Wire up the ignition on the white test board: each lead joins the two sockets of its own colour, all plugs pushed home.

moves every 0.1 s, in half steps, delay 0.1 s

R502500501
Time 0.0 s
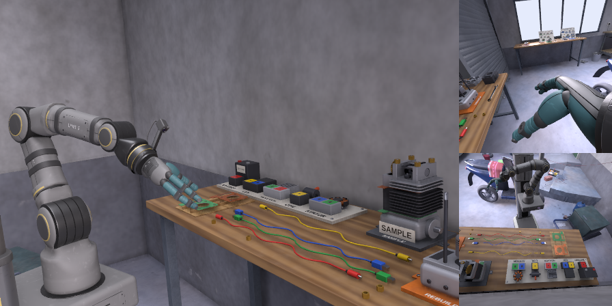C511 R480563468576564510510503401081t513490603i520589604m505590605e376529534

hold
Ri501500500
Rm501500500
Ri502500500m502500500
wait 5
B504499497
B514498490
B527495480
B540493471
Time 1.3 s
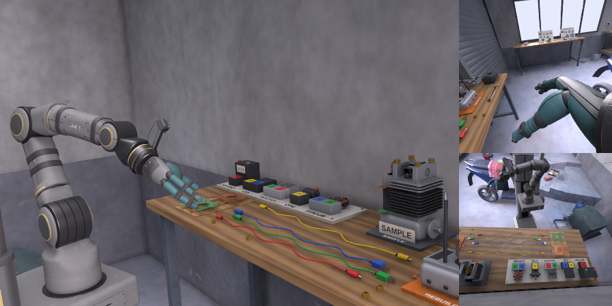C511 R481563468576564509509503400081t513490603i520589604m505590605e378529536

B550491464
B557489459
B561488457
B561488456
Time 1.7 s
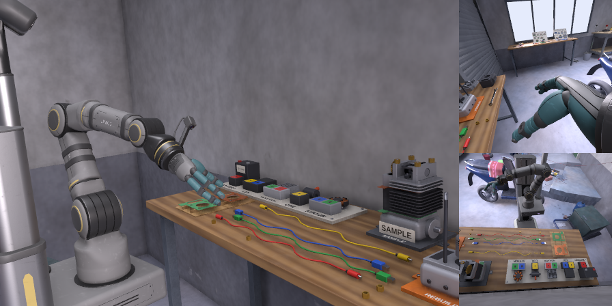C511 R495563472577564501498503400081t513490603i520589604m505590605e398529549

B557488458
B550490463
B541492470
B530495479
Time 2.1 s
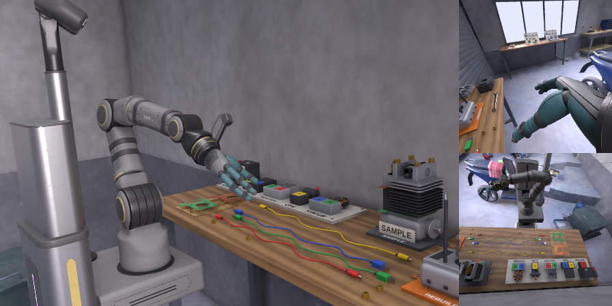C511 R511563475576564491486503401081t513490603i520589604m505590605e425529563

B516497488
hold
hold
hold
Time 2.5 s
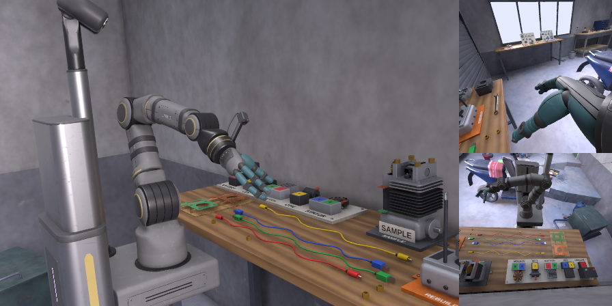C511 R517563475576564488482503402081t513490603i520589604m505590605e434529567

hold
hold
hold
hold
R502510501e500510500
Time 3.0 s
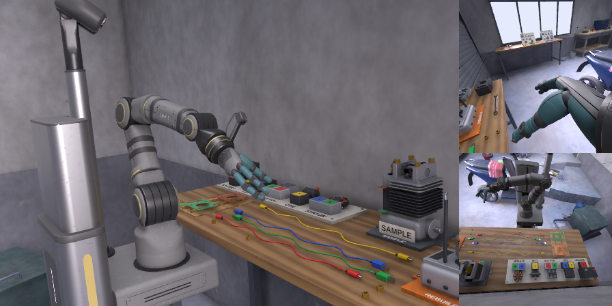C511 R516563475576564488482503402081t513490603i520589604m505590605e434529567

R502526501e500526500
R502544501e500540500
R502552501e500546500
R502552501e500548500
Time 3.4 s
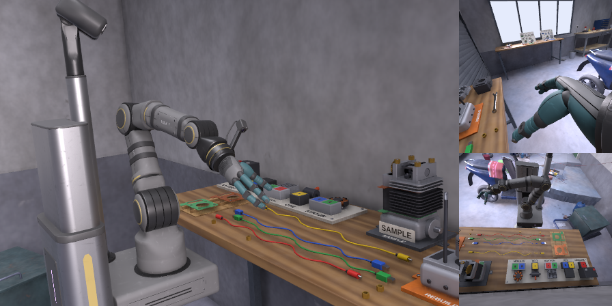C511 R516568475576564488482503402081t513490603i520589604m505590605e434533567

R502540501e500548500
R503522499e500532500
hold
hold
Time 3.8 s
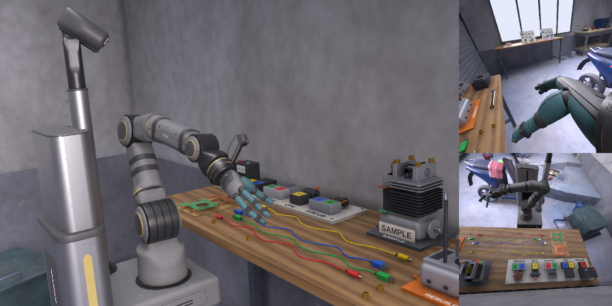C511 R516575475576564488482503402081t513490603i520589604m505590605e434541567

hold
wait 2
R503498499497500501500
R504490493493496502500
R509478486484494503500e496494488
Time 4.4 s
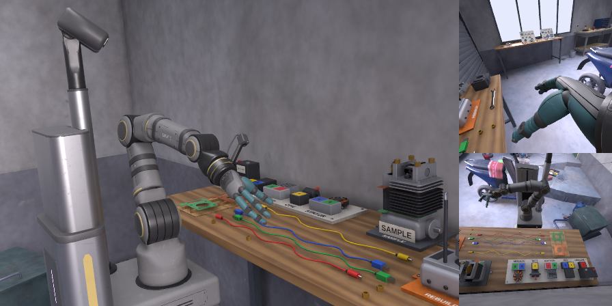C511 R516575475576564488482503402081t513490603i520589604m505590605e434541567

R515466480473488504500e494492481
R523452474463484504500e493490477
R530440472453478507500e494488468
R541428474444472509500e496484463
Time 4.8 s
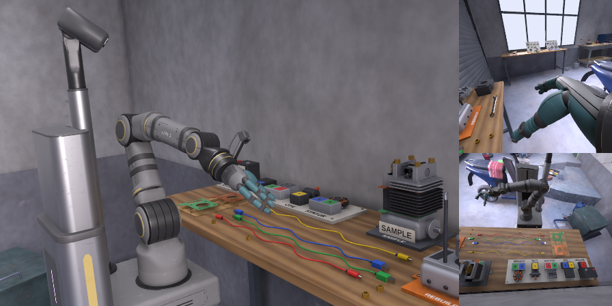C511 R518569471575564483489487401081t513490603i520589604m505590605e433540564

R551422481438464509500e497484459
R563422494434456509500e501484454
R571428509430450512500e506484451
R578440526427442516500e510484451
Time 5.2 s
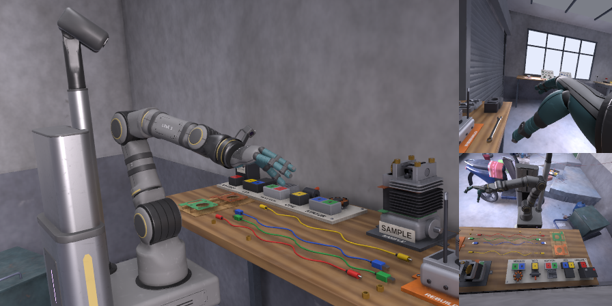C511 R527555467576560476511451413081t513490603i520589604m505590605e432537556

R580458546428434520500e515484450
R578482562430428525500
R570510574434424533500
R557540580439422538500e529490453
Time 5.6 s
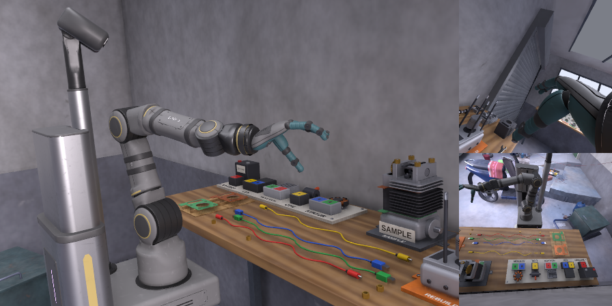C511 R541546474578560479547424455081t513490603i520589604m505590605e435534546

R540568581443420544500e532492454
R524590578450420549500e538492456
R508606570456422555500e546494458
R492616561462426557500e550496464
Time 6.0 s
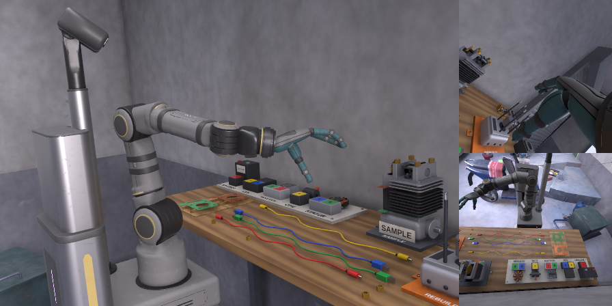C511 R549557490567574492574435515081t513490603i520589604m505590605e440532538

R477616549466432558500e554500470
R468606538471438556500
R464590526476446551500
R467570516482456542500
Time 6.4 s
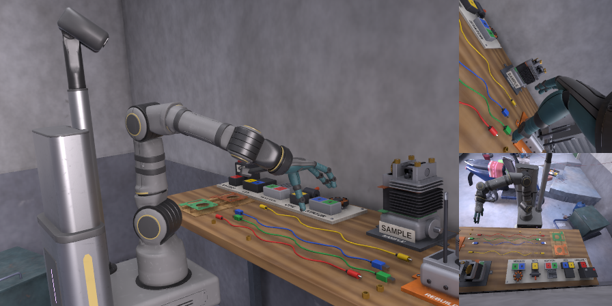C511 R545579500539592496574471560081t513490603i520589604m505590605e450532532

R473550510487468532500
R483528507491482520500
R492512504
R499502502499498504500
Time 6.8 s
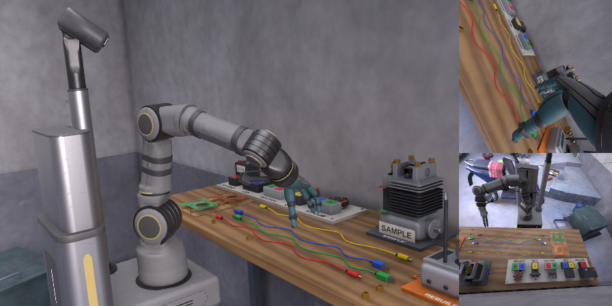C511 R539590502518598494563493578081t513490603i520589604m505590605e456532530

hold
hold
hold
hold
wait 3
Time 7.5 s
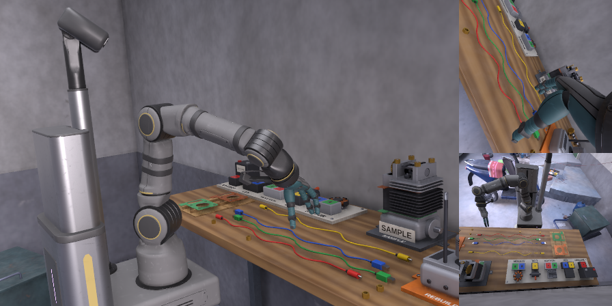C511 R539590502517598493562495578081t513490603i520589604m505590605e457532530

R496500473500504500500t500505501i500492501m500494500
R498502449500510500500t500511501i500486501m500489500
R525510443500512500500t500512501i500486501m500488500
R559520457500514500500t500513500i500489500m500488500e568516485
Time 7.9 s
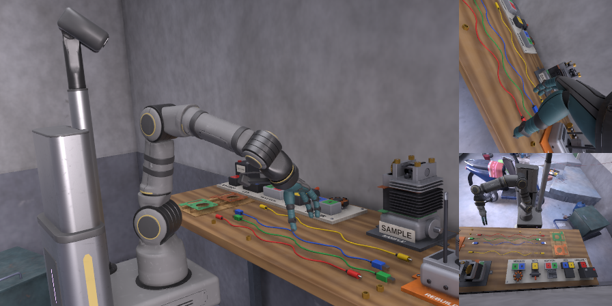C511 R539590496517598493565495576071t513497605i520578606m505582605e458533530

R589534475500512500500t500511500i500489500m500488500
R601546488498512499500t500512500i500489500m500488500
R595558494498512499500t500513500i500489500m500488500
R582564496500512500500i500495500m500495500
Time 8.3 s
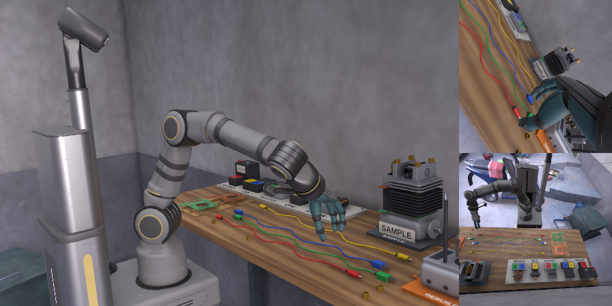C511 R554597491516598492570495571043t513510605i520565606m505568605e472537527

R558558496500510500500t500503500i500496500m500495500
R537544496t500503500m500496500
R518524498499504497500t500508499i500494499m500494499
Rt500501500i500499500m500498500
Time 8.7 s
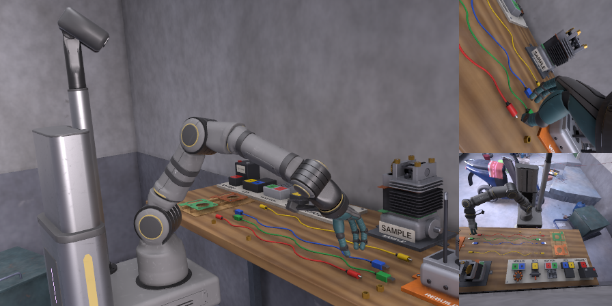C511 R564607490515598491574495567031t513517605i520560606m505561605e482542525

Rt499500500
Rt500498500
Rt500499500
R499502502t500501500i500499500m500499500
R494518511499502502500
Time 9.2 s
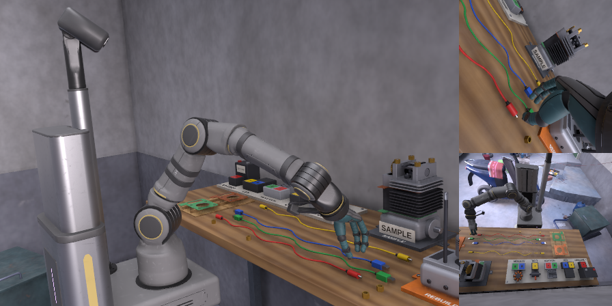C511 R565607490516598490575495566028t512519604i520559606m505560605e483542525

R488536517
R485546520
R488546517
R494540511
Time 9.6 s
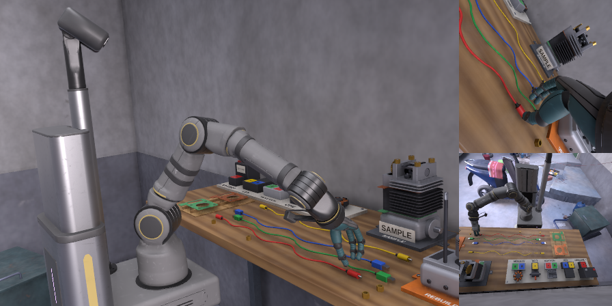C511 R562614493515598490575495566026t513520604i520558606m505559605e482542526

R499532504
R501524498
R501516498
R503508499
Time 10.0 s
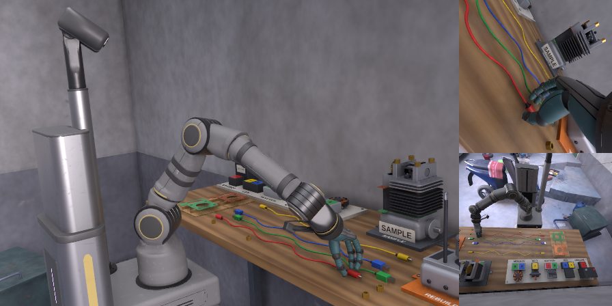C511 R562620493515598490575495566026t513520604i520558606m505559605e483543525

R502504501
hold
Rt500503500i500496500m500497500
Rt500505500i500494500m500495500
Ri500494500m500495500
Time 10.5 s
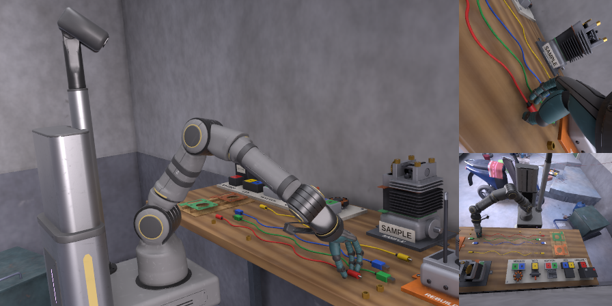C511 R562620493515598490575495566025t512520604i520557606m505558605e484543525

Rt500505500i500494500m500495500
Rt501505500i500494500m500495500
Rt501505500i500494500m500495500
R500502500t500505500i500493500m500495500
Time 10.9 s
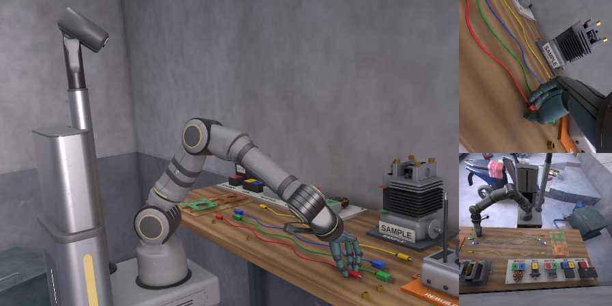C511 R562620493515598490575495566014t512525605i520551606m505552605e484543525

Rt500505500i500492499m500495500
Rt500504499i499496498m500498499
Rt501513496i498492497m500493497
Rt502520493i497489496m499491496
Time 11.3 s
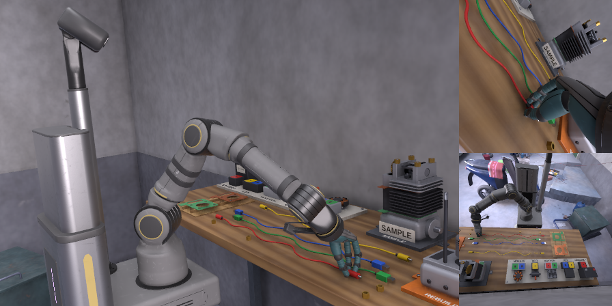C511 R562620493515598490575495566008t512526605i521546606m505548606e484543525

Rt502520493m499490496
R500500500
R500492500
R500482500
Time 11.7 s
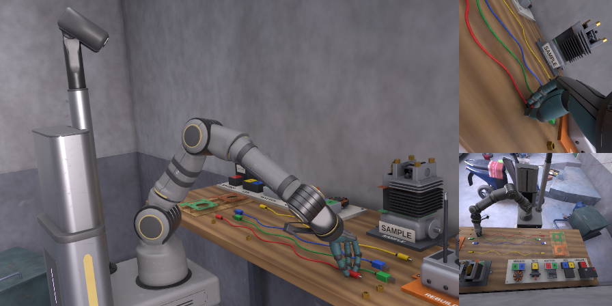C511 R562620493515598490575495566006t512527605i520545606m505548606e484543525

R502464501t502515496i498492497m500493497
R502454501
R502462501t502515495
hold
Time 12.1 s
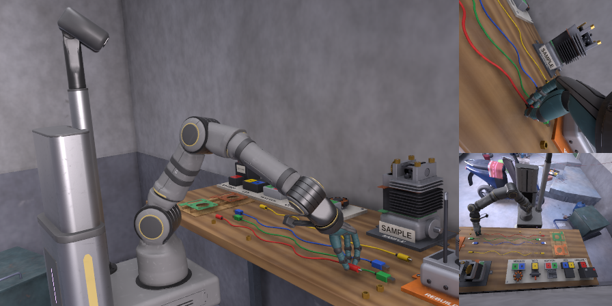C511 R562615493515598490575495566001t512531604i520543605m505545605e482542526

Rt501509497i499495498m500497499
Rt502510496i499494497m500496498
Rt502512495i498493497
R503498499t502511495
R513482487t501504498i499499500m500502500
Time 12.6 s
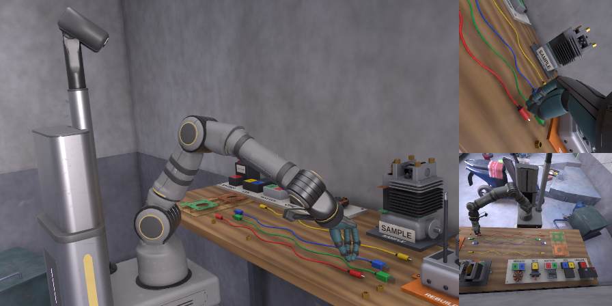C511 R562612493515598490575495566000t513537603i520541605m505542603e481541526

R523468476503498499500t500491501i502511501m500511501
R520472477t500483502i502515501m501517502
R510486489t500483502i501516500m500515502
hold
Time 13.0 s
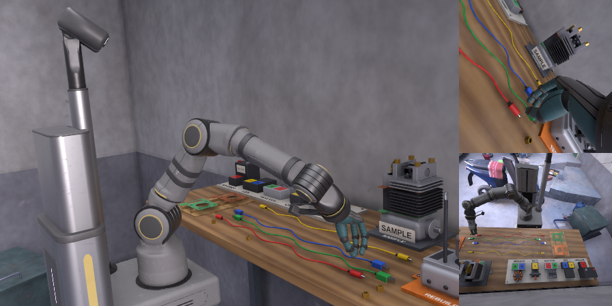C511 R565608490515598491574494566013t513527604i521552606m506554605e484543525

Ri499506499
hold
hold
R495518509498494499500
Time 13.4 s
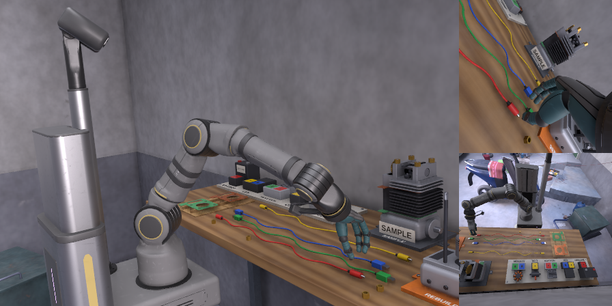C511 R565608490515598491575494566028t513519604i520560605m505560606e484543524

R490536518497490501500
R487548521497488501500
R490544516498490499500
R495538509500492500500
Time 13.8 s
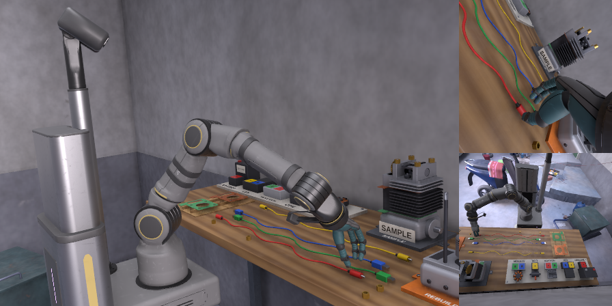C511 R564614492516598491571495571028t513519605i520560605m505560606e484543525

R499532504
R502524501
R503516499
R501508498
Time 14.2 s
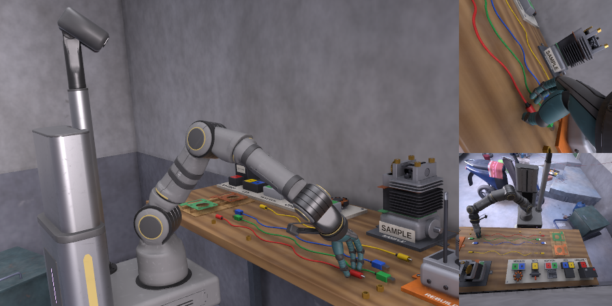C511 R563620493516598492569495573028t513519605i520560605m505560606e486545524

hold
Rt500503500i500499500m500496499
Rt500505500i500496500m500494499
hold
Rt500505500i500496500m500495500
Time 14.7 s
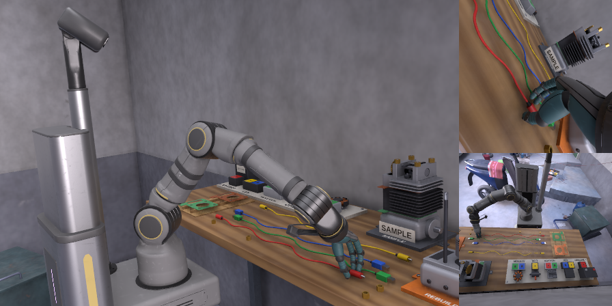C511 R563620493516598491569495572025t513520605i520559605m505557605e486545524

Rt500505500i500496500m500496500
Rt500505500i500496500m500496500
Rt500505500i500496500m500495500
Rt501506499i500496500m500496500
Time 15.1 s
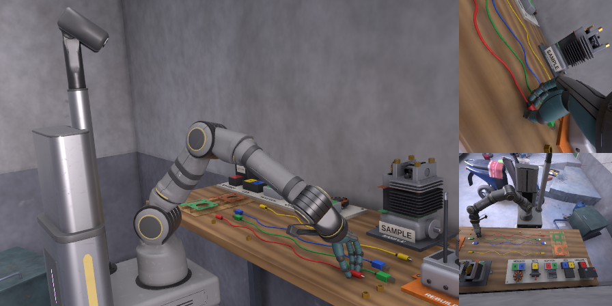C511 R563620493516598491569495572016t512524605i520554605m505551605e486545524

Rt501506499i500496500m500496500
Rt501501500i500496500m500501500
Ri500496500
Ri500496501
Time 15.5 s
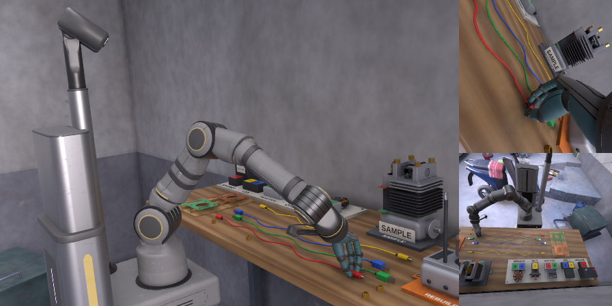C511 R563620493516598491569495572010t512527605i520549605m505549606e486545524

Rt501504499i500499500m500498499
Rt501510497i499497498m500495498
Rt502517495i499495497m499492497
Rt502518494i498493497m499492497
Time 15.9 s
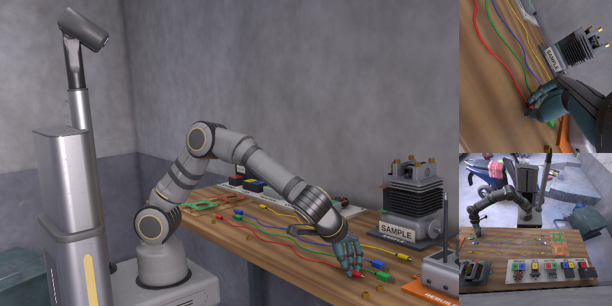C511 R563620493516598492569495572009t512527605i520548606m506549605e486545524

hold
R502492501m500491496
R502480501
R502462501
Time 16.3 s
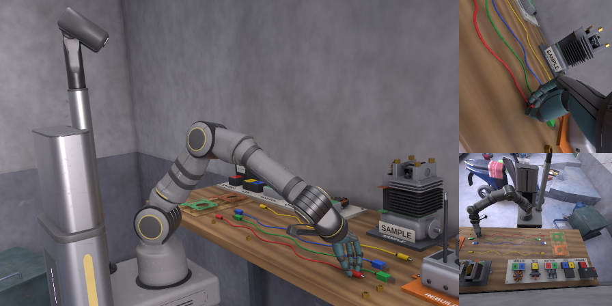C511 R563620493516598492569495572007t512529604i519548605m505549605e486545524

R499454502
R499464502t501512496i500495498m499494497
hold
hold
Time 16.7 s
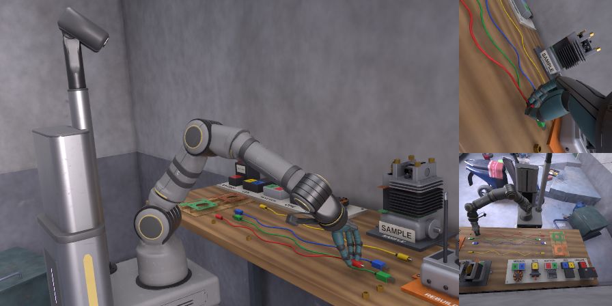C511 R563613493516598491569495572007t512529604i520548605m506549605e484543525

hold
R497464527510506508500
R493430552522512516500
R488408574529514520500
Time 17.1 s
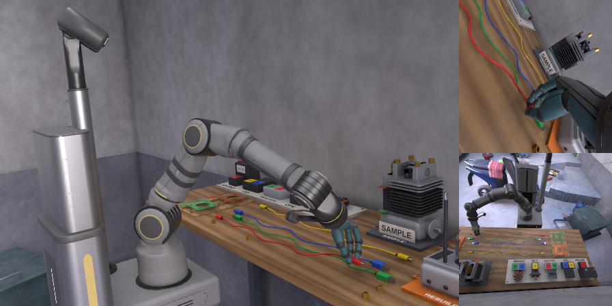C511 R563611494515599493570495572007t512529604i520548605m505549605e484543525

R485412582531516521500t502514495i498494498m500493497
R485420590531516521500t502515495i498493498m500492497
R485428594532516519500t502517494m499491496
R483438600532514519500i499492497
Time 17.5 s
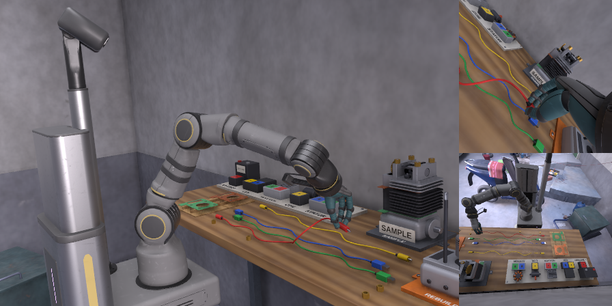C511 R560595509502599511577491563007t512529604i520548605m506549605e478539530

R482444604534514518500
R481452607534516518500
R480458609534516518500
R479466611535516516500
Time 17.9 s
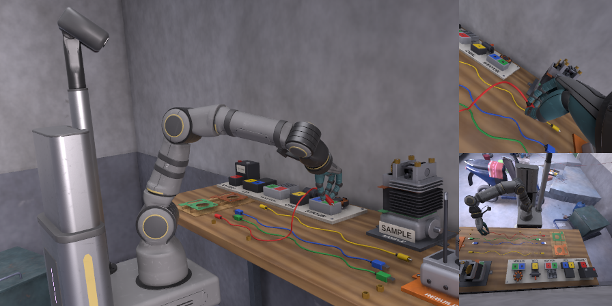C511 R556584529493595532584489553007t512529604i520548605m505549605e470535533

R481472614535514514500
R480476616535516514500
R480482616533516513500
R480488616534516511500
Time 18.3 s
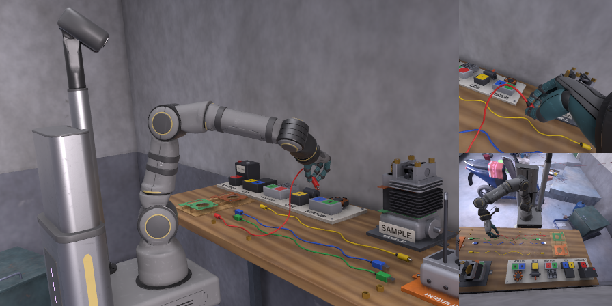C511 R553578551488584553590487541007t512529604i521547605m505549605e461533535

R479492618536514512500
R479496618537514510500
R479502618537516510500
R481508618535516508500
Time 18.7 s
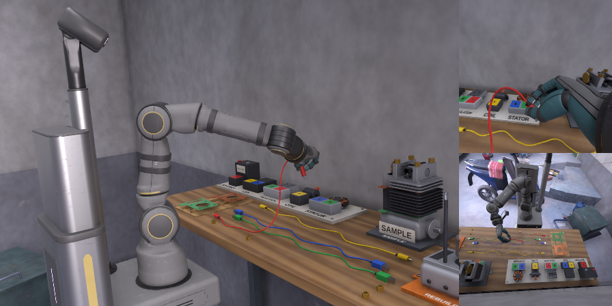C511 R549575574488569571595486529007t512529604i521547605m505549605e454532535

R481512618535516508500
R481518618536516506500
R481522618538516506500
R482528616536516506500
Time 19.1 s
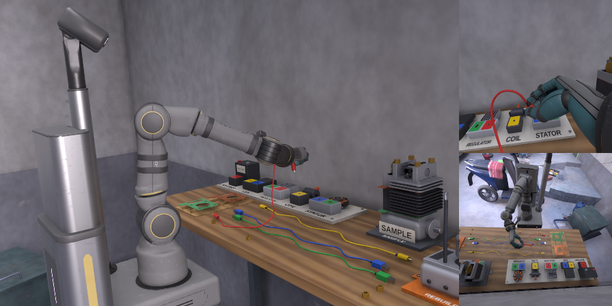C511 R545577597494550586598485516007t512529604i521547605m505549605e452532536

R485534615536516506500
R485540613535516503500
R488546612531516502500
R489552608521518501500
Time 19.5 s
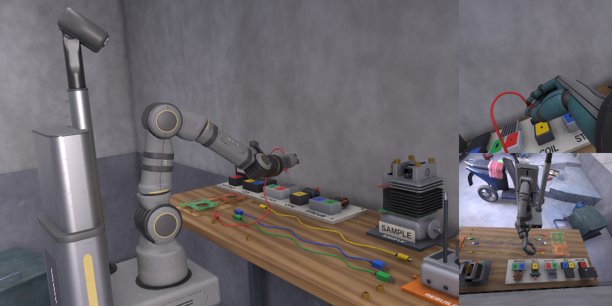C511 R542582619500529596599486504007t512529604i521547605m505549605e458532541

R492558605513518500500
R493564595506516500500e555534569
R497564585504514501500
R498554563502512501500
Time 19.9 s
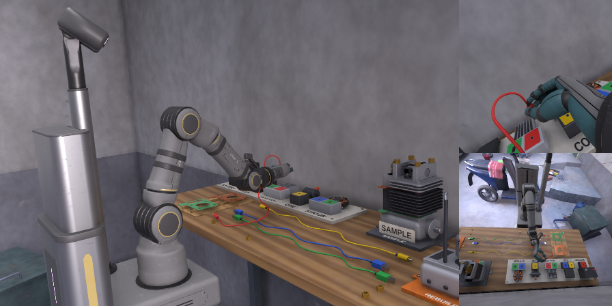C511 R540593639510520598599486492007t512529604i520547605m505549605e468537554

R499538542500510500500
R499520521
hold
hold
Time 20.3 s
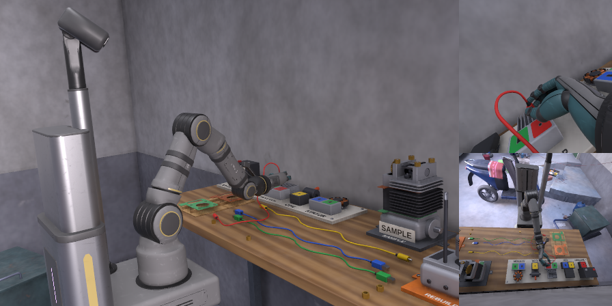C511 R540601648516519597598487486007t512529604i520547605m505549605e473542562

hold
hold
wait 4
R501500496509498497500
R500502494515498492500
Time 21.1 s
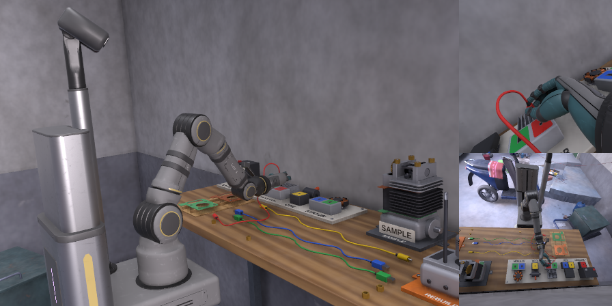C511 R540601648516519597598487486007t512529604i520547605m505549605e473542562

R501508496515498494500
R501510498
R503510499
R501510498
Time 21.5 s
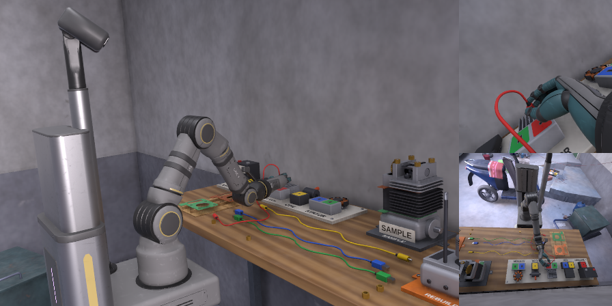C511 R540602648516511598598485486007t512529604i521547605m505549605e476545564

R501512498
R500510500
hold
R502504501
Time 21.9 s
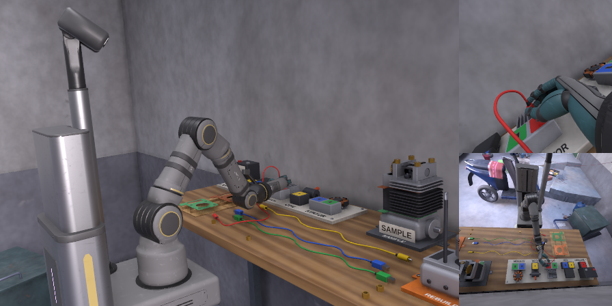C511 R539604648516511598598485486007t513529604i521547605m505549605e477546565

hold
hold
R498510499t502522491i497490496m500488495
R498516499t503524489i497489495m500488494
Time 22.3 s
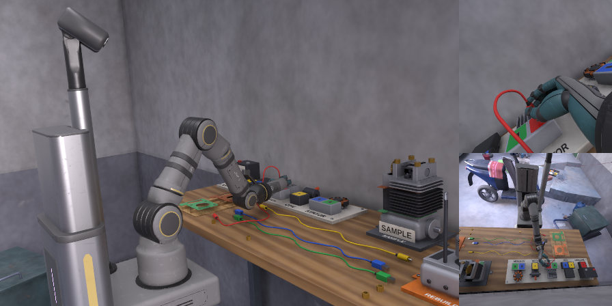C511 R540604648516511598598485486007t513529604i521548605m505549605e477546565

R496522501
R495528503m498487494
R494530504
R494532506
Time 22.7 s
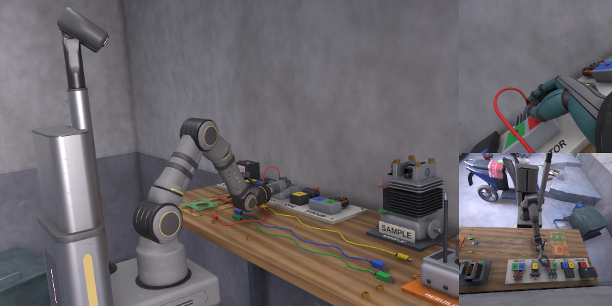C511 R539605648516510598598484485006t515531604i521550606m506550606e478547566

R492530506
hold
R494522500
R496520499
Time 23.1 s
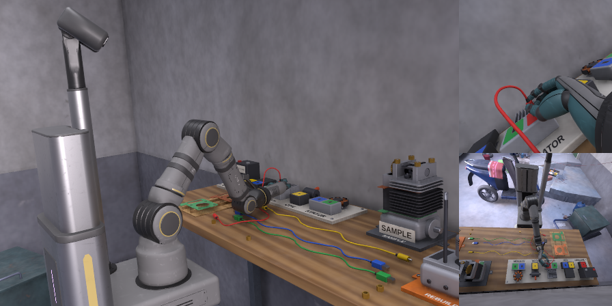C511 R539607648517509598597483485005t516534603i522552606m503551606e479548567

R500520500
R501520503
R499520504
R496520505
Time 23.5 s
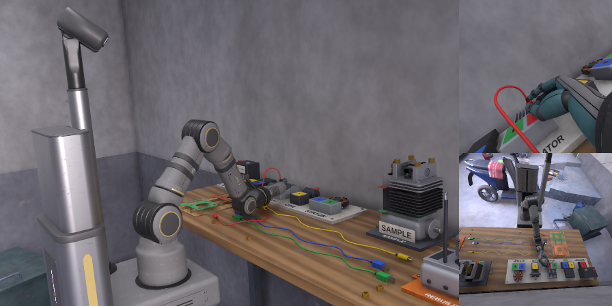C511 R539607648516509598597483485005t516534603i522552606m503551607e479548567

hold
R495520503
hold
hold
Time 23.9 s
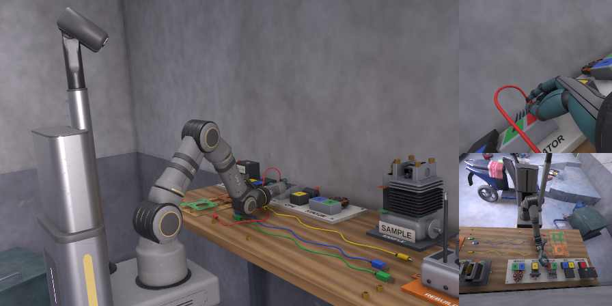C511 R539607648517509598597483485005t516534603i522552606m503551607e479548567

R500510500t499517493m501485493
R501500498t499516493i496485495m501486493
R501498498t498509496i497490497m501491495
R501500498t497496500i499501499m501501498
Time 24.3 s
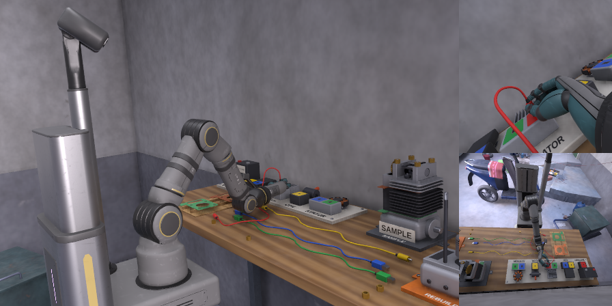C511 R539607648516510598598484486005t516533603i522551606m504551606e478547567

Rt497487501i499508499m501508499
Rt498486501i499509499m501509499
Rt498488501i499508500m500509500
Rt499494500i499504500m500504500
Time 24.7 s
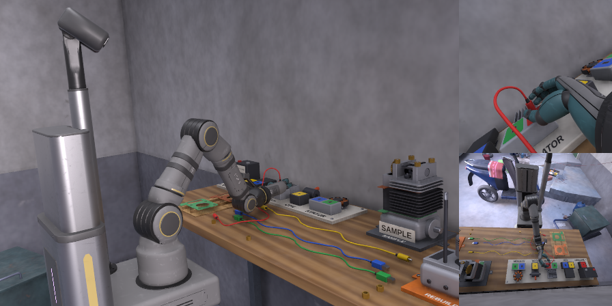C511 R539607648516511598598485486024t513522604i521558605m505558605e478547566

Rt500498500i500501500m500501500
R501498496i500499500m500499500
R498494482
R495492465t500501500
R493490451
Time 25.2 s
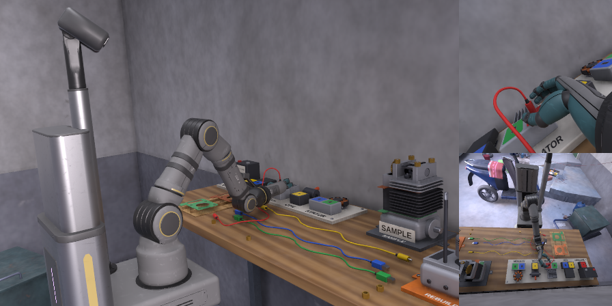C511 R539606647516511598598485486029t513518604i520560605m505560605e478546566

R493490451
R496492469
R499496485
hold
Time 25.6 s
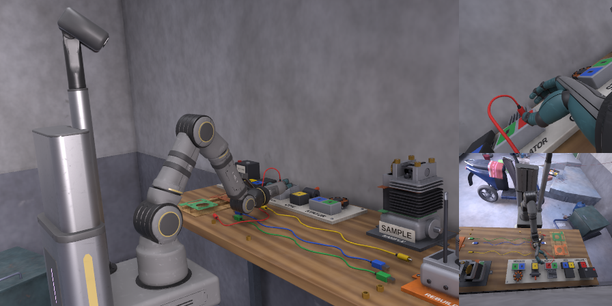C511 R537605639516511598598485486028t513519604i520560605m505560605e475543561

hold
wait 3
R502502501
hold
hold
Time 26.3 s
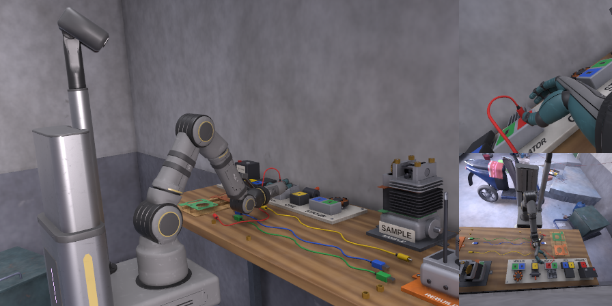C511 R537605638516511598598485486028t513519604i520560605m505560605e475543561

R500500500
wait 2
R488472466487496496500
R476446433475492494500
R475430405467490491500
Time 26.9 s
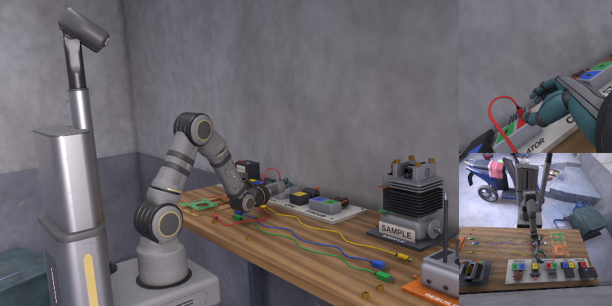C511 R536602636515515598598483488028t513519604i520560605m505560605e474542560

R483436399465488490500
R498446394465488490500
R509454391465488492500
R522460389465490492500
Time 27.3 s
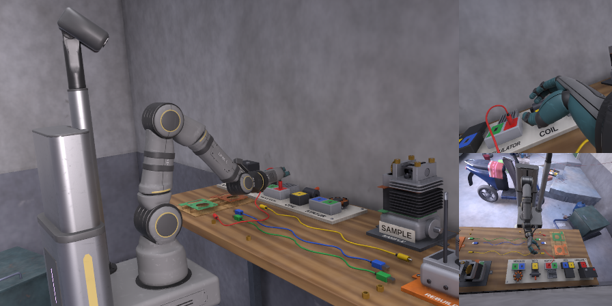C511 R533592616509536593597475500028t513519604i520560605m505560605e457532542

R531466390465490492500
R538474388465490490500
R543480390465488490500
R547486391463488492500
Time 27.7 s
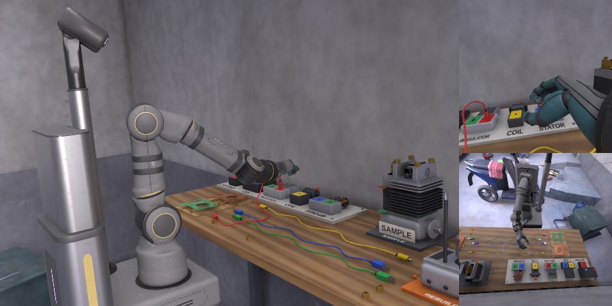C511 R539586595506555584595471511028t513519604i520560605m505560605e447532534

R551490393463488492500
R555496394463488492500
R558498395465488492500
R560502398465490492500
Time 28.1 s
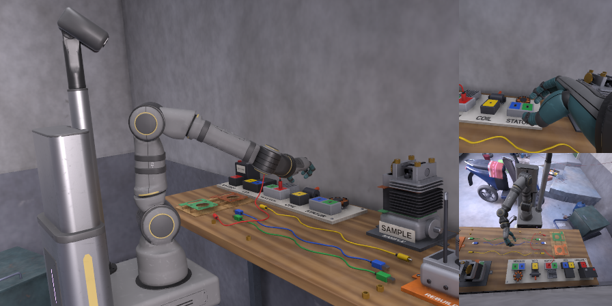C511 R548585575504572569592470525028t513519604i520560605m505560605e450532534

R562504398465490492500
R565508402465490490500
R566512404465488490500
R567516407465490490500
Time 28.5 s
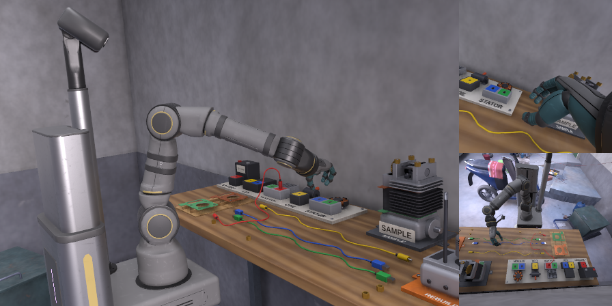C511 R560586555504586552588473538028t513519604i520560605m505560605e461533536

R569520407465490490500
R571522408465490490500
R572526410465490490500
R571532414465490490500
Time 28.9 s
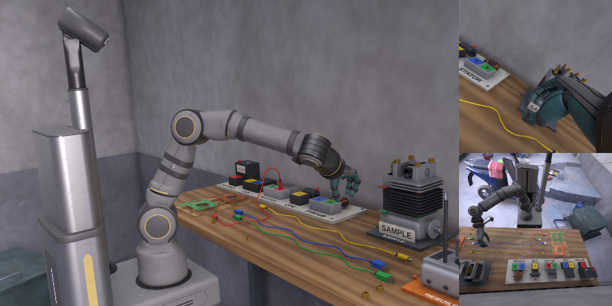C511 R573590537506595532584478550028t513519604i520560605m505560605e476538536

R572538417465490490500
R574542419465490490500
R572546423465490490500
R570550431465490490500
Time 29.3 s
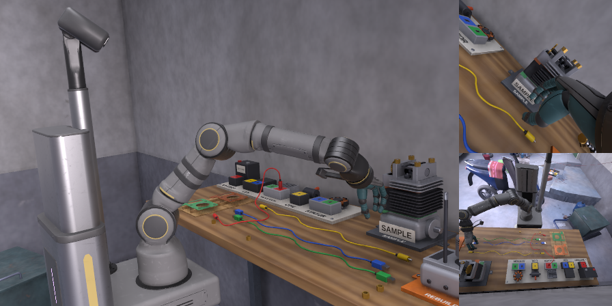C511 R586597521510599511579486560028t513519604i520560605m505560605e491547533

R565550438469492492500
R551542454475494492500
R536530468483496494500
R518516485
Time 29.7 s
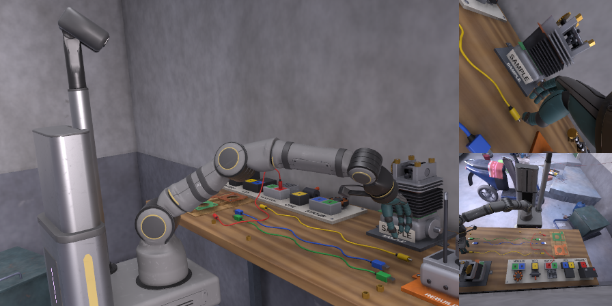C511 R597606509515599493575494566028t513519604i520560605m505560605e502560528

R506506494496498499500
hold
hold
hold
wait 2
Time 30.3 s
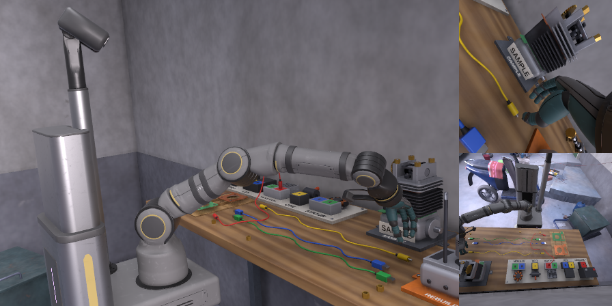C511 R599607508516598490574495567028t513519604i520560605m505560605e504563526

R501498503
hold
R500498500
hold
R500498500
hold
R499502502
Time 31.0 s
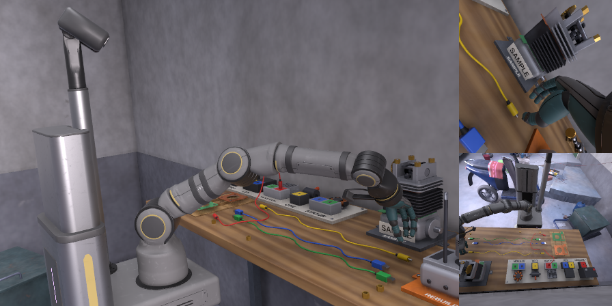C511 R599607508516598490574495567028t513519604i520560605m505560605e504563526

R494520511500502500500
R490538518500504500500
R489546521500504500500
R490546518500504500500
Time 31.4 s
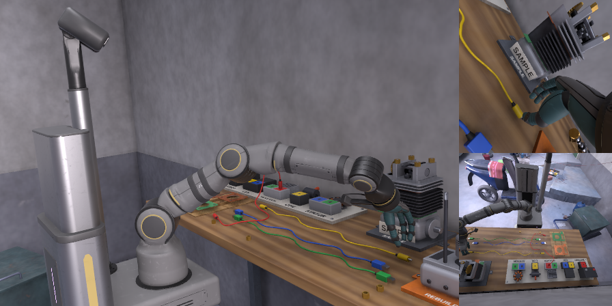C511 R598612510515598490575495566028t513519604i520560605m505560605e503561528

R495540509
R499534502
R501524498
R501518498
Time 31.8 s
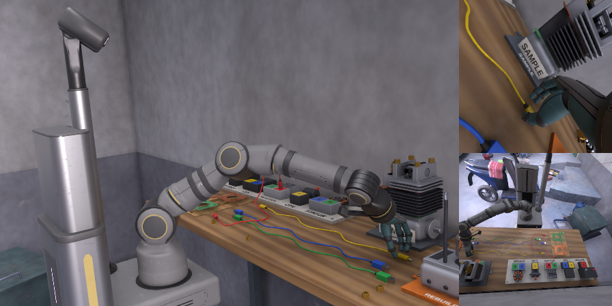C511 R597619512515598490576495565028t513519604i520560605m505560605e502560531

hold
hold
Rt500502500i500497500m500498500
Rt500504500i500495500m500495500
hold
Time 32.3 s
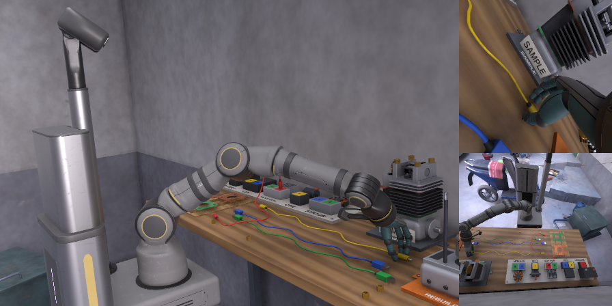C511 R597620511515598490576495565027t513519604i520558605m505559605e503561531

Rt500504500i500495500m500495500
Rt500504500i500495500m500495500
Rt500504500i500495500m500495500
Rt501504500i500495500m500495500
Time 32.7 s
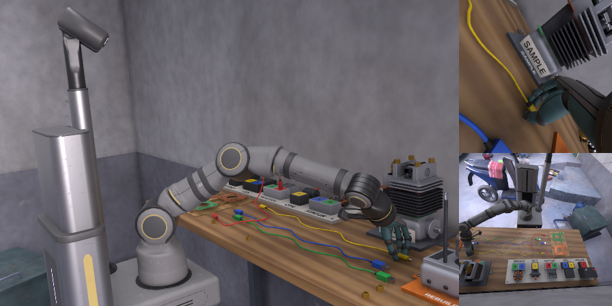C511 R597620511515598490576495565018t512522604i520552605m505553605e503561531

Rt501505500i500495500m500495500
Rt501505500i500495500m500495500
Rt501505500i500495500m500495500
Rt501501500i500494500m500500499
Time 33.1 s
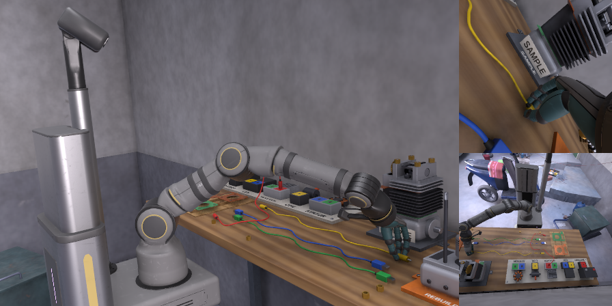C511 R597620511515598490576495565010t512525605i520547606m505548606e503561531

Rt501506499i499498499m500498499
Rt501514496i498494497m500494497
Rt502520494i497492496m499490497
Rt503521493i498492496m499490496
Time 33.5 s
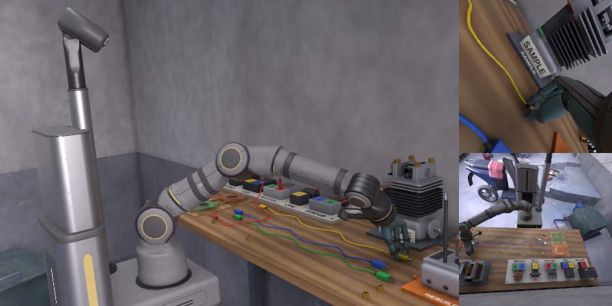C511 R597620511515598490576495565007t512525605i520543606m506547605e503561531

R500494500t503521493i498492496
R500482500m499491496
R500464500t503519494i499494497m499492496
R500452500t503517495i499495498m500493497
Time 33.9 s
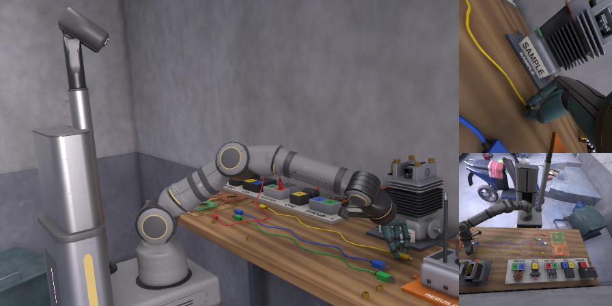C511 R597618511515598490576495565006t511525605i519542605m505545605e503561531

R500462500
hold
Rt503518495
hold
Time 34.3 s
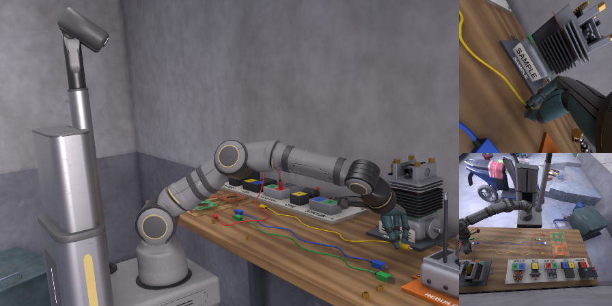C511 R597613511515598490576495565006t511525605i519542605m506546606e502559531

hold
R490462518511502510500
R479426537525502521500
R471404554533502528500
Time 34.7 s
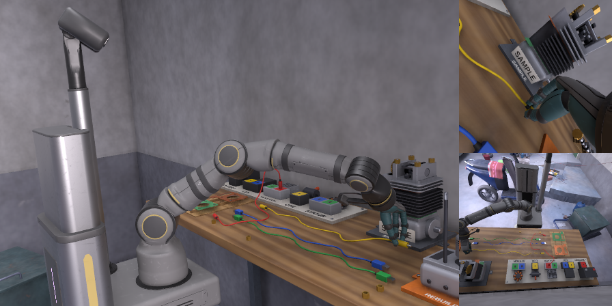C511 R596609513512599494577495564006t511525605i519542605m506546606e502559531

R467408561533502528500t503519495i499494498m499492497
R464414568533502528500t504520494i499493497m498491496
R462422576533502528500t504522493i498493497m498490495
R459432583535502529500t504523492i497492496m498489494
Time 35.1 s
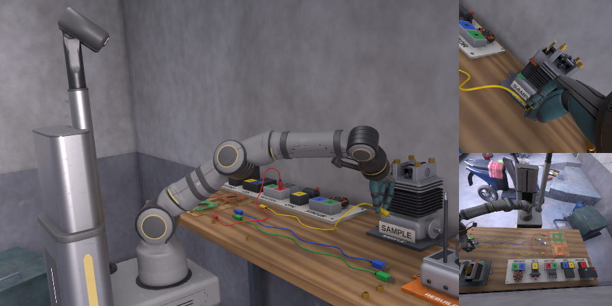C511 R589592526494599515578495562006t511525605i521542606m506546606e501559529

R459442590535502529500
R457450595535502529500m500489495
R459458598535504529500
R459466596533508528500e466460526
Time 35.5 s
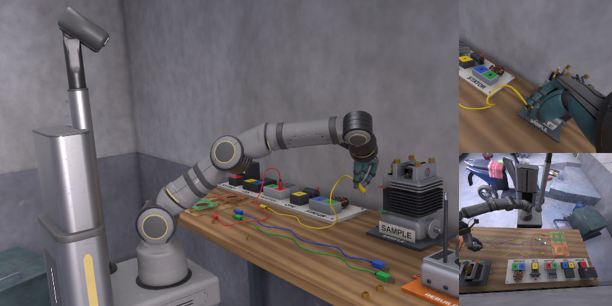C511 R581581543477590536580496560006t511526605i519543606m505546606e500556532

R460474594532512525500e457454528
R461482590530518523500
R462490588529522520500
R464494587530524518500
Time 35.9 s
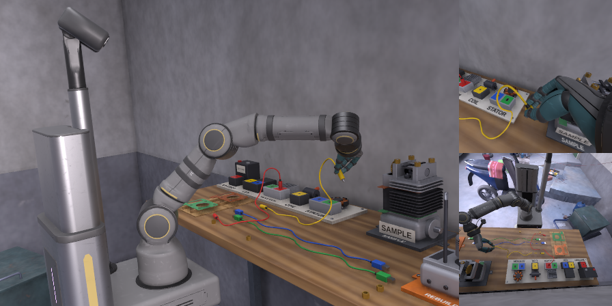C511 R573576561468577556586498551006t511526605i519543606m507546606e492548537

R464500587530524518500
R466504588530526517500
R467508586530526517500
R467514586531526515500
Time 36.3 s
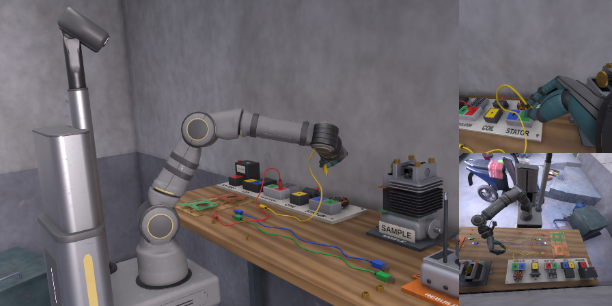C511 R567576578471560574593499537006t511526605i519543606m507546606e481540541

R469518587531526515500
R469524587532526513500
R471528587532526511500
R471536585533526509500
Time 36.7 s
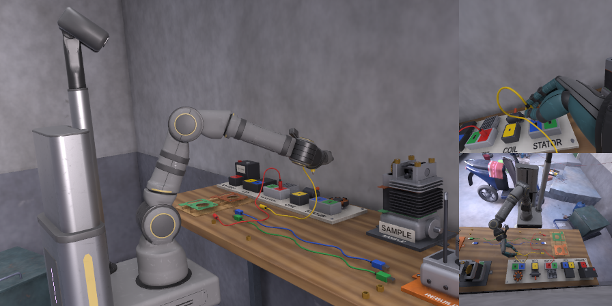C511 R561579595480541589598502521006t511526605i519543606m507546606e472536543

R475544587531528508500
R477552587525528506500
R481560588518530504500
R484566585510530501500
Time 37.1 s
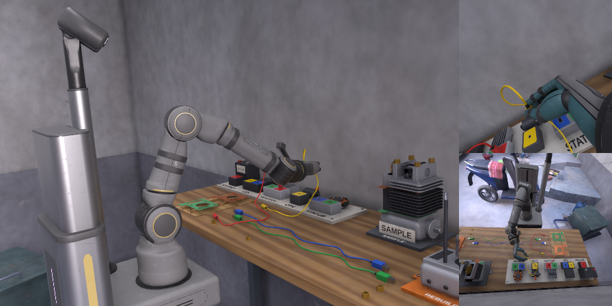C511 R557586612495523597600504504006t511526605i519543606m507546606e469535545

R489568576506528502500
R493558559502522501500
R497542539500516500500
R500522519
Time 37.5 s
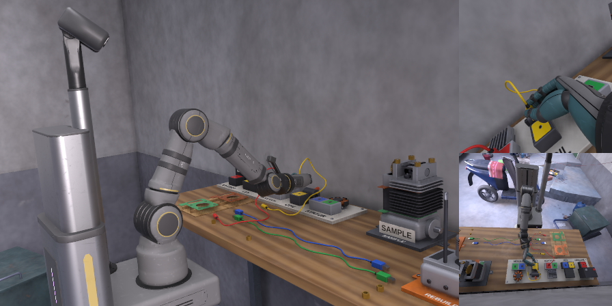C511 R555598625510520597599505489006t511526605i519543606m507546606e472538553

R500508506500504500500
hold
hold
R503498499
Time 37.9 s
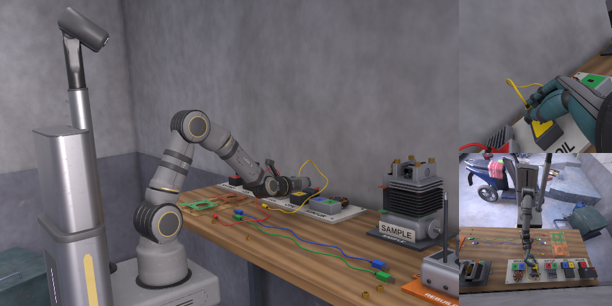C511 R555600627513520597599505486006t511526605i519543606m507546606e473539555

hold
hold
hold
hold
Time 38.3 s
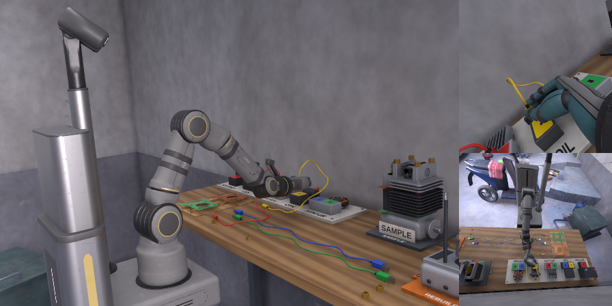C511 R555600627513520597599505486006t511526605i519543606m507546606e473539555

hold
R498500499492500491500
R498502499487500483500
R498506499489500484500
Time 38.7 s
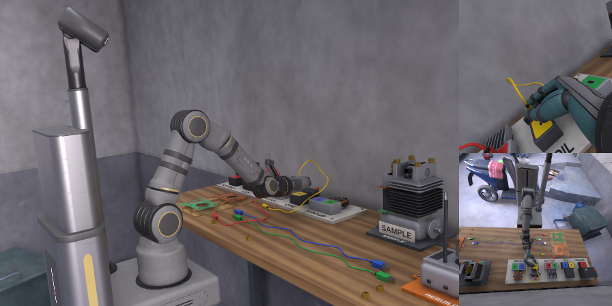C511 R555600627514522597599501486006t511526605i519543606m507546606e473539556

R500510500
R500512500
R500512500
R500512500
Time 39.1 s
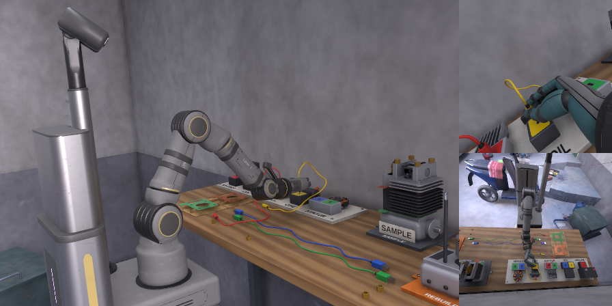C511 R554602627515525596599495486006t511526605i519543606m507546606e473540557

R501510498
hold
hold
hold
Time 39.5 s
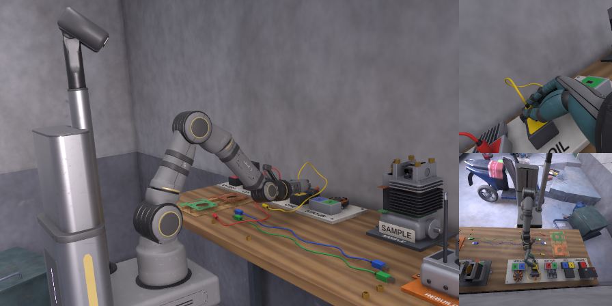C511 R554603627515525596599495486006t512526605i520544606m507546606e474540557

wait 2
R500510500t503528489i497487495m498486493
R497518501t504529488i497486494m497486492
R496522501m499485492
R493526502
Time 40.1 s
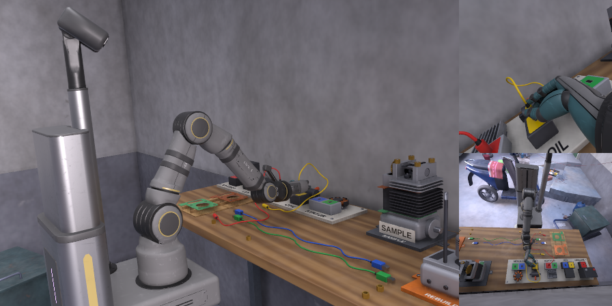C511 R554604627515524596599495486005t512527605i519544606m503546606e474541558

R492528506
R490532505
R490532505
R489532503
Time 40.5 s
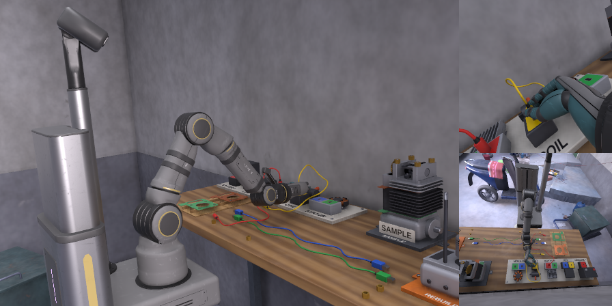C511 R554605627516523596599494485006t512527605i515546606m504546607e475542559

R492518504
hold
R497512508
R499510510t498516493i503486494m500486492
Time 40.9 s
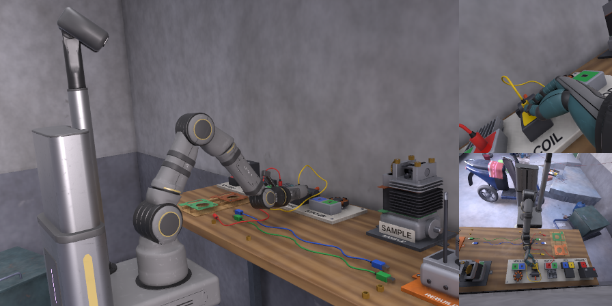C511 R553608626516524596599494485000t517533604i514546606m504546607e476542559

R499506515t498509497i504492497m500490495
R497506516t497504499i504494498m501493496
R495506515t497503499i501495498m501495497
R495506515
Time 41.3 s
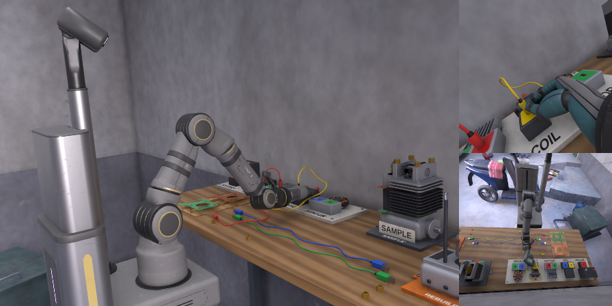C511 R554608625516524596599495485000t517535603i520543606m505544606e476542559

hold
hold
R497500508
R499500502
R500498500t498499500i499500500m500500499
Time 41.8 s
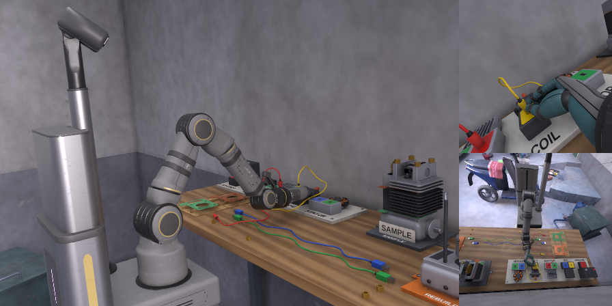C511 R554609625516524596599495485000t515534603i521544606m506544606e476542559

Rt498491501i501508501m500509500
Rt499485501i501515500m500516500
Rt499486501i501515500m500515501
R502500501i499513499
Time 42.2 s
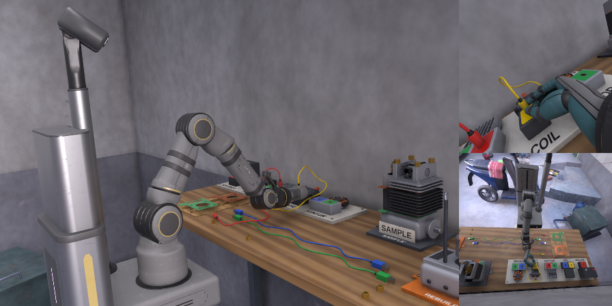C511 R553609625515525596599495486009t513528604i521549606m506551605e476542559

Ri499506499m500504500
Ri499502500
hold
hold
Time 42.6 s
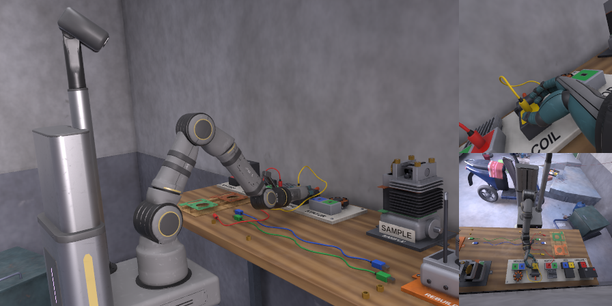C511 R554609625515525596599495486029t513519605i520560605m505560605e476542559

R501498496
R498492480
R495486465
R493482453
R494484454
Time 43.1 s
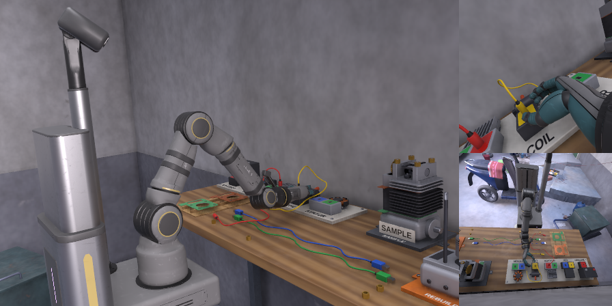C511 R553607621515525596599496486029t513519605i520560605m506560605e475541557

R496488469
R498494487
hold
hold
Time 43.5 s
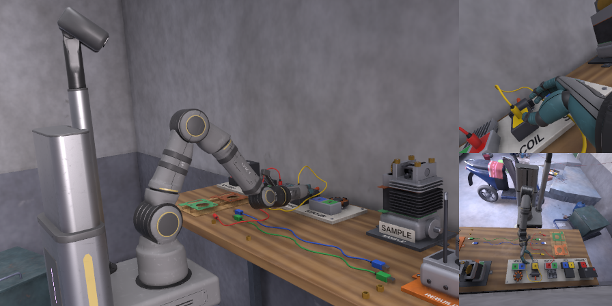C511 R552605616515525596599495486029t513519605i520560605m506560605e473538553

hold
hold
hold
R503502499
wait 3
R484472471486496497500t500498500i500502500m500502500
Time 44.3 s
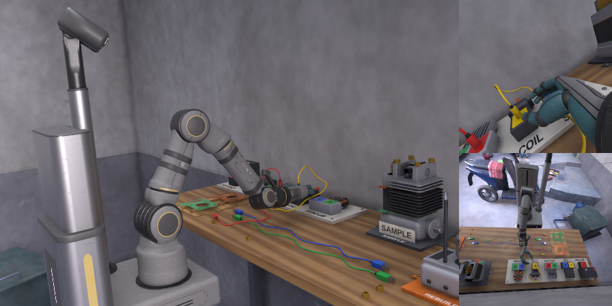C511 R552605616515525596599495486029t513519605i520560605m506560605e473539553

R469446441470490494500
R465430416461488491500
R474434409459488490500
R488442403459488490500
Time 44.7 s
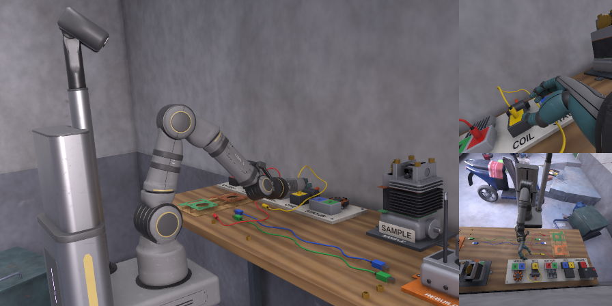C511 R548598607512538592599491491032t512517605i520562605m506562605e462533544

R499450396459488490500
R511458392459488490500
R520466391456488492500
R526476393456486492500
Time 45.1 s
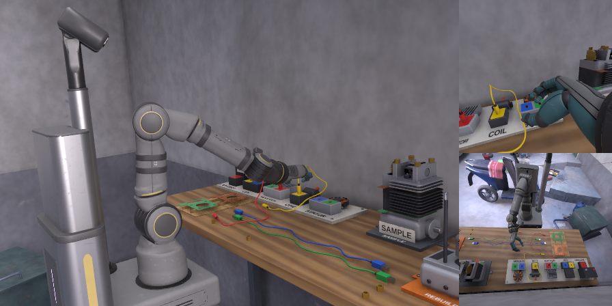C511 R547589588509560580599483502032t512517605i520562605m506562605e450531534

R532484393456486492500
R536490394456486492500
R539494395458488492500
R543500396459488490500
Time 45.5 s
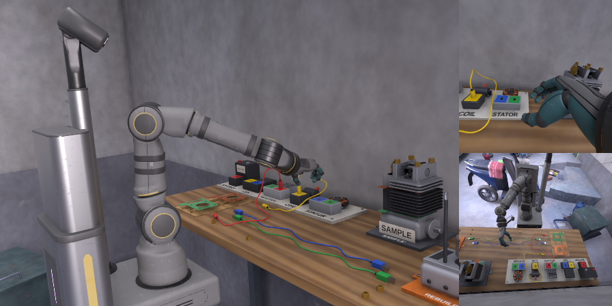C511 R552585568507579561597480515032t512517605i520562605m506562605e450532533

R545504397459488490500
R547510398459488490500
R547514398459488490500
R546520400459488490500
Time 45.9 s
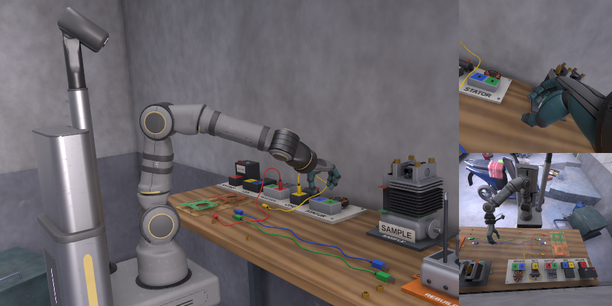C511 R560586547508592539594480528032t512517605i520562605m506562605e458532535

R545524403457488490500
R545532403457488490500
R546538406459488490500
R544544407459488490500
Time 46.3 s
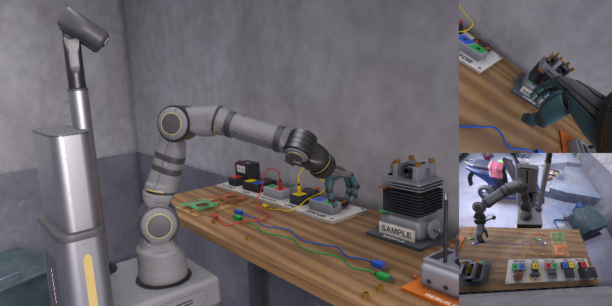C511 R569591528512598514590483541032t512517605i520562605m506562605e469535536

R541550410459488490500
R535554415460490489500
R530556424463490490500
R522546442471492492500
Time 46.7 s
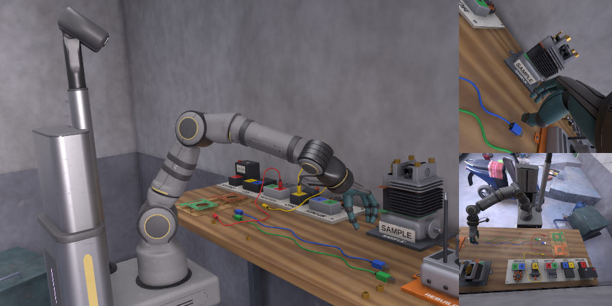C511 R576600510518598490585490551032t512517605i520562605m506562605e480540535

R515534461480494496500
R507516479
R503506492496500499500
R500500500498500499500
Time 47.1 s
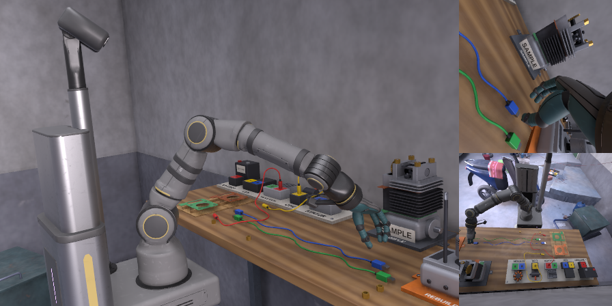C511 R580607501522595477583495556032t512517605i520562605m506562605e485542533

hold
hold
R500520506500498500500
R499540510500496500500
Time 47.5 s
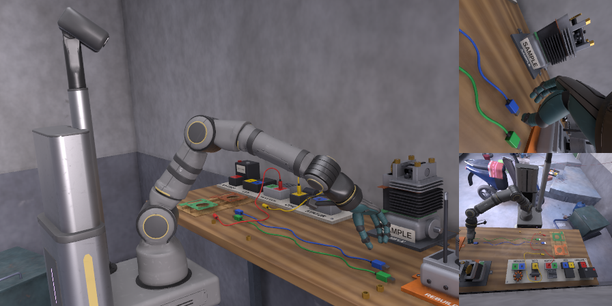C511 R580607501522595476583495556032t512517605i520562605m506562605e484542533

R498550512500494500500
R499546510
R501538504
R502532501
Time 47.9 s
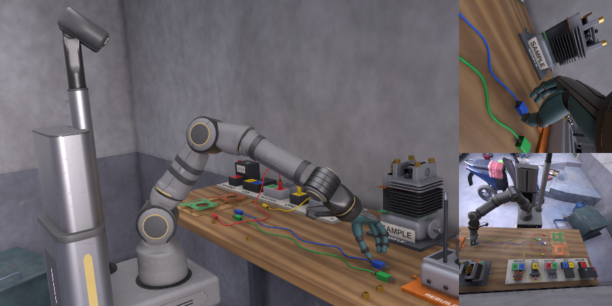C511 R579615502523595477581495558032t512517605i520562605m506562605e486543533

R503522499
R501516498
hold
hold
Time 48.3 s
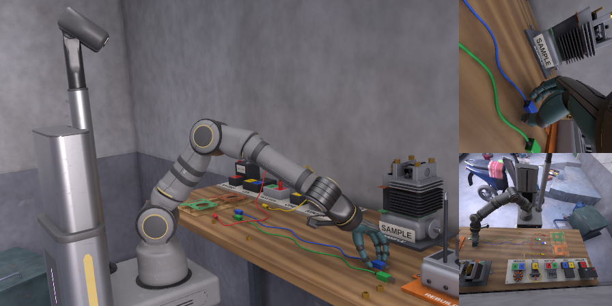C511 R580620502523595477581495558032t512517605i520562605m506562605e488545532

R502500501
Rt500506500i500495500m500495500
hold
Ri500494500m500495500
Rt500505500i500494500m500495500
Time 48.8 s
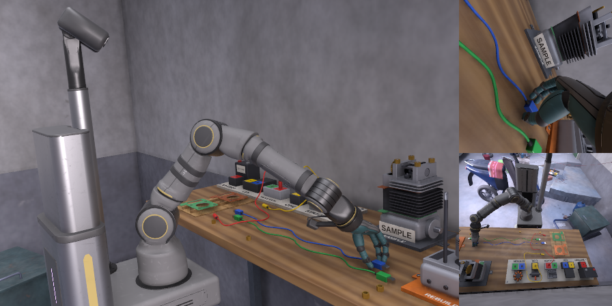C511 R580620502523595477581495558026t513521605i520560606m506559605e488545532

Rt500504500i500494500m500495500
Rt500504500i500494500m500495500
Rt500504500i500493500m500495500
Rt500499500i500493499m500499500
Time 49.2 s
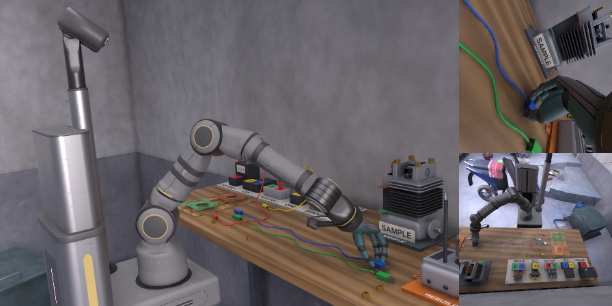C511 R580620502523595477581495558016t513525605i520554606m506553605e488545532

Rt500501499i500495499
Rt501508497i499496498m500497498
Rt502516495i498494497m499494497
Rt502519494i498492497m499492497
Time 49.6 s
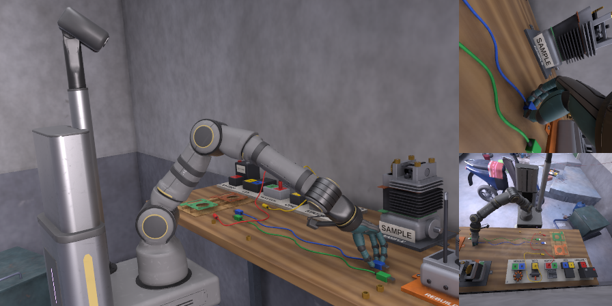C511 R580620502523595477581495558014t513525604i521551606m506552605e488545532

R501496498
R500486500t501512497i499494498m500495498
R500472500t501511497
R500456500
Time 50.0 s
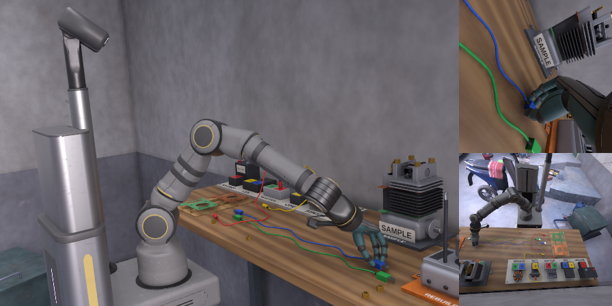C511 R580619502523595477581495558012t513527604i520552605m505552605e488545532

R500456500
hold
hold
hold
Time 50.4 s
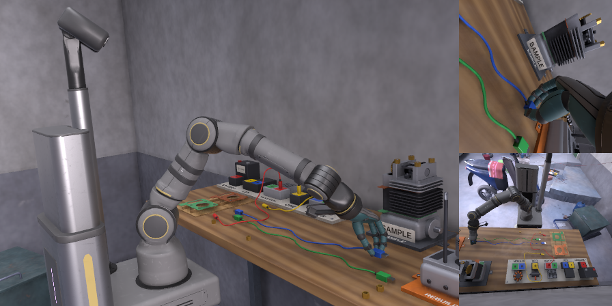C511 R580612502523595477581495558012t513526604i520551605m505551605e486543533

hold
R499460521512500508500
R498422544524498517500
R494400561530498523500
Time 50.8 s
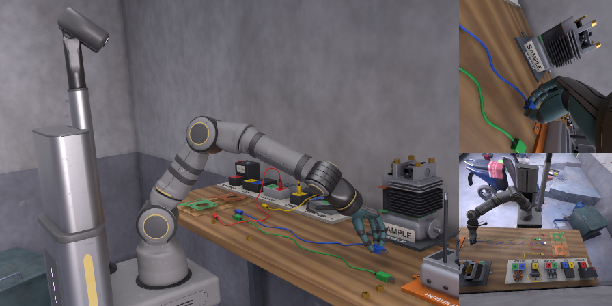C511 R580608504520596481581495558012t513526604i520551605m505551605e485543533

R492404569534500524500t501513496
R488414578534500524500t501514495i499493498m500494497
R486422586534500524500t501516495i499492498m500493497
R485432594534498524500t501517494
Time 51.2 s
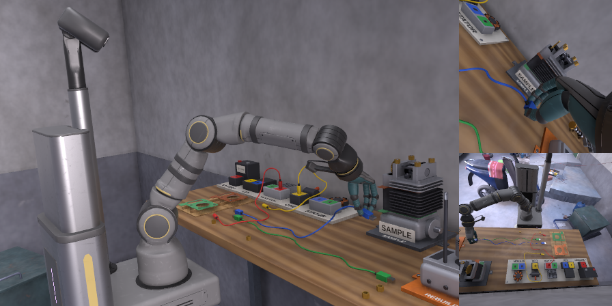C511 R577591519505600502582495557012t513527604i520551605m506552605e485543535

R484440598534498524500m499492497
R482452604534498524500
R481462607534500524500
R479474611534500524500
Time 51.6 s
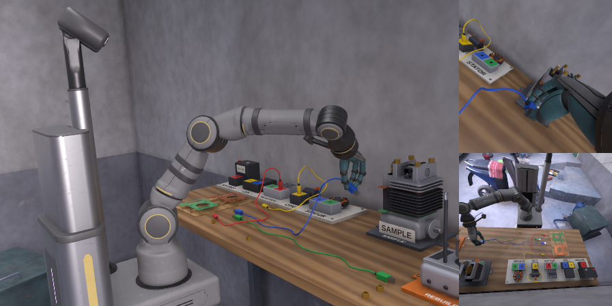C511 R574580538490597523582495557012t512527604i520551606m505552605e485543537

R479482613534500524500
R481492614534500524500
R483502614534498524500
R485512615534498524500
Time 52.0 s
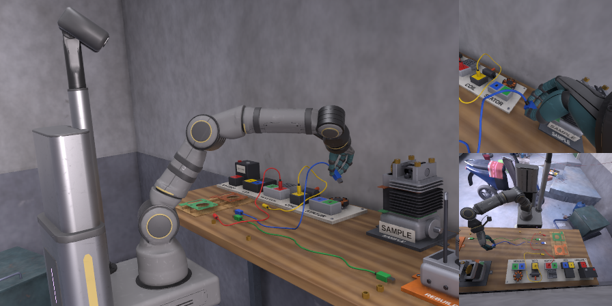C511 R569577560476587543583496556012t512527604i520551606m505552605e484542540

R486522616534500524500t502514495m500493497
R490532613534500524500t502513496i499493497
R493542609534500524500t502512497i499493498m500494498
R498554605534500524500t502511497i499494498
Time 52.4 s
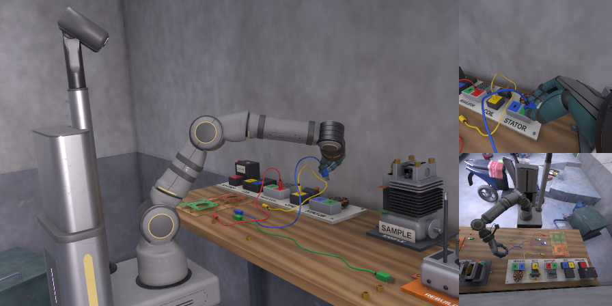C511 R566581582463571560583496556012t512527604i520551605m506552605e485543544

R502562602532500523500
R507568591533500522500t502513496
R511570580529500520500t502515495i498493498m499493497
R512558559524500517500t502516495
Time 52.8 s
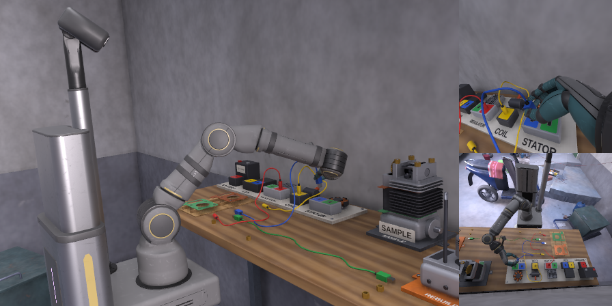C511 R567592600453550573583497555012t513526604i520551606m506551605e491549548

R510542539516500510500t502517494i498492497m499492496
R504522518509502505500t502512497i499494498m500495498
hold
R500500500
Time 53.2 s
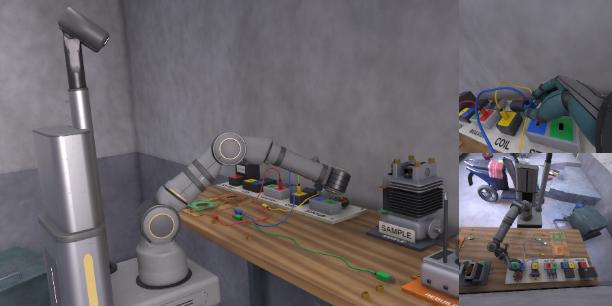C511 R568599607450540577584498555012t513526605i520551606m505551605e497555550

Rt501512496
hold
R500500500502500501500
R501504498506502502500
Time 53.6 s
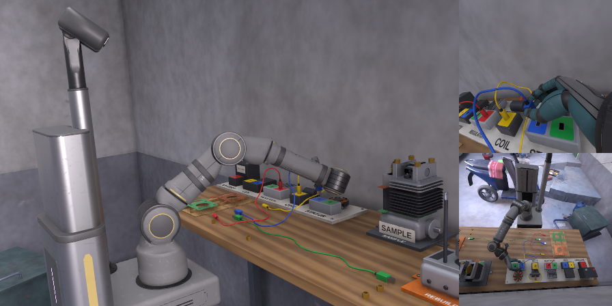C511 R568599607451540577584498555012t513526605i520551606m506551605e497555550

R503508497511504504500
R503512497515504507500
R503514499515504507500
R501514498
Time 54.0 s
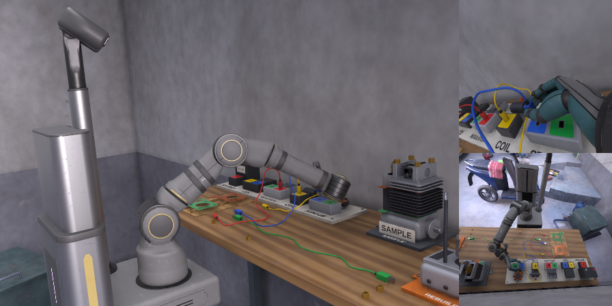C511 R568601607451533581585496553012t513526604i520551606m506551605e498556550

R501512498
R498512499
R500512500
R500510500
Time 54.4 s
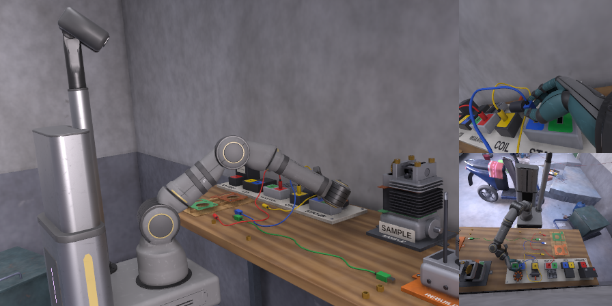C511 R568603607452530582585496552012t513526604i520551606m506551605e499558549

R500510500
hold
hold
Rt500513496i499493498m499494497
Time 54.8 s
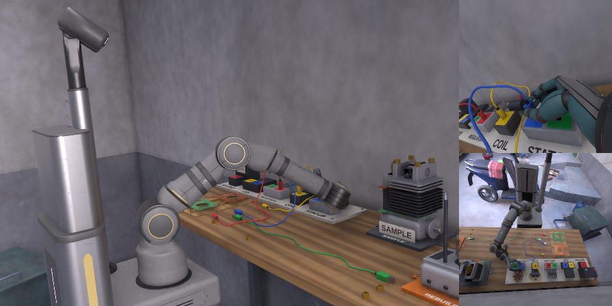C511 R568604607452530582585496552012t513527604i520552606m506552605e500558549

Rt500515495i499492498m499493497
Rt500516494i499491497m499492496
Rt501521492i498489496m500490496
R498508499t503533482i497482492m499484491
R496516499t506542473i496477489m499479488
R496520499t506542472m499478487
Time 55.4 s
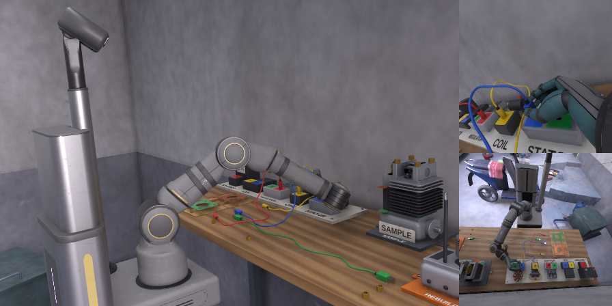C511 R568605607452530582585496552011t513528604i521551606m503551605e500558549

R496524501
R494526500t505540473i496476488
R491530501
R492528499t505540473i496474487
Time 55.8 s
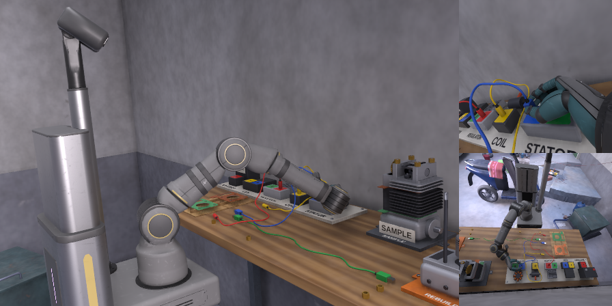C511 R568606607452529583586494551010t515530603i521552606m506552605e500559549

R492524499
R495518496
R497518497
R500518500
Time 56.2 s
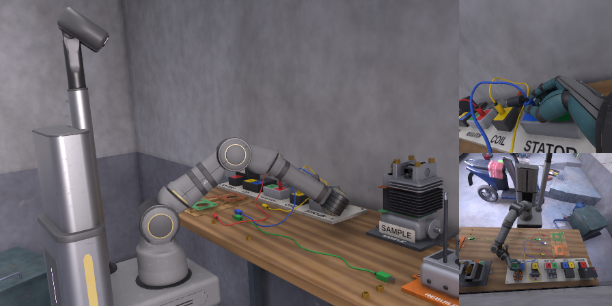C511 R568608607452529583586494551010t516531603i521554606m506553605e500559549

R499518502497500503500
R497518503
R495518503
hold
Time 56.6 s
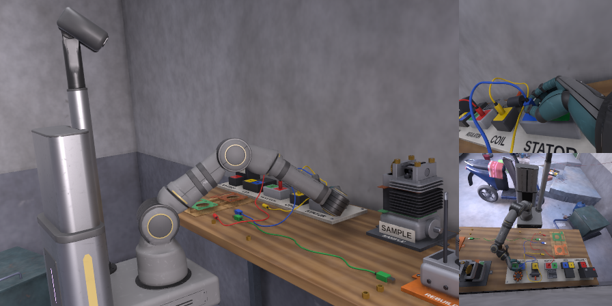C511 R568608607452529583586494551010t516531603i520554606m506553605e501560549

R496518501
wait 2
R498508499t503534479i496476489m498479489
R500500500t501524488i497483494m499485494
R500498500t500509497i499494498m499495498
R500500500t501500500i501501500m499500500
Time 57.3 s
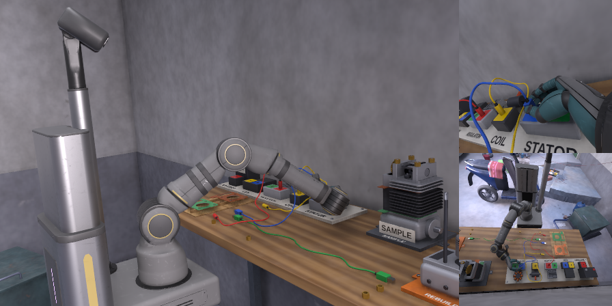C511 R568607607452530583586495551011t515530603i520554606m507553605e500559549

Rt501500500i500502500m499501500
Rt501499499i500502500m500502500
Rt501499500i500502500m500502500
Rt500494500i500505500m500505500
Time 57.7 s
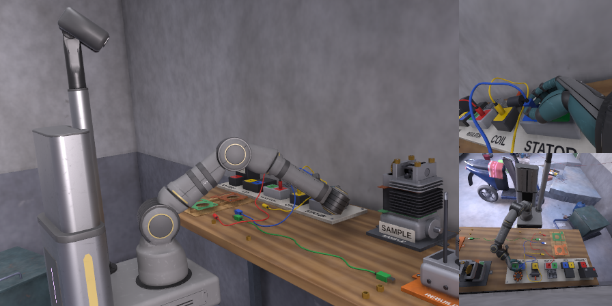C511 R568607607452530582586496552016t516528604i521556606m506556606e500559549

Rt498488500i499507499m500509499
Rt498490500i499505499m500507499
Rt498493501m500502500
R501498496t498498501
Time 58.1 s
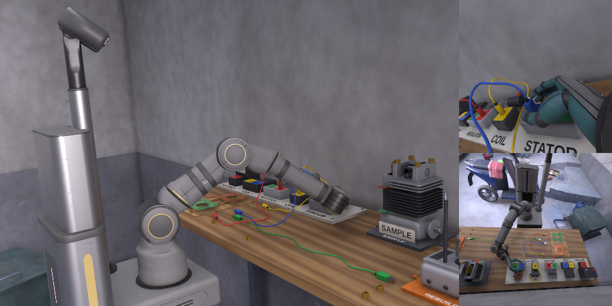C511 R568607607452530582586496552032t514518604i520562605m506563605e500559550

R510492484
R518486470t499500500
R524480461
R522480459
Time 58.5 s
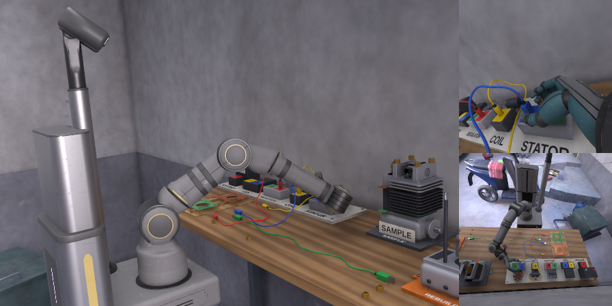C511 R570606604452530582586496552033t513517605i520562605m506562605e501559549

R516486472
hold
hold
hold
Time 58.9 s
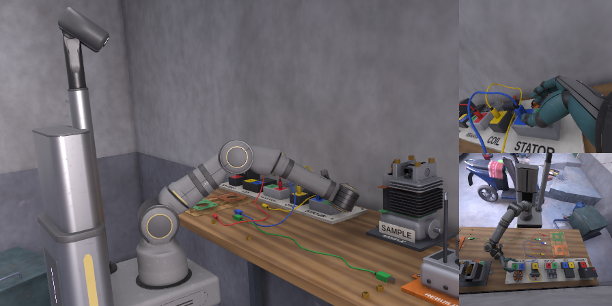C511 R572604599452530582586496552033t513516605i520562605m506562605e502561546

R476476471488500492500
R455452440474500483500
R445436414463502477500
R452438404461502477500
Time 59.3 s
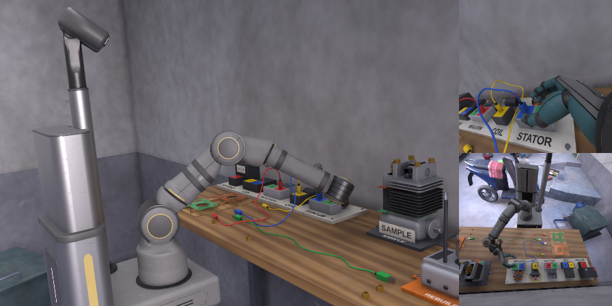C511 R567599592455541579586495552033t513516604i520563605m506562605e497554546

R465444397461500477500
R478452391461500476500
R491460387461500476500
R500468386463500477500
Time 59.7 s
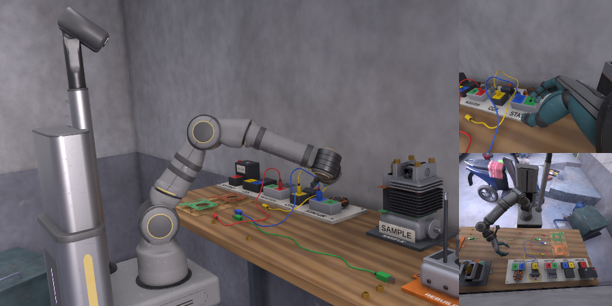C511 R562590573464565567586495552033t513516604i520563605m506562605e484542542

R509476385463500477500
R516482383463500477500
R522490385461502476500
R526498386461502476500
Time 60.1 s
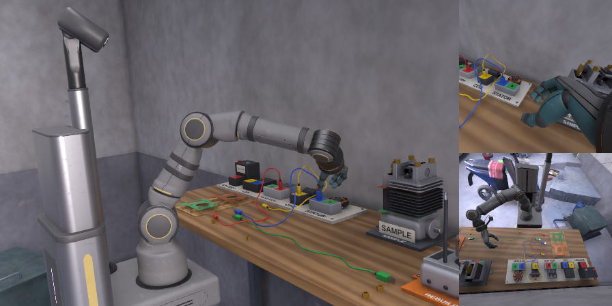C511 R564586550475584549585494553033t513516604i520563605m506562605e481540538

R529506387461502476500
R529512387463502477500
R531518390463500477500e514512477
R530522392463502477500
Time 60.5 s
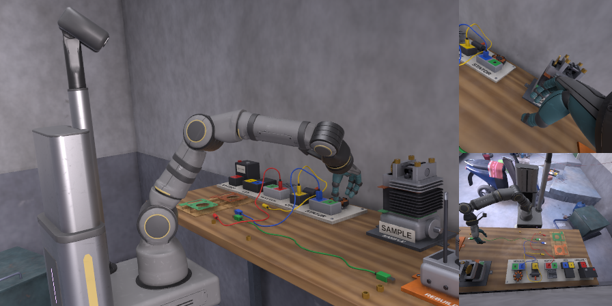C511 R569587529490596527585494553033t513516604i520563605m506562605e484542535

R528530391461502476500
R525538394461502476500
R522546396461502476500
R519552399463502477500
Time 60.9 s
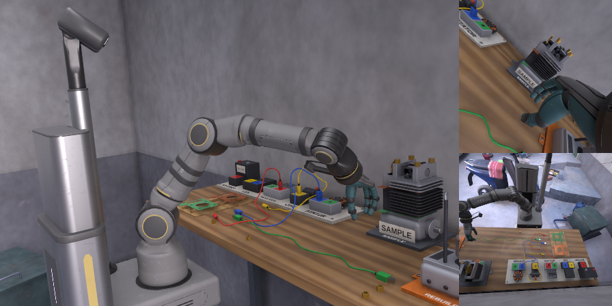C511 R575594508504600504584494554033t513516604i520563605m506562605e486544532

R513556405463502477500
R507556416467502478500
R503548435474500483500
R500536456480500489500
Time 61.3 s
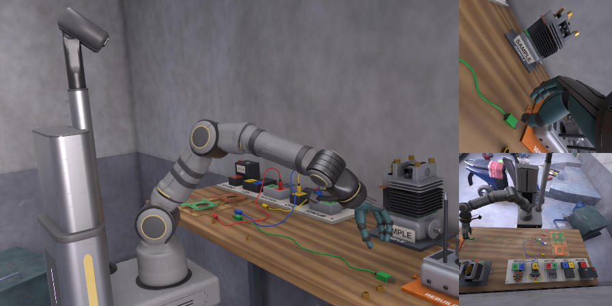C511 R577604490518597482584494554033t513516604i520563605m506562605e488545529

R499520477
hold
hold
hold
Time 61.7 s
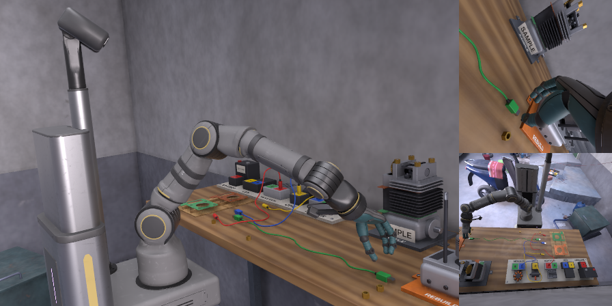C511 R578607485522595476584495554033t513516604i520563605m506562605e488546528

R500518506500498500500
R500538513498496499500
R500550513498494499500
R501546511
R501538503
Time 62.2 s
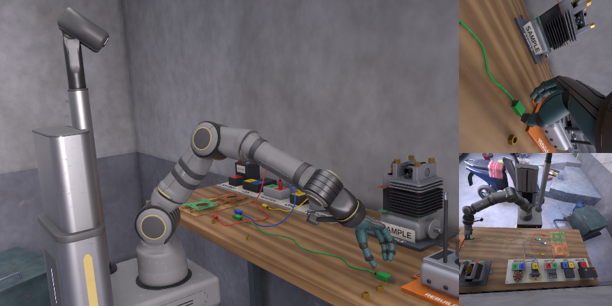C511 R577613487522594476583495556033t513516604i520563605m506562605e489546528

R502532501
R503522499
R502514501
R502506501
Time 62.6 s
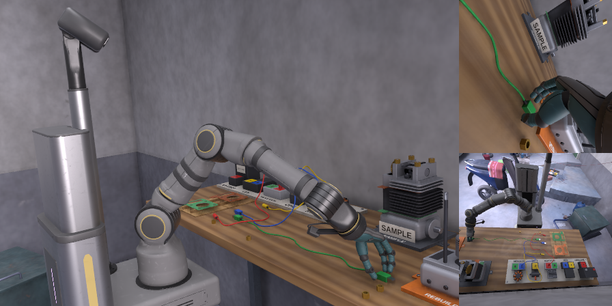C511 R578619487523594476582495557033t513516604i520563605m506562605e491548527

hold
hold
R500500500t500505500i500495500m500495500
hold
Rt500505500m500495500
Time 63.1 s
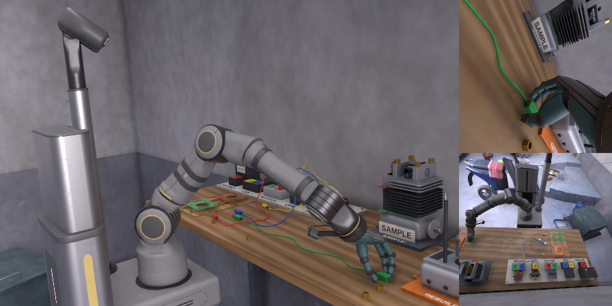C511 R578620487523594476582495557032t513517605i520562605m506561605e491548527

Rt500505500i500495500m500494500
Rt500504500i500495500m500495500
Rt500504500i500495500m500494500
Rt500504500i500495500m500494500
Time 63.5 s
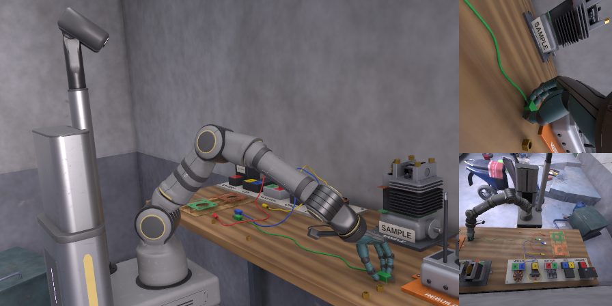C511 R578620487523594476582495557019t513523605i520556605m506554606e491548527

Rt500505500i500495500m500494500
Rt500499500i500495500m500500499
Rt500502500i500497500m500498499
Rt500508498i500497499m499495498
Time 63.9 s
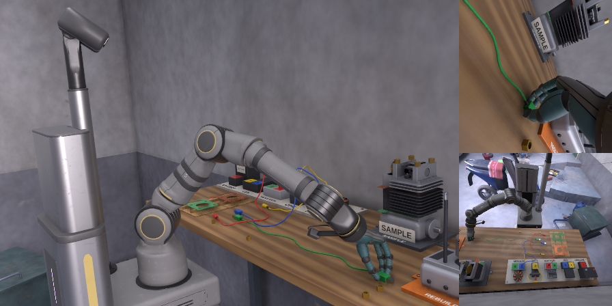C511 R578620487523594476582495557014t513524605i520552606m506551606e491548527

Rt501516496i499495498m499492497
Rt502519494i499492497m499490496
hold
R502496501t502518494i499491497m499490496
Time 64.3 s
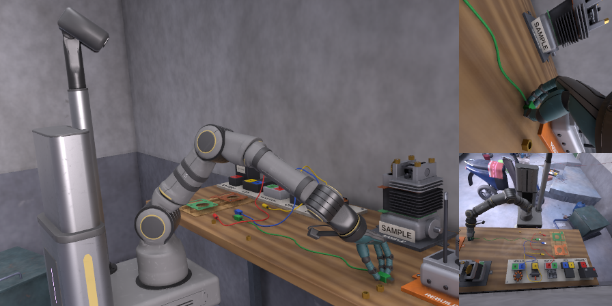C511 R578620487523594476582495557012t513526605i520551606m505550606e491548527

R500488500t501518494
R500472500
R500454500
R501456503
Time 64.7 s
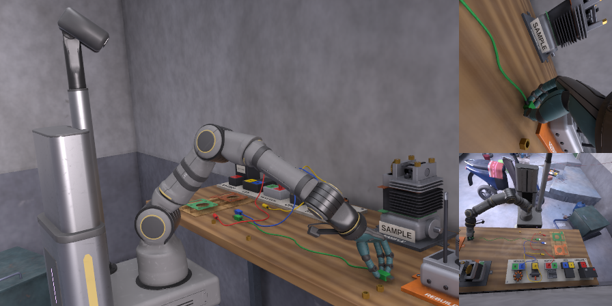C511 R578618487523594476582495557012t513526605i520551605m505550606e490548527

R501472503
hold
R500498500
hold
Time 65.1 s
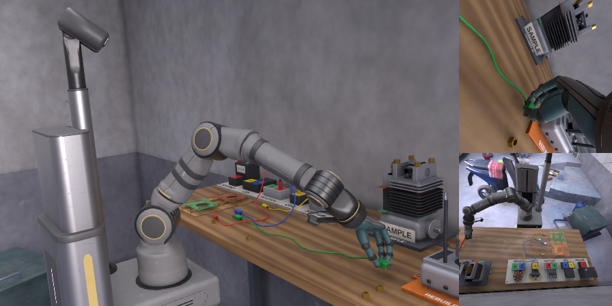C511 R578612487523594476582495557012t513526605i520551605m504550606e489546528

hold
R501460522512498508500
R500420544526498517500
R497398565532498523500
R496402575534498524500
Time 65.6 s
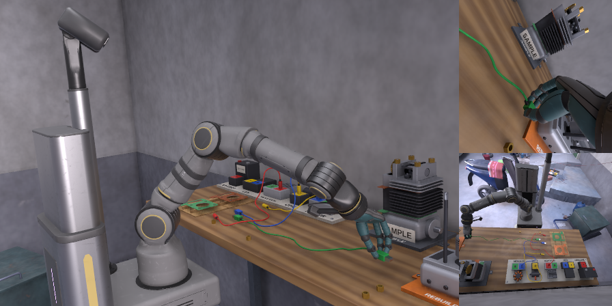C511 R578606490519597483582494557012t513526605i520551605m504550606e489546528

R495412585534496524500
R493420590536496525500
R492432599536496525500
R492442605536498525500
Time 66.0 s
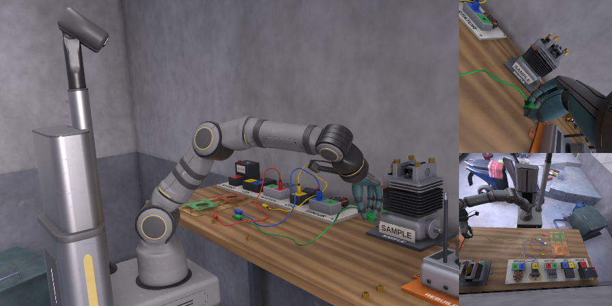C511 R576589506503600505582495558012t513526605i520550605m504550606e490547529

R492452611534498524500
R491462615534496524500
R492472618536496525500
R493482620536496525500
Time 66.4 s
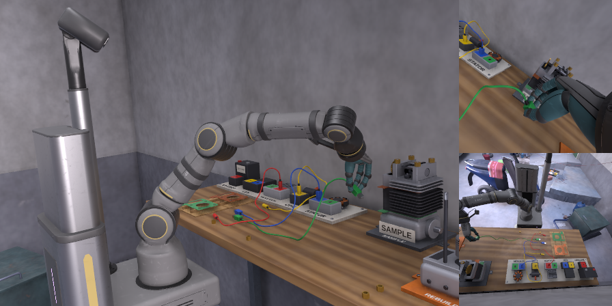C511 R574579527488596526582495558012t513526605i520550605m504550606e491547531

R493494620536498525500
R493502620534498524500
R495512621534498524500e502502520
R497522621534498524500
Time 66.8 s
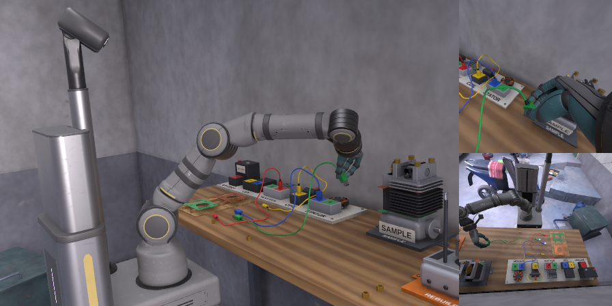C511 R572577550473584546581495558012t513526605i520550605m504550606e491548536

R500532618535498522500
R503542615535498522500
R509554611534498524500
R511562605534498524500
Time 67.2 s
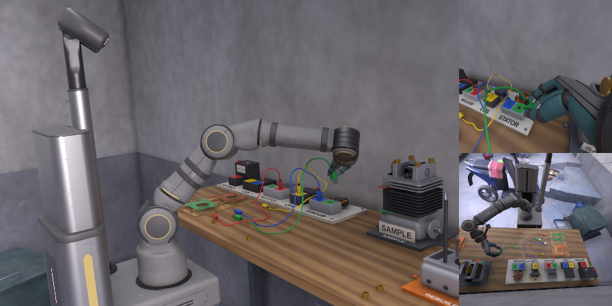C511 R572582573460567563581494558012t513526605i520550605m504550606e493550540

R514570597534498524500
R514572585531498521500
R514560564524498517500
R511544542518500510500
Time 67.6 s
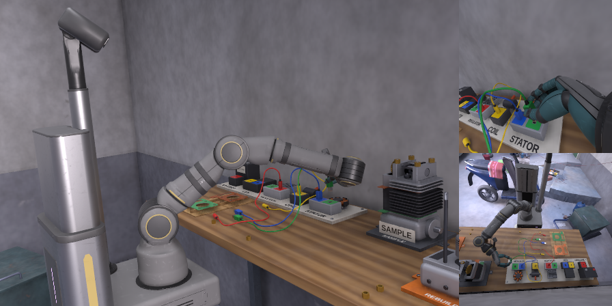C511 R574593592450545574581494558012t513526605i520550605m504550606e501558544

R506524521511500506500
hold
hold
R501498498i498491497m501491496
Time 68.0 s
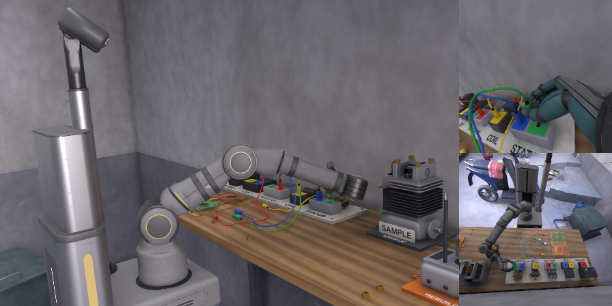C511 R575599598447536577581494558012t513526605i520550605m504550606e504564545

hold
R501500498500502500500
R501508496507508504500
R501516496515512507500
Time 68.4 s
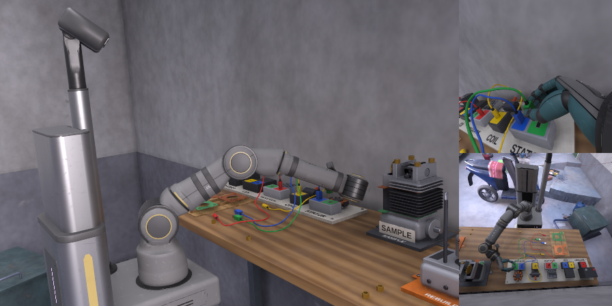C511 R575599597448536577581494558012t513526605i520550605m507550606e504564545

R501518496513510506500
R501516498
R501512498
R500512500
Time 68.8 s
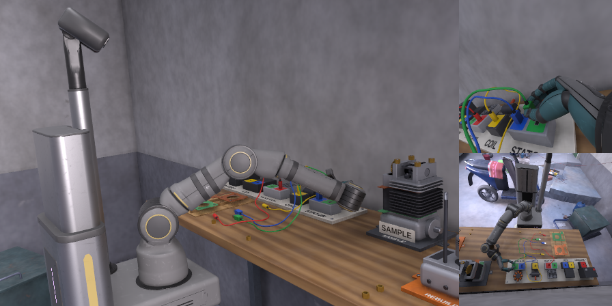C511 R575602597451529582585493553012t513526605i520550605m507550606e504563544

R500510500
R500510500
hold
hold
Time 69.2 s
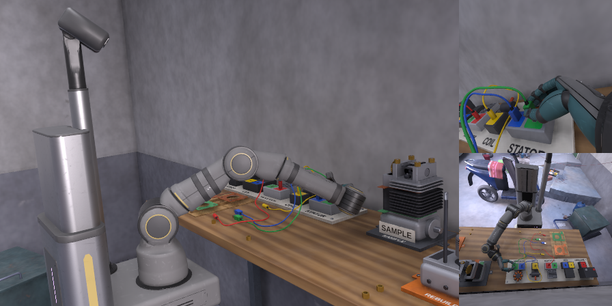C511 R575604597451529582585493553012t513526605i520550605m507550606e505564544

hold
R498508499t503530486i497486494m498486493
R496514501t506542474i496479489m497479488
R496520501t507544470i496477487m496477486
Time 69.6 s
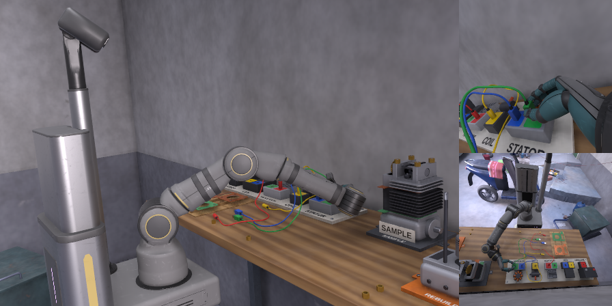C511 R575605597451529582585493553011t513526605i520550605m507550606e505565544

R496522501
R494524500t506543471i496476487
R492526499499500502500t505542472m497476485
R492526499
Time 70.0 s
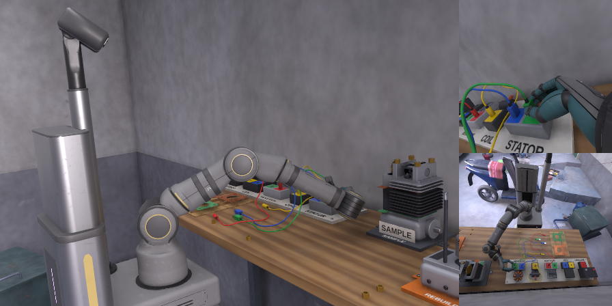C511 R575606597452529583585492553010t515529604i520552605m507551606e505565544

R492518497i496475488m497474484
R497518497
R499518496
R501516498
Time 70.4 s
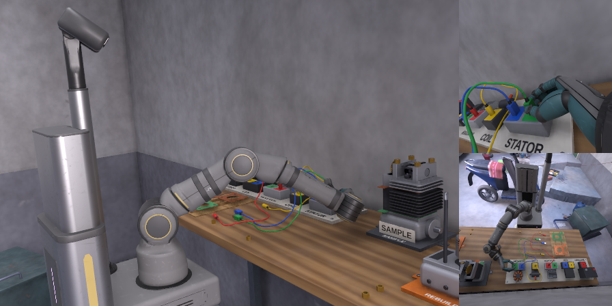C511 R574608597452528583585491552010t515530604i520553606m506552606e505565544

R499516502
R497516503
R495516503
R496516501
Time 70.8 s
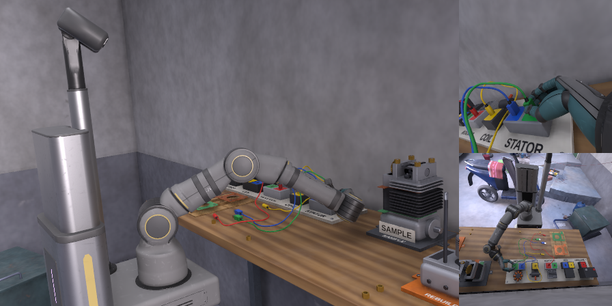C511 R574608597452528583585491552010t516530604i521553606m506552606e505566544

R496516499
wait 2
R498506499t503535479i495477490m498476487
R501500498t501526488i497484494m498483492
R501498498t500509497i498494499m499494498
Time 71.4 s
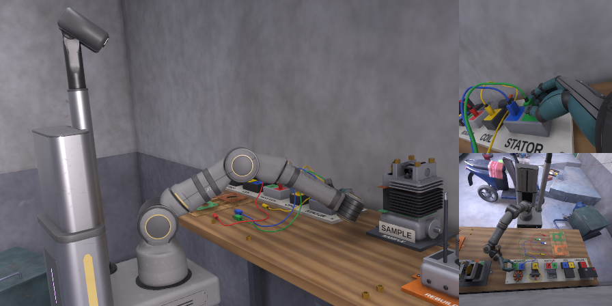C511 R575608597452529583585492552010t516530604i523553606m506552606e505565544

Rt500500499i498501500m501500500
Rt501500499i499502500m502501500
R500500500t501499500i500502500m501502500
Rt500499500i500502500m501502500
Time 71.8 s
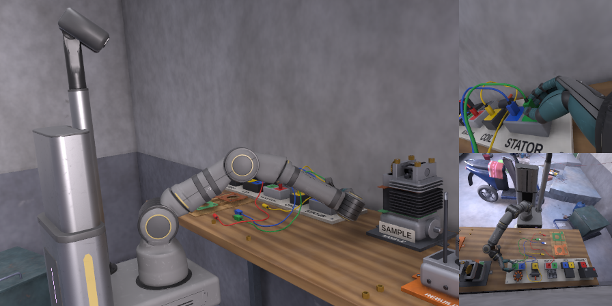C511 R575607597451529582585493553015t516527604i521556606m505554607e505565544

Rt500495500i500505499m501505499
Rt498488500i499509499m500509498
Rt498490500i499506499m500507498
Ri499503500
Rt498498500m500501500
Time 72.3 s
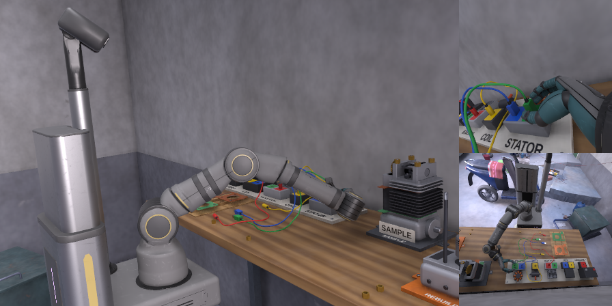C511 R575607597451529582585493553031t515518604i520563605m506562605e505565544

Ri500499500
R501498496
R510492484
R517484470
R516478459
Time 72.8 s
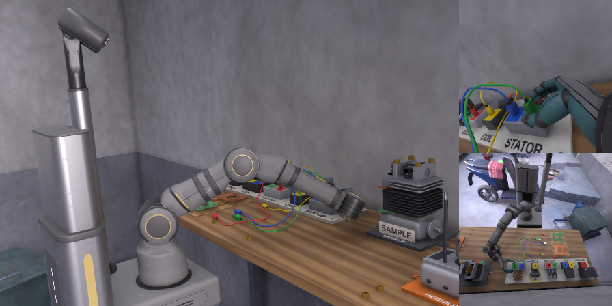C511 R575607596451529582585493553033t513516604i520562605m506563605e505566544

R506472456
R484462454
R459450452
R439442450
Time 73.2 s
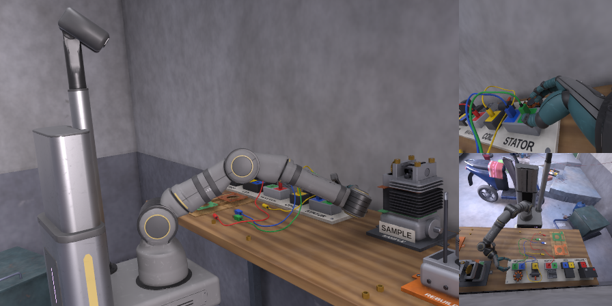C511 R576602588451529582585493553033t513516604i520562605m506563605e505564541

R431440449
R425440452
R429442453
R441452461
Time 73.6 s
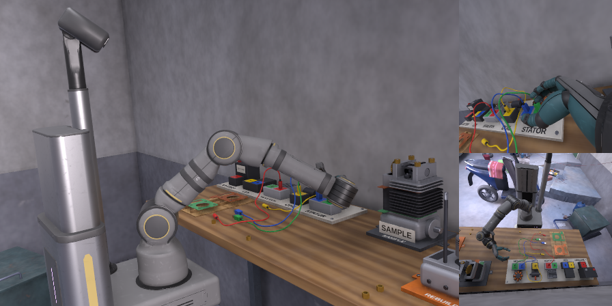C511 R564591579452529583585493552033t513516604i520562605m506563605e495551538

R457464471
R475480485
hold
hold
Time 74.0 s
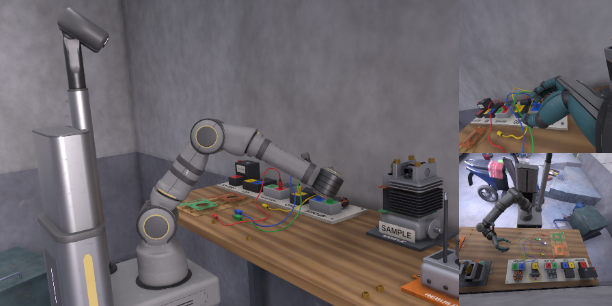C511 R555584573452529583585493552033t513516604i520562605m506563605e487544536

hold
hold
B499506500
B497517500
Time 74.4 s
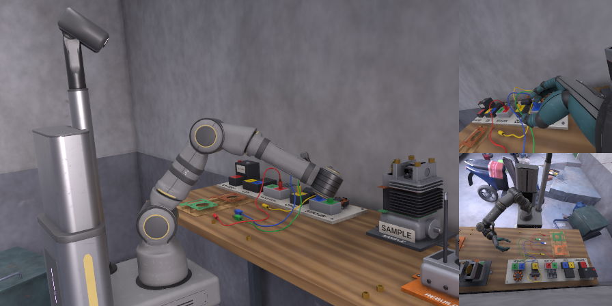C511 R555584573451529582585493553033t513516604i520562605m506563605e486544536

B495530500
B493541500
B492550500
B490557500
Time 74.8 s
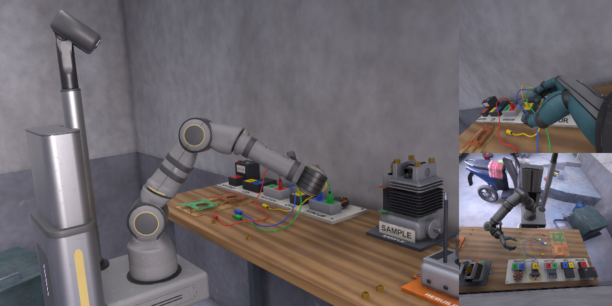C511 R545584583451529582585493553033t513516604i520562605m506563605e478544545

B490562500
B489564500
B489563500
B490561500
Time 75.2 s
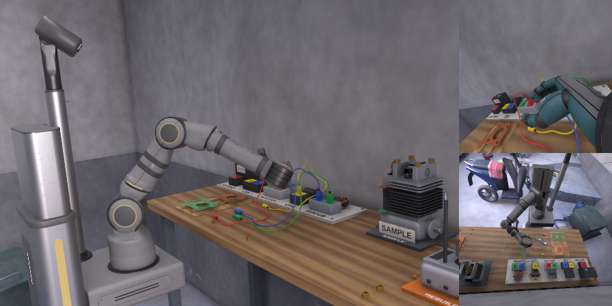C511 R526584603451529582585493553033t513516604i520562605m506563605e460544564

B491556500
B492548499
B494538499
B495527500
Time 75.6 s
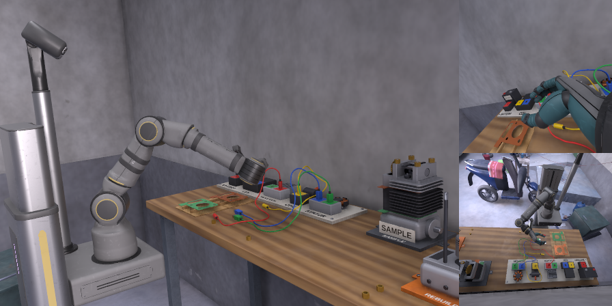C511 R510584620451529582585493553033t513516604i520562605m506563605e443544582

B497516500
hold
hold
hold
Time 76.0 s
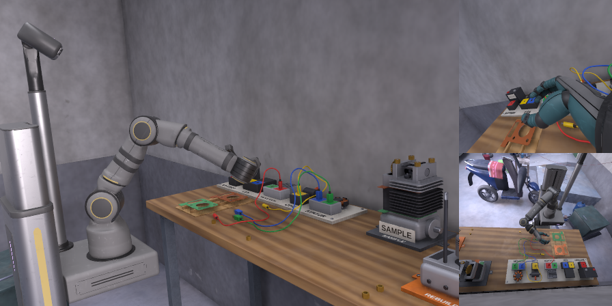C511 R506584624451529582585493553033t513516604i520562605m506563605e438544587

hold
hold
hold
R504498499501504498500
R510494501501508496500
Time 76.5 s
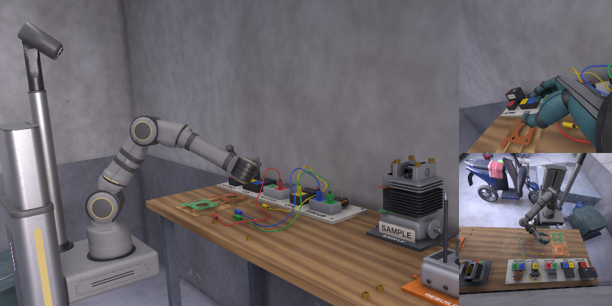C511 R506584624451529582585493553033t513516604i520562605m506563605e438544587

R516490501500516494500
R523486499501524492500
R531482496501532492500
R537476491501540490500e465478492
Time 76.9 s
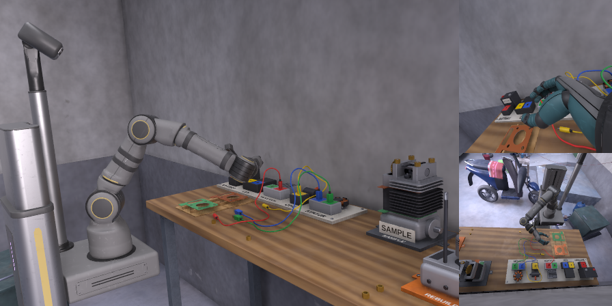C511 R509582624460530586589489545033t513516604i520562605m506563605e436542587

R540474486501548490500e456476492
R541474478501554492500e449474494
R542476468497560495500e442474496
R538480456496566499500
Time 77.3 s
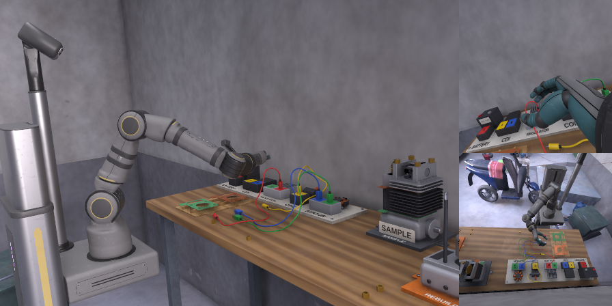C511 R517578622488531594597484518033t513516604i520562605m506563605e428538586

R528488442495570503500
R518500428491574508500
R514510408484578509500
R515518385470580509500
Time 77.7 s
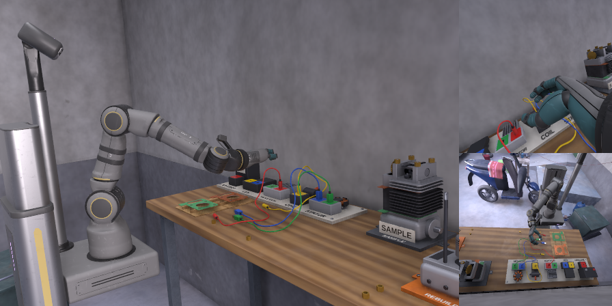C511 R524576612529534589596484475033t513516604i520562605m506563605e416534586

R519524367454574510500
R518528365444562515500
R515530374441548525500
R505534390444534534500
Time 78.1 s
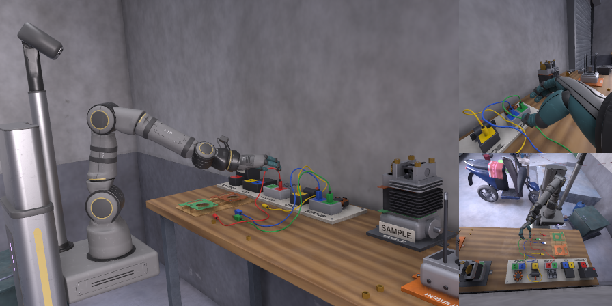C511 R528580588562555556576478439033t513516604i520562605m506563605e408532586

R491540408449520544500
R477542429458508551500
R467544453466494556500
R461540483477480558500e515502505
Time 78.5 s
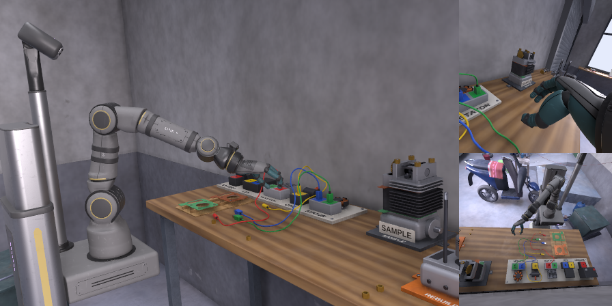C511 R527588569551583524571476434033t513516604i520562605m506563605e410533586

R458534507486468554500e515502507
R456524532494454551500e515502507
R458512545501444542500e513502504
R463500559506434532500e513504504
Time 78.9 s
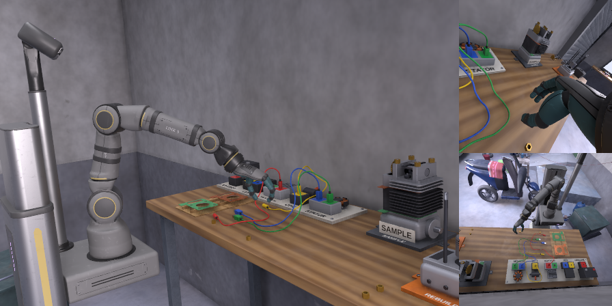C511 R518596568515597520587497451033t513516604i520562605m506563605e412533586

R468486570510428520500e513504506
R471474573513426511500e513504506
R476464572516424501500e511502506
R479458569517426493500e513502506
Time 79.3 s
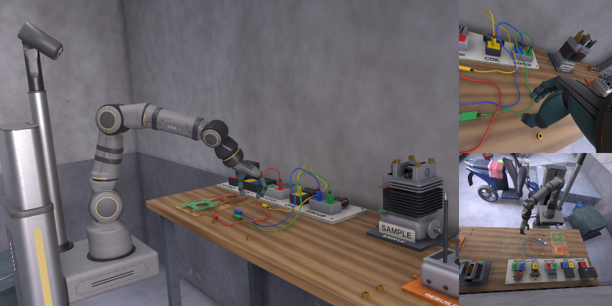C511 R510594580489596525599513492033t513516604i520562605m506563605e414533587

R484458562518430485500e512502508
R486462554516438482500e511504510
R490474541515448482500e513504511
R494488525509462484500e515504513
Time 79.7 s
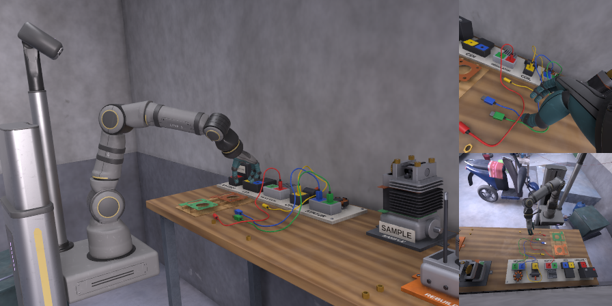C511 R506586592484594529593504537033t513516604i520562605m506563605e416534589

R496502511506478489500e511504516
R497510501502490494500e508504515
R499510497e504502512
R499508496498498499500e504502508
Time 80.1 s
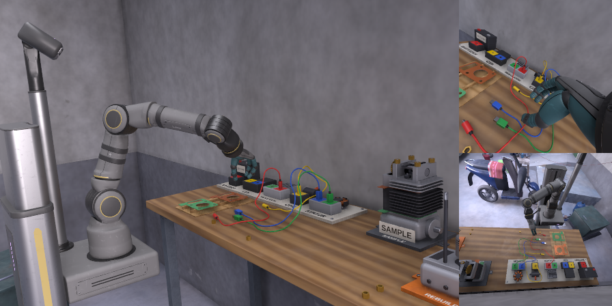C511 R505585596486594531584495554033t513516604i520562605m506563605e418535591

Re503502505
hold
hold
hold
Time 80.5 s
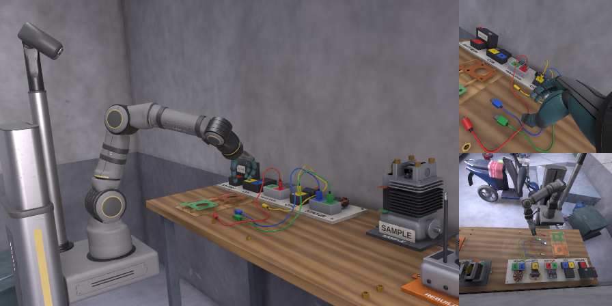C511 R505587595486594530584495554033t513516604i520562605m506563605e419535592

R502540501
R502578501
R502602501
R500596500501500498500
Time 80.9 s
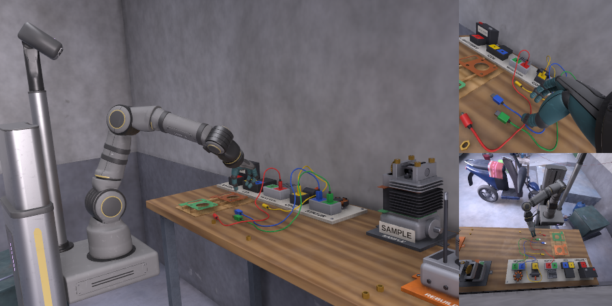C511 R505595595486594530584495555033t513516604i520562605m506563605e420535593

R500576500
R500552500
R500528500
hold
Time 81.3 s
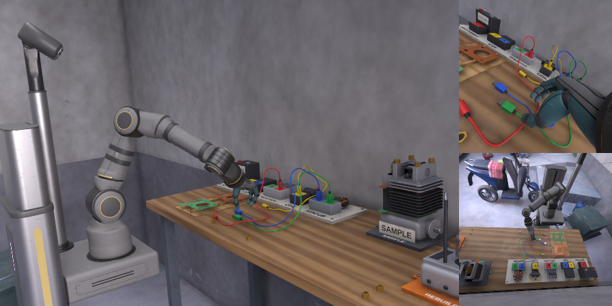C511 R505609595487594530584494554033t513516604i520562605m506563605e425537595

hold
hold
R493514515t500502500i500498500m500498500
R487528527501500503500t500503500
R485536533t500501500
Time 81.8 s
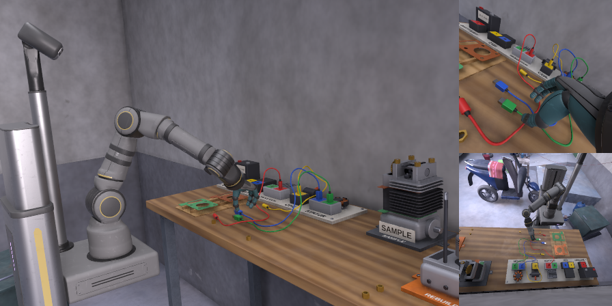C511 R505610596487594530584494554033t513517604i520562605m506562605e425538595

R487534527t500504500i500498500m500498500
R492532518t500500501i500500501m500499500
R494530511i500501500
R498524506t500499500i500501500e509504511
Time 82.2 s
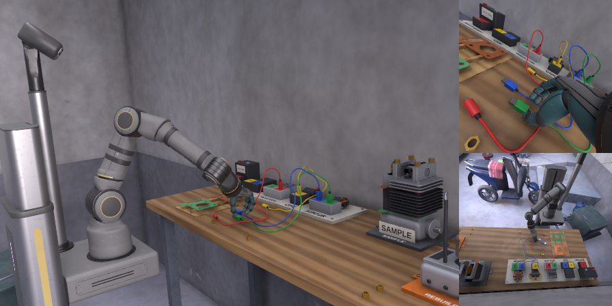C511 R502616601486594531584495554028t513520604i520560605m506560605e425537596

R499516502e507504511
hold
R500502500
hold
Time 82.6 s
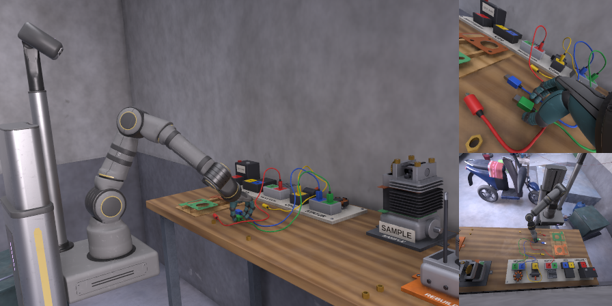C511 R502620602486594531584495554029t513519604i520561605m506560605e426538597

Rt500505500i500495500m500495500
hold
Ri500495500m500495500
Rt500504500i500494500m500495500
Rt500503500i500495500m500495500
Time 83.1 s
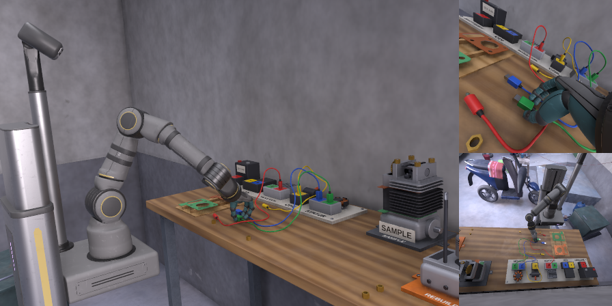C511 R502620602486594531584495554020t513523604i520556605m506555605e426538597

Rt500503500i500494500m500495500
Rm500495500
Rt500499500i500499500m500494500
Rt500504499i499497499m499498499
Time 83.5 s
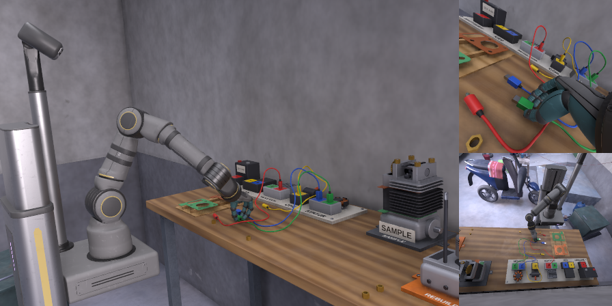C511 R502620602486594531584495554014t513524605i520551606m506551606e426538597

Rt501511497i499494498m499497498
Rt502518495i498492497m499495497
Rt502517494i498491497m500494497
R500496500t502516495i498490497m500494497
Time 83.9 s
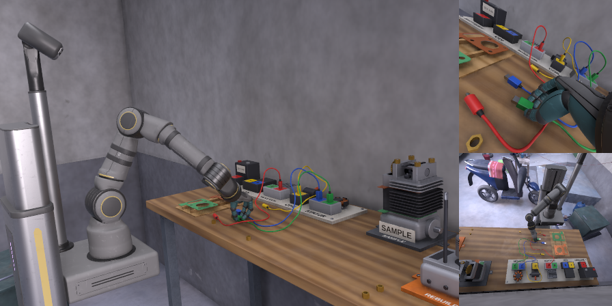C511 R502620602486594531584495554011t513526604i520550606m505549605e426538597

R499490502
R494482511m499493497
R485478525
R473478542
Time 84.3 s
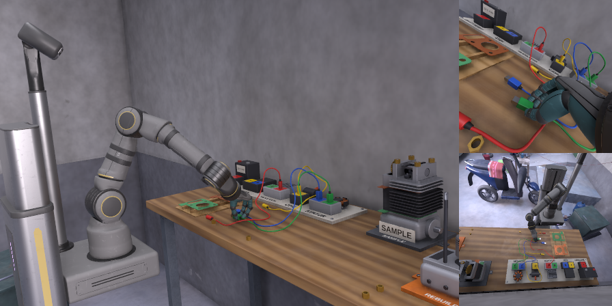C511 R501618602486594531584495554011t512527604i520550606m506549605e425538597

R462478557
R456478568
R453476573
R461480559
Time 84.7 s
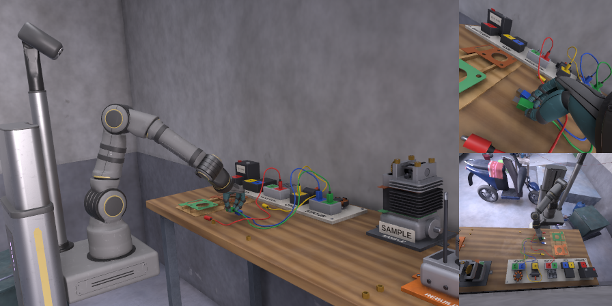C511 R495614612486594531584495554011t512527604i520550606m505549605e415534592

R478488533
hold
hold
hold
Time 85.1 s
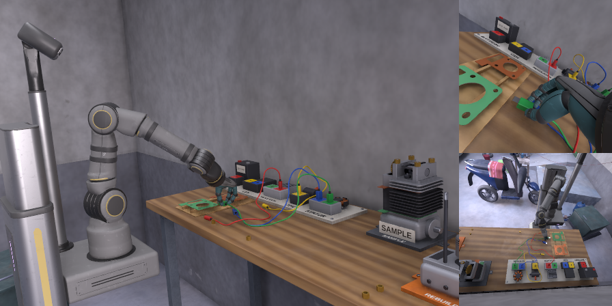C511 R490612619486594531584495554011t512527604i520550606m505549605e408532587

R500500500
hold
hold
hold
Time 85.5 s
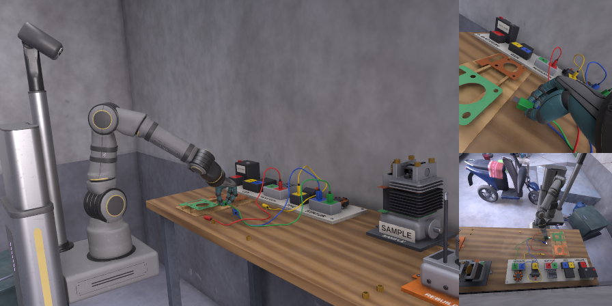C511 R490612620486594531584495554011t512527604i520550606m505549605e408532587

hold
hold
R501472504488502492500
R501444511474502483500
R503422516466502476500
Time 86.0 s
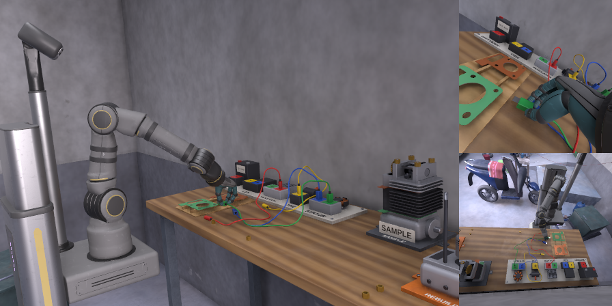C511 R490611620487595529584495554011t512527604i520550606m505549605e407532586

R509420518466502474500
R513422523467502472500
R518426529467504472500
R524432535465504473500
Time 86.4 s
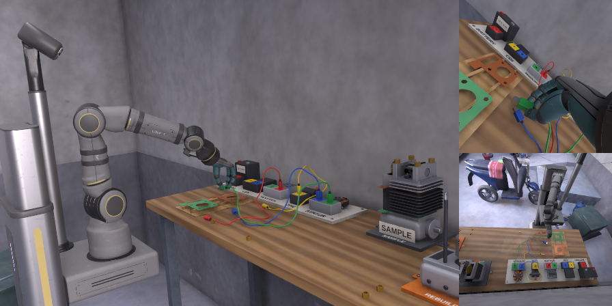C511 R491597622503600508584493554010t512527604i520550606m505549605e398532579

R531440540464504475500
R537450546466502476500
R542460552466502474500
R547472556466502474500
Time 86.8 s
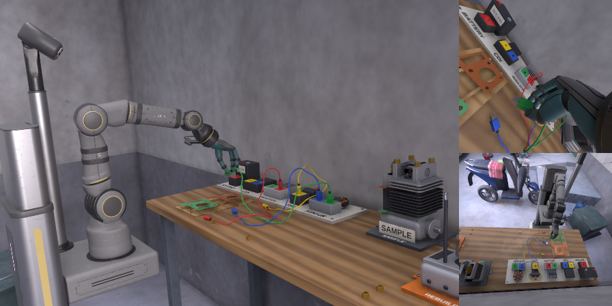C511 R497585629519597485583491554010t512527604i520550606m505548605e398532584

R551482557466502474500t502516495m500494497
R552494558466502474500
R554502558465502473500
R555512556465502472500
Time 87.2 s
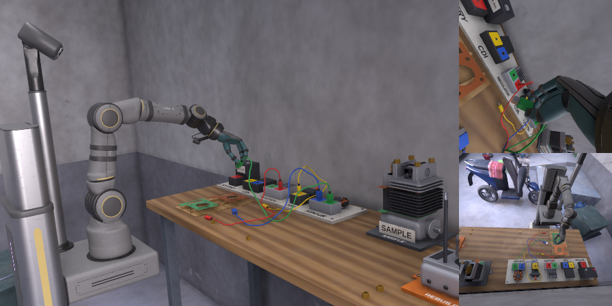C511 R506581639534587465583490555009t512527604i520550606m505548605e407532593

R558518555465502472500
R556526554466502474500
R554530552466502474500
R553536549466502474500
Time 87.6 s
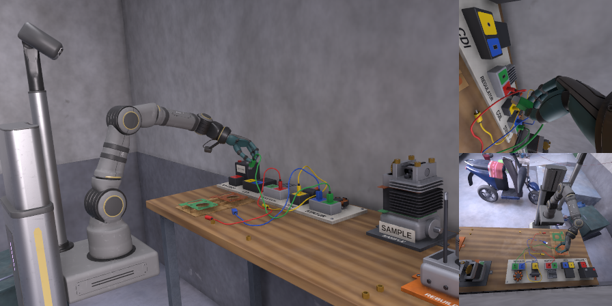C511 R517583649546571446582489556009t512527604i520551606m505548605e418537605

R552540547465502473500
R551542542466500474500
R545542536470500477500
R535534528477500482500
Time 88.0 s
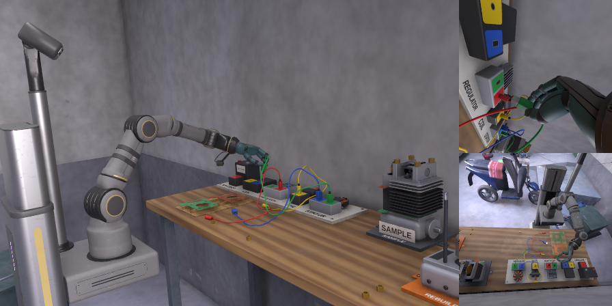C511 R527590657555549432581488557009t512527604i520551606m505548605e428547618

R523524518484500486500
R513512511t502512496i499491497m500495498
R506504502
hold
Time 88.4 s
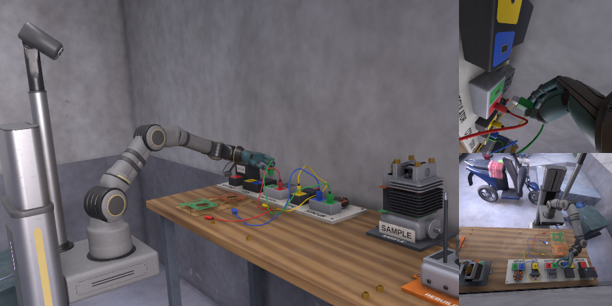C511 R532594661559535427580487559009t512527604i520550606m505548605e432555626

Rt502512497
hold
hold
hold
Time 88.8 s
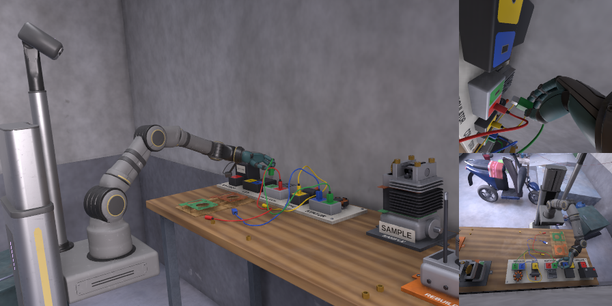C511 R532594661559535427580487559010t512526604i521550606m506548605e432555626

hold
R501498496
hold
hold
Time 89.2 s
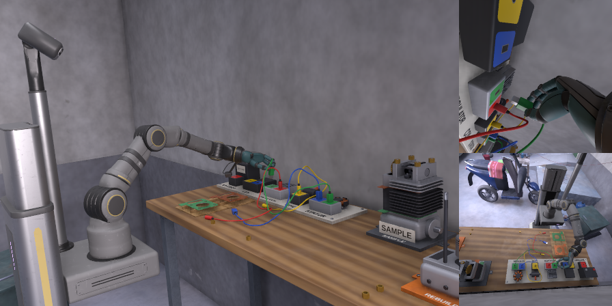C511 R532594661559535427580487559010t512526605i521550606m506548605e432555626

hold
R500522500498500499500
R499540502497500501500
R499542502497500501500
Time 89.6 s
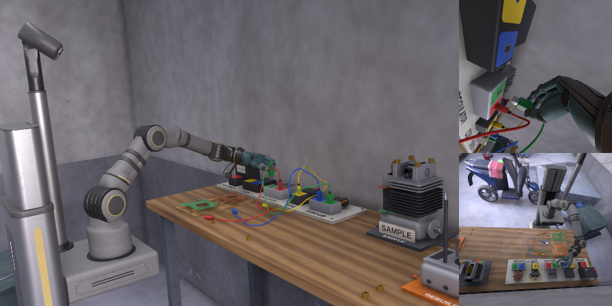C511 R532596661559534427580487559010t512526605i521550606m506548605e432555626

R499526502
R500516500
R500512500
R501510498
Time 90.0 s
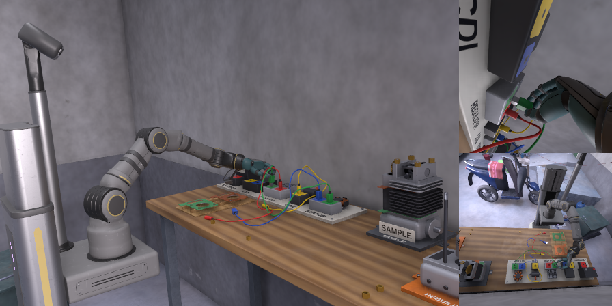C511 R532602662559534427580488559010t512526605i521550606m506548605e432557627

R501508498
R500508500t502514496i498491497m499494498
R500508500t503516495i497490497m499493497
Rt503517494i497489496m500492497
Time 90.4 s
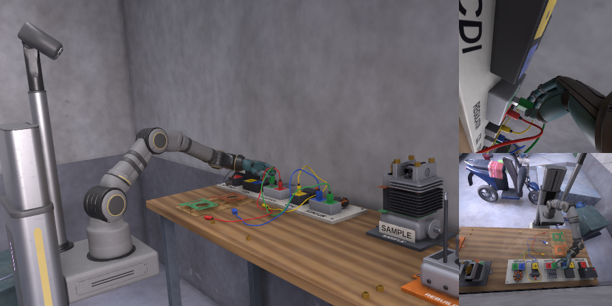C511 R532602662559534427580488559009t511527604i521550606m505548605e433558628

hold
hold
hold
hold
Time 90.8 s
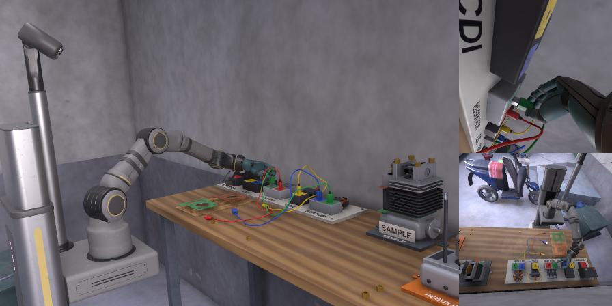C511 R532602661559533427580488559009t511528604i520550606m505548605e433558628

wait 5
R500498500
R500486500
R500476500
R500470500t503515496i498490497m499493497
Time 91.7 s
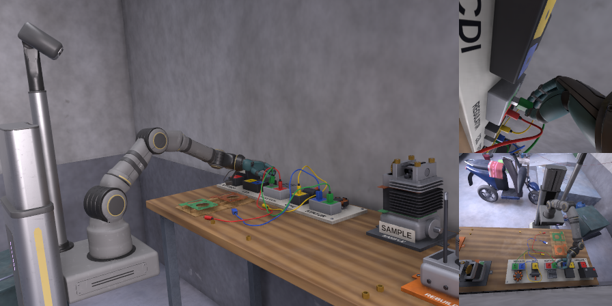C511 R532602662559534427580488559009t511527604i520550606m506548605e432557628

R501480498t502512496i499491497m499494497
Rt502513496
hold
hold
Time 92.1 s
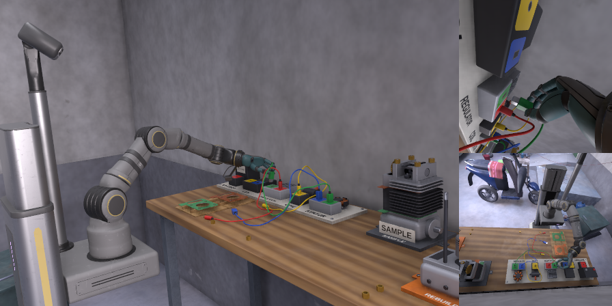C511 R532598662559534427580488559009t511526605i521550606m505547605e432556627

R501508498499498497500
R501516498497496495500
R501518498497498495500
R501516498t503515495i497491497
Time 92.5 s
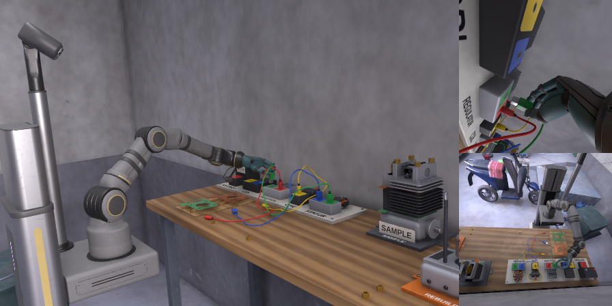C511 R532599661560533427579488560009t511526605i521549606m505547605e432556627

R501514498m499494497
R501512498i497490497
R501510498t502516495m500493497
R501508498
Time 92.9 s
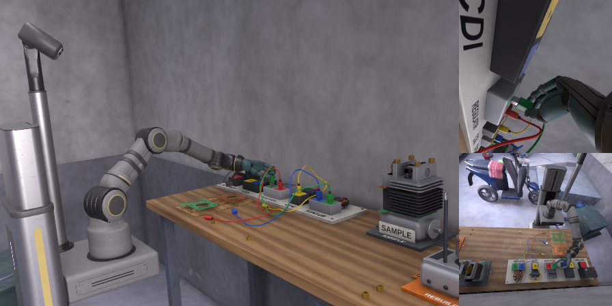C511 R532602661561531427579487560009t512527605i520550606m505547605e432557628

R500506500i498489496m500493497
Rt502515495i498490496m499494497
Rt502516495i498489496m499493497
Rt503518494i498488496m500492497
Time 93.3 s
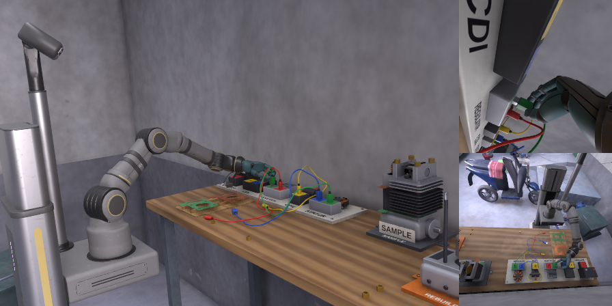C511 R532603661561531427579486560009t512527605i520550606m505547605e432558628

hold
R500504500t503523491i497486494m500490495
R499512497t505536481i495479490m498483490
R497520497t508544471i493474486m497479486
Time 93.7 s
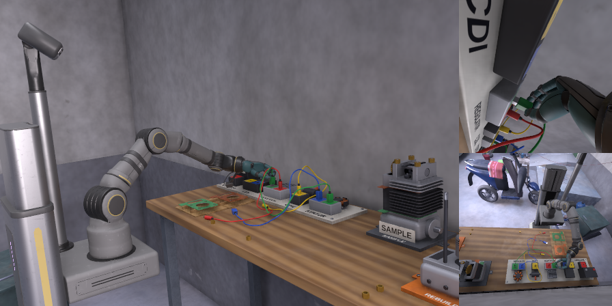C511 R533603661561531427579486560009t512527605i521550606m506547605e432558628

R497526497i494474486m497479486
R497528497
R497534497t508544471i493473486m498479487
R497538495t508544470
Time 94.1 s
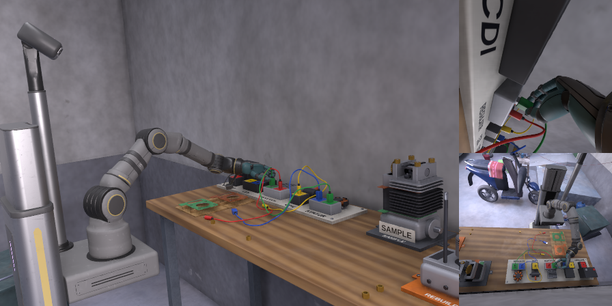C511 R532604661562530427578485560007t512528604i521550606m505546604e432558629

R496538494
R496530494
hold
R498528499
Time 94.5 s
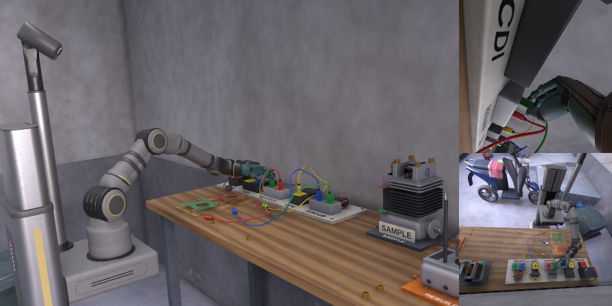C511 R532605661562530427578485561007t511530604i521551607m504548605e432559629

R501528498
R503528497
R502528494
R503528492
R501528492
R500528494
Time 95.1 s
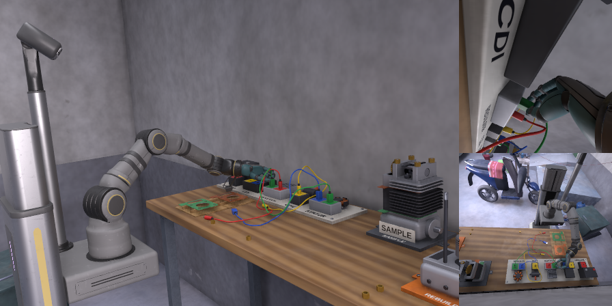C511 R532605661562530427578485561007t511529604i521551607m504547604e432559629

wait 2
R499514496t508539477i494474488m499480489
R501502498t507535481i494476489m500482490
R501498498t505526488i496484493m500489494
Rt502505498i499500498m500504499
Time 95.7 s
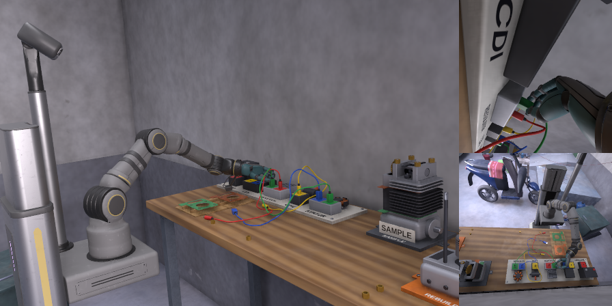C511 R532605661562530427578486560007t511529604i521551607m505547604e432558629

R499500497t501490500i499511499m501514501
Rt501487500i500511499m500515501
Rt501486500i500511499m500513501
Rt500493500i500505499m500505500
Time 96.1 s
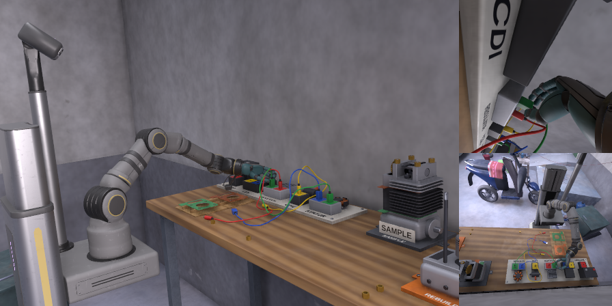C511 R532605661561531427579487560023t513523604i520558606m505558605e432558629

Rt500498500i500501500
R499498502
R487492515m500499500
R473482529i500499500
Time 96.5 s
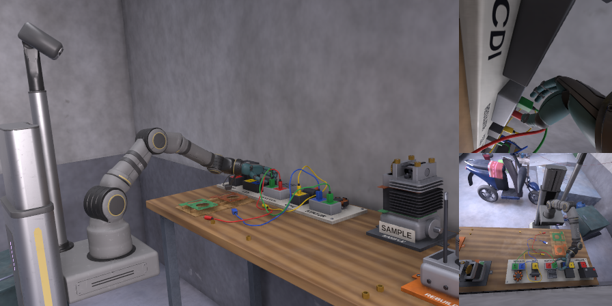C511 R531605661561531427579487560034t513516604i520563605m505563605e432558629

R459470528
R449462513
R434450484
R421442459
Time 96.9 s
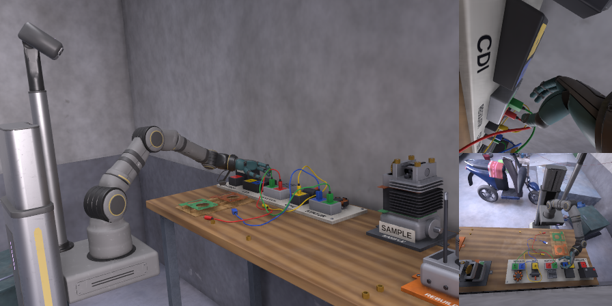C511 R525601666561531427579487560033t513516604i520562605m505562605e428555629

R413436444
R415438440
R427446448
R444460460
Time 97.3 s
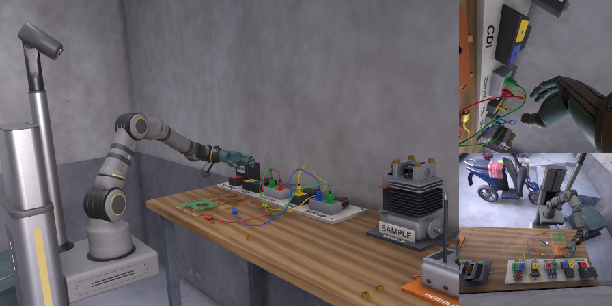C511 R509590657561531428578487561033t513516604i520562605m505562605e418542618

R470478475
R489490490
hold
hold
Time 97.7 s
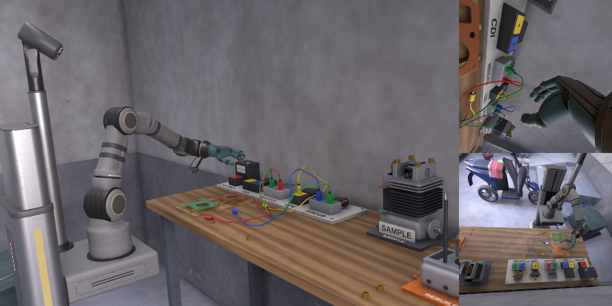C511 R502584652561531427579487560033t513516604i520562605m505562605e413537610

hold
R502500482515502507500
R502502463527502515500
R500502449535504520500
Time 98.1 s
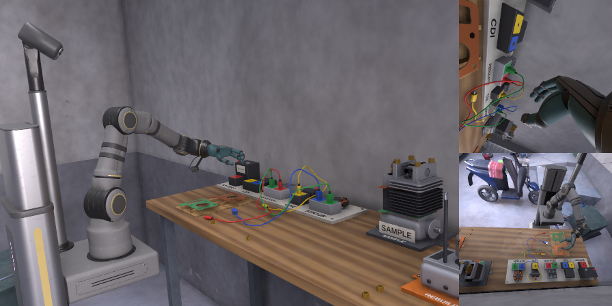C511 R502584651560536428579486559033t513516604i520562605m505562605e412537610

R498504449539504522500
R496504450539504522500
R496506450539504522500
R496508450537504521500
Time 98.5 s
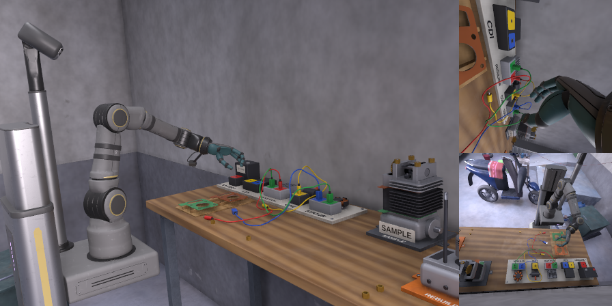C511 R501586642552560439583483554033t513516604i520562605m505562605e409534599

R496510450537504521500
R498512451537504521500
R497514453539504522500
R497516453539504523500
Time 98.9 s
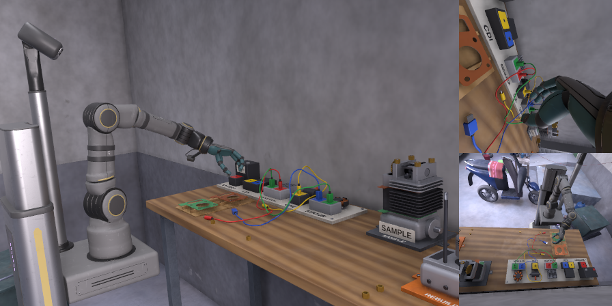C511 R500589633541579455586482547033t513516604i520562605m505562605e404532590

R497516453539504523500
R499520453537504521500
R500522456537504521500
R500526456537504521500
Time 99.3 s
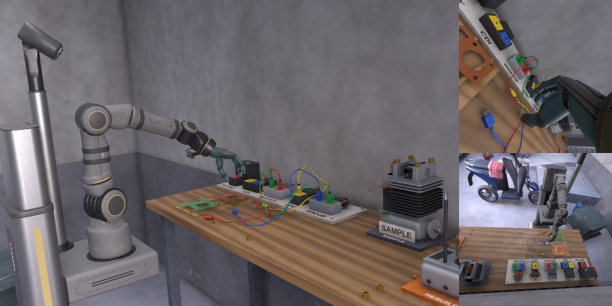C511 R499593625528593476590483541033t513516604i520562605m505562605e400532583

R501528458537504521500
R503532461537504521500
R504534463539504522500
R507538466539504523500
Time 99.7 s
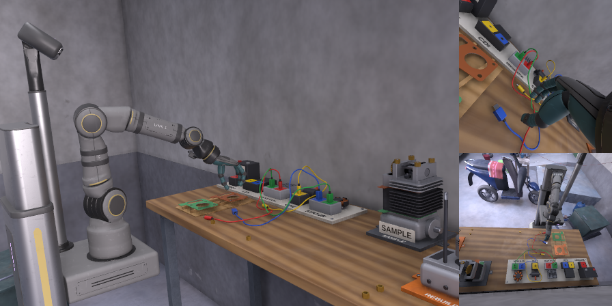C511 R498598618515599499593487535033t513516604i520562605m505562605e399532578

R508540471537504523500
R508540475535504520500e536512455
R509540480534504518500
R507534485527504515500
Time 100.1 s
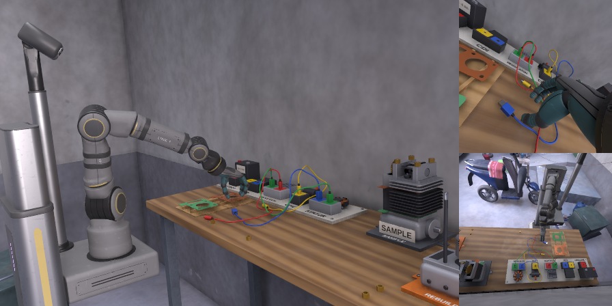C511 R499605614502598522595492530033t513516604i520562605m505562605e404534571

R508526490517502512500
R504514495508502507500
hold
hold
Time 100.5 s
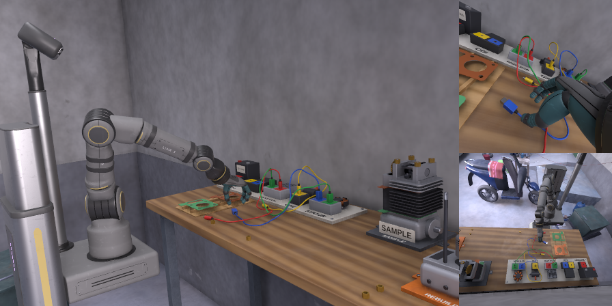C511 R500610612495594533596495528033t513516604i520562605m505562605e409537564

hold
hold
hold
R501500503
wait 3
R496514513500508500500
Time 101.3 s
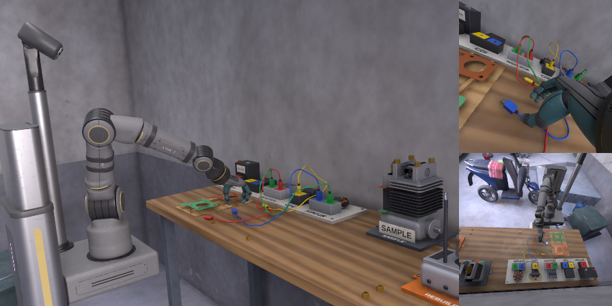C511 R500610613496595532596495528033t513516604i520562605m505562605e409536564

R491530527502516501500
R490538530502518501500
R494536525500516500500
R497532516
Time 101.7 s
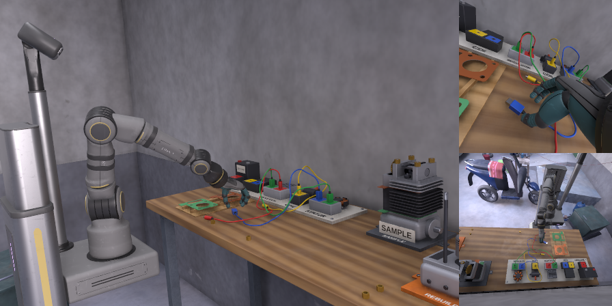C511 R498614616498594533598495521033t513516604i520562605m505562605e410535568

R499528510
R499522504
R499516502
hold
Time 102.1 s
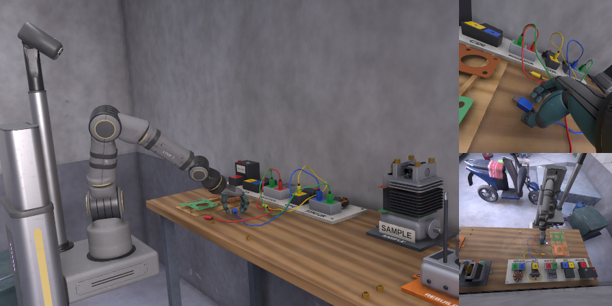C511 R498619618499594533598495517033t513516604i520562605m505562605e412535571

R502502501
hold
Rt500502500i500497500m500498500
Rt500504500i500495500m500496500
Ri500495500
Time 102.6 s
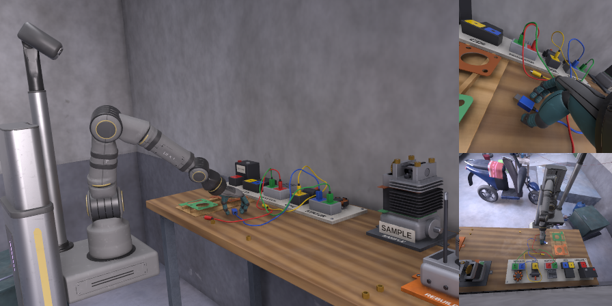C511 R498620619499594533598495517033t513516604i520562605m505562605e412535571

Rt500504500i500495500m500496500
Rt499504500i500495500m500496500
Rt499504500i500495500m500496500
Rt500504500i500495500m500496500
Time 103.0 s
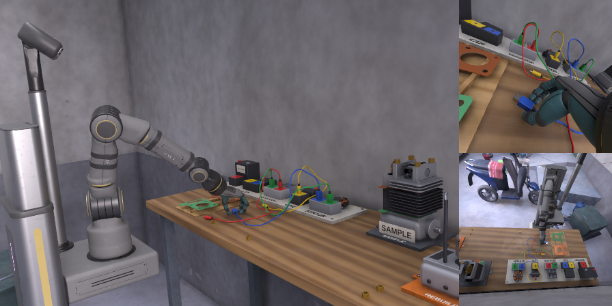C511 R498620618500594533598495517024t513520604i520555605m505558605e413535571

Rt500504500i500494500m500496500
Rt500504500i500494500m500496500
Rt500502500m500496500
Rt500499500i499500499m500496500
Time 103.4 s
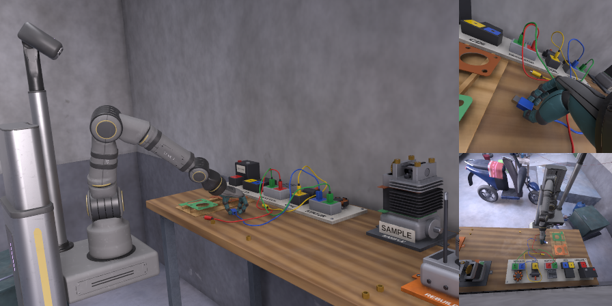C511 R498620619500594533598495517016t513523605i521550606m506554605e413535571

Rm500496500
Rm500496500
Rm500496501
Rm500496500
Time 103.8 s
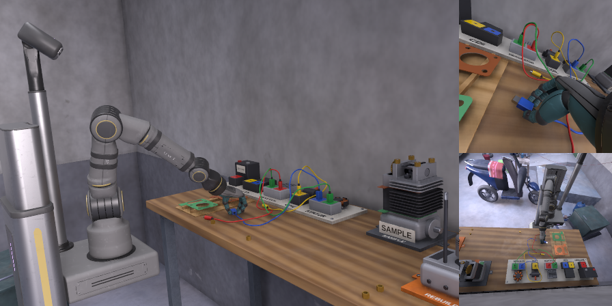C511 R498620619500594533598495517015t513522605i520550605m506550605e413535571

Ri500501500m499495500
Rt500504499i500499500m499498499
Rt501511497i500497499m499496498
Rt501517495i499494498m499494497
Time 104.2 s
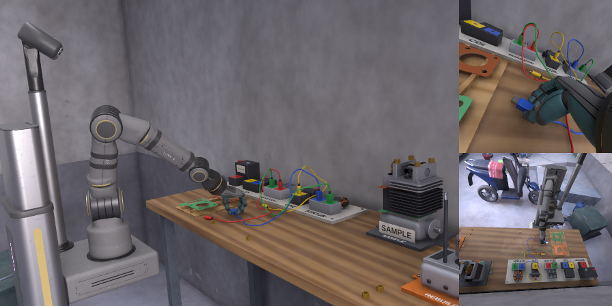C511 R498620619500594533598494517015t513522605i520551605m505548606e412535571

Rt501517495i499493497m500493497
Rt501515496
R500494500
R499484504
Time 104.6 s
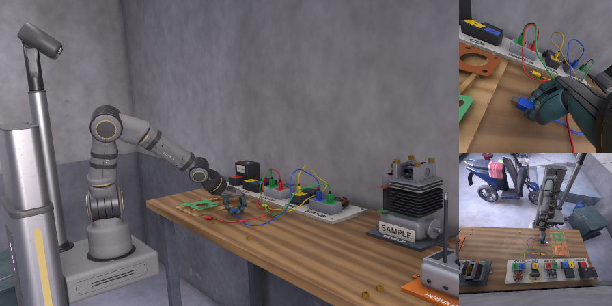C511 R498620618500594533598494517011t513525604i520550605m506548605e412535571

R496472511t501512497
R492466523t501509498i499495499m499494497
R487464540
R480464552
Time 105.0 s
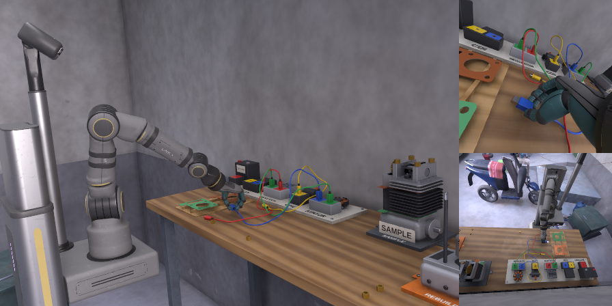C511 R497616620499594533598495517011t512525604i520550605m506548605e409534573

R474466559
R474470559t502511497i499494498m499493497
R482480542t502513496
R491490520t502515495i498493497m499492496
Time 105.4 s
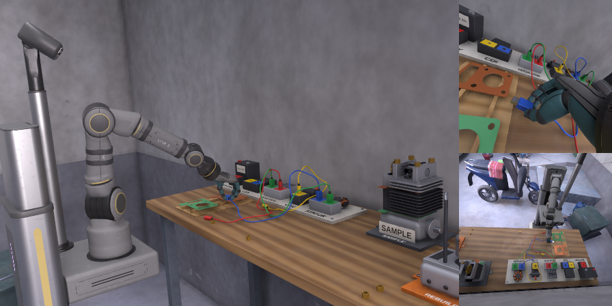C511 R493609630500594533599495516011t512525604i520550605m505548605e404532579

Rt502512496m500493496
Rt502509497i499495498m500494497
hold
hold
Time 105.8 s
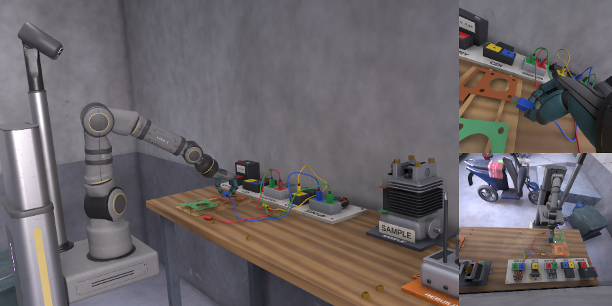C511 R492608633499594533598495517011t513525604i519550605m505548605e403532580

hold
hold
hold
hold
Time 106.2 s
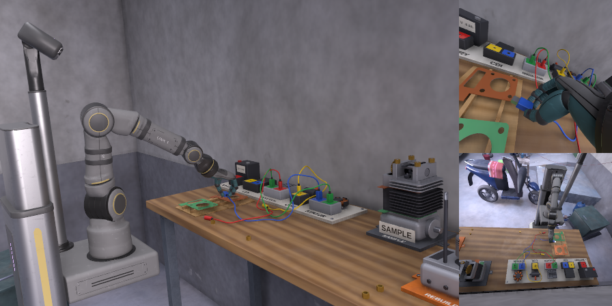C511 R492608633499594533598495517011t513525604i520550605m505548605e403532579

R499474508487498494500
R497448514473494487500
R500430519462494481500
R501430522460494480500
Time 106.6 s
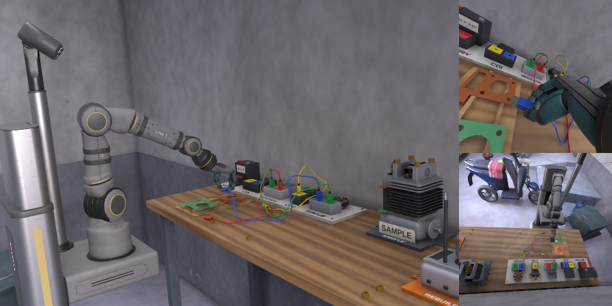C511 R491603634504597523598492520011t513525604i520550605m505548605e401532580

R505432529460494480500
R509436537460492480500
R513440542460492480500
R518448548460492480500
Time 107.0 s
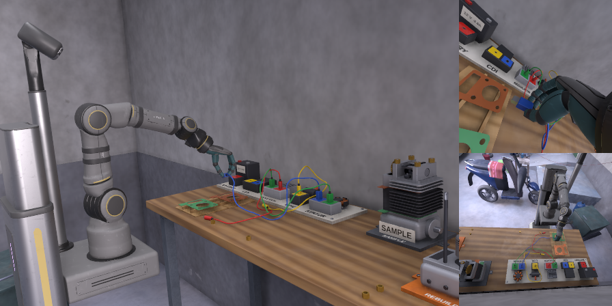C511 R493590639516599498595485527011t513525604i520550605m505548605e399532583

R522456554460492480500
R525466559460492480500
R528476562460492480500
R532484563461494478500
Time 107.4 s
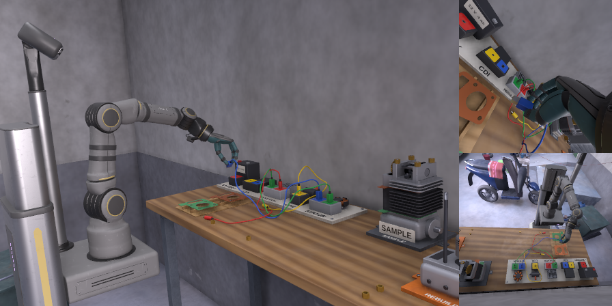C511 R497582648528592474592482536011t513525604i520550605m505548605e405532592

R533496566461494478500
R535504565460492480500t500511497i499494498
R536512563462492481500t501512497
R539518559462492481500t501514496i499493497m500493496
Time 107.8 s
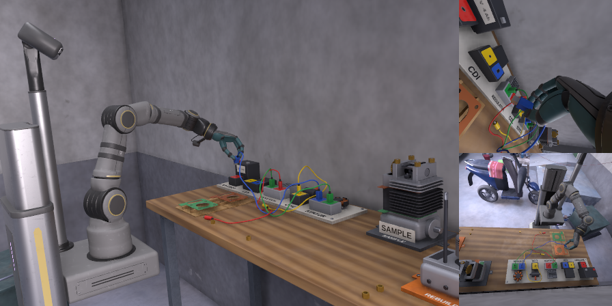C511 R504581660541578453587481544011t512525604i520550605m505548605e413536605

R540524558461492478500
R540530556461492478500
R540536551460492480500t502514496m499492496
R539540549462492481500
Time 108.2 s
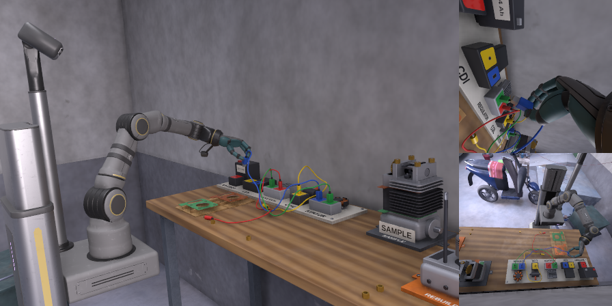C511 R511585670552559438583482553011t512525604i520549604m506548605e420544619

R539542542462492481500
R536540537466492482500
R528534528473494487500
R521524520480496489500t502512497i499494499m499493497
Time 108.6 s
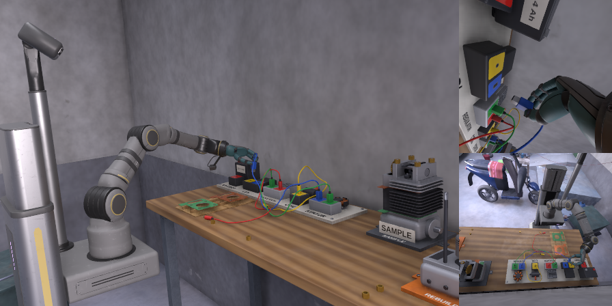C511 R518592678561536429579487560011t512525604i520549604m506548605e425555631

Rt501509498i499495499m499494498
Rm499494497
R503498499
hold
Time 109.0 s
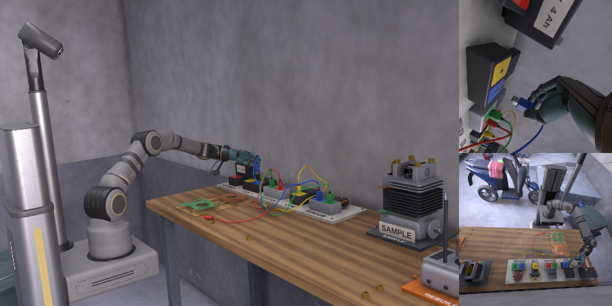C511 R520594680563530428577488562011t512525604i520550605m506548605e426561635

hold
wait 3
R501498496
hold
hold
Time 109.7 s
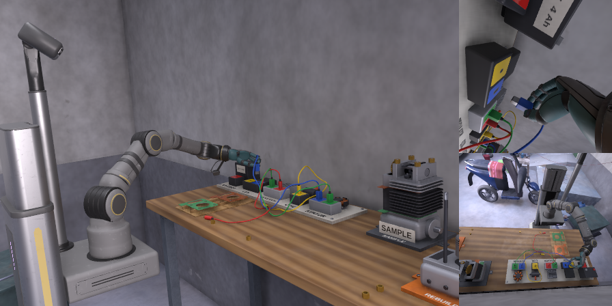C511 R520594680563530428577488562011t512525604i520549605m505548605e426561635

hold
R501512498500498500500
R498524499501496498500
R498532499501496498500
R498532499501496498500
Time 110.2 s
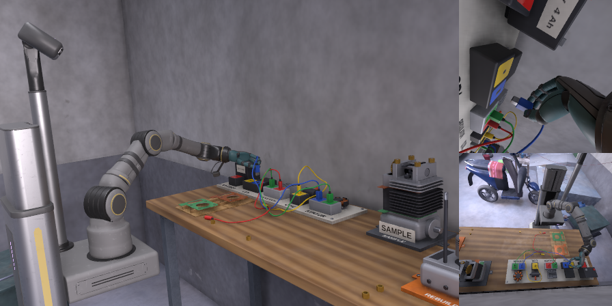C511 R520596680564530429577487563011t512525604i520549605m505548605e426560635

R501526498
R500518500500498500500
R501514498
R501512498
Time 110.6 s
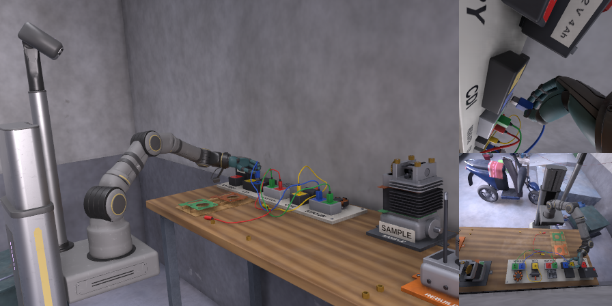C511 R520601680565529430575486564011t512525604i520549605m505548605e426561635

R501510498
R500510500t502510497m500495498
hold
R501504498t502511497i499494498
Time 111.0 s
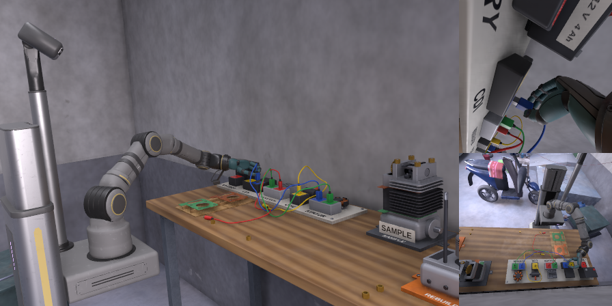C511 R520603680565529430575486565011t512525604i520549605m506548605e426562636

Rt502512497m499494497
Rt502514496i498492497m499493496
hold
Rt503519494i498489496m499490495
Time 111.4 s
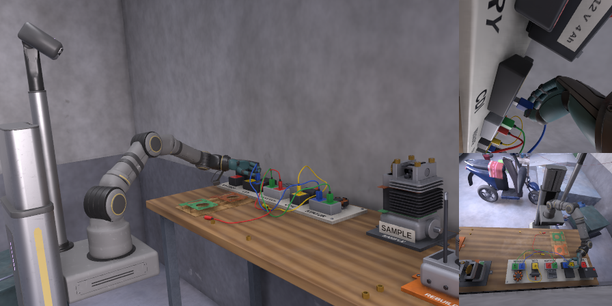C511 R520603680565529430575486565011t512525604i520550605m505548605e426562636

R501508496t505532485i497483492m499484491
R499516496t507541475i497478488m498479486
R499522496i498477488
R499524496t509541474m499477485
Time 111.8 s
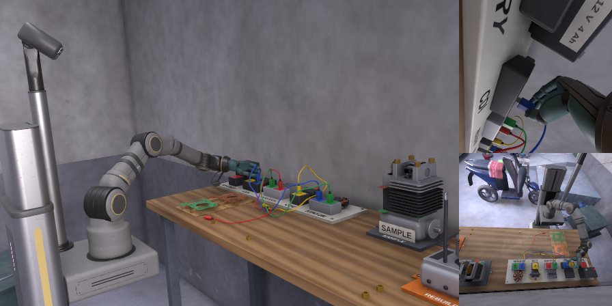C511 R520604679565529430575486565009t511527604i516550605m504548605e426562636

R500528494t508540475i498476487
R498534493m498476484
R496528492t507540474i497476488m498476485
hold
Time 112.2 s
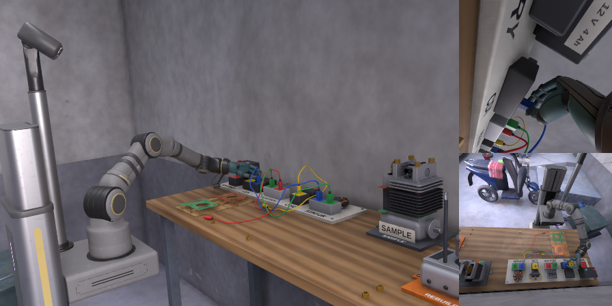C511 R520606679566528430575485565009t511529603i520551605m505550606e426563637

R495526496
R496524499
R501524498
R503524499
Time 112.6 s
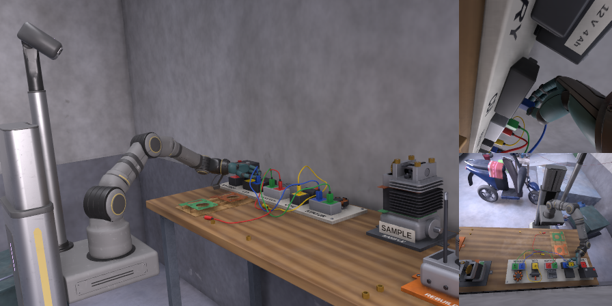C511 R520606679566528431574484565009t510530603i519552606m505550607e426563637

R502524494
hold
R500524494
R499524496
hold
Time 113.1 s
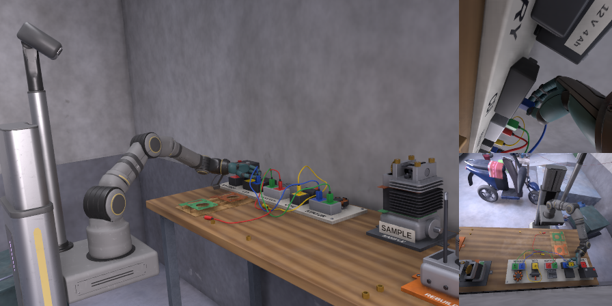C511 R520606679567528431574484565009t510530603i519552606m505550606e426563637

hold
R501512498t508534480i497478489m499478486
R501500498t505524489i499484494m500484492
R501498498t501509497i499495498m500494497
Rt499500500i499501500m499501500
Rt497500499i499501500m498502500
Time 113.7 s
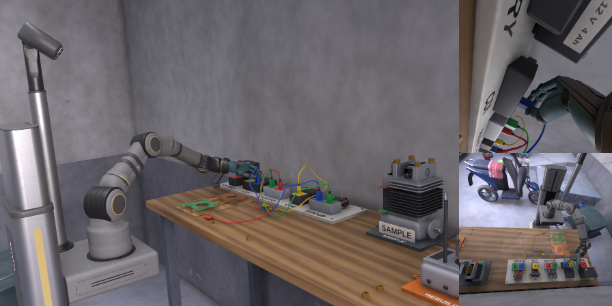C511 R520605679566529430575485565010t513528603i521552606m507550606e426562636

Rt498499499i499502500m499503500
Rt499499499i499502500m499503500
Rt500495500i499505499m499508500
Rt501489501i500510499m500514499
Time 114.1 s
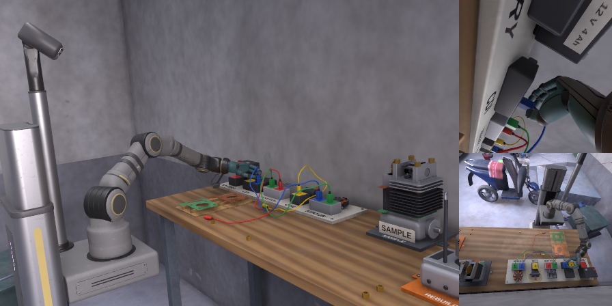C511 R519606679565529430575486565014t510527603i519555606m505552606e426562636

Rt502491502i500507500
Ri501504500m501505499
R499498502m501500500
R487490515t501499500m501498500
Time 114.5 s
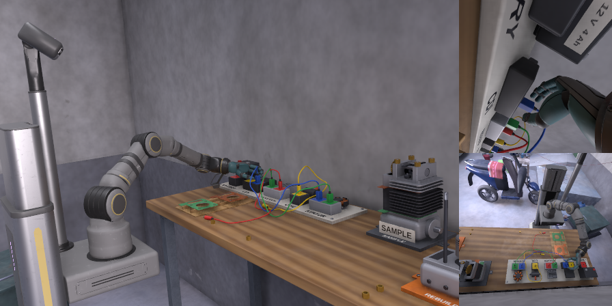C511 R519606679565529430575487565034t512517604i519563606m505565605e426562636

R470482526
R456472525m500499500
R447462514
R433450486
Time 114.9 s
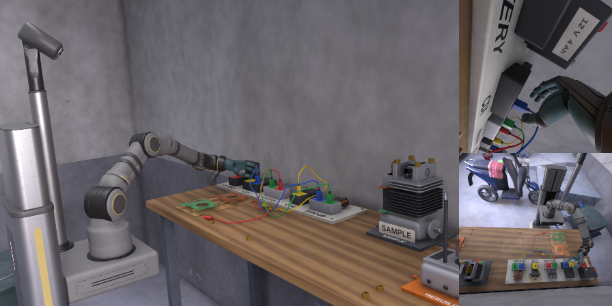C511 R515603683565529430575487565033t512517604i520563605m506563605e424562637

R422440461
R415434444
R417434440
R429444449
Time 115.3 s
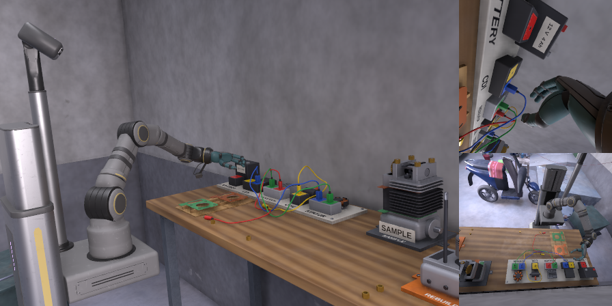C511 R501593678566529430575486565033t513517604i520563605m505562605e416550629

R446458461
R470476477
hold
hold
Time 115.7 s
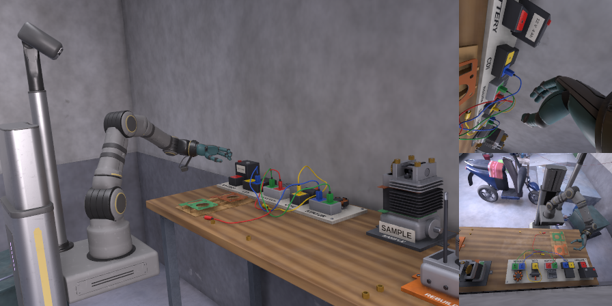C511 R490584670566529430575486565033t513517604i520563605m505562605e410541619

hold
R517498480512502508500t500503500i500497500m500497500
R532498462524502516500t500502500i500499500m500499500
R542498449532504523500t501507499i500496499m500497499
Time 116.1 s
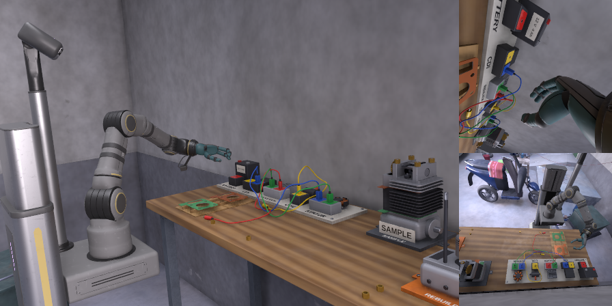C511 R491584670565531431575486564033t513517604i520562605m505562605e410541619

R543498447534504524500t500503500i500497500m500497500
R542500449534504524500t500505499
R542500449534504524500t500500501i500500501m500499501
R544502449534504526500t500503500i500499500m500499500
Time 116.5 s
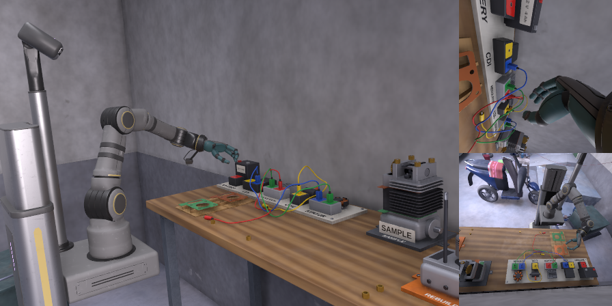C511 R498585660557554438579485559024t513522604i520559605m505559605e410537610

R544504449534504524500t500498500
R544506449534504524500t500499500
R544508449534504524500
R544508449534504524500
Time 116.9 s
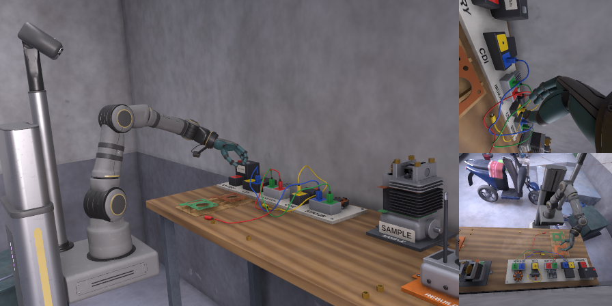C511 R505586652545574451583485554023t513522604i520558605m505558605e411535603

R544510449534504524500
R544512451534504524500
R544514449534504524500
R544516451534504524500
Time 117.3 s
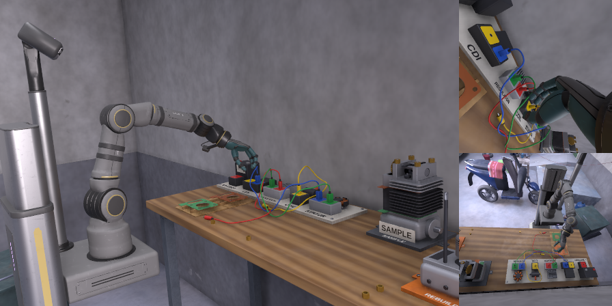C511 R513589643531589468586488549024t513521604i520558605m505558605e413534600

R544520451534504524500
R542524455534504524500
R542526455534504524500
R539530458537504523500
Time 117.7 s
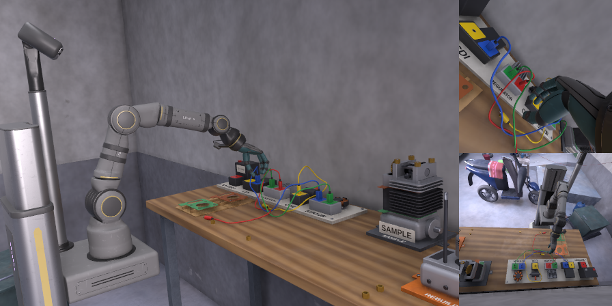C511 R521593634516598487589491544024t513521604i520558605m505558605e419536598

R539534460537502523500
R535538465533502522500
R531538470529502520500
R522532480524502516500
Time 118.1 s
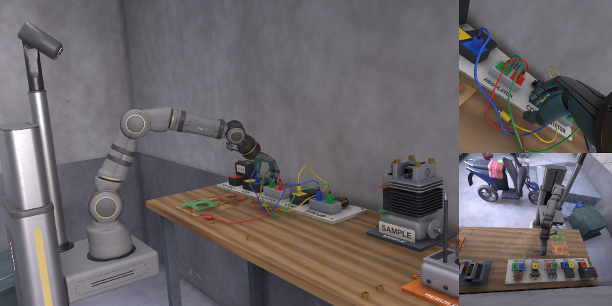C511 R527599627501600509591495540024t513521604i520558605m505558605e429539595

R515522486517502512500
R507512492
hold
R500500500502500501500
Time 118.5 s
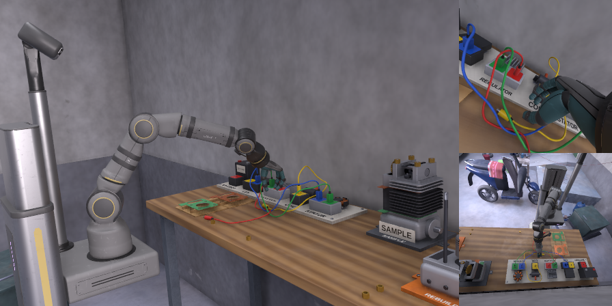C511 R530604625493598521592498539024t513521604i520558605m505558605e435542592

hold
hold
R499522502500498500500t500502500i500498500m500498500
R498542506500496500500t500504500
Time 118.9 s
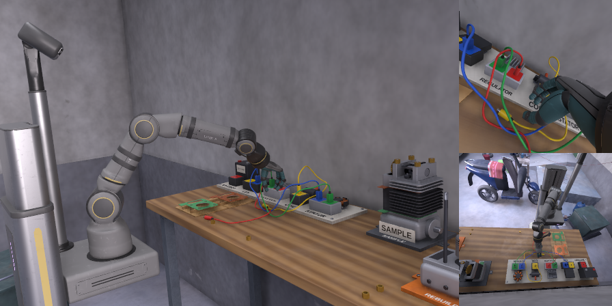C511 R530604625492597522592498539024t513521604i520558605m505558605e435542592

R497556508500496500500t500501500
R495554509500496500500t500505499i500498500m500498500
R488546511t500499500i500499500m500500501
R484538511498498499500m500500501
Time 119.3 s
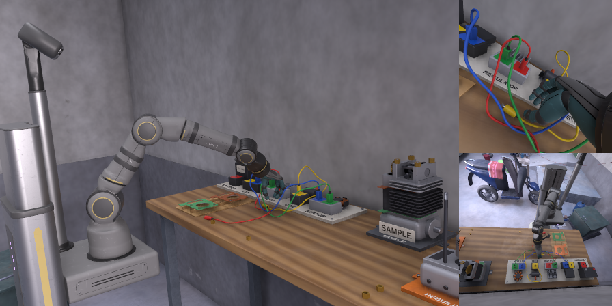C511 R530612626492597522591498541019t513524604i520556605m505556605e437544592

R482530511i500501500m500501500
R485524508
R488520504
R493514502
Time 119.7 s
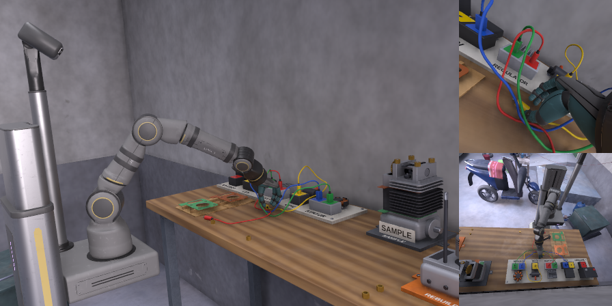C511 R526619628492598521591498542020t513523604i520556605m505556605e437543592

hold
hold
Rm500499500
Rt500505500i500495500m500496500
hold
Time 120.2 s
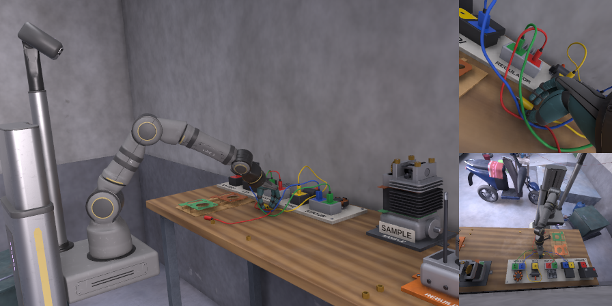C511 R526620628493598521591498542020t513523604i520556605m505556605e437543592

Ri500495500m500496500
Rt500504500i500495500m500496500
Rt500499500m500496501
Ri500500499m500496501
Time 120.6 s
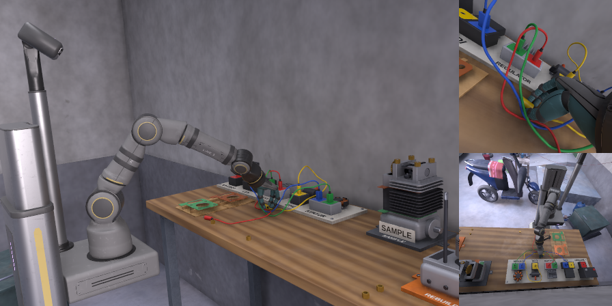C511 R526620628493598521591498542011t513527605i520551606m505552605e437543592

Ri500501500m500496501
Rm500495500
Rm500495500
R498506499m500494500
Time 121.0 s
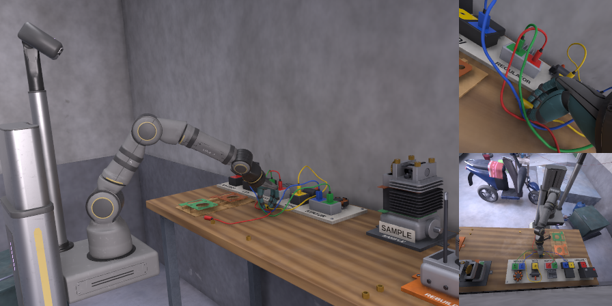C511 R526620628493598521591498542011t513526605i520552606m506548606e437543592

Rt500505499i499496499m500498499
Rt501511497i499493498m499496497
Rt501517495i498491497m499493496
Rt501517494i499492497
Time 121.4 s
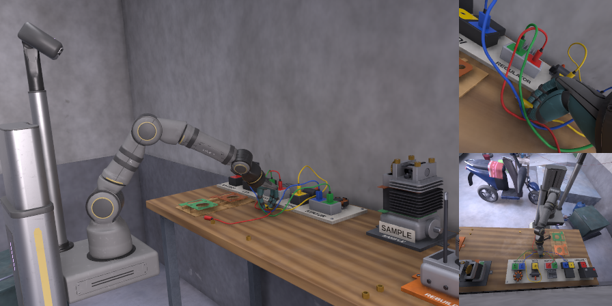C511 R526620628493598521591498542008t513527604i520549605m505546605e437543592

R500498500
R500490500
R504478499
R511462497t501511497i499495499m500494498
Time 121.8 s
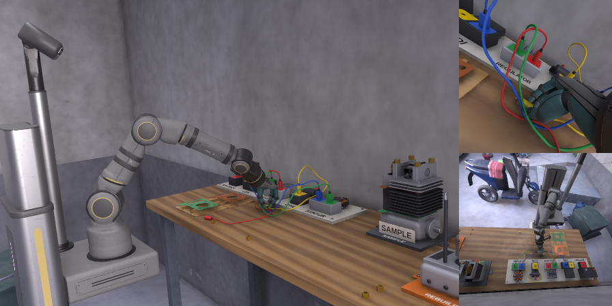C511 R526619628492598521591498542006t513528604i520549605m505546605e436543592

R518448497
R523438495i498494498
R520430496t501512497i498493498m499493497
R516422495
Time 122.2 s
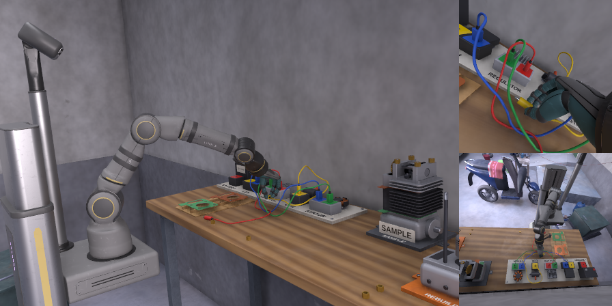C511 R529609628492598521591498542007t513528604i520549606m506546606e436543592

R506414500
R499410502
R489412507t501513496m499493497
R484418511
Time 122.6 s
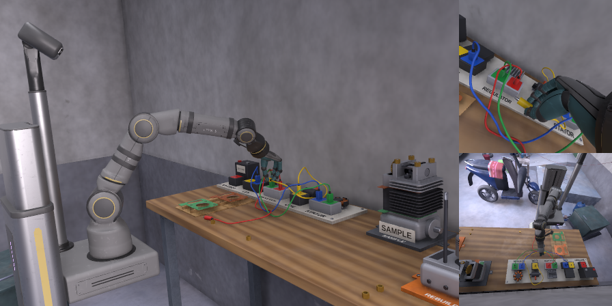C511 R530594628492598521591498542007t513528605i520548606m505546606e434542593

R484438511
R489466507
R497488501
R500498500
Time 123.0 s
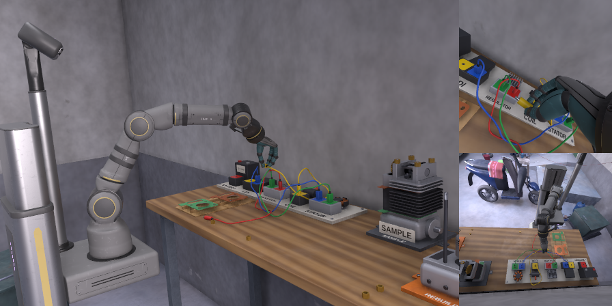C511 R527584629492598521591498542007t513528605i520548606m505546606e431540593

hold
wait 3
R499502502
hold
hold
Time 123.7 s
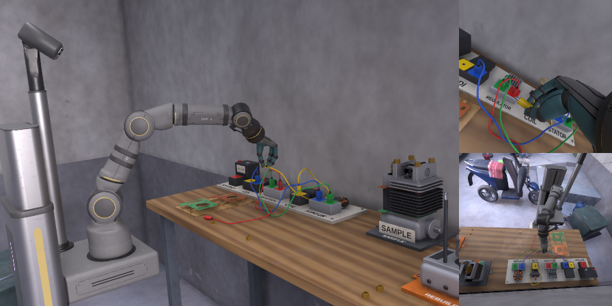C511 R527584629492598521591498542007t513528605i520548606m505546606e431540593

hold
R489488521489496490500
R475480542477492480500
R466474558469490473500
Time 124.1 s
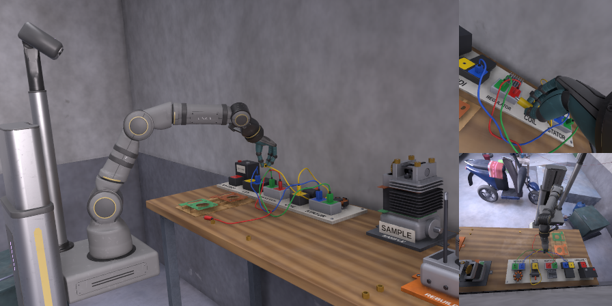C511 R526583631495598517590497543007t513528605i520548606m505546606e430540594

R465476560467490472500
R467480561467488472500
R468484563467488472500
R470488564467490472500
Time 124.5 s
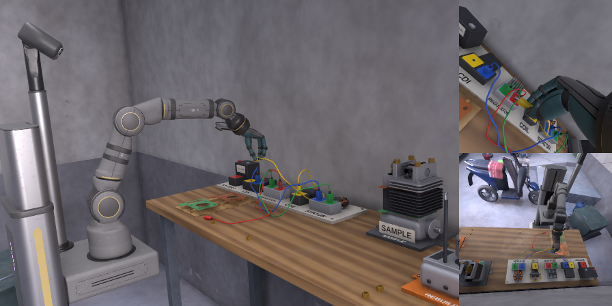C511 R520579642513599496586491551007t513528605i520548606m505546606e422536597

R470492566467490472500
R471496566467490472500
R471498566467488472500
R475502568467490472500
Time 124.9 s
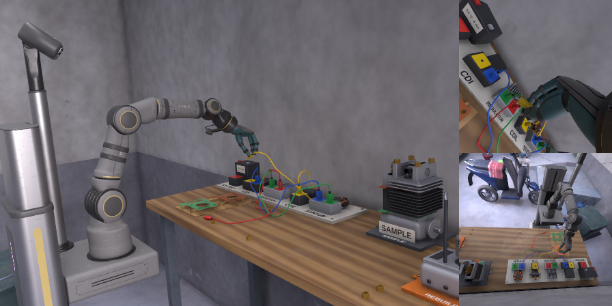C511 R515577654531592477580488559007t513528605i520548606m505546606e417536601

R476506566467490472500
R480510565467490472500
R480512565467488472500
R484518566467488472500i500496498
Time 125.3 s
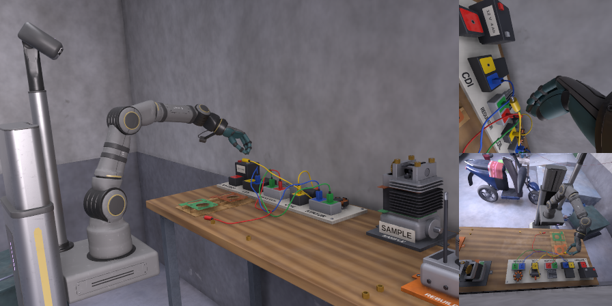C511 R511578666548579461574487566000t514536603i519544604m505541604e416537607

R487524563467490472500t500506498i500496499m500497499
R492530561467490472500t499499502i501498501m501498502
R497534560467490472500m501501502
R502540556467490472500t499501501
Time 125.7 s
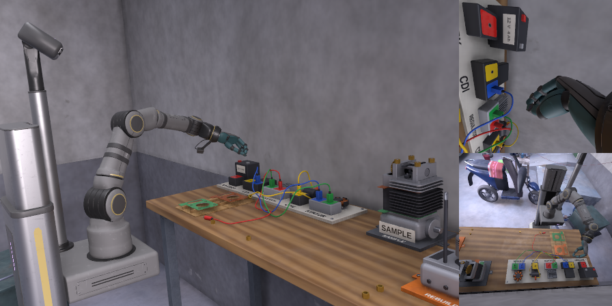C511 R509582677564559450567490574000t514535604i520544605m505541605e417541617

R508544551467490472500t500503499i499497499m500499499
R510542539470490475500t500504499i499497499
R508526522
R504510508494496494500
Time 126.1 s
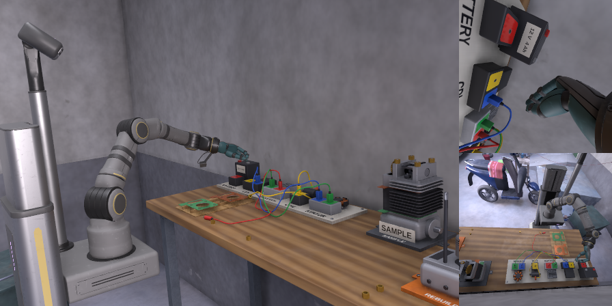C511 R511589686575537445561495579000t514535604i520543605m506541605e417549627

R503500499
hold
hold
hold
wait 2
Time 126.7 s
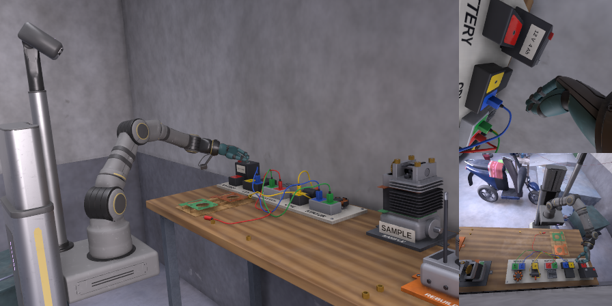C511 R511590687576535445560495580000t514535605i520543606m506541605e417550629

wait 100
R499498497501500503500
R493498489509502509500t499501499i500499500m500501500
R485496480519504519500t499493500i501507501m500509500
R482494473525504527500t499486500i501514501m501517500
R480494470526504530500t499484500i500516500m500517500
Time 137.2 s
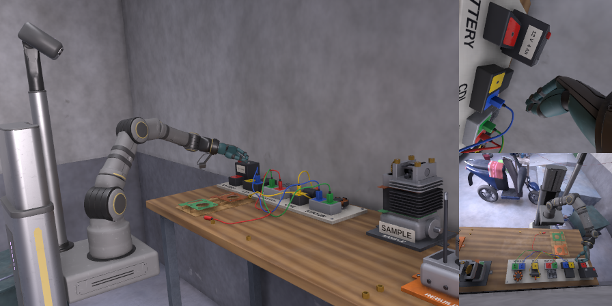C511 R510590685573542447561494579000t513534604i521544606m506543605e417548626

R480496470526504530500i499510498
R481498468527504528500t500494500i499507498
R484500467527504528500
R485500468527504528500
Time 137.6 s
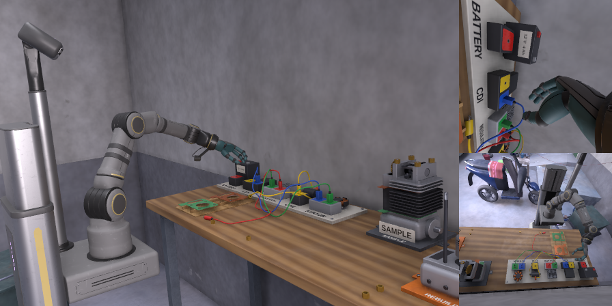C511 R505590680562563454564492576026t512519604i520557605m506559605e416542618

R489502469525506527500
R492502472523504525500
R495502477518504521500
R497502482512502515500
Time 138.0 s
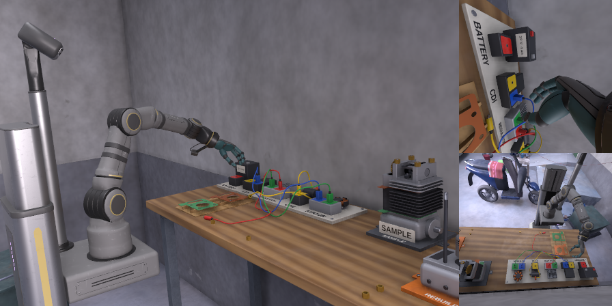C511 R503591675549579464568491573028t513519605i520560605m506560605e415538611

hold
hold
hold
R508510490498514499500t500503500i500498500m500497500
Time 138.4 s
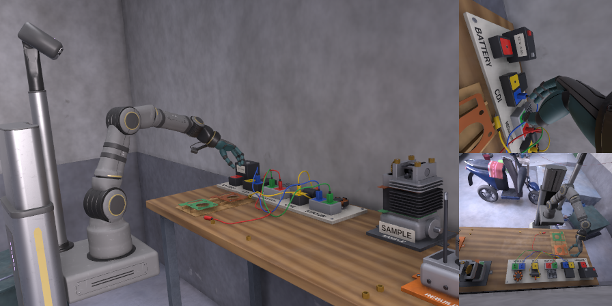C511 R502591673544584468569492572028t513519605i520560605m506560605e415537608

R516520482494526498500t500504499i500499500m500498499
R522526478490536499500t501509498i500497500m500496499
R523528476488538498500t500501500i500500501m499500500
R523528474488538498500t500505500i500498500m500498500
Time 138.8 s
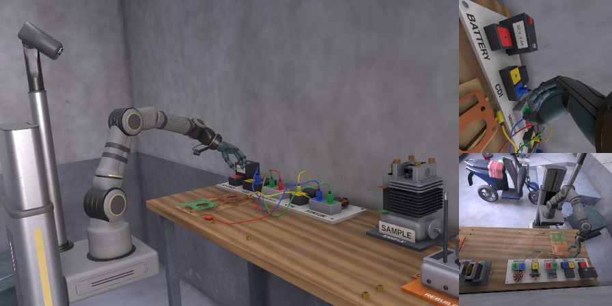C511 R504594670539583460578494562023t513523604i520558605m506557605e417539612

R523528474491536497500t499497501i500499500m500500501
R523528474491536497500
R521528475489536496500
R521526475490536499500
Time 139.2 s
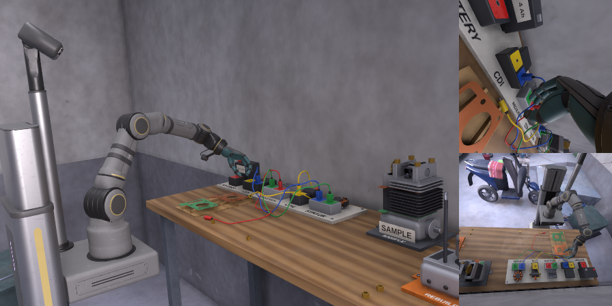C511 R508600665529579446590496542021t513523604i520557605m505557605e421544620

R520524479490532499500
R516518482494524500500
R510514489496516499500
R506506494498508499500
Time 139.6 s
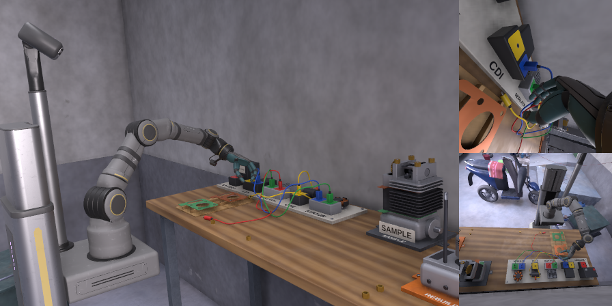C511 R511604661517575437597497523022t512522604i520557605m505557605e425551626

R503502497
hold
hold
hold
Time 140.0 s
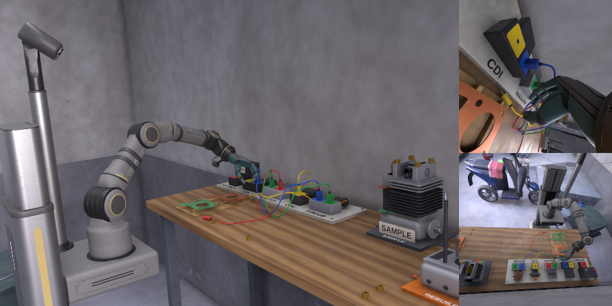C511 R511605660515575435598497520022t512522604i520557605m505557605e426553627

hold
R500516494t500501500m500499500
R501534490498500499500t501505499i500498500m500497499
R503542486t500501500i500499500m500499500
R504538482i500499500
R505530479
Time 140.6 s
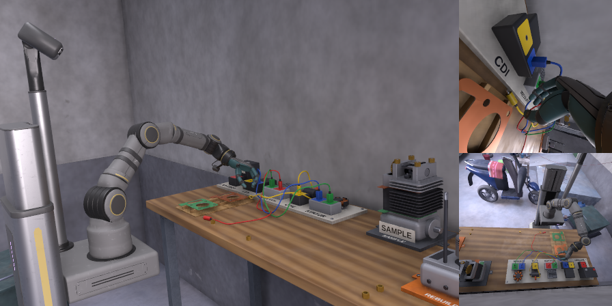C511 R512610659516574435598497520018t513524604i520556605m505555605e426553628

R506522477
R506520477
R506518477
R504514480
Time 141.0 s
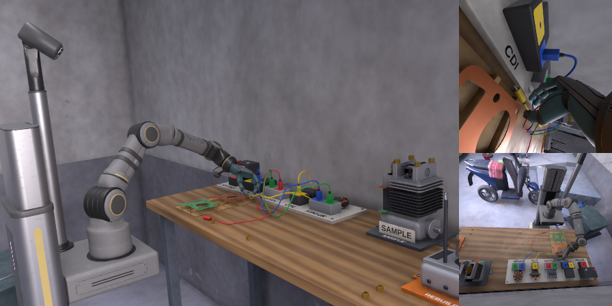C511 R512615655516574435598497520020t513523604i520556605m506555605e426552627

R503510484
hold
hold
hold
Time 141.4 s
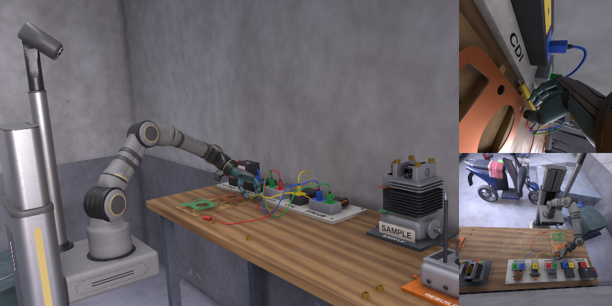C511 R513617652516574435598497520020t513523604i520556605m506555605e426552626

R501500498t500505500i500495500m500495500
hold
Ri500495500m500494500
Rt500504500i500495500m500494500
Rt500504500i500495500m500494500
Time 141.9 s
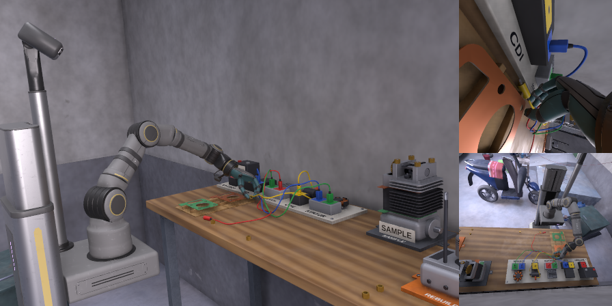C511 R513617652516574435598497520011t513527604i520551605m506551606e426552626

Rt500504500i500495500m500494500
Rt500504500i500494500m500494500
Rt500505500i500494500m500494500
R500494500t500505500i500494499m500493499
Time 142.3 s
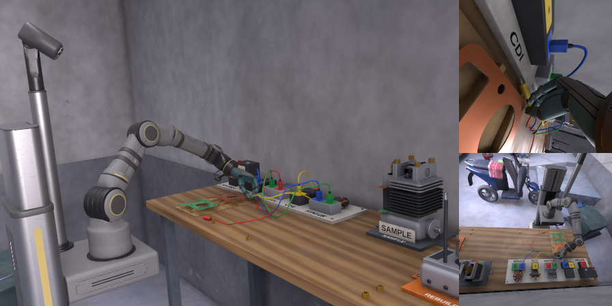C511 R513617652515574435598497520002t513531605i520546606m506544606e426552626

R499486502t500507500i499493498
R495470503t500508497i499495498m499495497
R489456503t501515495i498493497m498492496
R477442499t500514495
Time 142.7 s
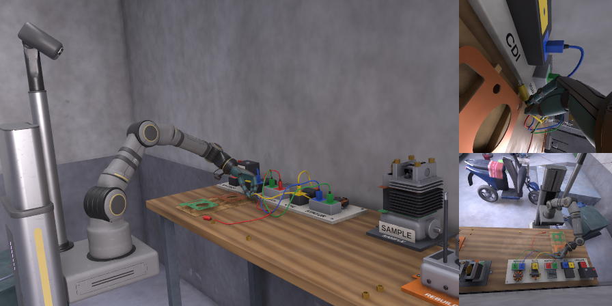C511 R513615652515574435598497520000t513531606i521542606m506542607e426551626

R466432489
R467442485
R479466487
R493488496500500500500
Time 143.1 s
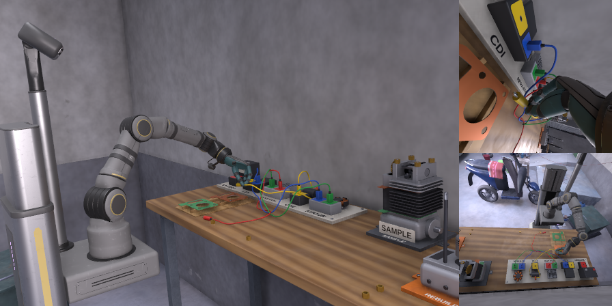C511 R507603651516574435598497520000t513531606i520539604m505540606e421545621

hold
hold
hold
R511466480506498489500
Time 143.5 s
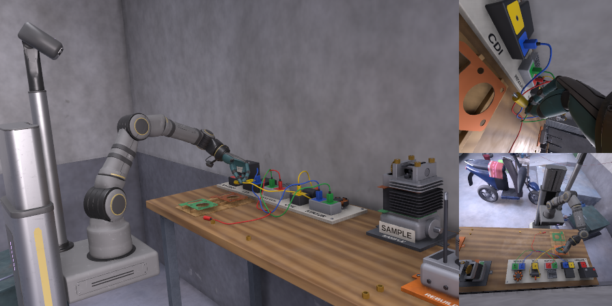C511 R506602650516574435598497520000t513531606i520539604m505540606e420544620

R522432461511494479500
R528408446516492472500
R531406445516492470500
R534410444515492469500
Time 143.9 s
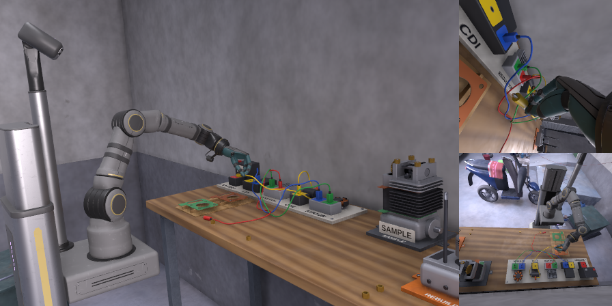C511 R510592645526576440596485522000t513531606i520539604m505540606e417540613

R539412441514492471500
R544416439513494473500
R548420438513494475500
R552424439513494475500
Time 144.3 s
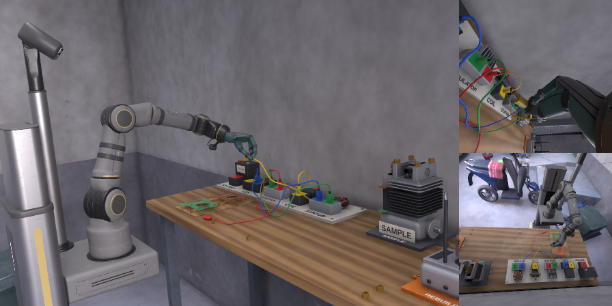C511 R517576635543574449590465524000t513531606i520539604m505539606e412535603

R556428439512494477500
R562432441511494479500
R568434442510494478500
R576438449510494476500
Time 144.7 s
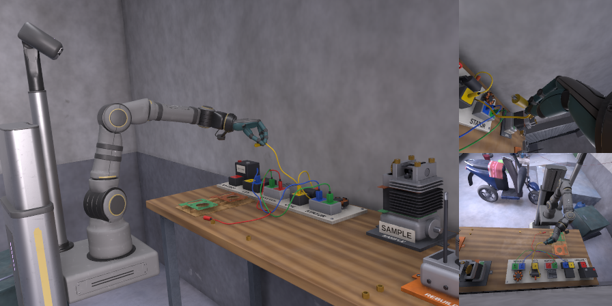C511 R528562624555571456583450524000t513531606i520539604m505539606e411534597

R582442458512492477500t500514496i498496499
R587448472512492477500t501516495i498495498m500496498
R592452489511494479500t501517494
R595460513509496480500t501518493i497493497m499495497
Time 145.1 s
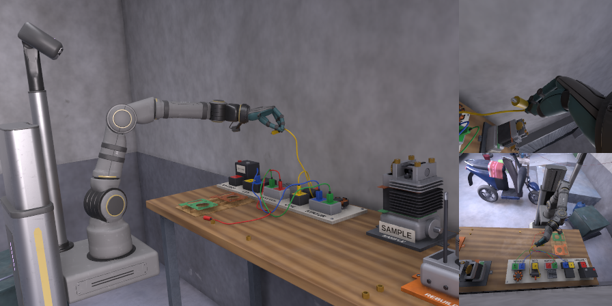C511 R543551616567565464574437524000t514533606i521540605m505536604e417535600

R594466534508496484500t500520492i496492496
R584476558
R570482574502498494500t501520492i496491496
R546490589
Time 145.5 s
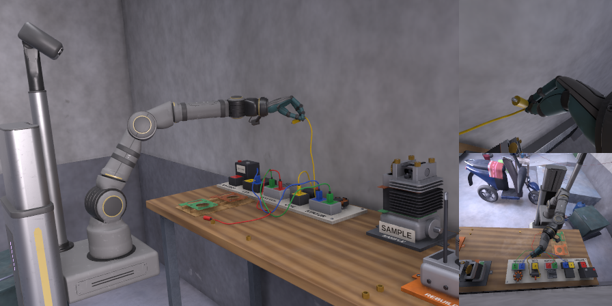C511 R559544621574560469567429522000t514534605i520540605m505535604e432544607

R519494595
R487498597t501520492m499495497
R460502594500498500500
R438508585499500502500m499495497
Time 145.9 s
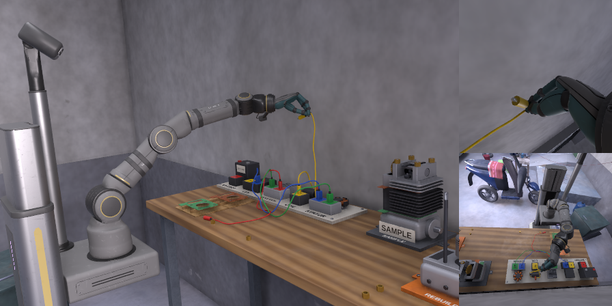C511 R564543638574559469566428522000t514534605i520540605m505535604e443556613

R425516572498500506500
R417528559496500511500
R415538545495500515500
R415544533494500517500
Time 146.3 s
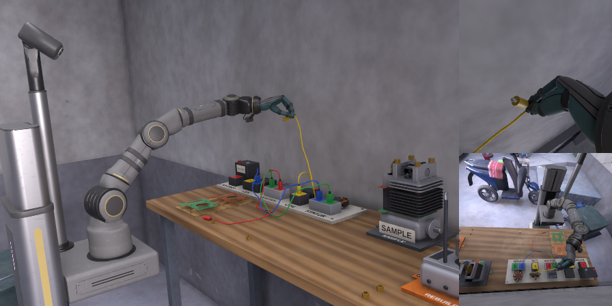C511 R552546652573561468568431523000t514534605i519540605m505534603e434551618

R422546525494500517500
R438538515495500515500
R457528509496500511500
R478516503
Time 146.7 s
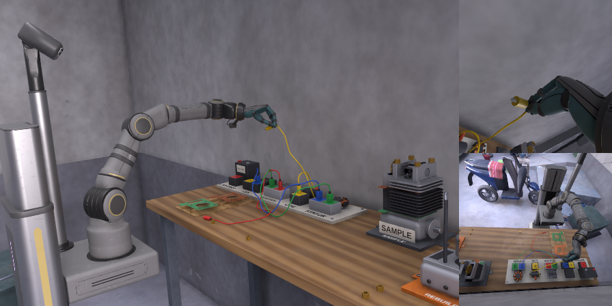C511 R537554657566567466575439526000t514534605i519540605m505534603e423544617

Rt500514495i498493497m500499499
R500500500501502503500t500510497i499495498m500501500
hold
hold
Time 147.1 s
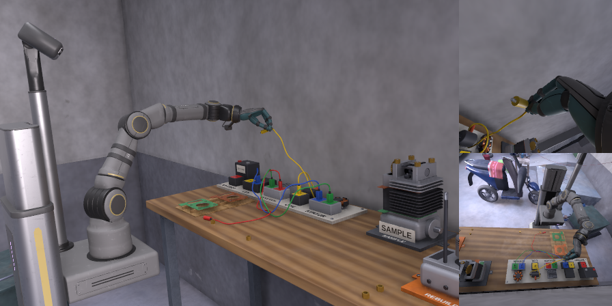C511 R534556658564568466576441526000t514534605i520540605m505535604e422543617

hold
R527490471501500496500m500499499
R553480444503500491500
R572474423504502489500
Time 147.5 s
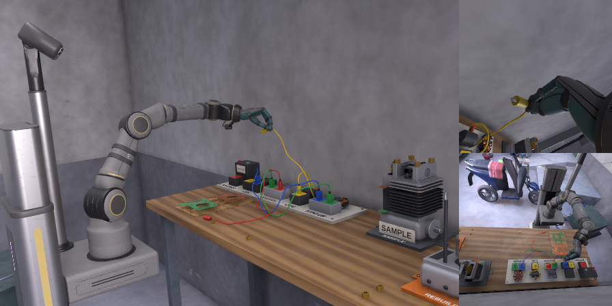C511 R535556657564568466577441525000t514534605i520541605m505536604e422543617

R573474421504502487500
R573476421504502487500
R571476420504502487500
R569482420504502487500
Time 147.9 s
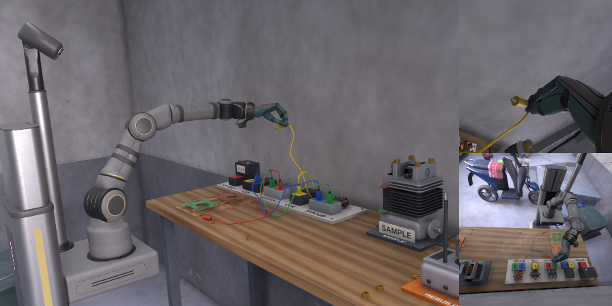C511 R548551643569564467572434523000t514534605i520541605m505536604e428544614

R570486418504502487500
R568490415504502487500
R567494413506502487500
R565502414504502489500
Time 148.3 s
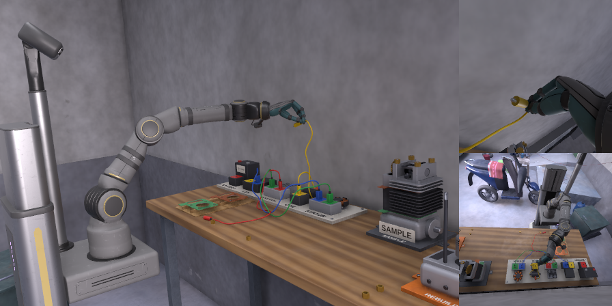C511 R561548628574559467567428520000t514534605i520541605m505536604e435548612

R563510413504502489500
R561516413504502487500
R559524412504502487500
R556530415504502489500e549552491
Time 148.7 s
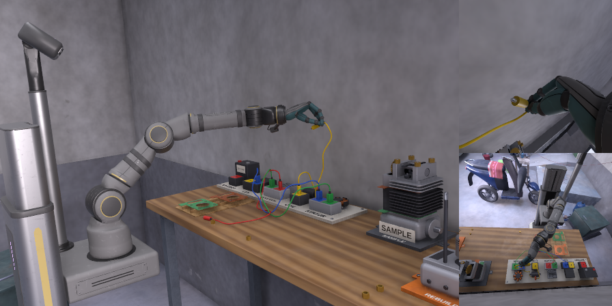C511 R573550612577555468561423517000t514534605i520541605m505536604e443554609

R550536420503502491500e548560495
R543538428503500492500e546570501
R535540438e545578504
R530538453e539572498
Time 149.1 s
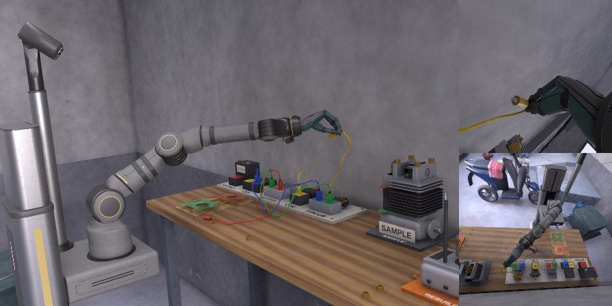C511 R583556596580550468557419514000t514534605i520541605m505536604e452564608

R526534460501500498500e532558485
R523532463e527546477
R518530464
R513524473
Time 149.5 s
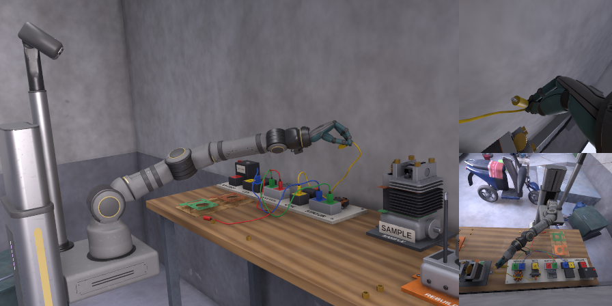C511 R588563588581550469556418514000t514534605i520541605m505536604e459576606

R510516482
R506508489
hold
hold
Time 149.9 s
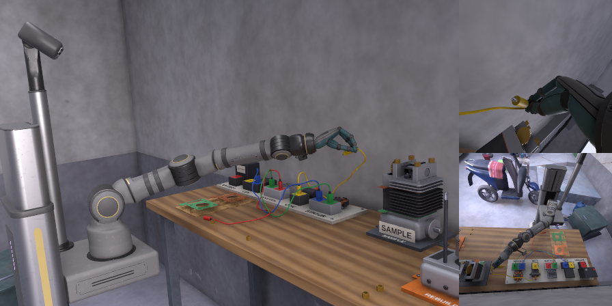C511 R590567584581550469556418514000t514534605i520541605m505536604e461579603

hold
hold
hold
R498496499
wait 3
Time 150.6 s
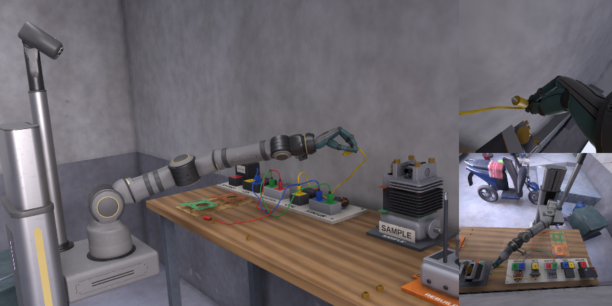C511 R590567584581550469556418514000t514534605i520541605m505536604e461579603

R491460516503504491500
R480422534504506482500
R471396549504508476500
R468396552504508476500
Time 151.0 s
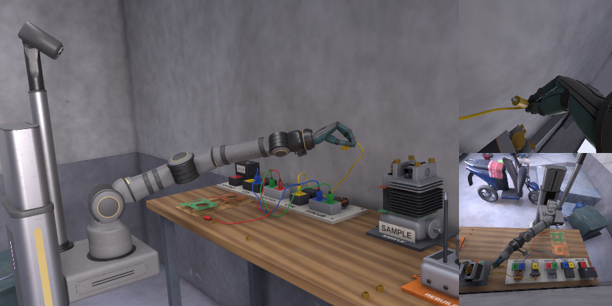C511 R589560587583546468552415512000t514534605i520541605m505536604e459577605

R466400556505506479500
R463406561504506482500
R456412568503504486500
R450418574502504488500
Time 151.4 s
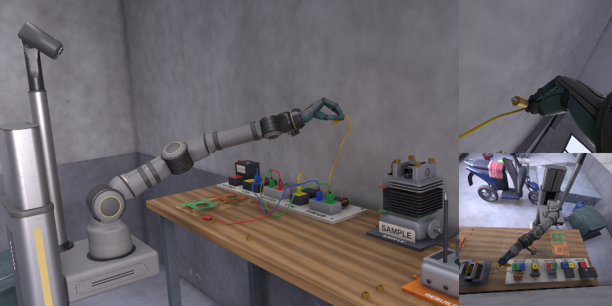C511 R582541597587535465540409508000t514534605i520541605m505536604e455569609

R446428579501504490500
R444438585503504492500
R440448590502502494500
R437458593501500498500t500511496i498494498m500498500
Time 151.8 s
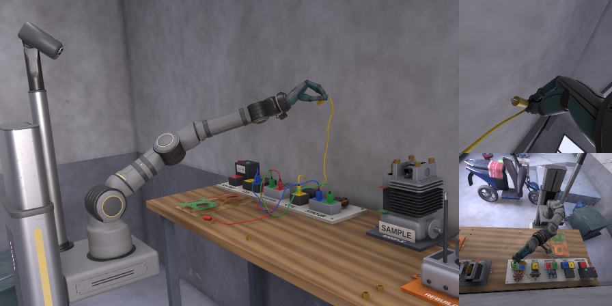C511 R573527611588530463534406506000t514534605i520541605m505536604e448562615

R435468594498498506500t500513495i498493497m500498499
R432478595498496512500t500514494m499497498
R432490595496494520500t500513495m499498499
R430500595494494523500t500515495m500498499
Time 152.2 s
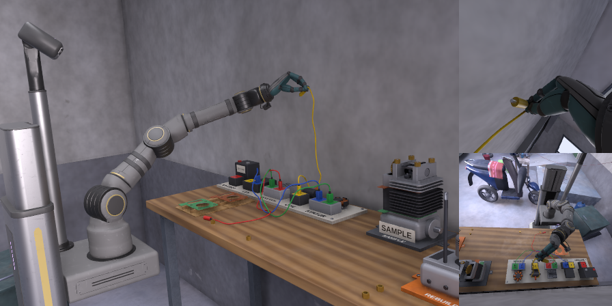C511 R561521629588531464536407506000t514534605i521539605m505535603e438557622

R430514590496492526500t500517494i496494498m500498499e449464502
R428526583495492528500t500516494i497495498e448466499
R429538573494490532500t500517493i497493497
R433546562492490535500t501518493i497491496m500497498
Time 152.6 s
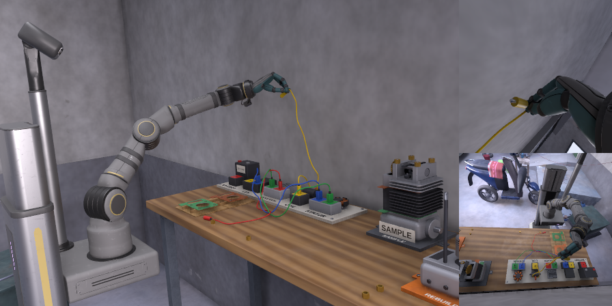C511 R547523646584544467550414511000t513535605i520541605m504534603e428550623

R437552551492488537500t501519492
R440556541492488537500
R442560533494488538500
R449558527494490536500
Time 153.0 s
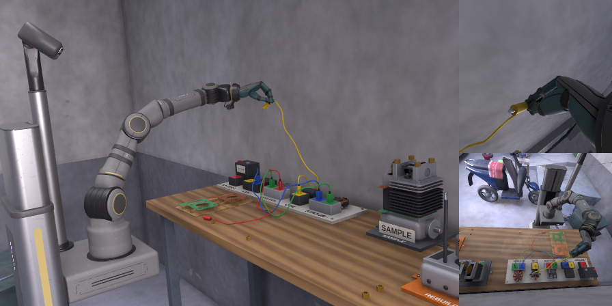C511 R535533657574560470566428520000t514537605i522541605m505533603e420545621

R460546518495492528500
R473532512496496520500
R487518506498498512500t500514494i495492496m499498499
Rt499509496i496494497m500501500
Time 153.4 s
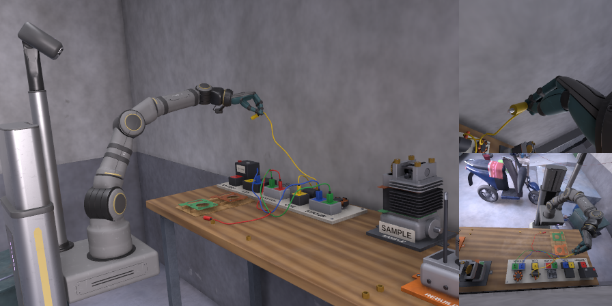C511 R526543661564572471577442526000t514537605i522541605m505533603e417542618

Rt499507497i497494498m500501501
hold
hold
hold
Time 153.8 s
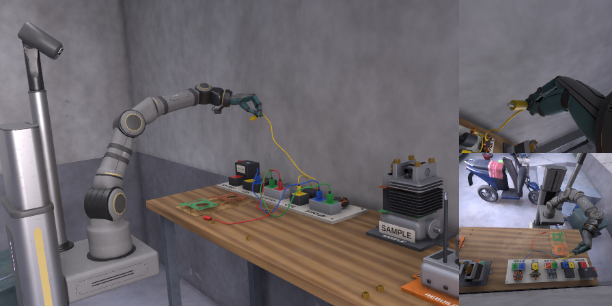C511 R526544662562573471579444526000t514537604i522542605m504532602e417542618

hold
R503500497
hold
hold
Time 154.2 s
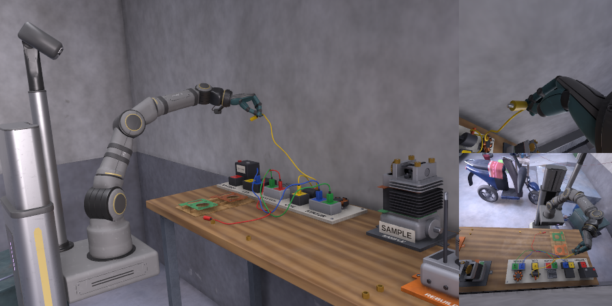C511 R526544662562573471579444526000t514537604i522541605m504532602e417542618

hold
R461520489497496508500
R423544477494494513500
R399560466492492518500
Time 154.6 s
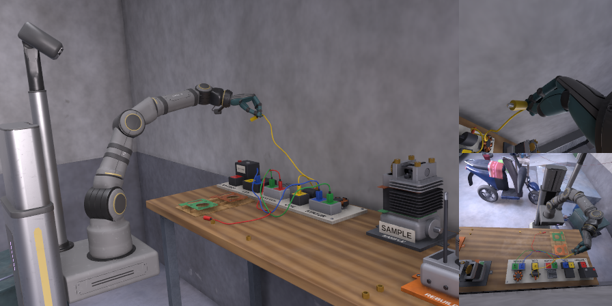C511 R524545661561574471579445527000t514537604i522541605m504532602e416541617

R401568463491492520500t500510497i496493497m500502501
R409572457490494522500t500511496i496492497m500501501
R417578451490494522500t500513495m500501500
R429584442490494522500t501514494i495490496m500499499
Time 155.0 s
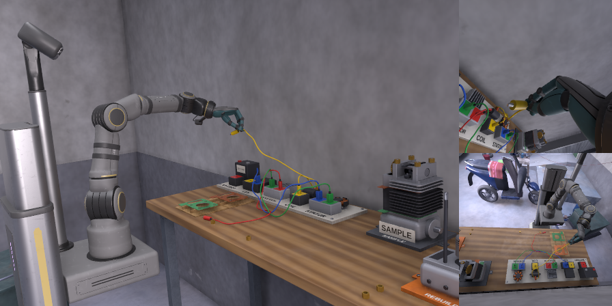C511 R506557655554579470583456534000t514537604i522542606m504532602e406533600

R442590434490492522500t501515493i495490496
R456592429490492524500t501516493m500498499
R472596425490492524500
R485598425490494522500
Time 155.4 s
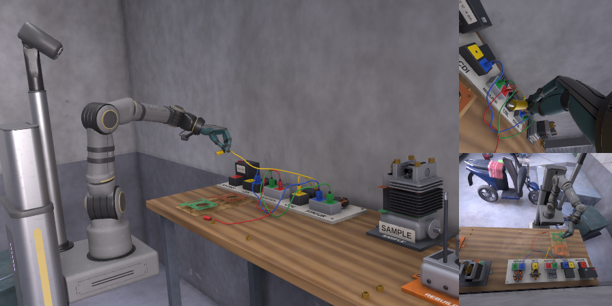C511 R494574643545583468586470541000t513538604i523541605m504532601e405532583

R498598423491494520500
R511598423491494520500e503506473
R520596422492494518500
R526594429492494516500
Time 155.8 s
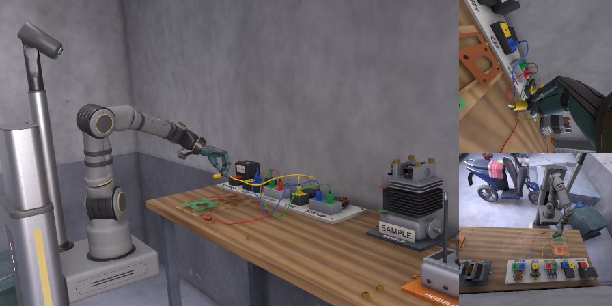C511 R493592629535587464587484546000t514538604i523541605m504532602e404533575

R527588437495494515500
R527580452496496511500
R522570465
R516556478
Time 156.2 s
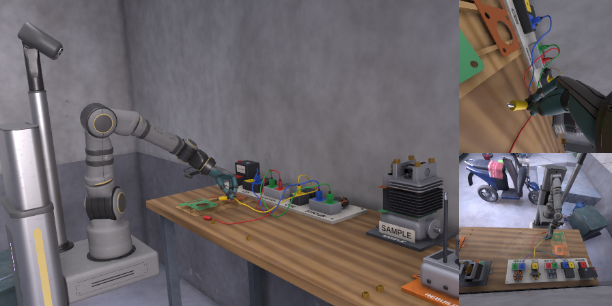C511 R497609617528588462586494550000t514538604i523541605m504532602e405532579

R511542487
R506528494
R503518497
R503508499
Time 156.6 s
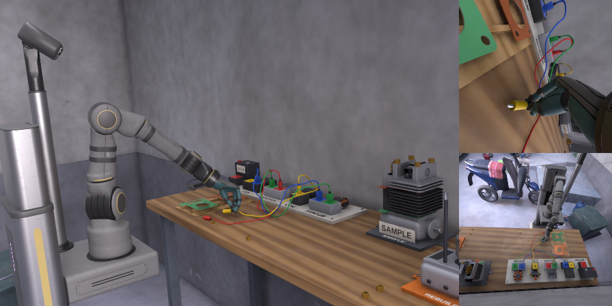C511 R499618614528588462586495550000t514538604i523541605m504532602e407532588

hold
hold
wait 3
R501500503
hold
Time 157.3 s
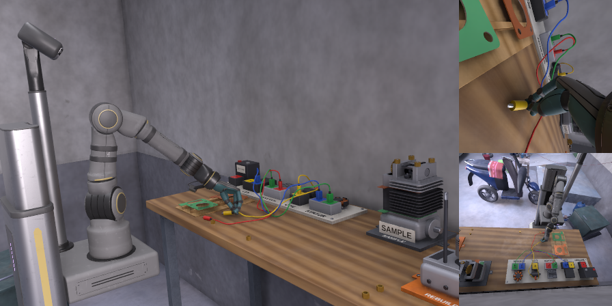C511 R499619614528588462587494550000t514538604i523541605m504532602e407532589

hold
hold
hold
Rt500508496i497496498m500504501
Rt499493500i498507501m501518504
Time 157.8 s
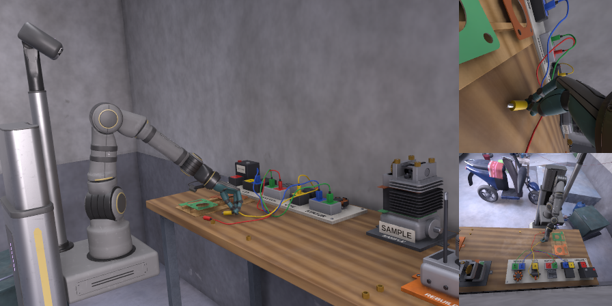C511 R499619614528588462586494550000t514538604i523541605m504532602e407532589

Rt499482500i498516500m500528505
Rt500480500i499520500m501525504
Rt500478500i498517497m501518502
Rt500489500i497514496m501510500
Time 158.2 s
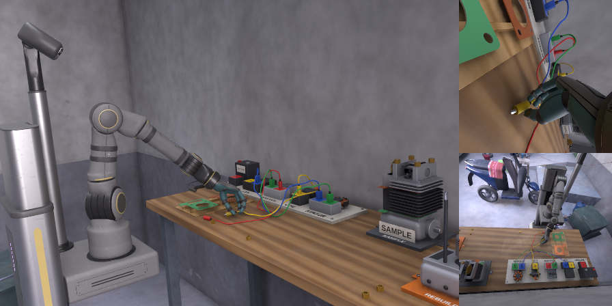C511 R499619614528588462586494550020t513523604i521556606m505556605e407532589

Rt500498500m501506500
R500498500t500502501i498506499
R500482500501498503500
R501468498504494506500i500500501m500499500
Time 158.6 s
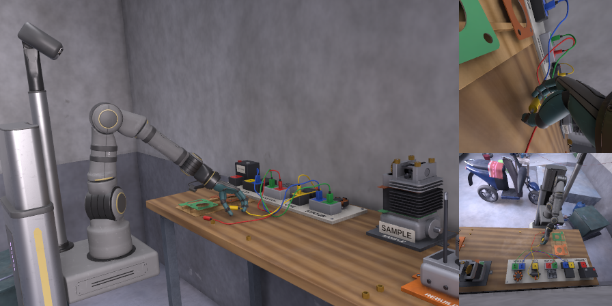C511 R499619614528588462586495550035t512517604i519566603m505564605e407532589

R501464496509486511500i500499502m500498500
R501472496511480516500i500498502m500497500
R503480499515474520500i500497502m501496500e518510428
R503488499518470523500i501496501
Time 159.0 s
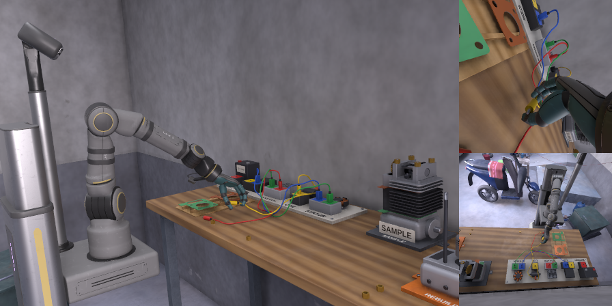C511 R499613614524592469582498557033t512518605i519564605m505563605e406532581

R503494499519468525500m501497500
R503498499518468527500i500496500m500497499
R503496499516468527500i500497500
R503496497517470525500
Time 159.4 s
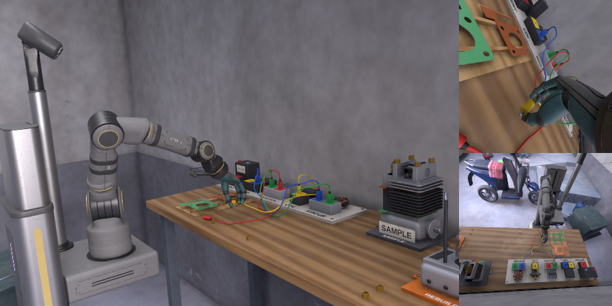C511 R499612614513598485569502572029t512518605i520561605m506559605e414539561

R503494497517470525500
R503494497519470525500
R503494499519468525500m500501501
R503494499519470525500
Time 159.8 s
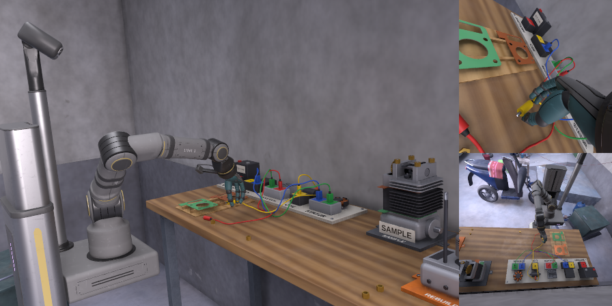C511 R499611614499600497553503585028t512518605i520560606m505558605e424552547

R503494499517470525500m500502501
R503496499516474522500
R502496501513478517500
R502498501509486511500
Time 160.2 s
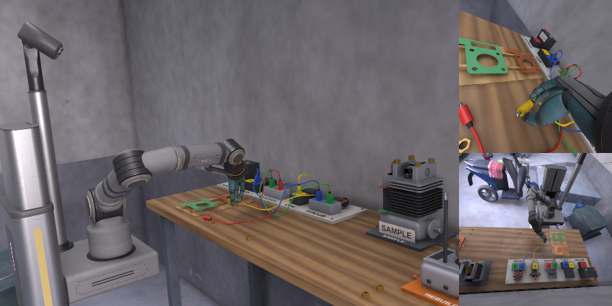C511 R499610614483598507536500593028t512518605i520560606m505559605e434563543

R502498501504492508500m501503501
hold
Ri499498499
Ri499498499m500503500
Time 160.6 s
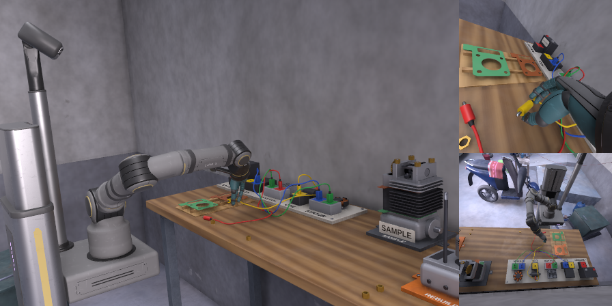C511 R499609614479597509531498595029t512518605i520560606m506559606e437566543

hold
hold
R500500500
R500500500500502500500t500498500i499500500m500505501
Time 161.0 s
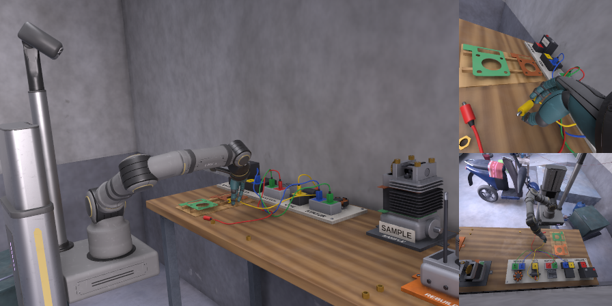C511 R499609614479597508531499595029t512518605i520561605m506560605e437566543

R497502501499514497500m500506501
R495504503495530496500
R495506503493540496500
R495508503493542496500m500504500
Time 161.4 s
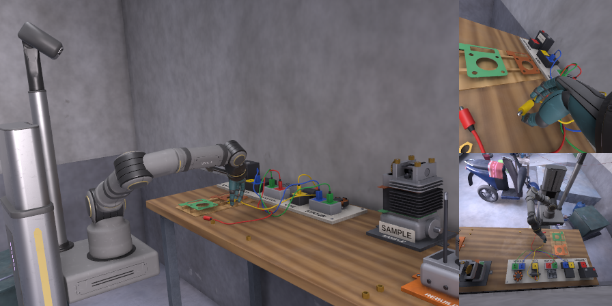C511 R498610614481598509542500591033t512517605i519563605m505562605e434564542

R495508503493542496500i500498499
R495508503493540496500
R495508503493540496500
R495508503493540496500i500498500
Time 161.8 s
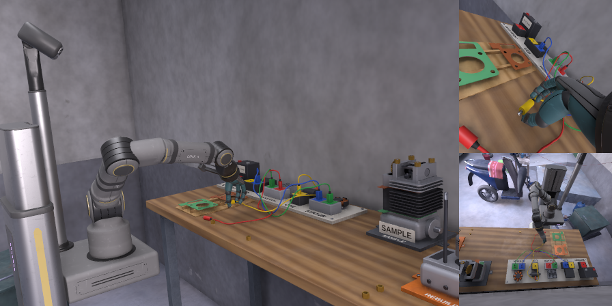C511 R497612615486599509565502576034t512517605i520562605m505564605e426555545

R495508503493542496500m500501501
R495506503493542496500
R495508503491542495500m500500501
R495508503491540495500
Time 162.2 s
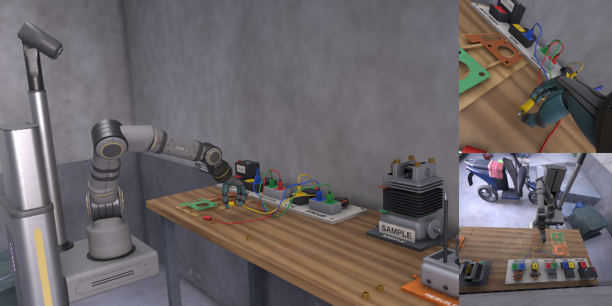C511 R497613615492599507583503556034t512516605i520562605m505564606e418544553

R494508504493540496500m501499500
R495508503493540496500
R495508503493542496500
R495512503493542496500
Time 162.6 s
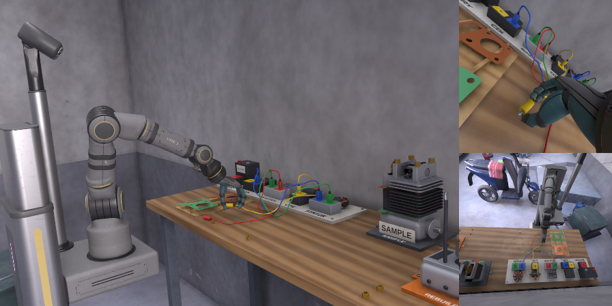C511 R496614615496600504594502533033t512516605i520561605m506563606e411535569

R497516501493540496500m500499500
R499514502495534496500m500499499
R499498502497528497500
R500480500498520499500i500501501
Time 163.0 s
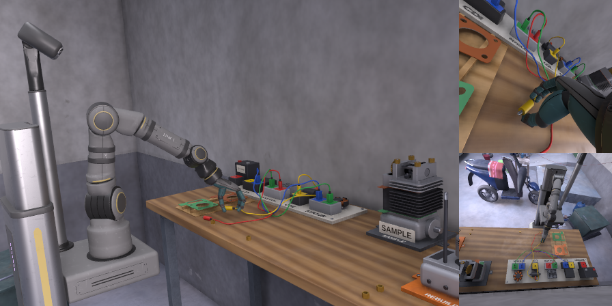C511 R495617616500600501600500509033t512516605i520561605m506563605e406532583

R502464501500516500500m500499500
R502462501500512500500
R500466500500510500500i500501500m500498500
R501474498500508500500
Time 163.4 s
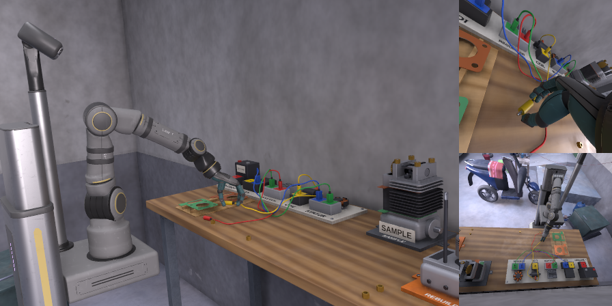C511 R495611616500600500600500499033t512516605i520561606m506563605e405532581

hold
R502494501
Ri500501499
hold
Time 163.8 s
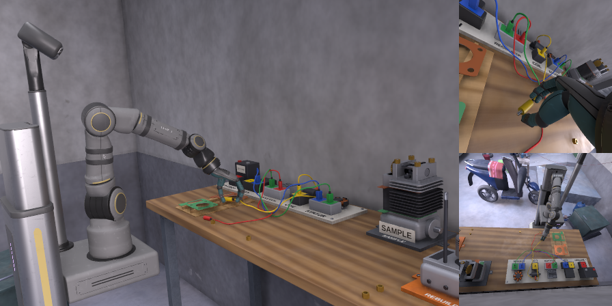C511 R495608616500600500600500496033t512516605i520562606m506562605e404532580

hold
hold
Ri499501500
R503502499m499500500
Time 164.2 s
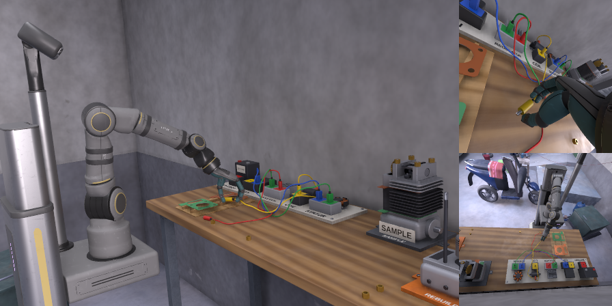C511 R495608616500600500600500496033t512516605i520562605m506562605e404532580

R505512497496498501500
R507526498494494500500i500501501
R509534499491492501500
R509536497491492501500m501500500
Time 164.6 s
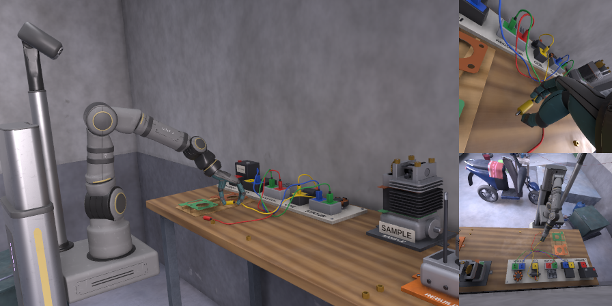C511 R496611615500600498600500498033t512516605i519563605m505562605e405532582

R510536495490494499500
R510534495492494499500
R508524496494496500500i500499500
hold
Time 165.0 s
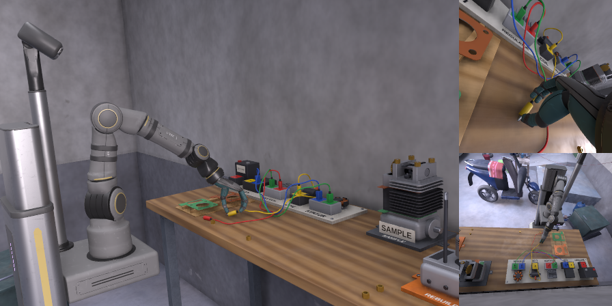C511 R497618614500600492600500503034t512516605i520563606m505562605e407532589

hold
Rt502501500
hold
Rt501501500
Rt511506501i501508500m500504501
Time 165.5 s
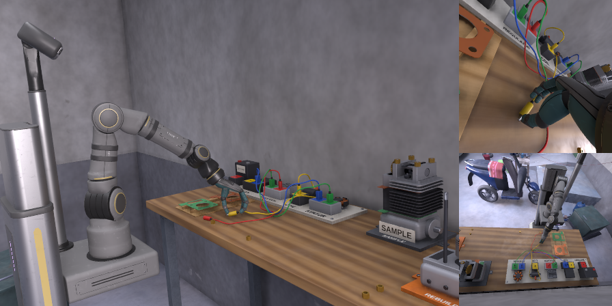C511 R497618614500600491600500503034t512516604i520563606m505562605e408532591

Rt534522495i502528496m500519503
Rt545540482i502546486m499547496
R502504501t536554467i501546479m498558483
Rt505555461i501532479m498546479
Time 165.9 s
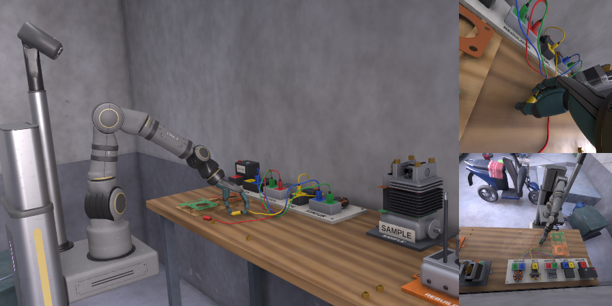C511 R497619614500600491600500503040t542532602i522587603m505581608e408532591

Rt494537471m499524483
Rt488521483i500504496m500505495
Rt495505498i500497504m500492507
Rt495496507i501492508m500453519
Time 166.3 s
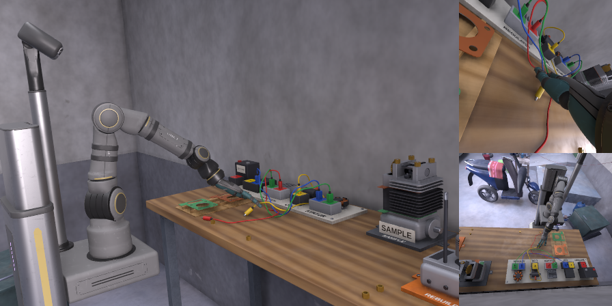C511 R497619614500600491600500503026t552584563i523618583m504626589e408532591

Rt491488514i501481514m500417498
Rt483483514i502480514m501419463
Rt482486509i501484510m502451449
Rt486492503
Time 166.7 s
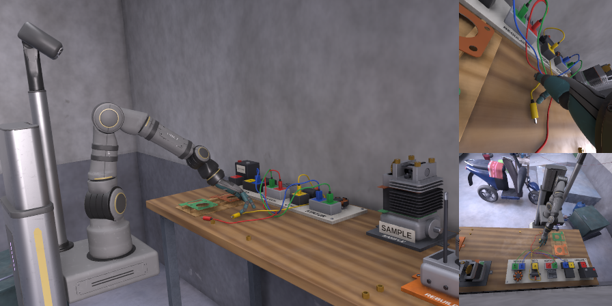C511 R497619614500600491600500503000t541576576i524602597m503547593e408532591

Rt494495501i500495502
Ri500497501m500500495
Rm500501497
R502496501500498500500
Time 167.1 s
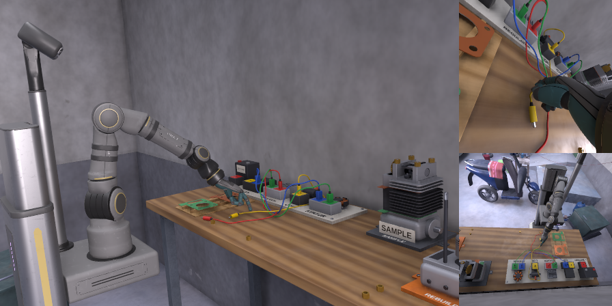C511 R497619614500600491600500503000t528567579i524593602m504533556e408532591

R502476501501490503500
R502454501503480503500t499499500
R503450499504470506500
R503462499504464506500e496502456
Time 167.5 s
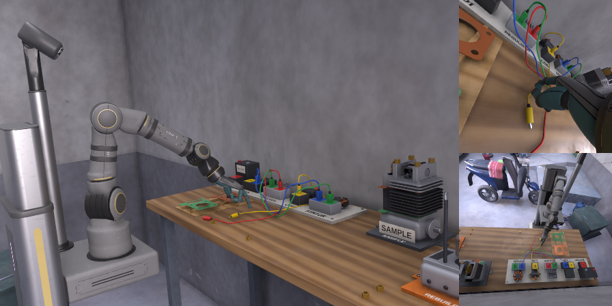C511 R498615615500600492600501509000t528566579i524593602m504534554e407532588

R504480501503462505500e504504470
R504492501503460505500
R504498499504458508500
R506498500504458508500
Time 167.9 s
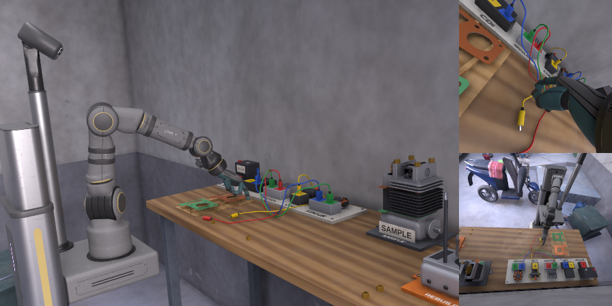C511 R498610615498600494595504532000t527565579i524593602m504534554e407532581

R506498500504458506500
R504498499504458506500
R504500499504458508500
R504500499502458507500
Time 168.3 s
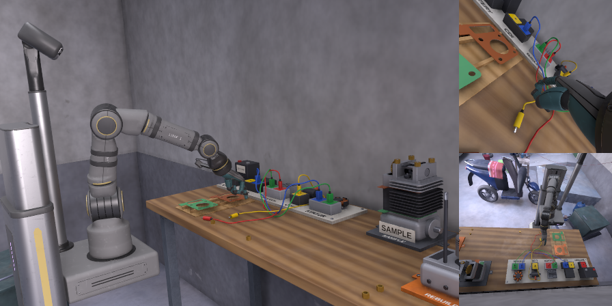C511 R499609615495600496582506556000t527565579i524593602m504534554e412534574

R506500500502458507500
R504500499504458506500
R506500502504458506500
R504500501504458506500
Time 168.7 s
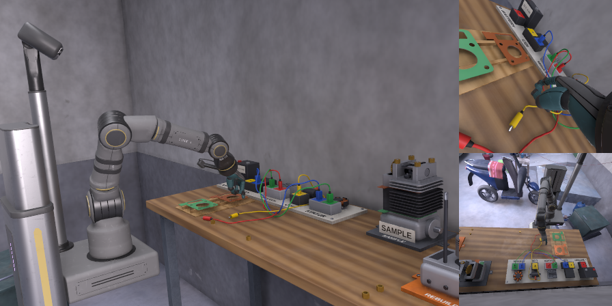C511 R499609615492600496564508577000t527565579i524593602m504534554e420540563

R506498502504458508500
R504498499504458508500
R506500500504460508500
R504500501504460506500
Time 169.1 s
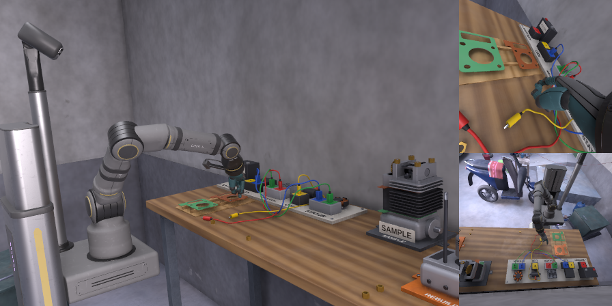C511 R500609615489599496540508591000t527565579i524593602m504534554e429547556

R504500501504460506500
R504500501504458506500
R506500502504458508500
R506498502502458507500
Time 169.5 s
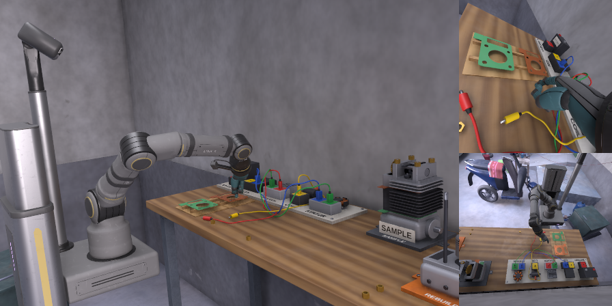C511 R500609615486599495515507599000t527565579i524593602m504534554e437555555

R506498502502458507500
R504498501504460506500
R504500501504460508500
R504500501504458506500
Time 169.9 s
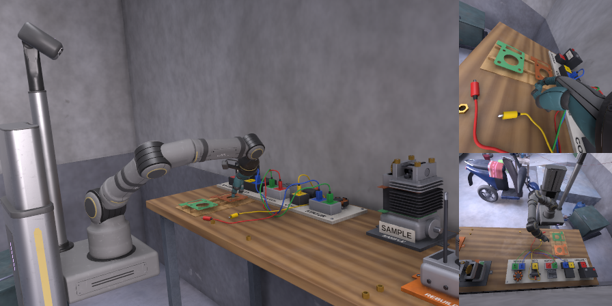C511 R501609615483598493487505599000t527565579i524593602m504534554e446562557

R503500503504458508500
R503498503504458506500
R504498501503460505500
R504498501503464505500
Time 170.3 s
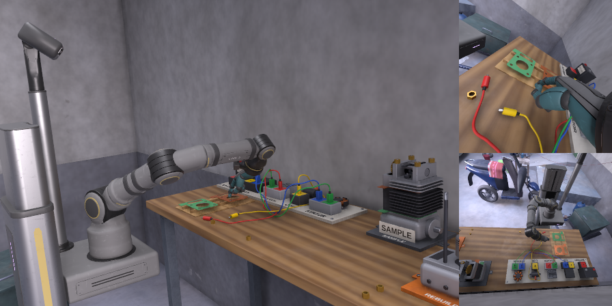C511 R502609615481598491461501592000t527565579i524593602m504534554e453568563

R504500501501472504500
R501500503501480504500
hold
hold
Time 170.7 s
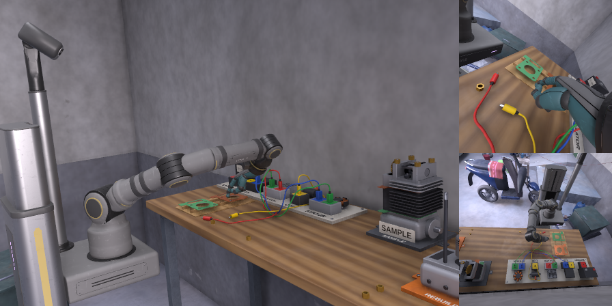C511 R502609615480597489444498583000t527565579i524593602m504534554e457572570

hold
hold
Rt500495507i499499501m500499503
Rt498477520i498498501m500499518
Rt491446527i497497502m500522544
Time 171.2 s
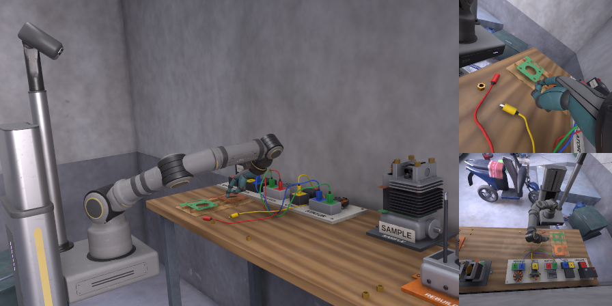C511 R502609615480597489443498582000t527563582i524592602m504533556e458572570

Rt489435519i496497502m501550547
Rt487444506m501550532
Rt492466497m501535510
Rm501519500
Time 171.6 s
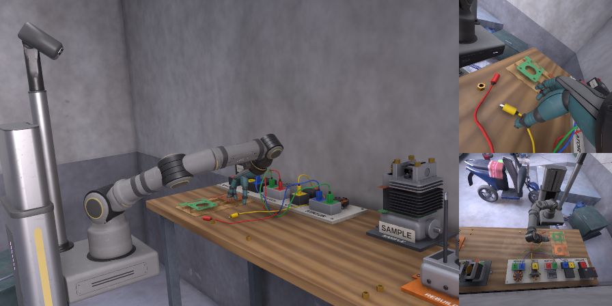C511 R502609615480597489443498582071t516499606i520590604m505576606e458572570

Rt498494498
hold
Rt499502501i500498501m500497500
R501502498500498500500t500508501i500492501m500489500
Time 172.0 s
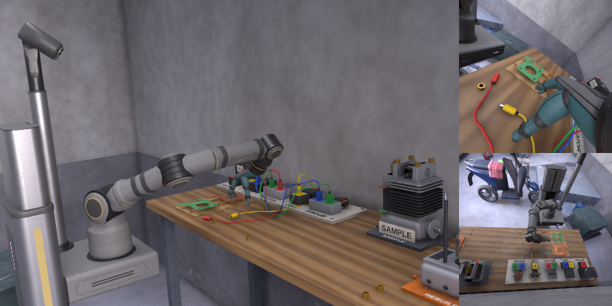C511 R502609615480597489443498582081t513490603i520589604m506589605e458572570

R499504497500496500500t500514501i500488501m500488500
R497506497500494500500t500512501i500488500m500488500
R497506497500494500500t500509500i500490499m500488500
R497506497500494500500t500505499i500489500m500488500
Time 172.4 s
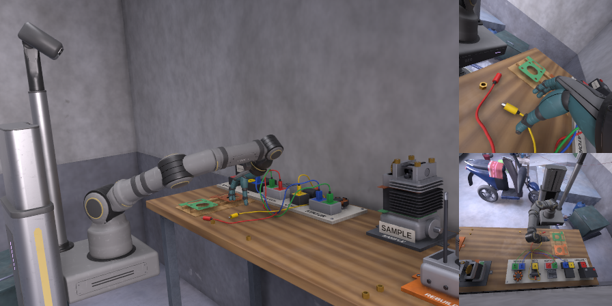C511 R502610615481597488441498580060t513503606i520576605m506575605e458572570

R497506497t500502498i500488500m500488500
R497506497500496500500t500506499i500489500m500495500
R497506497500494500500t500511500i500495500m500495500
R497508497t500511500i500496500m500497500
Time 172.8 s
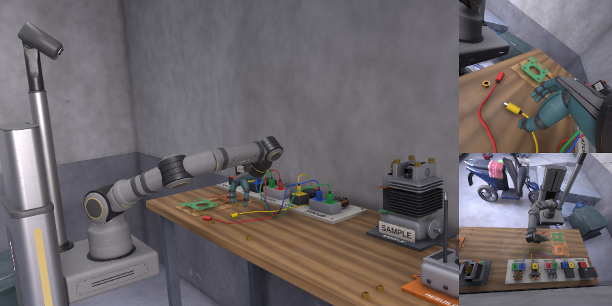C511 R501611614481597488438498579042t513508604i520562605m506563605e458573570

R497508497500494500500t500501500
R497506497t500505499i500494499m500494499
R497506497500494500500t500503500i500499500m500499500
R497506497t500505500i500498500m500498500
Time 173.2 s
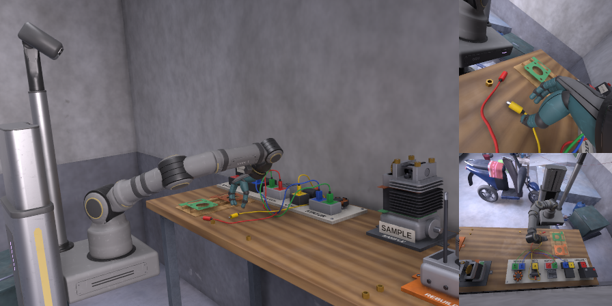C511 R501612614481597487436498576030t513515604i520558605m506559605e458573570

R497508497500494500500t501510499i500497500m500497499
R497508497t500501500i500501500m500501500
R497506497500494500500
R497506497
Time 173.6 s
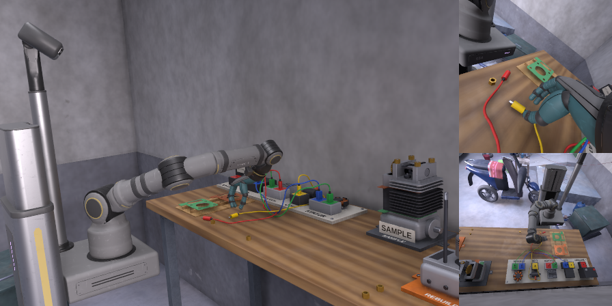C511 R500614613482597486433498574023t513522604i520557605m506558605e458574569

R498506499500494500500
R499508497
R497512497500496500500
R495518496
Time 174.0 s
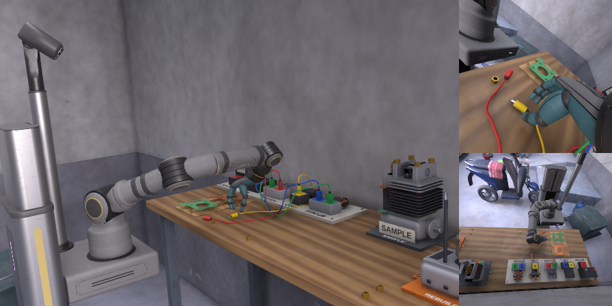C511 R500615613482597486431498572028t513519604i520559605m506559605e458574569

R495524496500498500500
R499524497e499502496
R498520499e499498497
hold
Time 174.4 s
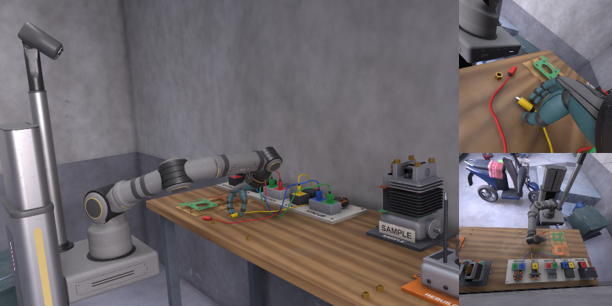C511 R499620612482597486430498571028t513519604i520559605m506559605e458575567

R500504500
Rm500501501
Rt500502500i500498500m500498501
Rt500505500i500496500m500496501
Ri500496500
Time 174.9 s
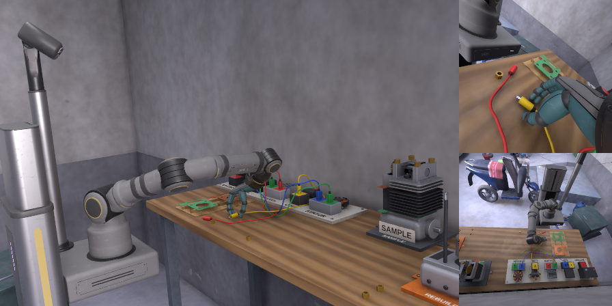C511 R499620612482597486430497571026t513520604i520559605m506559605e458574567

Rt500504500i500495500m500495500
Rt500504500i500495500m500494500
Ri500495500
Rt500504500i500495500m499495500
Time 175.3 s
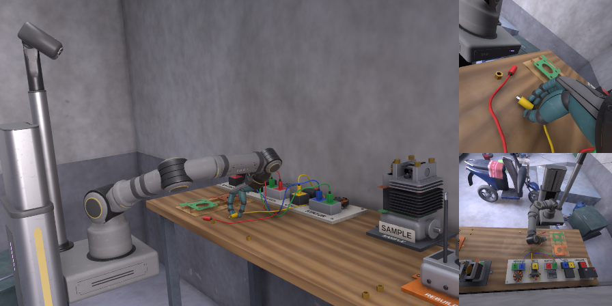C511 R499620612482597486430497571016t513525604i520553605m506554605e458574567

Rt500504500i500495500m499495500
Rt500504500i500495500m499495500
Rt500499500i500500499m500495500
Ri500501499m500495500
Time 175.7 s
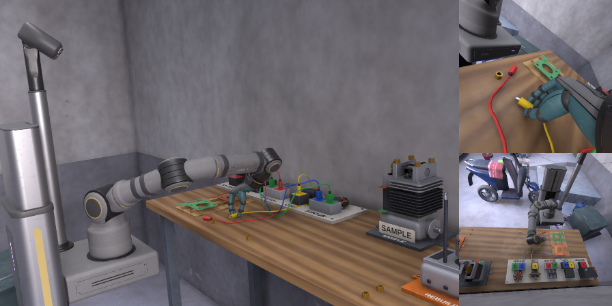C511 R499620612482597486430497571010t513527605i520550606m505550605e458574567

Rm500495500
Rt500505499i500498500m500499500
Rt501512497i499495499m500498499
Rt501517495i499492498m500496497
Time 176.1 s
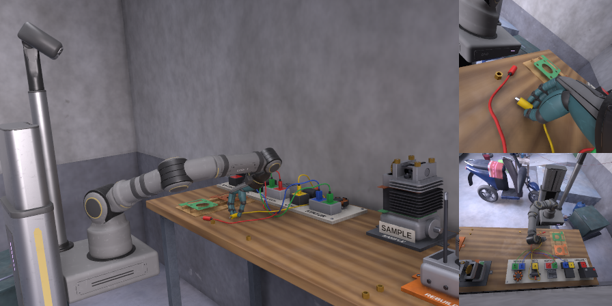C511 R499620612482597486430497571010t513526605i520550605m505547605e458574567

Rt501517494i499492497m499494497
R501502498m499493497
R501492498i498492497
R501482498
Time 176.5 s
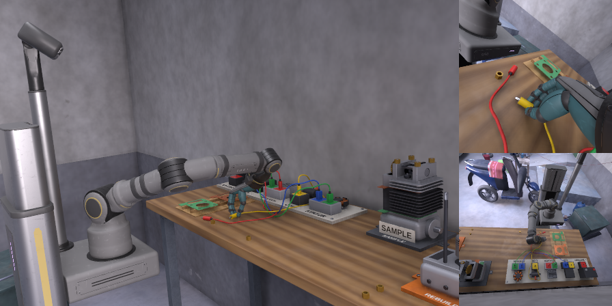C511 R499620612482597486430498571007t513529604i521549605m505548605e458574567

R500464500t501513496i498493498m500494498
R500454500t501511497i499494498m500495498
R500462500
Ri499493498
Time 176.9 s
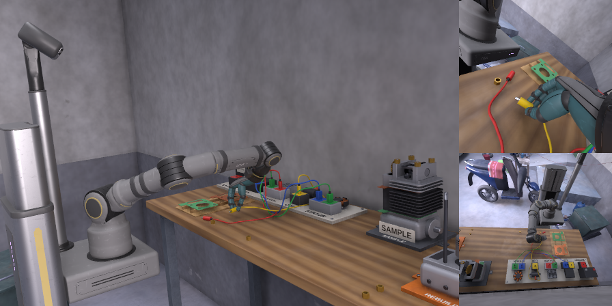C511 R499614612482597486430498572007t513529604i520549605m505548605e457573568

Rt501512496
hold
hold
R515490486507512498500
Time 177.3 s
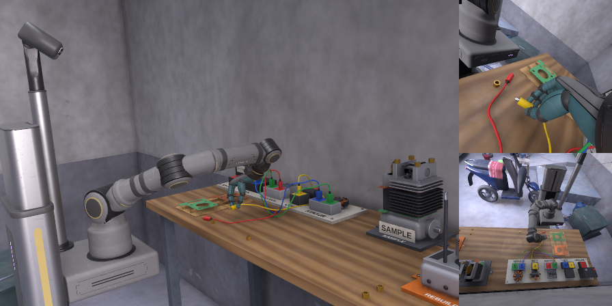C511 R499612612482597486430498571007t513529604i520549606m505548605e457572569

R528480472516526497500
R539474460522536497500
R539472458522538497500
R541472459522538497500
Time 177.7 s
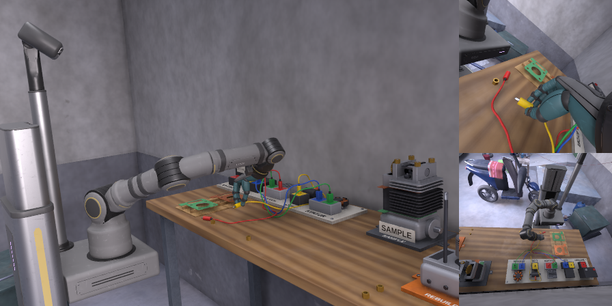C511 R504609607483598498442491581007t513529604i520549606m505548605e456573565

R541472461522538497500
R541470461522538497500
R540470463522538497500
R541466465522538497500
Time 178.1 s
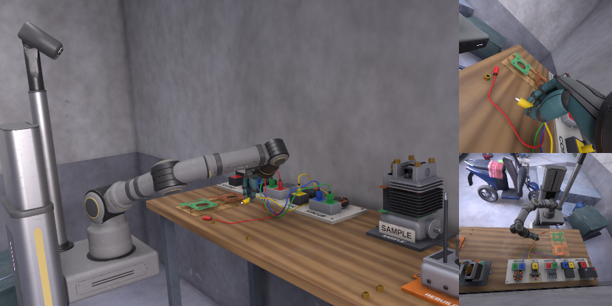C511 R512604600486598516463480591007t513529604i520549606m505548605e454574559

R541466467522538497500
R544460468522536497500
R547456472522536497500
R551452475522538497500
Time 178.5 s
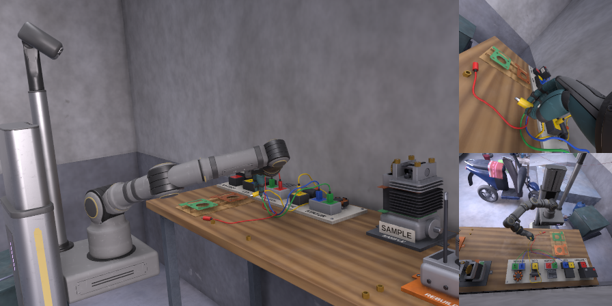C511 R520597594494594533485467593007t512529604i520549606m505548605e453575555

R552450477522538497500
R553448482522538497500
R553448486522538497500
R553446492522538497500t501514495i499492497m500493497
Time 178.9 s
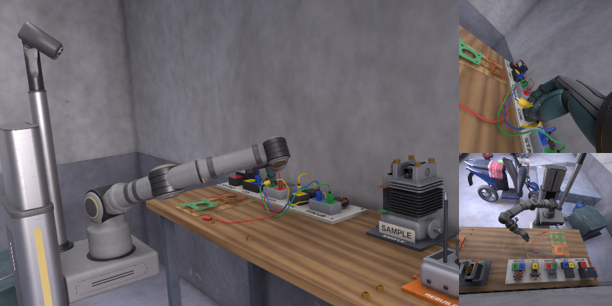C511 R530587591505589546507454588007t513529604i520549606m505548605e453576556

R554446497522538497500t501513496i499493498
R554446501522538497500t502515495i498492497
R554444508522538497500t502516494i498491497m499492496
R556444515522538497500t502517494
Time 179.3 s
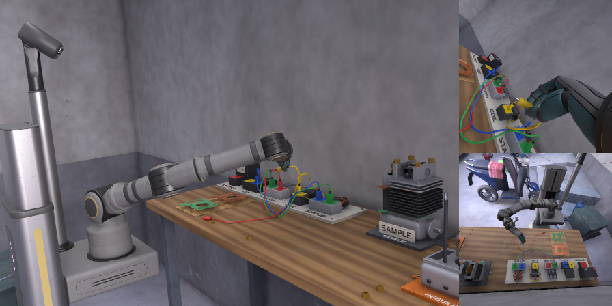C511 R540577590519581555527442577007t513529604i520549606m506547605e453576556

R558444522520538496500
R562442529522538497500
R562442535522538497500
R564444542522538497500
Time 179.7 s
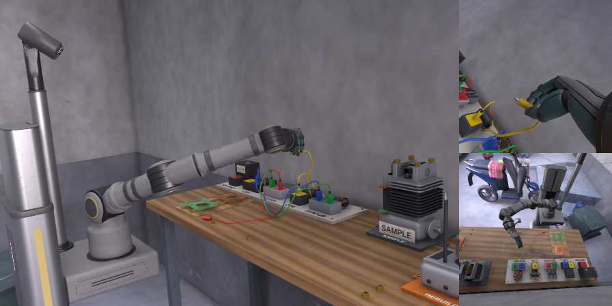C511 R552566595534573559542432560006t513529604i521548606m506547605e453574556

R564444547521538494500
R561448552521536494500
R557452551520534496500
R544464540516528497500
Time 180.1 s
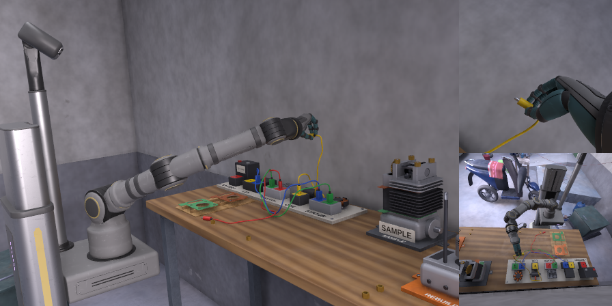C511 R563556603550564559552424538006t513529604i521548606m506547605e454571561

R532472530511520497500
R516486516505512497500
hold
R502498501
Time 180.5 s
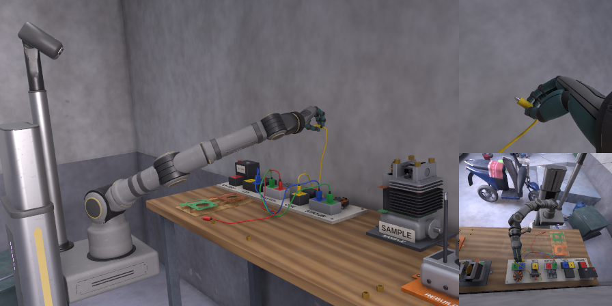C511 R569552608557559557555421527006t513529605i521548606m506547605e456570567

hold
hold
hold
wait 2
R511504487503514499500
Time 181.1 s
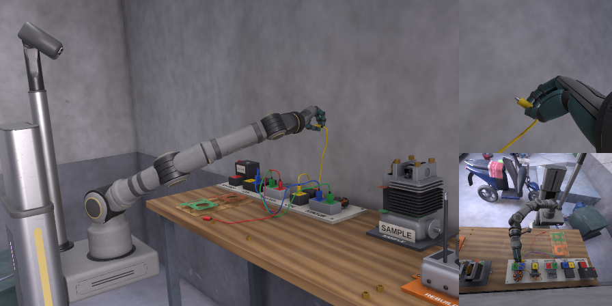C511 R569552608557559557555421527006t513529605i521548606m506547605e456570567

R522510473506526496500
R527514463509534492500
R530516461509536492500
R530516461509536492500
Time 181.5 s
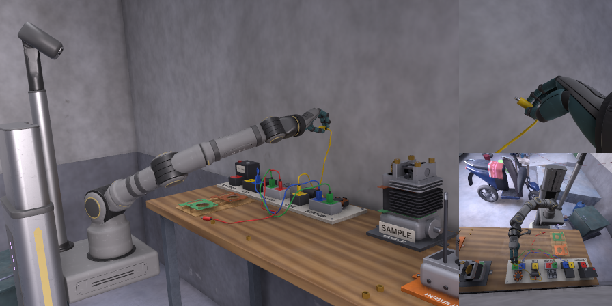C511 R573553604566556551556419517006t513529605i521548606m506547605e454570563

R530516461509536492500
R530516461509538491500
R529516463509538492500
R528514465509534492500e507498517
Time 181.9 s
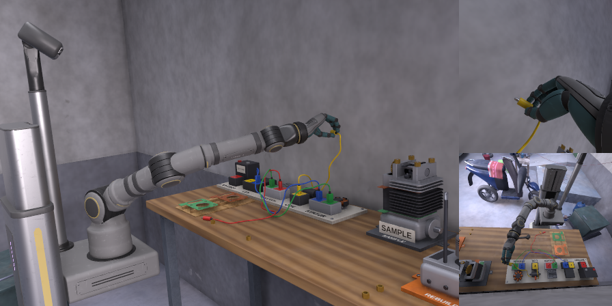C511 R579556596579550537554416499006t513529605i521548606m506547605e453569562

R525512468506530494500t501516495i498492497m499493497e510504520
R521512475506524496500t501514495i498493497m499494497
R513506485503518497500t501513496i498494498
R507502492i498493498
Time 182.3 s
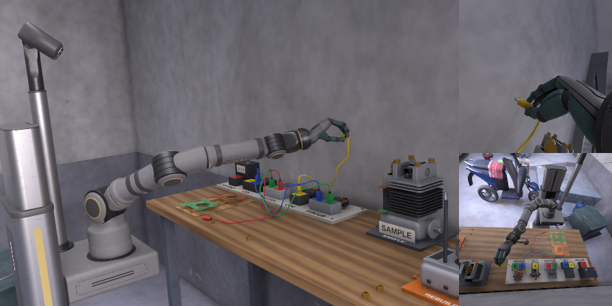C511 R584558590586545523549414485006t512529605i521548606m505547605e455569565

hold
hold
hold
R496466513499488496500
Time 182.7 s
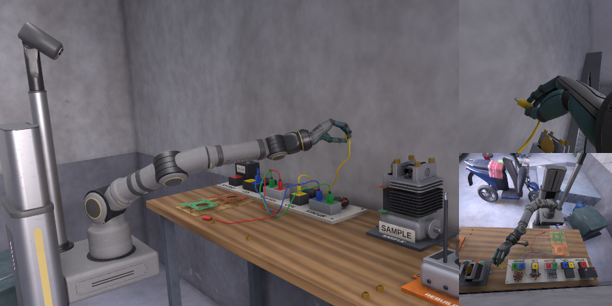C511 R585559588588544520547414482007t512528605i520548606m505547605e455569566

R489432528500476494500
R483414539499470491500
R477414545499470491500
R472422552499472491500
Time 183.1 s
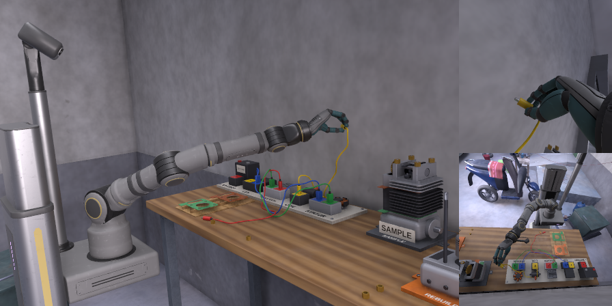C511 R583549593586541530546412488007t512528605i520548606m505547605e456569567

R468430559499472491500
R464440564499474491500
R465450562500478494500
R470462551499484496500
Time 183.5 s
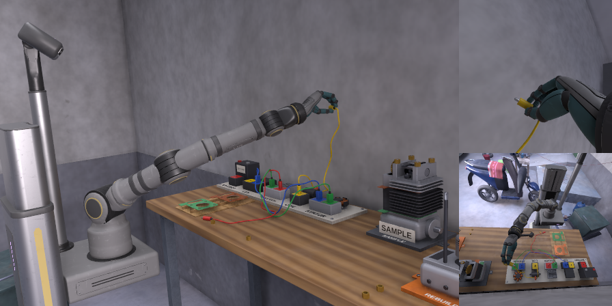C511 R577536604582537544543410497007t512528605i520548606m505547605e456569570

R477474537501488496500
R487486519
R496494507
hold
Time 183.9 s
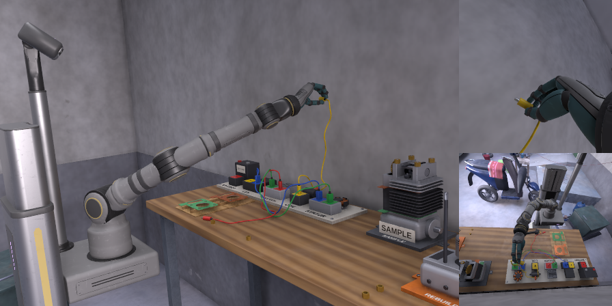C511 R573530611579535551541409500007t512528605i520548606m505547605e455567570

hold
hold
R465500516487502494500
R430502533473504487500
R403506544464504482500
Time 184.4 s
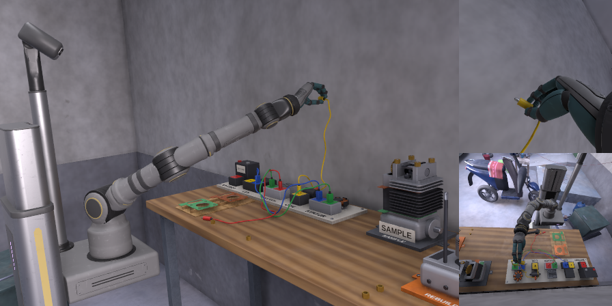C511 R571530612579535550540408502007t512528605i520548606m505547605e454566568

R400512547464504482500t502515495i499492497m500493497
R402518547463504484500t502517495
R402520547463504484500t502518493i498491496m499492496
R404524546464506488500
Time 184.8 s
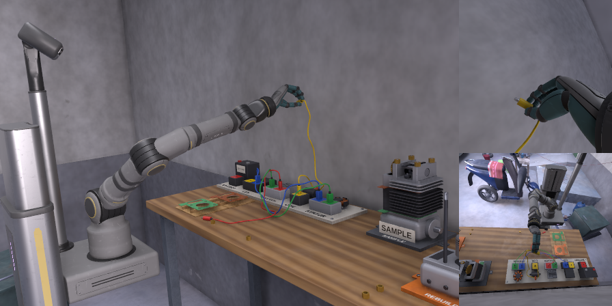C511 R553532620585535539529407521006t513529605i521548606m506547605e441557556

R406528547465508492500t502518493i498491496m499491496e414432511
R408536547465510499500e406426536
R412540549464512501500
R418544551465514503500
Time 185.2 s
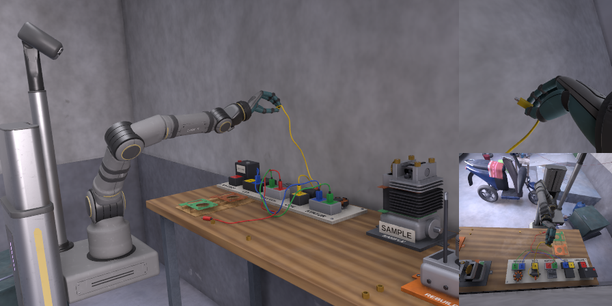C511 R536537628589537527525412541006t513529605i521548605m505547605e425545557

R424546557465516505500t501511496i498494498m499494497
R432550566465516505500t501508498i499495499m499496498
R442552573463516504500
R452550581463514504500t501510497i499494498m500495498
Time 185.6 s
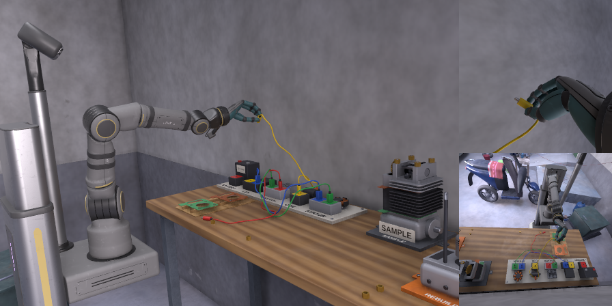C511 R521545638590543509531424557007t512528605i520548606m505547606e407534573

R460546588463514504500t501512497
R470544595465514503500t501513496i498494498m500494497
R480544599465512503500t501514496i498493498
R488544599465512503500
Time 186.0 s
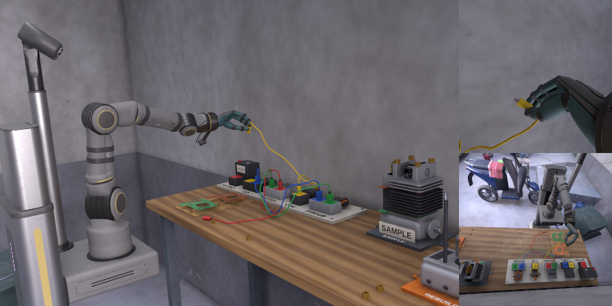C511 R513554653589545490538440570007t512528605i521548606m506547606e404532587

R492546599465512503500
R498550594466512501500e511528611
R503554592464512501500
R506558582464512501500
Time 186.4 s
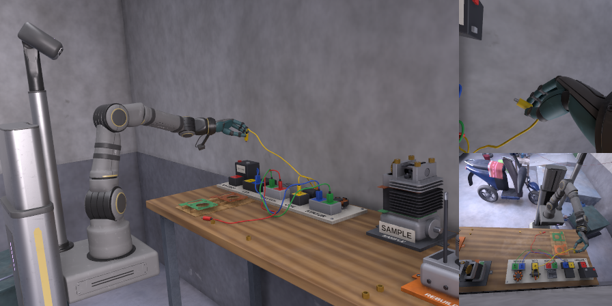C511 R511563671586542473545457578006t512528605i520548606m506547606e408535605

R508564572463512503500t502515495m499493497
R508570558463512503500
R506572546466510501500
R504572531472508501500t501510497i499495498m500495498
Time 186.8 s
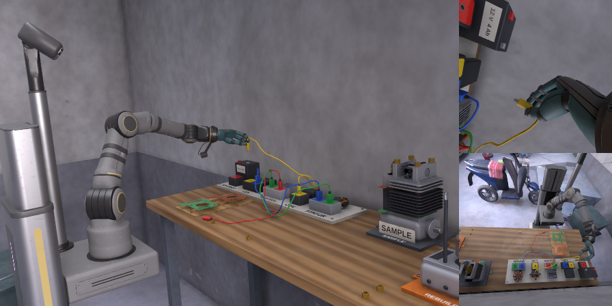C511 R512575685583535457552477582006t512528605i520548606m506547606e411544624

R504570518478506501500
R503566509485504501500
R504560501491504501500
R501546496496502501500
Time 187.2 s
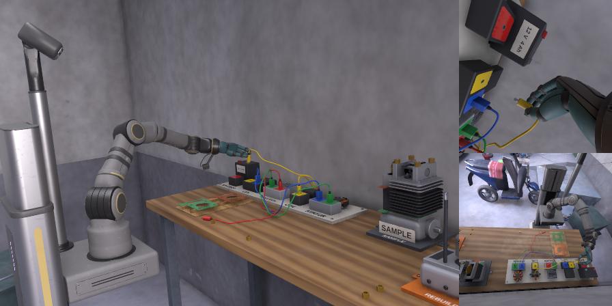C511 R512588689581528448556490582007t512528605i520548606m506547606e413552633

R501532496t501512496i499494498m499494497
R501516498498500499500t501513496i498493498
R501508498
Rt501511497i498494498
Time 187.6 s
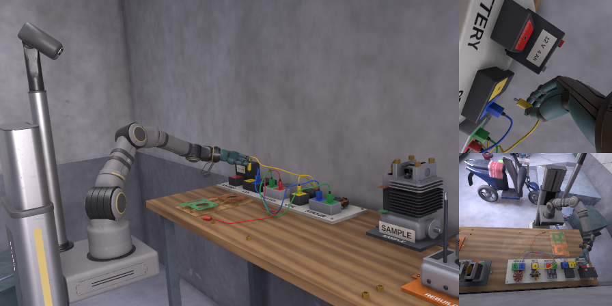C511 R513595689580527447557492582006t512528605i521548606m506547606e414555635

Rt501513496
hold
Rt502515495i499493497m499493497
hold
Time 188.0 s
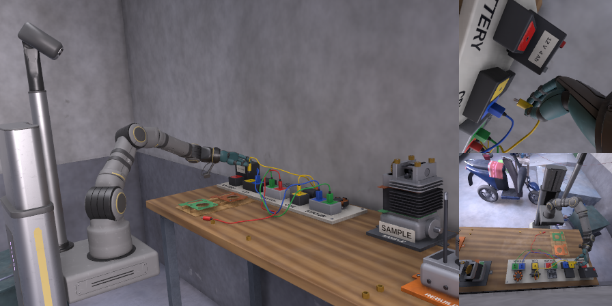C511 R512595689580526446557493582006t512528605i520547606m506547606e414555635

hold
R501498496t501510497i499495498m500495498
hold
hold
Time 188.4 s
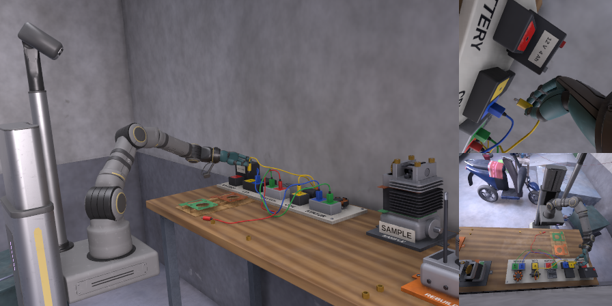C511 R512595689580526446557493582006t512528605i520547606m506547606e414555635

hold
R502510501501502498500
R501522503
R503532503501502496500
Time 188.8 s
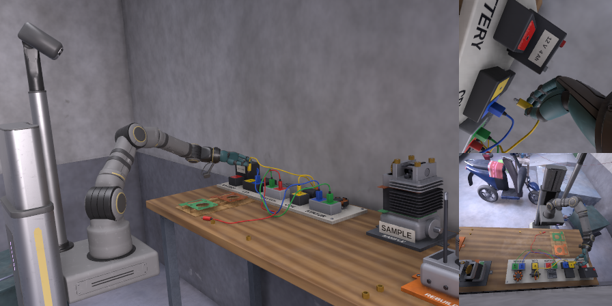C511 R513595689580526446557492582007t512528605i521547605m506547606e414555635

R503530503
R502524501
R500518500
R501514498
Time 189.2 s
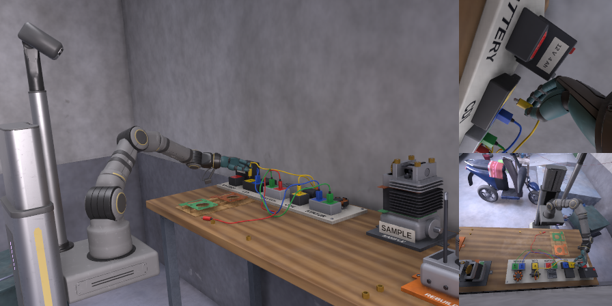C511 R513601690580525446558491581007t512528605i521547605m506547606e414558638

R501512498t501512496i499494498m499494497
R501510498t502513496
R501508498t502514496i498493498m499493497
R503508499t502515495
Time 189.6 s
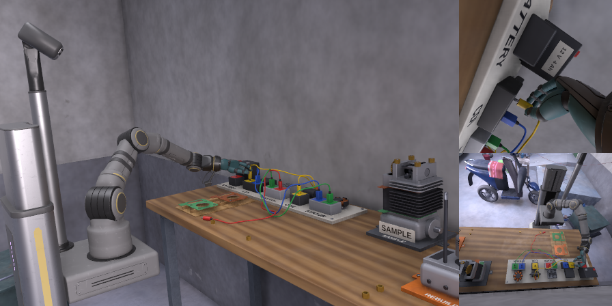C511 R513603690580525446558491581006t512528605i521547605m506547606e414559638

Rt502516494i498492497m499492496
Rt503517494
Rt503517494m499491496
Rt503518494i498491497
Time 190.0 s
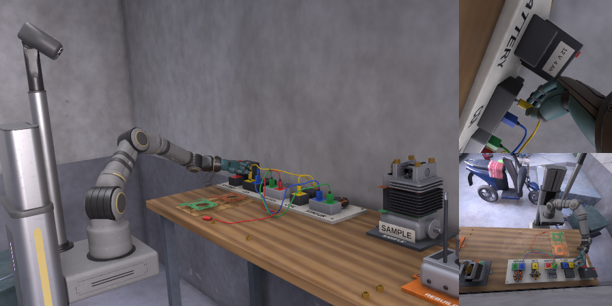C511 R513603690580525446558490581006t511529605i521547606m505547606e414559639

R501504498t504519493m499490495
R501494498
R501484498t504518494m500491495
R501474498t503514495i498493497m500492496
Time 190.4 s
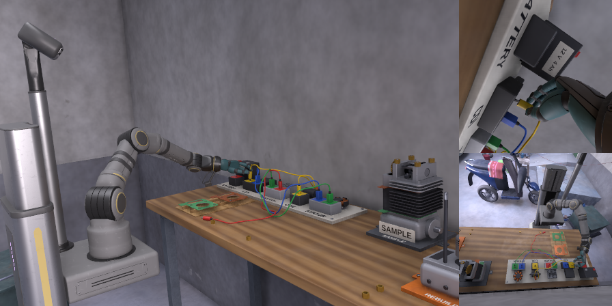C511 R513603690580525446558491581005t511529605i521547606m505547606e414559638

R501472498
R501480498
hold
Rt502515496
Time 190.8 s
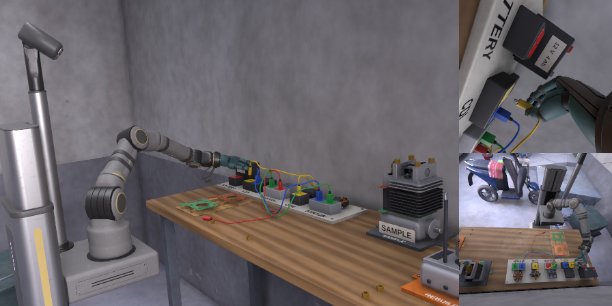C511 R513599689580525446558491581006t512528605i520547606m506547606e414557637

hold
hold
R503508499506500496500e491508509
R504516499509498491500
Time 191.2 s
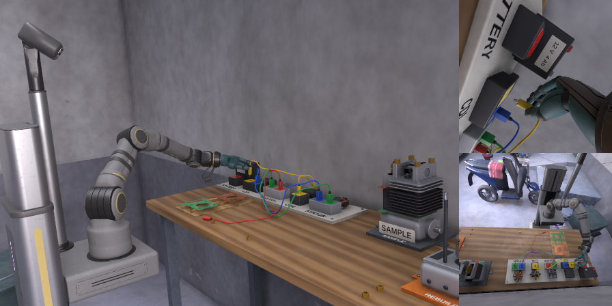C511 R513599689580525446558491581006t512528605i520547606m506547606e414557637

R504518499
R503514499504498495500
R501512498
R500512500
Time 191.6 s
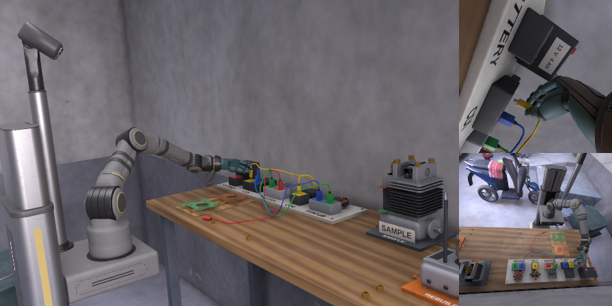C511 R513602690582524448556485581006t512528605i520547606m506547606e413559639

R500510500
R501508498
R501506498
Rt503517494i498492497m499491496
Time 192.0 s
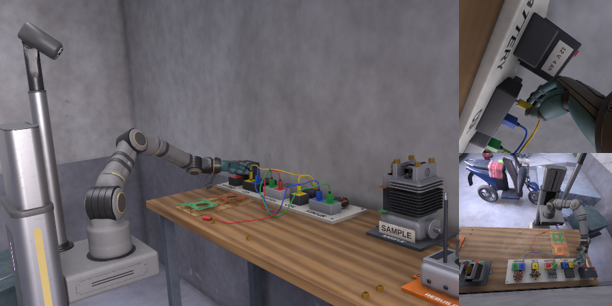C511 R513604690582523448556484581006t511528605i520547605m506547606e413560640

Rt503519493
Rt503520493i498491497m499490495
hold
R503504499t504522491i497489496m499488494
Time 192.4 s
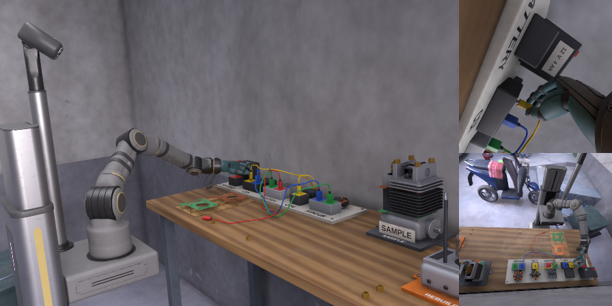C511 R513604690582523448556484581005t511529605i520546606m505547606e413560640

R501508496t505526489i497487495m499486493
R501514496t505527488
R502518494i497487494
R502520494t505522492i497489496m500488494
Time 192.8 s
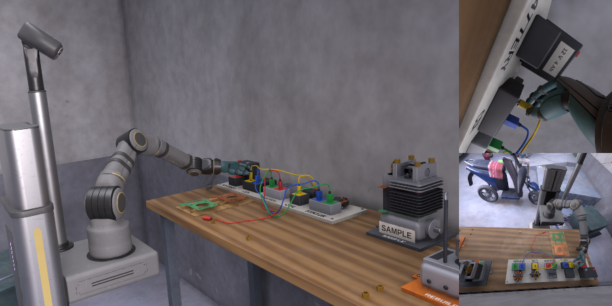C511 R513605690582523448556484581004t510530605i521546606m505547606e413560640

R503524492
R503526491t505516495i498492497m500490495
R503526491t505517494i497490496m499488495
R501524492t505518493i497489496m499487494
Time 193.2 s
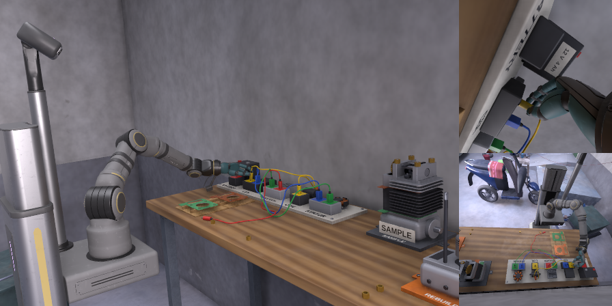C511 R513606689582523448556483581004t509531605i521547606m505549607e413561640

R502520494
R503518497
R507518498t505520492i497488495
R509518497t505521492i496487495m499486494
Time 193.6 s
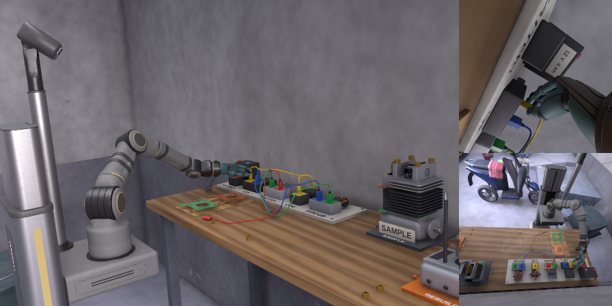C511 R512606689582522448556483581004t510531605i521547606m505548607e412561640

R508518494t505519493i497489496m499487494
R509518491t504514496i498492497m500490496
R508516490t505509498i499494498m502493497
R507516492
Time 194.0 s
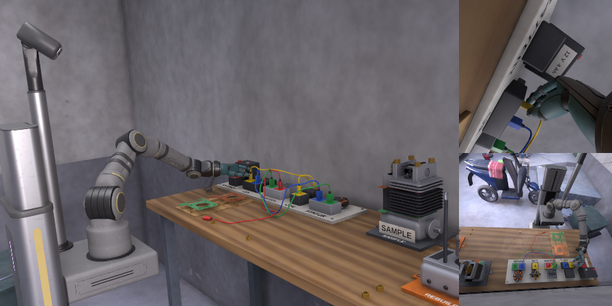C511 R513606689582523448556483581004t509530605i521547606m504548607e413561641

Rt504511497m501492497
hold
Rt504513496i498492497m499490496
Rt504514496
Rt505515495i497491497m500489495
R506514494t505516495
R503506497t505517494i497490496m500488494
R503500499t504513496i498492497m500491496
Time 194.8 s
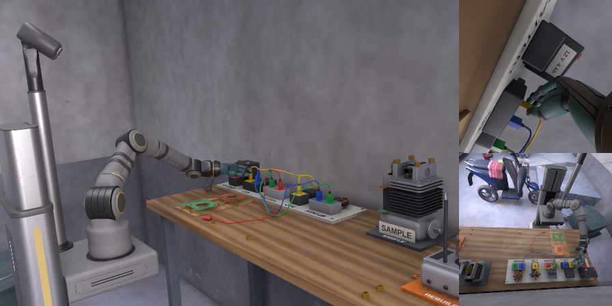C511 R512606689582523448556483581005t509530605i520547606m506548607e413561640

R503500499t501505499i500498499m500497499
R503500499t499500500i500501500m500501500
Rt499499500i500502500m499502500
Rt499498499i500502500m499503500
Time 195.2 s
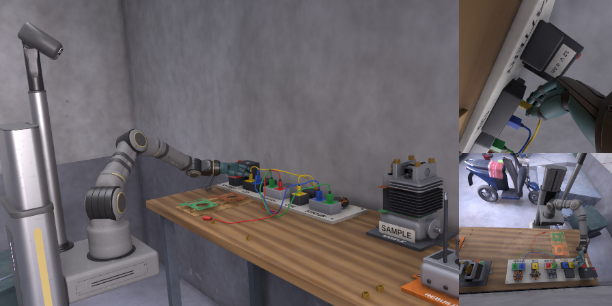C511 R512606690582523448556484581007t510529605i521548606m505549607e413561640

Rt500498499i500503500m500503500
Rt500495500i499506500m500506500
Rt502490500i499510500m500510499
Rt503491500i499510499m500509499
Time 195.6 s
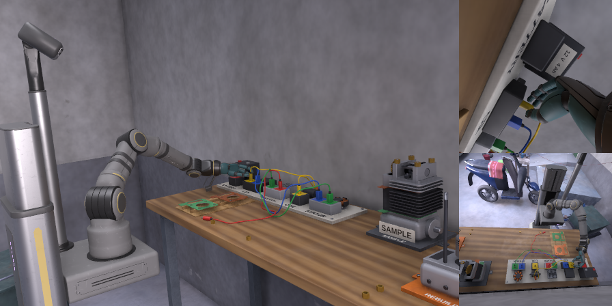C511 R513606689582524448556485581015t509525605i520552606m505554607e413561640

Rt503494499i500506499m500505499
hold
Rt501500500
R498498499m501500500
R487494508
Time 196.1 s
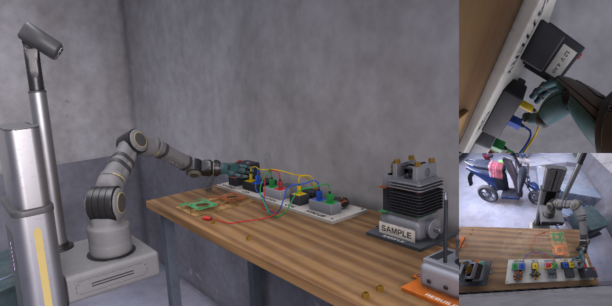C511 R513606689582524448556485581029t512518604i520560605m505560606e413561640

R471486518
R461480521
R458476520
R457468503
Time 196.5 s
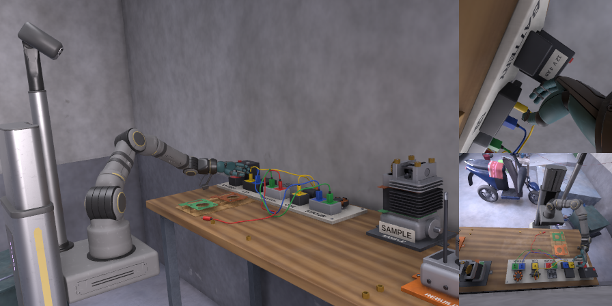C511 R508604692582524448556485581028t513519605i520560605m506560605e411560640

R457460490
R464460482
R474468483
R487482489
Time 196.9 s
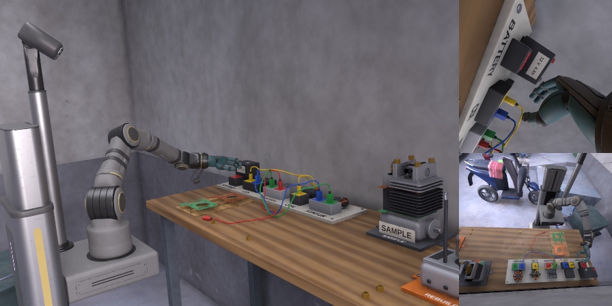C511 R500597692582524448556485581029t513519605i520560605m506560605e407554636

hold
hold
hold
R494492479511490504500
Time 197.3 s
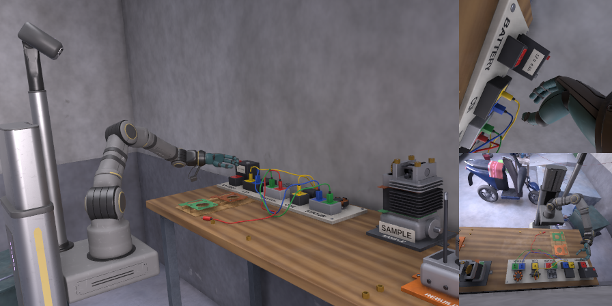C511 R498595690582524448556485581029t513519605i520560605m506560605e406552634

R486484460520480509500
R481480443527472513500
R480482439529472514500
R483486437528472516500
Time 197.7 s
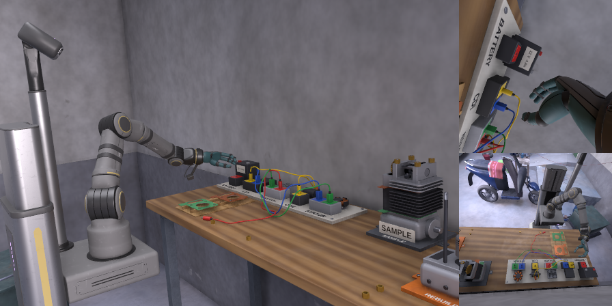C511 R496593684586534462546477585029t513519605i520560605m506560605e404544625

R488486435528474518500
R491488432530474518500
R494488429529476520500
R498490425528476522500
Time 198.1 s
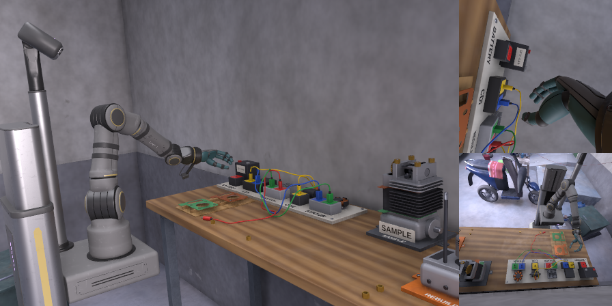C511 R493591672586548485535465587029t513519605i520560605m506560606e404534605

R501490422528478522500
R504492419528478524500e503502383
R507494416525480527500
R508500414523482531500
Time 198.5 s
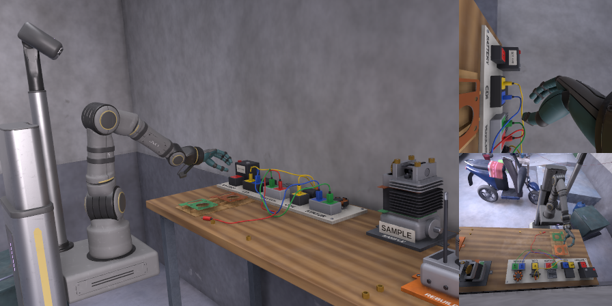C511 R493589659579561507528454584029t513519605i520560605m506560606e405532583

R511502411523484533500
R511506409520486534500
R511512409517490537500
R509514410515492539500
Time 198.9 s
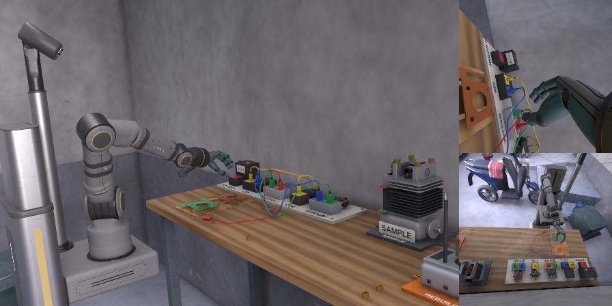C511 R494591642563574524530448580029t513519605i520560605m506560606e408539558

R506516411512494540500
R503520415508498540500
R499524420502500543500
R494526424500502544500
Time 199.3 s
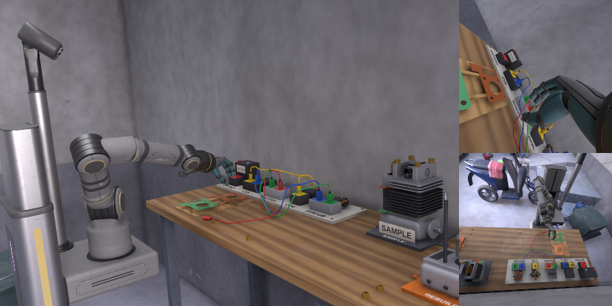C511 R494594626542585531541452577029t513519605i520560605m506560606e408551541

R488528429496504543500
R481532437494506542500
R477534444490506541500
R474534451489506540500
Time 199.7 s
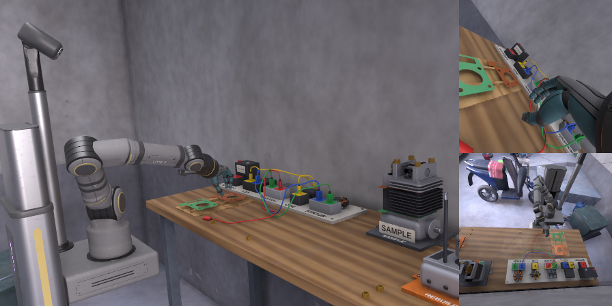C511 R490600613518594529554466577029t513519605i520560605m506560606e404552540

R469534460487508540500
R469532466485508537500
R469528473486508535500
R475522479489506528500
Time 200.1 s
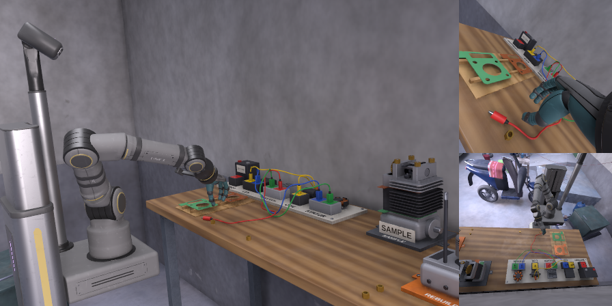C511 R484607605495598521564487576029t513519605i520560605m506560606e402548544

R483516488492504518500
R491508495495502509500
hold
R500500500499500502500
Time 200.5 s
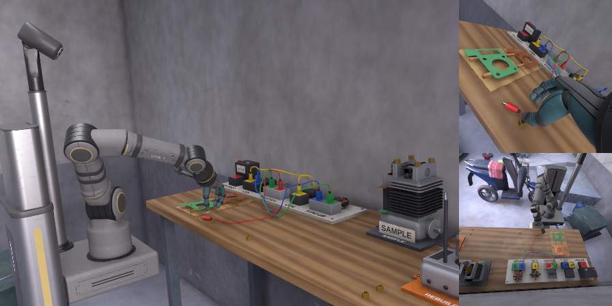C511 R480609603485597516567498575029t513519605i520560605m506560606e401545548

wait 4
R501500503
R501502503
hold
hold
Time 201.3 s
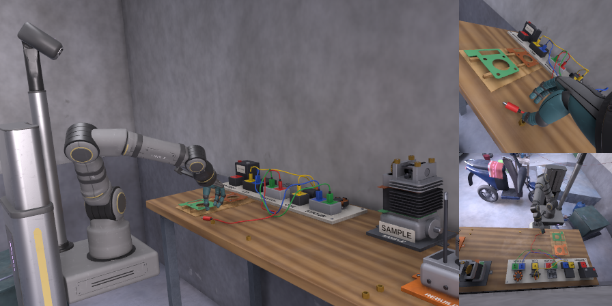C511 R480609603484597516567498575029t513519605i520560605m506560606e402545548

hold
R495516509500488500500
R491530516500478500500
R488538517500474500500
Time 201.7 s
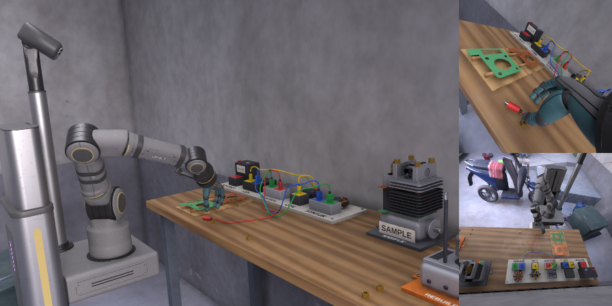C511 R480611604483597516563498577029t513519605i520560605m506560606e402545548

R489536513500480500500
R493534508500488500500
R496528505
R499522504
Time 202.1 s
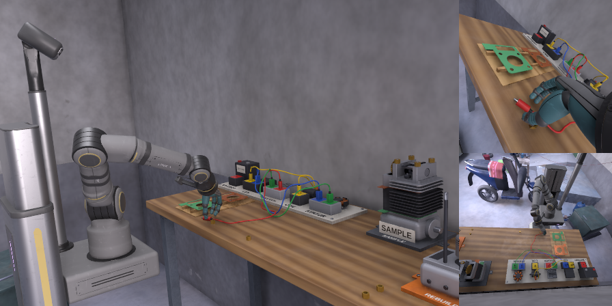C511 R478618606482597514554498584029t513519605i520560605m506560606e407548545

R499514502
R499508502
R500504500
hold
Rt500503500i500497500m499498500
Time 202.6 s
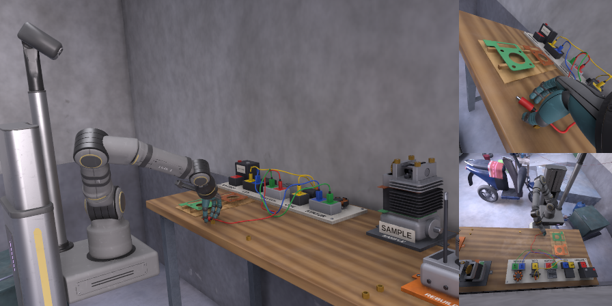C511 R477620606482597514554498584029t513519605i520560605m506560605e408548545

Rt500506500i500495500m500495500
Ri500495500
Rt500505500i500495500
Rt500504500i500495500m499496501
Rt500505500i500495500m499496501
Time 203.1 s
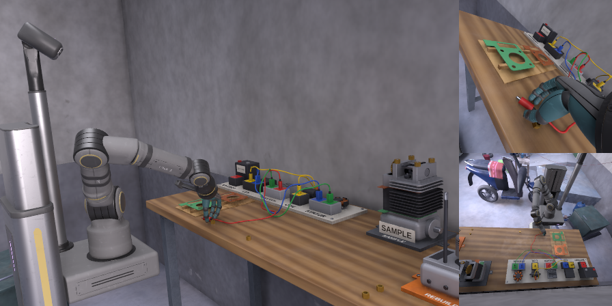C511 R477620606482597514554498584019t513524605i520555605m506557605e408548545

Rt500505500i500495500m499495500
Rt500505500i500495500m500494500
Rt500500499i500499500
Rt500500499m500495500
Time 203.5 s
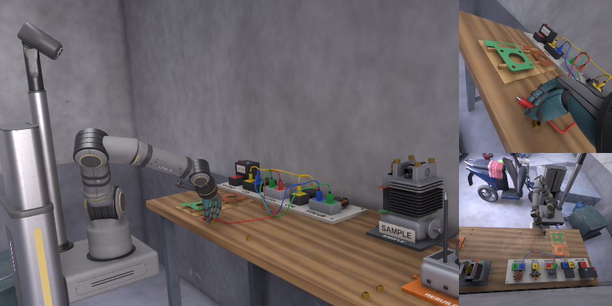C511 R477620606482597514554498584011t513528605i521551606m505553605e408548545

Rm500495500
Rm500495500
Ri499498499m499500500
Rt501507498i499495499m499498499
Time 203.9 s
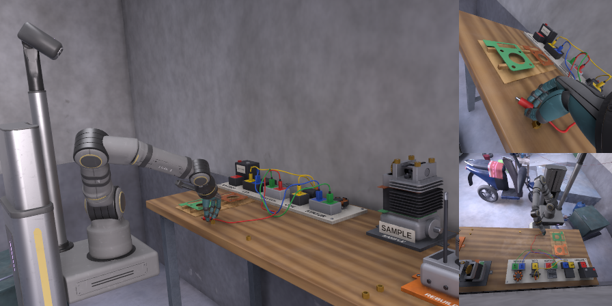C511 R478620606482597514554498584010t513527604i520551606m506549605e408548545

Rt501513496i499493498m499496498
Rt502517494i499491497m500493497
hold
R500494500i498491497
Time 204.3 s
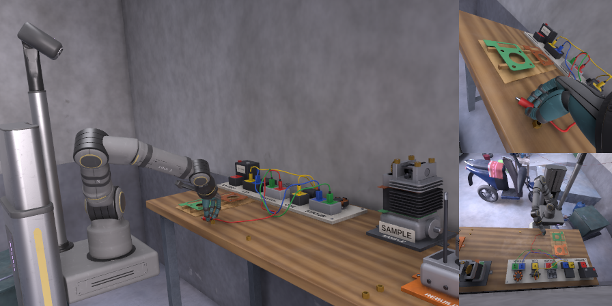C511 R477620606482597514554498584007t513529604i521550606m505549604e408548545

R500482500
R500464500t501512496i498492497m499495498
R502454501t501510497i498493497m499496498
R502464501i498493498
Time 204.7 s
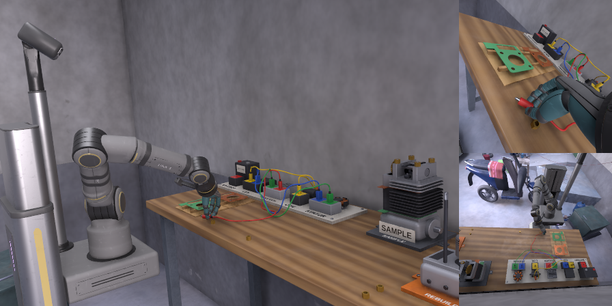C511 R477617606482597514554498584007t513529604i521549606m506548605e407547545

R502482501
hold
hold
hold
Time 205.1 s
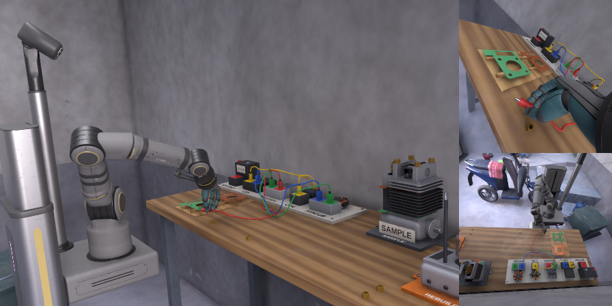C511 R477613606482597514554498584007t512529604i520549606m505548604e405547546

R511456506494498487500
R521412513489498475500
R526382523486498466500
R525382534486500466500t501513496i499492497m500495498
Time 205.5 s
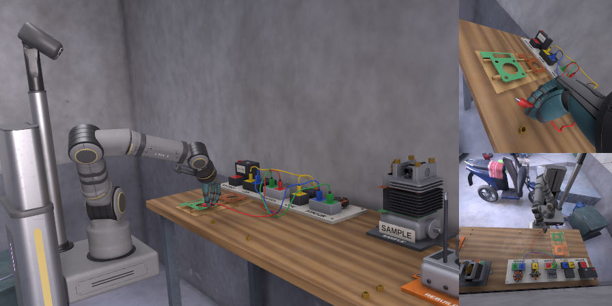C511 R479605607489599510553497585007t512529604i520549606m505548604e403545548

R523384546484500465500t502514496m500494498
R521390558484500465500t502516494i498491496m500493497
R516398571484498465500
R514408583486498466500i498491497
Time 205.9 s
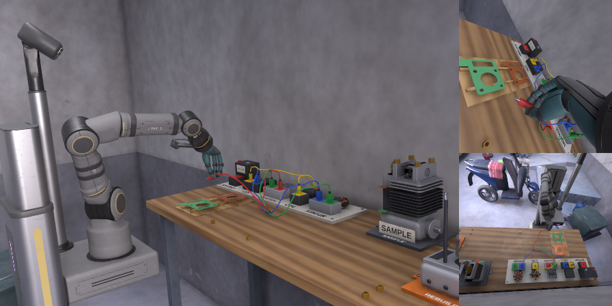C511 R484584614511599500552494585007t512529604i520549606m505548605e398540555

R511418594486498466500
R510430602486498466500
R507444612487498464500
R505458618487498464500
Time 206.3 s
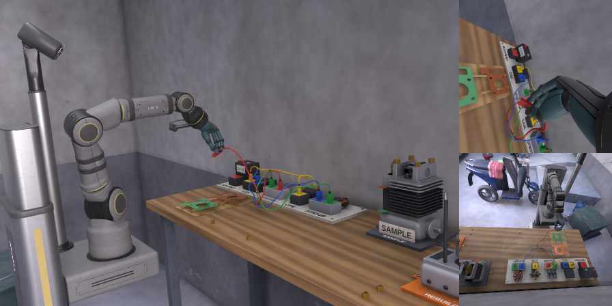C511 R487568630532594491549491586006t512530604i520549606m505548605e398535566

R504472621486498466500
R505484624486498466500
R504498621486498466500
R504506613487498468500
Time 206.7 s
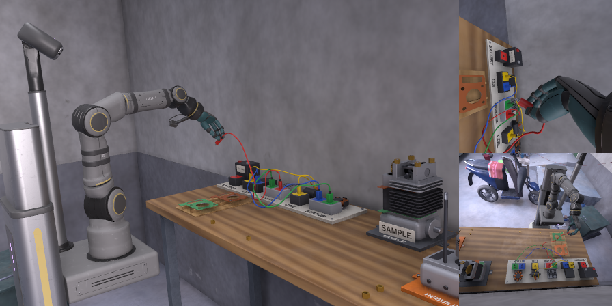C511 R488561652552583483546489588006t512530604i520549606m505548605e400532580

R502510589490500473500
R502510562494500481500
R502506532t502513496i499491497m500494498
Rt501511497i499493497m500495498
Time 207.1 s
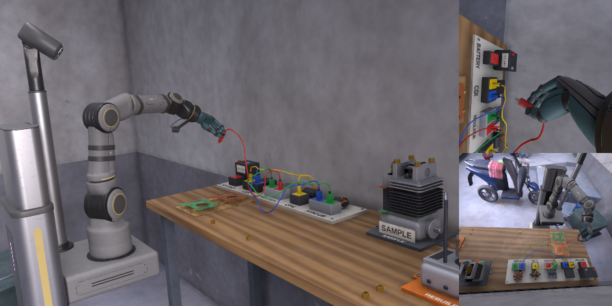C511 R489562670566572477544488589006t512530604i520549606m505548605e404532592

hold
Ri498493498
hold
hold
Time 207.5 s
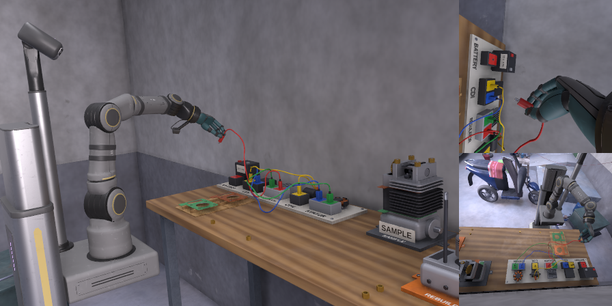C511 R489562672567571477544487589007t512529604i520549605m506548605e404532593

hold
hold
R503500497
hold
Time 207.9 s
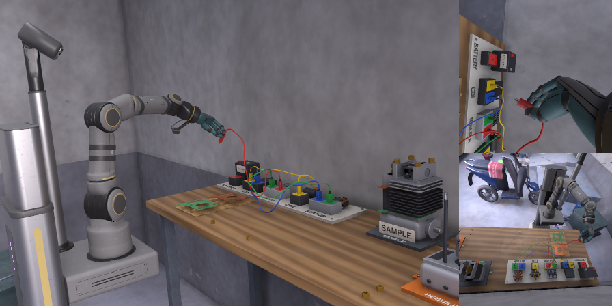C511 R489562671567571477544487589007t512529604i520549606m506548605e404532593

hold
hold
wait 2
R503514537495500490500
R508532572491500478500
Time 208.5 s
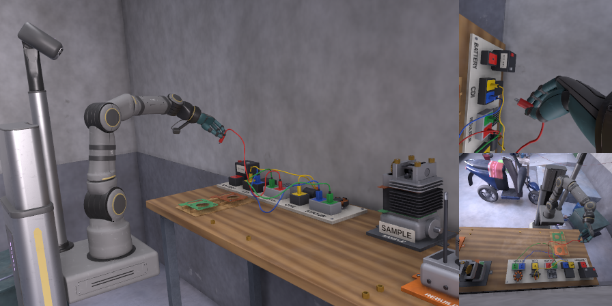C511 R489562671567571477544487589007t512529604i520549606m506548605e404532593

R509548598489498471500
R511554599489498469500t502513496i499492497m499494498
R514562591489498469500t502515495i498491497m499493497
R516570585487498468500t502517494i498490496
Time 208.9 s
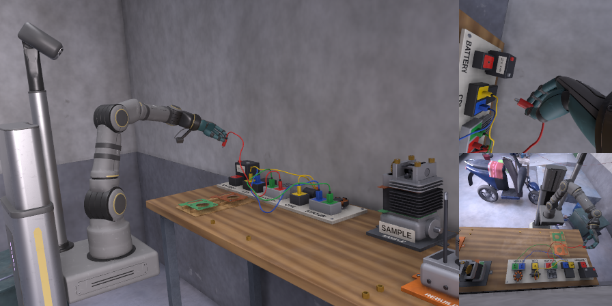C511 R491569686577558473542486590007t512529605i520548606m506548605e408535606

R518576578487498468500m499492496e508550597
R520580572487498468500
R521580562489498471500
R521574551490498473500
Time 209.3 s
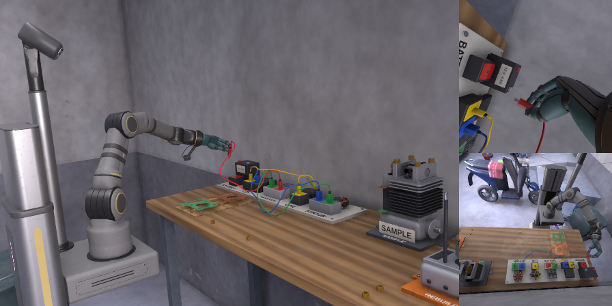C511 R495583701587539469538486591006t512529604i520548606m505548605e410544624

R518560535494500479500
R513542523496500486500t502515495i498492497m500494497
R508522509498500493500t502513496i499493498m500495498
hold
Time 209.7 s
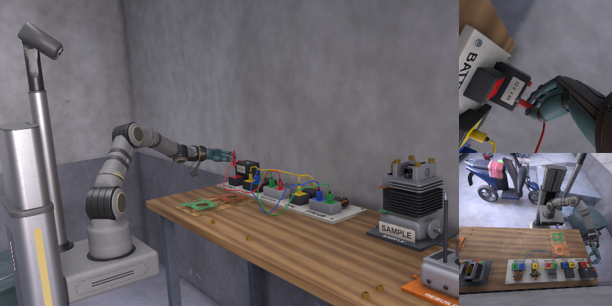C511 R498594709591525468536485592006t512529605i520548606m505548605e411554635

hold
R501498498500498500500
hold
hold
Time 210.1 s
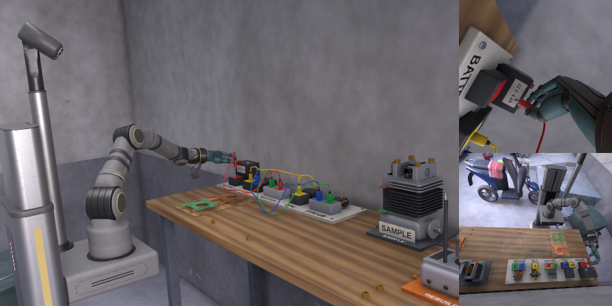C511 R498595710592524468536485592007t512529605i521548606m505548605e411555636

R503510499499500502500
R504522499499500504500
R504530499498500506500
R504530499
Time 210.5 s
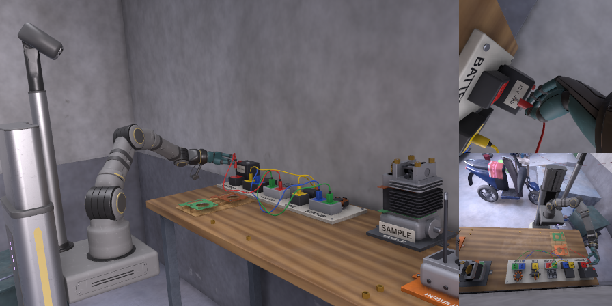C511 R498597710592524469535486593007t512529605i521548606m505548605e412556636

R503524499499500504500
R501518498
R501512498
R501512498
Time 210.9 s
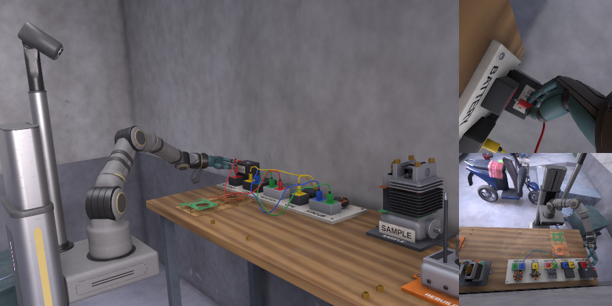C511 R499602710591526468536488593007t512529605i521548606m505548605e412557637

R501510498
R501508498
R501506498
Rt502515495i498492497m500493497
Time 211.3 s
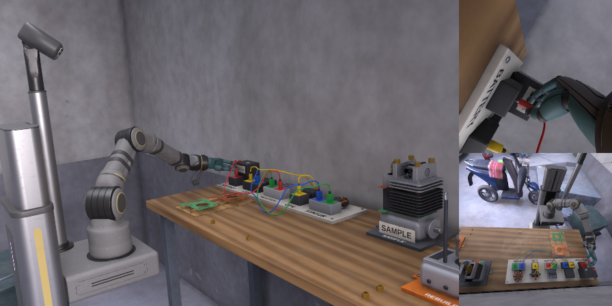C511 R499604710591526468536488593007t512529605i521548606m505548605e412558638

R503504499t503516494i497491496
Rt503518494i497490496m500492496
hold
hold
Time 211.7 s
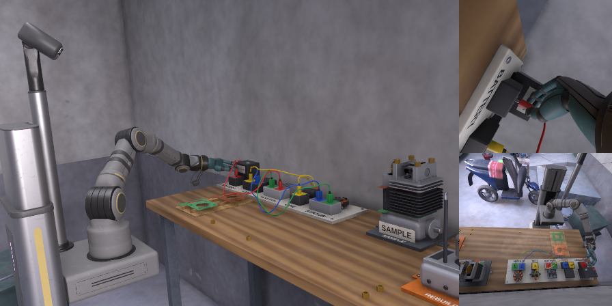C511 R499604710591526468536487593006t511529604i520548606m505548605e412558638

R501510498t503520492i498489496m499490496
R501516496t504524489i498487494m499488494
R502520494t504525489i497486494
R502522494
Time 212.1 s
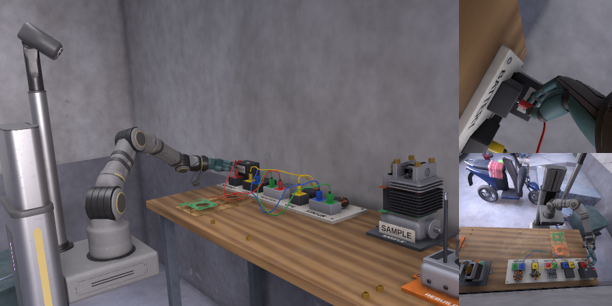C511 R499604710591526469535487593005t511530604i520548606m506548606e412558638

R503528492
R505526491
R503524491
R503524491497500503500
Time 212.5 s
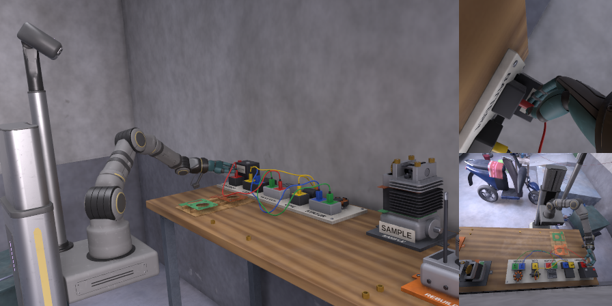C511 R498606709592525469535486593006t511530604i519548606m506548605e412559639

R503522492
R504522495
R506522496
R508522496
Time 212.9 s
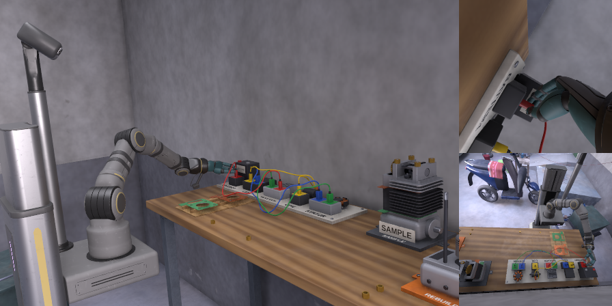C511 R498606709592525469535486593005t511531604i519549606m506549605e412559639

R508522494
R509522492
hold
R506522494
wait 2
R503510497t504521491i498486495m498488495
R503500499t503516494i499490496m499491496
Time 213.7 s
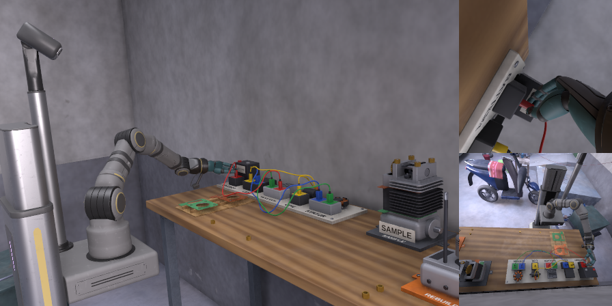C511 R498606709592525469535486593005t511531604i519549606m506549605e412559639

R503498499t501505499i500496499m500497499
Rt500499500i500501500m501501500
Rm501502500
Rt499499500i499502500m501503500
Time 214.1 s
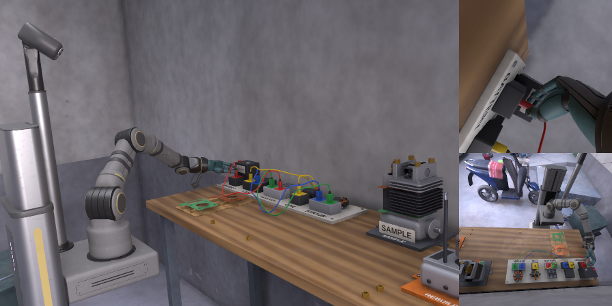C511 R498606710591526469535488593009t511528605i519550606m506550605e412558638

Rt500499500i499502500m501503500
Rt500495499i499506499m500506500
Rt501489499i500510499m500512500
Rt501491499i501508499m499511499
Rt501494500m499505500
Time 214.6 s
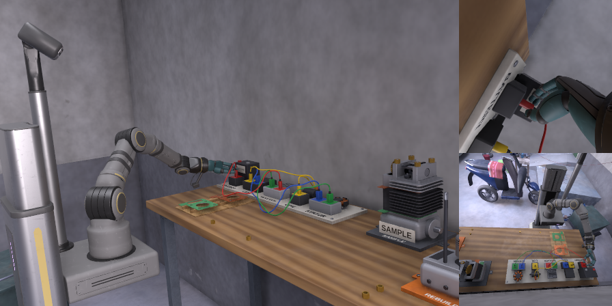C511 R498606709591526469535488593019t511524604i518556606m506556605e412558638

Ri501501500m499500500
Rt501500501
R498498499
R484492505
R463484511
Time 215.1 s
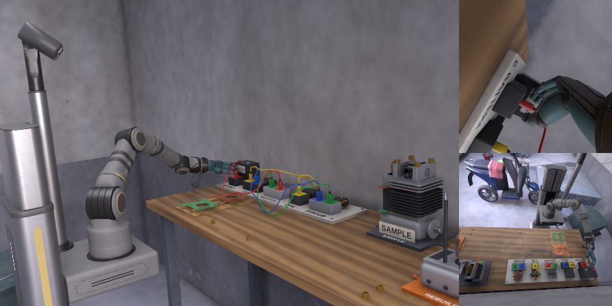C511 R498606709591526469535488593029t512519604i520560605m505560605e412558638

R449474508
R443466500
R437450481
R430440464
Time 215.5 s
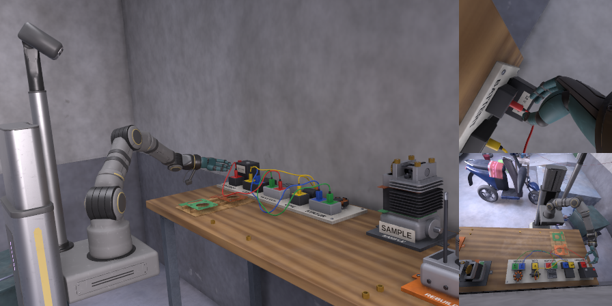C511 R490602711591526469535488593029t513519605i520560605m505560605e409555637

R425430452
R428430451
R441442457
R456456466
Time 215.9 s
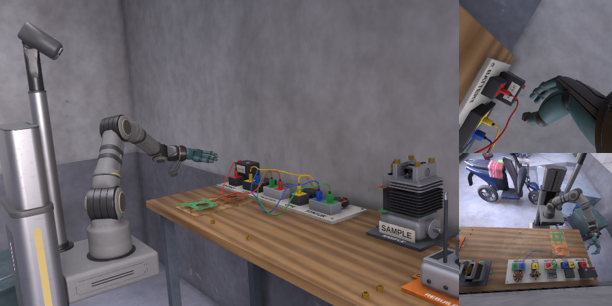C511 R476590704592526469535488593029t513519605i520560605m505560605e403544626

R475476481
R491490491
hold
hold
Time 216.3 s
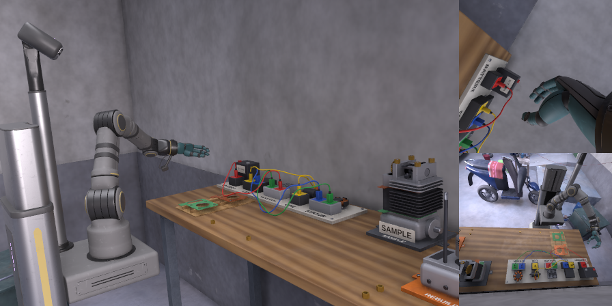C511 R470584699591526469535488593029t513519605i520560605m505560605e401540619

hold
hold
hold
hold
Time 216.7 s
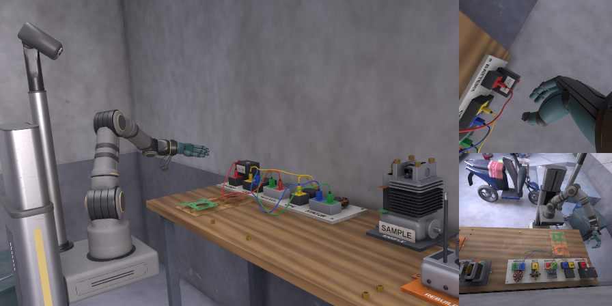C511 R470584699591526469535488593029t513519605i520560605m505560605e401540620

hold
hold
hold
hold
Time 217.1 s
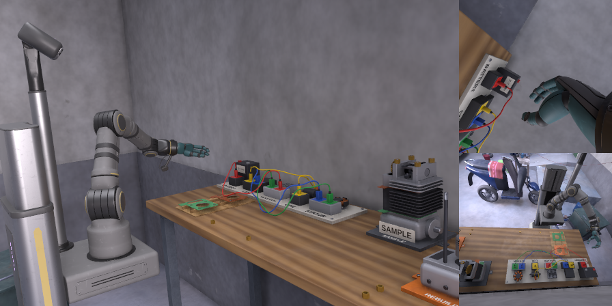C511 R470584699591526469535488593029t513519605i520560605m505560605e401540620

done
